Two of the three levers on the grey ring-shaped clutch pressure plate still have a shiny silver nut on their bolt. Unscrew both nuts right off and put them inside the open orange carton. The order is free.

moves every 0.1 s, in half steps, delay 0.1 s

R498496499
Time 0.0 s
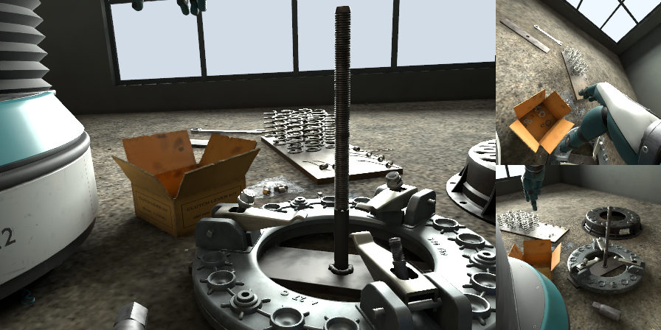C515 R470478421500600500551500586096t515488623i521606624m504606625r487607622l472604602e420411332

hold
Re508502497
hold
R500498500e509504496
Re506502497
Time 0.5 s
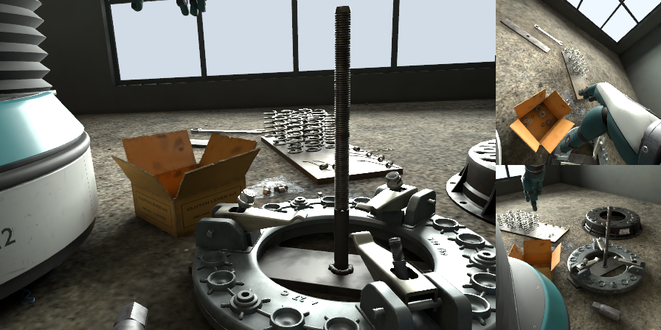C515 R470478421500600500551500586096t515488623i521606624m504606625r487607622l472604602e421412332

hold
hold
hold
R502530479498510508500
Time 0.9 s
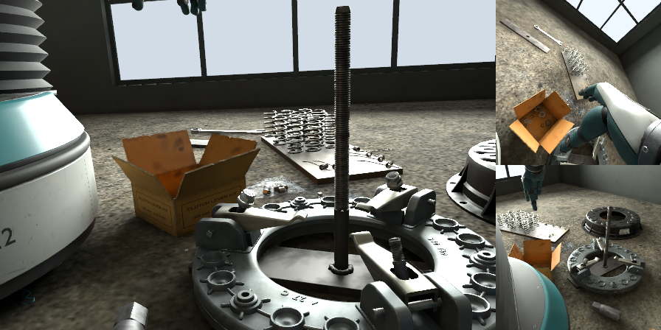C515 R470478421500600500550500586096t515488623i521606624m504606625r487607622l472604602e421412332

R505562455493518517500
R508578441493524521500
R512576439493528521500
R512574434495530522500
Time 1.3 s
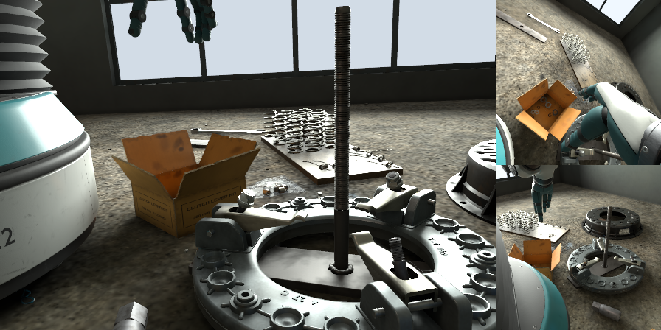C515 R472493410486599496563512577096t515488623i521606624m504606625r487607622l472604602e427410329

R512570434495530522500
R513568432494530520500
R515564433495532518500
R515558433496534516500
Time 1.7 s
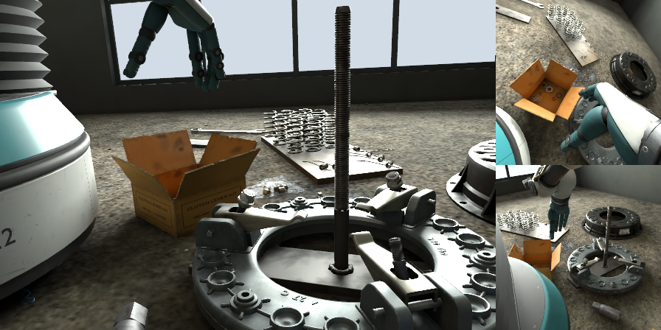C515 R474506398472596498574523563096t515488623i521606624m504606625r487607622l472604602e431409329

R516556431496534516500
R515554433497534514500
R516552431496534512500
R515550433496534512500
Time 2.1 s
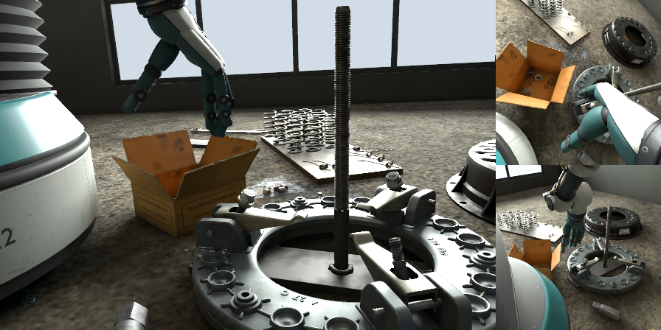C515 R477520382460592505585535540096t515488623i521606624m504606625r487607622l472604602e435410330

R517548437495536509500
R521546439496536507500
R521542443497534505500
R514526464496520503500
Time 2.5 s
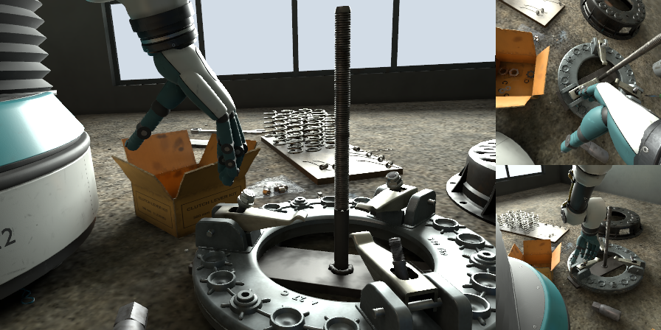C515 R480529371457589513589540519096t515488623i521606624m504606625r487607622l472604602e436412333

R504508488497508501500
hold
hold
hold
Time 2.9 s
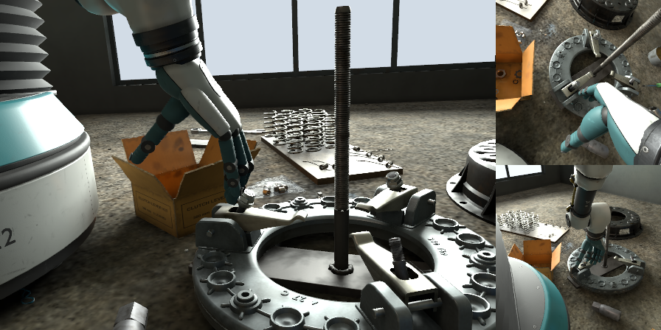C515 R481532368457589514590542513096t515488623i521606624m504606625r487607622l472604602e437414335

hold
R500494500
hold
R500494500
hold
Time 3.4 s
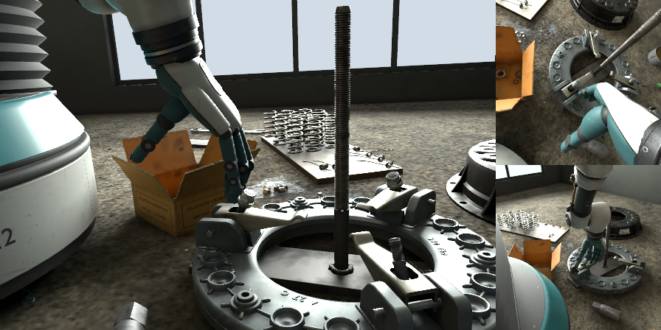C515 R482531368457589514590542513096t515488623i521606624m504606625r487607622l472604602e437414335

hold
hold
R495510527
R494522551
R504520547
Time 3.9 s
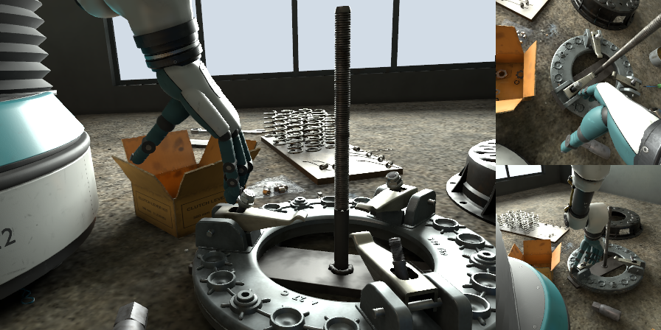C515 R481534373457589514590542513096t515488623i521606624m504606625r487607622l472604602e435418338

R517512520
R520506506
R516504504
R512502504m501505499
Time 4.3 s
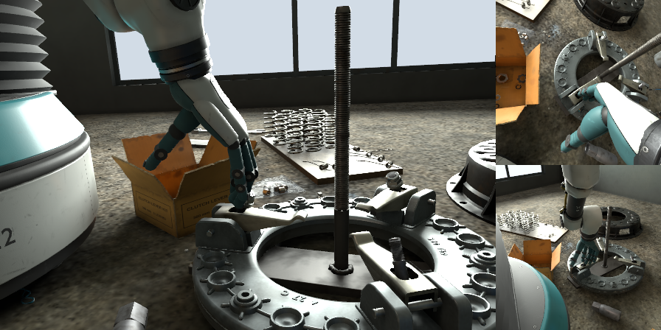C515 R483536376457589514590542513096t515488623i522603625m503602626r487607622l472604602e437420342

Ri499505498m502507499
R505498503i499507498m503508499
Ri499509497m503509499
R505498503i498511496m504509498
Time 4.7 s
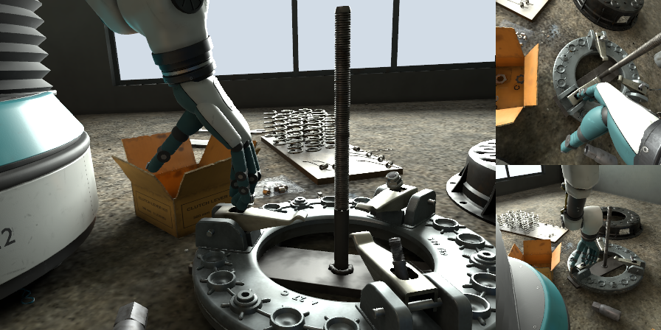C515 R484537375457589514590542512096t515488623i522600626m502602626r487607622l472604602e437421342

R504498500i498512496m504509498
Ri498513495m504510497
R506498501i497514495m504510497
R507498499i496514494
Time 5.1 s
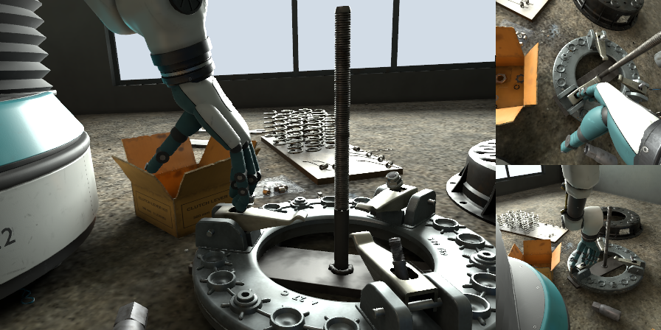C515 R484537375457589514590542513096t515488623i523600626m503605626r487607622l472604602e437420342

Ri496515494m504509498
R507496499i495516493m504508498
R508498497i495517493
Ri495518492
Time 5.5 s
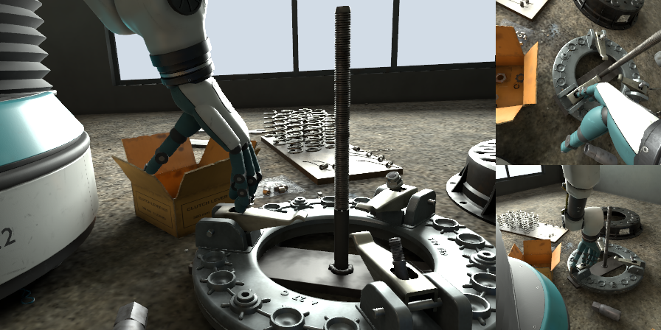C515 R484537374457589514590542513096t515488623i522601626m504609625r487607622l472604602e437420342

R510496498i496519491m503504499
R508496497m502502500
R506496497i497520490
R505494494i498521490m501500500
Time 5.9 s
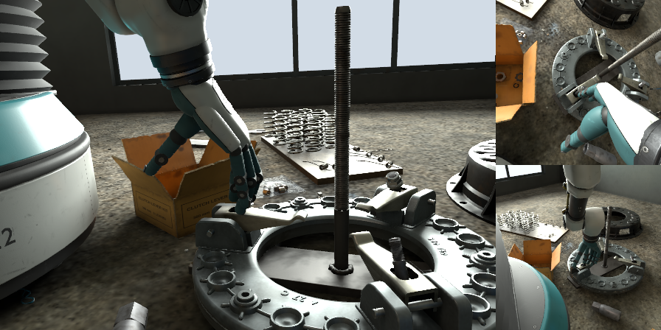C515 R484537373456589514590542513096t515488623i520601626m506611624r487607622l472604602e438420342

R501494489i498521489m500499500
R495492479i498522489m498497501
R490492472i499520489m498496501
R494492481i500512493m498496501
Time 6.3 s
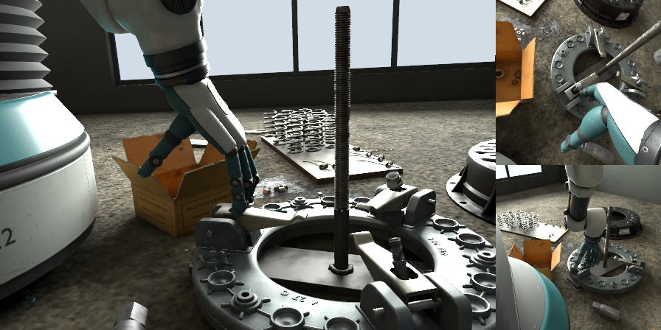C515 R482536370457589514590542514096t515488623i518618618m505609625r487607622l472604602e437419340

Ri502492504
R499496497i502488506
Ri502490505
hold
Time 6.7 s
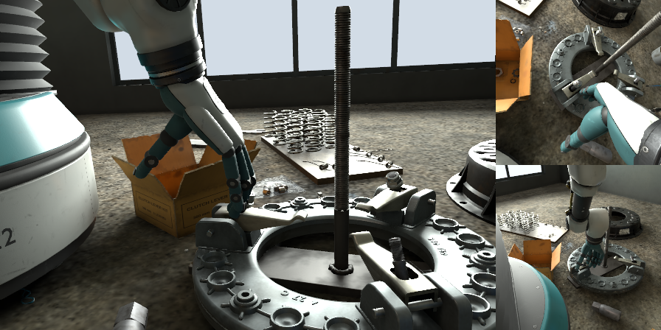C515 R482536369457589514590542513096t515488623i520607624m504606625r487607622l472604602e437418339

hold
R495490527
R492484550
R502490544
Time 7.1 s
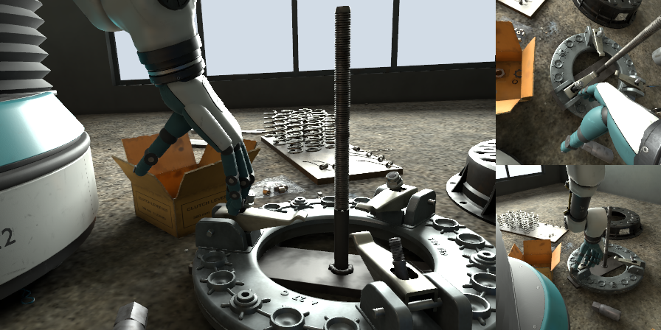C515 R481535374457589514590541513096t515488623i521606624m504606625r487607622l472604602e435419340

R515502519
R520506506
R518504505
R513502505m502504499
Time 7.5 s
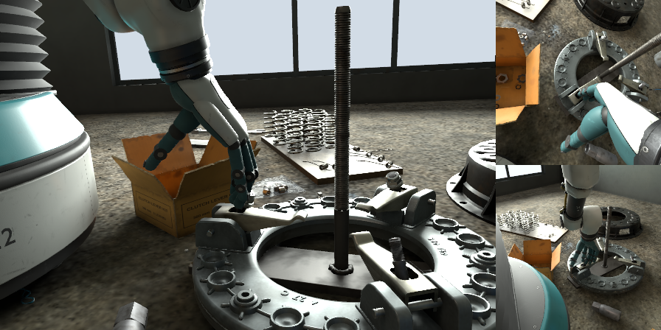C515 R484536376457589514590542512096t515488623i521601626m502601626r487607622l472604602e437420342

Ri500505498m503507498
Ri500508497m503509498
R504498505i500510497m503509498
Ri500512496m503509498
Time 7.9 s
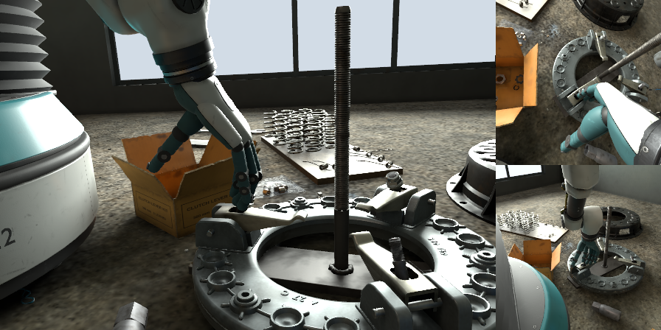C515 R484537375457589514590542512096t515488623i521599626m502602626r487607622l472604602e437421342

Ri499513495m504509498
Ri500514495
R508496506i500515494m504507499
Ri500516493
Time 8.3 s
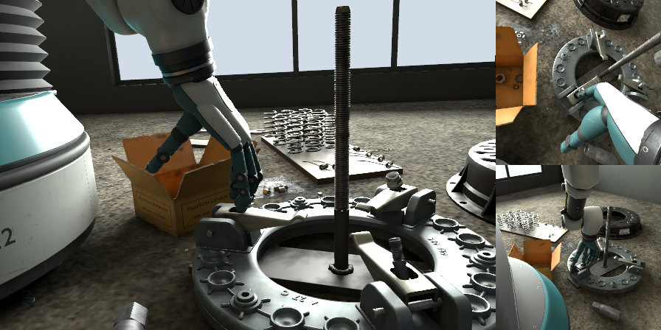C515 R484537375457589514590542512096t515488623i521599626m503606625r487607622l472604602e437421342

Ri500517493
R508496506i500518492
Ri500519491m504505499
R508496506i500520491
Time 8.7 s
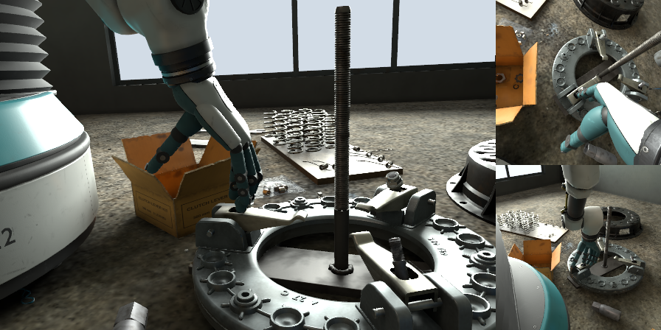C515 R484537375456589514590542512096t515488623i521600626m504608625r487607622l472604602e437421342

Ri500522490
R509496505i500522490
Ri500523489m504503500
Ri500524489
Ri499525488m503502500
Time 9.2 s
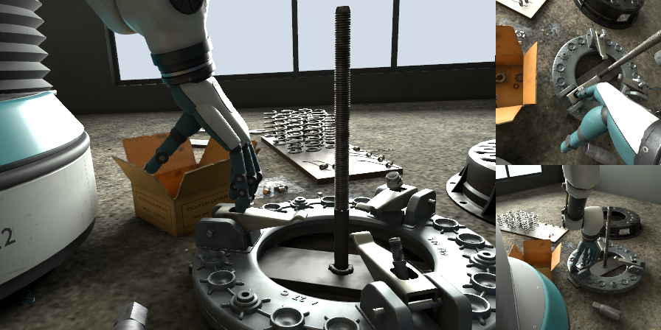C515 R484537374456589514590542512096t515488623i522601626m505609625r487607622l472604602e438420342

R511498506i499525487
R510498503i499526487m503501500
Ri499527486m502500499
Ri498527485
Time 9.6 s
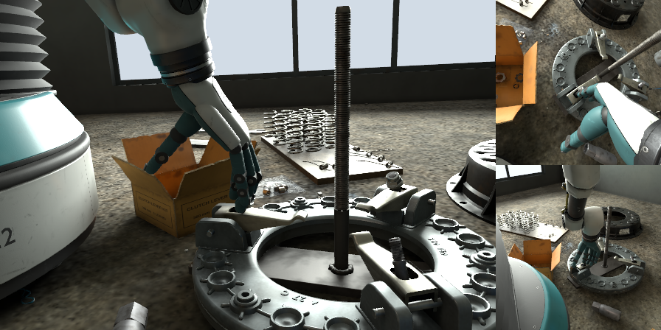C515 R484537374456589514590542513096t515488623i522601626m505609625r487607622l472604602e437420342

R512498504i498528485m502499500
R512498502
Ri498528484m501498500
Rm501498500
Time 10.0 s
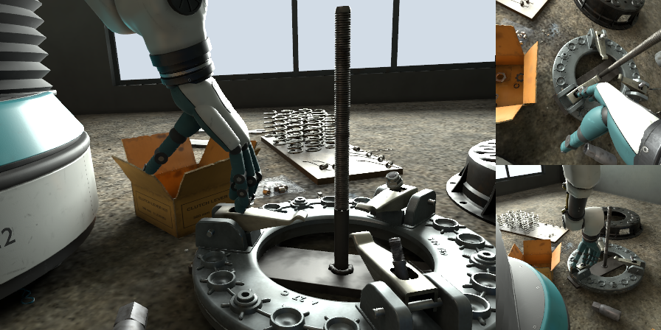C515 R484537374456589514590542513096t515488623i522601626m505609625r487607622l472604602e438420342

R511498501i497529484
R512498499
Rm500498501
R510498498i497529483
R498492499
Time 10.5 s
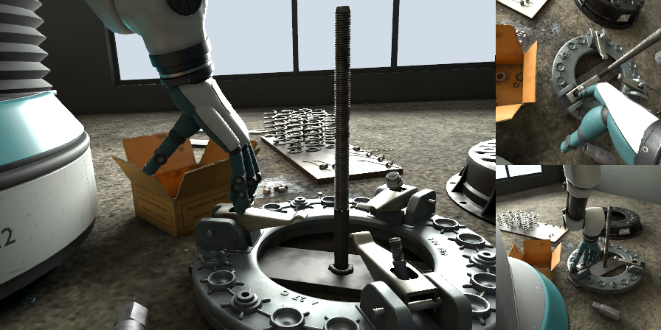C515 R484537373456589514590542513096t515488623i520602625m505606625r487607622l472604602e438420342

R488486493i499529483m499500500
R492490480
R502496470i500520487
R508498477i501511493
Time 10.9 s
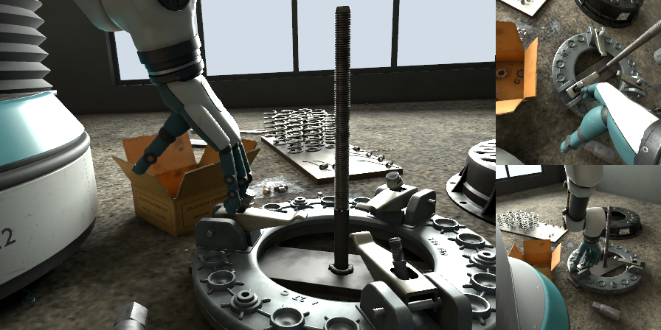C515 R482536370456589514590542513096t515488623i518624614m504606625r487607622l472604602e437418339

Ri501496502
Ri502484509
Ri502484508
Ri502490505
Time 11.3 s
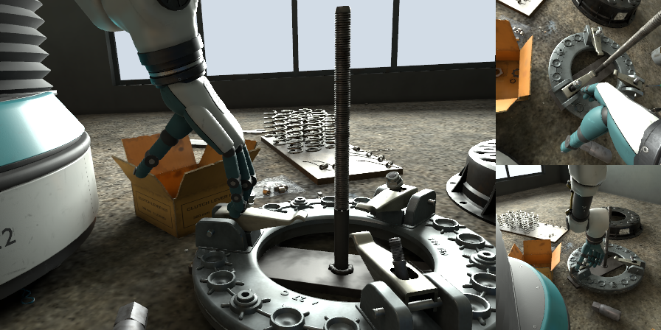C515 R482536369457589514590542513096t515488623i520613621m504606625r487607622l472604602e437418339

Ri501497501
R497496505
R490486533
R484476566
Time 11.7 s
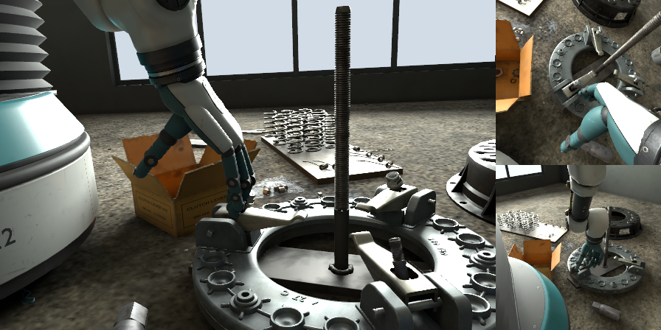C515 R482536369457589514590542513096t515488623i521606624m504606625r487607622l472604602e437418339

R498478582
R516490574
R521504520
R512512459
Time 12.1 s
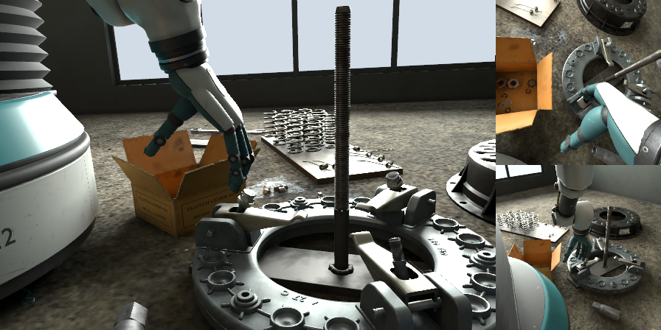C515 R482533384457589514590541513096t515488623i521606624m504606625r487607622l472604602e435421342

R505512421
R500508423
R483496468m497508499
R476478537500500500500m499503499
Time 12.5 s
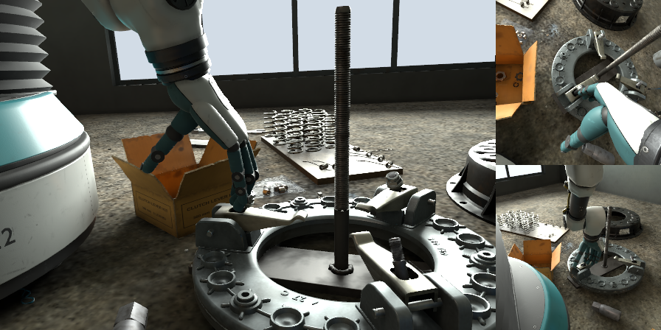C515 R482536372457589514590541513096t515488623i522606624m505606625r488607622l472604602e437419340

R490478576m499501500
R510490571
R520502522
R512510459
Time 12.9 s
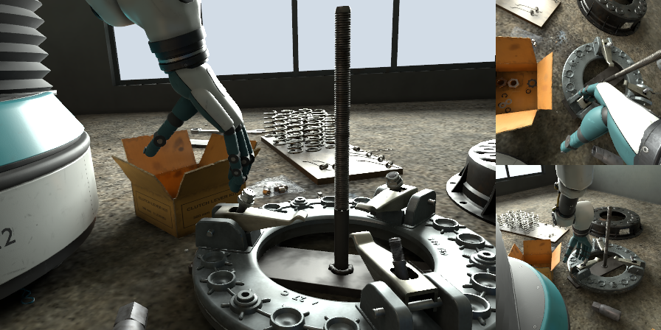C515 R483534384457589514590541514096t515488623i522606624m504607625r489606622l472604602e435421343

R505512421
R500508423r498504499
R483496468m497507499r499501500
R474478536m499502499
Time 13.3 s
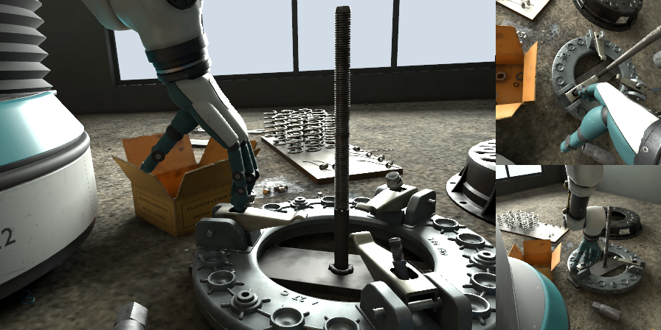C515 R482535372457589514590541514096t515488623i522606624m504606626r487607622l472604602e437418339

R488478575
R512490572r501500500
R521504520
R514510460
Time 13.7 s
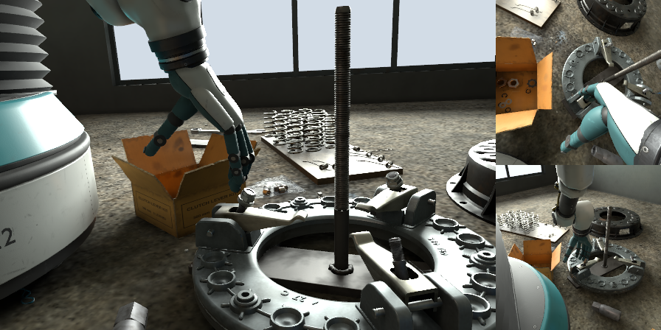C515 R483533384457589514590541514096t515488623i522606624m504607625r487607622l472604602e435421342

R504512419
R499508420r497504499
R483496468m497507499r499502499
R475478539i499500500m499502500
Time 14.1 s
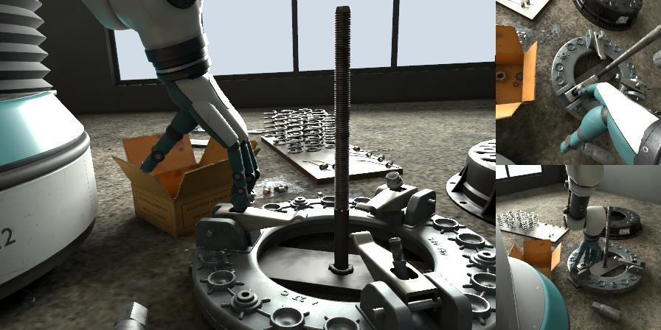C515 R482535372457589514590541514096t515488623i522606624m504606625r487607622l472604602e437418339

R488478575
R512490572r500499500
R519504519
R514510460
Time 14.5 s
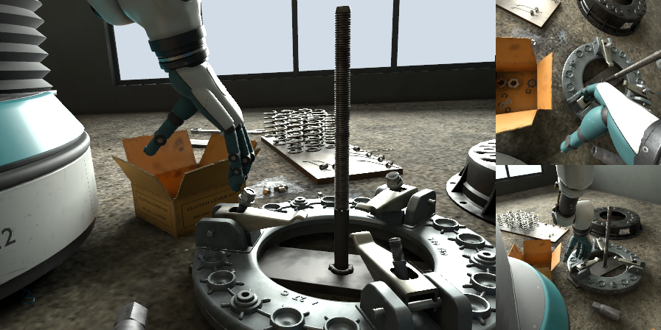C515 R483533384457589514590541514096t515488623i521606624m504607625r487607621l472604602e435421342

R504512419r499501500
R500508423
R483496468m497507499
R476478537m499502499
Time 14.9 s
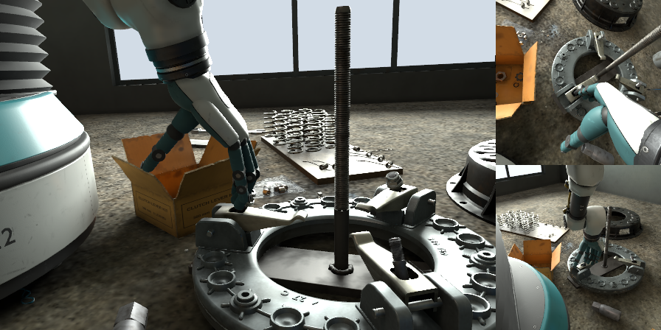C515 R483535371457589514590541514096t515488623i521606624m504606625r487607622l472604602e437419340

R488478575
R510490571
R518504521
R513510457
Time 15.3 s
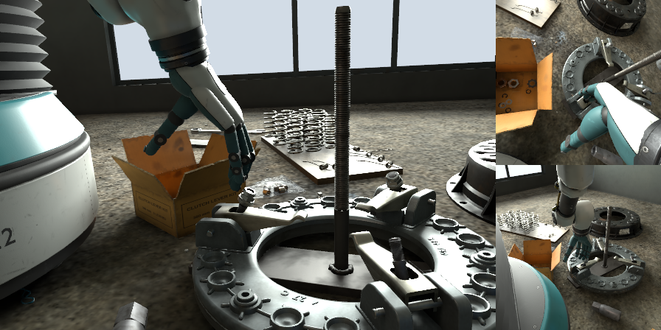C515 R483533384457589514590541514096t515488623i521606624m504607625r487607622l472604602e435421342

R505512421
R501508426m499501500
R485496472m497507500
R473478538
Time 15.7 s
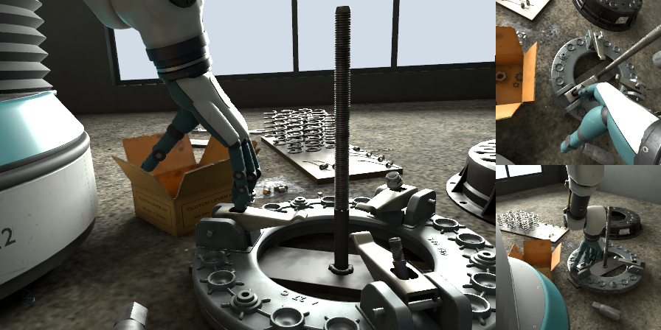C515 R483535372457589514590541514096t515488623i521605624m504606625r487607622l472604602e437418339

R488478575
R511490574
R520502522
R512510459
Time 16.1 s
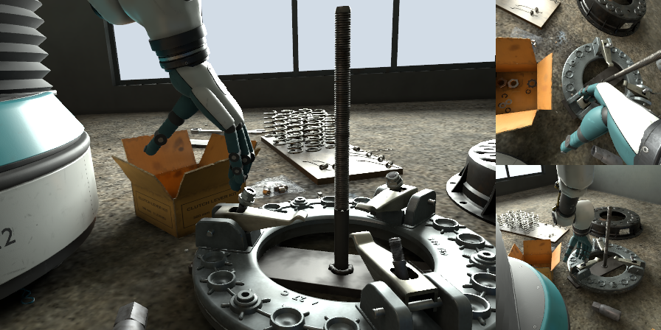C515 R483533384457589514590541514096t515488623i521605624m504607626r488606622l472604602e436421343

R505512421
R504510419
R500508439m497507498
Rm499502499
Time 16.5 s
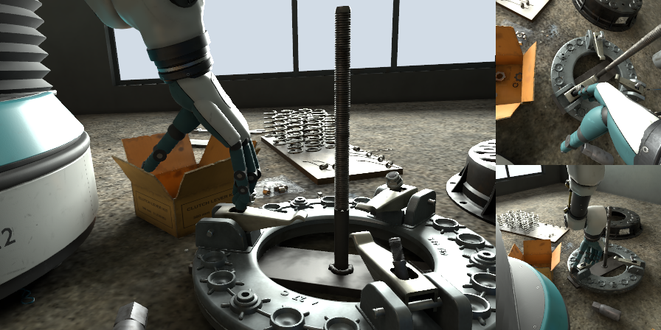C515 R484536369457589514590541514096t515488623i521606624m504606626r487607622l472604602e438418339

R498496499
R498496499
hold
R489490517
R475478548
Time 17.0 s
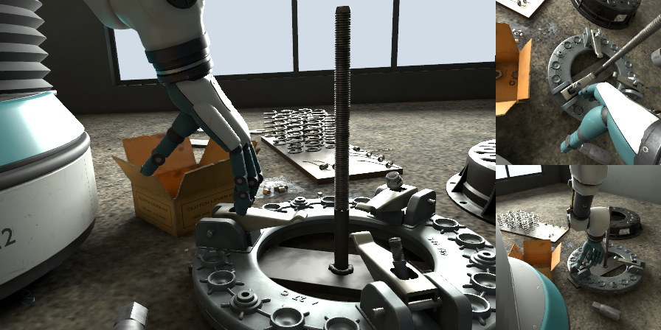C515 R484536369457589514590541514096t515488623i521606624m504607625r487607622l472604602e438418339

R478476572
R503484581
R517496550
R517506489
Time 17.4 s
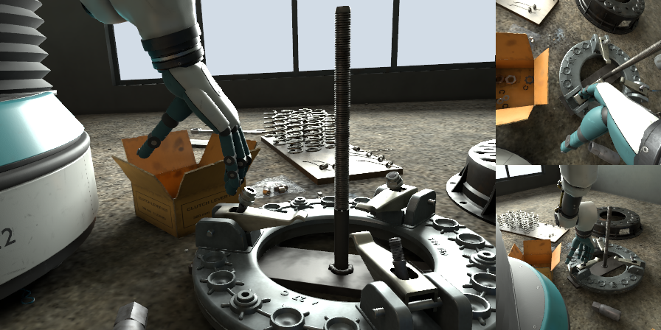C515 R481533381457589514590541514096t515488623i521606624m504607625r487607622l472604602e434420341

R509512435
R504514414
R492504442m498504500
R477484509m498504500
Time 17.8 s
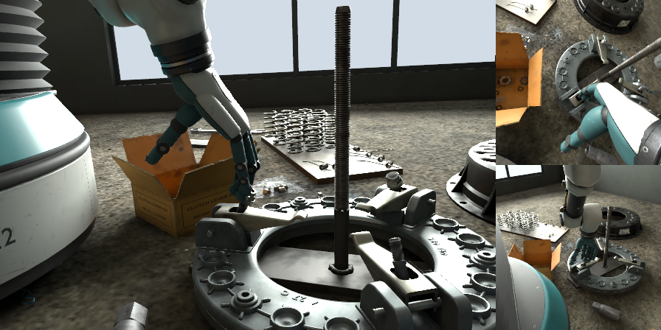C515 R484535372457589514590541514096t515488623i522606624m504605625r487607622l472604602e437418339

R479476561
R500484581
R517498550m500499500
R517506489
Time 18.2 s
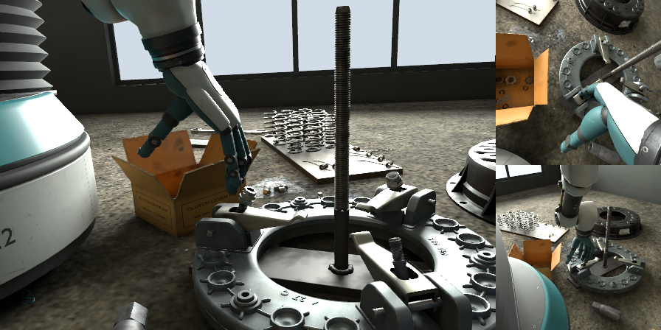C515 R482532383457589514590541514096t515488623i521606624m504607626r487607622l472604602e435421342

R510512438
R504512414
R490504441m498504499r499503499
R477486506m498505499r500501500
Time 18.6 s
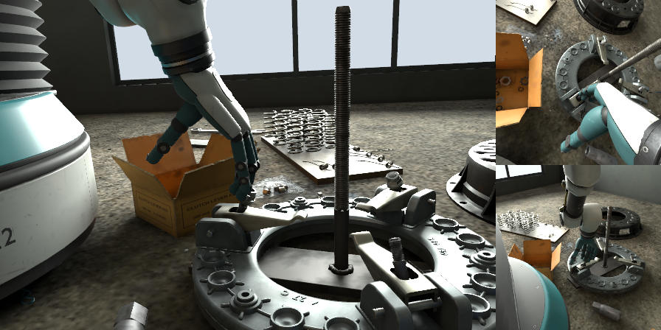C515 R484535374457589514590541514096t515488623i522605624m506602626r487606622l472604602e437419340

R478476563
R500482581
R517496550
R519506490
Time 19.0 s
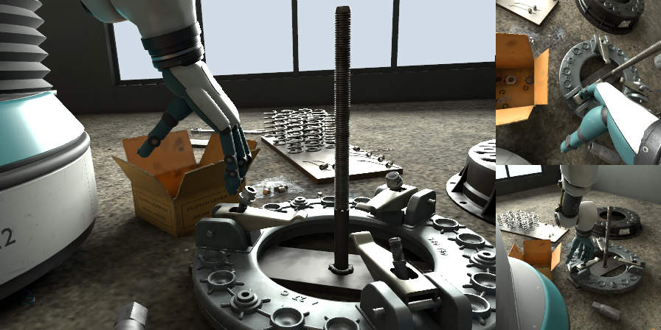C515 R481532381457589514590541514096t515488623i521605624m504607625r487607622l472604602e434419340

R509512435
R503512416
R491504443
R478484511
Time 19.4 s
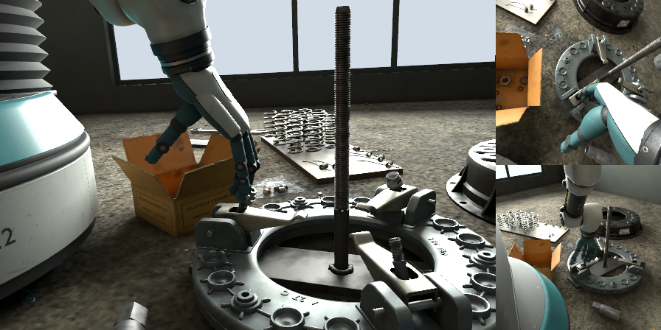C515 R484535372457589514590541514096t515488623i521606624m504605626r488607622l472604602e437418339

R478476563
R501484580
R518498548
R519506490
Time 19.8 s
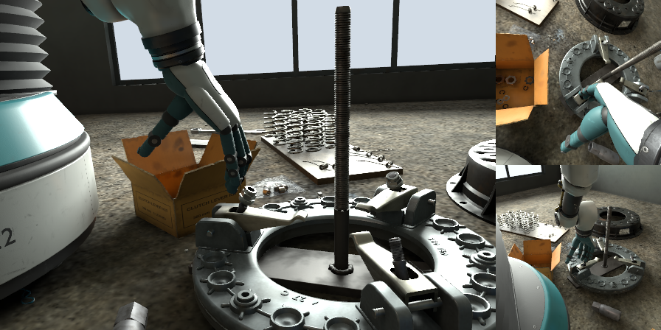C515 R482532383457589514590541514096t515488623i521606624m504607625r488607622l472604602e435421342

R508512437
R503512413
R492504442
R477486506
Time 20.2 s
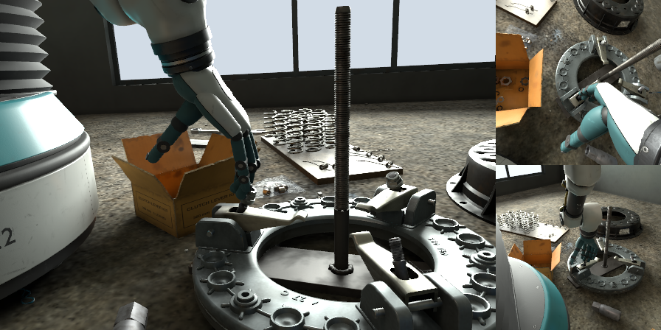C515 R484535372457589514590541514096t515488623i521605624m505605626r488607622l472604602e437418339

R478476563
R501482580
R518496548
R517508489
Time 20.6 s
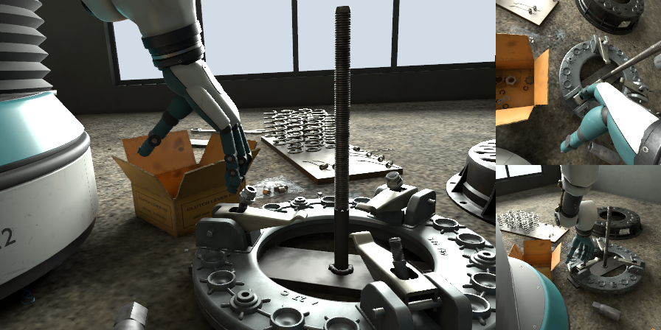C515 R482532383457589514590541514096t515488623i521605624m504607625r488607622l472604602e435420342

R509512435
R503512416
R491502443
R477484509
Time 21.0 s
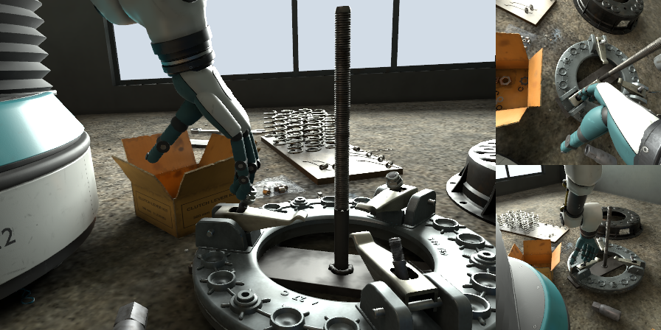C515 R484534374457589514590541514096t515488623i521605624m505603626r488607622l472604602e437418340

R481476562
R501484580
R517498550
R517508489
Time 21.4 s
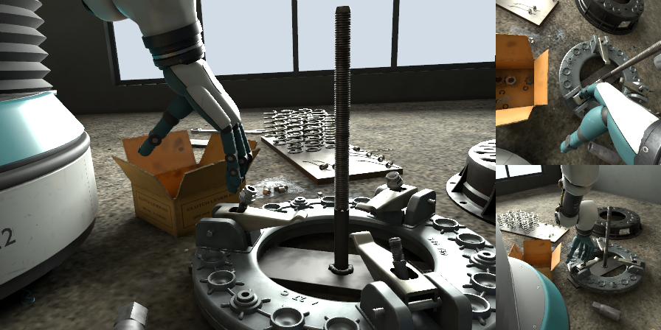C515 R482532383457589514590541514096t515488623i521605624m504607625r488607622l472604602e435420342

R509512435
R504512414
R501510426m498504499
R500504462m498504499
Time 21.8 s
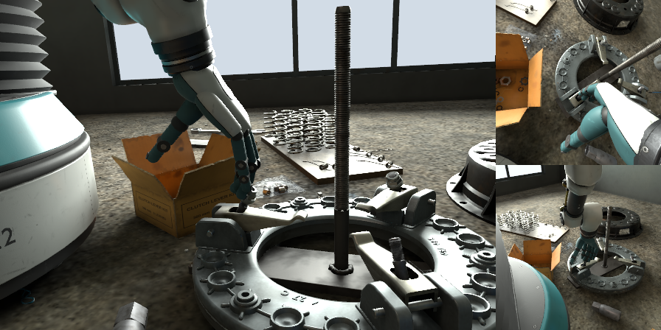C515 R484534374457589514590541514096t515488623i522604624m506603626r488607622l472604602e438418340

hold
hold
R484484530
R472474562
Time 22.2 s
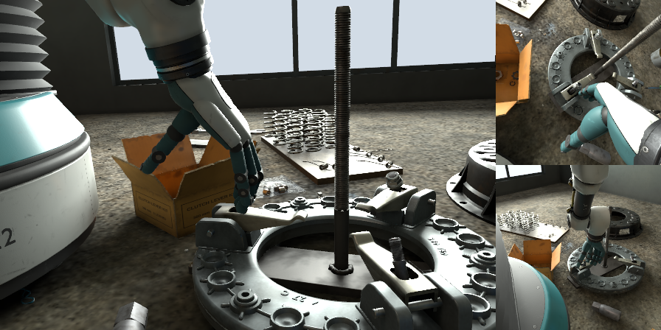C515 R484535369457589514590541514096t515488623i521606624m504607625r488607622l472604602e437417338

R487478581
R512490572
R520502522
R514510460
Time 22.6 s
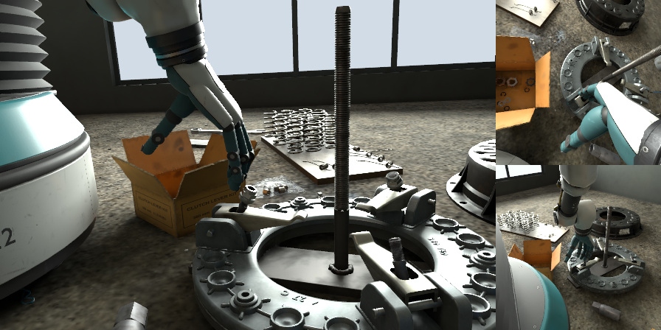C515 R482532383457589514590541514096t515488623i521606624m504607625r488607622l472604602e435420341

R505514421
R500510423
R483498468m497507499
R472480535m499502500
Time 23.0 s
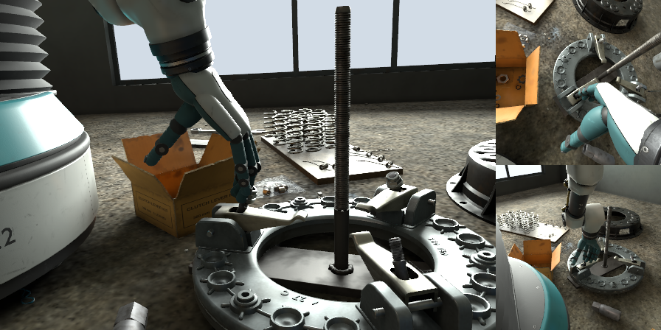C515 R484535371457589514590541514096t515488623i521605624m504606625r488607622l472604602e437418339

R487478577
R510488571
R521502520
R515510458
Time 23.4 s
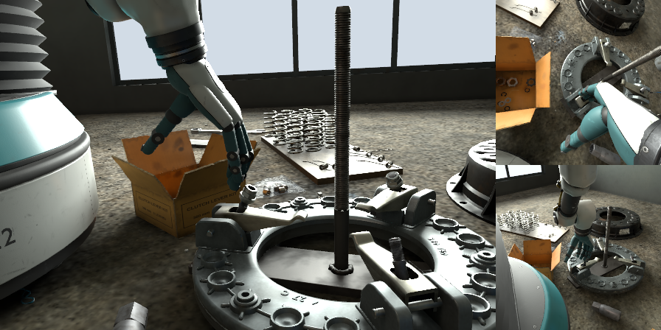C515 R482532383457589514590541514096t515488623i521605624m504607625r488607622l472604602e435420341

R505512421
R498510422
R483498468m497507499
R474480536m499502499
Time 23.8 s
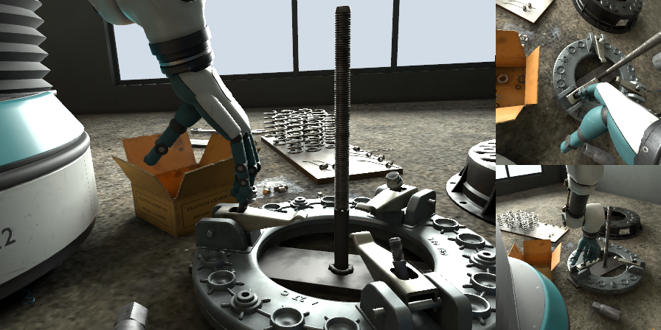C515 R484534371457589514590541514096t515488623i521605624m504606626r488607622l472604602e437417338

R489478573
R510490571
R520502522
R514510460
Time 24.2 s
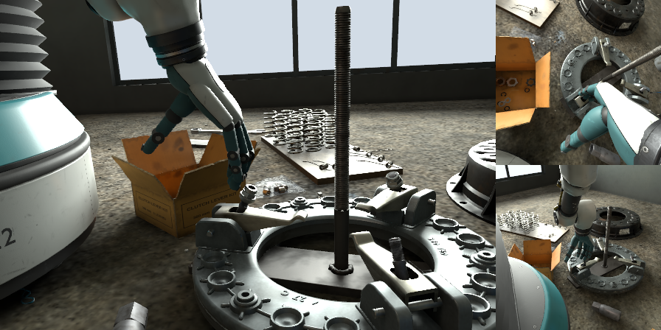C515 R482532383457589514590541514096t515488623i521605624m504606625r488607622l472604602e435420341

R505512421
R500508423
R483496468m497507500
R473480538m499502500
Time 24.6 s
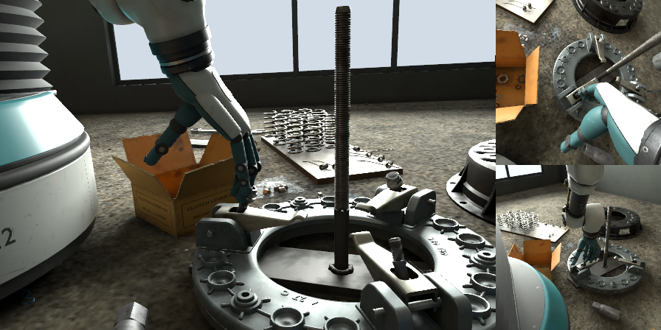C515 R484534371457589514590541514096t515488623i521605624m504605625r488607622l472604602e437417338

R489478578
R510490571
R519502519
R514510460
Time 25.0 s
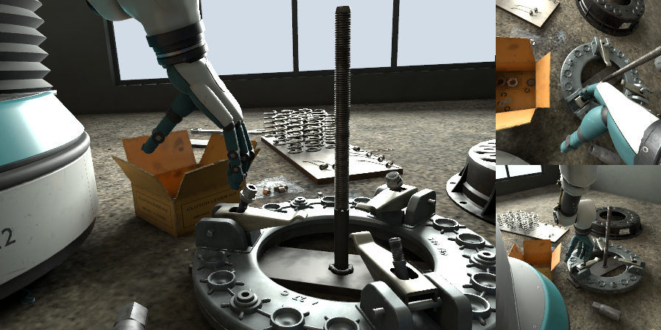C515 R482532383457589514590541514096t515488623i521605624m504606625r488607622l472604602e435420341

R507512422
R501508426
R484496471m497508499
R473480538m499503500
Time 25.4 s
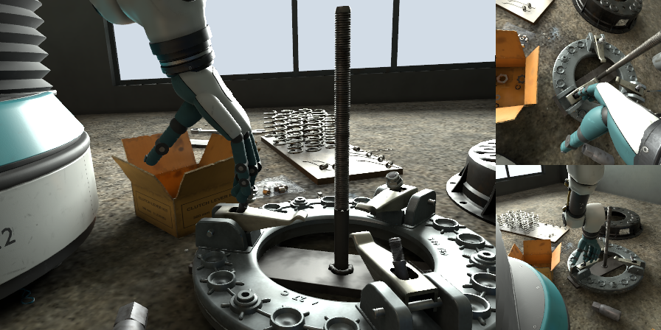C515 R484534372457589514590541514096t515488623i522605624m505604625r488607622l472604602e438418339

R489478578m500501500
R511490569m500499500
R519502519m500499500
R513510457
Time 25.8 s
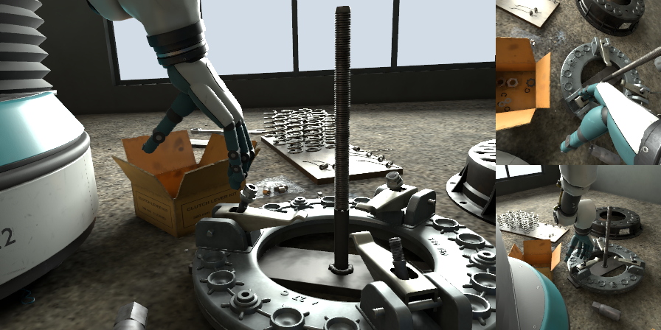C515 R483532384457589514590541514096t515488623i521605624m504607625r488607622l472604602e436420342

R505512421
R500508423
R483496468m496507499
R474480536
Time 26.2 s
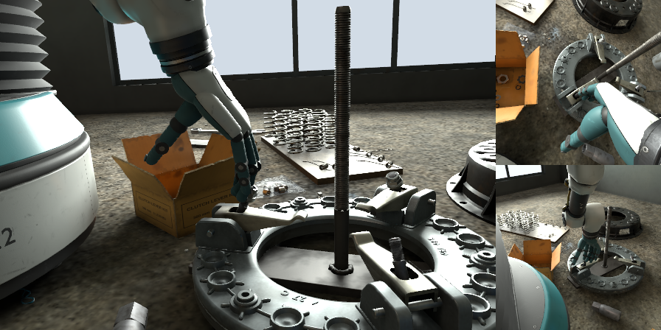C515 R484534372457589514590541514096t515488623i522606624m505604626r488607622l472604602e438418339

R489478578
R510490571
R519502519
R512510459
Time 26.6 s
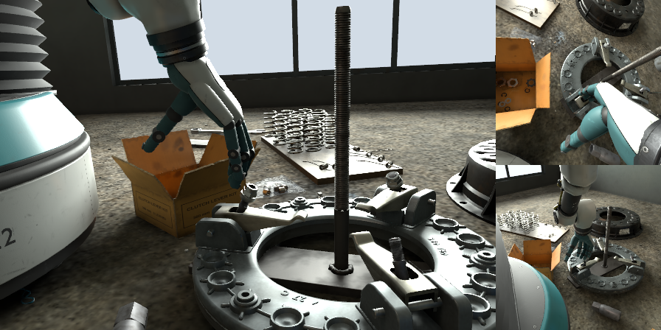C515 R483532384457589514590541514096t515488623i521606624m504606625r488607622l472604602e436420341

R505512421
R502512420
R500510439497502501500m497507499
R500502478m499502500
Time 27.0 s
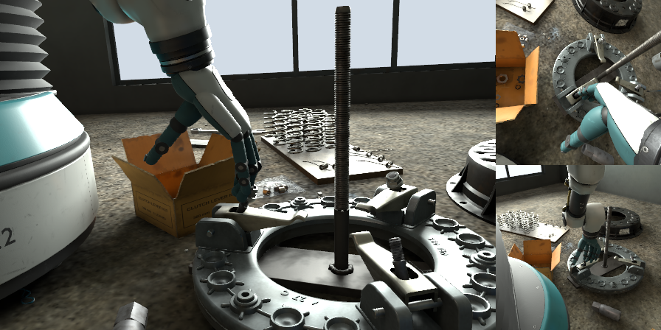C515 R484534370457589514590541514096t515488623i521606624m504606625r488607622l472604602e438417339

hold
hold
hold
R483482532
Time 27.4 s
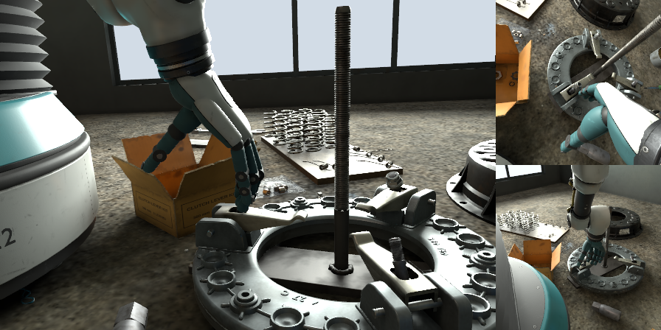C515 R484535369457589514590541513096t515488623i521606624m504607625r488607622l472604602e438417338

R472472562
R485476580
R510490571
R520504522
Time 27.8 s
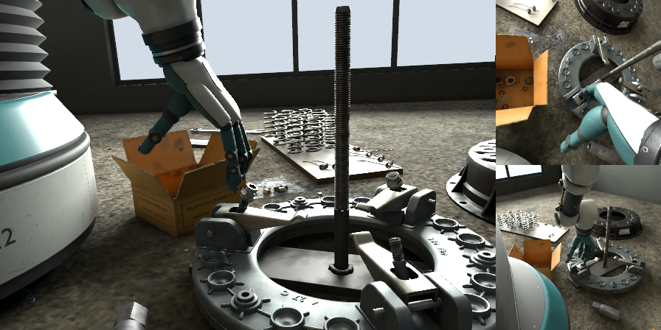C515 R482531381457589514590541513096t515488623i521606624m504607625r488607622l472604602e435418339

R514512460
R505512421
R502510422
R499510438m497506499
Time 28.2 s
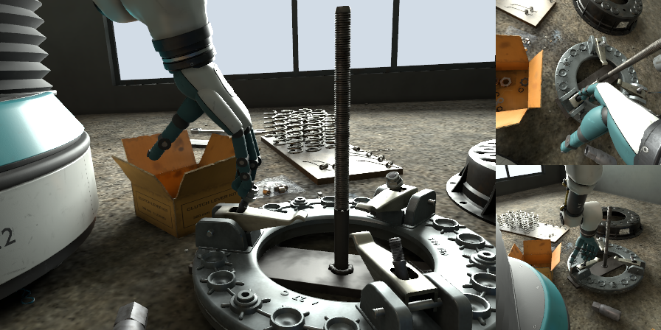C515 R484534372457589514590541514096t515488623i521605624m506604626r488607622l472604602e438417339

R501502480m498503499
Rm499500500
R498496499
hold
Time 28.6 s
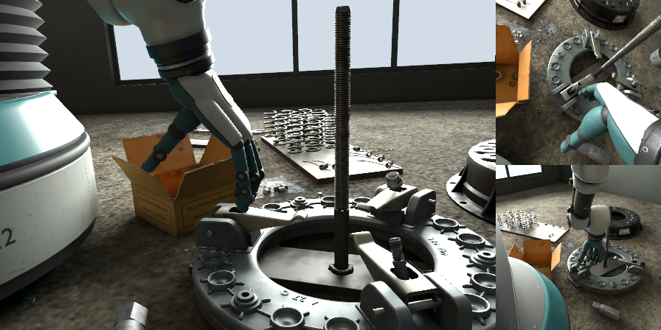C515 R484535369457589514590541513096t515488623i521605624m504606626r488607622l472604602e438417338

R504498497
R516500495498500499500
R527504496
R528508503498502499500
R525508513
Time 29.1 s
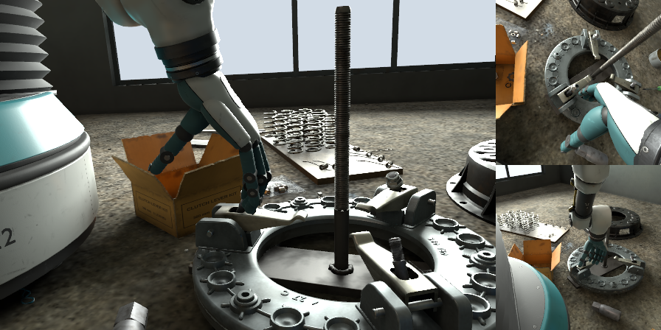C515 R488536368457589513590541513096t515488623i521605624m504606626r488607622l472604602e441419341

R517504524
R504496527
R485486519502498501500
R476478512
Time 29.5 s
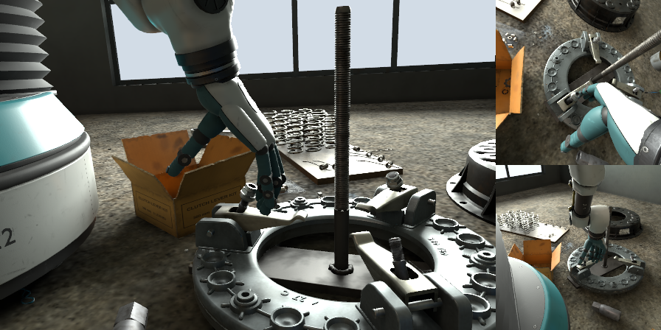C515 R491537372457590513590541512096t515488623i521606624m504606626r488607622l472604602e442421344

R474480507
R477484506
R478488507
R484480505
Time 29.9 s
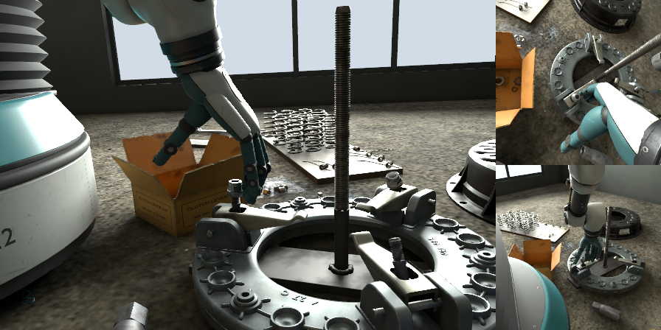C515 R486534375457589514590541513096t515488623i521606624m504606626r488607622l472604602e438418340

R493464501502500501500
R501460498
hold
hold
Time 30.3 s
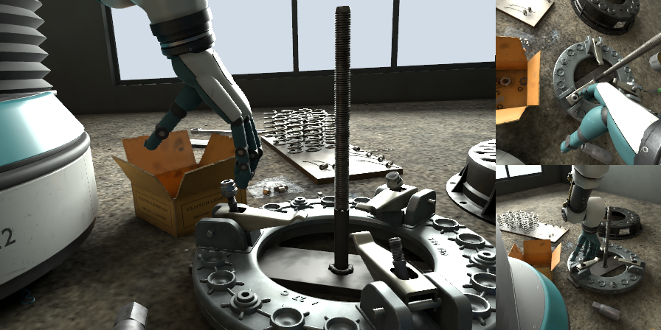C515 R485528375457589514590542513096t515488623i521606624m504606626r488607622l472604602e439414335

hold
Rm500499500
R500496500i498500500m500482499r500492501l500499501
Ri496500500m501455486r500461496l502480507
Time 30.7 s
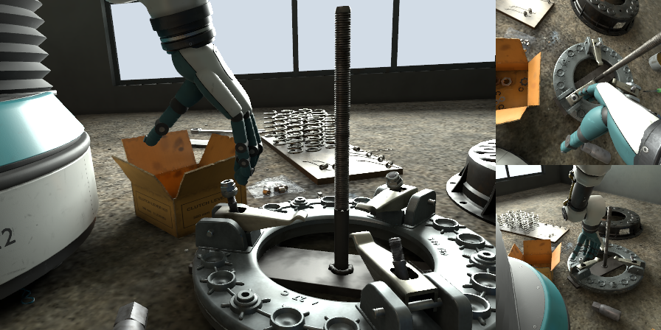C515 R485528375457589514590542513096t515488623i521606624m504605626r488607622l472604602e439414335

Ri495500500m502444462r502437470l505448498
Rm502461455r502447450l507438471
Rm502483469r502476452l505460452
Rr501496474l502488465
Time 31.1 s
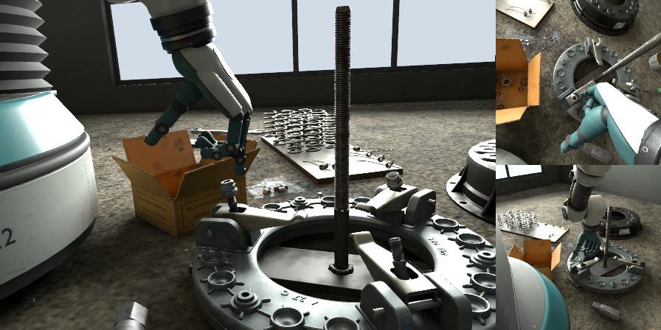C515 R485528375457589514590542513073t515488623i516606624m506546584r490541583l478542588e439414335

Rm500499494l500501483
Rm500500495l501500496
R501494503501492498500t500511502i500489502r500500499l500500497
R503492506500478496500l500500498
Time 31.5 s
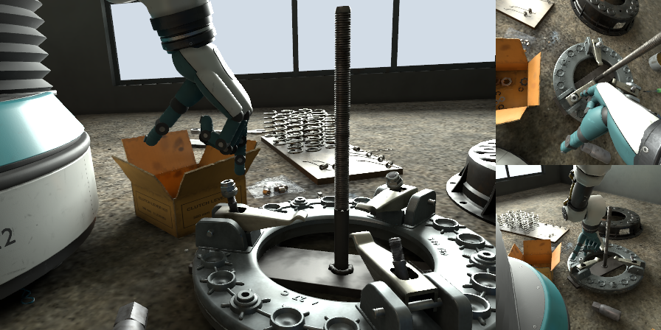C515 R485528375457589514590542514072t515488623i516605624m506544575r490540567l479539561e439414335

R504492509500468496500t500514501i500487501
R506492510500462496500t500510500i500489500
R506494510501462494500t500509499i500490499
R506494510501464494500t500509499i500490499
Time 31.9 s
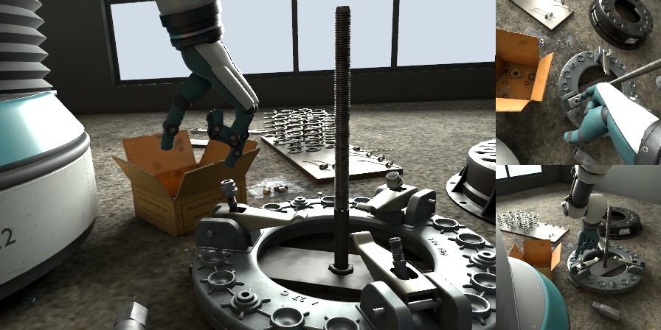C515 R486527376457590504585539534046t515505625i516588626m506544574r490540566l478539560e441413335

R504496509501464494500t500510500i500488500
R504496509501462494500t499511500i499487500
R503498508502464496500t500510500
R503498508502464496500t500509500
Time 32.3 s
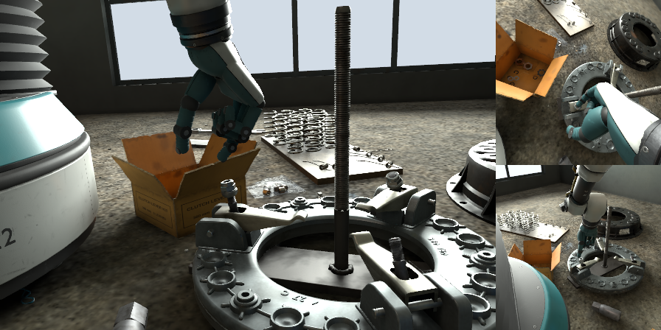C515 R487527378462592493573535558024t515518624i515572625m506543574r490540566l478539560e445414336

R503500506501464494500t501502499i501495499r500500499
R502502505501464494500t501514497i502482496m500500498r500500498l501501498
R502502505501464494500t500505499i500495499m499500500r500500499l501500500
R502502505501464494500t501519495i502485495m500500498r500501498l500500498
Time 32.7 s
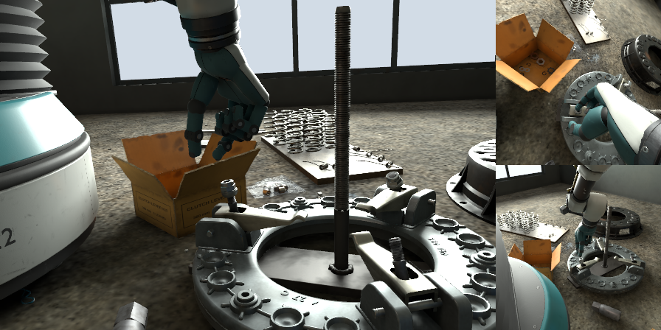C515 R488528379467593486559532574009t516528623i516560623m506543573r490540565l479539559e446414338

R502502505503464495500t499495502i499510503m500500501r500500501l500500501
R501502507504464493500i499510503
R502502505504464493500m500500502
R501502503504464493500
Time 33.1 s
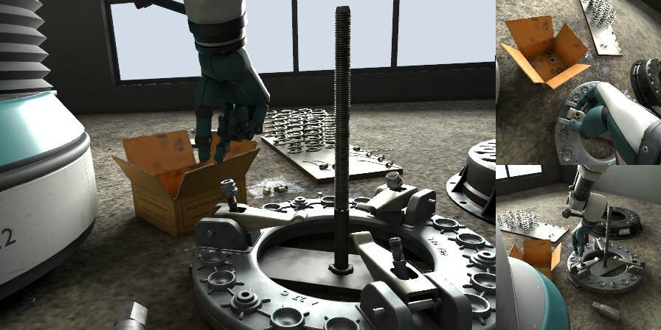C515 R489529380476595480540528587014t515527624i516567625m506543574r490540566l479539559e449415340

R501502503504464493500
R500502504504464493500
R501502503505464494500
R501502503505464494500
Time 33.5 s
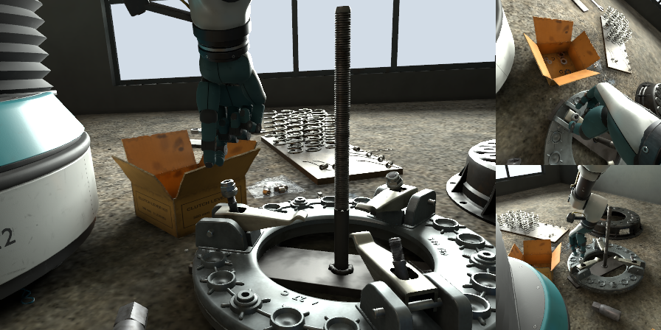C515 R489531380486596478517524595017t515524625i515569626m506543574r490540566l479539559e450416341

R501502503506464492500
R500504500506464492500
R500502500506464492500
R500502500506464492500
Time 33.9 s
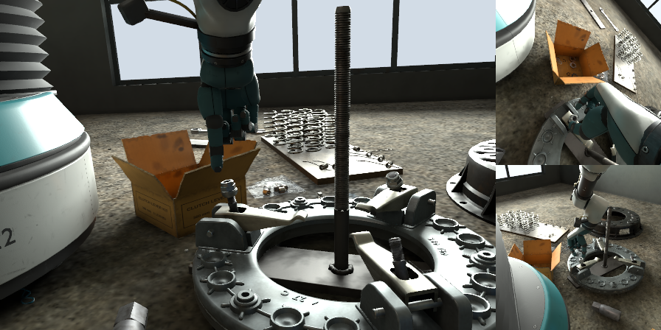C515 R490532381498598480490519598017t515524625i515569626m506543574r490540566l479539559e453417344

R501502498508464493500
R501502498508464493500
R501502498509464491500
R499502497509466491500
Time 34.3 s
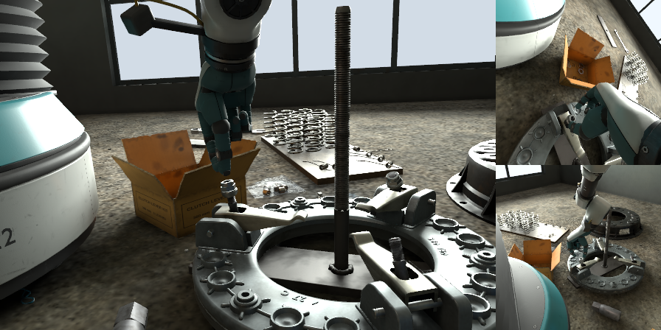C515 R491534381508599487466515593017t515524625i515569626m506543574r490540566l479539559e455418346

R501500498511466492500
R501500498511466492500
R502504496508472493500
R502512496
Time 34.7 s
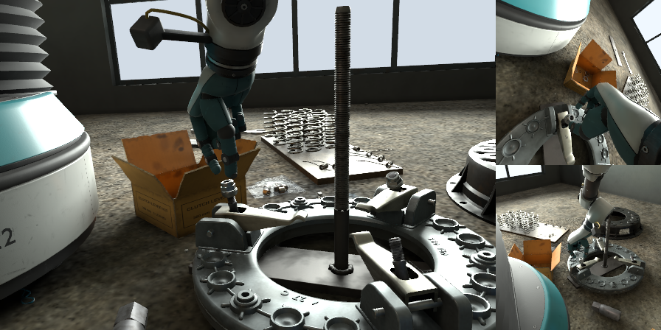C515 R492535381515599497446511584017t515524625i515569626m506543574r490540566l479539559e457419348

R503520499
R503522499500500500500
R503520499
R504520497
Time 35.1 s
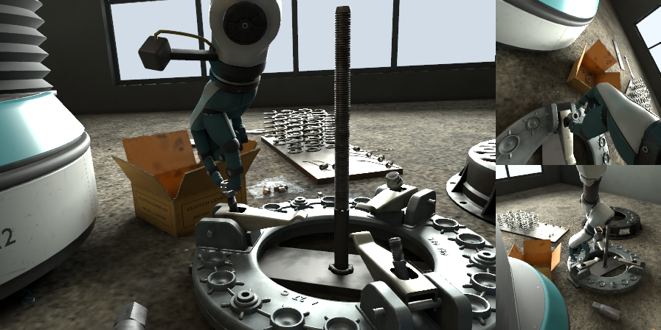C515 R492539380516599497445511583017t515524625i515569626m506543574r490540566l479539559e457421354

R501514498
R500504500
R500498500
R500496500
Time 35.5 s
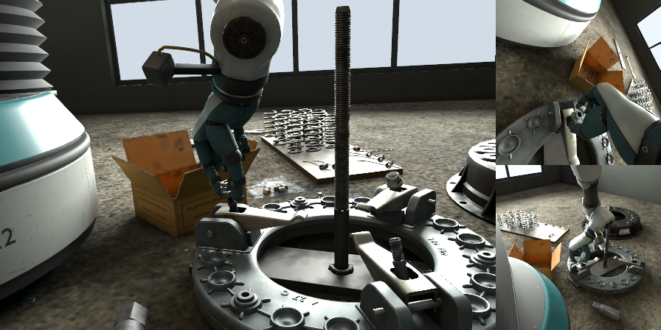C515 R493542380515599497445511583017t515524625i515569626m506543574r490540566l479539559e459424360

hold
Rt501507500i500495500
R502496496501500503500
R505496496502500505500t500507500i500494500
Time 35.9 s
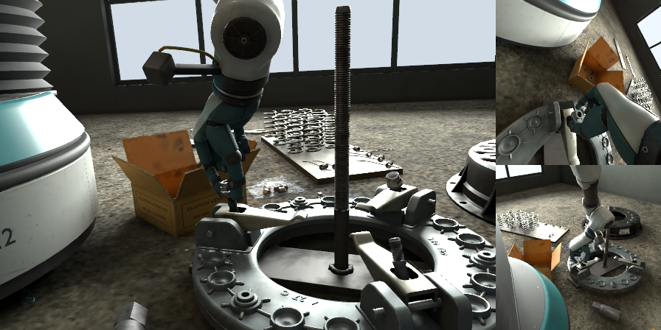C515 R493542380515599497445510583011t515529625i515565626m506543574r490540566l479539559e459424361

Rt500500499i500494500
Rt500503499i500496499
Rt501513496i502489496m500500498r500500498l500500498
Rt502521493i503483493m500500497r500500497
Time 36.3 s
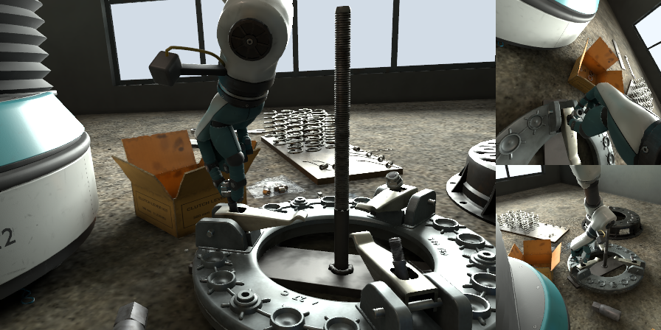C515 R493542380513599498445509583009t515529624i515562626m506543574r490540566l479539559e461424363

Rt502523492i503481492m500500497r500500497l501500497
Ri503481493m500500497r500500497
Rt502521493m500500497r500500497l501501498
Rm500500497r500500497l501500498
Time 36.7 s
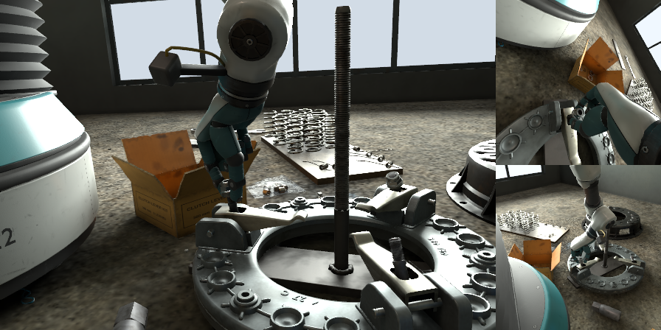C515 R493542380513599498445509583007t515531624i516562625m506544570r490540562l479540556e461424363

Rm500500497r500500497l500500498
R498494499
Rm500500497r500501497l500500498
R498494499
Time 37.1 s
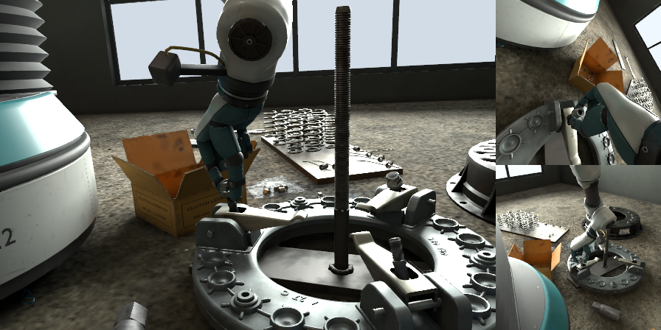C515 R493542380513599498445509583006t515532624i516562625m506544567r490540559l479540554e461424363

Rm500500497l500501498
hold
Rm500501498r499501499
R499492502498492499500t503526490i504476490l500501499
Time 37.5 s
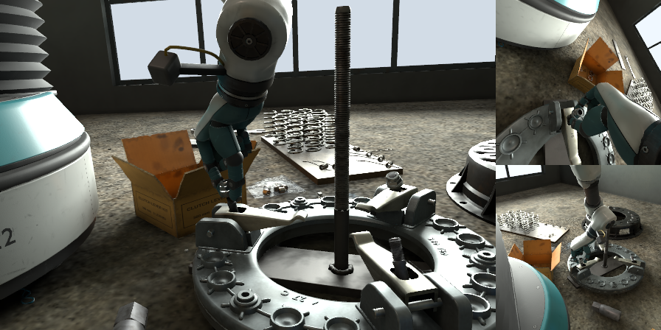C515 R493542380513599498445509583007t515532624i516562625m507544564r490541557l478541552e461424362

R497490501496480498500t503527489i504474489m500501499r500502499
R493488501493472496500i500473488
R486486502489472490500t509526490
R486484506490480481500t512526490
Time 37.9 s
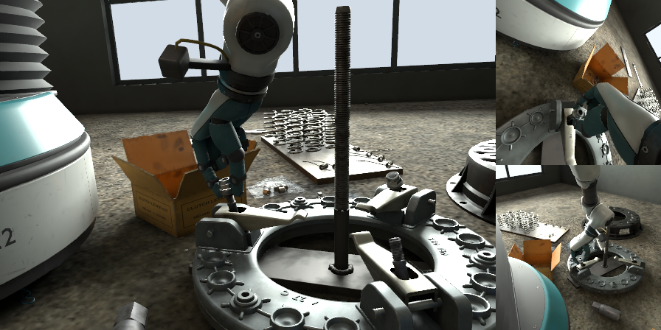C515 R493541380515599496434513574005t510533623i519562625m507545563r490543556l478541551e460424361

R480482508491492477500
R476484508493500474500t512528488i502474488
R473486508494506472500
R478490507496508478500
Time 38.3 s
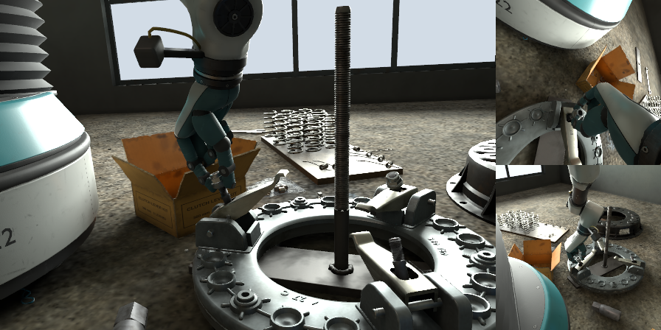C515 R490539381532594491433529568007t513532624i516562625m507545563r490543556l478541551e450423351

R486492504t509528488i505475489
hold
hold
R497494501505512498500t509532486i506472487
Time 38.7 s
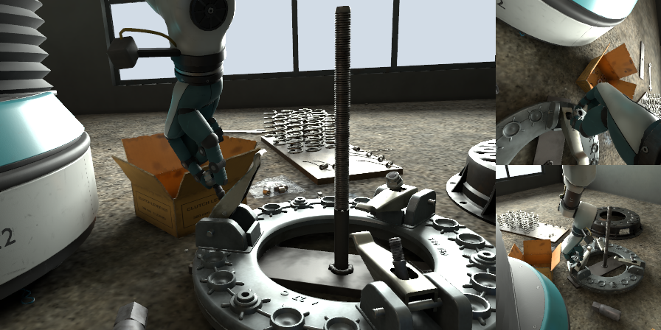C515 R488538381538592489437534570007t514532624i515562625m507545563r490543556l478541551e444422347

R497492501511522497500t509534484i506470485
R498492499514526496500
R498492499511524497500i506469485
R497492501503504499500t507534484
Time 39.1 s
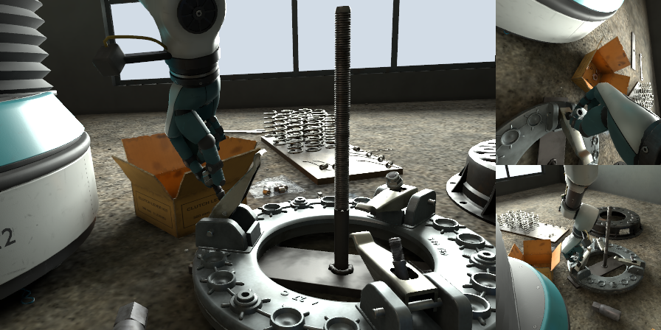C515 R488538381538592490449530581007t515532624i516562625m507545563r490543556l478541551e443421345

R496492500492482503500
R497492501486472504500
R497492501486468504500
R496490500486468504500
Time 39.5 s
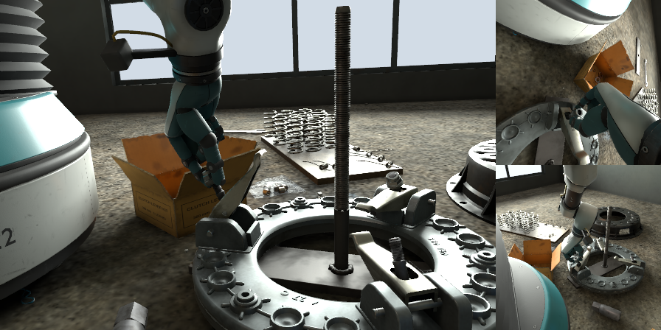C515 R488538382538592489439534571006t518532624i516562625m507545563r490543556l478541551e443422346

R494490499486470504500
R494492499489480503500
Rt502533485
hold
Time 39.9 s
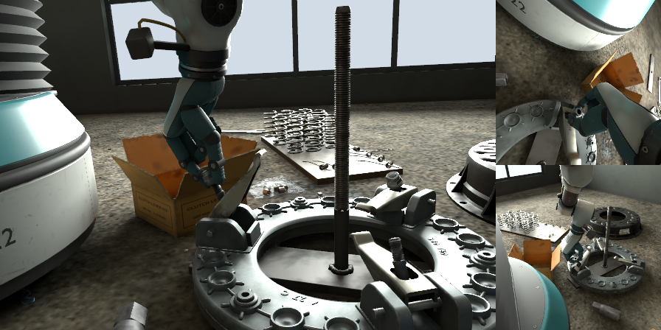C515 R488538382538592489427537557006t521533624i515562625m507545563r490543556l478541551e444424349

hold
R495490497505514498500t500532485i507467484
R495490497513526498500
R495490497515534497500
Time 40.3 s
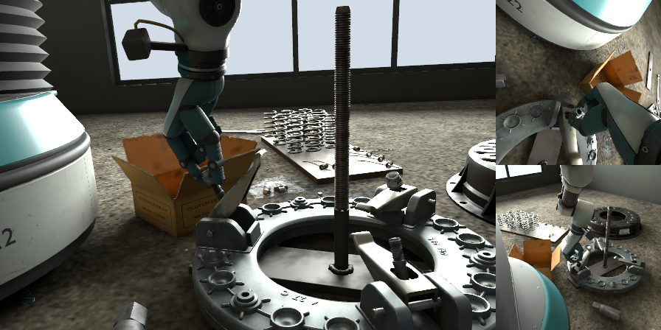C515 R488538382539592489431537562006t519533624i515562626m507545563r490543556l478541551e444423348

R496490500515534497500
R496490500515534497500
R495490502514532496500
R496490503509522496500
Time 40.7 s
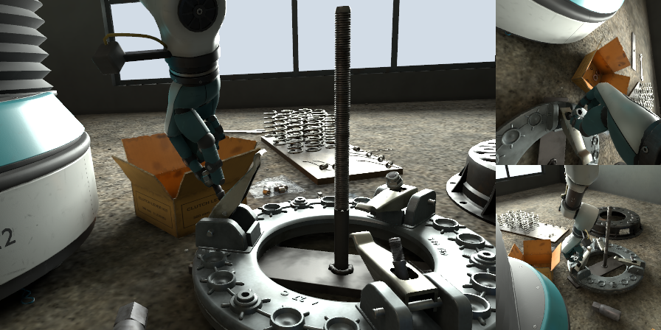C515 R488538381538592489450530582006t514533624i515563626m507545563r490543556l478541551e442421344

R496490503
R496490503503502499500
R496490503
hold
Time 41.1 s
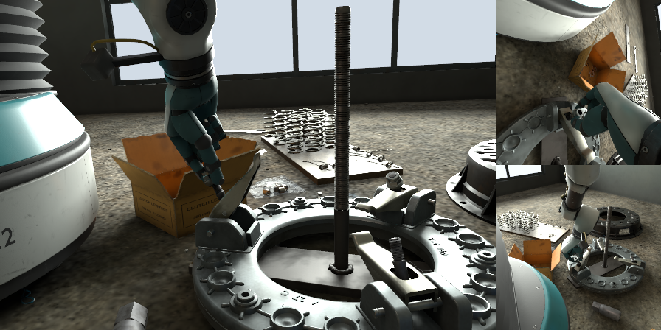C515 R487538381539592490454529584006t513533624i515563626m507545563r490543556l478541551e442421344

hold
hold
R496488503504508497500t509537481i508463479
R496486503508516497500t509538480i508462478
R495486504508518497500
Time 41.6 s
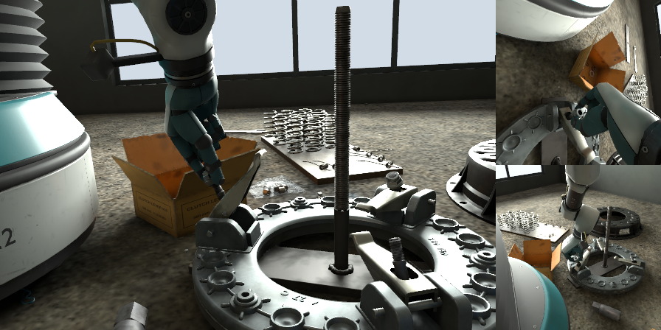C515 R488538381539592490455529585006t514533624i515562626m507545563r490543556l478541551e442420343

R496488503508516497500
R495488502505510498500
hold
hold
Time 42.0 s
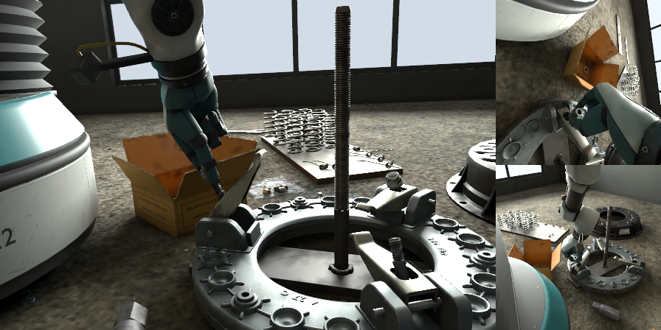C515 R487537382539591490465525590006t518533624i516562625m507545563r490543556l478541551e440419342

hold
R496490500502502501500t502532485i506467484
R495486502503504499500t501528488i505472487r499501500
R492478503t501524490i504475489
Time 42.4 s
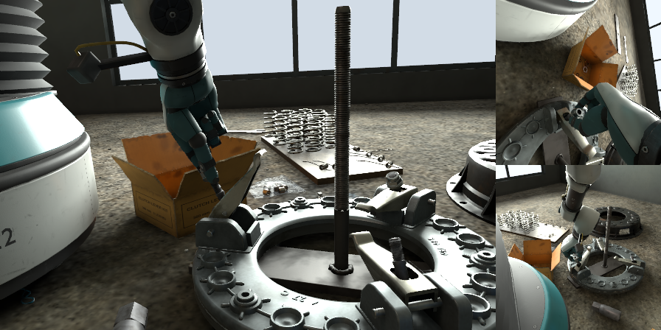C515 R487536382539592490466524591006t518533624i516562625m507545563r490543556l478541551e440419341

R487476502t501522492i504477491
R492482503t501520493i501478491
Rt505518494
Ri498480492
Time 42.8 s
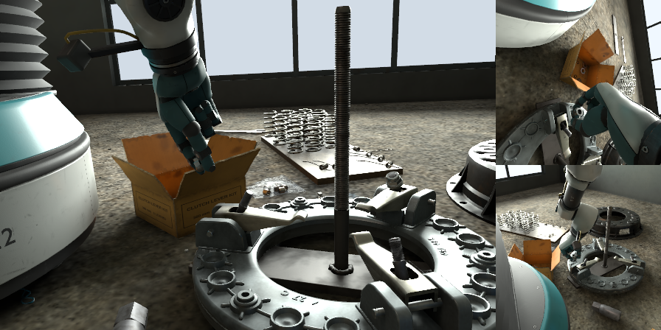C515 R485533382539592490467524591007t514532624i518562626m507545563r490543556l478541551e438417338

Rt506518494i500481493
Rt503518494i501483494
hold
hold
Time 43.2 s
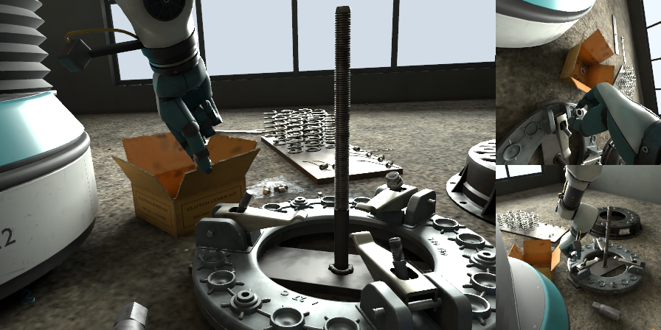C515 R485533382539592490467524591007t519532624i515562625m507545563r490543556l478541551e438417338

R502498501t499517494
hold
hold
Rt499517495
hold
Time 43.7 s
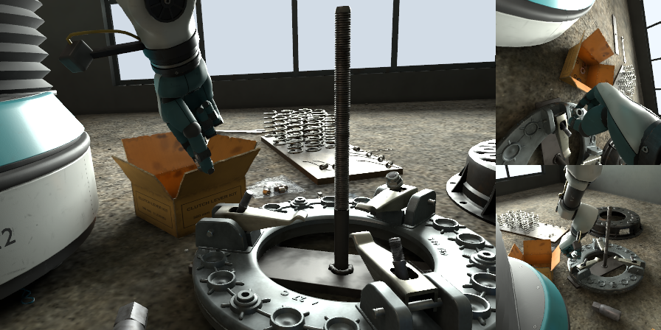C515 R486533382539592490467524591007t518532624i515562625m507545563r490543556l478541551e439417339

hold
R493482526504494502500
R488470553508488506500
R485468571510486507500
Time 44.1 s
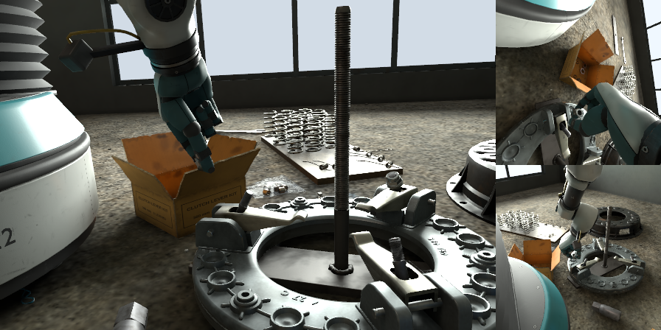C515 R485531386538592493464522591007t517531625i515562625m507545563r490543556l478541551e439417338

R481476576511484510500
R476488580511484510500
R473502581509486509500
R473520576504488509500
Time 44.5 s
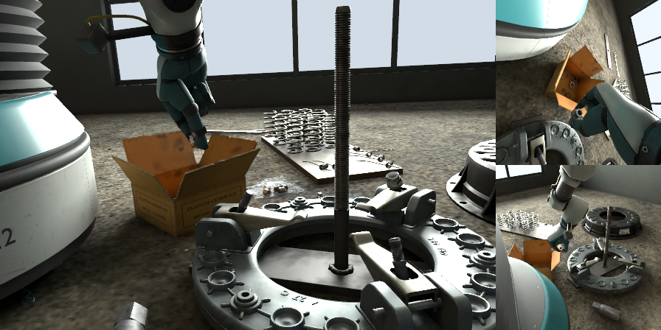C515 R481528400533594502454514588007t517531625i515562625m507545563r490543556l478541551e439419341

R475534568503490508500
R476546562500492509500
R478552554498492508500
R480554546497492505500
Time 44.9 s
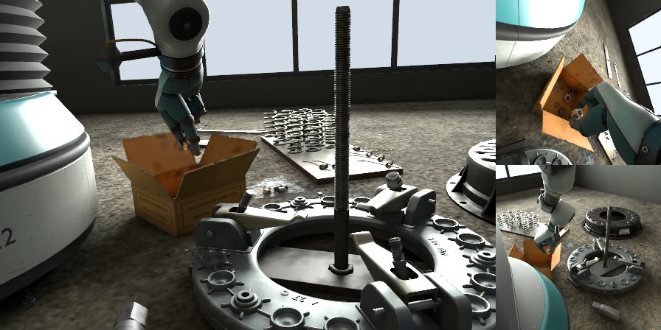C515 R475537416526596506447509584007t517531625i515562625m507545563r490543556l478541551e437431360

R482552538495494504500t499517494i503483494
R484548530494494503500
R487544525493496501500
R489540517491496500500
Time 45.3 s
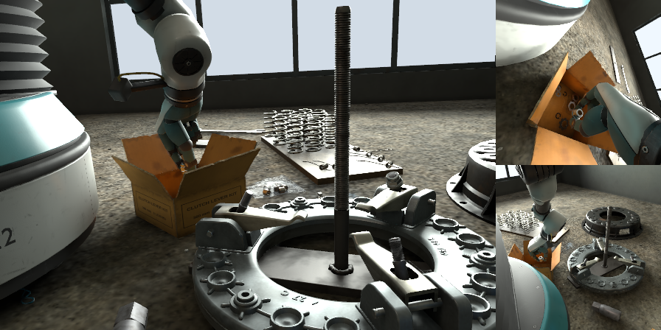C515 R472549423523597504442510581007t515531624i515562625m507545563r490543556l478541551e439436376

R490538511489496499500
R494534503490496497500
R492532498489498494500
R496528491489498492500
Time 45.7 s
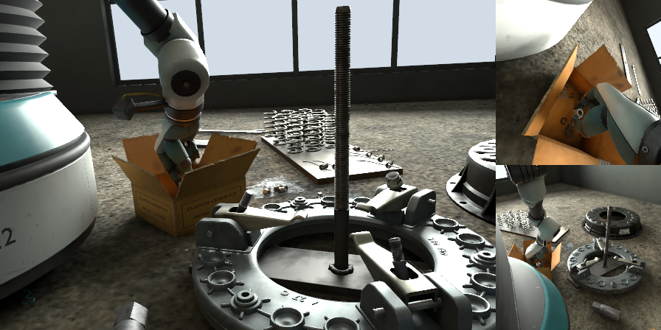C515 R470556425524597499441515579007t514531624i516562625m507545563r490543556l478541551e441437386

R496526486487498491500e510500550
R498522478486498488500
R496518478486498488500
R498508487491498491500t503517495
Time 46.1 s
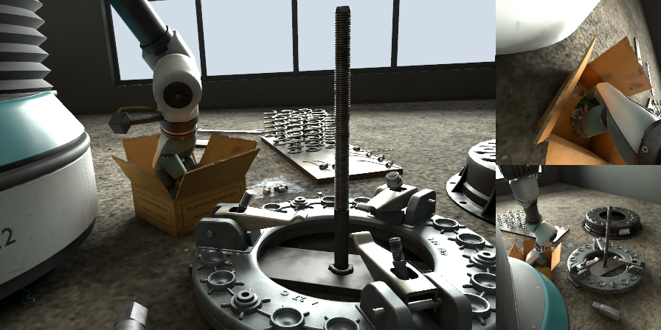C515 R470563422530595491441526576007t514531624i516562625m507545563r490543556l478541551e443437396

R500500496
R499496497498500499500
hold
hold
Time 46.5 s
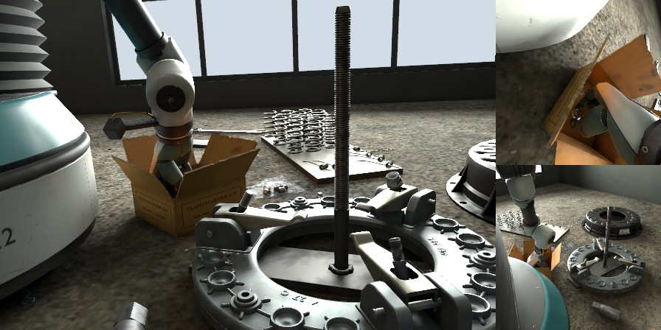C515 R470564420534593487441531575007t515531624i516562625m507545563r490543556l478541551e443436399

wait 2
Rt501513496i502487496
Rt500504499i500496499
Rt500499500i500501500
Rt500497500i500503500
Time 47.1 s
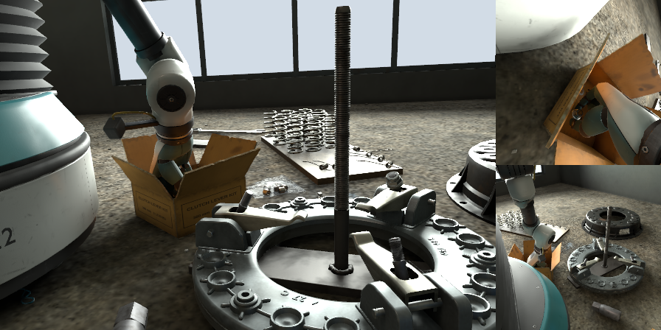C515 R470564420533593487441531575009t515531625i515563626m507545563r490543556l478541551e443436399

Rt500495500i500505500
Rt500495500i500505500m500499505r500498503l500500503
Rt500497500i500503500m500499506r500499503l500499503
R500496500m500500506r500499505l501498506
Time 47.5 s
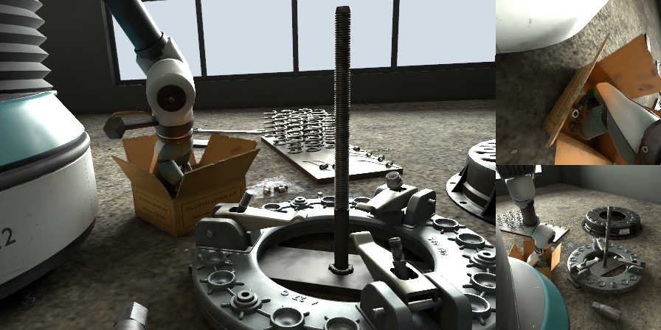C515 R470564420533593487441531575016t515525625i515567625m507544567r490542558l478541553e443436399

Rm500500502r500499503l501499503
Ri499502500m500500502r501497504l500500503
Ri499503500m500500502r500498504l500500502
Rr500499503
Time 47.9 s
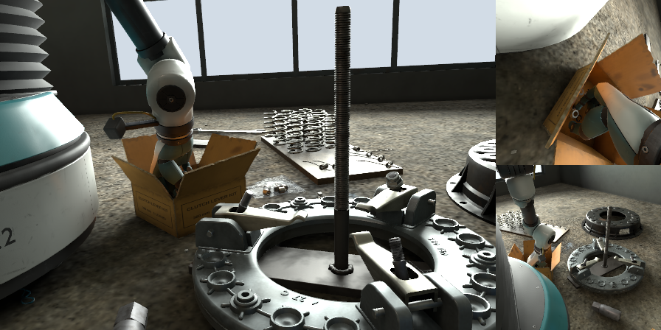C515 R470564420533593487441531575016t515525625i515567625m507544570r490540563l478540557e443436400

Rm500500502l501500501
Ri499503501m500500502r500501501l501500501
R503486508503504504500m499500502r500501501
R507472522509512514500m499500502
R508458527509518521500i500500501l500499501
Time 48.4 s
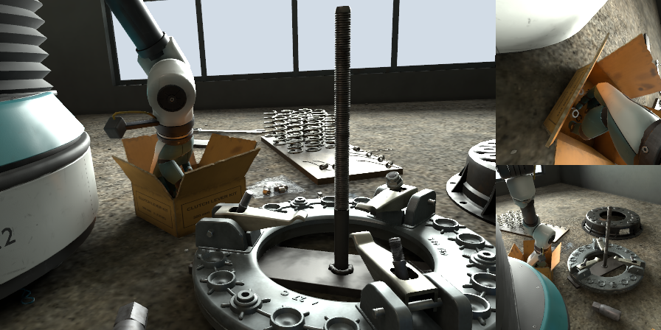C515 R470563421531594488442529576017t515525625i515570626m506544573r490540566l479540559e442437396

R507450529509518523500i501498500
R505448521508518520500m500500501
R510444512505518516500i500498499
R512442502502520514500
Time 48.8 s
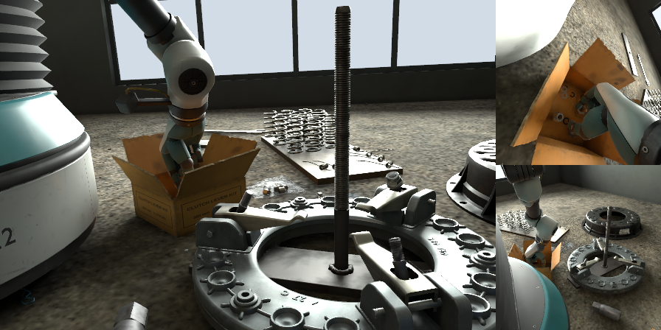C515 R471554426515598490450516585017t515525625i516569626m506543574r490540566l479539560e440437385

R517442493500520513500
R520442483499522511500
R522440475495522509500
R524442467494522508500
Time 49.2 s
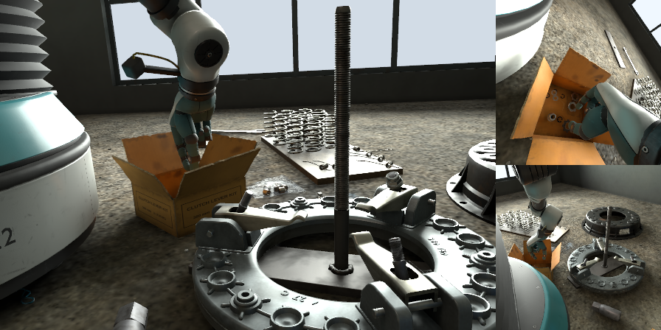C515 R474542424505599488461513591016t515525625i515568625m506543574r490540566l479539560e440435372

R528442463493522505500
R529446454489524503500
R531450449488524501500
R533458441487526500500
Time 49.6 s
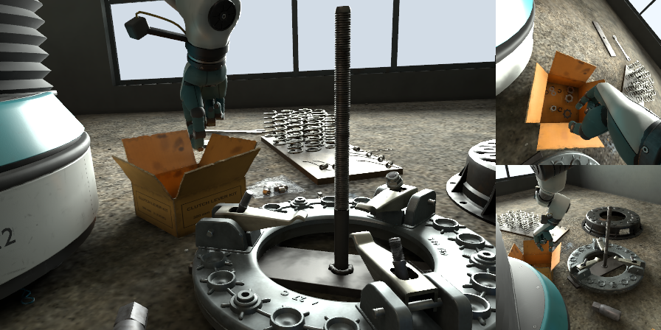C515 R479532417499598482474517595016t515525625i515568625m506543574r490540566l479539560e442431362

R535468433484528501500
R532480426482530500500
R529496423481532497500
R521512425482534495500
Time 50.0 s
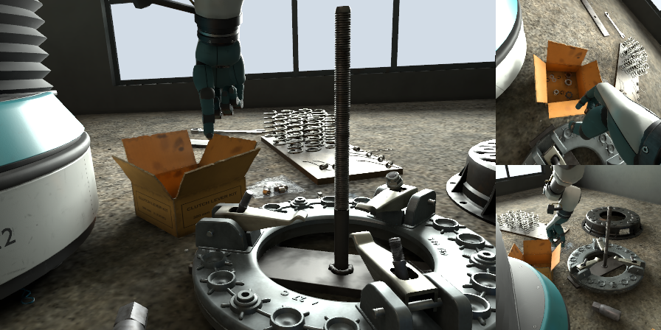C515 R487526401494595471496529596016t515525625i515568625m506543574r490540566l479539560e447423349

R514530426482534495500
R506540433482532495500
R501548437484532496500
R497538453488526496500
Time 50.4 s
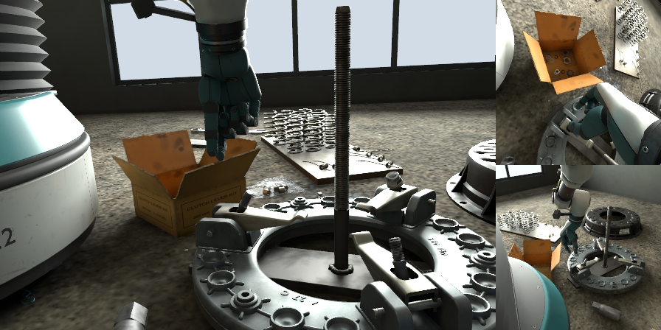C515 R489531388489592462517539590016t515525625i515568625m506543574r490540566l479539560e445423349

R498518478
hold
R500496500
hold
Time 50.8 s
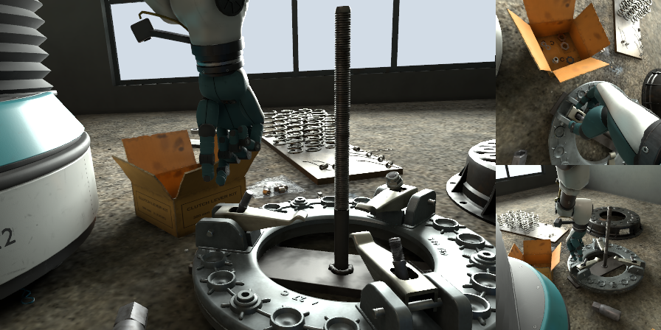C515 R489537381486590459528543586016t515525625i515568625m506543574r490540566l479539560e444425351

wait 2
Rt500499500i500502501m500500501
Rt500492501i500511502m500501511r500500503l501500501
Rt500478502i500524502m499510532r499501525l501497513
Rt500469499i502527499m498538546r497526551l499509537
Rt500472497i504523497m498559537r495556550l495542546
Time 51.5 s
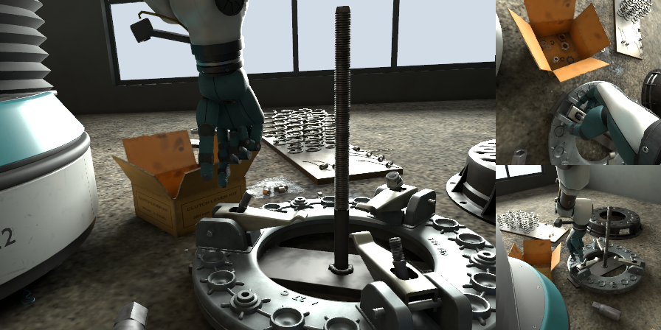C515 R489537381486590459528543586043t515510627i515588628m505547598r490539582l480536569e444425351

Ri504513497m499551517r498563527l491562529
Rm500523503l492553505
Ri502505498m500509499r502517498l498528493
Rl501510495
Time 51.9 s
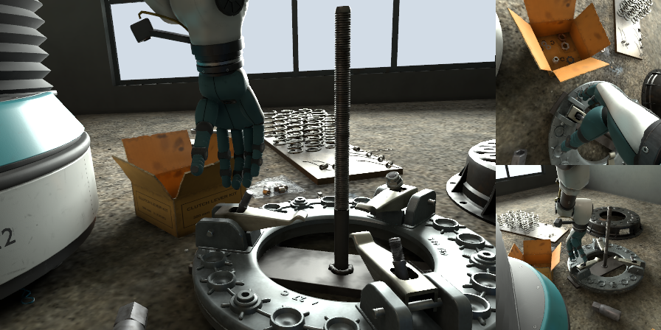C515 R489537381486590459528544586096t515488623i519604625m504603626r487601623l471594607e444425351

R500506500i501501500
R499522502r500501500
R499534502
R499536502
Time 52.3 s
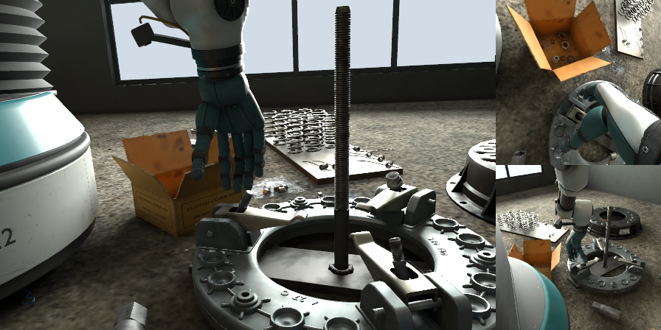C515 R489540381486590459528544586096t515488623i521606624m504606625r488607622l472604602e444427355

R499528502498500499500
R499512502
hold
hold
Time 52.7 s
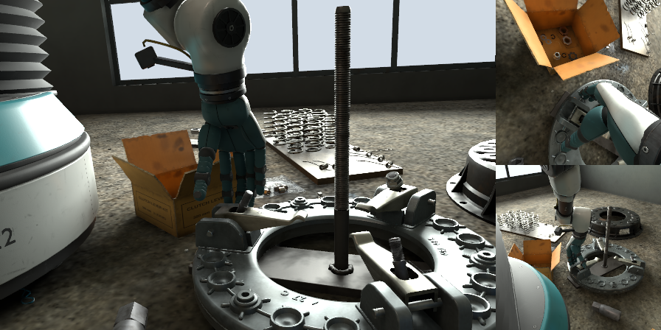C515 R489545382486590458528544585096t515488623i521606624m504606625r488607622l472604602e444430360

R500496500
hold
R498496495
R497496489501498498500
R497498485501496498500
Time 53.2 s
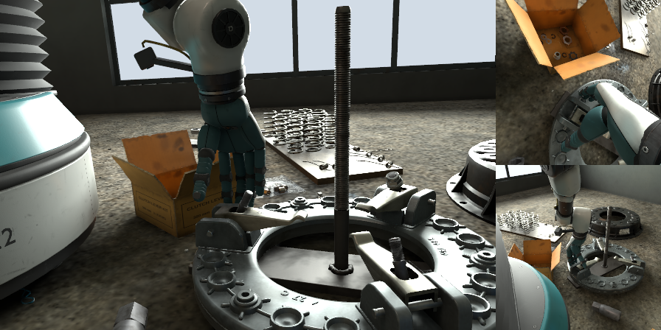C515 R489545381486590458528544585096t515488623i521606624m504606625r488607622l472604602e444430360

R496498486
R494496486500498500500
R493496483499496502500
R493498483499496502500m502496501
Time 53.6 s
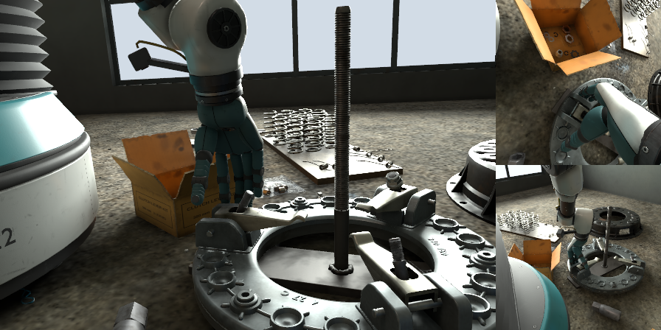C515 R488545378488590458526543586096t515488623i521607624m502609624r488607622l472604602e444429358

R493498483499496502500m502496501
R491498482m503496501
R491500479497496501500i500496501m503495501
R488500476497496501500i500494502m503493502
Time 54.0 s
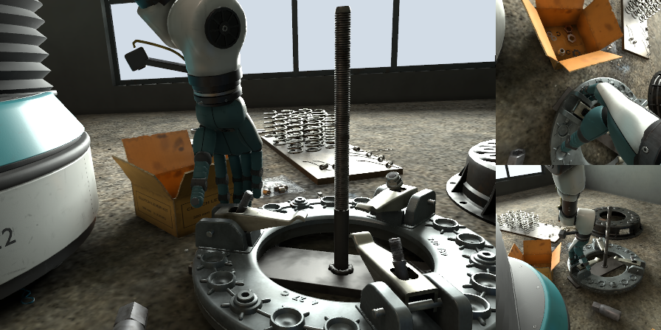C515 R488545377489591459524542587096t515488623i521610622m503610624r488609621l472604602e444428357

R487500473496496503500i500493503m503492502
R487500468496496503500i500491504m504490503r500496501
R486500466494494503500i500488504m504488502r500495501
R484500462494494503500i500486505m504486503r500494501
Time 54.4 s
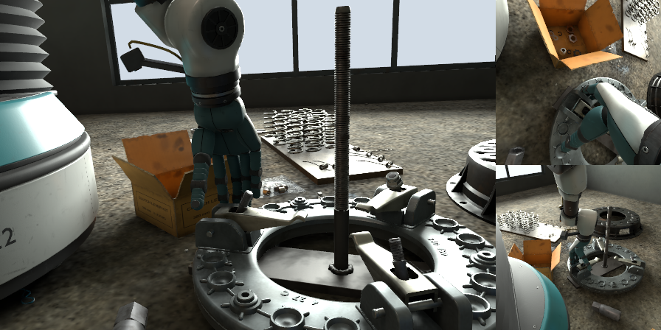C515 R488545376492591460522541589096t515488623i521614621m503613624r488611620l472604602e444427355

R482500457494494503500i500484506m504484503r500493502
R480500451491494504500i500482507m504483503r500492502
R479500446491494504500i500480507m504481503
R478500443491494504500i500478507m504480503r500491503
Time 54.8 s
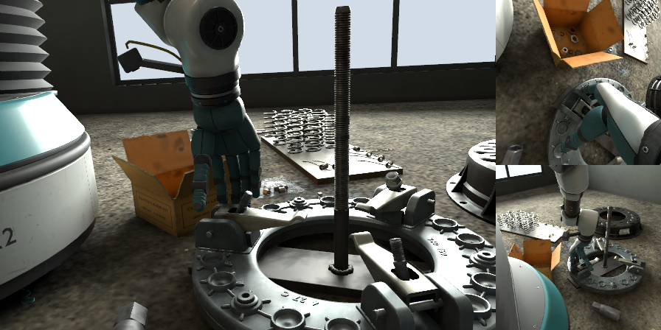C515 R488545375493592461519540590096t515488623i521615620m503614624r488611620l472604602e444427355

R477500441491494504500i500476508m504478503r500490503
R478500439490494506500i500474508m504476503r500489503
R478500439490494506500i499472509m504475503r500487503
Ri499470509m504473503
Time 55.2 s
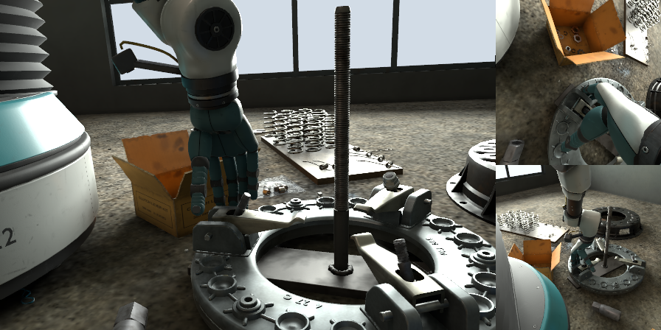C515 R488545372495592461517539591096t515488623i522614621m503613624r488611620l472604602e445426353

Ri499469508m504472502r500486504
Ri499469508m504473502
Ri499470507m503473501r499488503
Rm503473501r499488503
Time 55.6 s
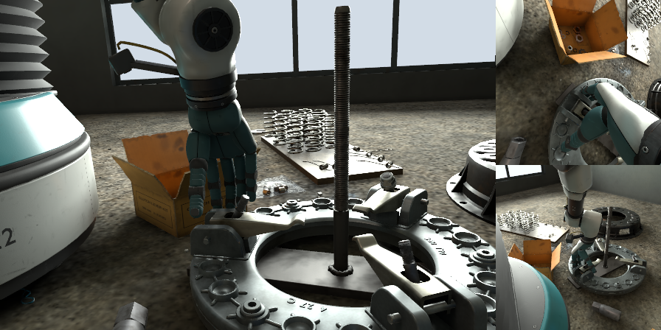C515 R487546371494592461516539591096t515488623i522608623m504608625r488606622l472604602e445426353

hold
hold
Rm503475500r500491502
R485498460m503476500r500492501
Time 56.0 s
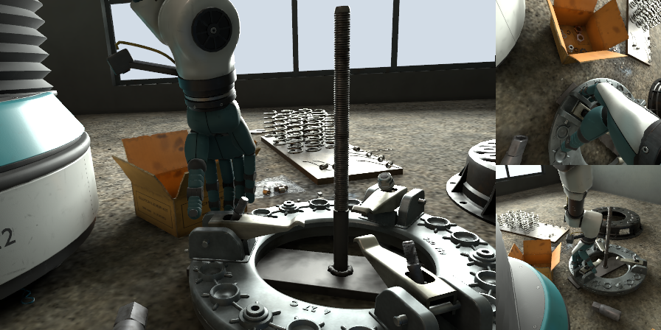C515 R487546370494592461516540590096t515488623i522606624m504606625r488604622l472604602e445426353

Rr499493501
Rm503478500r499495501
R487498464m503479500
Ri498479504m503480500r500497501
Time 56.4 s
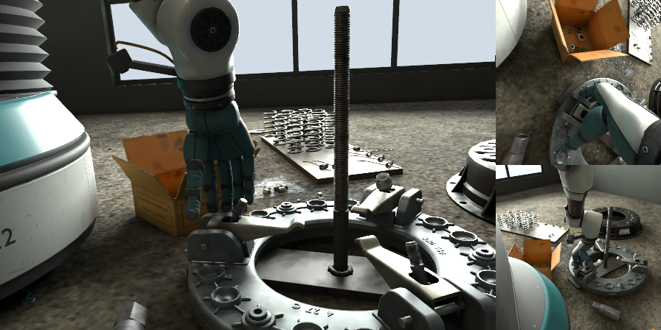C515 R487546370494591460515540590096t515488623i522603625m504603626r487602623l472604602e444426352

Ri498480504m503481500r500498501
Ri498482503m503483500r500499500
Ri498484503m503485500r499501500
Ri498486503r499502499
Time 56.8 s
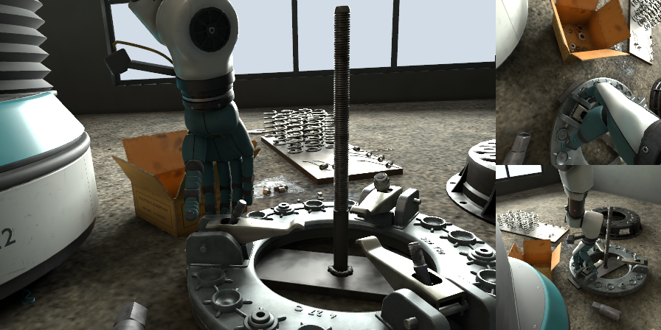C515 R486546369494591460515541590096t515488623i522599626m505600626r487601623l472604602e444426352

Ri498488502m502488500r500505499
Ri498490502m502490501
Ri498491502m502491501r501503499
Ri497493502m502493501
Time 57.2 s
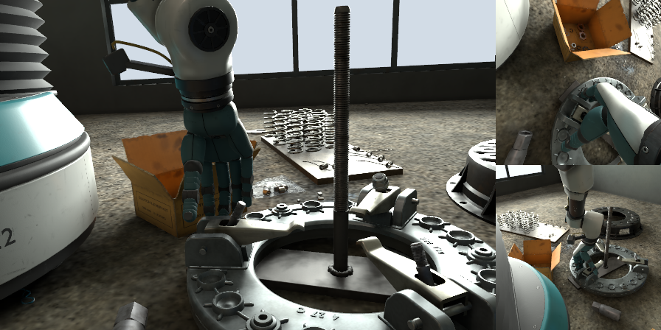C515 R486546368494591459515541590096t515488623i522598626m505599626r487606622l472604602e444426352

Ri497494501m502494500
Ri497495501m502495500
Ri497497500m502497500
Ri498498500m502498500
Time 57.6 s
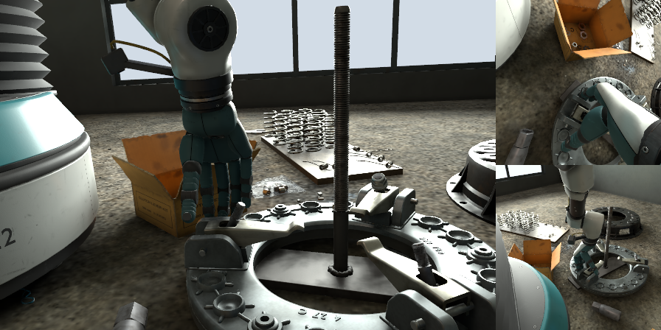C515 R486546367493591459515542590096t515488623i521599626m505600626r488607621l472604602e444425352

Ri498499500m502499501
Ri498500500m502500501
Ri498501499m502501500
Ri498502499m501501500
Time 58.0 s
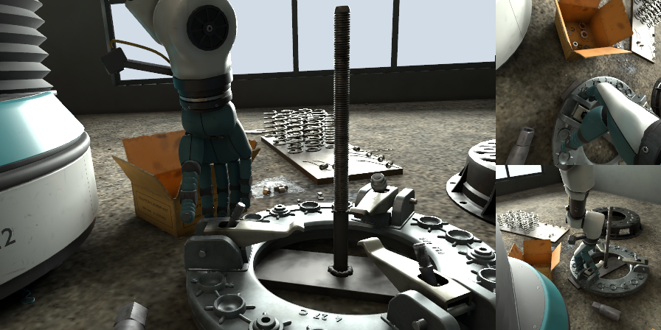C515 R486545366493591458515542589096t515488623i521601626m505602626r488607621l472604602e444425351

Ri498502499m501502500
Ri498503499
Ri498504498m502503500
Ri498504498m502503500
hold
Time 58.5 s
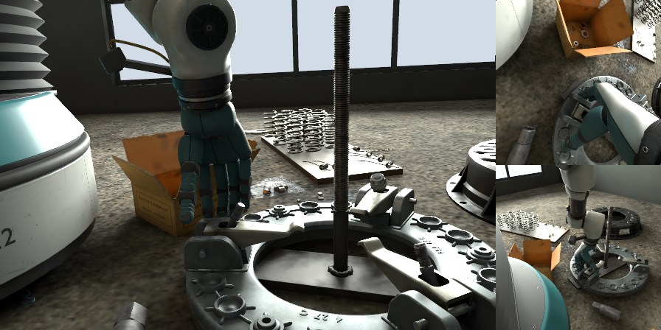C515 R485545365493590458515543589096t515488623i521603625m504605626r488607621l472604602e444425351

Ri498504498m502503500
Ri498505497
Ri498506497m502503499
Ri498507497m502503499
R498500495497498501500
R498500490498496499500i499507497m502503500
R498500487i499506497
R496500486497496501500i499506497
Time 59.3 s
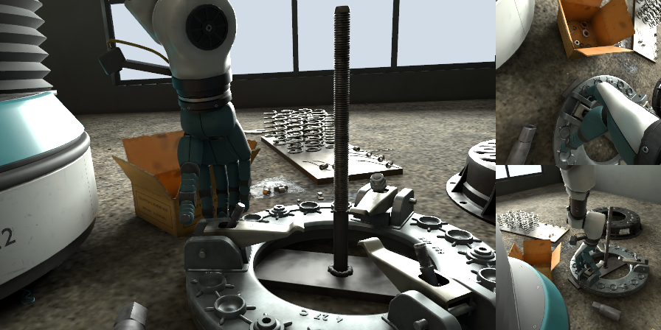C515 R486545364494590458513543589096t515488623i521607624m504608625r488607621l472604602e444425351

R495500484
R495500484497498501500m502498501
R496500486497498501500i499503498
Ri499502499m502496501r500497501
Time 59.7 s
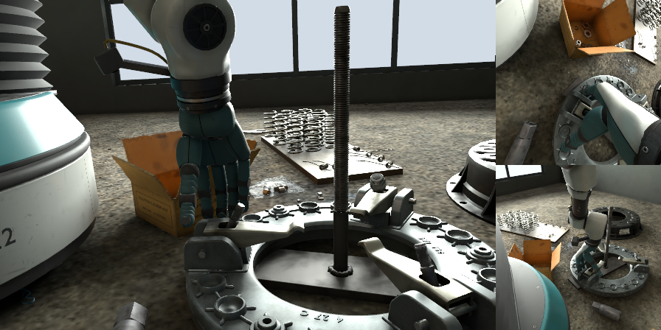C515 R486545363495591458512542590096t515488623i521610622m504611624r488609621l472604602e445424350

Ri499501499m502495501r500496502
Rm501494501
Ri499500499m501493502r499495502
R494500486
R494500481497498501500i499501499m502493502
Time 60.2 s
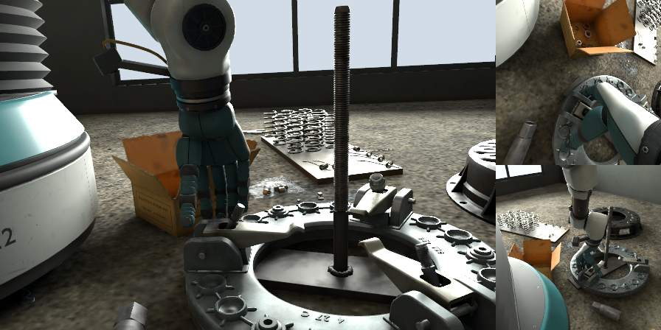C515 R486545363495591458511542590096t515488623i521608623m504609625r487608622l472604602e445424350

R494500477495496502500i499501499
R494500472495494502500m502492501r500495501
R493500474
Rm502491502
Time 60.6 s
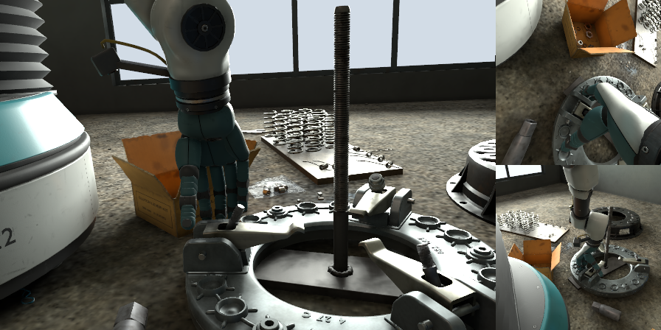C515 R486545362497591459509542591096t515488623i521609623m504610625r487608622l472604602e445424350

Ri500499500m502490502r500494501
Rm502489502
Ri500499500m502489502r500494501
R496496491i500499500m502489502
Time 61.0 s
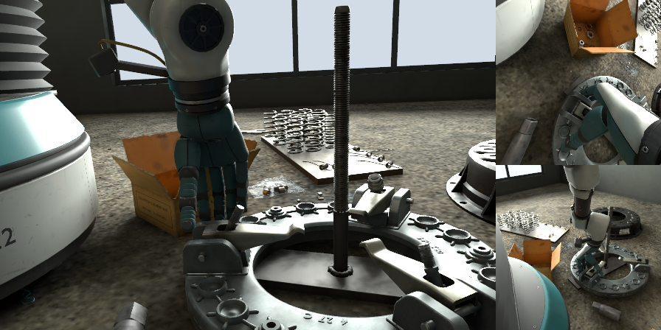C515 R486545362497591459508541591096t515488623i521609623m504609625r487608621l472604602e445424350

R500492513m502489502r501494502
R507488531496504500500m502489502
R521480538498518499500r500498501
R534476534501532498500m500501500r500503499
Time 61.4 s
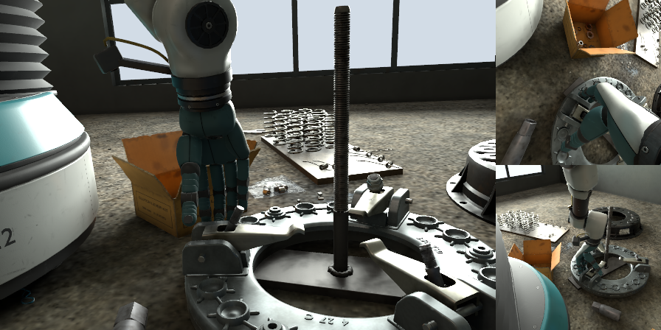C515 R486544365496590457510543590096t515488623i521604625m506598627r488602623l472604602e445424350

R539474529501538498500i500502499m499507499r500505499
R538476527501538498500m498508498r500504499
R537476528504538497500
R537476528504538497500
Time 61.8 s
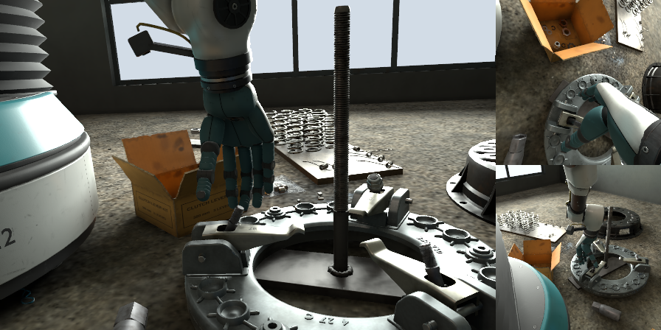C515 R494540371485591460534542584096t515488623i521602625m504605625r488607622l472604602e448424350

R538476527504538497500m500501500
R538478527504538497500
R535478523504538497500
R535478523505538496500
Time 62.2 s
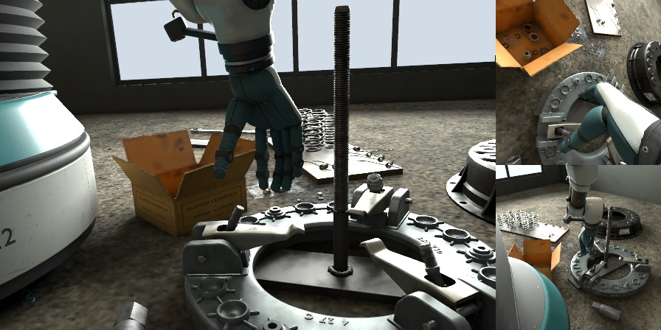C515 R501536377477592468556540573096t515488623i521602625m504606625r488607622l472604602e450423351

R535478523505538496500
R535480523505538496500
R535480523505538496500
R534480522505536496500
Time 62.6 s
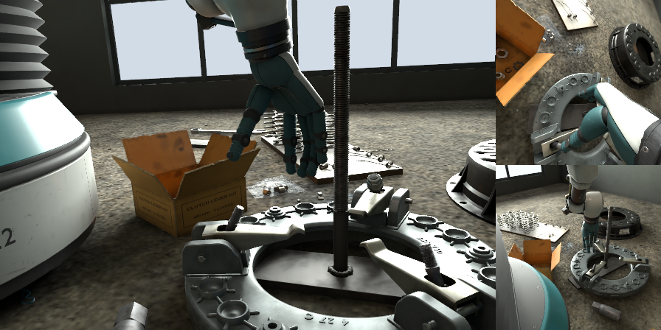C515 R508533382472593477573536558096t515488623i521602625m504606625r488607622l472604602e452423352

R534480520506536497500
R534482520506538497500
R534482518506538497500
R531484518506538497500
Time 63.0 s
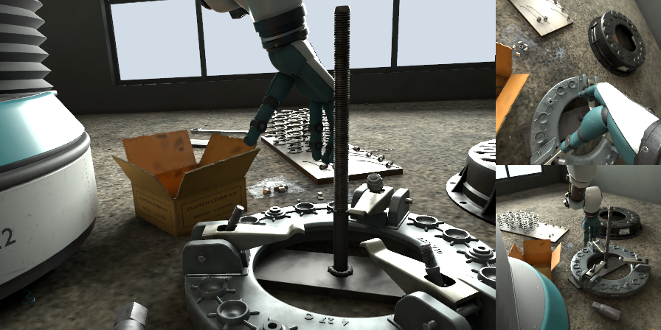C515 R516529387470595490588532535096t515488623i521602625m504606625r488607622l472604602e454424355

R532484517506536497500
R530486516507538495500
R530488511507538495500
R528490510509538496500
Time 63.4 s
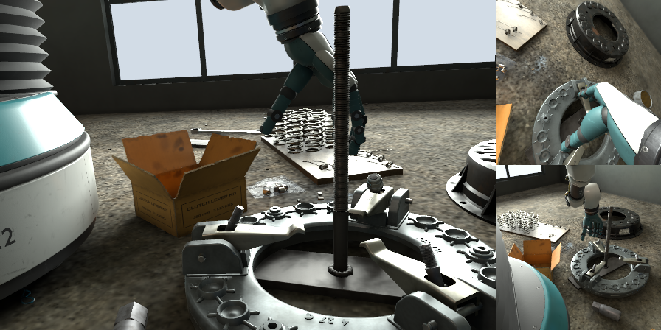C515 R523527391471596502595528512096t515488623i521602625m504606625r488607622l472604602e456425358

R528492510509536496500
R528496508509536496500
R524502506509536496500
R523504503508538497500
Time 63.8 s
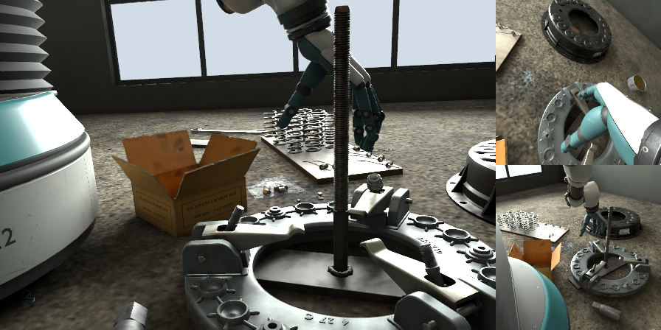C515 R529526394476596516596526488096t515488623i521602625m504606625r488607622l472604602e457426362

R522508500510536498500
R519510499511536497500
R516512495513536498500
R514514494513536498500
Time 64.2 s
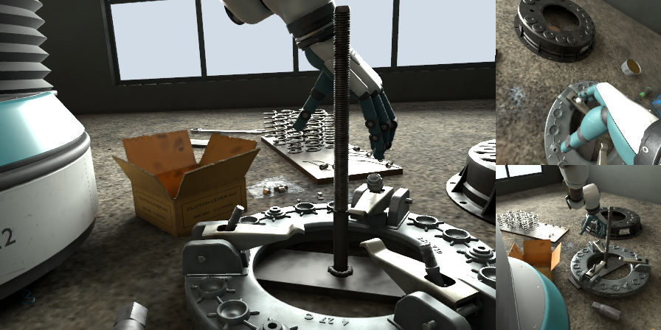C515 R534529394484595528590526465096t515488623i521602625m504606625r488607622l472604602e459428368

R514514494513536498500
R507512495510530498500
R502504496505518498500
R499498497503506499500
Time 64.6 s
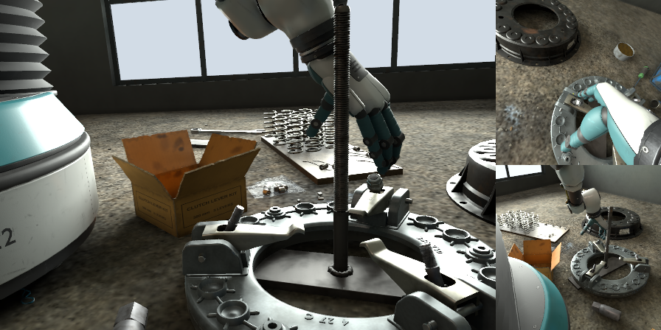C515 R537532393492592539580529448096t515488623i521602625m504606625r488607622l472604602e460429373

hold
hold
hold
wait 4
R501506498
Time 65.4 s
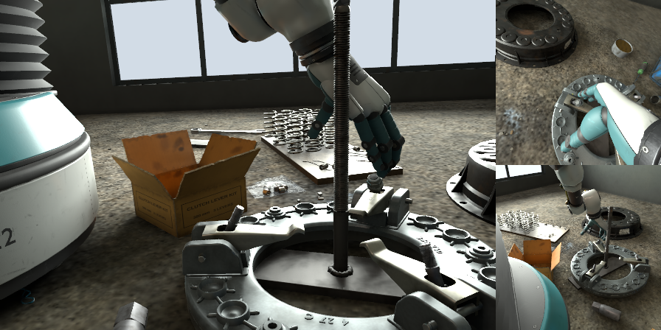C515 R537532393493592539580529447096t515488623i521602625m504606625r488607622l472604602e460429373

R501518498501500498500
R500524500
R498520499501500498500
R497508501501500498500
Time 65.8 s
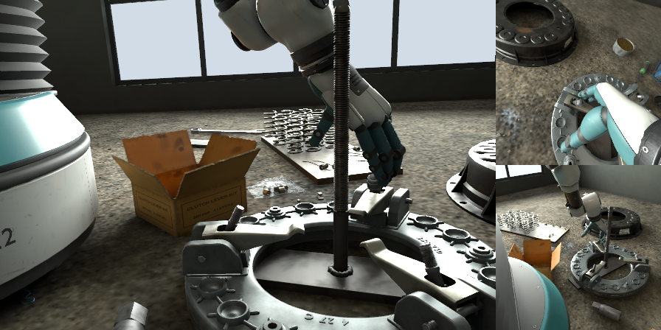C515 R537536393493592540580529447096t515488623i521602625m504606625r488607622l472604602e462429381

hold
hold
hold
hold
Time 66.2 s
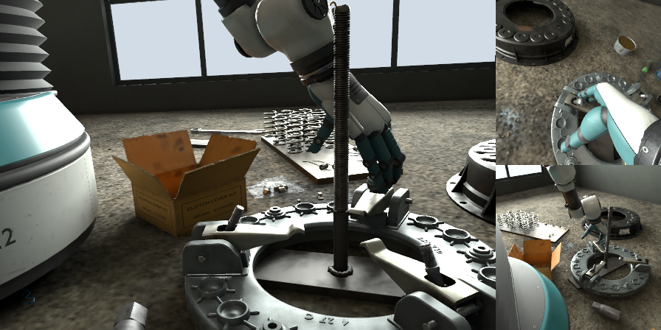C515 R537538393494591540580529447096t515488623i521602625m504606625r488607622l472604602e464429386

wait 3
R494494499504498500500
R493496501507498499500
R492496503
R492496507
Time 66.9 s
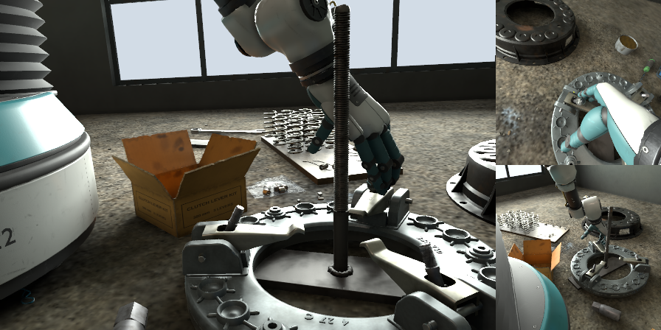C515 R537538393494590543581530449096t515488623i521602625m504606625r488607622l472604602e464429386

R489498503502498501500
R488498505i501504499
R487498507499498502500i500504499
R484498510
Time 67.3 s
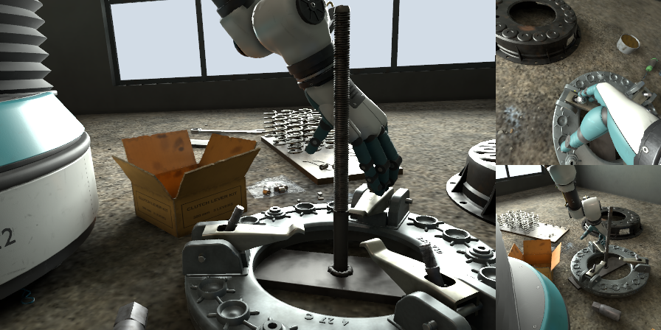C515 R536539393493590543581530450096t515488623i521605624m504609624r488607622l472604602e463429385

R481498510497498501500m500496501
R478500511497498501500m500493502
R478502511498498504500m500491503
R477502513498498504500i499495502m500487503
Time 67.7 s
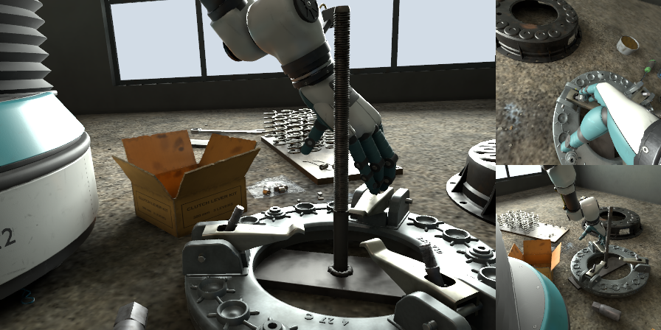C515 R534539394493591540582528450096t515488623i522611622m504614623r488607622l472604602e461430383

R475502514i499493503m499485504
R474504516501498503500i499491504m499481504
Ri498489504m499478504
R478504511502500505500i498488505m500474505
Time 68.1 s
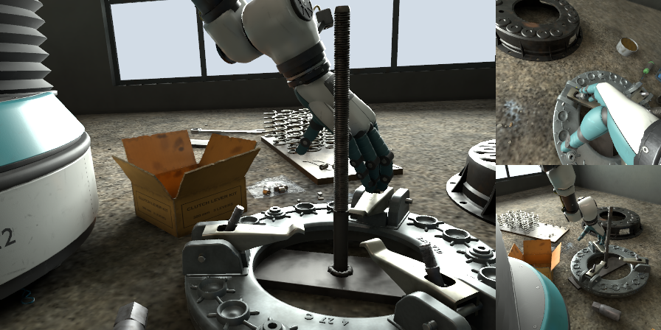C515 R533539395493592538583527451096t515488623i523613621m504620622r488607622l472604602e459431381

Ri497487505m500471505
Ri497487505m500469504
Ri497485505m500466504
Ri497484505m501464503
R477504513503502504500i496484505m501462503
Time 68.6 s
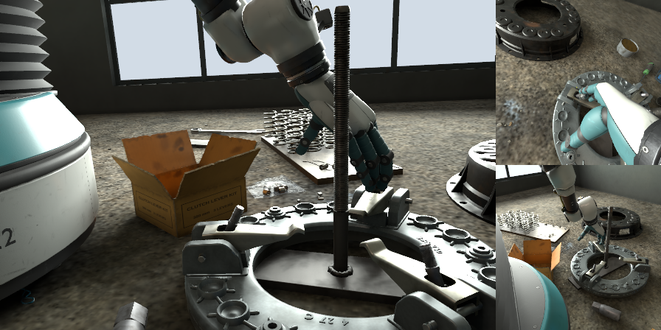C515 R533539395492592538583527451096t515488623i523611622m503619622r488607622l472604602e459431381

R476504515i496483505m501460502
R474504516i496482505m501459502
Ri496482505m501457502
Ri496481505m501456502
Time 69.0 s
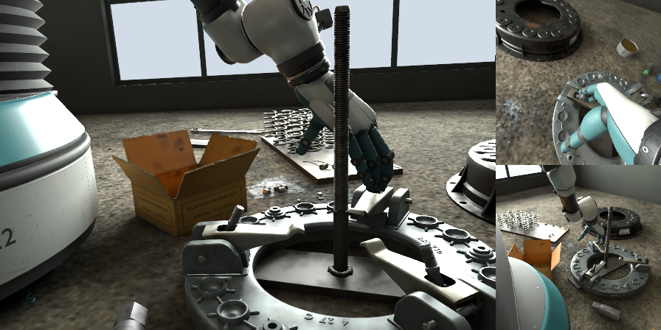C515 R533539395493592537583526451096t515488623i522610623m503618622r488607622l472604602e459431380

R471504516i495480505
Ri495479505
R471506516503502504500i495479505m502456502
R470506514
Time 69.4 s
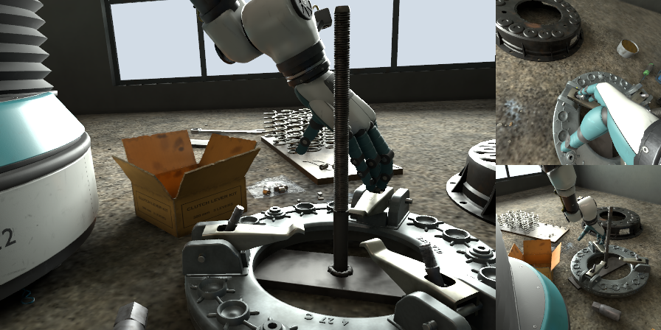C515 R533538395493592538584526452096t515488623i523604625m501619622r488607622l472604602e458431380

R469506516
Ri494485503m504455502
Ri494485503
Ri493486503
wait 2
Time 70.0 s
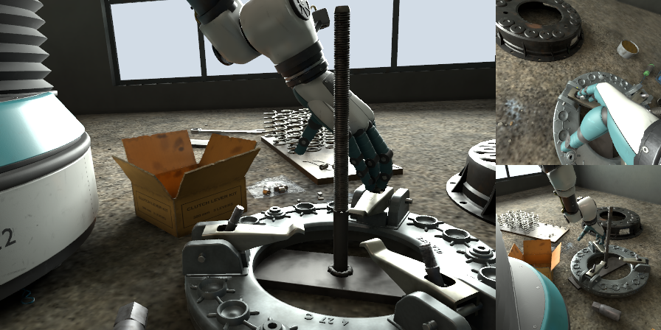C515 R533538396493592538584526452096t515488623i523604625m502620622r488607622l472604602e458431379

Ri492486503m504454503
Ri492487503
hold
R472504515i491488503m505454503
R472502515
R472500515
R472500515i490488503
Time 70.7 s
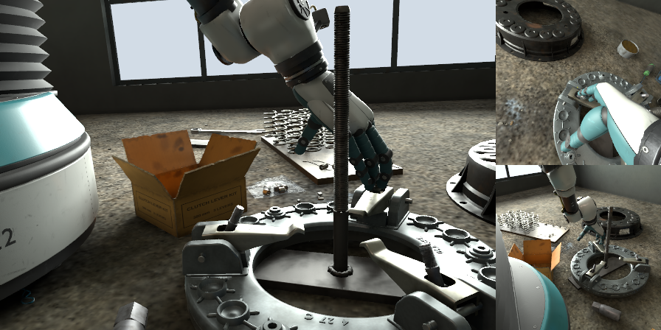C515 R533538396493592538584526452096t515488623i523605625m503621622r488607622l472604602e458431379

R472500515m505453503
R472498515
Ri494499500
R479498514i504511498m499450504
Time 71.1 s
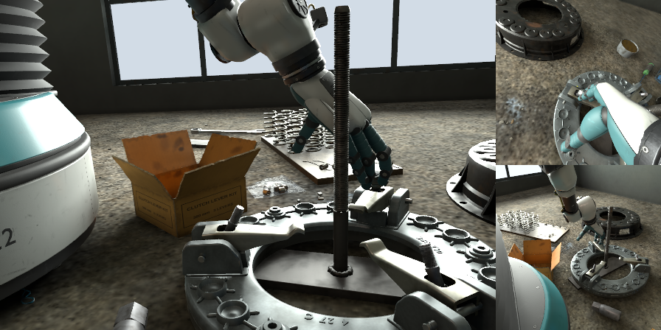C515 R532538396492592537584526452096t515488623i514592627m509624620r488607622l472604602e457431377

R479498514i506513497
Ri506510498m497450505
Ri503511497m496450505
Ri504511497m495450506
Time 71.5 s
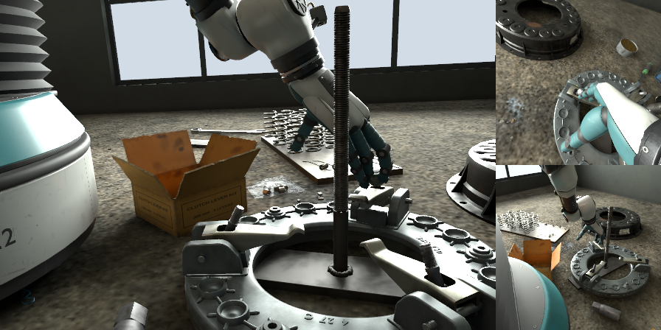C515 R531537396492592538583527452096t515488623i519598626m511626619r488607622l472604602e456431376

Ri504512496m495450506
Ri504513495
Ri503514495m496450506
Ri503515494m496450506
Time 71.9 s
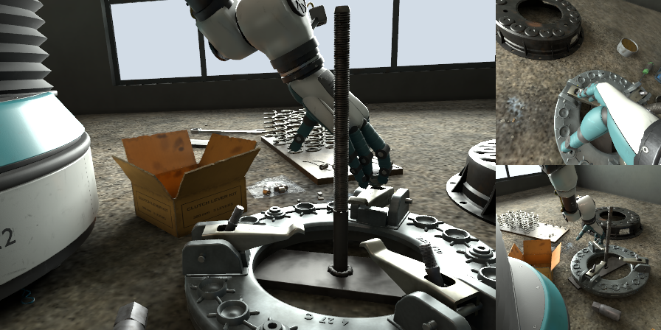C515 R531537396492592538583527452096t515488623i521600626m509627618r488607622l472604602e456431376

R490496506i503515494m496450506
R497494501i502516493m496450506
R512490490i499503498m499507501
R509492491498500499500i498504498m500523501
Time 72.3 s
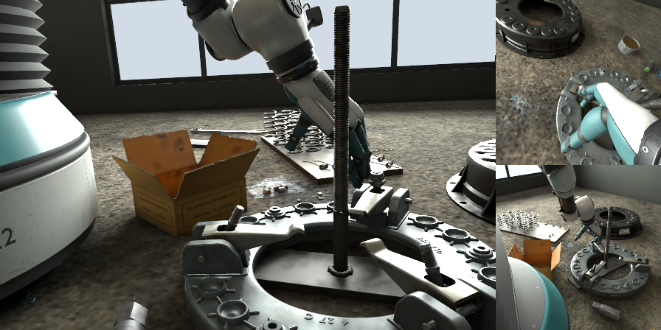C515 R529538397491592539583528452091t515488623i523607624m504579625r488607622l472604602e456431376

Rm500524500
R505494496i499508497m500514499
hold
Ri500510496
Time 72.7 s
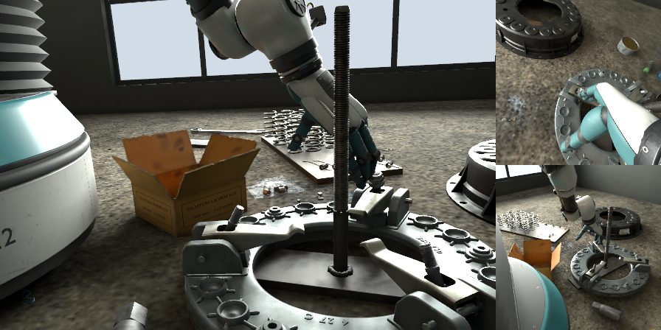C515 R530538396491592538583528452096t515488623i521602625m504605626r488607622l472604602e456431376

Ri501511495
Ri501512495m501502499
Ri501512495
Ri501513495
Ri501505498m500514497
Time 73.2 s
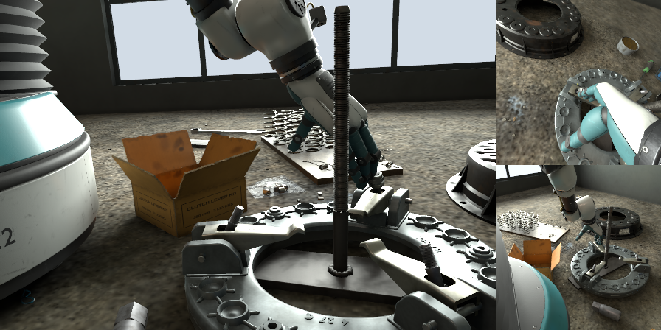C515 R530538396491592538583528452096t515488623i521603625m504605625r488607622l472604602e456431376

Ri501506498m500518495
Rm501518495
Rm502517493
Rm502517491
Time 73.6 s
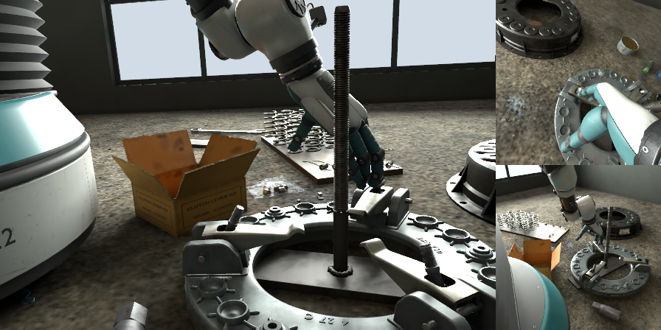C515 R530538396491592538583528452096t515488623i522602626m503622621r488607622l472604602e456431376

Ri501506497m500513492
Ri501506498m499508496
hold
Ri501506498m499502500
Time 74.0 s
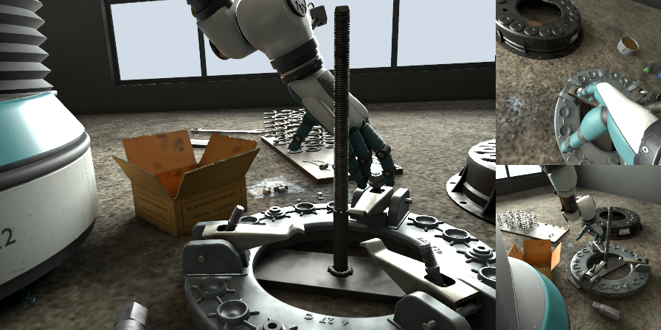C515 R530538396491592538583528452096t515488623i522601626m504640612r488607622l472604602e456431376

Rm500503499
Rm500504498
hold
Ri501506498
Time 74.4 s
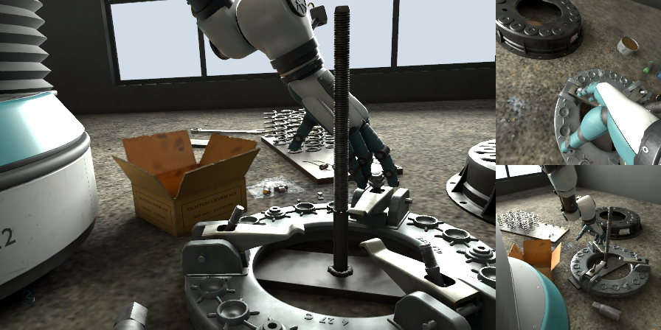C515 R531538396491592538583528452096t515488623i522600625m504644611r488607622l472604602e457431376

R502490501
R497472501
R495452502
R496456500489492499500i500502498
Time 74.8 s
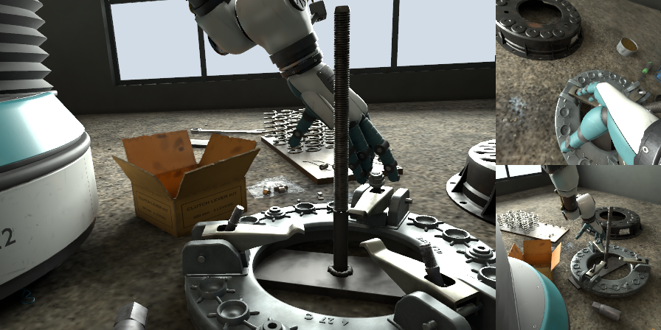C515 R530533396491592538583528452096t515488623i523606624m504644610r488607622l472604602e454430369

R503472499479482498500m500501500
R508482497472478497500m500501499
R509484496472478497500i500501500
R507484495471478499500
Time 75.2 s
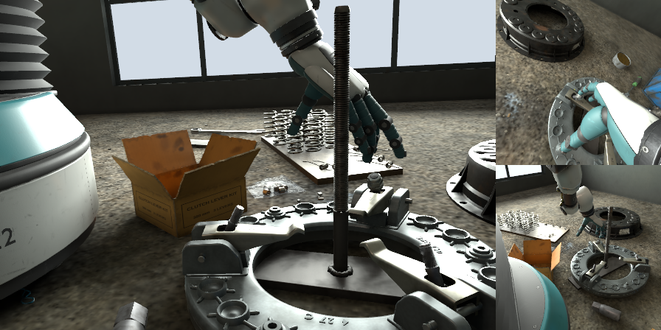C515 R531530396489597523589520458096t515488623i523606622m504645610r488607622l472604602e454429368

R507482495471476499500
R506482497472476497500
R505482496472478497500
R505482496471478499500
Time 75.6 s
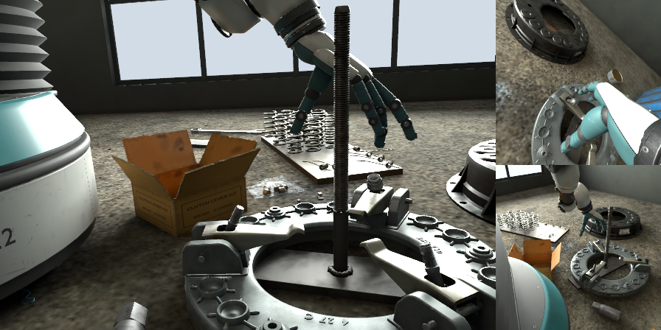C515 R533527393489599498595510472096t515488623i523606623m504645609r488607622l472604602e455430370

R505480494470478498500
R505480496470478498500
R503478495470478498500
R505478496470478500500
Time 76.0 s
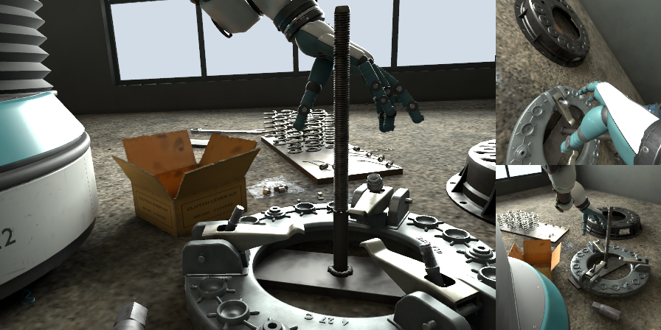C515 R534523391492596475599504486096t515488623i523606623m504645609r488607622l472604602e454431372

R503480495470480500500
R502478496471480499500
R501478494470478498500
R503476495469478499500
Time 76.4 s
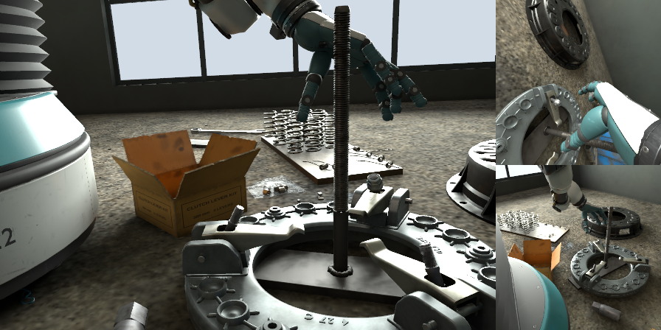C515 R535519390498589454600502501096t515488623i523606623m504645609r488607622l472604602e454432374

R501478494470480500500
R500478496470480500500
R501478494469480499500
R501476494469480499500
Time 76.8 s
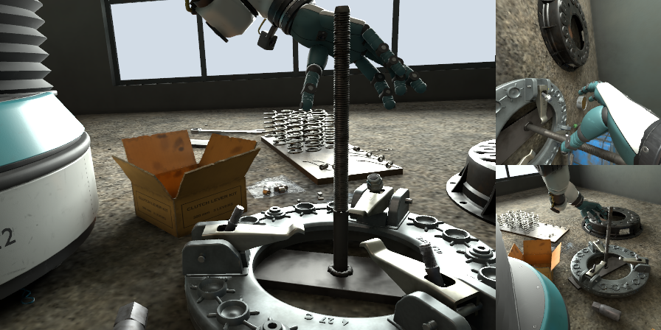C515 R536515388505578438599504513096t515488623i523606623m504645609r488607622l472604602e453432376

R501476494470480500500
R498476495470480502500
R498476495468482501500
R498478495469482499500
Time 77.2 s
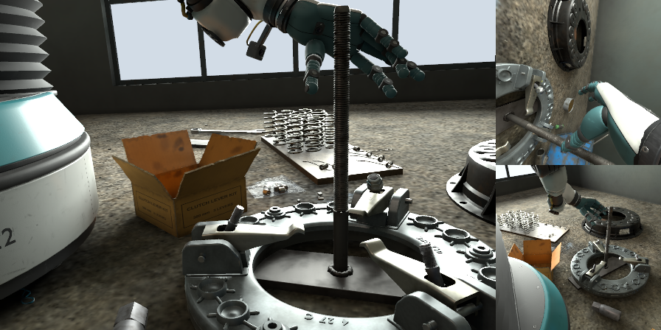C515 R536510386516560422596510527096t515488623i523606623m504645609r488607622l472604602e451433377

R499476493469480499500
R499476493468480501500
R499476493468482501500
R499476493468482501500
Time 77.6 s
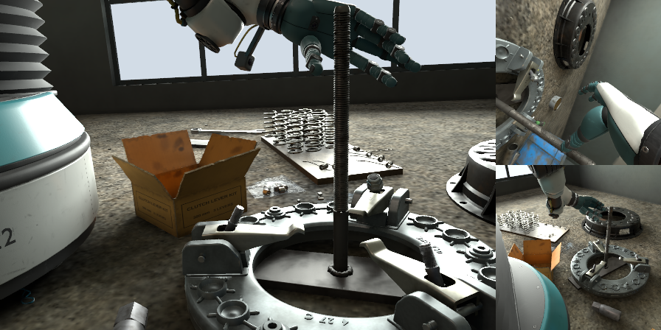C515 R537505385527542413591518537096t515488623i523606623m504645609r488607622l472604602e450433377

R499478493470484500500
R500484496479488500500
hold
hold
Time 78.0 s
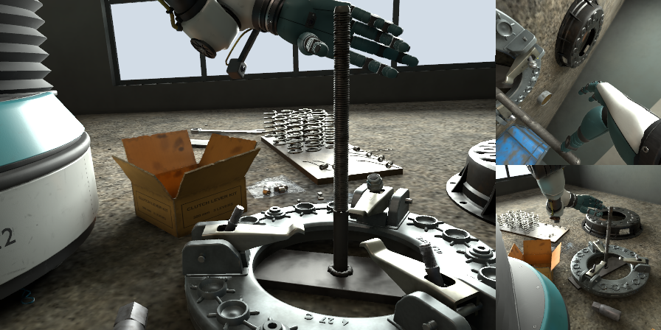C515 R537502384534528410588524541096t515488623i523606623m504645609r488607622l472604602e449434377

hold
hold
hold
R500498500
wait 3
Rt504502501i500501499
Rt531522502i501509496m501501499r500502499
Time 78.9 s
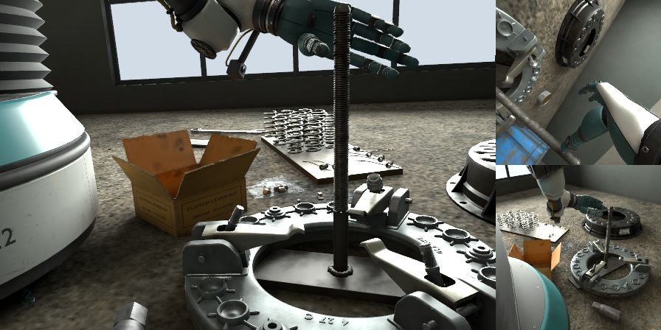C515 R537502384534529410588524541096t515488623i523606623m504645609r488607622l472604602e449434377

Rt555552491i502523488m501504497r498512496l498504498
Rt554578470i503529481m500506495r497520491l494510493
Rt518587454i502522483m500506494r495532480l490515487
Rt486567460i501512489m500504496l491515485
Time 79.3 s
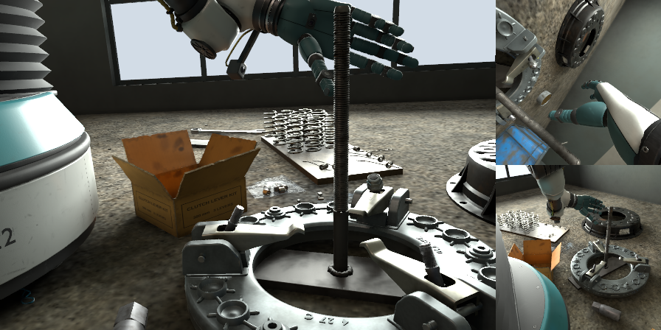C515 R537502384534529410588524541089t571535615i525628611m504649606r486619617l470608600e449434377

Rt478537477i501508492r498513488l494511488
Rt491511493i501503497r500501499l497503497
Rt497502499i499487509m500491507r500496503l499501498
Rt502497503i497461515m500468517r502481512l501492507
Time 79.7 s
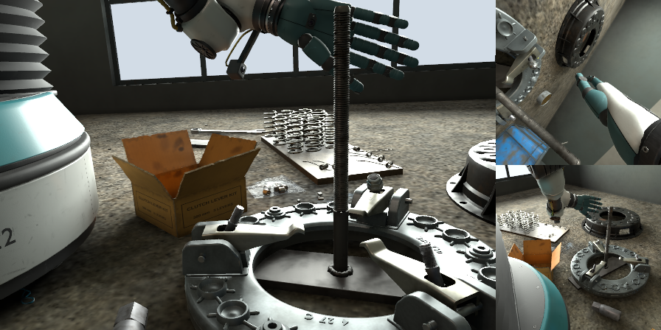C515 R537502384534529410588524541032t561601576i527641599m504653603r483642601l461621588e449434377

Rt503496503i497450508m500446513r503458512l504475512
Rt505496502i498460497m500448499r503449503l506458507
Ri499477492m501466493r502461494l505460498
Ri500490495
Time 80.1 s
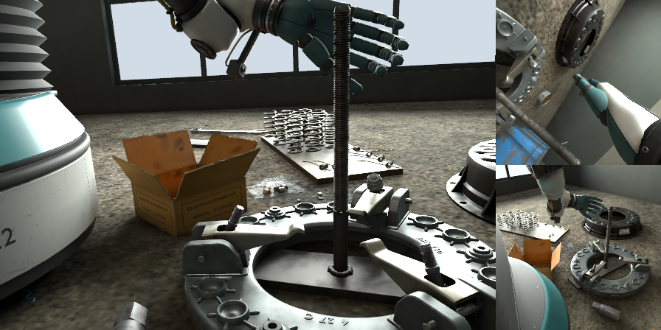C515 R537502384534529410588524541000t564597578i523587608m504593614r486591613l466585599e449434377

Rt500499501m500494498r500493496l501492496
Rr500497497l501496497
R495498488r500498498
R488504467
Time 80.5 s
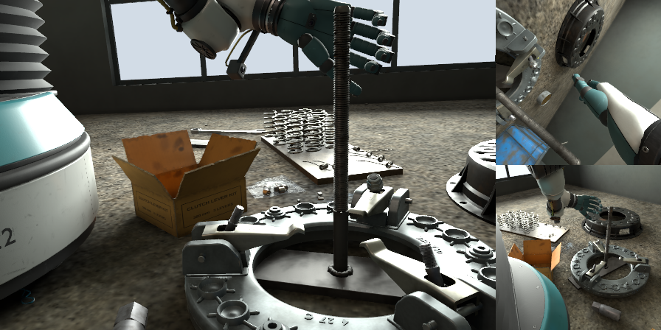C515 R537502384534529410588524541000t564596579i523581605m505584611r486579606l468570592e449434377

R480508447
R477508441
R477508441
R477508441
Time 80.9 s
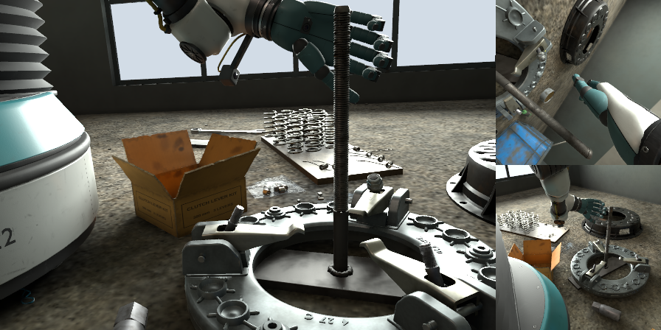C515 R534504375534529410588524541000t564596579i523581605m505584611r486579606l468569591e447433370

R475506440
R473504443
R472504449
R472502458
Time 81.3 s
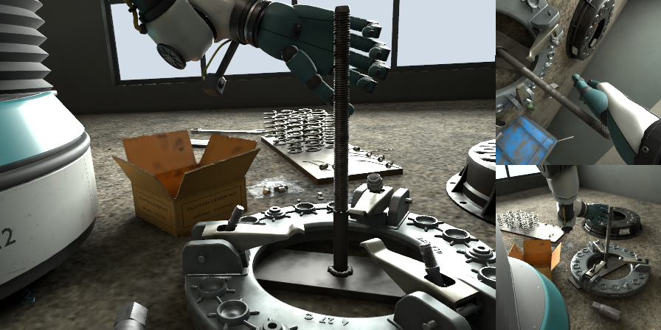C515 R528506361534529411588524541000t564596579i523581605m505584611r486579606l468569591e443430360

R476500472
R487498486
hold
hold
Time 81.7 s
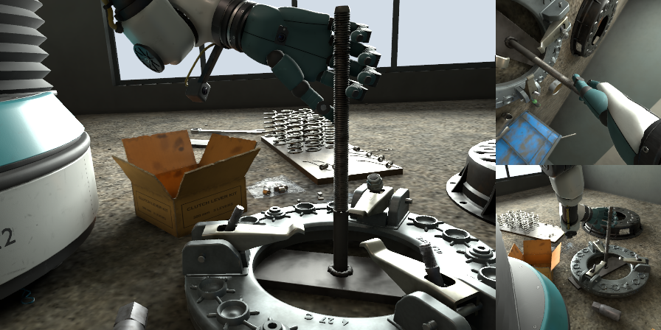C515 R525507356534529411588524541000t564596579i523581605m505584611r486579606l468569591e442429357

R497496501i500494496m500494496r501494496l501495496
R492496503i500494495m500493495
R489494503t498501500i500494496m500494496r500494496l501496497
R488494505t496502500m500495498r500496498l500497498
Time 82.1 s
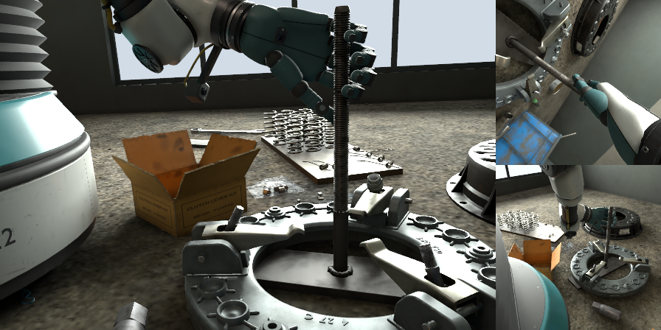C515 R524507356534528410588524541000t564596579i523578602m505577606r487572601l469564587e441429357

R487496507m500495498r500496498l500497498
R486496509t497501499m500496498r500496498
R484496510t498501499i500495498
R481496510t497501499r500499499
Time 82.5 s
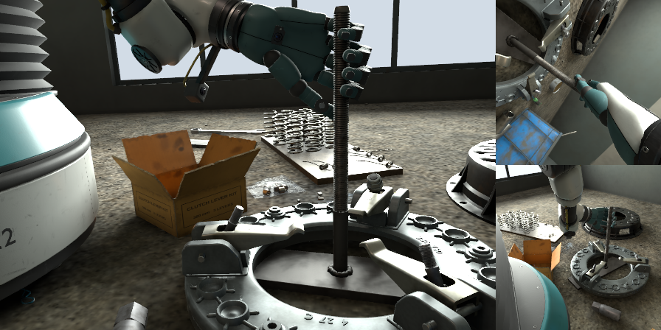C515 R523507356533528410589524539000t560598579i523580603m505572604r487568599l469561586e441429357

R480496512
R479496514t500500501
R476496515t502499501
R476496517t503499501
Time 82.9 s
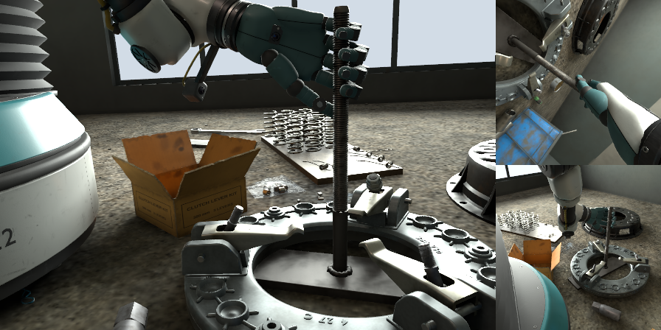C515 R522507356531528409589525538000t559598579i523583604m505572604r487568599l469563586e440429357

R473494517t502499500i500491496
R472494519t502499500
R498494499500500500500
hold
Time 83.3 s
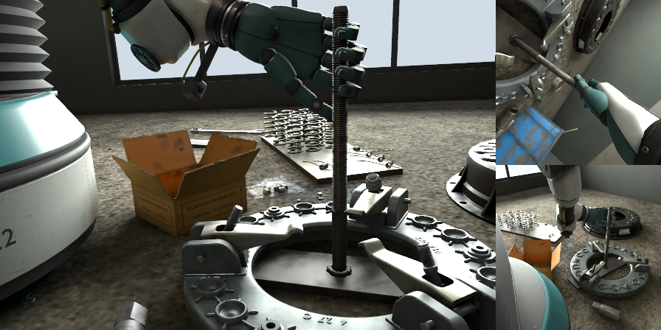C515 R522506356529527408590526536000t561597579i523585604m505572604r487568599l469564587e440429357

Rt501499500
R494498503
hold
hold
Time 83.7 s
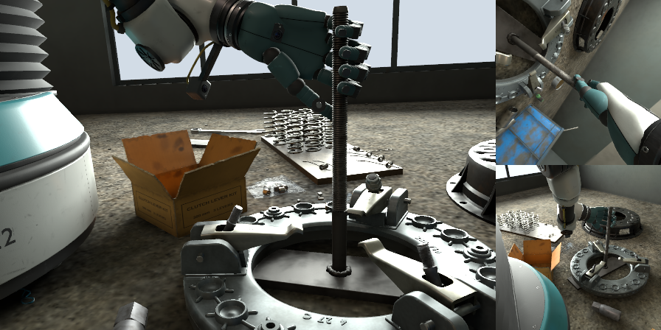C515 R523506356528527408590525535000t562596579i523579602m505572604r487568599l469561585e441430358

R494498503
R496498503
R497498501
R500498500
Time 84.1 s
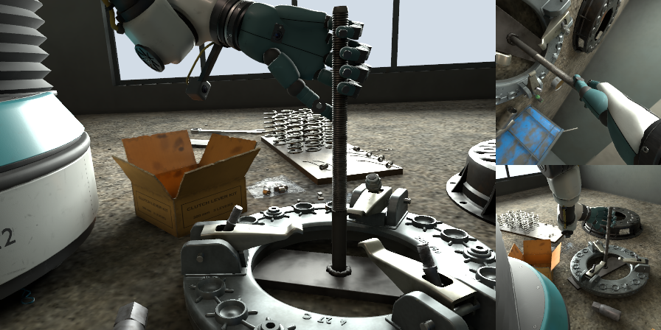C515 R523506356529527408590525536000t562596579i523578602m505572604r487568599l469561585e441430358

hold
hold
R495496502
R494494503503496499500
R493494505503494499500t501500500
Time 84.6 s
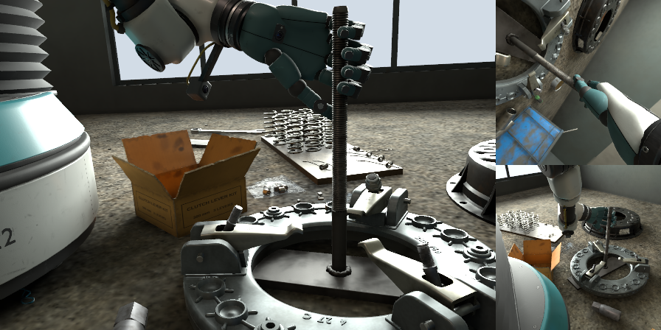C515 R523506356530527408590525537000t562596579i523577601m505572604r487568599l469561585e441429358

R492492507
R491492509502494501500
R490492511502492501500
R487490511503492499500
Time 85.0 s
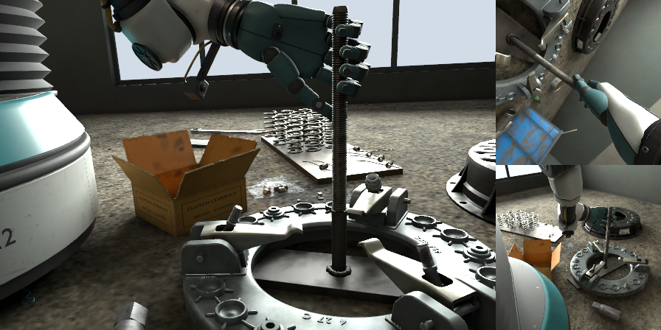C515 R523506356531528409589525538000t563596579i523579602m505572604r487568599l469561585e441429356

R486490513503492499500
R485492515
R485492515
R484492517505492498500
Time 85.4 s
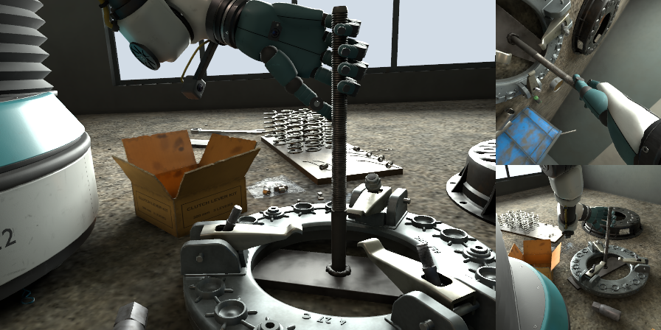C515 R522505356532527409589526538000t563596579i523581603m505572604r487568599l469561586e440429356

hold
R484492517
R484492518
R482492518
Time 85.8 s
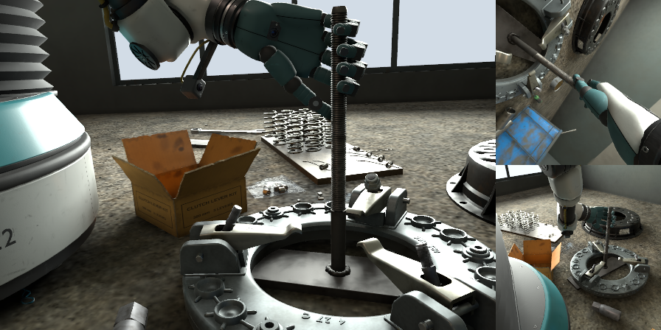C515 R522505356531527409589526538000t563596579i523582604m505572604r487568599l469562586e440429356

R481492519
hold
R481494519
R480492521
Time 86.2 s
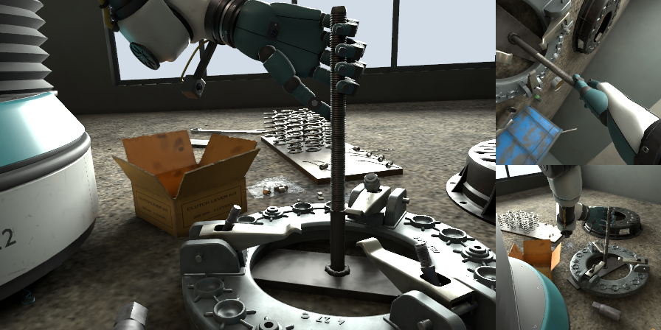C515 R522505356530527408589526537000t563596579i523583604m505572604r487568599l469562586e440429357

R480492521
R498496499500500500500
hold
hold
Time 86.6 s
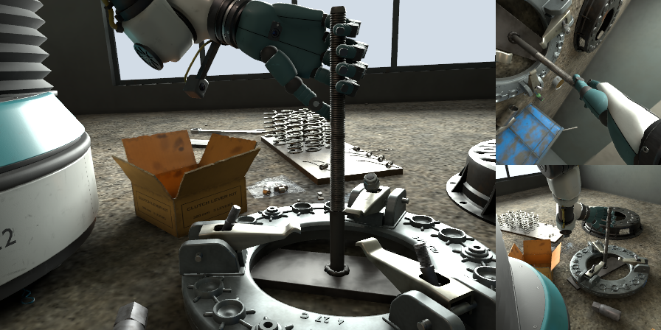C515 R522505356527525407590527534000t563596579i523578602m505572604r487568599l469561585e441430359

R495496502
hold
R496496500
R497498501
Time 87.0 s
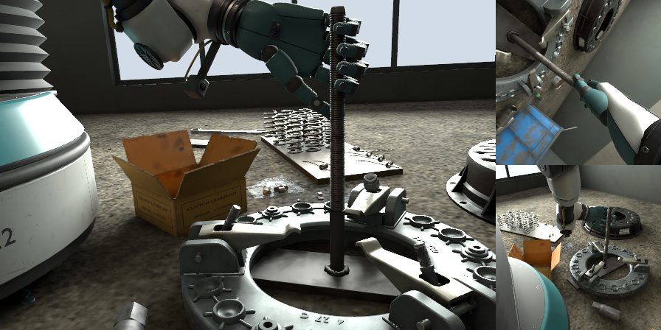C515 R522505356528526408590526535000t563596579i523579602m505572604r487568599l469561585e441429358

hold
R493496505503496499500
R490492506503494499500
R486492509504492500500
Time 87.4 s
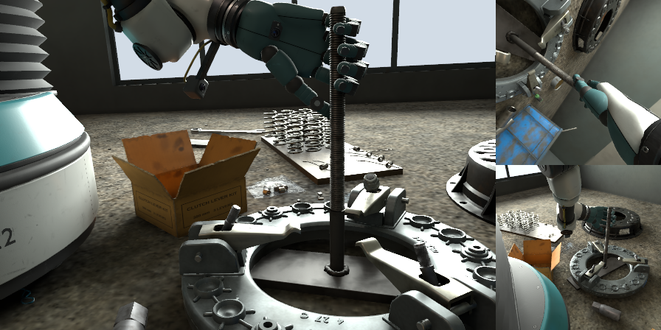C515 R522505356530526408590526536000t563596579i523579602m505572604r487568599l469561585e440429357

R485490512504490500500
R484490514505490498500
R482488518505490498500
R482488518
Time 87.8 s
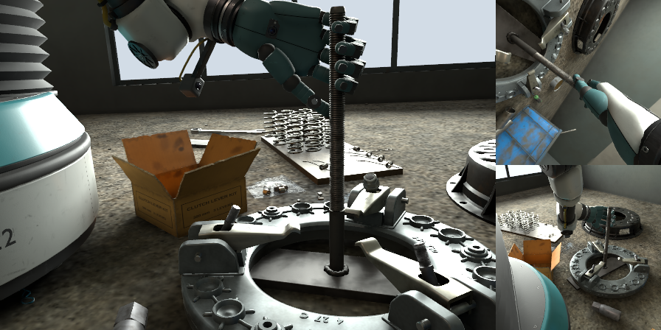C515 R522505356531527409589526538000t563596579i524582603m505572604r487568599l469562586e440429355

R482490518
R482490518
hold
R482490518508488497500
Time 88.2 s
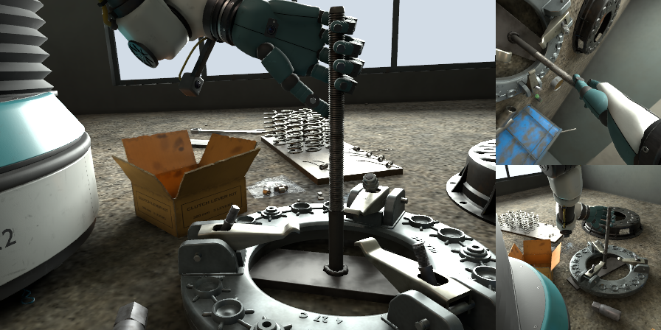C515 R521504356530526408589526537000t563596579i524583603m505572604r487568599l469562586e440429356

hold
hold
R498494499500500500500
hold
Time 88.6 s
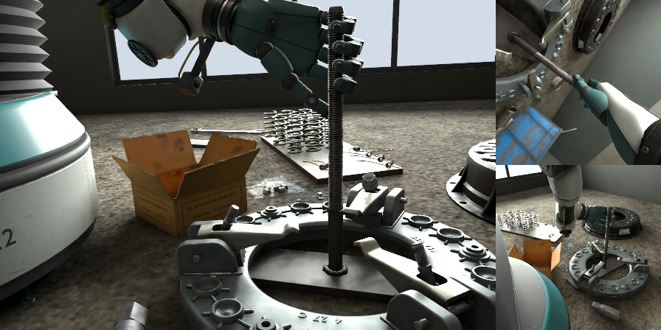C515 R521504356530527408589527537000t563596579i524583603m505572604r487568599l469562586e439429355

hold
R495498502
hold
R495496502503494499500
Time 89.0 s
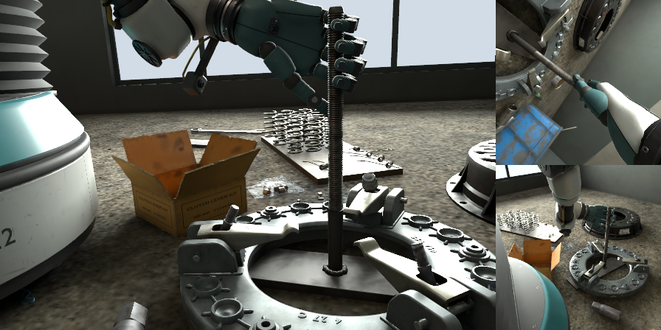C515 R521504356528526408590527535000t563596579i523579602m505572604r487568599l469561585e440429357

R491494504504492497500
R486490509505490498500
R483488511507488499500
R482488513508488497500
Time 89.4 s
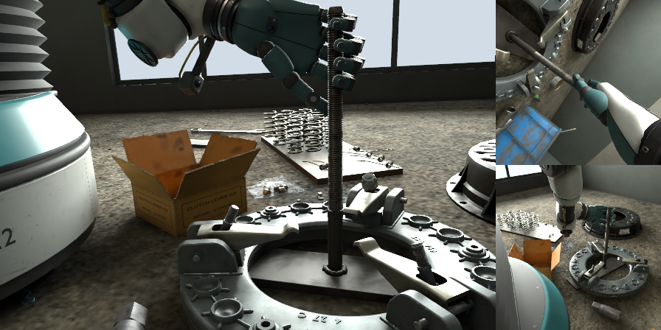C515 R521504356531527409589526538000t563596579i523580602m505572604r487568599l469561585e440429355

R476486517
R469484520
R463482523
R497494501500500500500
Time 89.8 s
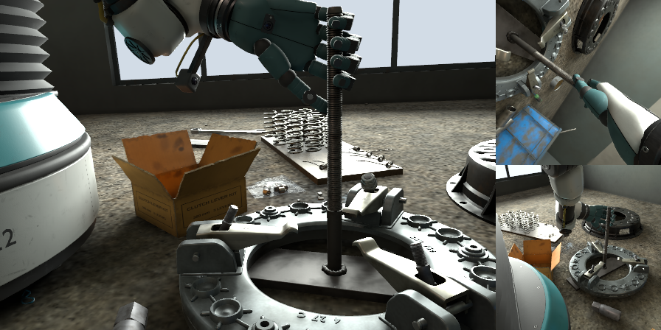C515 R520503356530527408589526537000t563596579i524586604m505572604r487568599l469564587e439428354

hold
hold
R494498499
hold
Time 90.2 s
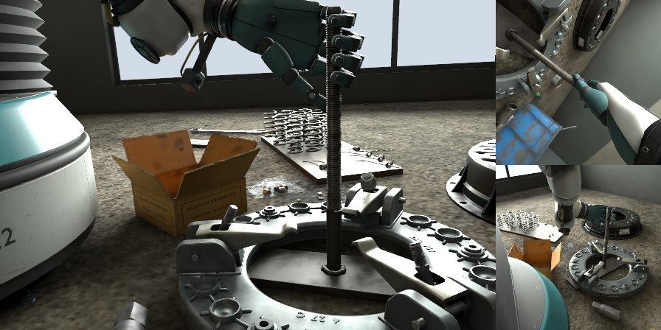C515 R521503356529526408590527535000t563596579i523580602m505572604r487568599l469561585e440429356

R492496503503496499500
R488496505503508499500
R484496510503522499500
R482496513502528501500
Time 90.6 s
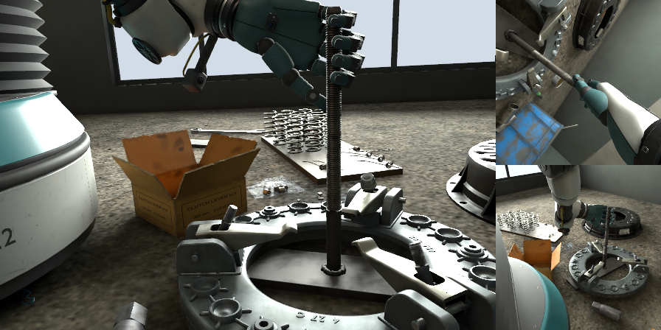C515 R520503357521526406592526528000t563596579i523580602m505572604r487568599l469561585e440430358

R480496512502528501500
R479496514502530501500
R477496513502528501500
R480496512502516501500
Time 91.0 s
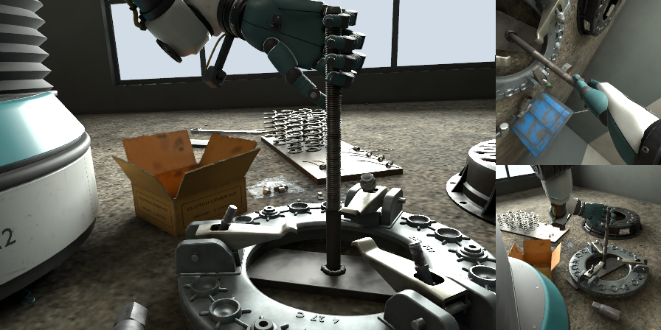C515 R517503359502526404596526509000t563596579i523582602m505572604r487568599l469562586e443432365

R480496512
R482496513
R480496517
R479494518
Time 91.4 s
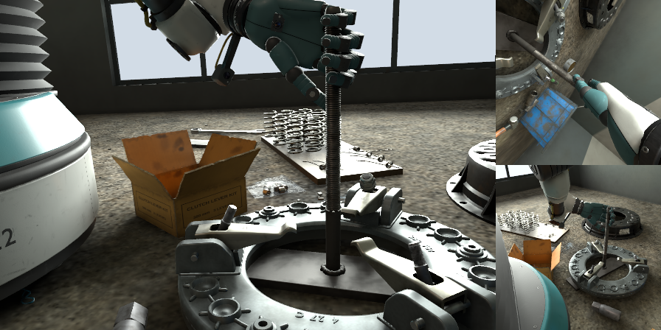C515 R516503360495526404596527502000t563596579i523584603m505572604r487568599l469563586e444433368

R478494520
hold
hold
hold
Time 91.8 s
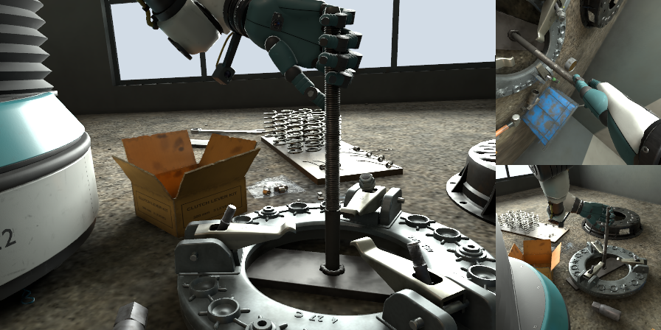C515 R516502360493526404596528500000t563596579i523586603m505572604r487568599l469564586e445433369

R481496519
R479494518
R478494520
R500496500500500500500
R500496500
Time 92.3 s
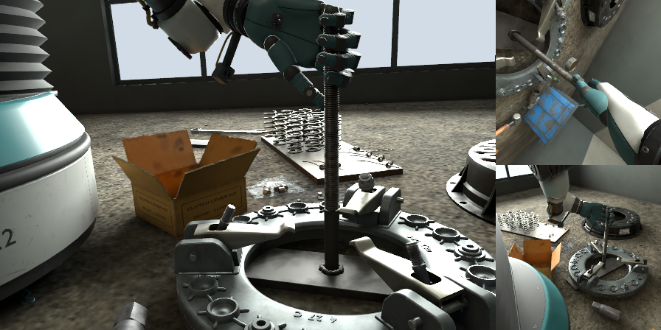C515 R516502360490525404596529497000t563596579i523584603m505572604r487568599l469563586e446433370

hold
R492498503
R493498501
R487496507502492496500
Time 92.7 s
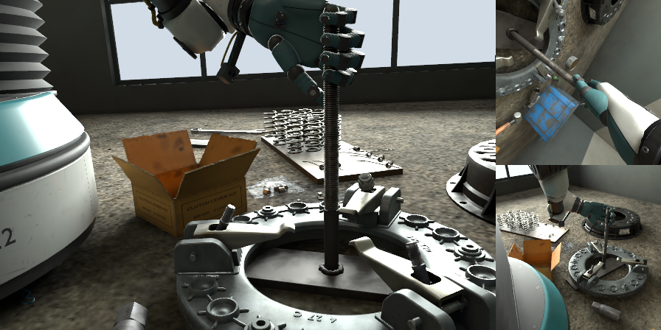C515 R516502360491525404596528498000t563596579i523581602m505572604r487568599l469561585e446433370

R476490515502488496500
R471488521502486496500
R473490522
hold
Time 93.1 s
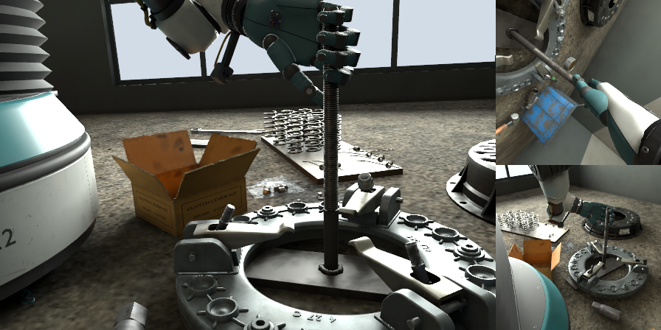C515 R515502360493525403596527500000t563596579i523586603m505572604r487568599l469564586e444433368

R500494500501500498500
R500494500
hold
hold
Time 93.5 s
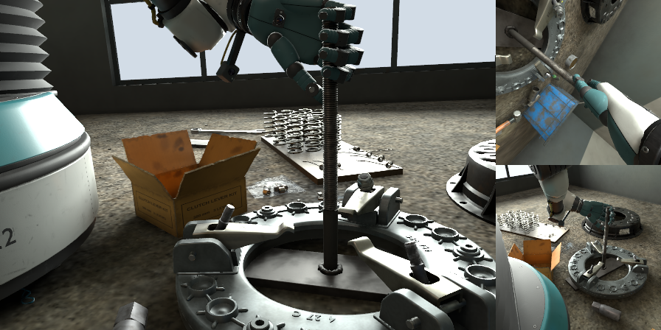C515 R516501360490524403596528497000t564596579i523581602m505572604r487568599l469561586e446433370

R492498503501492498500
R493502501503490499500
R496512498505486498500
R496526500505488498500
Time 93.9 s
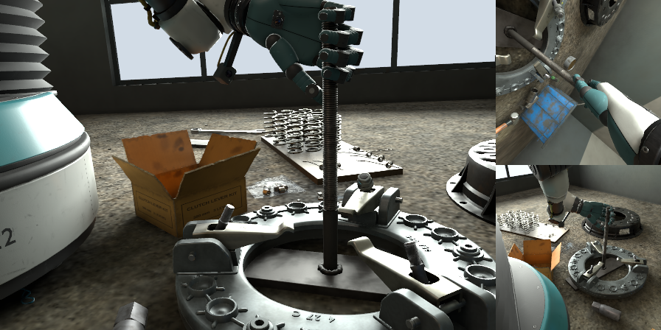C515 R516502359495525403596526502000t564596579i523579601m505572604r487568599l469561585e445433369

R493544501503492499500
R487542507
R478524511
R475506514
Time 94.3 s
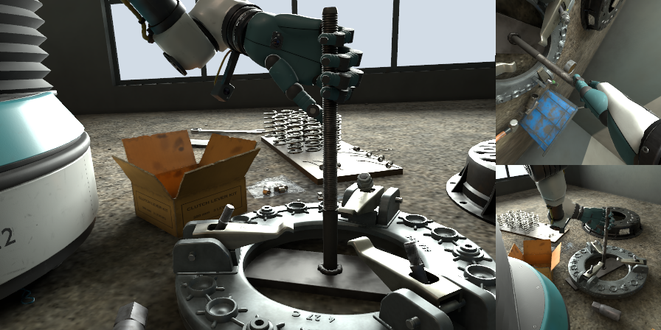C515 R516508359497525403597524504000t564596579i521578601m505572604r487568599l469561585e445434373

R477500513
R480494512
R481490510
R484490510
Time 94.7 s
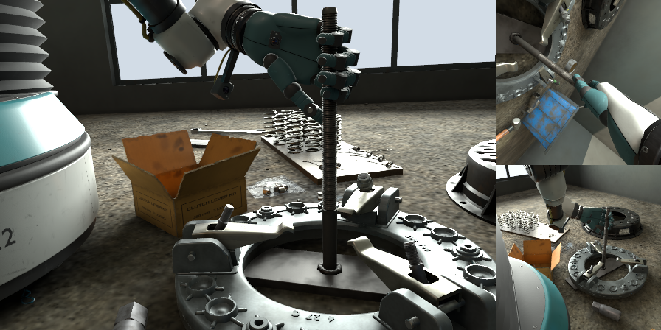C515 R515507360495525403597526502000t564596579i522582602m505572604r487568599l470563586e445434372

R484492510
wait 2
R485496510
R485494512
R482488513
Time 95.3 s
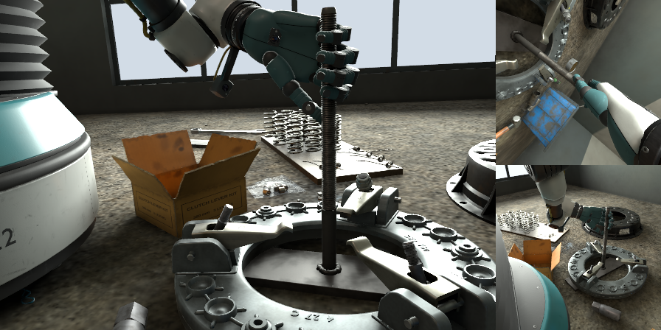C515 R515507360494525403596527501000t564596579i523583602m505572604r487568599l470563586e444434372

R479480514
R479474514
R498494499500500500500
hold
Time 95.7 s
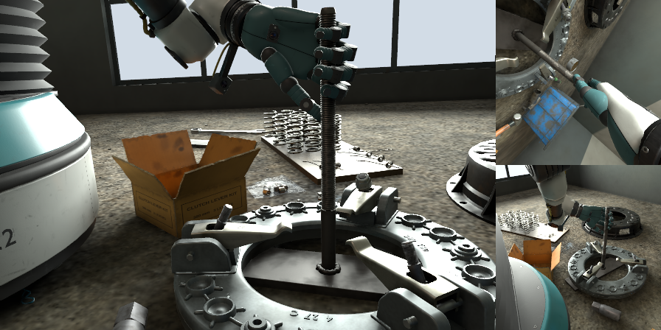C515 R514505360493524403596529500000t564596579i524587603m505572604r487568599l470563586e444434371

Rt500500501
hold
R493498501
hold
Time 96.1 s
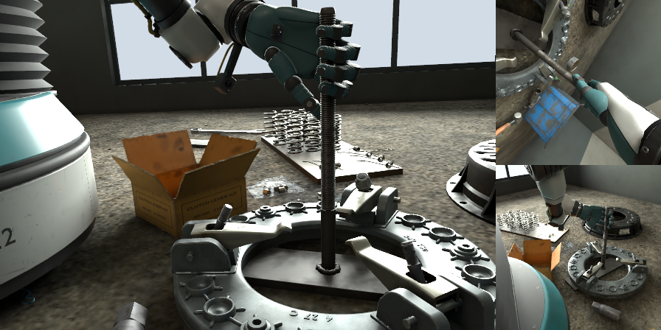C515 R515505360492524403596529499000t565596579i523581602m505572604r487568599l469561585e445434373

R486498504504494497500
R477498509505490496500
R477498510505492496500
R479496509504494497500
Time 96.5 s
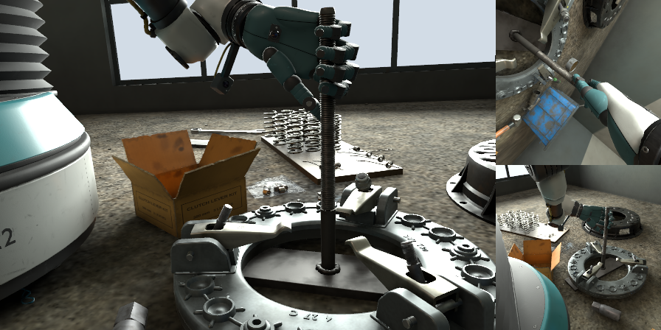C515 R515505360494525403596527501000t564596580i523583602m505572604r487568599l469562586e444434371

R481496510
hold
hold
R482496509
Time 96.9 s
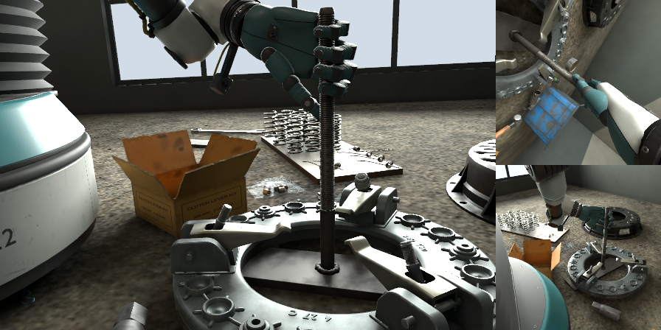C515 R514505360493525403596527500000t564596580i523584602m505572604r487568599l469563586e444434371

hold
R482496509
hold
R481496510
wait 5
R482494509
hold
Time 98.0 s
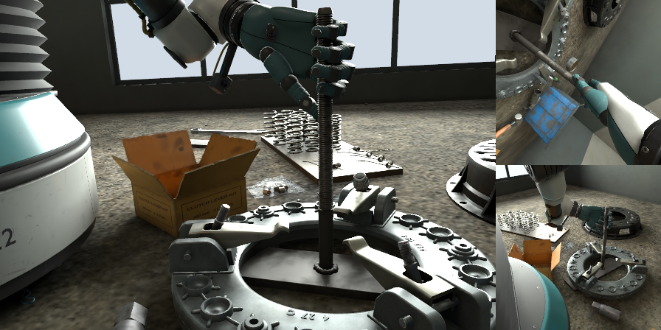C515 R514505360493525403596527500000t564596580i523584602m505572604r487568599l469563586e444434372

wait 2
R484494510
hold
R484494510
hold
R484494510
hold
R484494510
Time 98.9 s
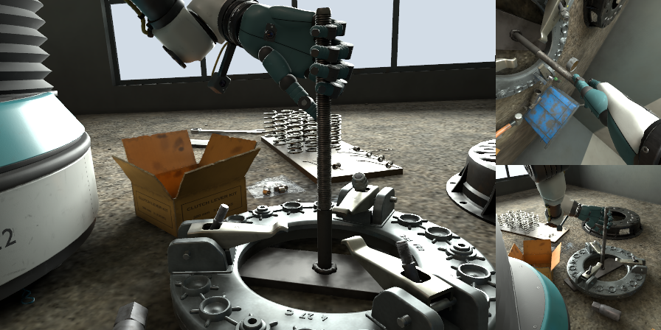C515 R513505360493524403596528500000t565596580i524584602m505572604r487568599l469563586e444434371

hold
R484494510
hold
R484494510
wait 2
R483494511
hold
R483492511
hold
R483494511
R483494511
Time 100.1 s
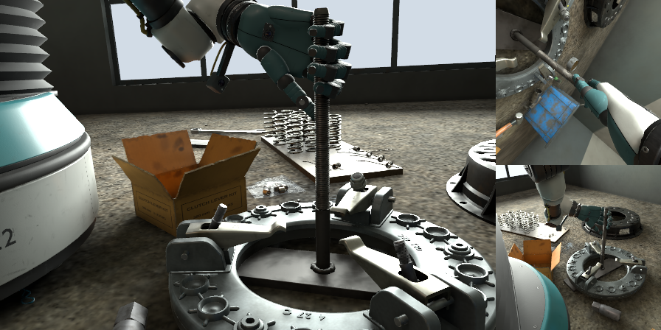C515 R513505361492524403596528499000t565596580i524585602m505572604r487568599l469563586e443434371

hold
R483494511
hold
R483494511
hold
R483494511
hold
R483492511
hold
R483494511
hold
R483494511
hold
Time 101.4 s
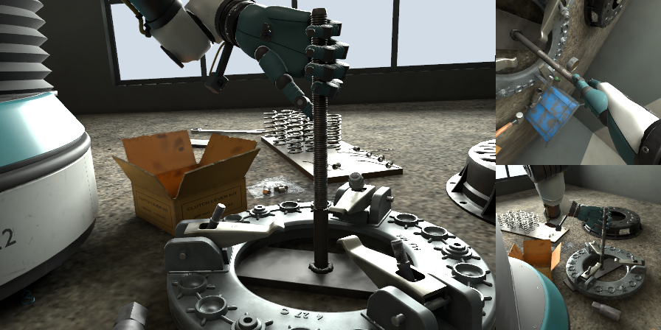C515 R512505361492524403596528499000t565596580i524585602m505572604r487568599l469563586e443434371

R482492513
hold
hold
hold
R483494511
hold
R482492513
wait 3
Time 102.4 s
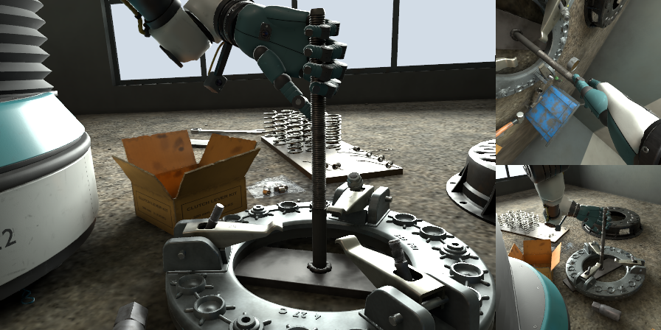C515 R512505361492524403596528499000t565596580i524585603m505572604r487568599l469563586e443434371

hold
R482494513
hold
hold
R482492513
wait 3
R482492513
hold
hold
R482492513
hold
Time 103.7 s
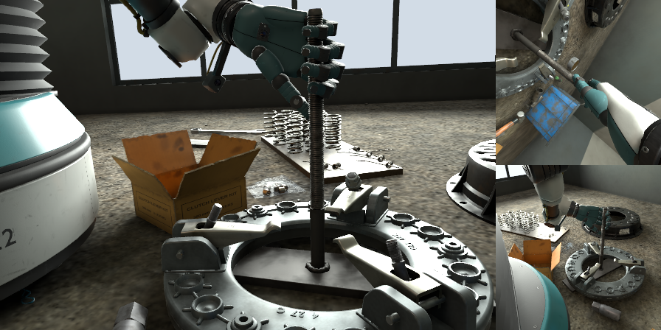C515 R511505361492524403596528499000t565596580i524585603m505572604r487568599l470563586e442434371

hold
R482492513
hold
hold
R498494499500500500500
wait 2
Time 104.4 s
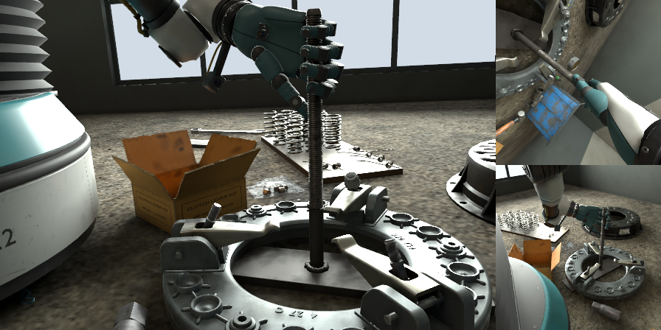C515 R511504362488523403595530495000t566595580i524581602m505572604r487568599l469562586e444434373

R493498501
hold
R489496503504494497500
R483496507505488494500
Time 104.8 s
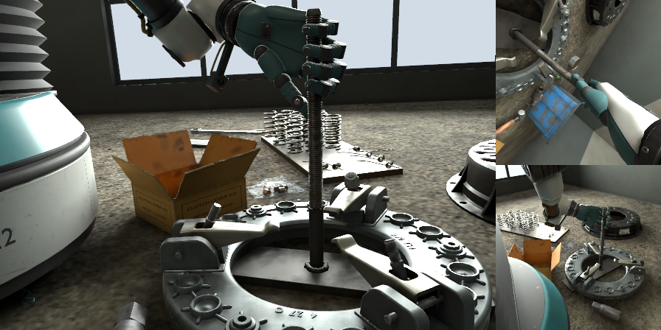C515 R511505361490523403596529497000t566595580i523581602m505572604r487568599l469561585e443434373

R478496511505486494500
hold
hold
hold
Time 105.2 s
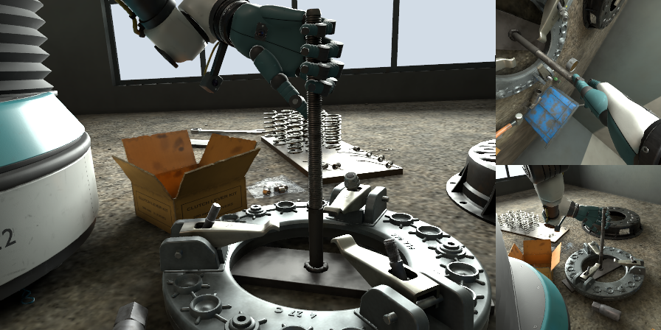C515 R511505361494525403596527501000t565596580i523583602m505572604r487568599l469562586e442434370

hold
hold
hold
R483496511
hold
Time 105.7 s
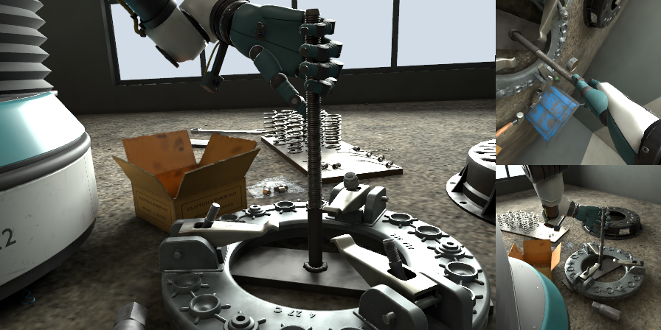C515 R511505361493525403596527500000t565596580i523583602m505572604r487568599l469563586e442434371

R483496511
hold
R483496511
hold
R483494511
hold
R483496511
R483496511505490496500
hold
R483494511
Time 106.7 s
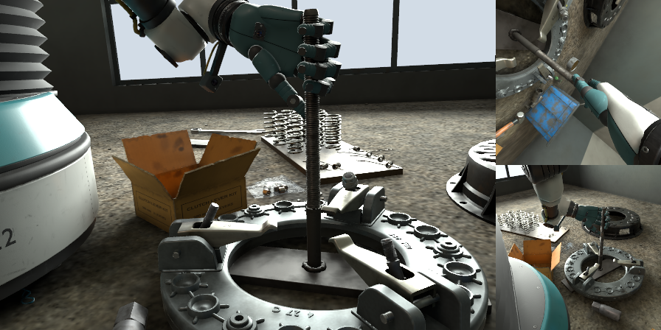C515 R510505362493525403596527500000t565596580i523584602m505572604r487568599l469563586e441434371

hold
hold
hold
R483494511
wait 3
R483494511
hold
hold
R485494512
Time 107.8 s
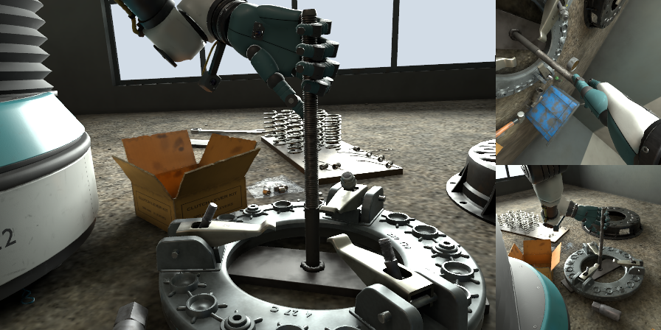C515 R510504362493524403596527500000t565596580i523584602m505572604r487568599l469563586e441434370

hold
R485494512
hold
R485494512
hold
R485494512
hold
R485494512
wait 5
R485494512
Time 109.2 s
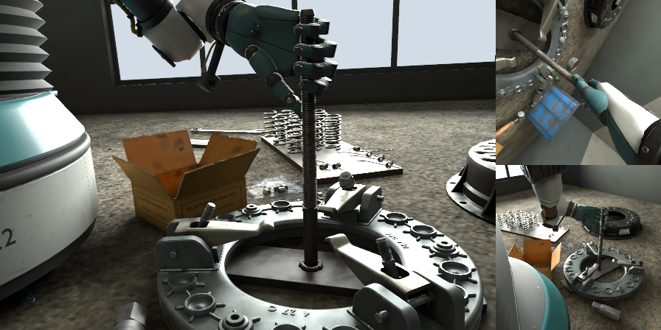C515 R509504362493524403596527500000t565596580i524584602m505572604r487568599l469563586e440434370

hold
hold
hold
R485492512
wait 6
R485492512
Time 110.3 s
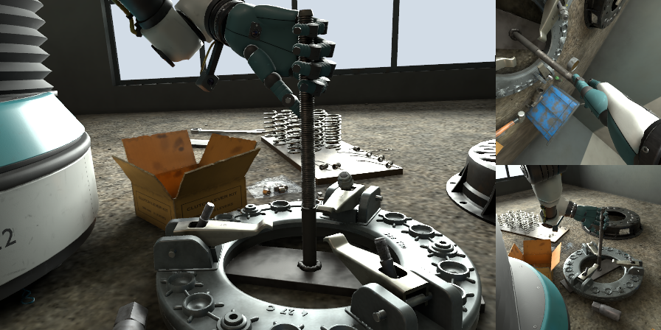C515 R509504362493524403596528500000t565596580i524584602m505572604r487568599l469563586e440434370

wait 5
R485492512
hold
hold
hold
hold
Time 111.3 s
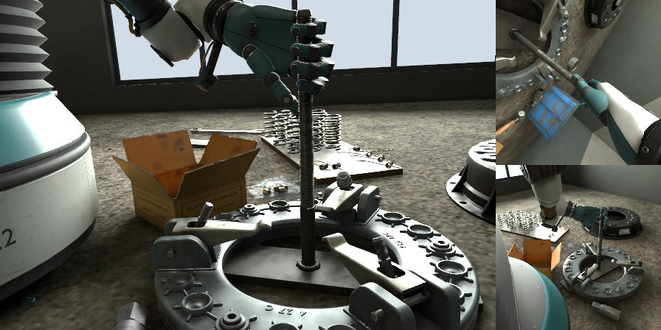C515 R508504363493524403596528500000t565596580i524584602m505572604r487568599l469563586e440434370

hold
R485492512
hold
hold
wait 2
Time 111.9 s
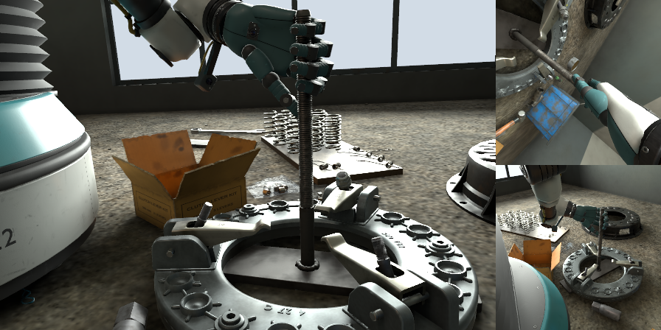C515 R508504363493524403596528500000t565596580i524584603m505572604r487568599l469563586e440434370

R486492513
hold
R486490513
hold
hold
R485492512
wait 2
R495496502t500499500i499492498
R505498491i499492499m500503502r500502502l500500501
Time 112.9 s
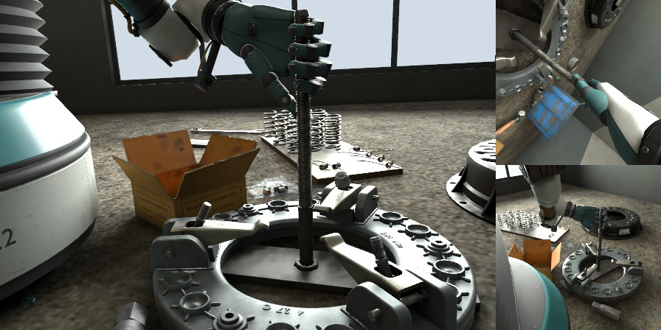C515 R508504363493524403596528500000t565596580i524583602m505572604r487568599l469562586e440434370

R510496489t499500500i499495501m500508505r500507505l499503502
R512492490i499499503m500511507r500509505l499506505
Rt498501500i500501503r500508505
R505494494t496502501l500503503
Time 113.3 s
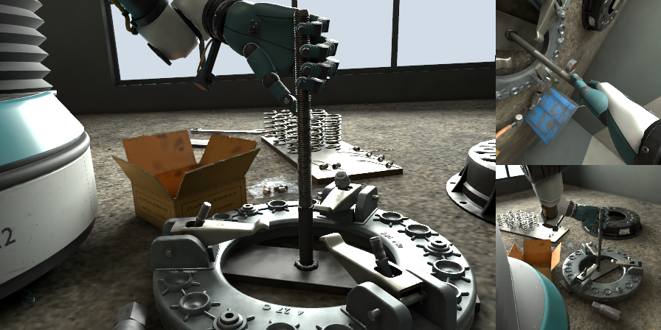C515 R510504362497526404596526504000t568594579i523580605m505583611r487576604l468567590e440434368

R503496495t496502501
Rt495502501l500501500
R499496497t494502501
R511494506
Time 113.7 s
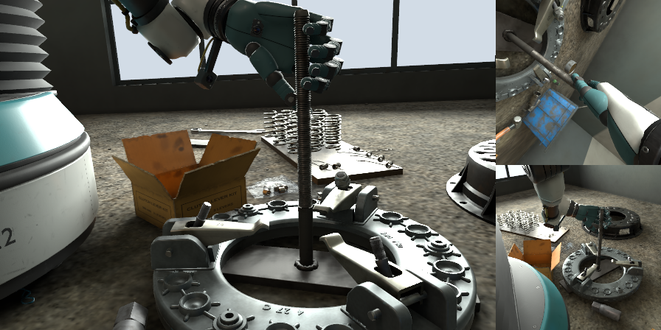C515 R511504361498527404596526505000t567595579i523580605m505584611r487578606l469568591e440433368

R532494517t495502502
R554494535t497501501
R565500552503500499500t501499500
R562508567512498502500t502499499
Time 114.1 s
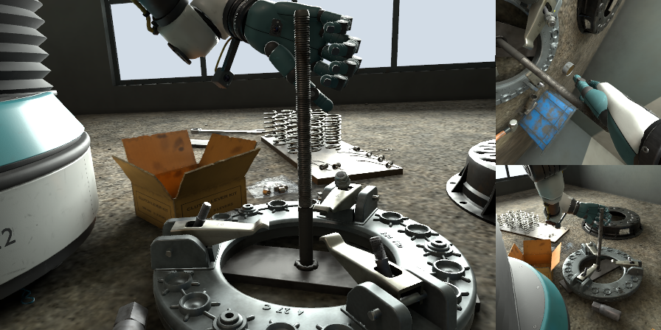C515 R518504366497526404597526504000t561597580i523580605m505584611r487578606l469569591e444434373

R552520573527498505500
R541528576539496507500
R535528575542496506500t501500500
R532524573542496506500
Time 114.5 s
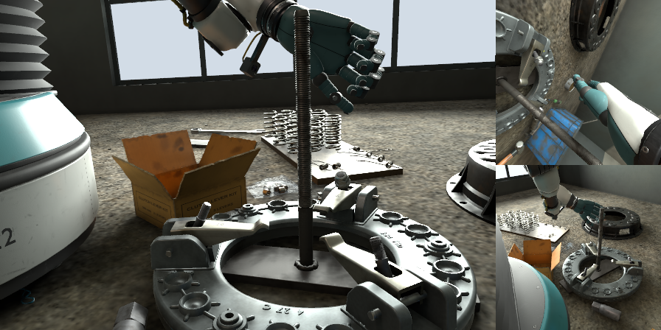C515 R529510381497545411595528511000t564596580i523580605m505584611r487578606l469569591e452434385

R529522569541498508500
R524520562541498508500
R519520555541498508500
R513520545541498508500
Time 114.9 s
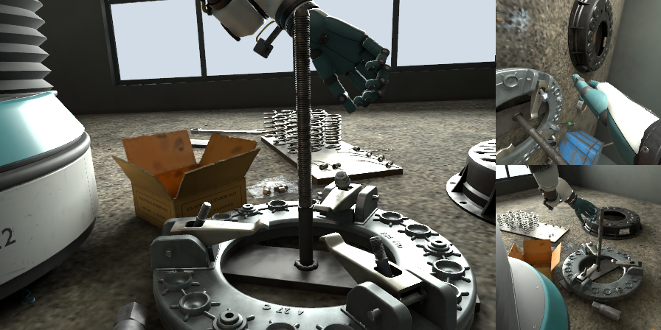C515 R535518397495571430593529522000t564596580i523580605m505584611r487578606l469569591e457432390

R509520539541498508500
R506520532541498508500
R502520530541498508500
R502520530541498508500
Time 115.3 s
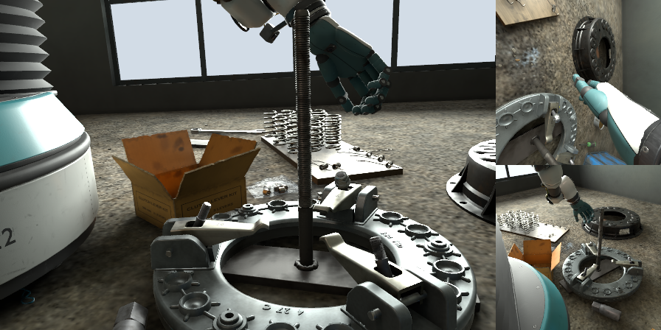C515 R536523406491588453591527532000t564596580i523580605m505584611r487578606l469569591e459431387

R501516532539500507500
R500514534540502505500
R500512534541504503500
R498512530540506501500
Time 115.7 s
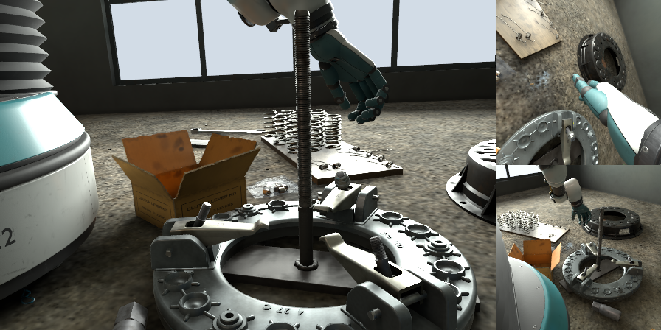C515 R537528414487597480590520538000t564596580i523580605m505584611r487578606l469569591e461430386

R496510529541506499500
R491510525541508499500
R492510520539512498500
R489510517537516494500
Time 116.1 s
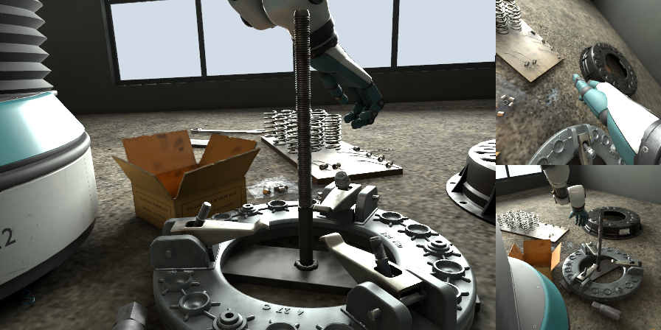C515 R536531420487599505592510538000t564596580i523580605m505584611r487578606l469569591e462430385

R489506517535518494500
R486506513535522494500
R488504510531526492500
R486502504530528491500
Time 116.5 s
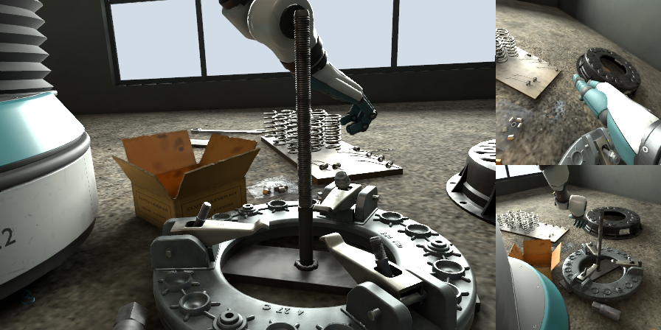C515 R534534424496594534597496522000t564596580i523580605m505584611r487578606l469569591e460431386

R486500502525530491500e490504497
R488500498523532491500e487506502
R489500499520534492500
R487500495517534493500
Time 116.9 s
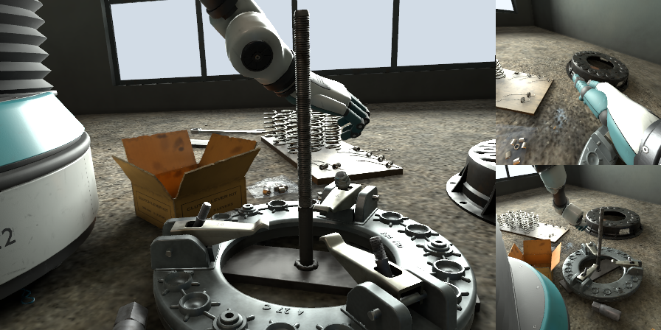C515 R533535425509588547599488502000t564596580i523580605m505584611r487578606l469569591e458431386

R491496495515536492500
R491496491512538495500
R489498490509540496500
R490498488508540497500
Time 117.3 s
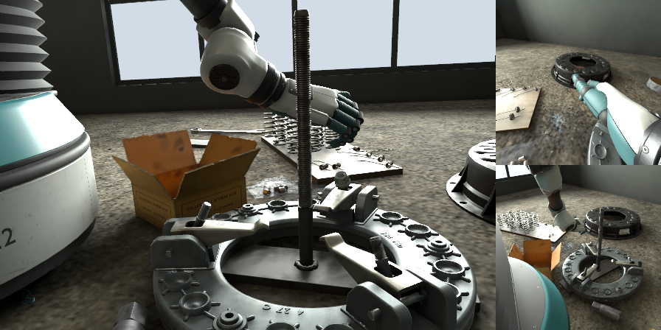C515 R532535423529581551595485471000t564596580i523580605m505584611r487578606l469569591e455433387

R490496488506540501500
R493492487505540503500
R491494486504540505500
R490492485504540505500
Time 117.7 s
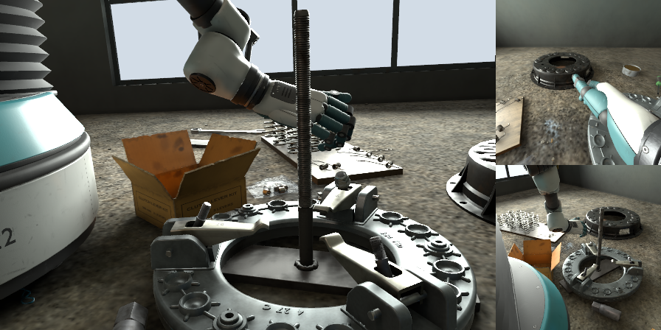C515 R531535420540580545584487448000t564596580i523580605m505584611r487578606l469569591e454433387

R491490486503540506500
R490488484502540510500
R491486486502538513500
R490484485504536514500
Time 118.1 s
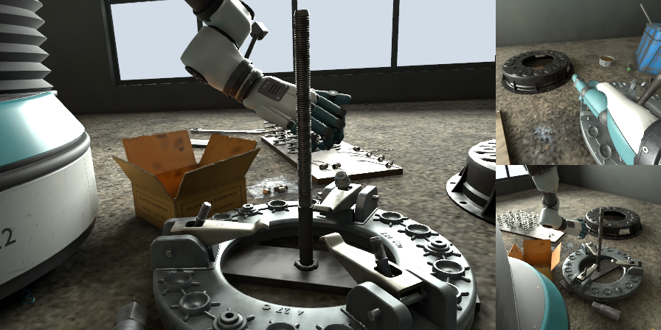C515 R529534417547582533566492425000t564596580i523580605m505584611r487578606l469569591e453434387

R488482485504538514500
R488480485505538516500
R488476485504536518500
R491478486503528515500
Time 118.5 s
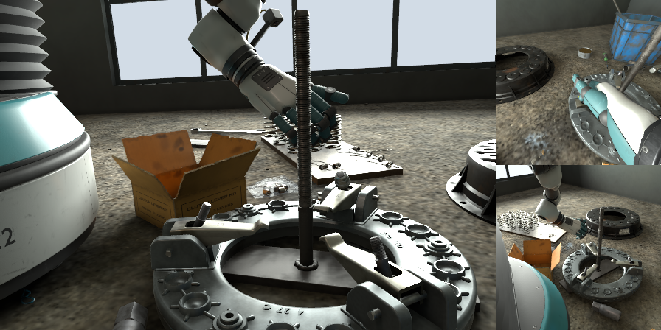C515 R527531413546586524544501410000t564596580i523580605m505584611r487578606l469569591e455433384

R493486492503516508500
hold
hold
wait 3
R499496502t506492505i500502505m500501501
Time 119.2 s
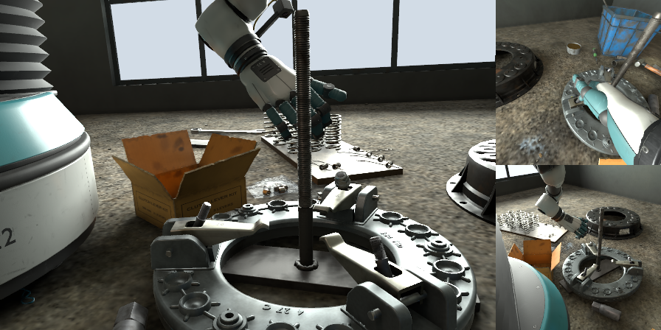C515 R525530412544588520534504406000t564596580i523580605m505584611r487578606l469569591e457432382

Rt512468521i499509515m500505505r500503504l500501502
Rt499437538i498520518m500511510r500512511l501509510
Rt464415539i498521512m500517511r500519513l503523514
Rt446428524m499516508r500523510l503528509
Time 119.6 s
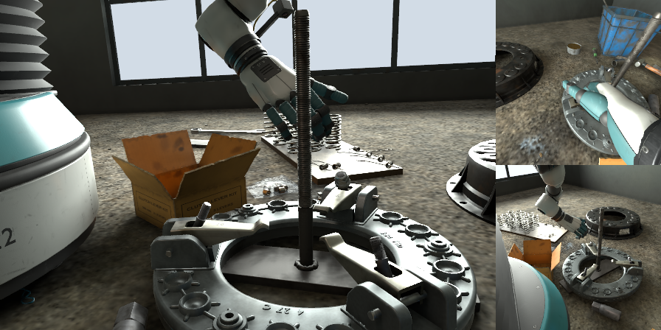C515 R525530412544588520535504406011t575566601i522593621m505590617r487583612l469572595e457432382

Rt453456507r501513505l503522501
Rt475477497i500501500m500504501l502509498
Rt490489497r500503500l501503499
Rt495494498l500503499
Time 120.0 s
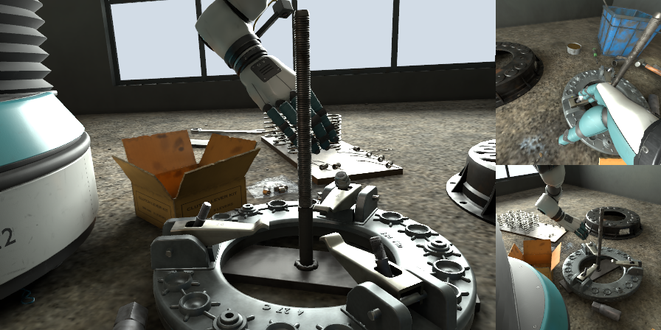C515 R525530412544588520535504406096t520493625i521606624m504606625r488604622l472601604e457432382

R501498498t498498499l500502499
R502518496503500504500l500501499
R505538496505500507500
R509540500506500510500
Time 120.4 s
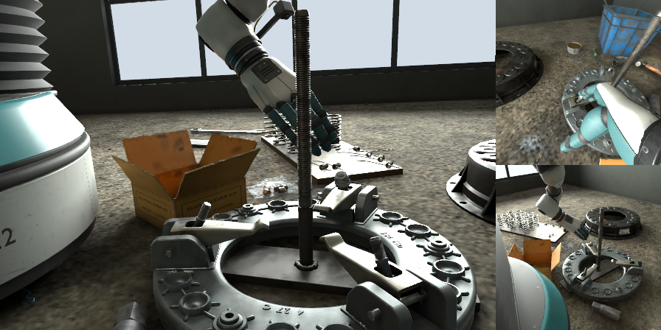C515 R526531412543588521535505406096t515488623i521606624m504606625r487607622l472602603e458432384

R520528506505500507500
R542502502504498505500
R558484492502498501500
R528492481500500500500
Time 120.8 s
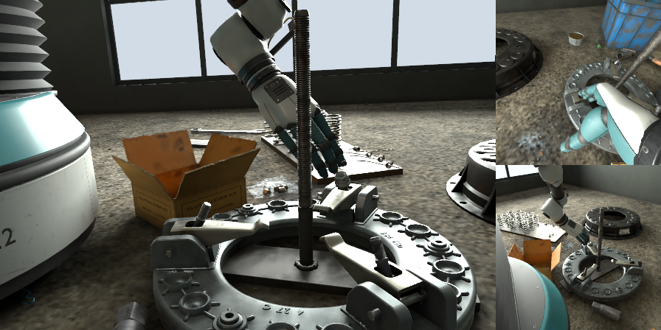C515 R530538413538589525535511407096t515488623i521606624m504606625r487607622l473601604e465429395

R471514478499502502500
R432528475501502503500
R425528474501502503500
R462506498m497505499
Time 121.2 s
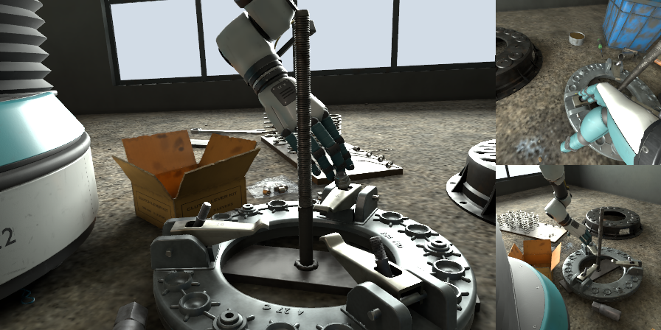C515 R530540410538589525535511407096t515488623i521606624m508602626r488606622l473601604e465429395

R516478526498502499500m498503500
R561460530500500496500m499501500
R570466505
R527490483
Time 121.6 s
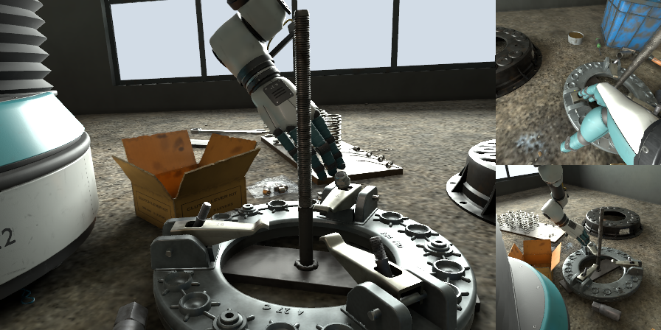C515 R530538412538589524534511407096t515488623i521606624m504607625r487607622l473601604e465429395

R468514479501500503500
R430528474
R424528476501502503500
R461508497m497505499
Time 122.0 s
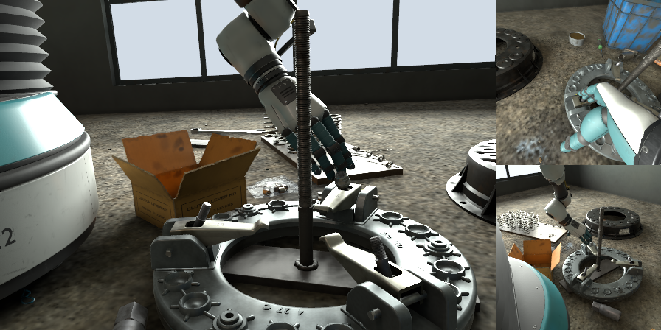C515 R527540409538589525535511407096t515488623i522605624m506603626r488606622l473601604e462430393

R517476527501502498500
R561460530
R567468506499498497500
R526490484500498500500
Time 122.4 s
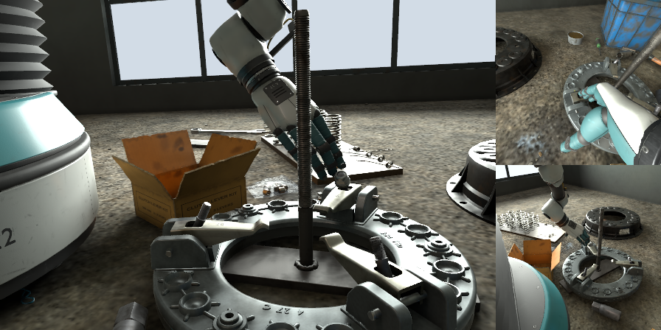C515 R532537412538589524534511407096t515488623i521606624m504607625r487607622l473601604e467427397

R471514478499500502500
R431528473501502503500
R428526478r499505499
R459508497m497504500
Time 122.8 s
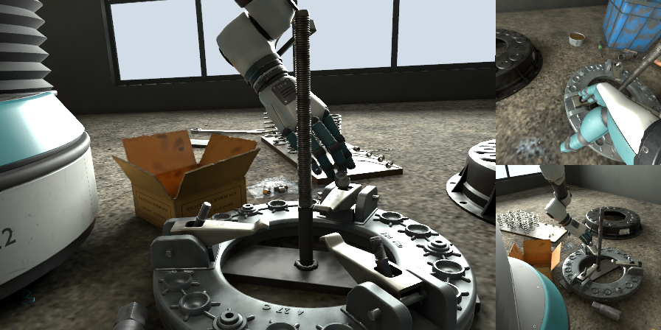C515 R527540409538589524534511407096t515488623i522605624m506603625r487606622l473601604e462430392

R516476529501500498500
R561460530499500497500
R569468507r500499500
R526490484500500500500
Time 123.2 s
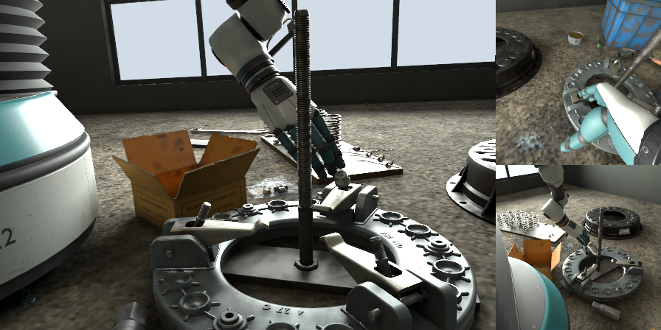C515 R532537412539589524534510406096t515488623i521606624m504607625r487607622l473602604e468427397

R469514477
R431528473501500503500
R426528477501500503500r498505499
R462508498m497505499
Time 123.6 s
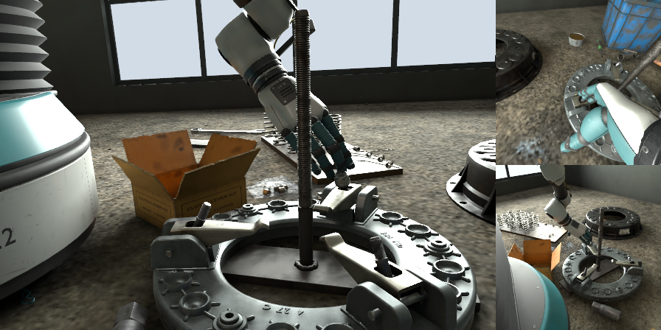C515 R527540409538589524534511407096t515488623i522605625m506603626r488606622l473602604e462430392

R516476529501500498500m498502499r500501500
R561460530m499500500
R568468504498502499500r500499500
R526492484
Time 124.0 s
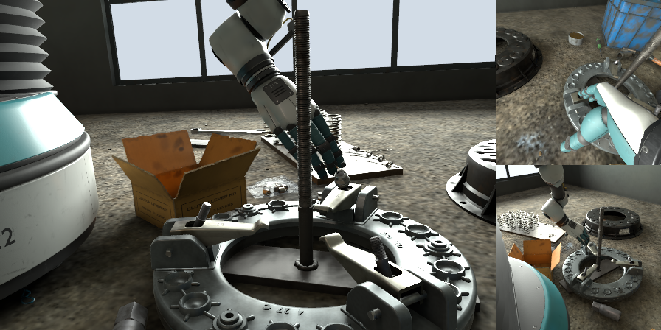C515 R532537411538589524534510407096t515488623i521606624m504607625r487607622l473602604e467427396

R470514480500500500500
R429528472502500501500
R422528473504500502500r498504499
R440524477503500504500m497505499
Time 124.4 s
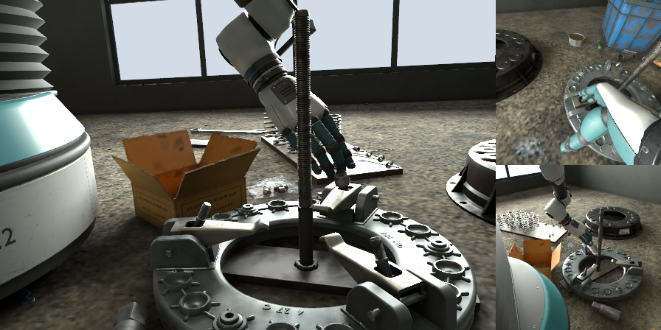C515 R530539409539589524534510407096t515488623i521606624m507602626r488605622l473602603e465429394

R473510488r500501500
R494498499i499502499
hold
hold
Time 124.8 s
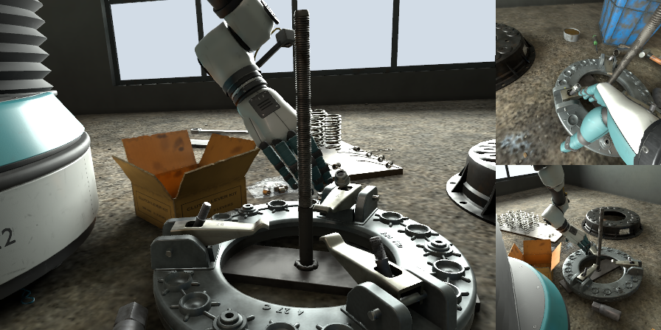C515 R522543406537589525534512407096t515488623i521606624m504606625r487607622l472602603e460431390

Ri500502499
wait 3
R497494501
hold
hold
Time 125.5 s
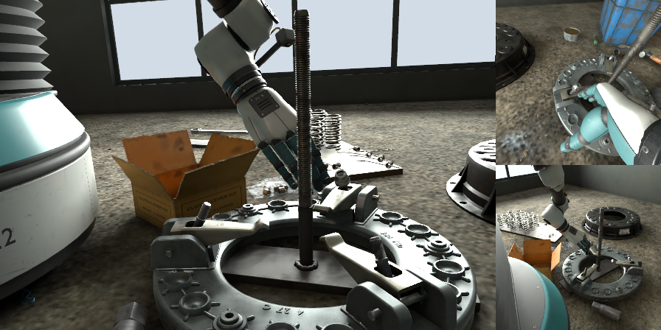C515 R522543407537589525534512407096t515488623i521602625m504607625r487607622l472603603e460431389

R498496499
hold
hold
hold
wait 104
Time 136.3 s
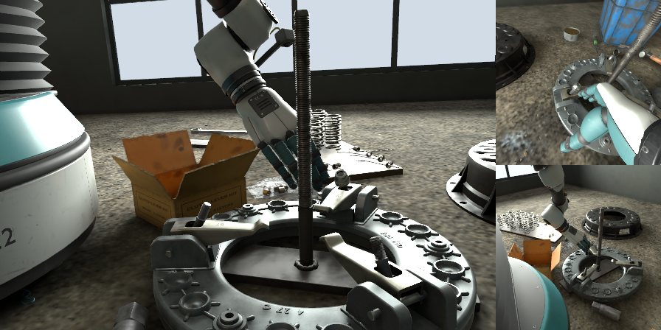C515 R522543407537589525534512407096t515488623i521604625m504607625r487607622l472603603e460431390

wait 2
R522478523498500499500
R546460542497500496500
R569456532
R566472499498502499500
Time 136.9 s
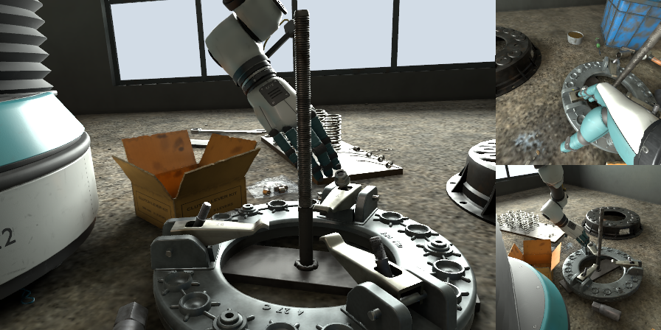C515 R530538412538589524534510407096t515488623i521604625m504607625r487607622l472603603e464429394

R523494483
R466514478
R428528474501498503500
R430524479
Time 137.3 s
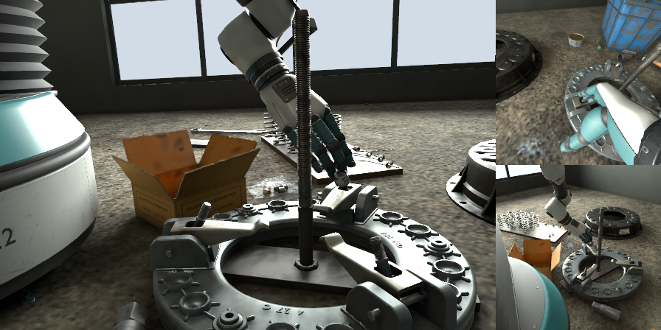C515 R529539409538589524534510407096t515488623i521604625m506602626r488606622l472603603e464429393

R467504503
R525472534501502498500
R566458530
R567470501498500499500
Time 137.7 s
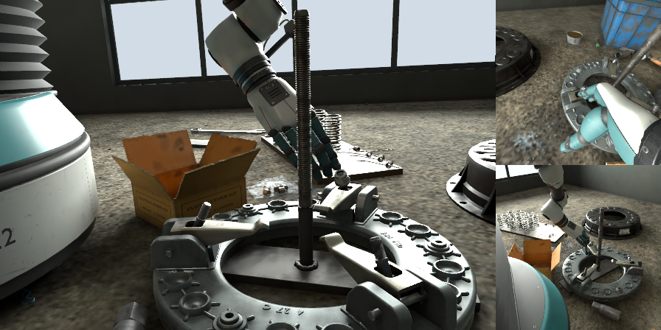C515 R530538412538589524534510406096t515488623i521604625m504606625r487607622l472603603e464429394

R523494483
R465516477
R428528474502500501500
R430524479504500502500
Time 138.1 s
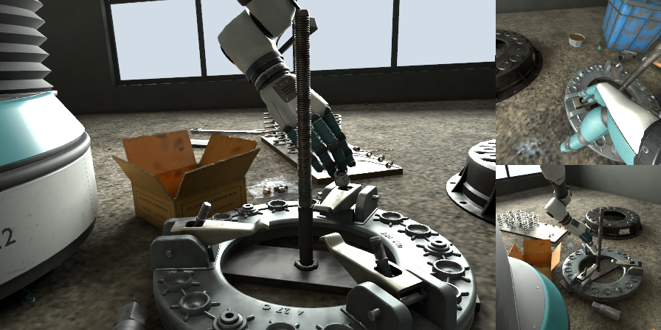C515 R528539409538589524535510407096t515488623i521604625m506602626r488606622l472603603e463429393

R469502504502500501500
R525472534499500497500
R566460530
R569470502498502499500
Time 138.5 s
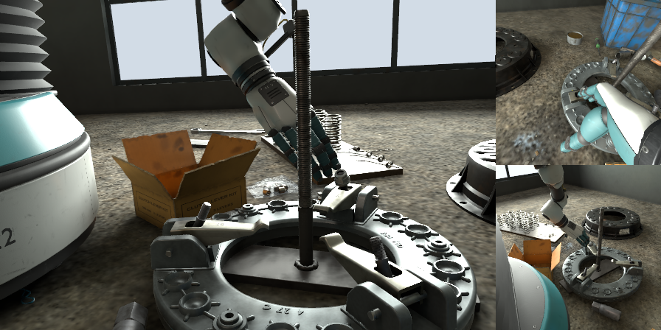C515 R528538412538589524535510407096t515488623i521604625m504606625r487607622l472603603e462430391

R521494482
R464516479502500501500
R426528473
R428524478502500501500
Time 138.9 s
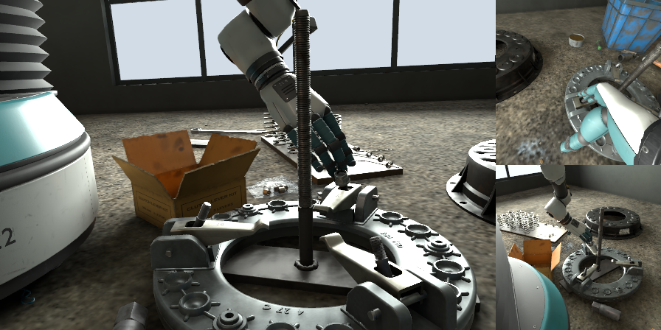C515 R528539409538589524534510407096t515488623i521604625m506602626r488606622l472603603e463429392

R469504504
R525472534501500498500
R566460530499500497500
R569470502497502501500
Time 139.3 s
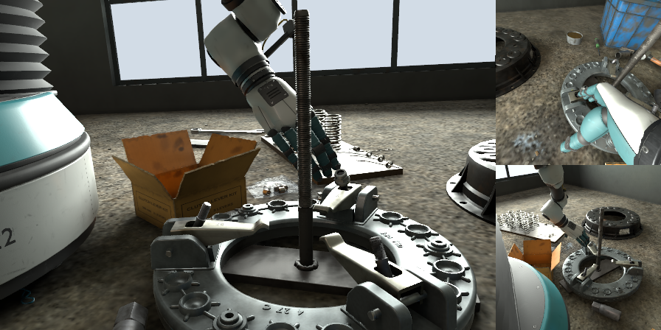C515 R528538412539589524534510407096t515488623i521604625m504606625r487607622l472603603e462430391

R522494484
R464514479500500500500
R426528473502498501500
R430524479
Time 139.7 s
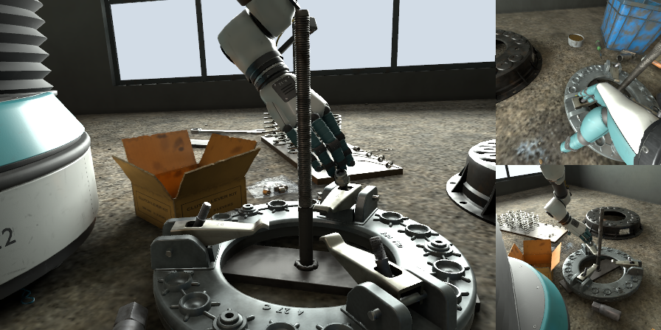C515 R528539409538589524534510407096t515488623i521604625m505603626r488606622l472603603e463429392

R471502503
R525472534501500498500
R566460530499502497500
R566472503
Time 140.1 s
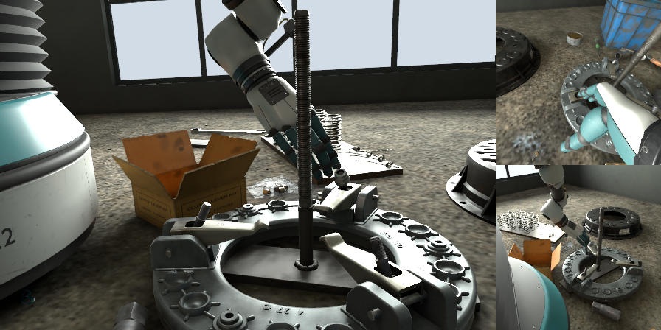C515 R528538412538589524534510407096t515488623i521604625m504606625r487607622l472603603e462430391

R520494483
R465514477
R428528474502498501500
R430524479504498502500
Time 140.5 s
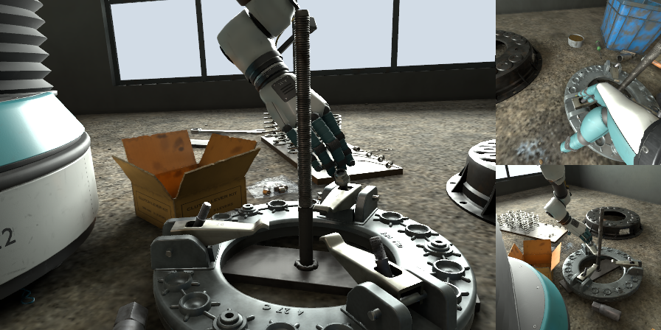C515 R530538410539589523534510406096t515488623i521604625m506604625r488606622l472603603e466428394

R470502502502500501500
R525472534499500497500
R566460530
R567472501498502499500
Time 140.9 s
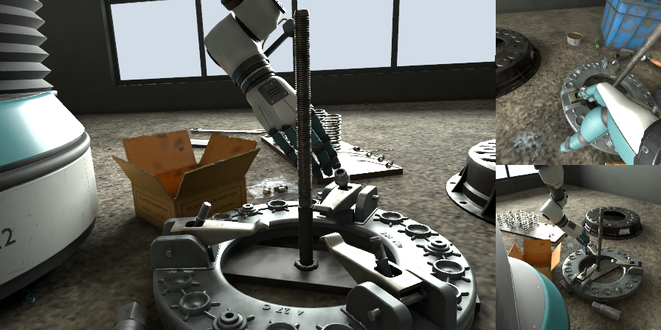C515 R528538412539589524535510407096t515488623i521604625m504606625r487607622l472603603e461430391

R523494483
R464514479502500501500
R428528474
R427526475504500502500
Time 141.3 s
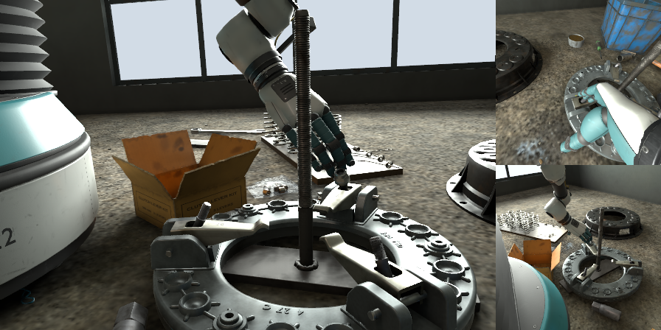C515 R528539409539589524534510407096t515488623i521604625m506602626r487606622l472603603e463430392

R447522481
R477506492
hold
hold
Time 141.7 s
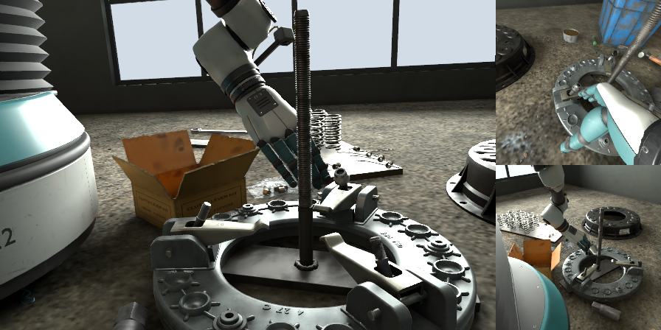C515 R522542407538589525534511407096t515488623i521604625m504606625r487607622l472603603e459431389

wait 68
R503492504
R522478523498500499500
R547462540497500496500
R567460528496500498500
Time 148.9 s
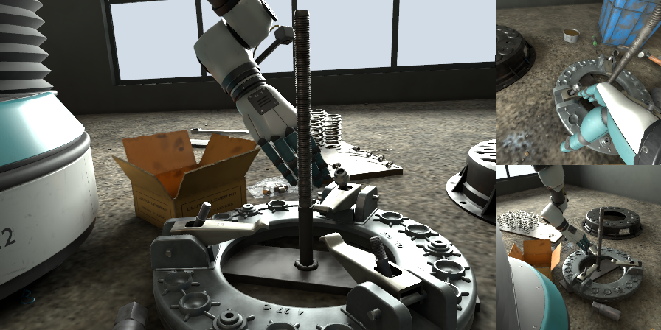C515 R523541408538589524534511407096t515488623i521604625m504606625r487607622l472603603e460431389

R567470501
R523494483
R466516475
R428528474502500501500
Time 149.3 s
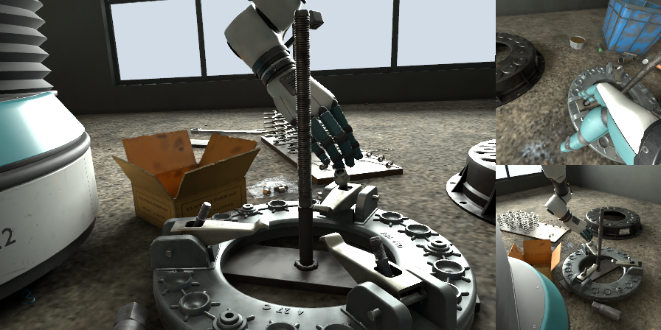C515 R534536411539589523534509406096t515488623i521604625m504606625r488606622l472603603e467427395

R430524479
R471502503
R525472534501500498500
R566460530499500497500
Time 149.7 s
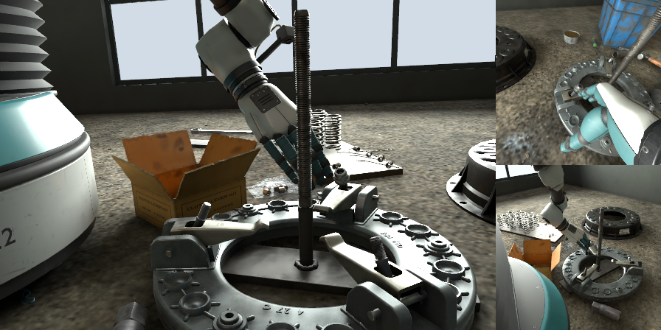C515 R525540409538589523534510406096t515488623i521604625m504606625r487607622l472603603e461431391

R568470504
R523494483
R465516477
R428528474502500501500
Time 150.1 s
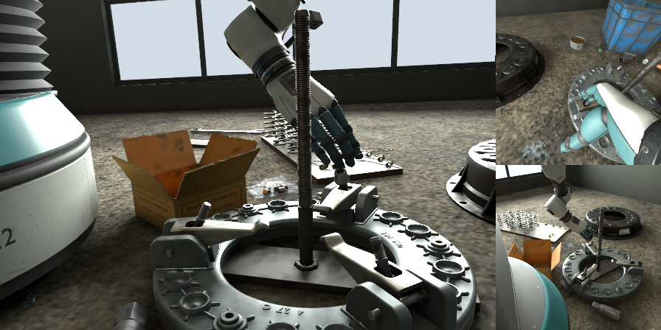C515 R533537410539589523534509406096t515488623i521604625m504606625r489604622l472603603e465428394

R430524479504500502500
R469502504502500501500
R524472533
R566460530499500497500
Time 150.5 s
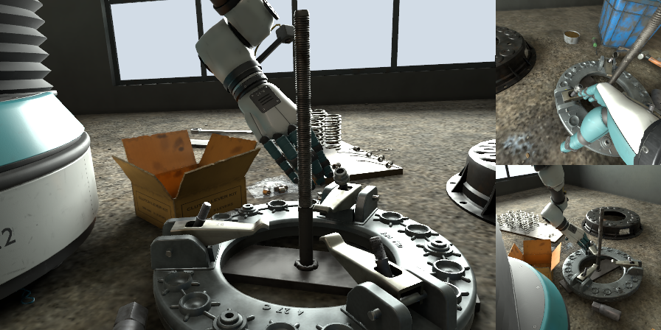C515 R523541408538589523534510407096t515488623i521604625m504606625r487607622l472603603e460431389

R567472501496502498500
R522494484
R465516477502500501500
R428528474504498502500
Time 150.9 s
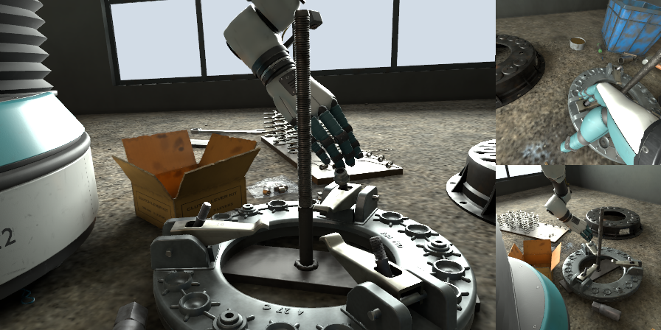C515 R533537410539589523534509406096t515488623i521604625m504606625r489605622l472603603e465429393

R432524480504498502500
R469502504501500503500
R525472534498502499500
R566460530
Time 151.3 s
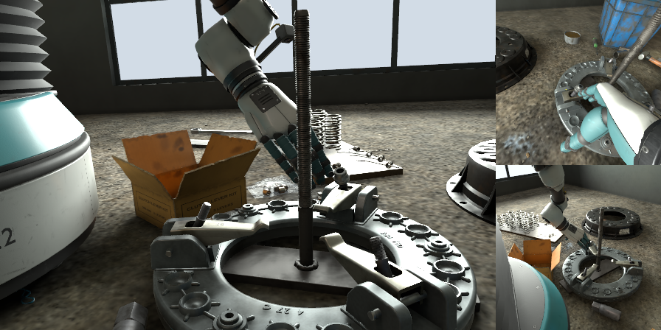C515 R524539409538589524534510407096t515488623i521604625m504606625r487607622l472603603e461431390

R569472502498502499500
R521494482
R465514477
R428528474502498501500
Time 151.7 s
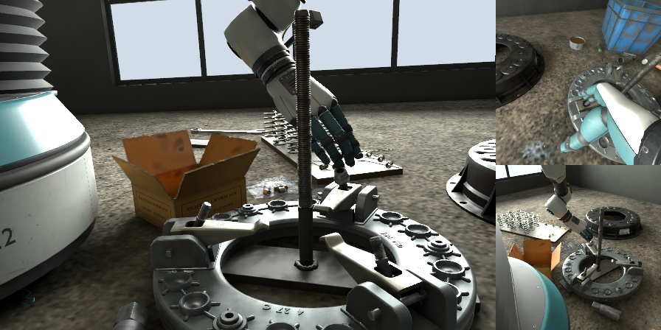C515 R534536411539589522533509406096t515488623i521604625m504606625r487606622l472603603e467428395

R432524480504498502500
R469502504502500501500
R525472534499500497500
R565460532
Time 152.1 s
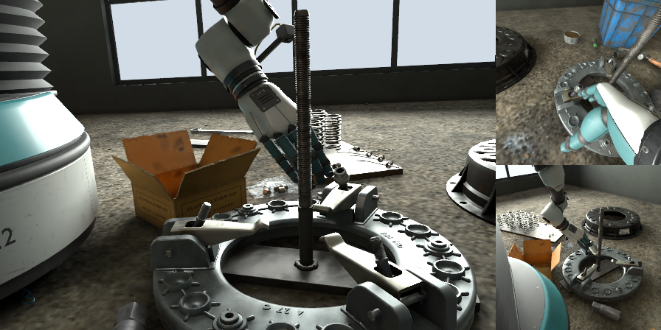C515 R523540408538589523534510407096t515488623i521604625m504606625r487607622l472603603e459431388

R567472501498502499500
R521494482
R465516477502500501500
R428528474
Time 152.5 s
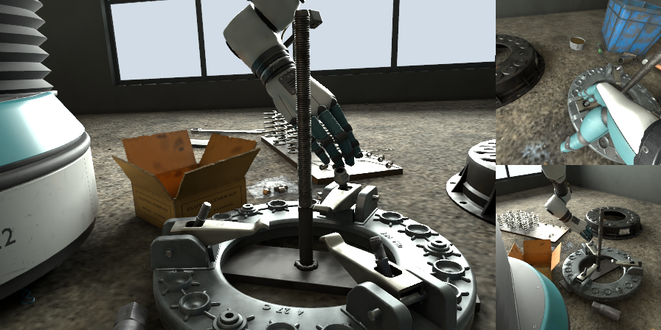C515 R534536411540589523534509406096t515488623i521604625m504606625r488606622l472603603e466428394

R430524479504500502500
R470502505502500501500
R525472534499500497500
R565460532
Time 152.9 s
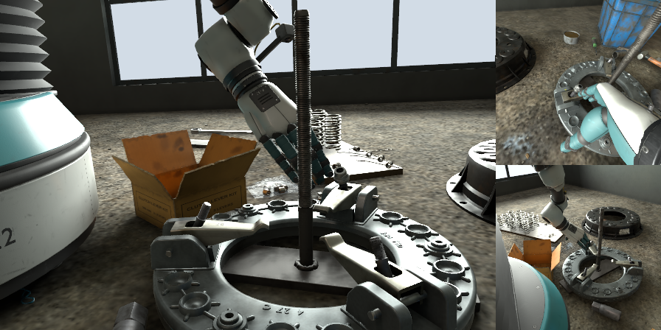C515 R523540408538589523534510406096t515488623i521604625m504606625r487607622l472603603e459431388

R567472501496502498500
R523494483500500500500
R465516477
R428528474503500504500
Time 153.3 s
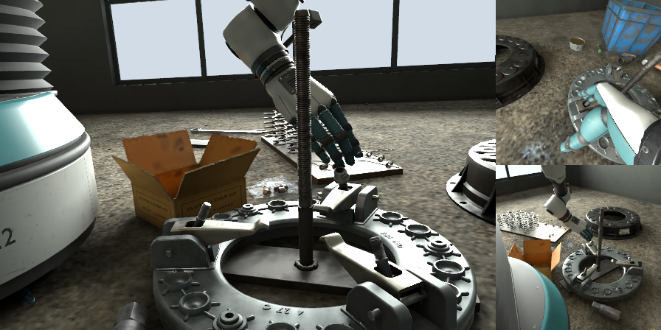C515 R534536411540589523534509406096t515488623i521604625m504606625r488606622l472603603e466428394

R424528476503500504500
R447520481
R477506492
hold
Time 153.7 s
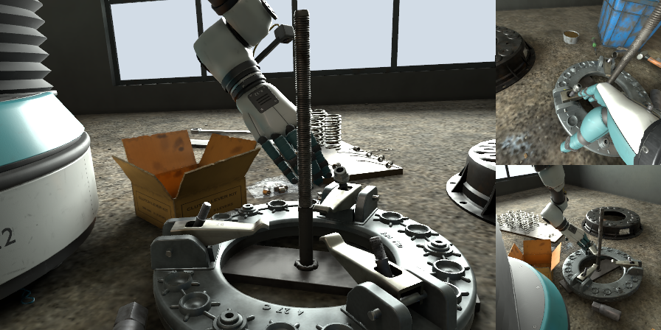C515 R522541406538589524534510407096t515488623i521604625m504606625r487607622l472603603e458432387

hold
hold
hold
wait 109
R522478523499500497500
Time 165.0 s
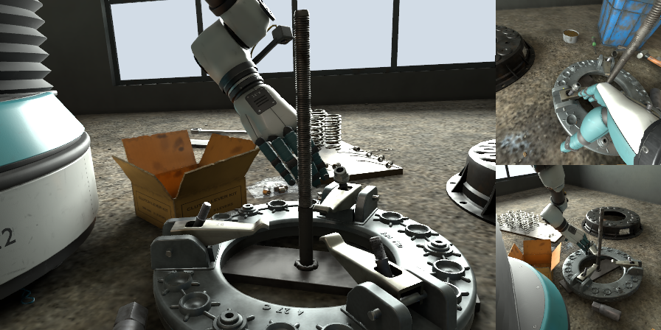C515 R521541406538589524534511407096t515488623i521604625m504606625r487607622l472603603e458432387

R547460540497500496500
R569458532497500496500
R567472501496502498500
R523494483
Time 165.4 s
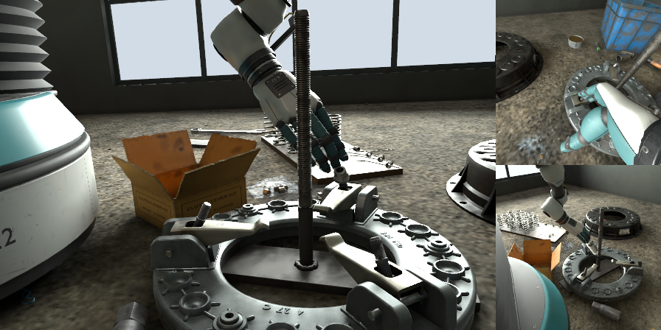C515 R532536411540589522534508406096t515488623i521604625m504606625r487607622l472603603e463430391

R466514475502500501500
R428528474504498502500
R432524480504498502500
R473502508502500501500
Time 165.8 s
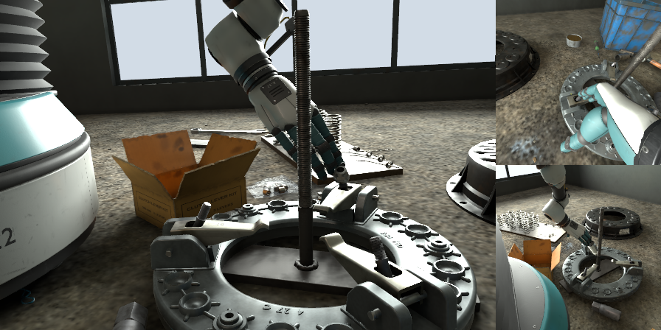C515 R524540407539589523534510407096t515488623i521604625m504606625r487607622l472603603e459431388

R529470535499500497500
R566460530497502496500
R567472501
R522496484
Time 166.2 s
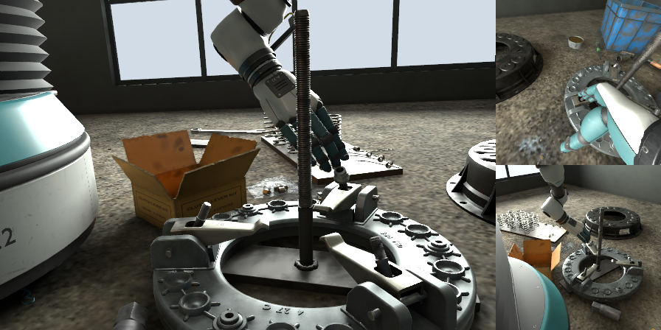C515 R532536411540589522534508406096t515488623i521604625m504606625r487607622l472603603e463430391

R465516477502500501500
R428528474503498504500
R432522480
R472502506
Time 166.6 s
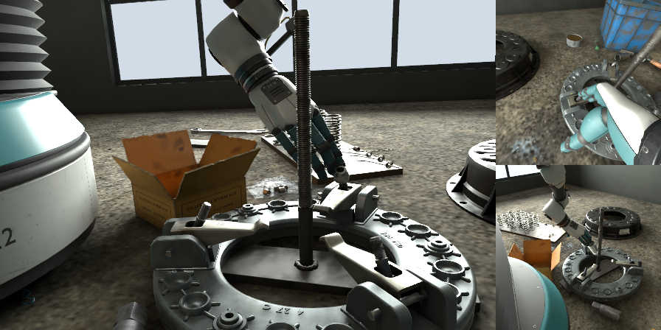C515 R525539407539589523534509407096t515488623i521603625m504605625r487607622l472603603e462430390

R527470535499500497500
R566462530497502496500
R568472504
R522494484
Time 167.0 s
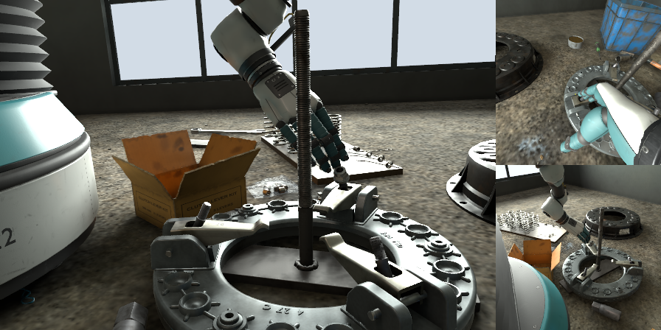C515 R534535411540589522534508406096t515488623i521604625m504606625r487607622l472603603e466428394

R463516476502500501500
R428528474504498502500
R430526474504498502500
R450520471
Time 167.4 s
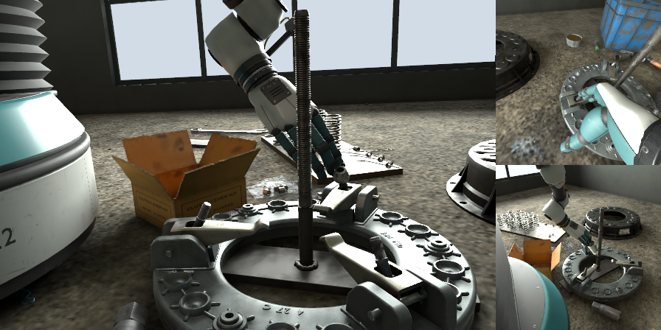C515 R525539407539589523534509407096t515488623i521603625m504605625r487607622l472603603e462430390

R481508472
R506502471500502500500
R520500479
R523490499
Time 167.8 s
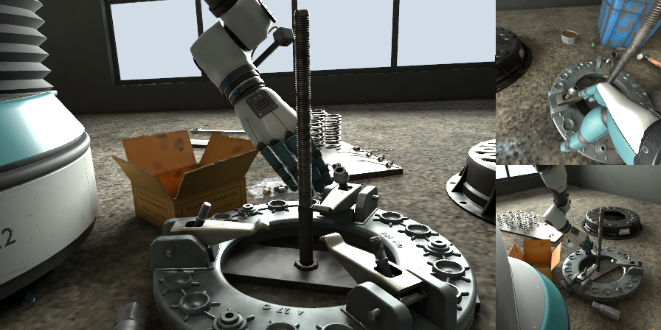C515 R523542401539589523534510406096t515488623i521604625m504606625r487607622l472603603e460431387

R518482514498500499500
R516478522
R514482521499500497500
R510486516
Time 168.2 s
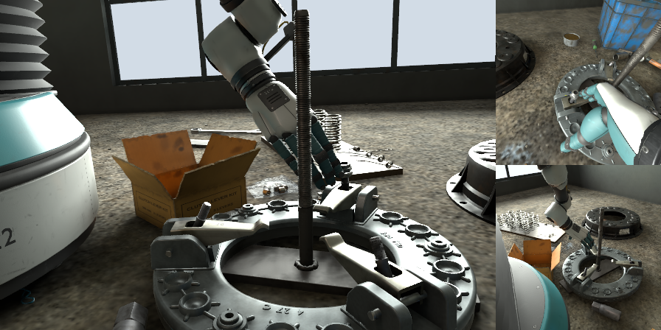C515 R527540404539589523534509406096t515488623i521604625m504606625r487607622l472603603e461430388

R505488512
R500474504497500496500
R496462498495500493500
R494468495
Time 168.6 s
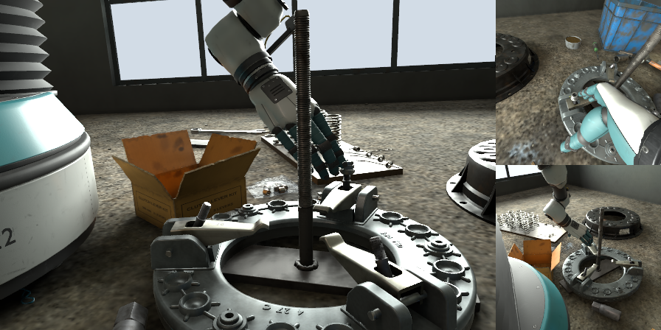C515 R527535406542588521534506406096t515488623i521604625m504606625r487607622l472603603e460431385

hold
R498496499499500497500
hold
hold
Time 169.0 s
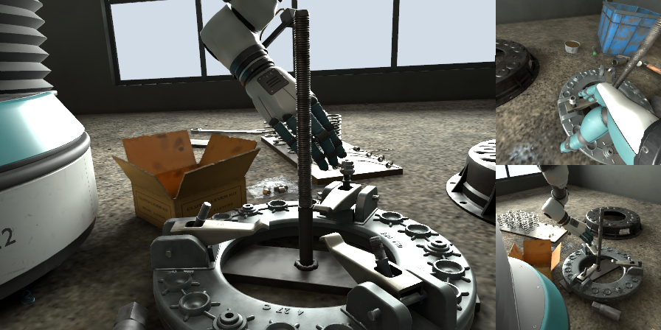C515 R527534406543588520534505406096t515488623i521604625m504606625r487607622l472603603e459431383

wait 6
Rm500498500
Ri499502499m500480499r500489501l500499501
Ri496501499m501456486r501457494l502477506
Ri495502499m502445462r502437467l506447496
Rm502460457r502450447l507440467
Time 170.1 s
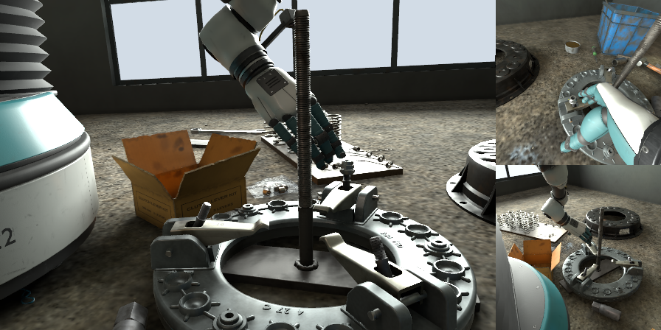C515 R527534406543588520534505406084t515488623i518602625m504571617r488576620l474588608e459431383

Ri498503499m502483469l504463455
Rl502489466
Rm500499494l500501484
Rm500500496r501500498l501500496
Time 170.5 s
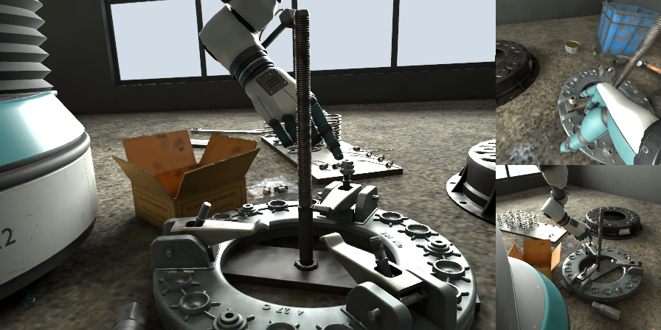C515 R527534406543588520534505406072t515488623i515605624m506543579r490539570l479538566e459431383

Rr501500498l501500498
Rr500500498l500500499
Rr500500498
hold
R501494498500498500500t500506501i500497501r500501499l500501499
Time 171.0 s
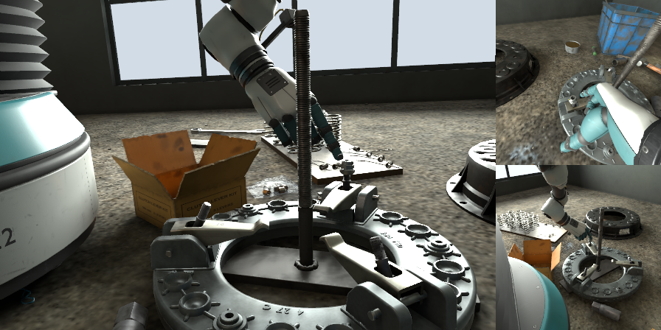C515 R527534406543588520534505406072t515488623i515605624m506543575r490539567l479538561e459431383

R506492492495490502500t500518502i500489502
R515488485489480503500i500489501
R519486485486472506500t500513500i500487500
R519488485486470506500t500511500i500489500
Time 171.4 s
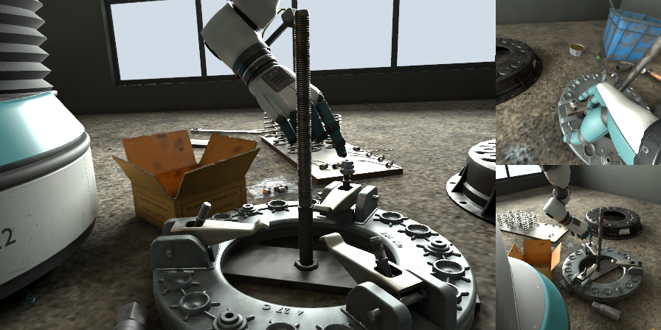C515 R529533404540590520543501410050t516504625i515594626m506543575r490540566l479539560e459431381

R515492488484470505500t500513500i500488500
R515494490486470506500t500514500i500488500
R512496490486470506500t500510500i500489500
R511496492486468506500t500499500i500498500
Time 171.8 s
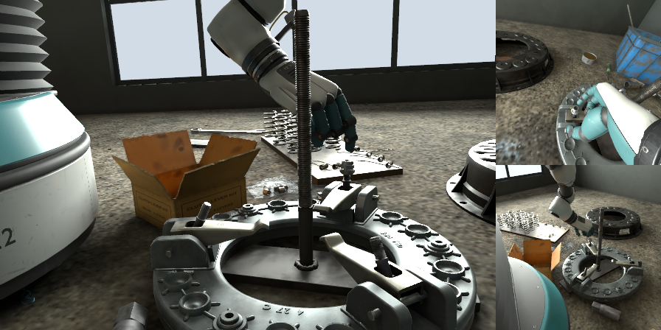C515 R533533401530594517563494423025t516520625i515577625m506543575r490540566l479539560e461429377

R510496494486468504500t500511498i501486498m500500498r500500498l500500499
R510496494486470504500t500501500i500496500m500500499r500500499l501500500
R507496495486470504500t501516497i502484497m500500498r500500498l500500499
R506496497486470506500t499498501i499502501m500500501r500500501l500500501
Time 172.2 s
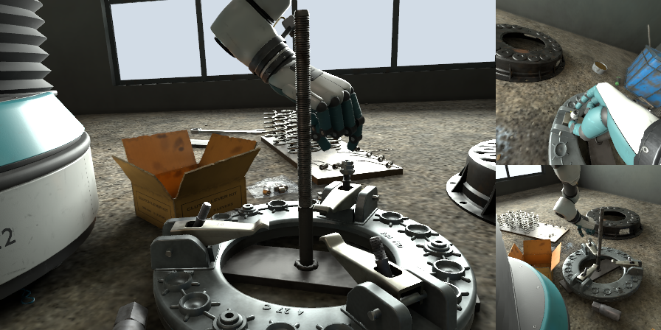C515 R534533400524596514578490438017t515525624i516569625m506543573r490540565l479539559e462428375

R506496497486470504500
R507496495485470503500t499493501
R505498494485470503500
R504498497485470503500
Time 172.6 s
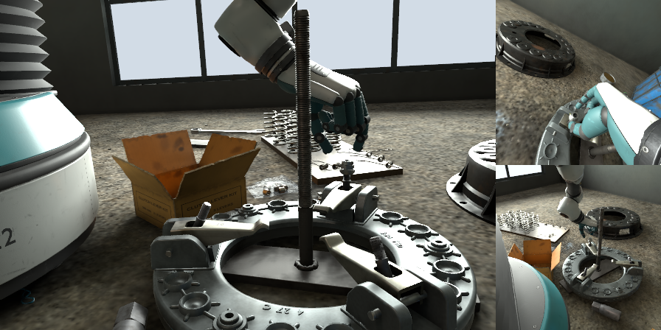C515 R536533399517598507591487460019t515524624i515570626m506543574r490540566l478539560e463427373

R504496497486470502500
R504496497486470502500
R504496497486470502500
R504496497486470502500
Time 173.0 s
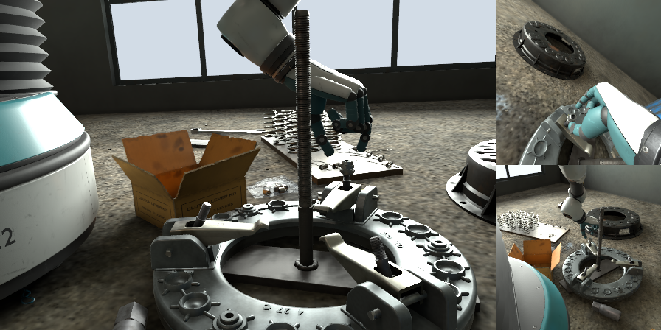C515 R536534398515599500597485482019t515523624i515570626m506543574r490540566l478539560e464426372

R504496497486470502500
R502498496486470502500
R499498497491480500500
R499496497496492500500
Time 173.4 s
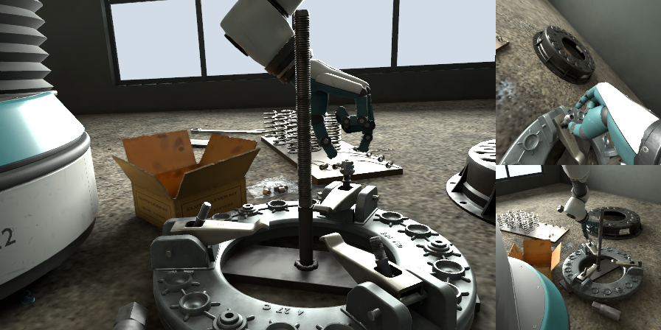C515 R537534397514599494599486502019t515523624i515570626m506543574r490540566l478539560e465426371

hold
hold
hold
R500508500502500501500
R502522501503498504500
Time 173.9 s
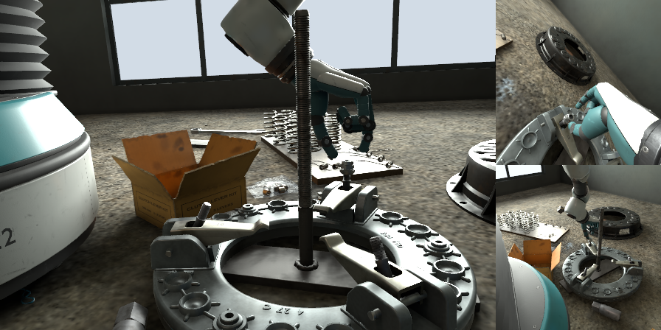C515 R537534397515599493599486504019t515523624i515570626m506543574r490540566l478539560e465426371

R502526501502500505500
R498520499502500505500
R496512498
R496508498
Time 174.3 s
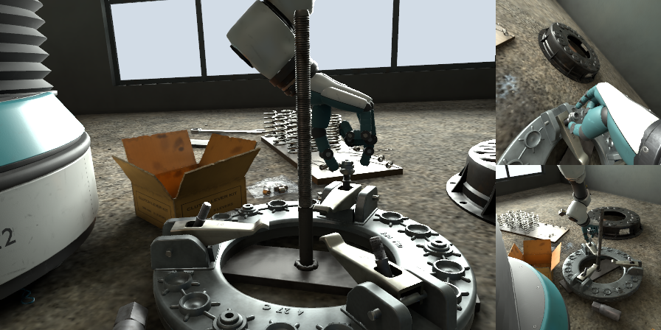C515 R537540397511599494599489504019t515523624i515570626m506543574r490540566l478539560e468426382

R498504499
R497502501
hold
hold
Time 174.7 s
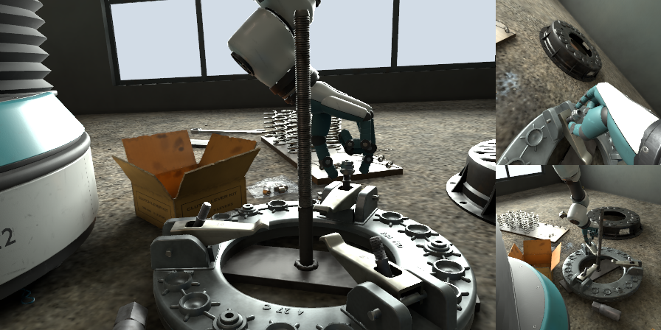C515 R537542397511599495599489504019t515523624i515570626m506543574r490540566l478539560e470425389

hold
hold
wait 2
R496492498500506500500t500505500i500494500
R496492498498510499500
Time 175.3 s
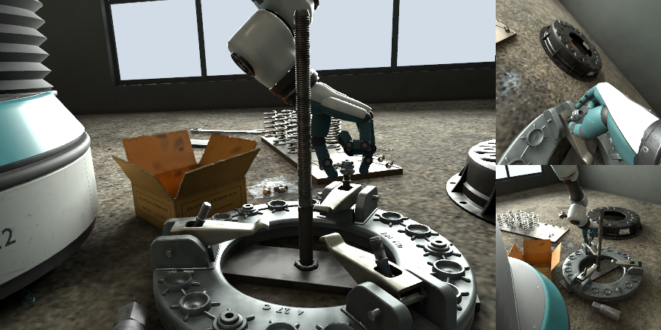C515 R537542397511599494599489504019t515523624i515570626m506543574r490540566l478539560e471425391

R496492498498508499500t500505500i500493500
Rt500504500i500493500
Rt500504500i500493500
R498492499t500501500i500497499
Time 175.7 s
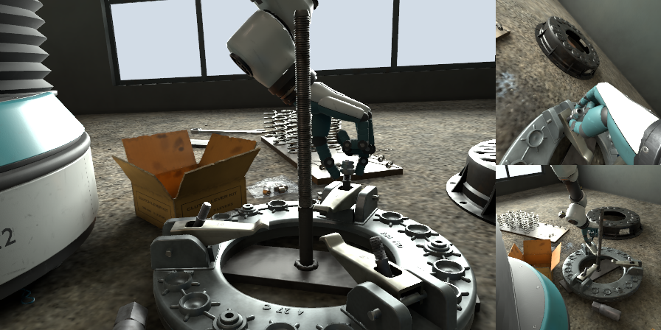C515 R537542397511599493599489499010t515529625i515563626m506543574r490540566l478539560e470425390

Rt501509497i502490496m500500498r500500499l500500498
Rt502517494i503483493m500500497r500500497l501500497
Rt503522493i504479492m500500497
Rt502521493m500500497r500500497l501501497
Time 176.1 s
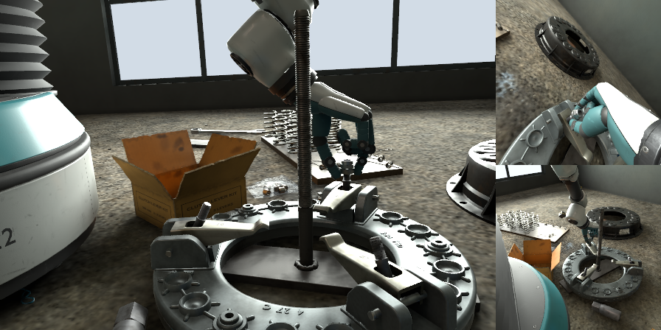C515 R537542397511599493599489499008t515530624i516560625m506544572r490540564l479539558e470425390

R498490504497498501500t503524492i504477491m500500497r500500497
R502486510491494504500t503524491i503476490m500500497r500500497l500500498
R504484514486490506500t505523492i499476489m500500497r500500497l500500498
R507482517486488506500t509522492i497475488m500500497r500500497l500500498
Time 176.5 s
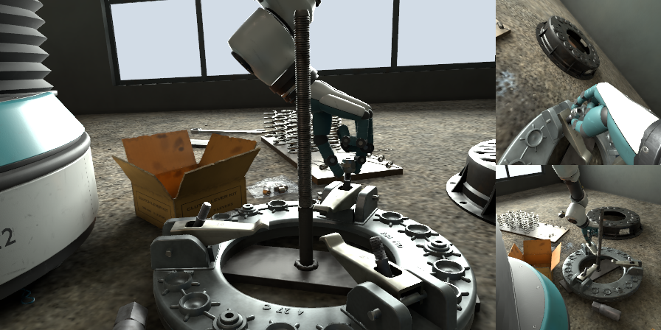C515 R537542397510599490600490501005t511532623i523560626m506544569r490540561l479540555e470425388

R510480516486490506500t511523491i502476489m500500497l500501498
R510480519488490505500m500500497r500501498l500501498
R510482519489490503500
R510482519490490502500t511524492i503477490m500501498r499501498l500501498
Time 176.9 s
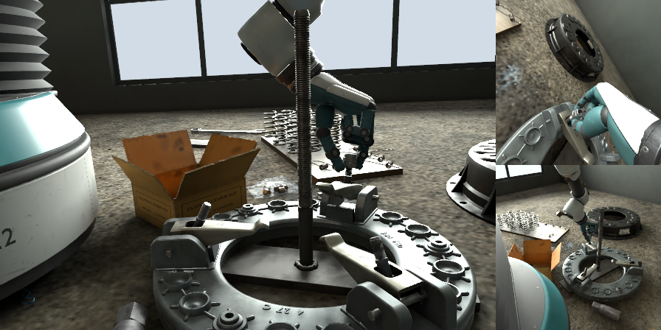C515 R539540400506598480599496509007t511531623i517560625m507544565r490540558l479541553e472424390

R509484518494492499500
hold
Rt511525491r500502499
hold
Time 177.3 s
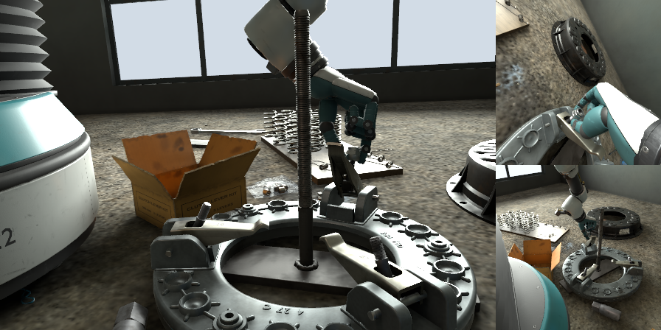C515 R540539402506597475599498515007t513530624i516560625m507545563r490541556l478542551e474423393

hold
hold
R500488504500508500500t509526490i504475489m500500499
R500486504500514500500
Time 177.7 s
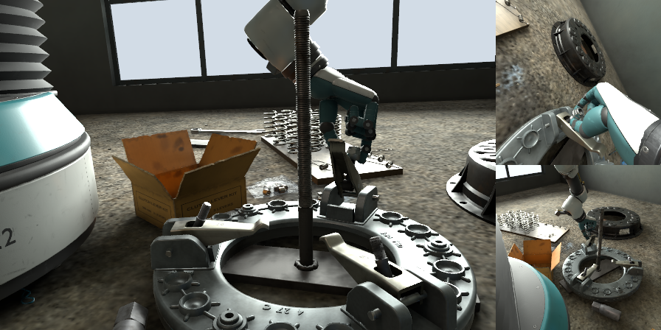C515 R540539402505597475599498513007t515530624i516560625m507545563r490543556l478542551e474423394

R500486504500512500500t508527489
R500486504
hold
hold
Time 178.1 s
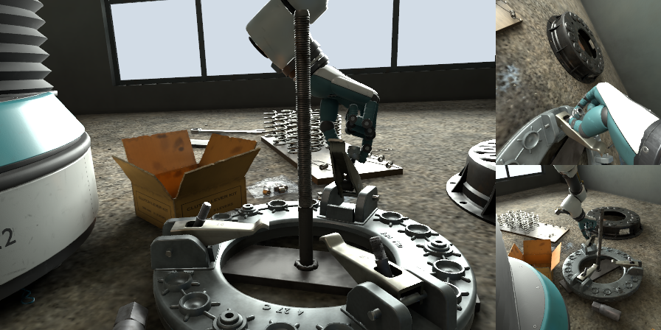C515 R540538402504597474600498509007t517530624i516560625m507545562r490543556l478542551e474423394

R501488507501500498500t505524491i504477490
R501486507499498497500t505519494i503482493
Rt504516495i500484494
Rt503513496i497484494
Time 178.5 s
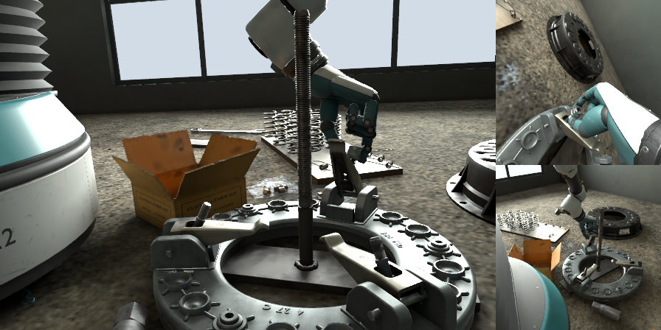C515 R540538402505596473599498510008t518530624i517561626m507545562r490543556l478542551e473423393

R499488506t503512497i500488496
Rt504511497i501490497
Rt503510497i501490497
Ri501490497
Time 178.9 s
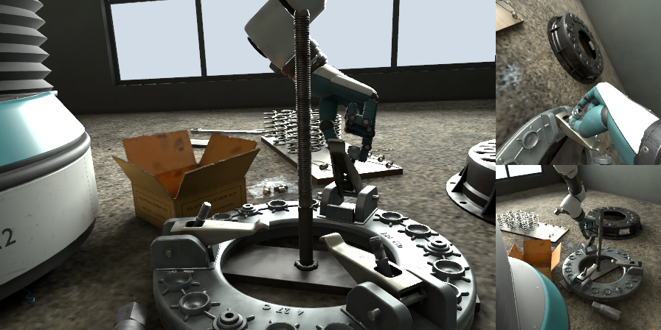C515 R540538402505596473599498510009t517530624i515562626m507545562r490543556l478542551e473424392

R502488505498500499500t502508498i501491497
R502486505496500500500
R501486507496500500500t502507498i501492497
Rm500500501
R502488505500500500500i501492498
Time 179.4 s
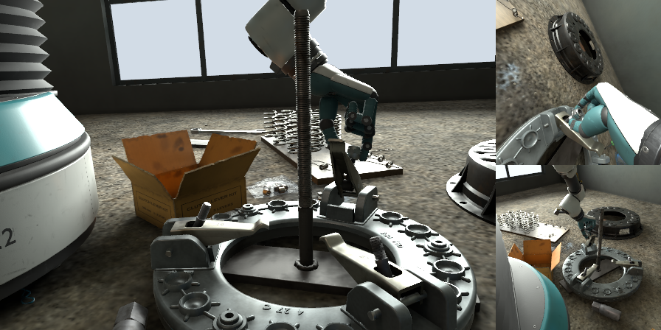C515 R540538402504595470599499510010t517529624i515562626m507545562r490543556l478542551e473423394

Rr500500501l500500501
Rt501507498
Rm500500501
R501488503t501510498i502490497r500500501
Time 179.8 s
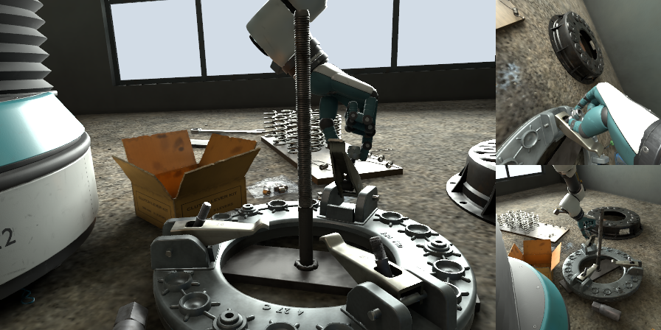C515 R540538402504595470599499510010t517529624i515562626m507545563r490543557l478542551e474423394

R500486504498498499500t502519494i504481493m500500502l501499501
R500486504496496498500t503529488i506471486m500500501
R502486505496498498500t503529488i505470485r500500499l501500500
Rt502529488i505468485m500500499l500501499
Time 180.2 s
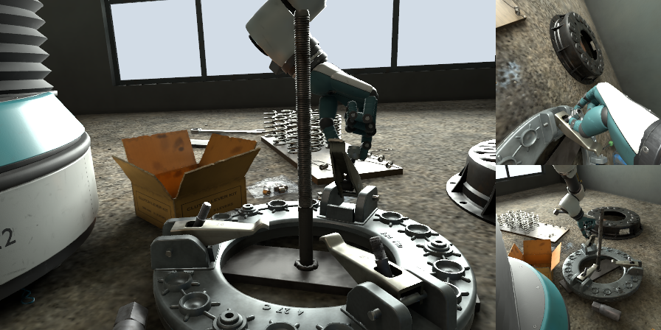C515 R540537402504595468599500512007t517531624i515561626m507545565r490543557l479541552e473424393

Ri506469485
Rm500501499
hold
R502486505499498497500
R503484506497492496500t502528489i505470486m500500499
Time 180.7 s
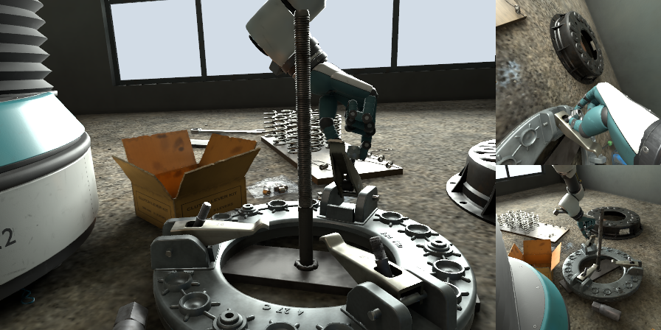C515 R540537402504594467599500512008t517531624i516561626m507545563r490543557l478542551e473424393

R503482508496492498500
hold
hold
hold
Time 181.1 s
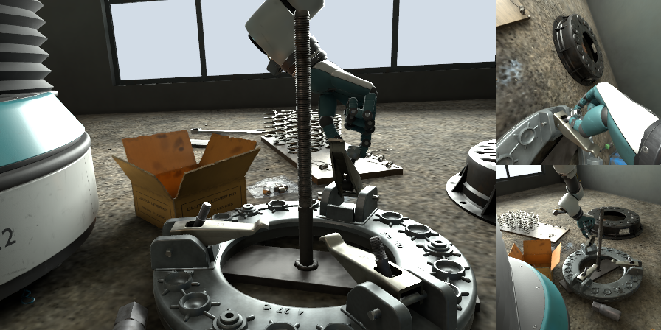C515 R540537402505594465599500515007t517531624i516561626m507545562r490543556l478542551e472424392

R502488505494486499500t502531487i506466483
R501488507488476501500t503537482i507461478
R501488507488474501500t503538481i508460477
R502488505494482499500t502539480i509459476
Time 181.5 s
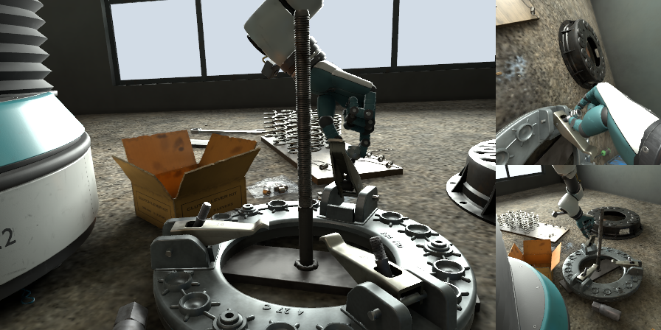C515 R540537402509591460596503527007t519532624i515561626m507545562r490543556l478542551e472424391

R502488505501500498500
R504488505508520497500
R504486505513530498500
R505486503515532497500
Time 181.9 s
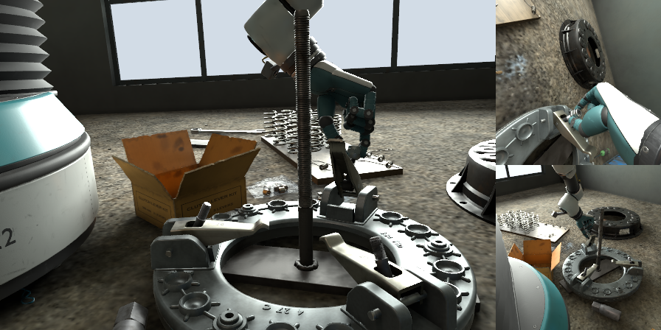C515 R540537402506592462598502519006t517532624i515561626m507545562r490543556l478542551e473424393

R505486503516532495500
R504486502514530496500
R504486502504508497500
R503486504493486501500
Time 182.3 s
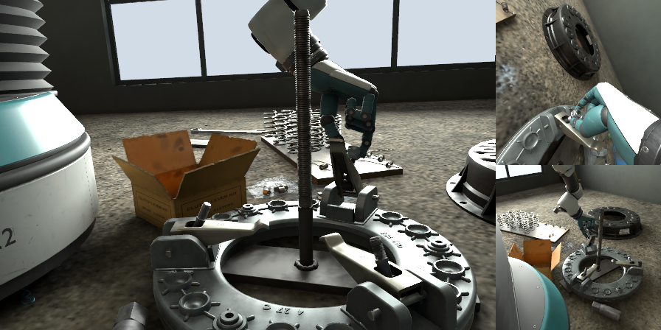C515 R540536403501595469600499501006t514532624i516561626m507545562r490543556l478542551e474423396

R503488504493484501500
hold
hold
hold
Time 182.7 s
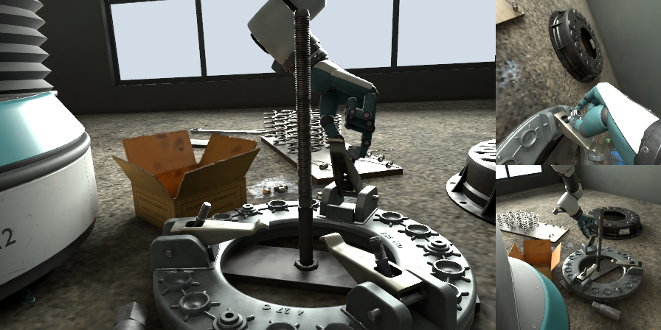C515 R540537403503594465600501509006t515532624i515561626m507545562r490543556l478542551e474423396

R503484504499498497500
hold
R503484504
hold
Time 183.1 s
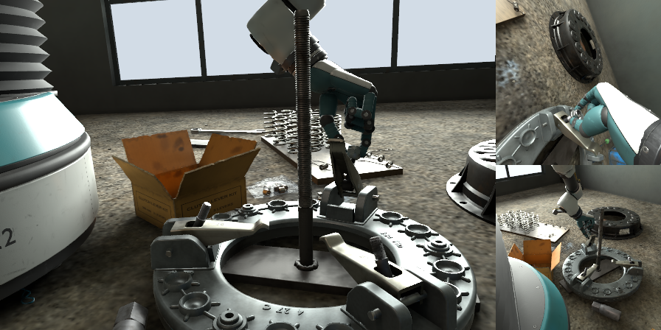C515 R540536403503593465599500510006t515532624i515561626m507545562r490543556l478542551e473424394

hold
hold
R503484506502506501500
R504484509501512503500
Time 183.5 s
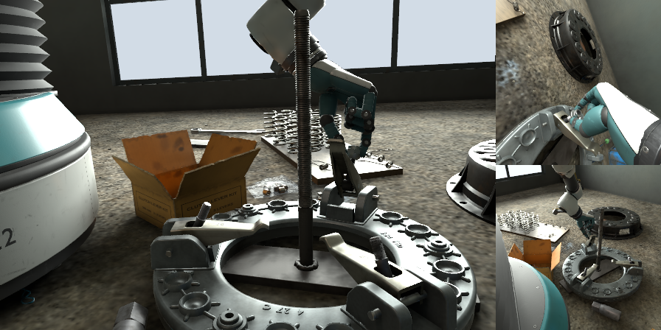C515 R540536403503593465600501510006t515532624i515561626m507545562r490543556l478542551e473424393

R504484509501510503500
hold
hold
R503484504507512495500
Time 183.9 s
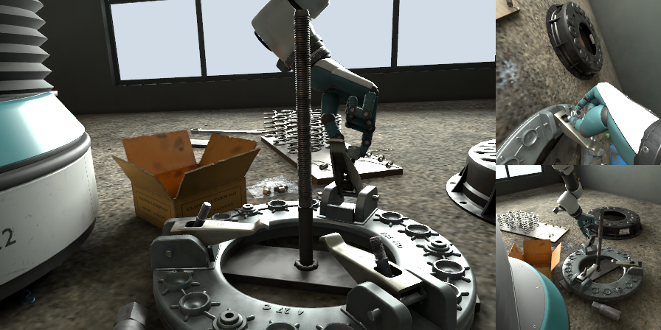C515 R540536403499593464600503504006t514533624i515561626m507545562r490543556l478542551e476421399

R503484504513522493500
R504484502515528492500e509490518
R504484502515528490500e512488524
R502484501515530490500e504494514
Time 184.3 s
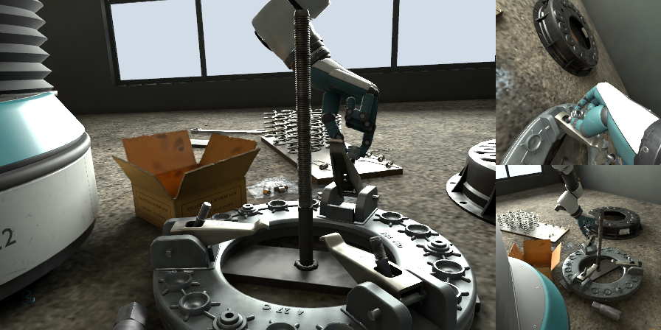C515 R540536403498596473599499488006t512533623i516561626m507545562r490543556l478542551e477420401

R502484501514528491500e504496509
R502484501508518493500t511537482i509458475e504496509
Re504496509
hold
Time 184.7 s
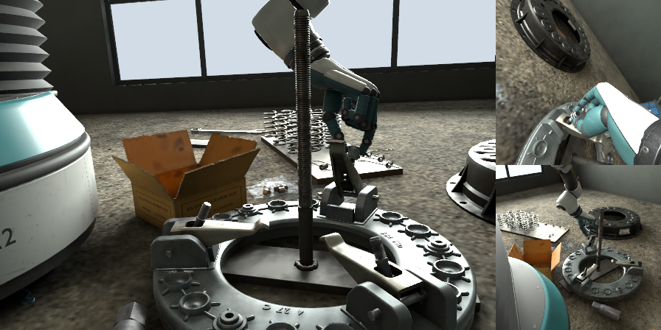C515 R540536403498598479597496475004t510535623i516560626m507545562r490543556l478542551e477420402

hold
R501490498500492496500t513535482e478522457
R497492494501484494500
R491494486502478492500
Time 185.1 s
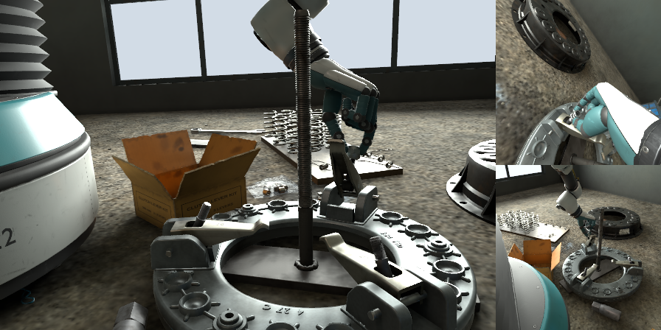C515 R540536403500598479597495478004t510534623i516560626m507545562r490543556l478542551e476421399

R489498483505476491500
R488500480507478490500
R490502481512482490500
R492502485515490492500
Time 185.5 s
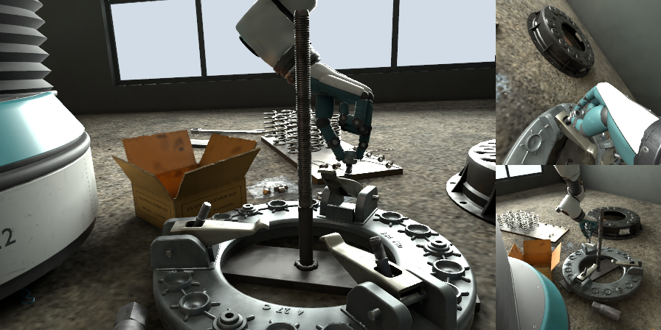C515 R538537399507598482599492493004t513534623i516561626m507545562r490543556l478542551e469426385

R494504486515496497500
R495502488514498498500
hold
R498496495
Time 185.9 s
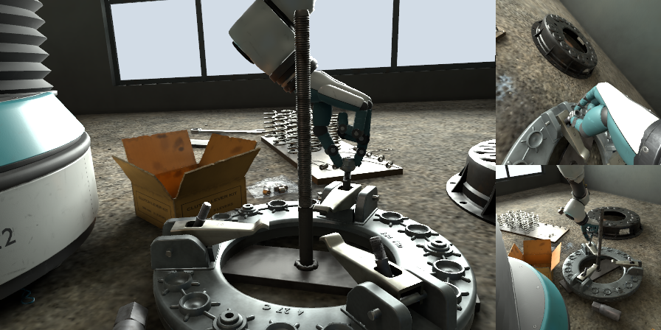C515 R537539397508599493600491495004t515534623i516561626m507545562r490543556l478542551e468426380

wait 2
Rt506523491i505473488
Rt501504499i501495499
Rt500498500i500502500
Rt500497500i499504500
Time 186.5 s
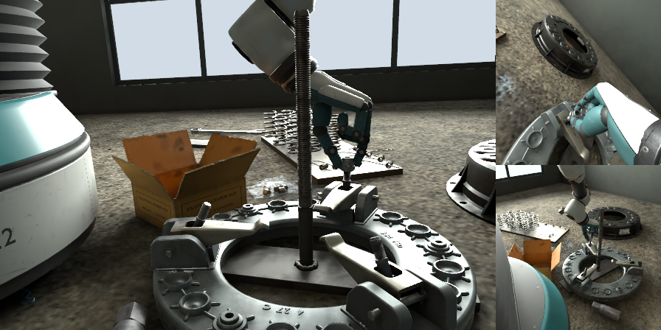C515 R537539397509599493599491495007t514532624i516562626m507545562r490543556l478542551e468426380

Rt500494500i499508499m500500502r500499501l500499501
Rt500491500i499509499r500499504l500500503
Ri500506500m500499507l500499504
Rt500497501i500502500
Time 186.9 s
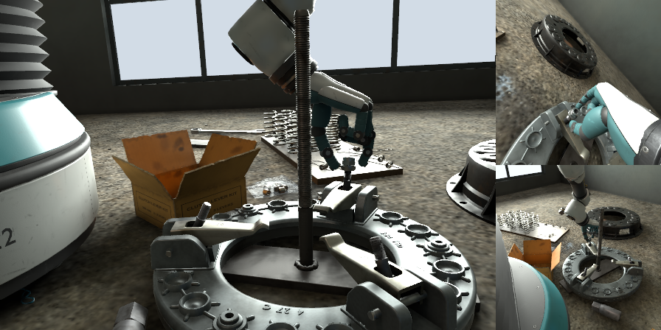C515 R537539397509599493599491495020t515523624i515571625m507545565r490541560l478541554e468426380

Rm499500506r500498504l501497504
Ri500499500m499500505l501498503
Rm500499504r500498503l501499503
Rr500500502
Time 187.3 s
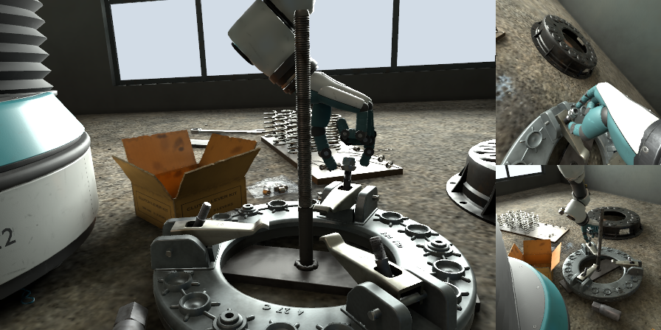C515 R537539397509599493599491495020t514523624i515571625m506544572r490540563l479539558e468426380

hold
R497496501r500501501l500500501
R499500502501504494500r500501501
R499504506502506488500
R500506504503506486500
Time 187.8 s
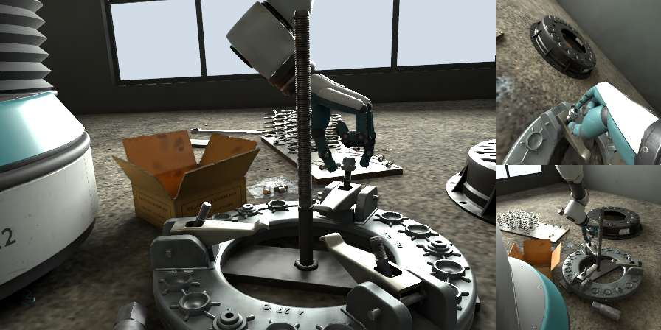C515 R537540398513599493599487493019t514523625i515571625m507543574r490540566l479539560e467427384

R497506501504502488500
hold
R496496500501500498500
hold
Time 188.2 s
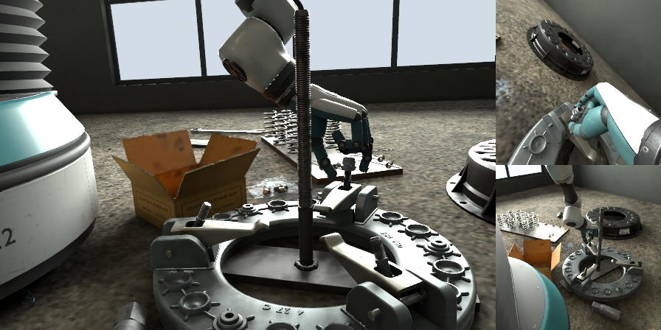C515 R537542398518598495598482492019t514523625i515571625m507543574r490540566l479539560e468427392

hold
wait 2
Rt501504500i500496500
Rt500506500i500495500
Rt500505500i500494500
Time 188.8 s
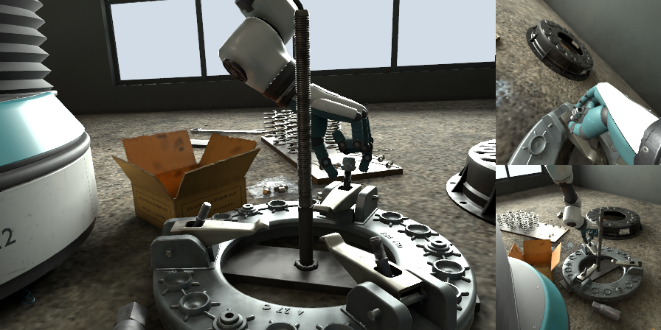C515 R537542398518598495598482492014t515526625i515568626m507543574r490540566l479539560e468427392

R497492501t500505500i500494500
Rt500504500i500494500
R498492499t500504500i500499500
Rt500504499i501494498
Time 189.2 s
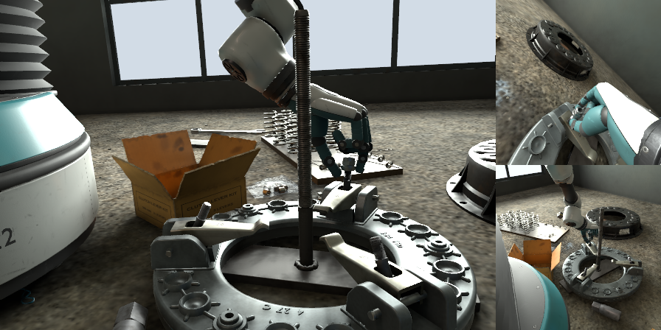C515 R537542398518598495598482492009t515530625i515564626m507543574r490540566l479539560e467427391

Rt502518494i503480493m500500498r500500498l500500498
Rt504530487i506469486m500500497r500500497l501500497
Rt504535483i507465482m500500497
Rt504535483m500500497r500500497l501501497
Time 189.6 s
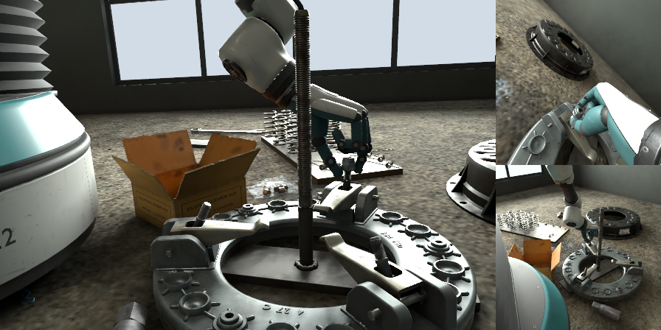C515 R537542398518598495598482492005t515533624i515561625m507543571r490540563l479539557e467427391

Rt504534484m500500497r500500497
Rt504533484m500500497l500500498
Rm500500497r500500497l500500498
hold
Rm500500497r499501497l500501498
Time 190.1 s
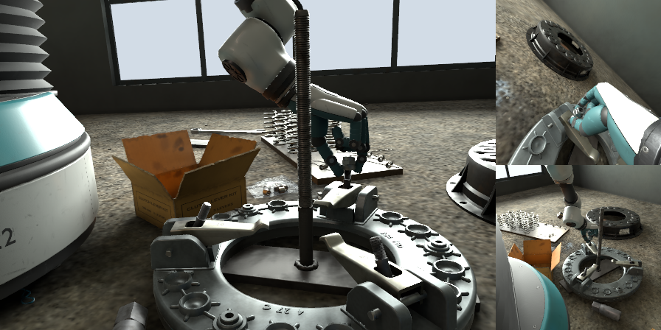C515 R537542398518598495598482492004t515533624i516561625m507543567r491540559l479540554e467427391

hold
hold
R502488501497500501500m500501498r500501499l500501499
R503482506493500505500
R506478510489500508500
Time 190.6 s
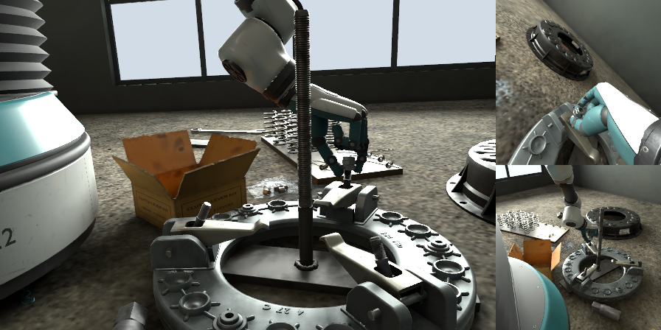C515 R537541398517598494598482492005t515533624i516561625m507544564r490541557l478541552e467427389

R507478513488500510500m500501499r500501499l500501499
R510476516487500511500
R512478520485500512500
R511480517487500511500
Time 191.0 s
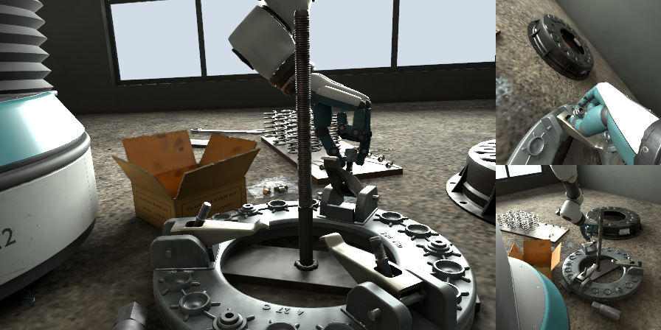C515 R539539400511598486599487493006t516533624i516561625m507545563r490542556l478542551e469426387

R507480513494500508500
hold
R503484504501500503500
hold
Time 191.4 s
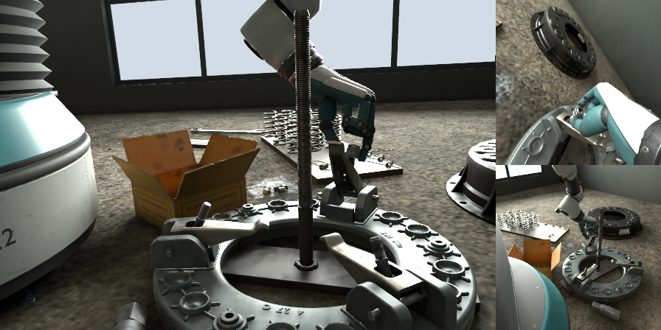C515 R540538402505598480600493493006t516533624i516562625m507545562r490542556l478542551e472425391

hold
hold
R501484503t504531486i506468485r500501500
R501482503499502502500t502525490i504474489
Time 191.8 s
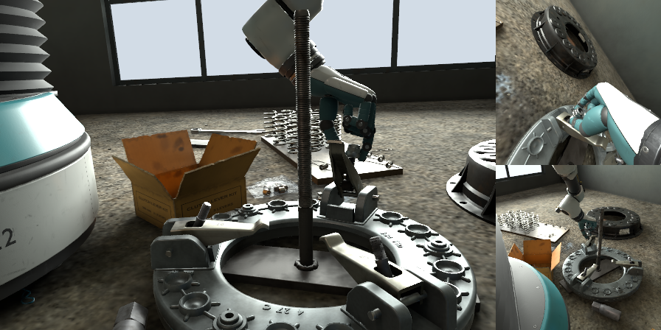C515 R540538402504598480600494493006t516532624i516562625m507545562r490542556l478542551e472425391

Rt501520493i503479492
Rt501517494i502481493
R501486503t501515495i502484494
Rt501514496i503486496
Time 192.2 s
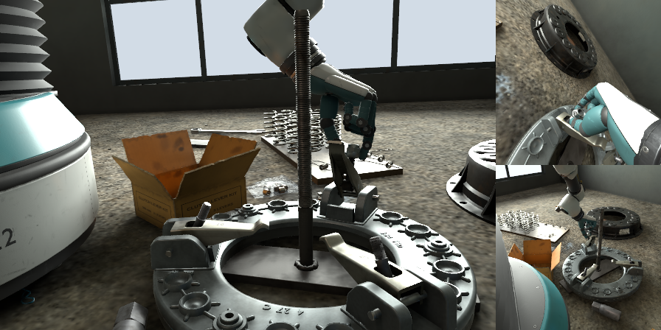C515 R540537402503598479600495493008t516531625i515562626m507545562r490543556l478542551e472424391

Rt500513496i502487496
Rt501523492i503479492m500499502r500499501l501499501
R497488501501502498500t504536484i506467483
R499488502501506498500t505541479i508462478m500500501
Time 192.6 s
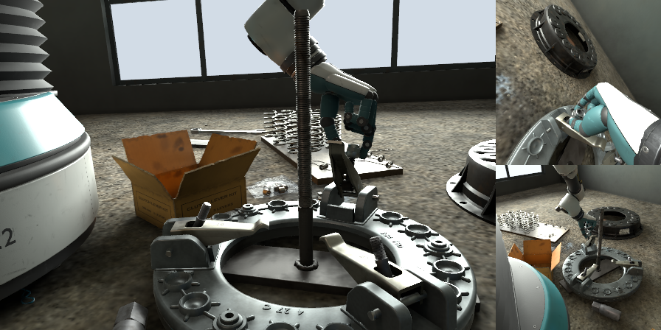C515 R540537402503598480600495492007t516531625i516561626m507544564r490542557l478541552e472424390

R501486503498508499500t505541478i508460477r499501499
R503484504496506503500m500501499l500500499
R503484504495502502500t504540479
R504484502496502500500
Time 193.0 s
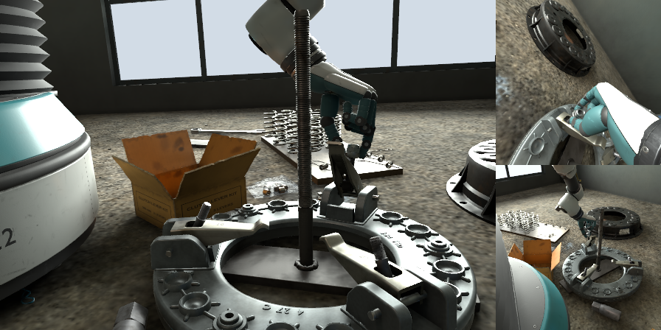C515 R540537402501597478599496488006t516533624i516561626m507545563r490543556l478541551e473424393

hold
R502484501500500500500
hold
hold
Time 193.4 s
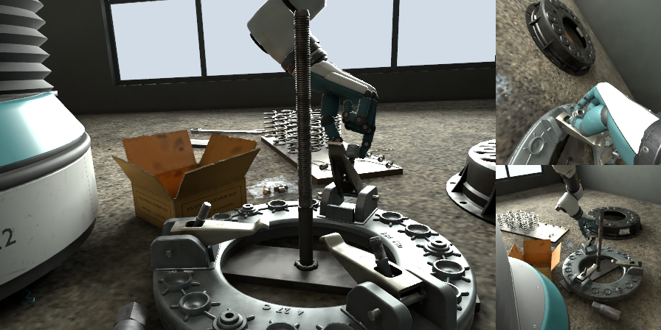C515 R540537402500597477599497487006t516533624i516561626m507545563r490543556l478541551e473424393

hold
R500488500t504537481i508463479l500501500
R498490495503498495500t502531486i506468484
R495492488512498490500t502527489i505472488
R490494481517500489500t501524491i504475490
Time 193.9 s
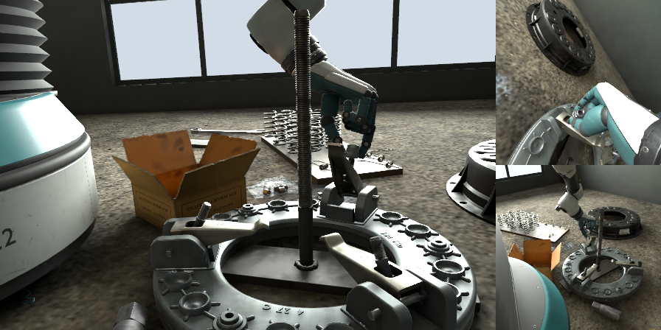C515 R540537402501597478599496488006t516533624i516561626m507545563r490543556l478542551e473424393

R486496479520500488500t501522492i504477491
R486502479520500488500t500521493i501479492
R488506480515500490500t500520493i498482492
R490508484511500492500t504520493i499487494
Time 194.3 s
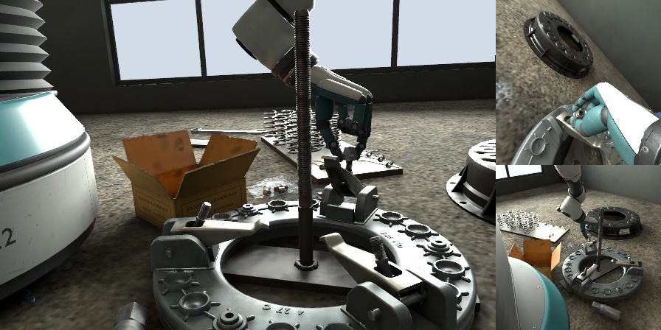C515 R538537400510599491599489487005t514532625i519557625m507545563r489543556l478542551e468426382

Rt506520494i502489496
hold
Rt506519494i501489496
R498494495
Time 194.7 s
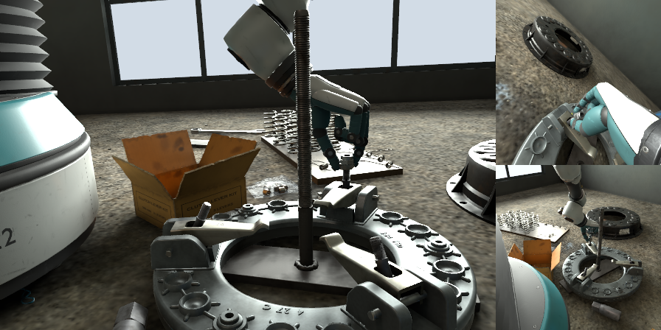C515 R537539398513599496598487486006t513531625i517557625m507545563r489543556l478542551e467427382

Rt505520493
Ri502489496
R496500495t499509497i501493497
R495500497500500500500
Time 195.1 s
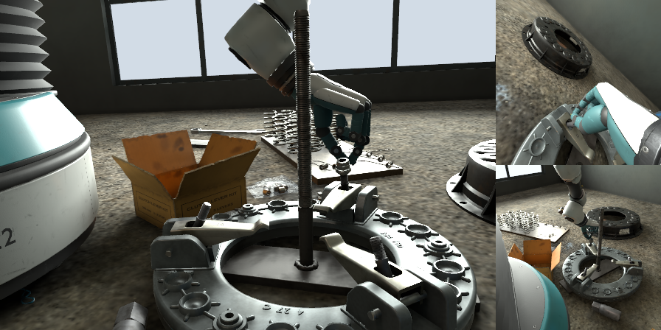C515 R538539398513599496598486486000t518541622i517552623m507545563r489543556l478542551e467427383

Rt497497503i499503503m499498511r501497510l501497509
Rt498499502
Rt499501502i500500502r500498508
Rt500501500
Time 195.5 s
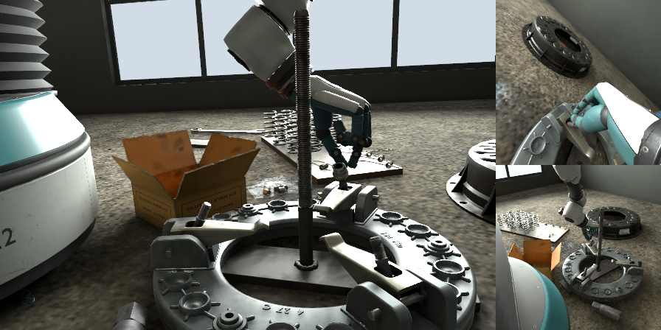C515 R537539398513599496598487486000t515539624i516555626m506543573r490540565l479539559e467427383

R496496500501502498500t500485500i499514499
R493494501504502497500t500483499i499517499
R491494500505504496500t500486500
R492494498505504496500
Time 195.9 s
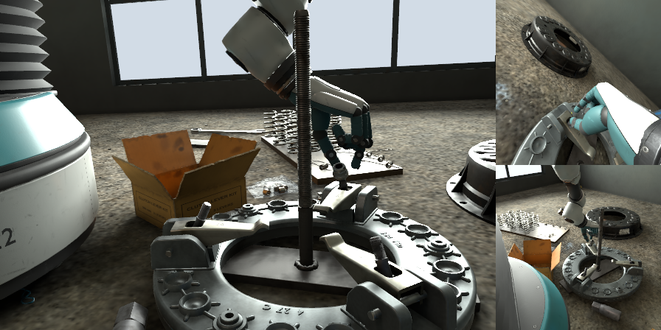C515 R537539398514599497598486485014t515527624i516566625m506543574r490540566l478539560e466427382

R491496500505504494500
R492496498505504494500t500499500
R490496497505506494500
R491496495505506494500
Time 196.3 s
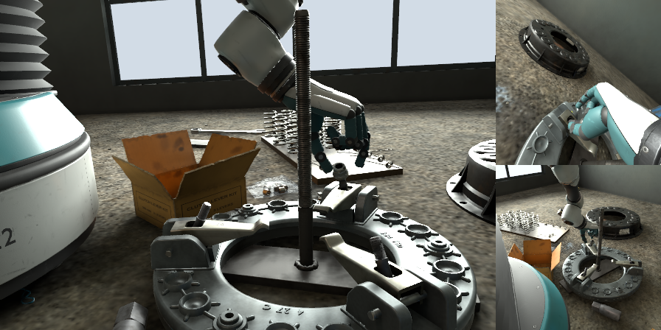C515 R535540398518598500597483482019t515523625i516571625m506543574r490540566l478539560e463429381

R490500488505506494500
R491502477508506493500
R493502471507504495500
R493502471505504496500
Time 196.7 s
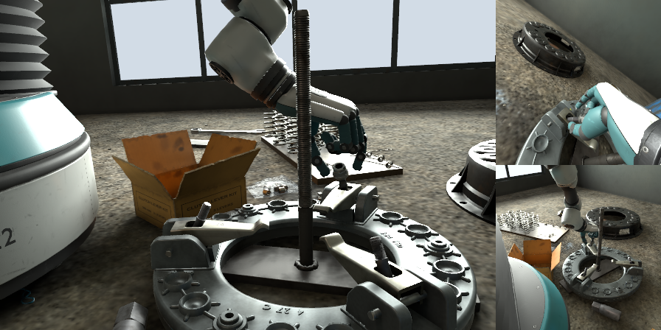C515 R534541394522597504595479477019t515523624i516571625m506543574r490540566l478539560e462429381

R495498479
hold
hold
hold
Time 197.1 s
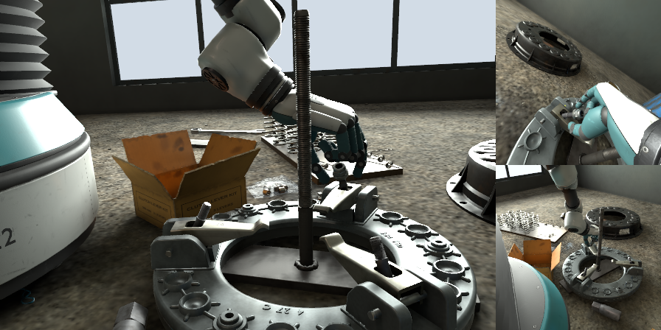C515 R533542391524597505594479475019t515523624i516571625m506543574r490540566l478539560e461430381

hold
hold
R500494500
R501494498
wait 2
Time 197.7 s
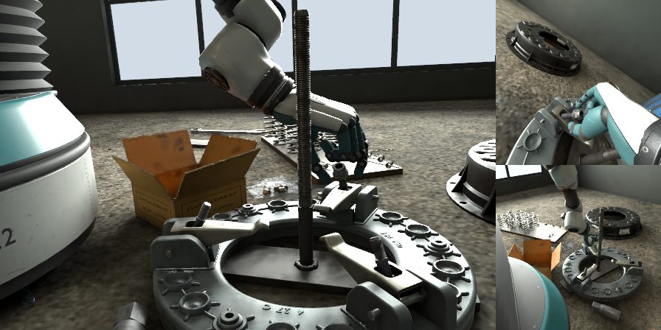C515 R533542391524597505594478475019t515523624i516571625m506543574r490540566l478539560e461430381

hold
R496492503t500506500i500496500
R495490504
Ri500496500
Rt500505500i500496500
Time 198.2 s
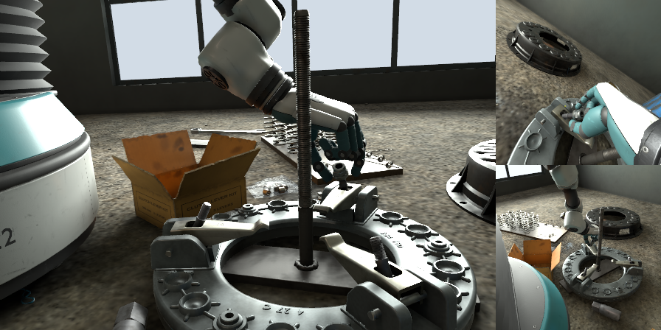C515 R533541392524597505594478475013t515528624i516568625m506543574r490540566l478539560e461430380

Ri500496500
Rt500499500i500496500
Ri500495500
R498494499t500508498i500494498
Rt501521494i502483494m500500498r500500498l500500498
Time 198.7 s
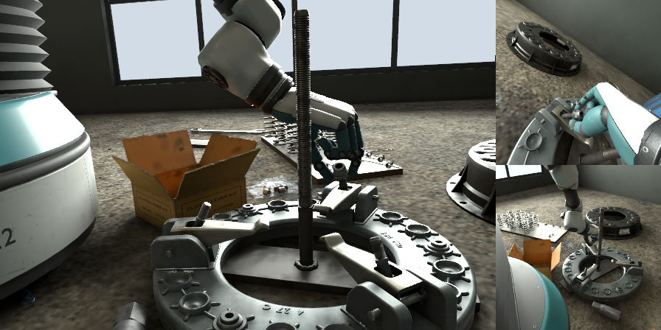C515 R533541391524597505594478475009t515529625i516563626m506543574r490540566l478539560e461430379

Rt502524492i503480492m500500497r500500497l501500497
Ri504479492m500500497r500500497
Rt502524491i504477491m500500497r500500497l501501497
R497490496m500500497r500500497
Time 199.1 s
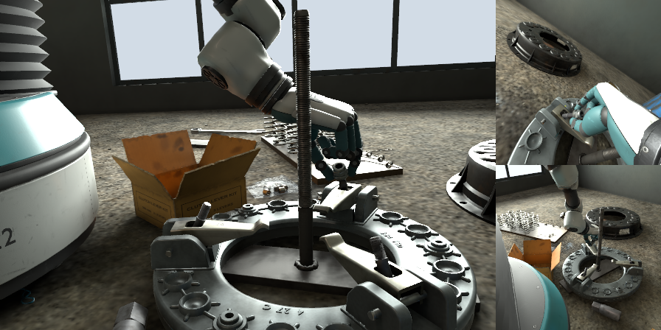C515 R533541392524597505594478475006t515532624i516562625m506543571r490540563l479539557e461430379

R497488496m500500497r500500497l500500498
Rt503527489i505473488m500500497r500500497l500500498
Rt503531487i506470486m500500497l500500498
Rt504534484i507467483m500500497r500501497l500501498
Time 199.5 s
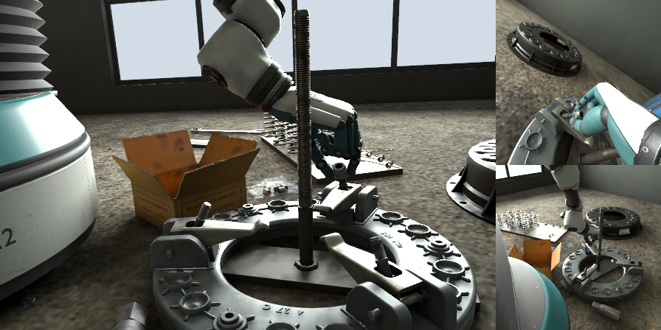C515 R533541392523597505594479475006t515532624i516562625m506544567r490540559l479540554e460430378

Rt504536482i507464481m500500497l500501498
hold
R497490494t504536482m500501498r500501499l500501499
R495488493l500501499
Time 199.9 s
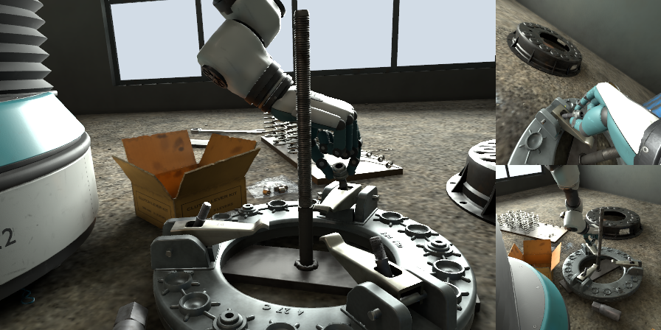C515 R533541392523597506594479475005t516533624i515562625m506544564r490541557l478541552e460429377

R495488493
Ri507464480r500502499
hold
hold
R497490492500498504500
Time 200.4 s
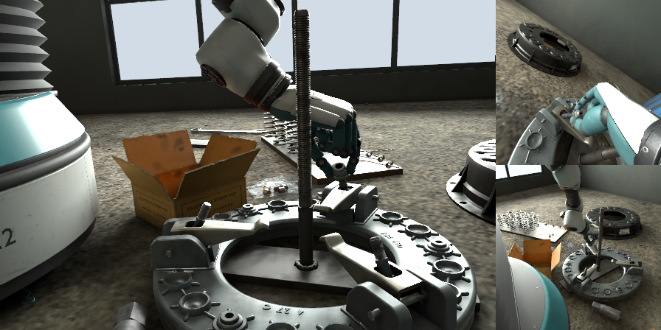C515 R533540392523597506594479475005t516534624i516562625m506545563r490543556l478542551e460429376

R499490493502496510500
R500492491501494512500
R499490493501494512500
R499490493
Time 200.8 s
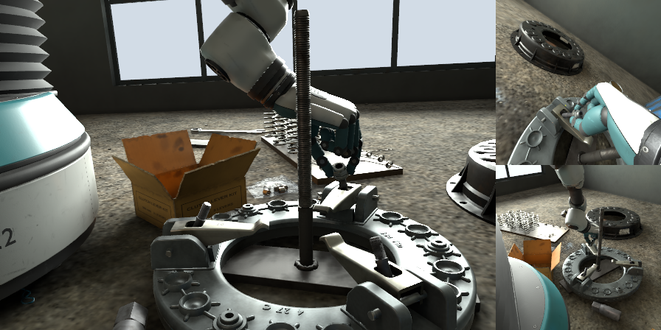C515 R533540392518598507596484477005t517534624i516562625m506545563r490543556l478542551e461428374

R499492493500498504500
hold
R497492494
hold
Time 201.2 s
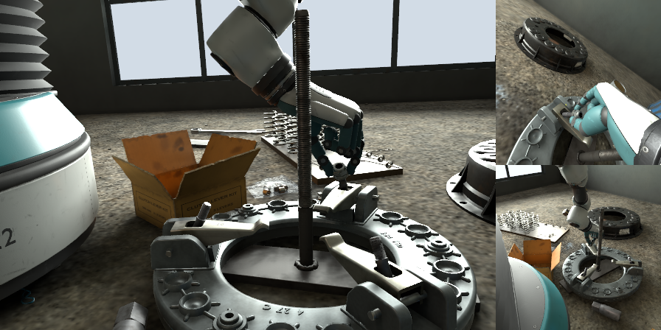C515 R533540391514599508597488479005t517534624i516562625m506545563r490543556l478542551e463427373

hold
R497494496t500518493i502480492
R498496499500502500500t500499500i500499500
R498498499502508496500t500498500i501502500
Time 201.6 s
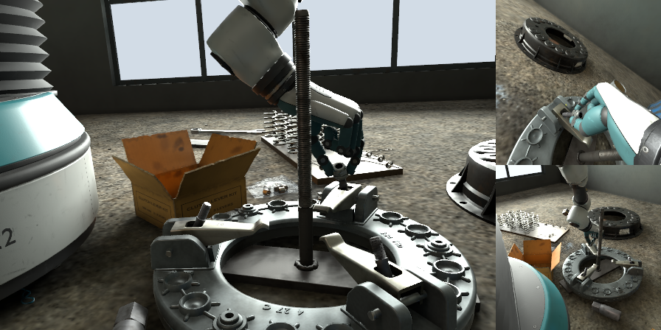C515 R533540392514599508597488479006t517533624i515563625m506545563r490543556l478542551e463427373

R499498497505514496500t500497500i501504500
R498500499507518495500t499494500i500505500m500500502r500499502l500499501
R500502500509518496500t498493500i499505500m500499506r500497503l500500503
R499502502509518496500i499501500r500498506l500499503
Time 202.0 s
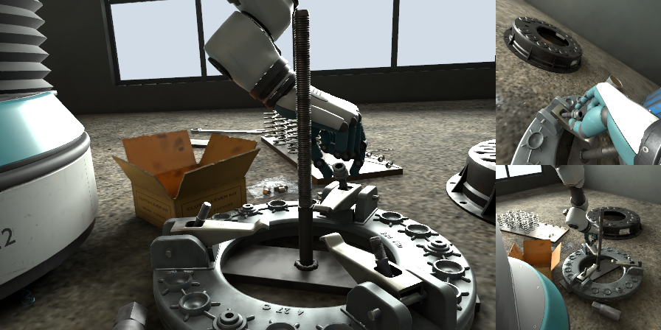C515 R533541391519598511593486467015t516527624i516569625m506544565r490542557l478541552e463428377

R500500500507516495500t499499500m500500506r500499504l501498506
R500496500505510496500m500500506
Rr500500502l500500503
Rl500500502
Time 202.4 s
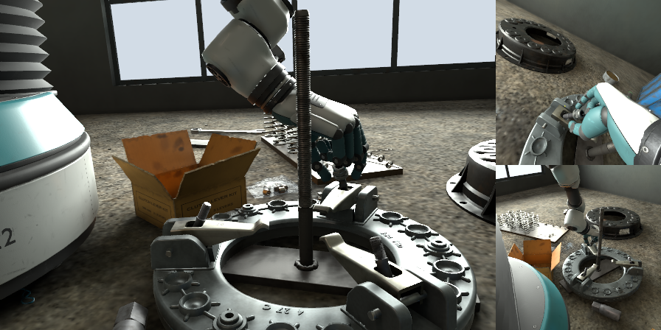C515 R533542391522597513590485460016t515525624i515568625m506543573r490540562l478540558e463429380

Rr500500502
Rm500500501r500500502
Rt500504500i500495500r500500503
R497496501
Rt500504500i500495500
Rt499504500i500495500
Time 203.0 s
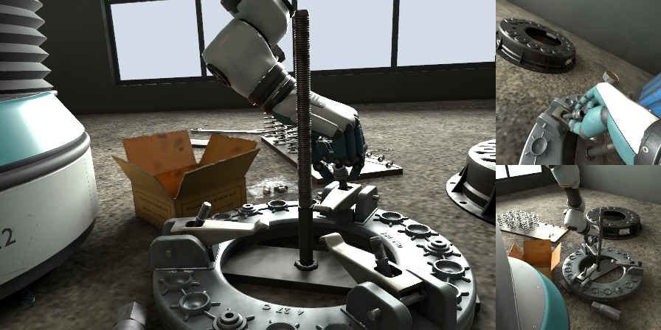C515 R533542391522597513590485460010t515529624i515564626m506543574r490540566l478539559e463429381

R500494500i500499500
Rt500505499i501492498
Rt502520493i504477491m500500497r500500498l501500499
Rt505534484i507465482r500500497l501500497
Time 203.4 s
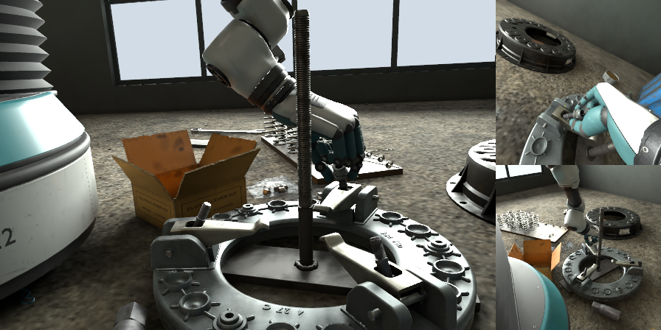C515 R533542391522597513590485460008t515530624i515563626m506543574r490540566l478539559e463429381

Rt505538480i508462478m500500497
Rt505538480i508462478m500500497r500500497l501500498
Rt505538481m500500497r500500497l500500498
Rm500500497l500500498
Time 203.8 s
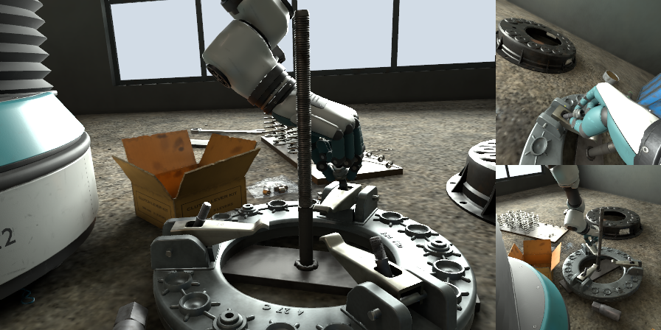C515 R533542392522597513590485460006t516532624i515562625m507544570r491540562l479540556e463429381

R498494499m500500497r500500497l500500498
hold
Rm500500497r499500497l500501498
R498492499
R497488496m500500497r500501498l500501498
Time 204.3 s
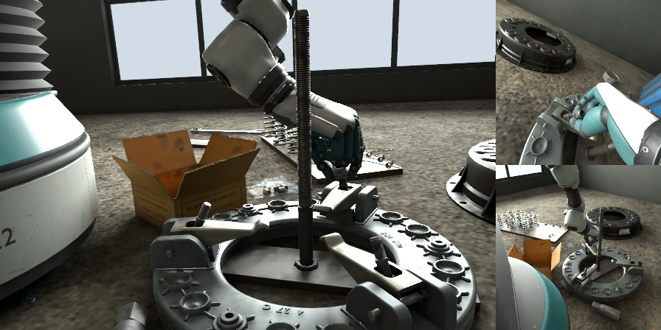C515 R533542391522597513590485460006t516532624i516562625m507544565r490540558l479540553e463429381

R497482494
R495478493
R492476489t504537481i508461478m500501499r499501499l500501499
hold
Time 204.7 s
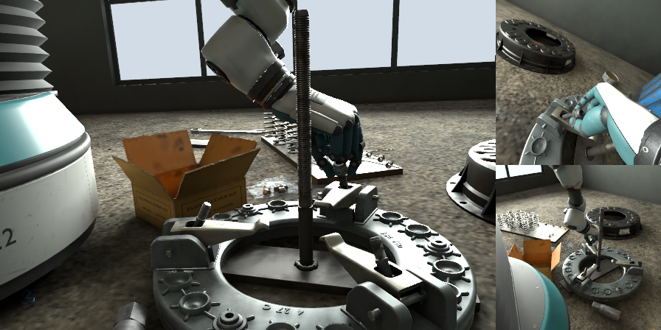C515 R533540391522597513590485460006t516532624i516562625m507544563r490541557l478541551e462429377

hold
R500496500r500502499
hold
R498494499
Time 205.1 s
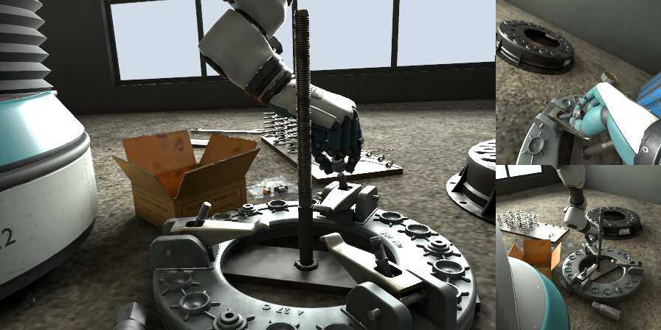C515 R532539390522597513590485460006t516532624i515562625m507545563r490543556l478542551e461428372

hold
hold
R502488501t503531486i507467484
R501480503t502526489i505472487
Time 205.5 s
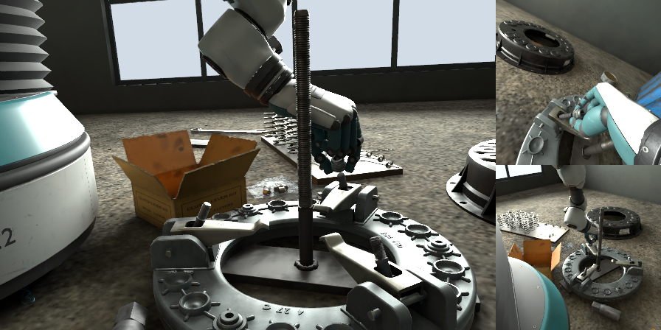C515 R532539390522597513590485460006t516532624i515562625m507545563r490543556l478542551e461428372

R501482503t501522492i504475490
Rt501520493i504478492
Rt502517494i499480492
Rt508516495i495482493
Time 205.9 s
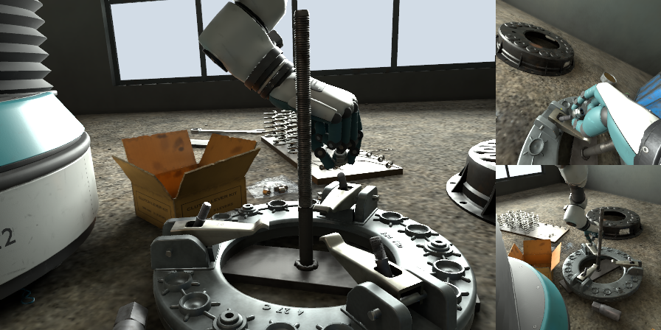C515 R533536391522597512590485460005t510532623i522560626m507545563r490543556l478542551e460427369

Rt509516495i499483494
Rt508516495i502485495
Rt503516495i502486495
R498496499
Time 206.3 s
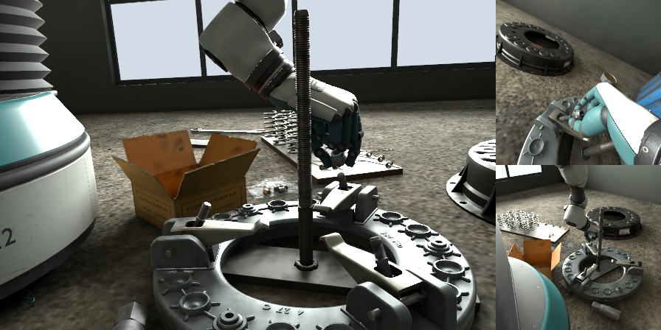C515 R533537391522597513590485460008t518531624i516561626m507545563r490543556l478542551e460427370

Rt499515496
hold
hold
R483486525496494500500t501513496i502487496
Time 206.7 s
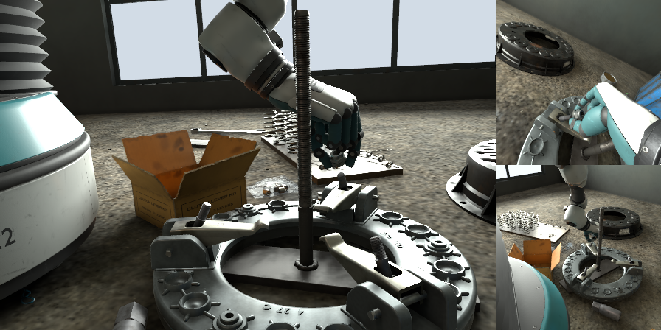C515 R532537390522597513590485460008t516530624i515561625m507545563r490543556l478542551e460427370

R465476549490486502500t501512496i502488496
R451472563489480503500t501512497i502489497
R446472564488478505500t501511497
R438472567487478507500t500511497i501490497
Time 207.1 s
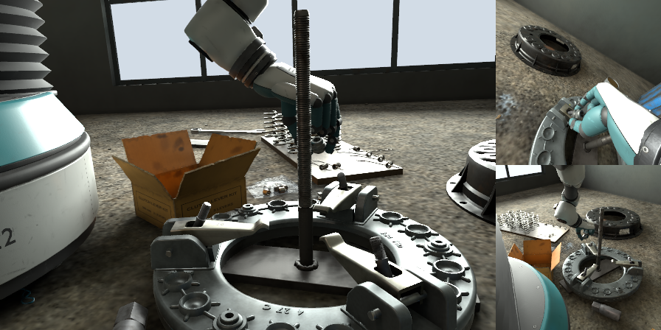C515 R523532402518598508595485473008t517530624i516562626m507545563r490543556l478542551e455428365

R435472563487478507500
R432476561488478510500t500510497
R428482559487478511500
R426490556487478511500
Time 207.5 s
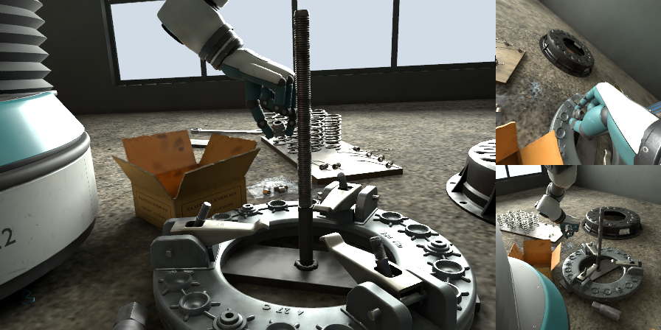C515 R509528415511599501599489489008t516530624i515562626m507545563r490543556l478542551e448430363

R422502549486478513500
R421520542487478516500
R424534537486480518500
R427548527485480519500
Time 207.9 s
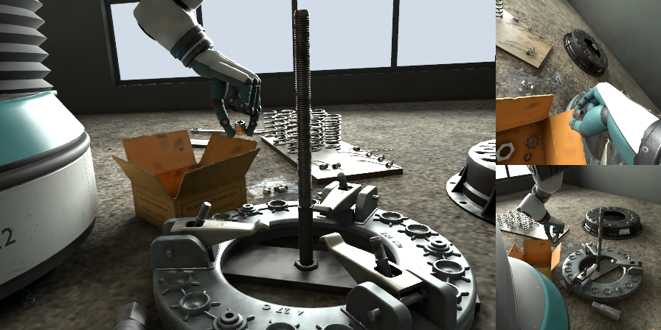C515 R495531423502600493600498503008t516530624i515562626m507545563r490543556l478542551e442433366

R434556522486480518500
R437562517488480519500
R445562514492480516500
R455560508494480515500
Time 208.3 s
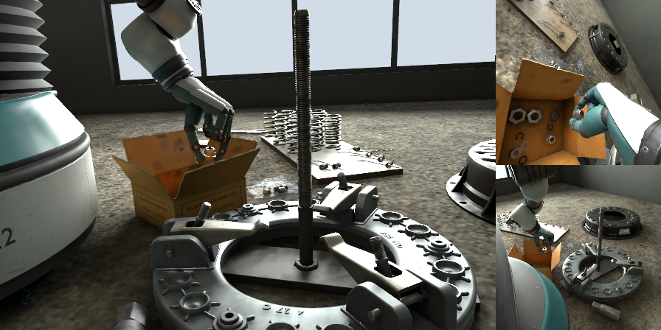C515 R481543426491598483598512517008t516530624i515562626m507545563r490543556l478542551e437436375

R465556506496482512500
R475548505499482506500
R479544505503482504500
R486538502504482502500
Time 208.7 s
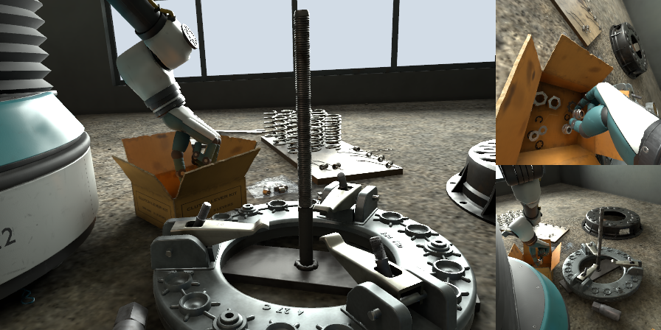C515 R474555428487597479594519530008t516530624i515562626m507545563r490543556l478542551e438437386

R487532502504482502500
R491526500505482503500
R494522499506482501500
R497514496506482501500
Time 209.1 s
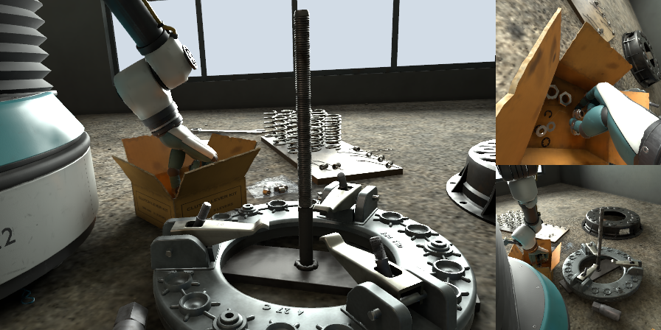C515 R472563428488597480588520542008t516530624i515562626m507545563r490543556l478542551e442437395

R496506498507484504500e530486554
R498500495504488505500e525486547
R498496499
hold
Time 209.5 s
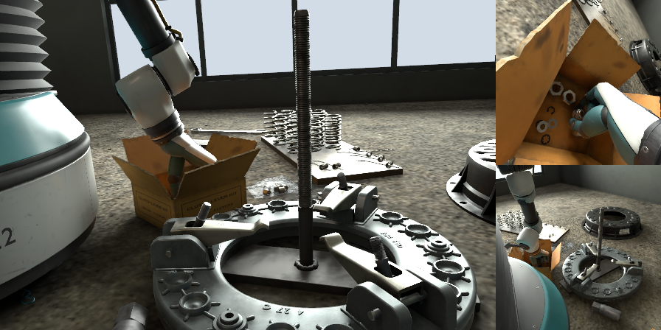C515 R471565428487598483583520552008t516530624i515562626m507545563r490543556l478542551e447434406

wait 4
R499496497
hold
hold
Rt499510497
Rt500505499i501495499
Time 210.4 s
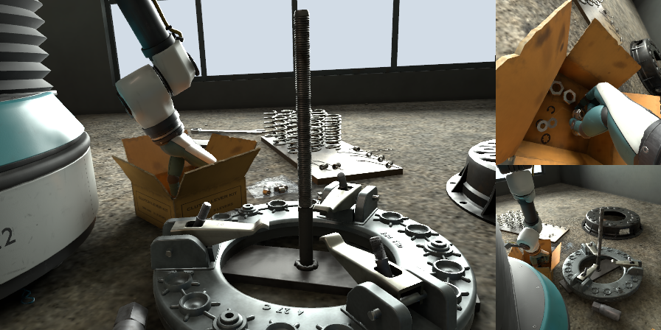C515 R471565427487598483583520552008t516530624i515561626m507545563r490543556l478542551e447434406

Rt501500500i500501500
Rt501498500i500503500
Rt500496500i499505500
Rt500497500
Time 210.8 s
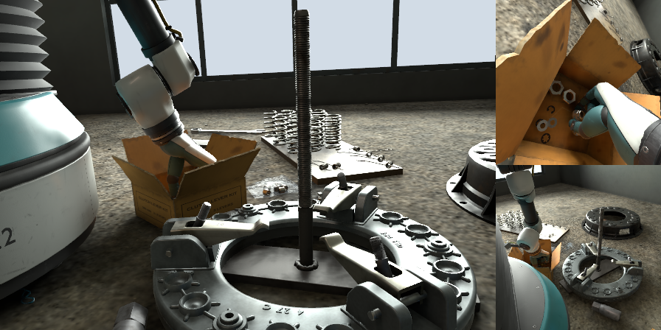C515 R471565427487598483583520552011t516527624i516562625m507545563r490543556l478542551e447434406

hold
Rt500501500i499504501
Ri499505501
hold
Ri499506501
hold
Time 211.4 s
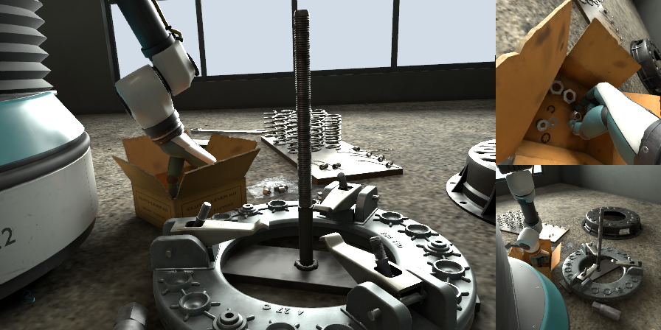C515 R471565427487598483583520552013t516526624i515563625m507545563r490543556l478542551e447434406

Ri499507501
hold
Rt500497500i500512501m500500502r500499502l500499501
R501494498i500513501m500499505r500498504l500498504e493508469
R500488500501500498500t499497500i499513501m500498507r500497505l501498506e482514439
R501480498499500497500i499511501m500499507r500499506l500500504e472514424
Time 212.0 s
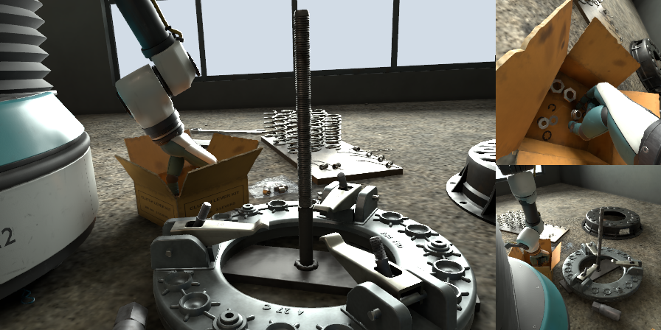C515 R471565427488598483583520552019t516524624i515571625m507544567r490541559l478540554e446436400

R501470503500500496500i499508500m499500506l501500502
R503458504501500494500i500497500r500501503l500500502
R508450506500502491500i501493500m500500502r500500502
R514436507499504488500m500500501r500500502l500500502
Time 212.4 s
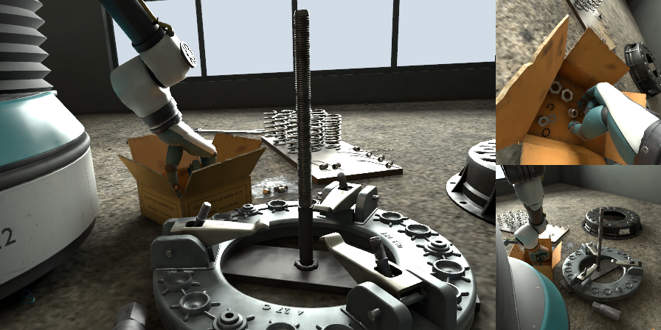C515 R472559428491598482584517551022t515523624i515576626m506543573r490541564l478540557e440437388

R518426509498504486500i500496499
R518414509498502486500r500499501
R519408512498502486500i500499500r500499501l501500501
R519404512498502487500
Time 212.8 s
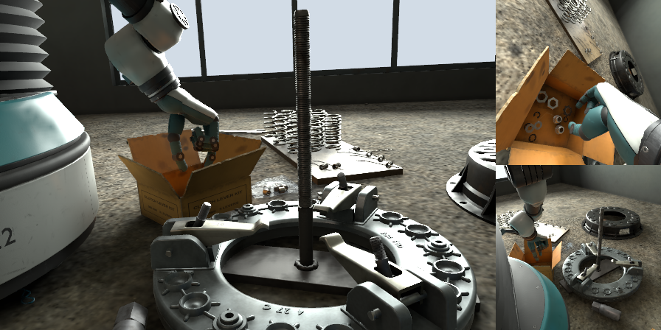C515 R476543429500598481586510549019t515523624i515571625m506543574r490540566l478540559e433436374

R519408512498504487500l501499501
R516416513498504490500
R512430511497502492500
R506458505
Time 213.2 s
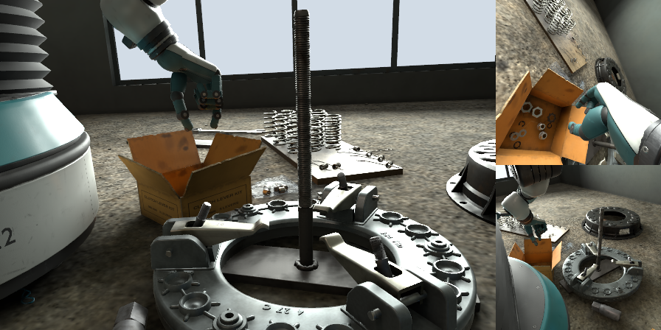C515 R480524432507598480588503547019t515523624i515571626m506543574r490540566l479539560e431433364

R504482502
hold
hold
hold
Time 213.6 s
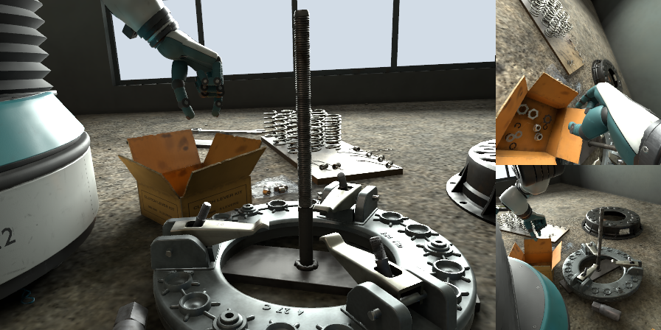C515 R480522432508598479588503547019t515523624i515571626m506543574r490540566l479539560e431433364

hold
hold
hold
hold
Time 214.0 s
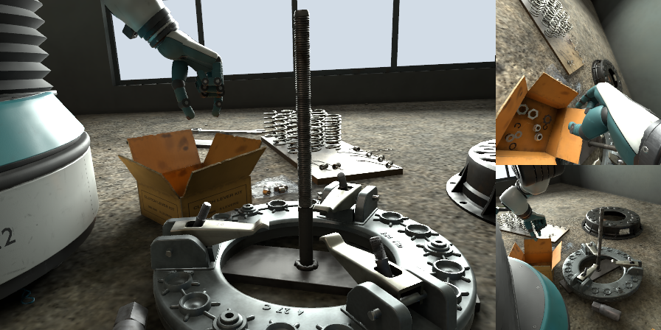C515 R480522432508598479588503547019t515523624i515571626m506543574r490540566l479539560e431433364

hold
hold
hold
hold
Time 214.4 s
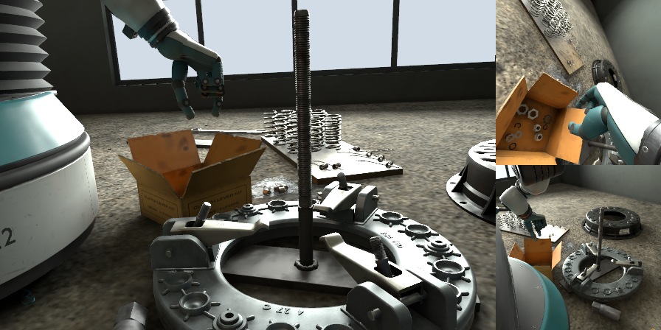C515 R480522432508598479588503547019t515523624i515571626m506543574r490540566l479539560e431433364

done
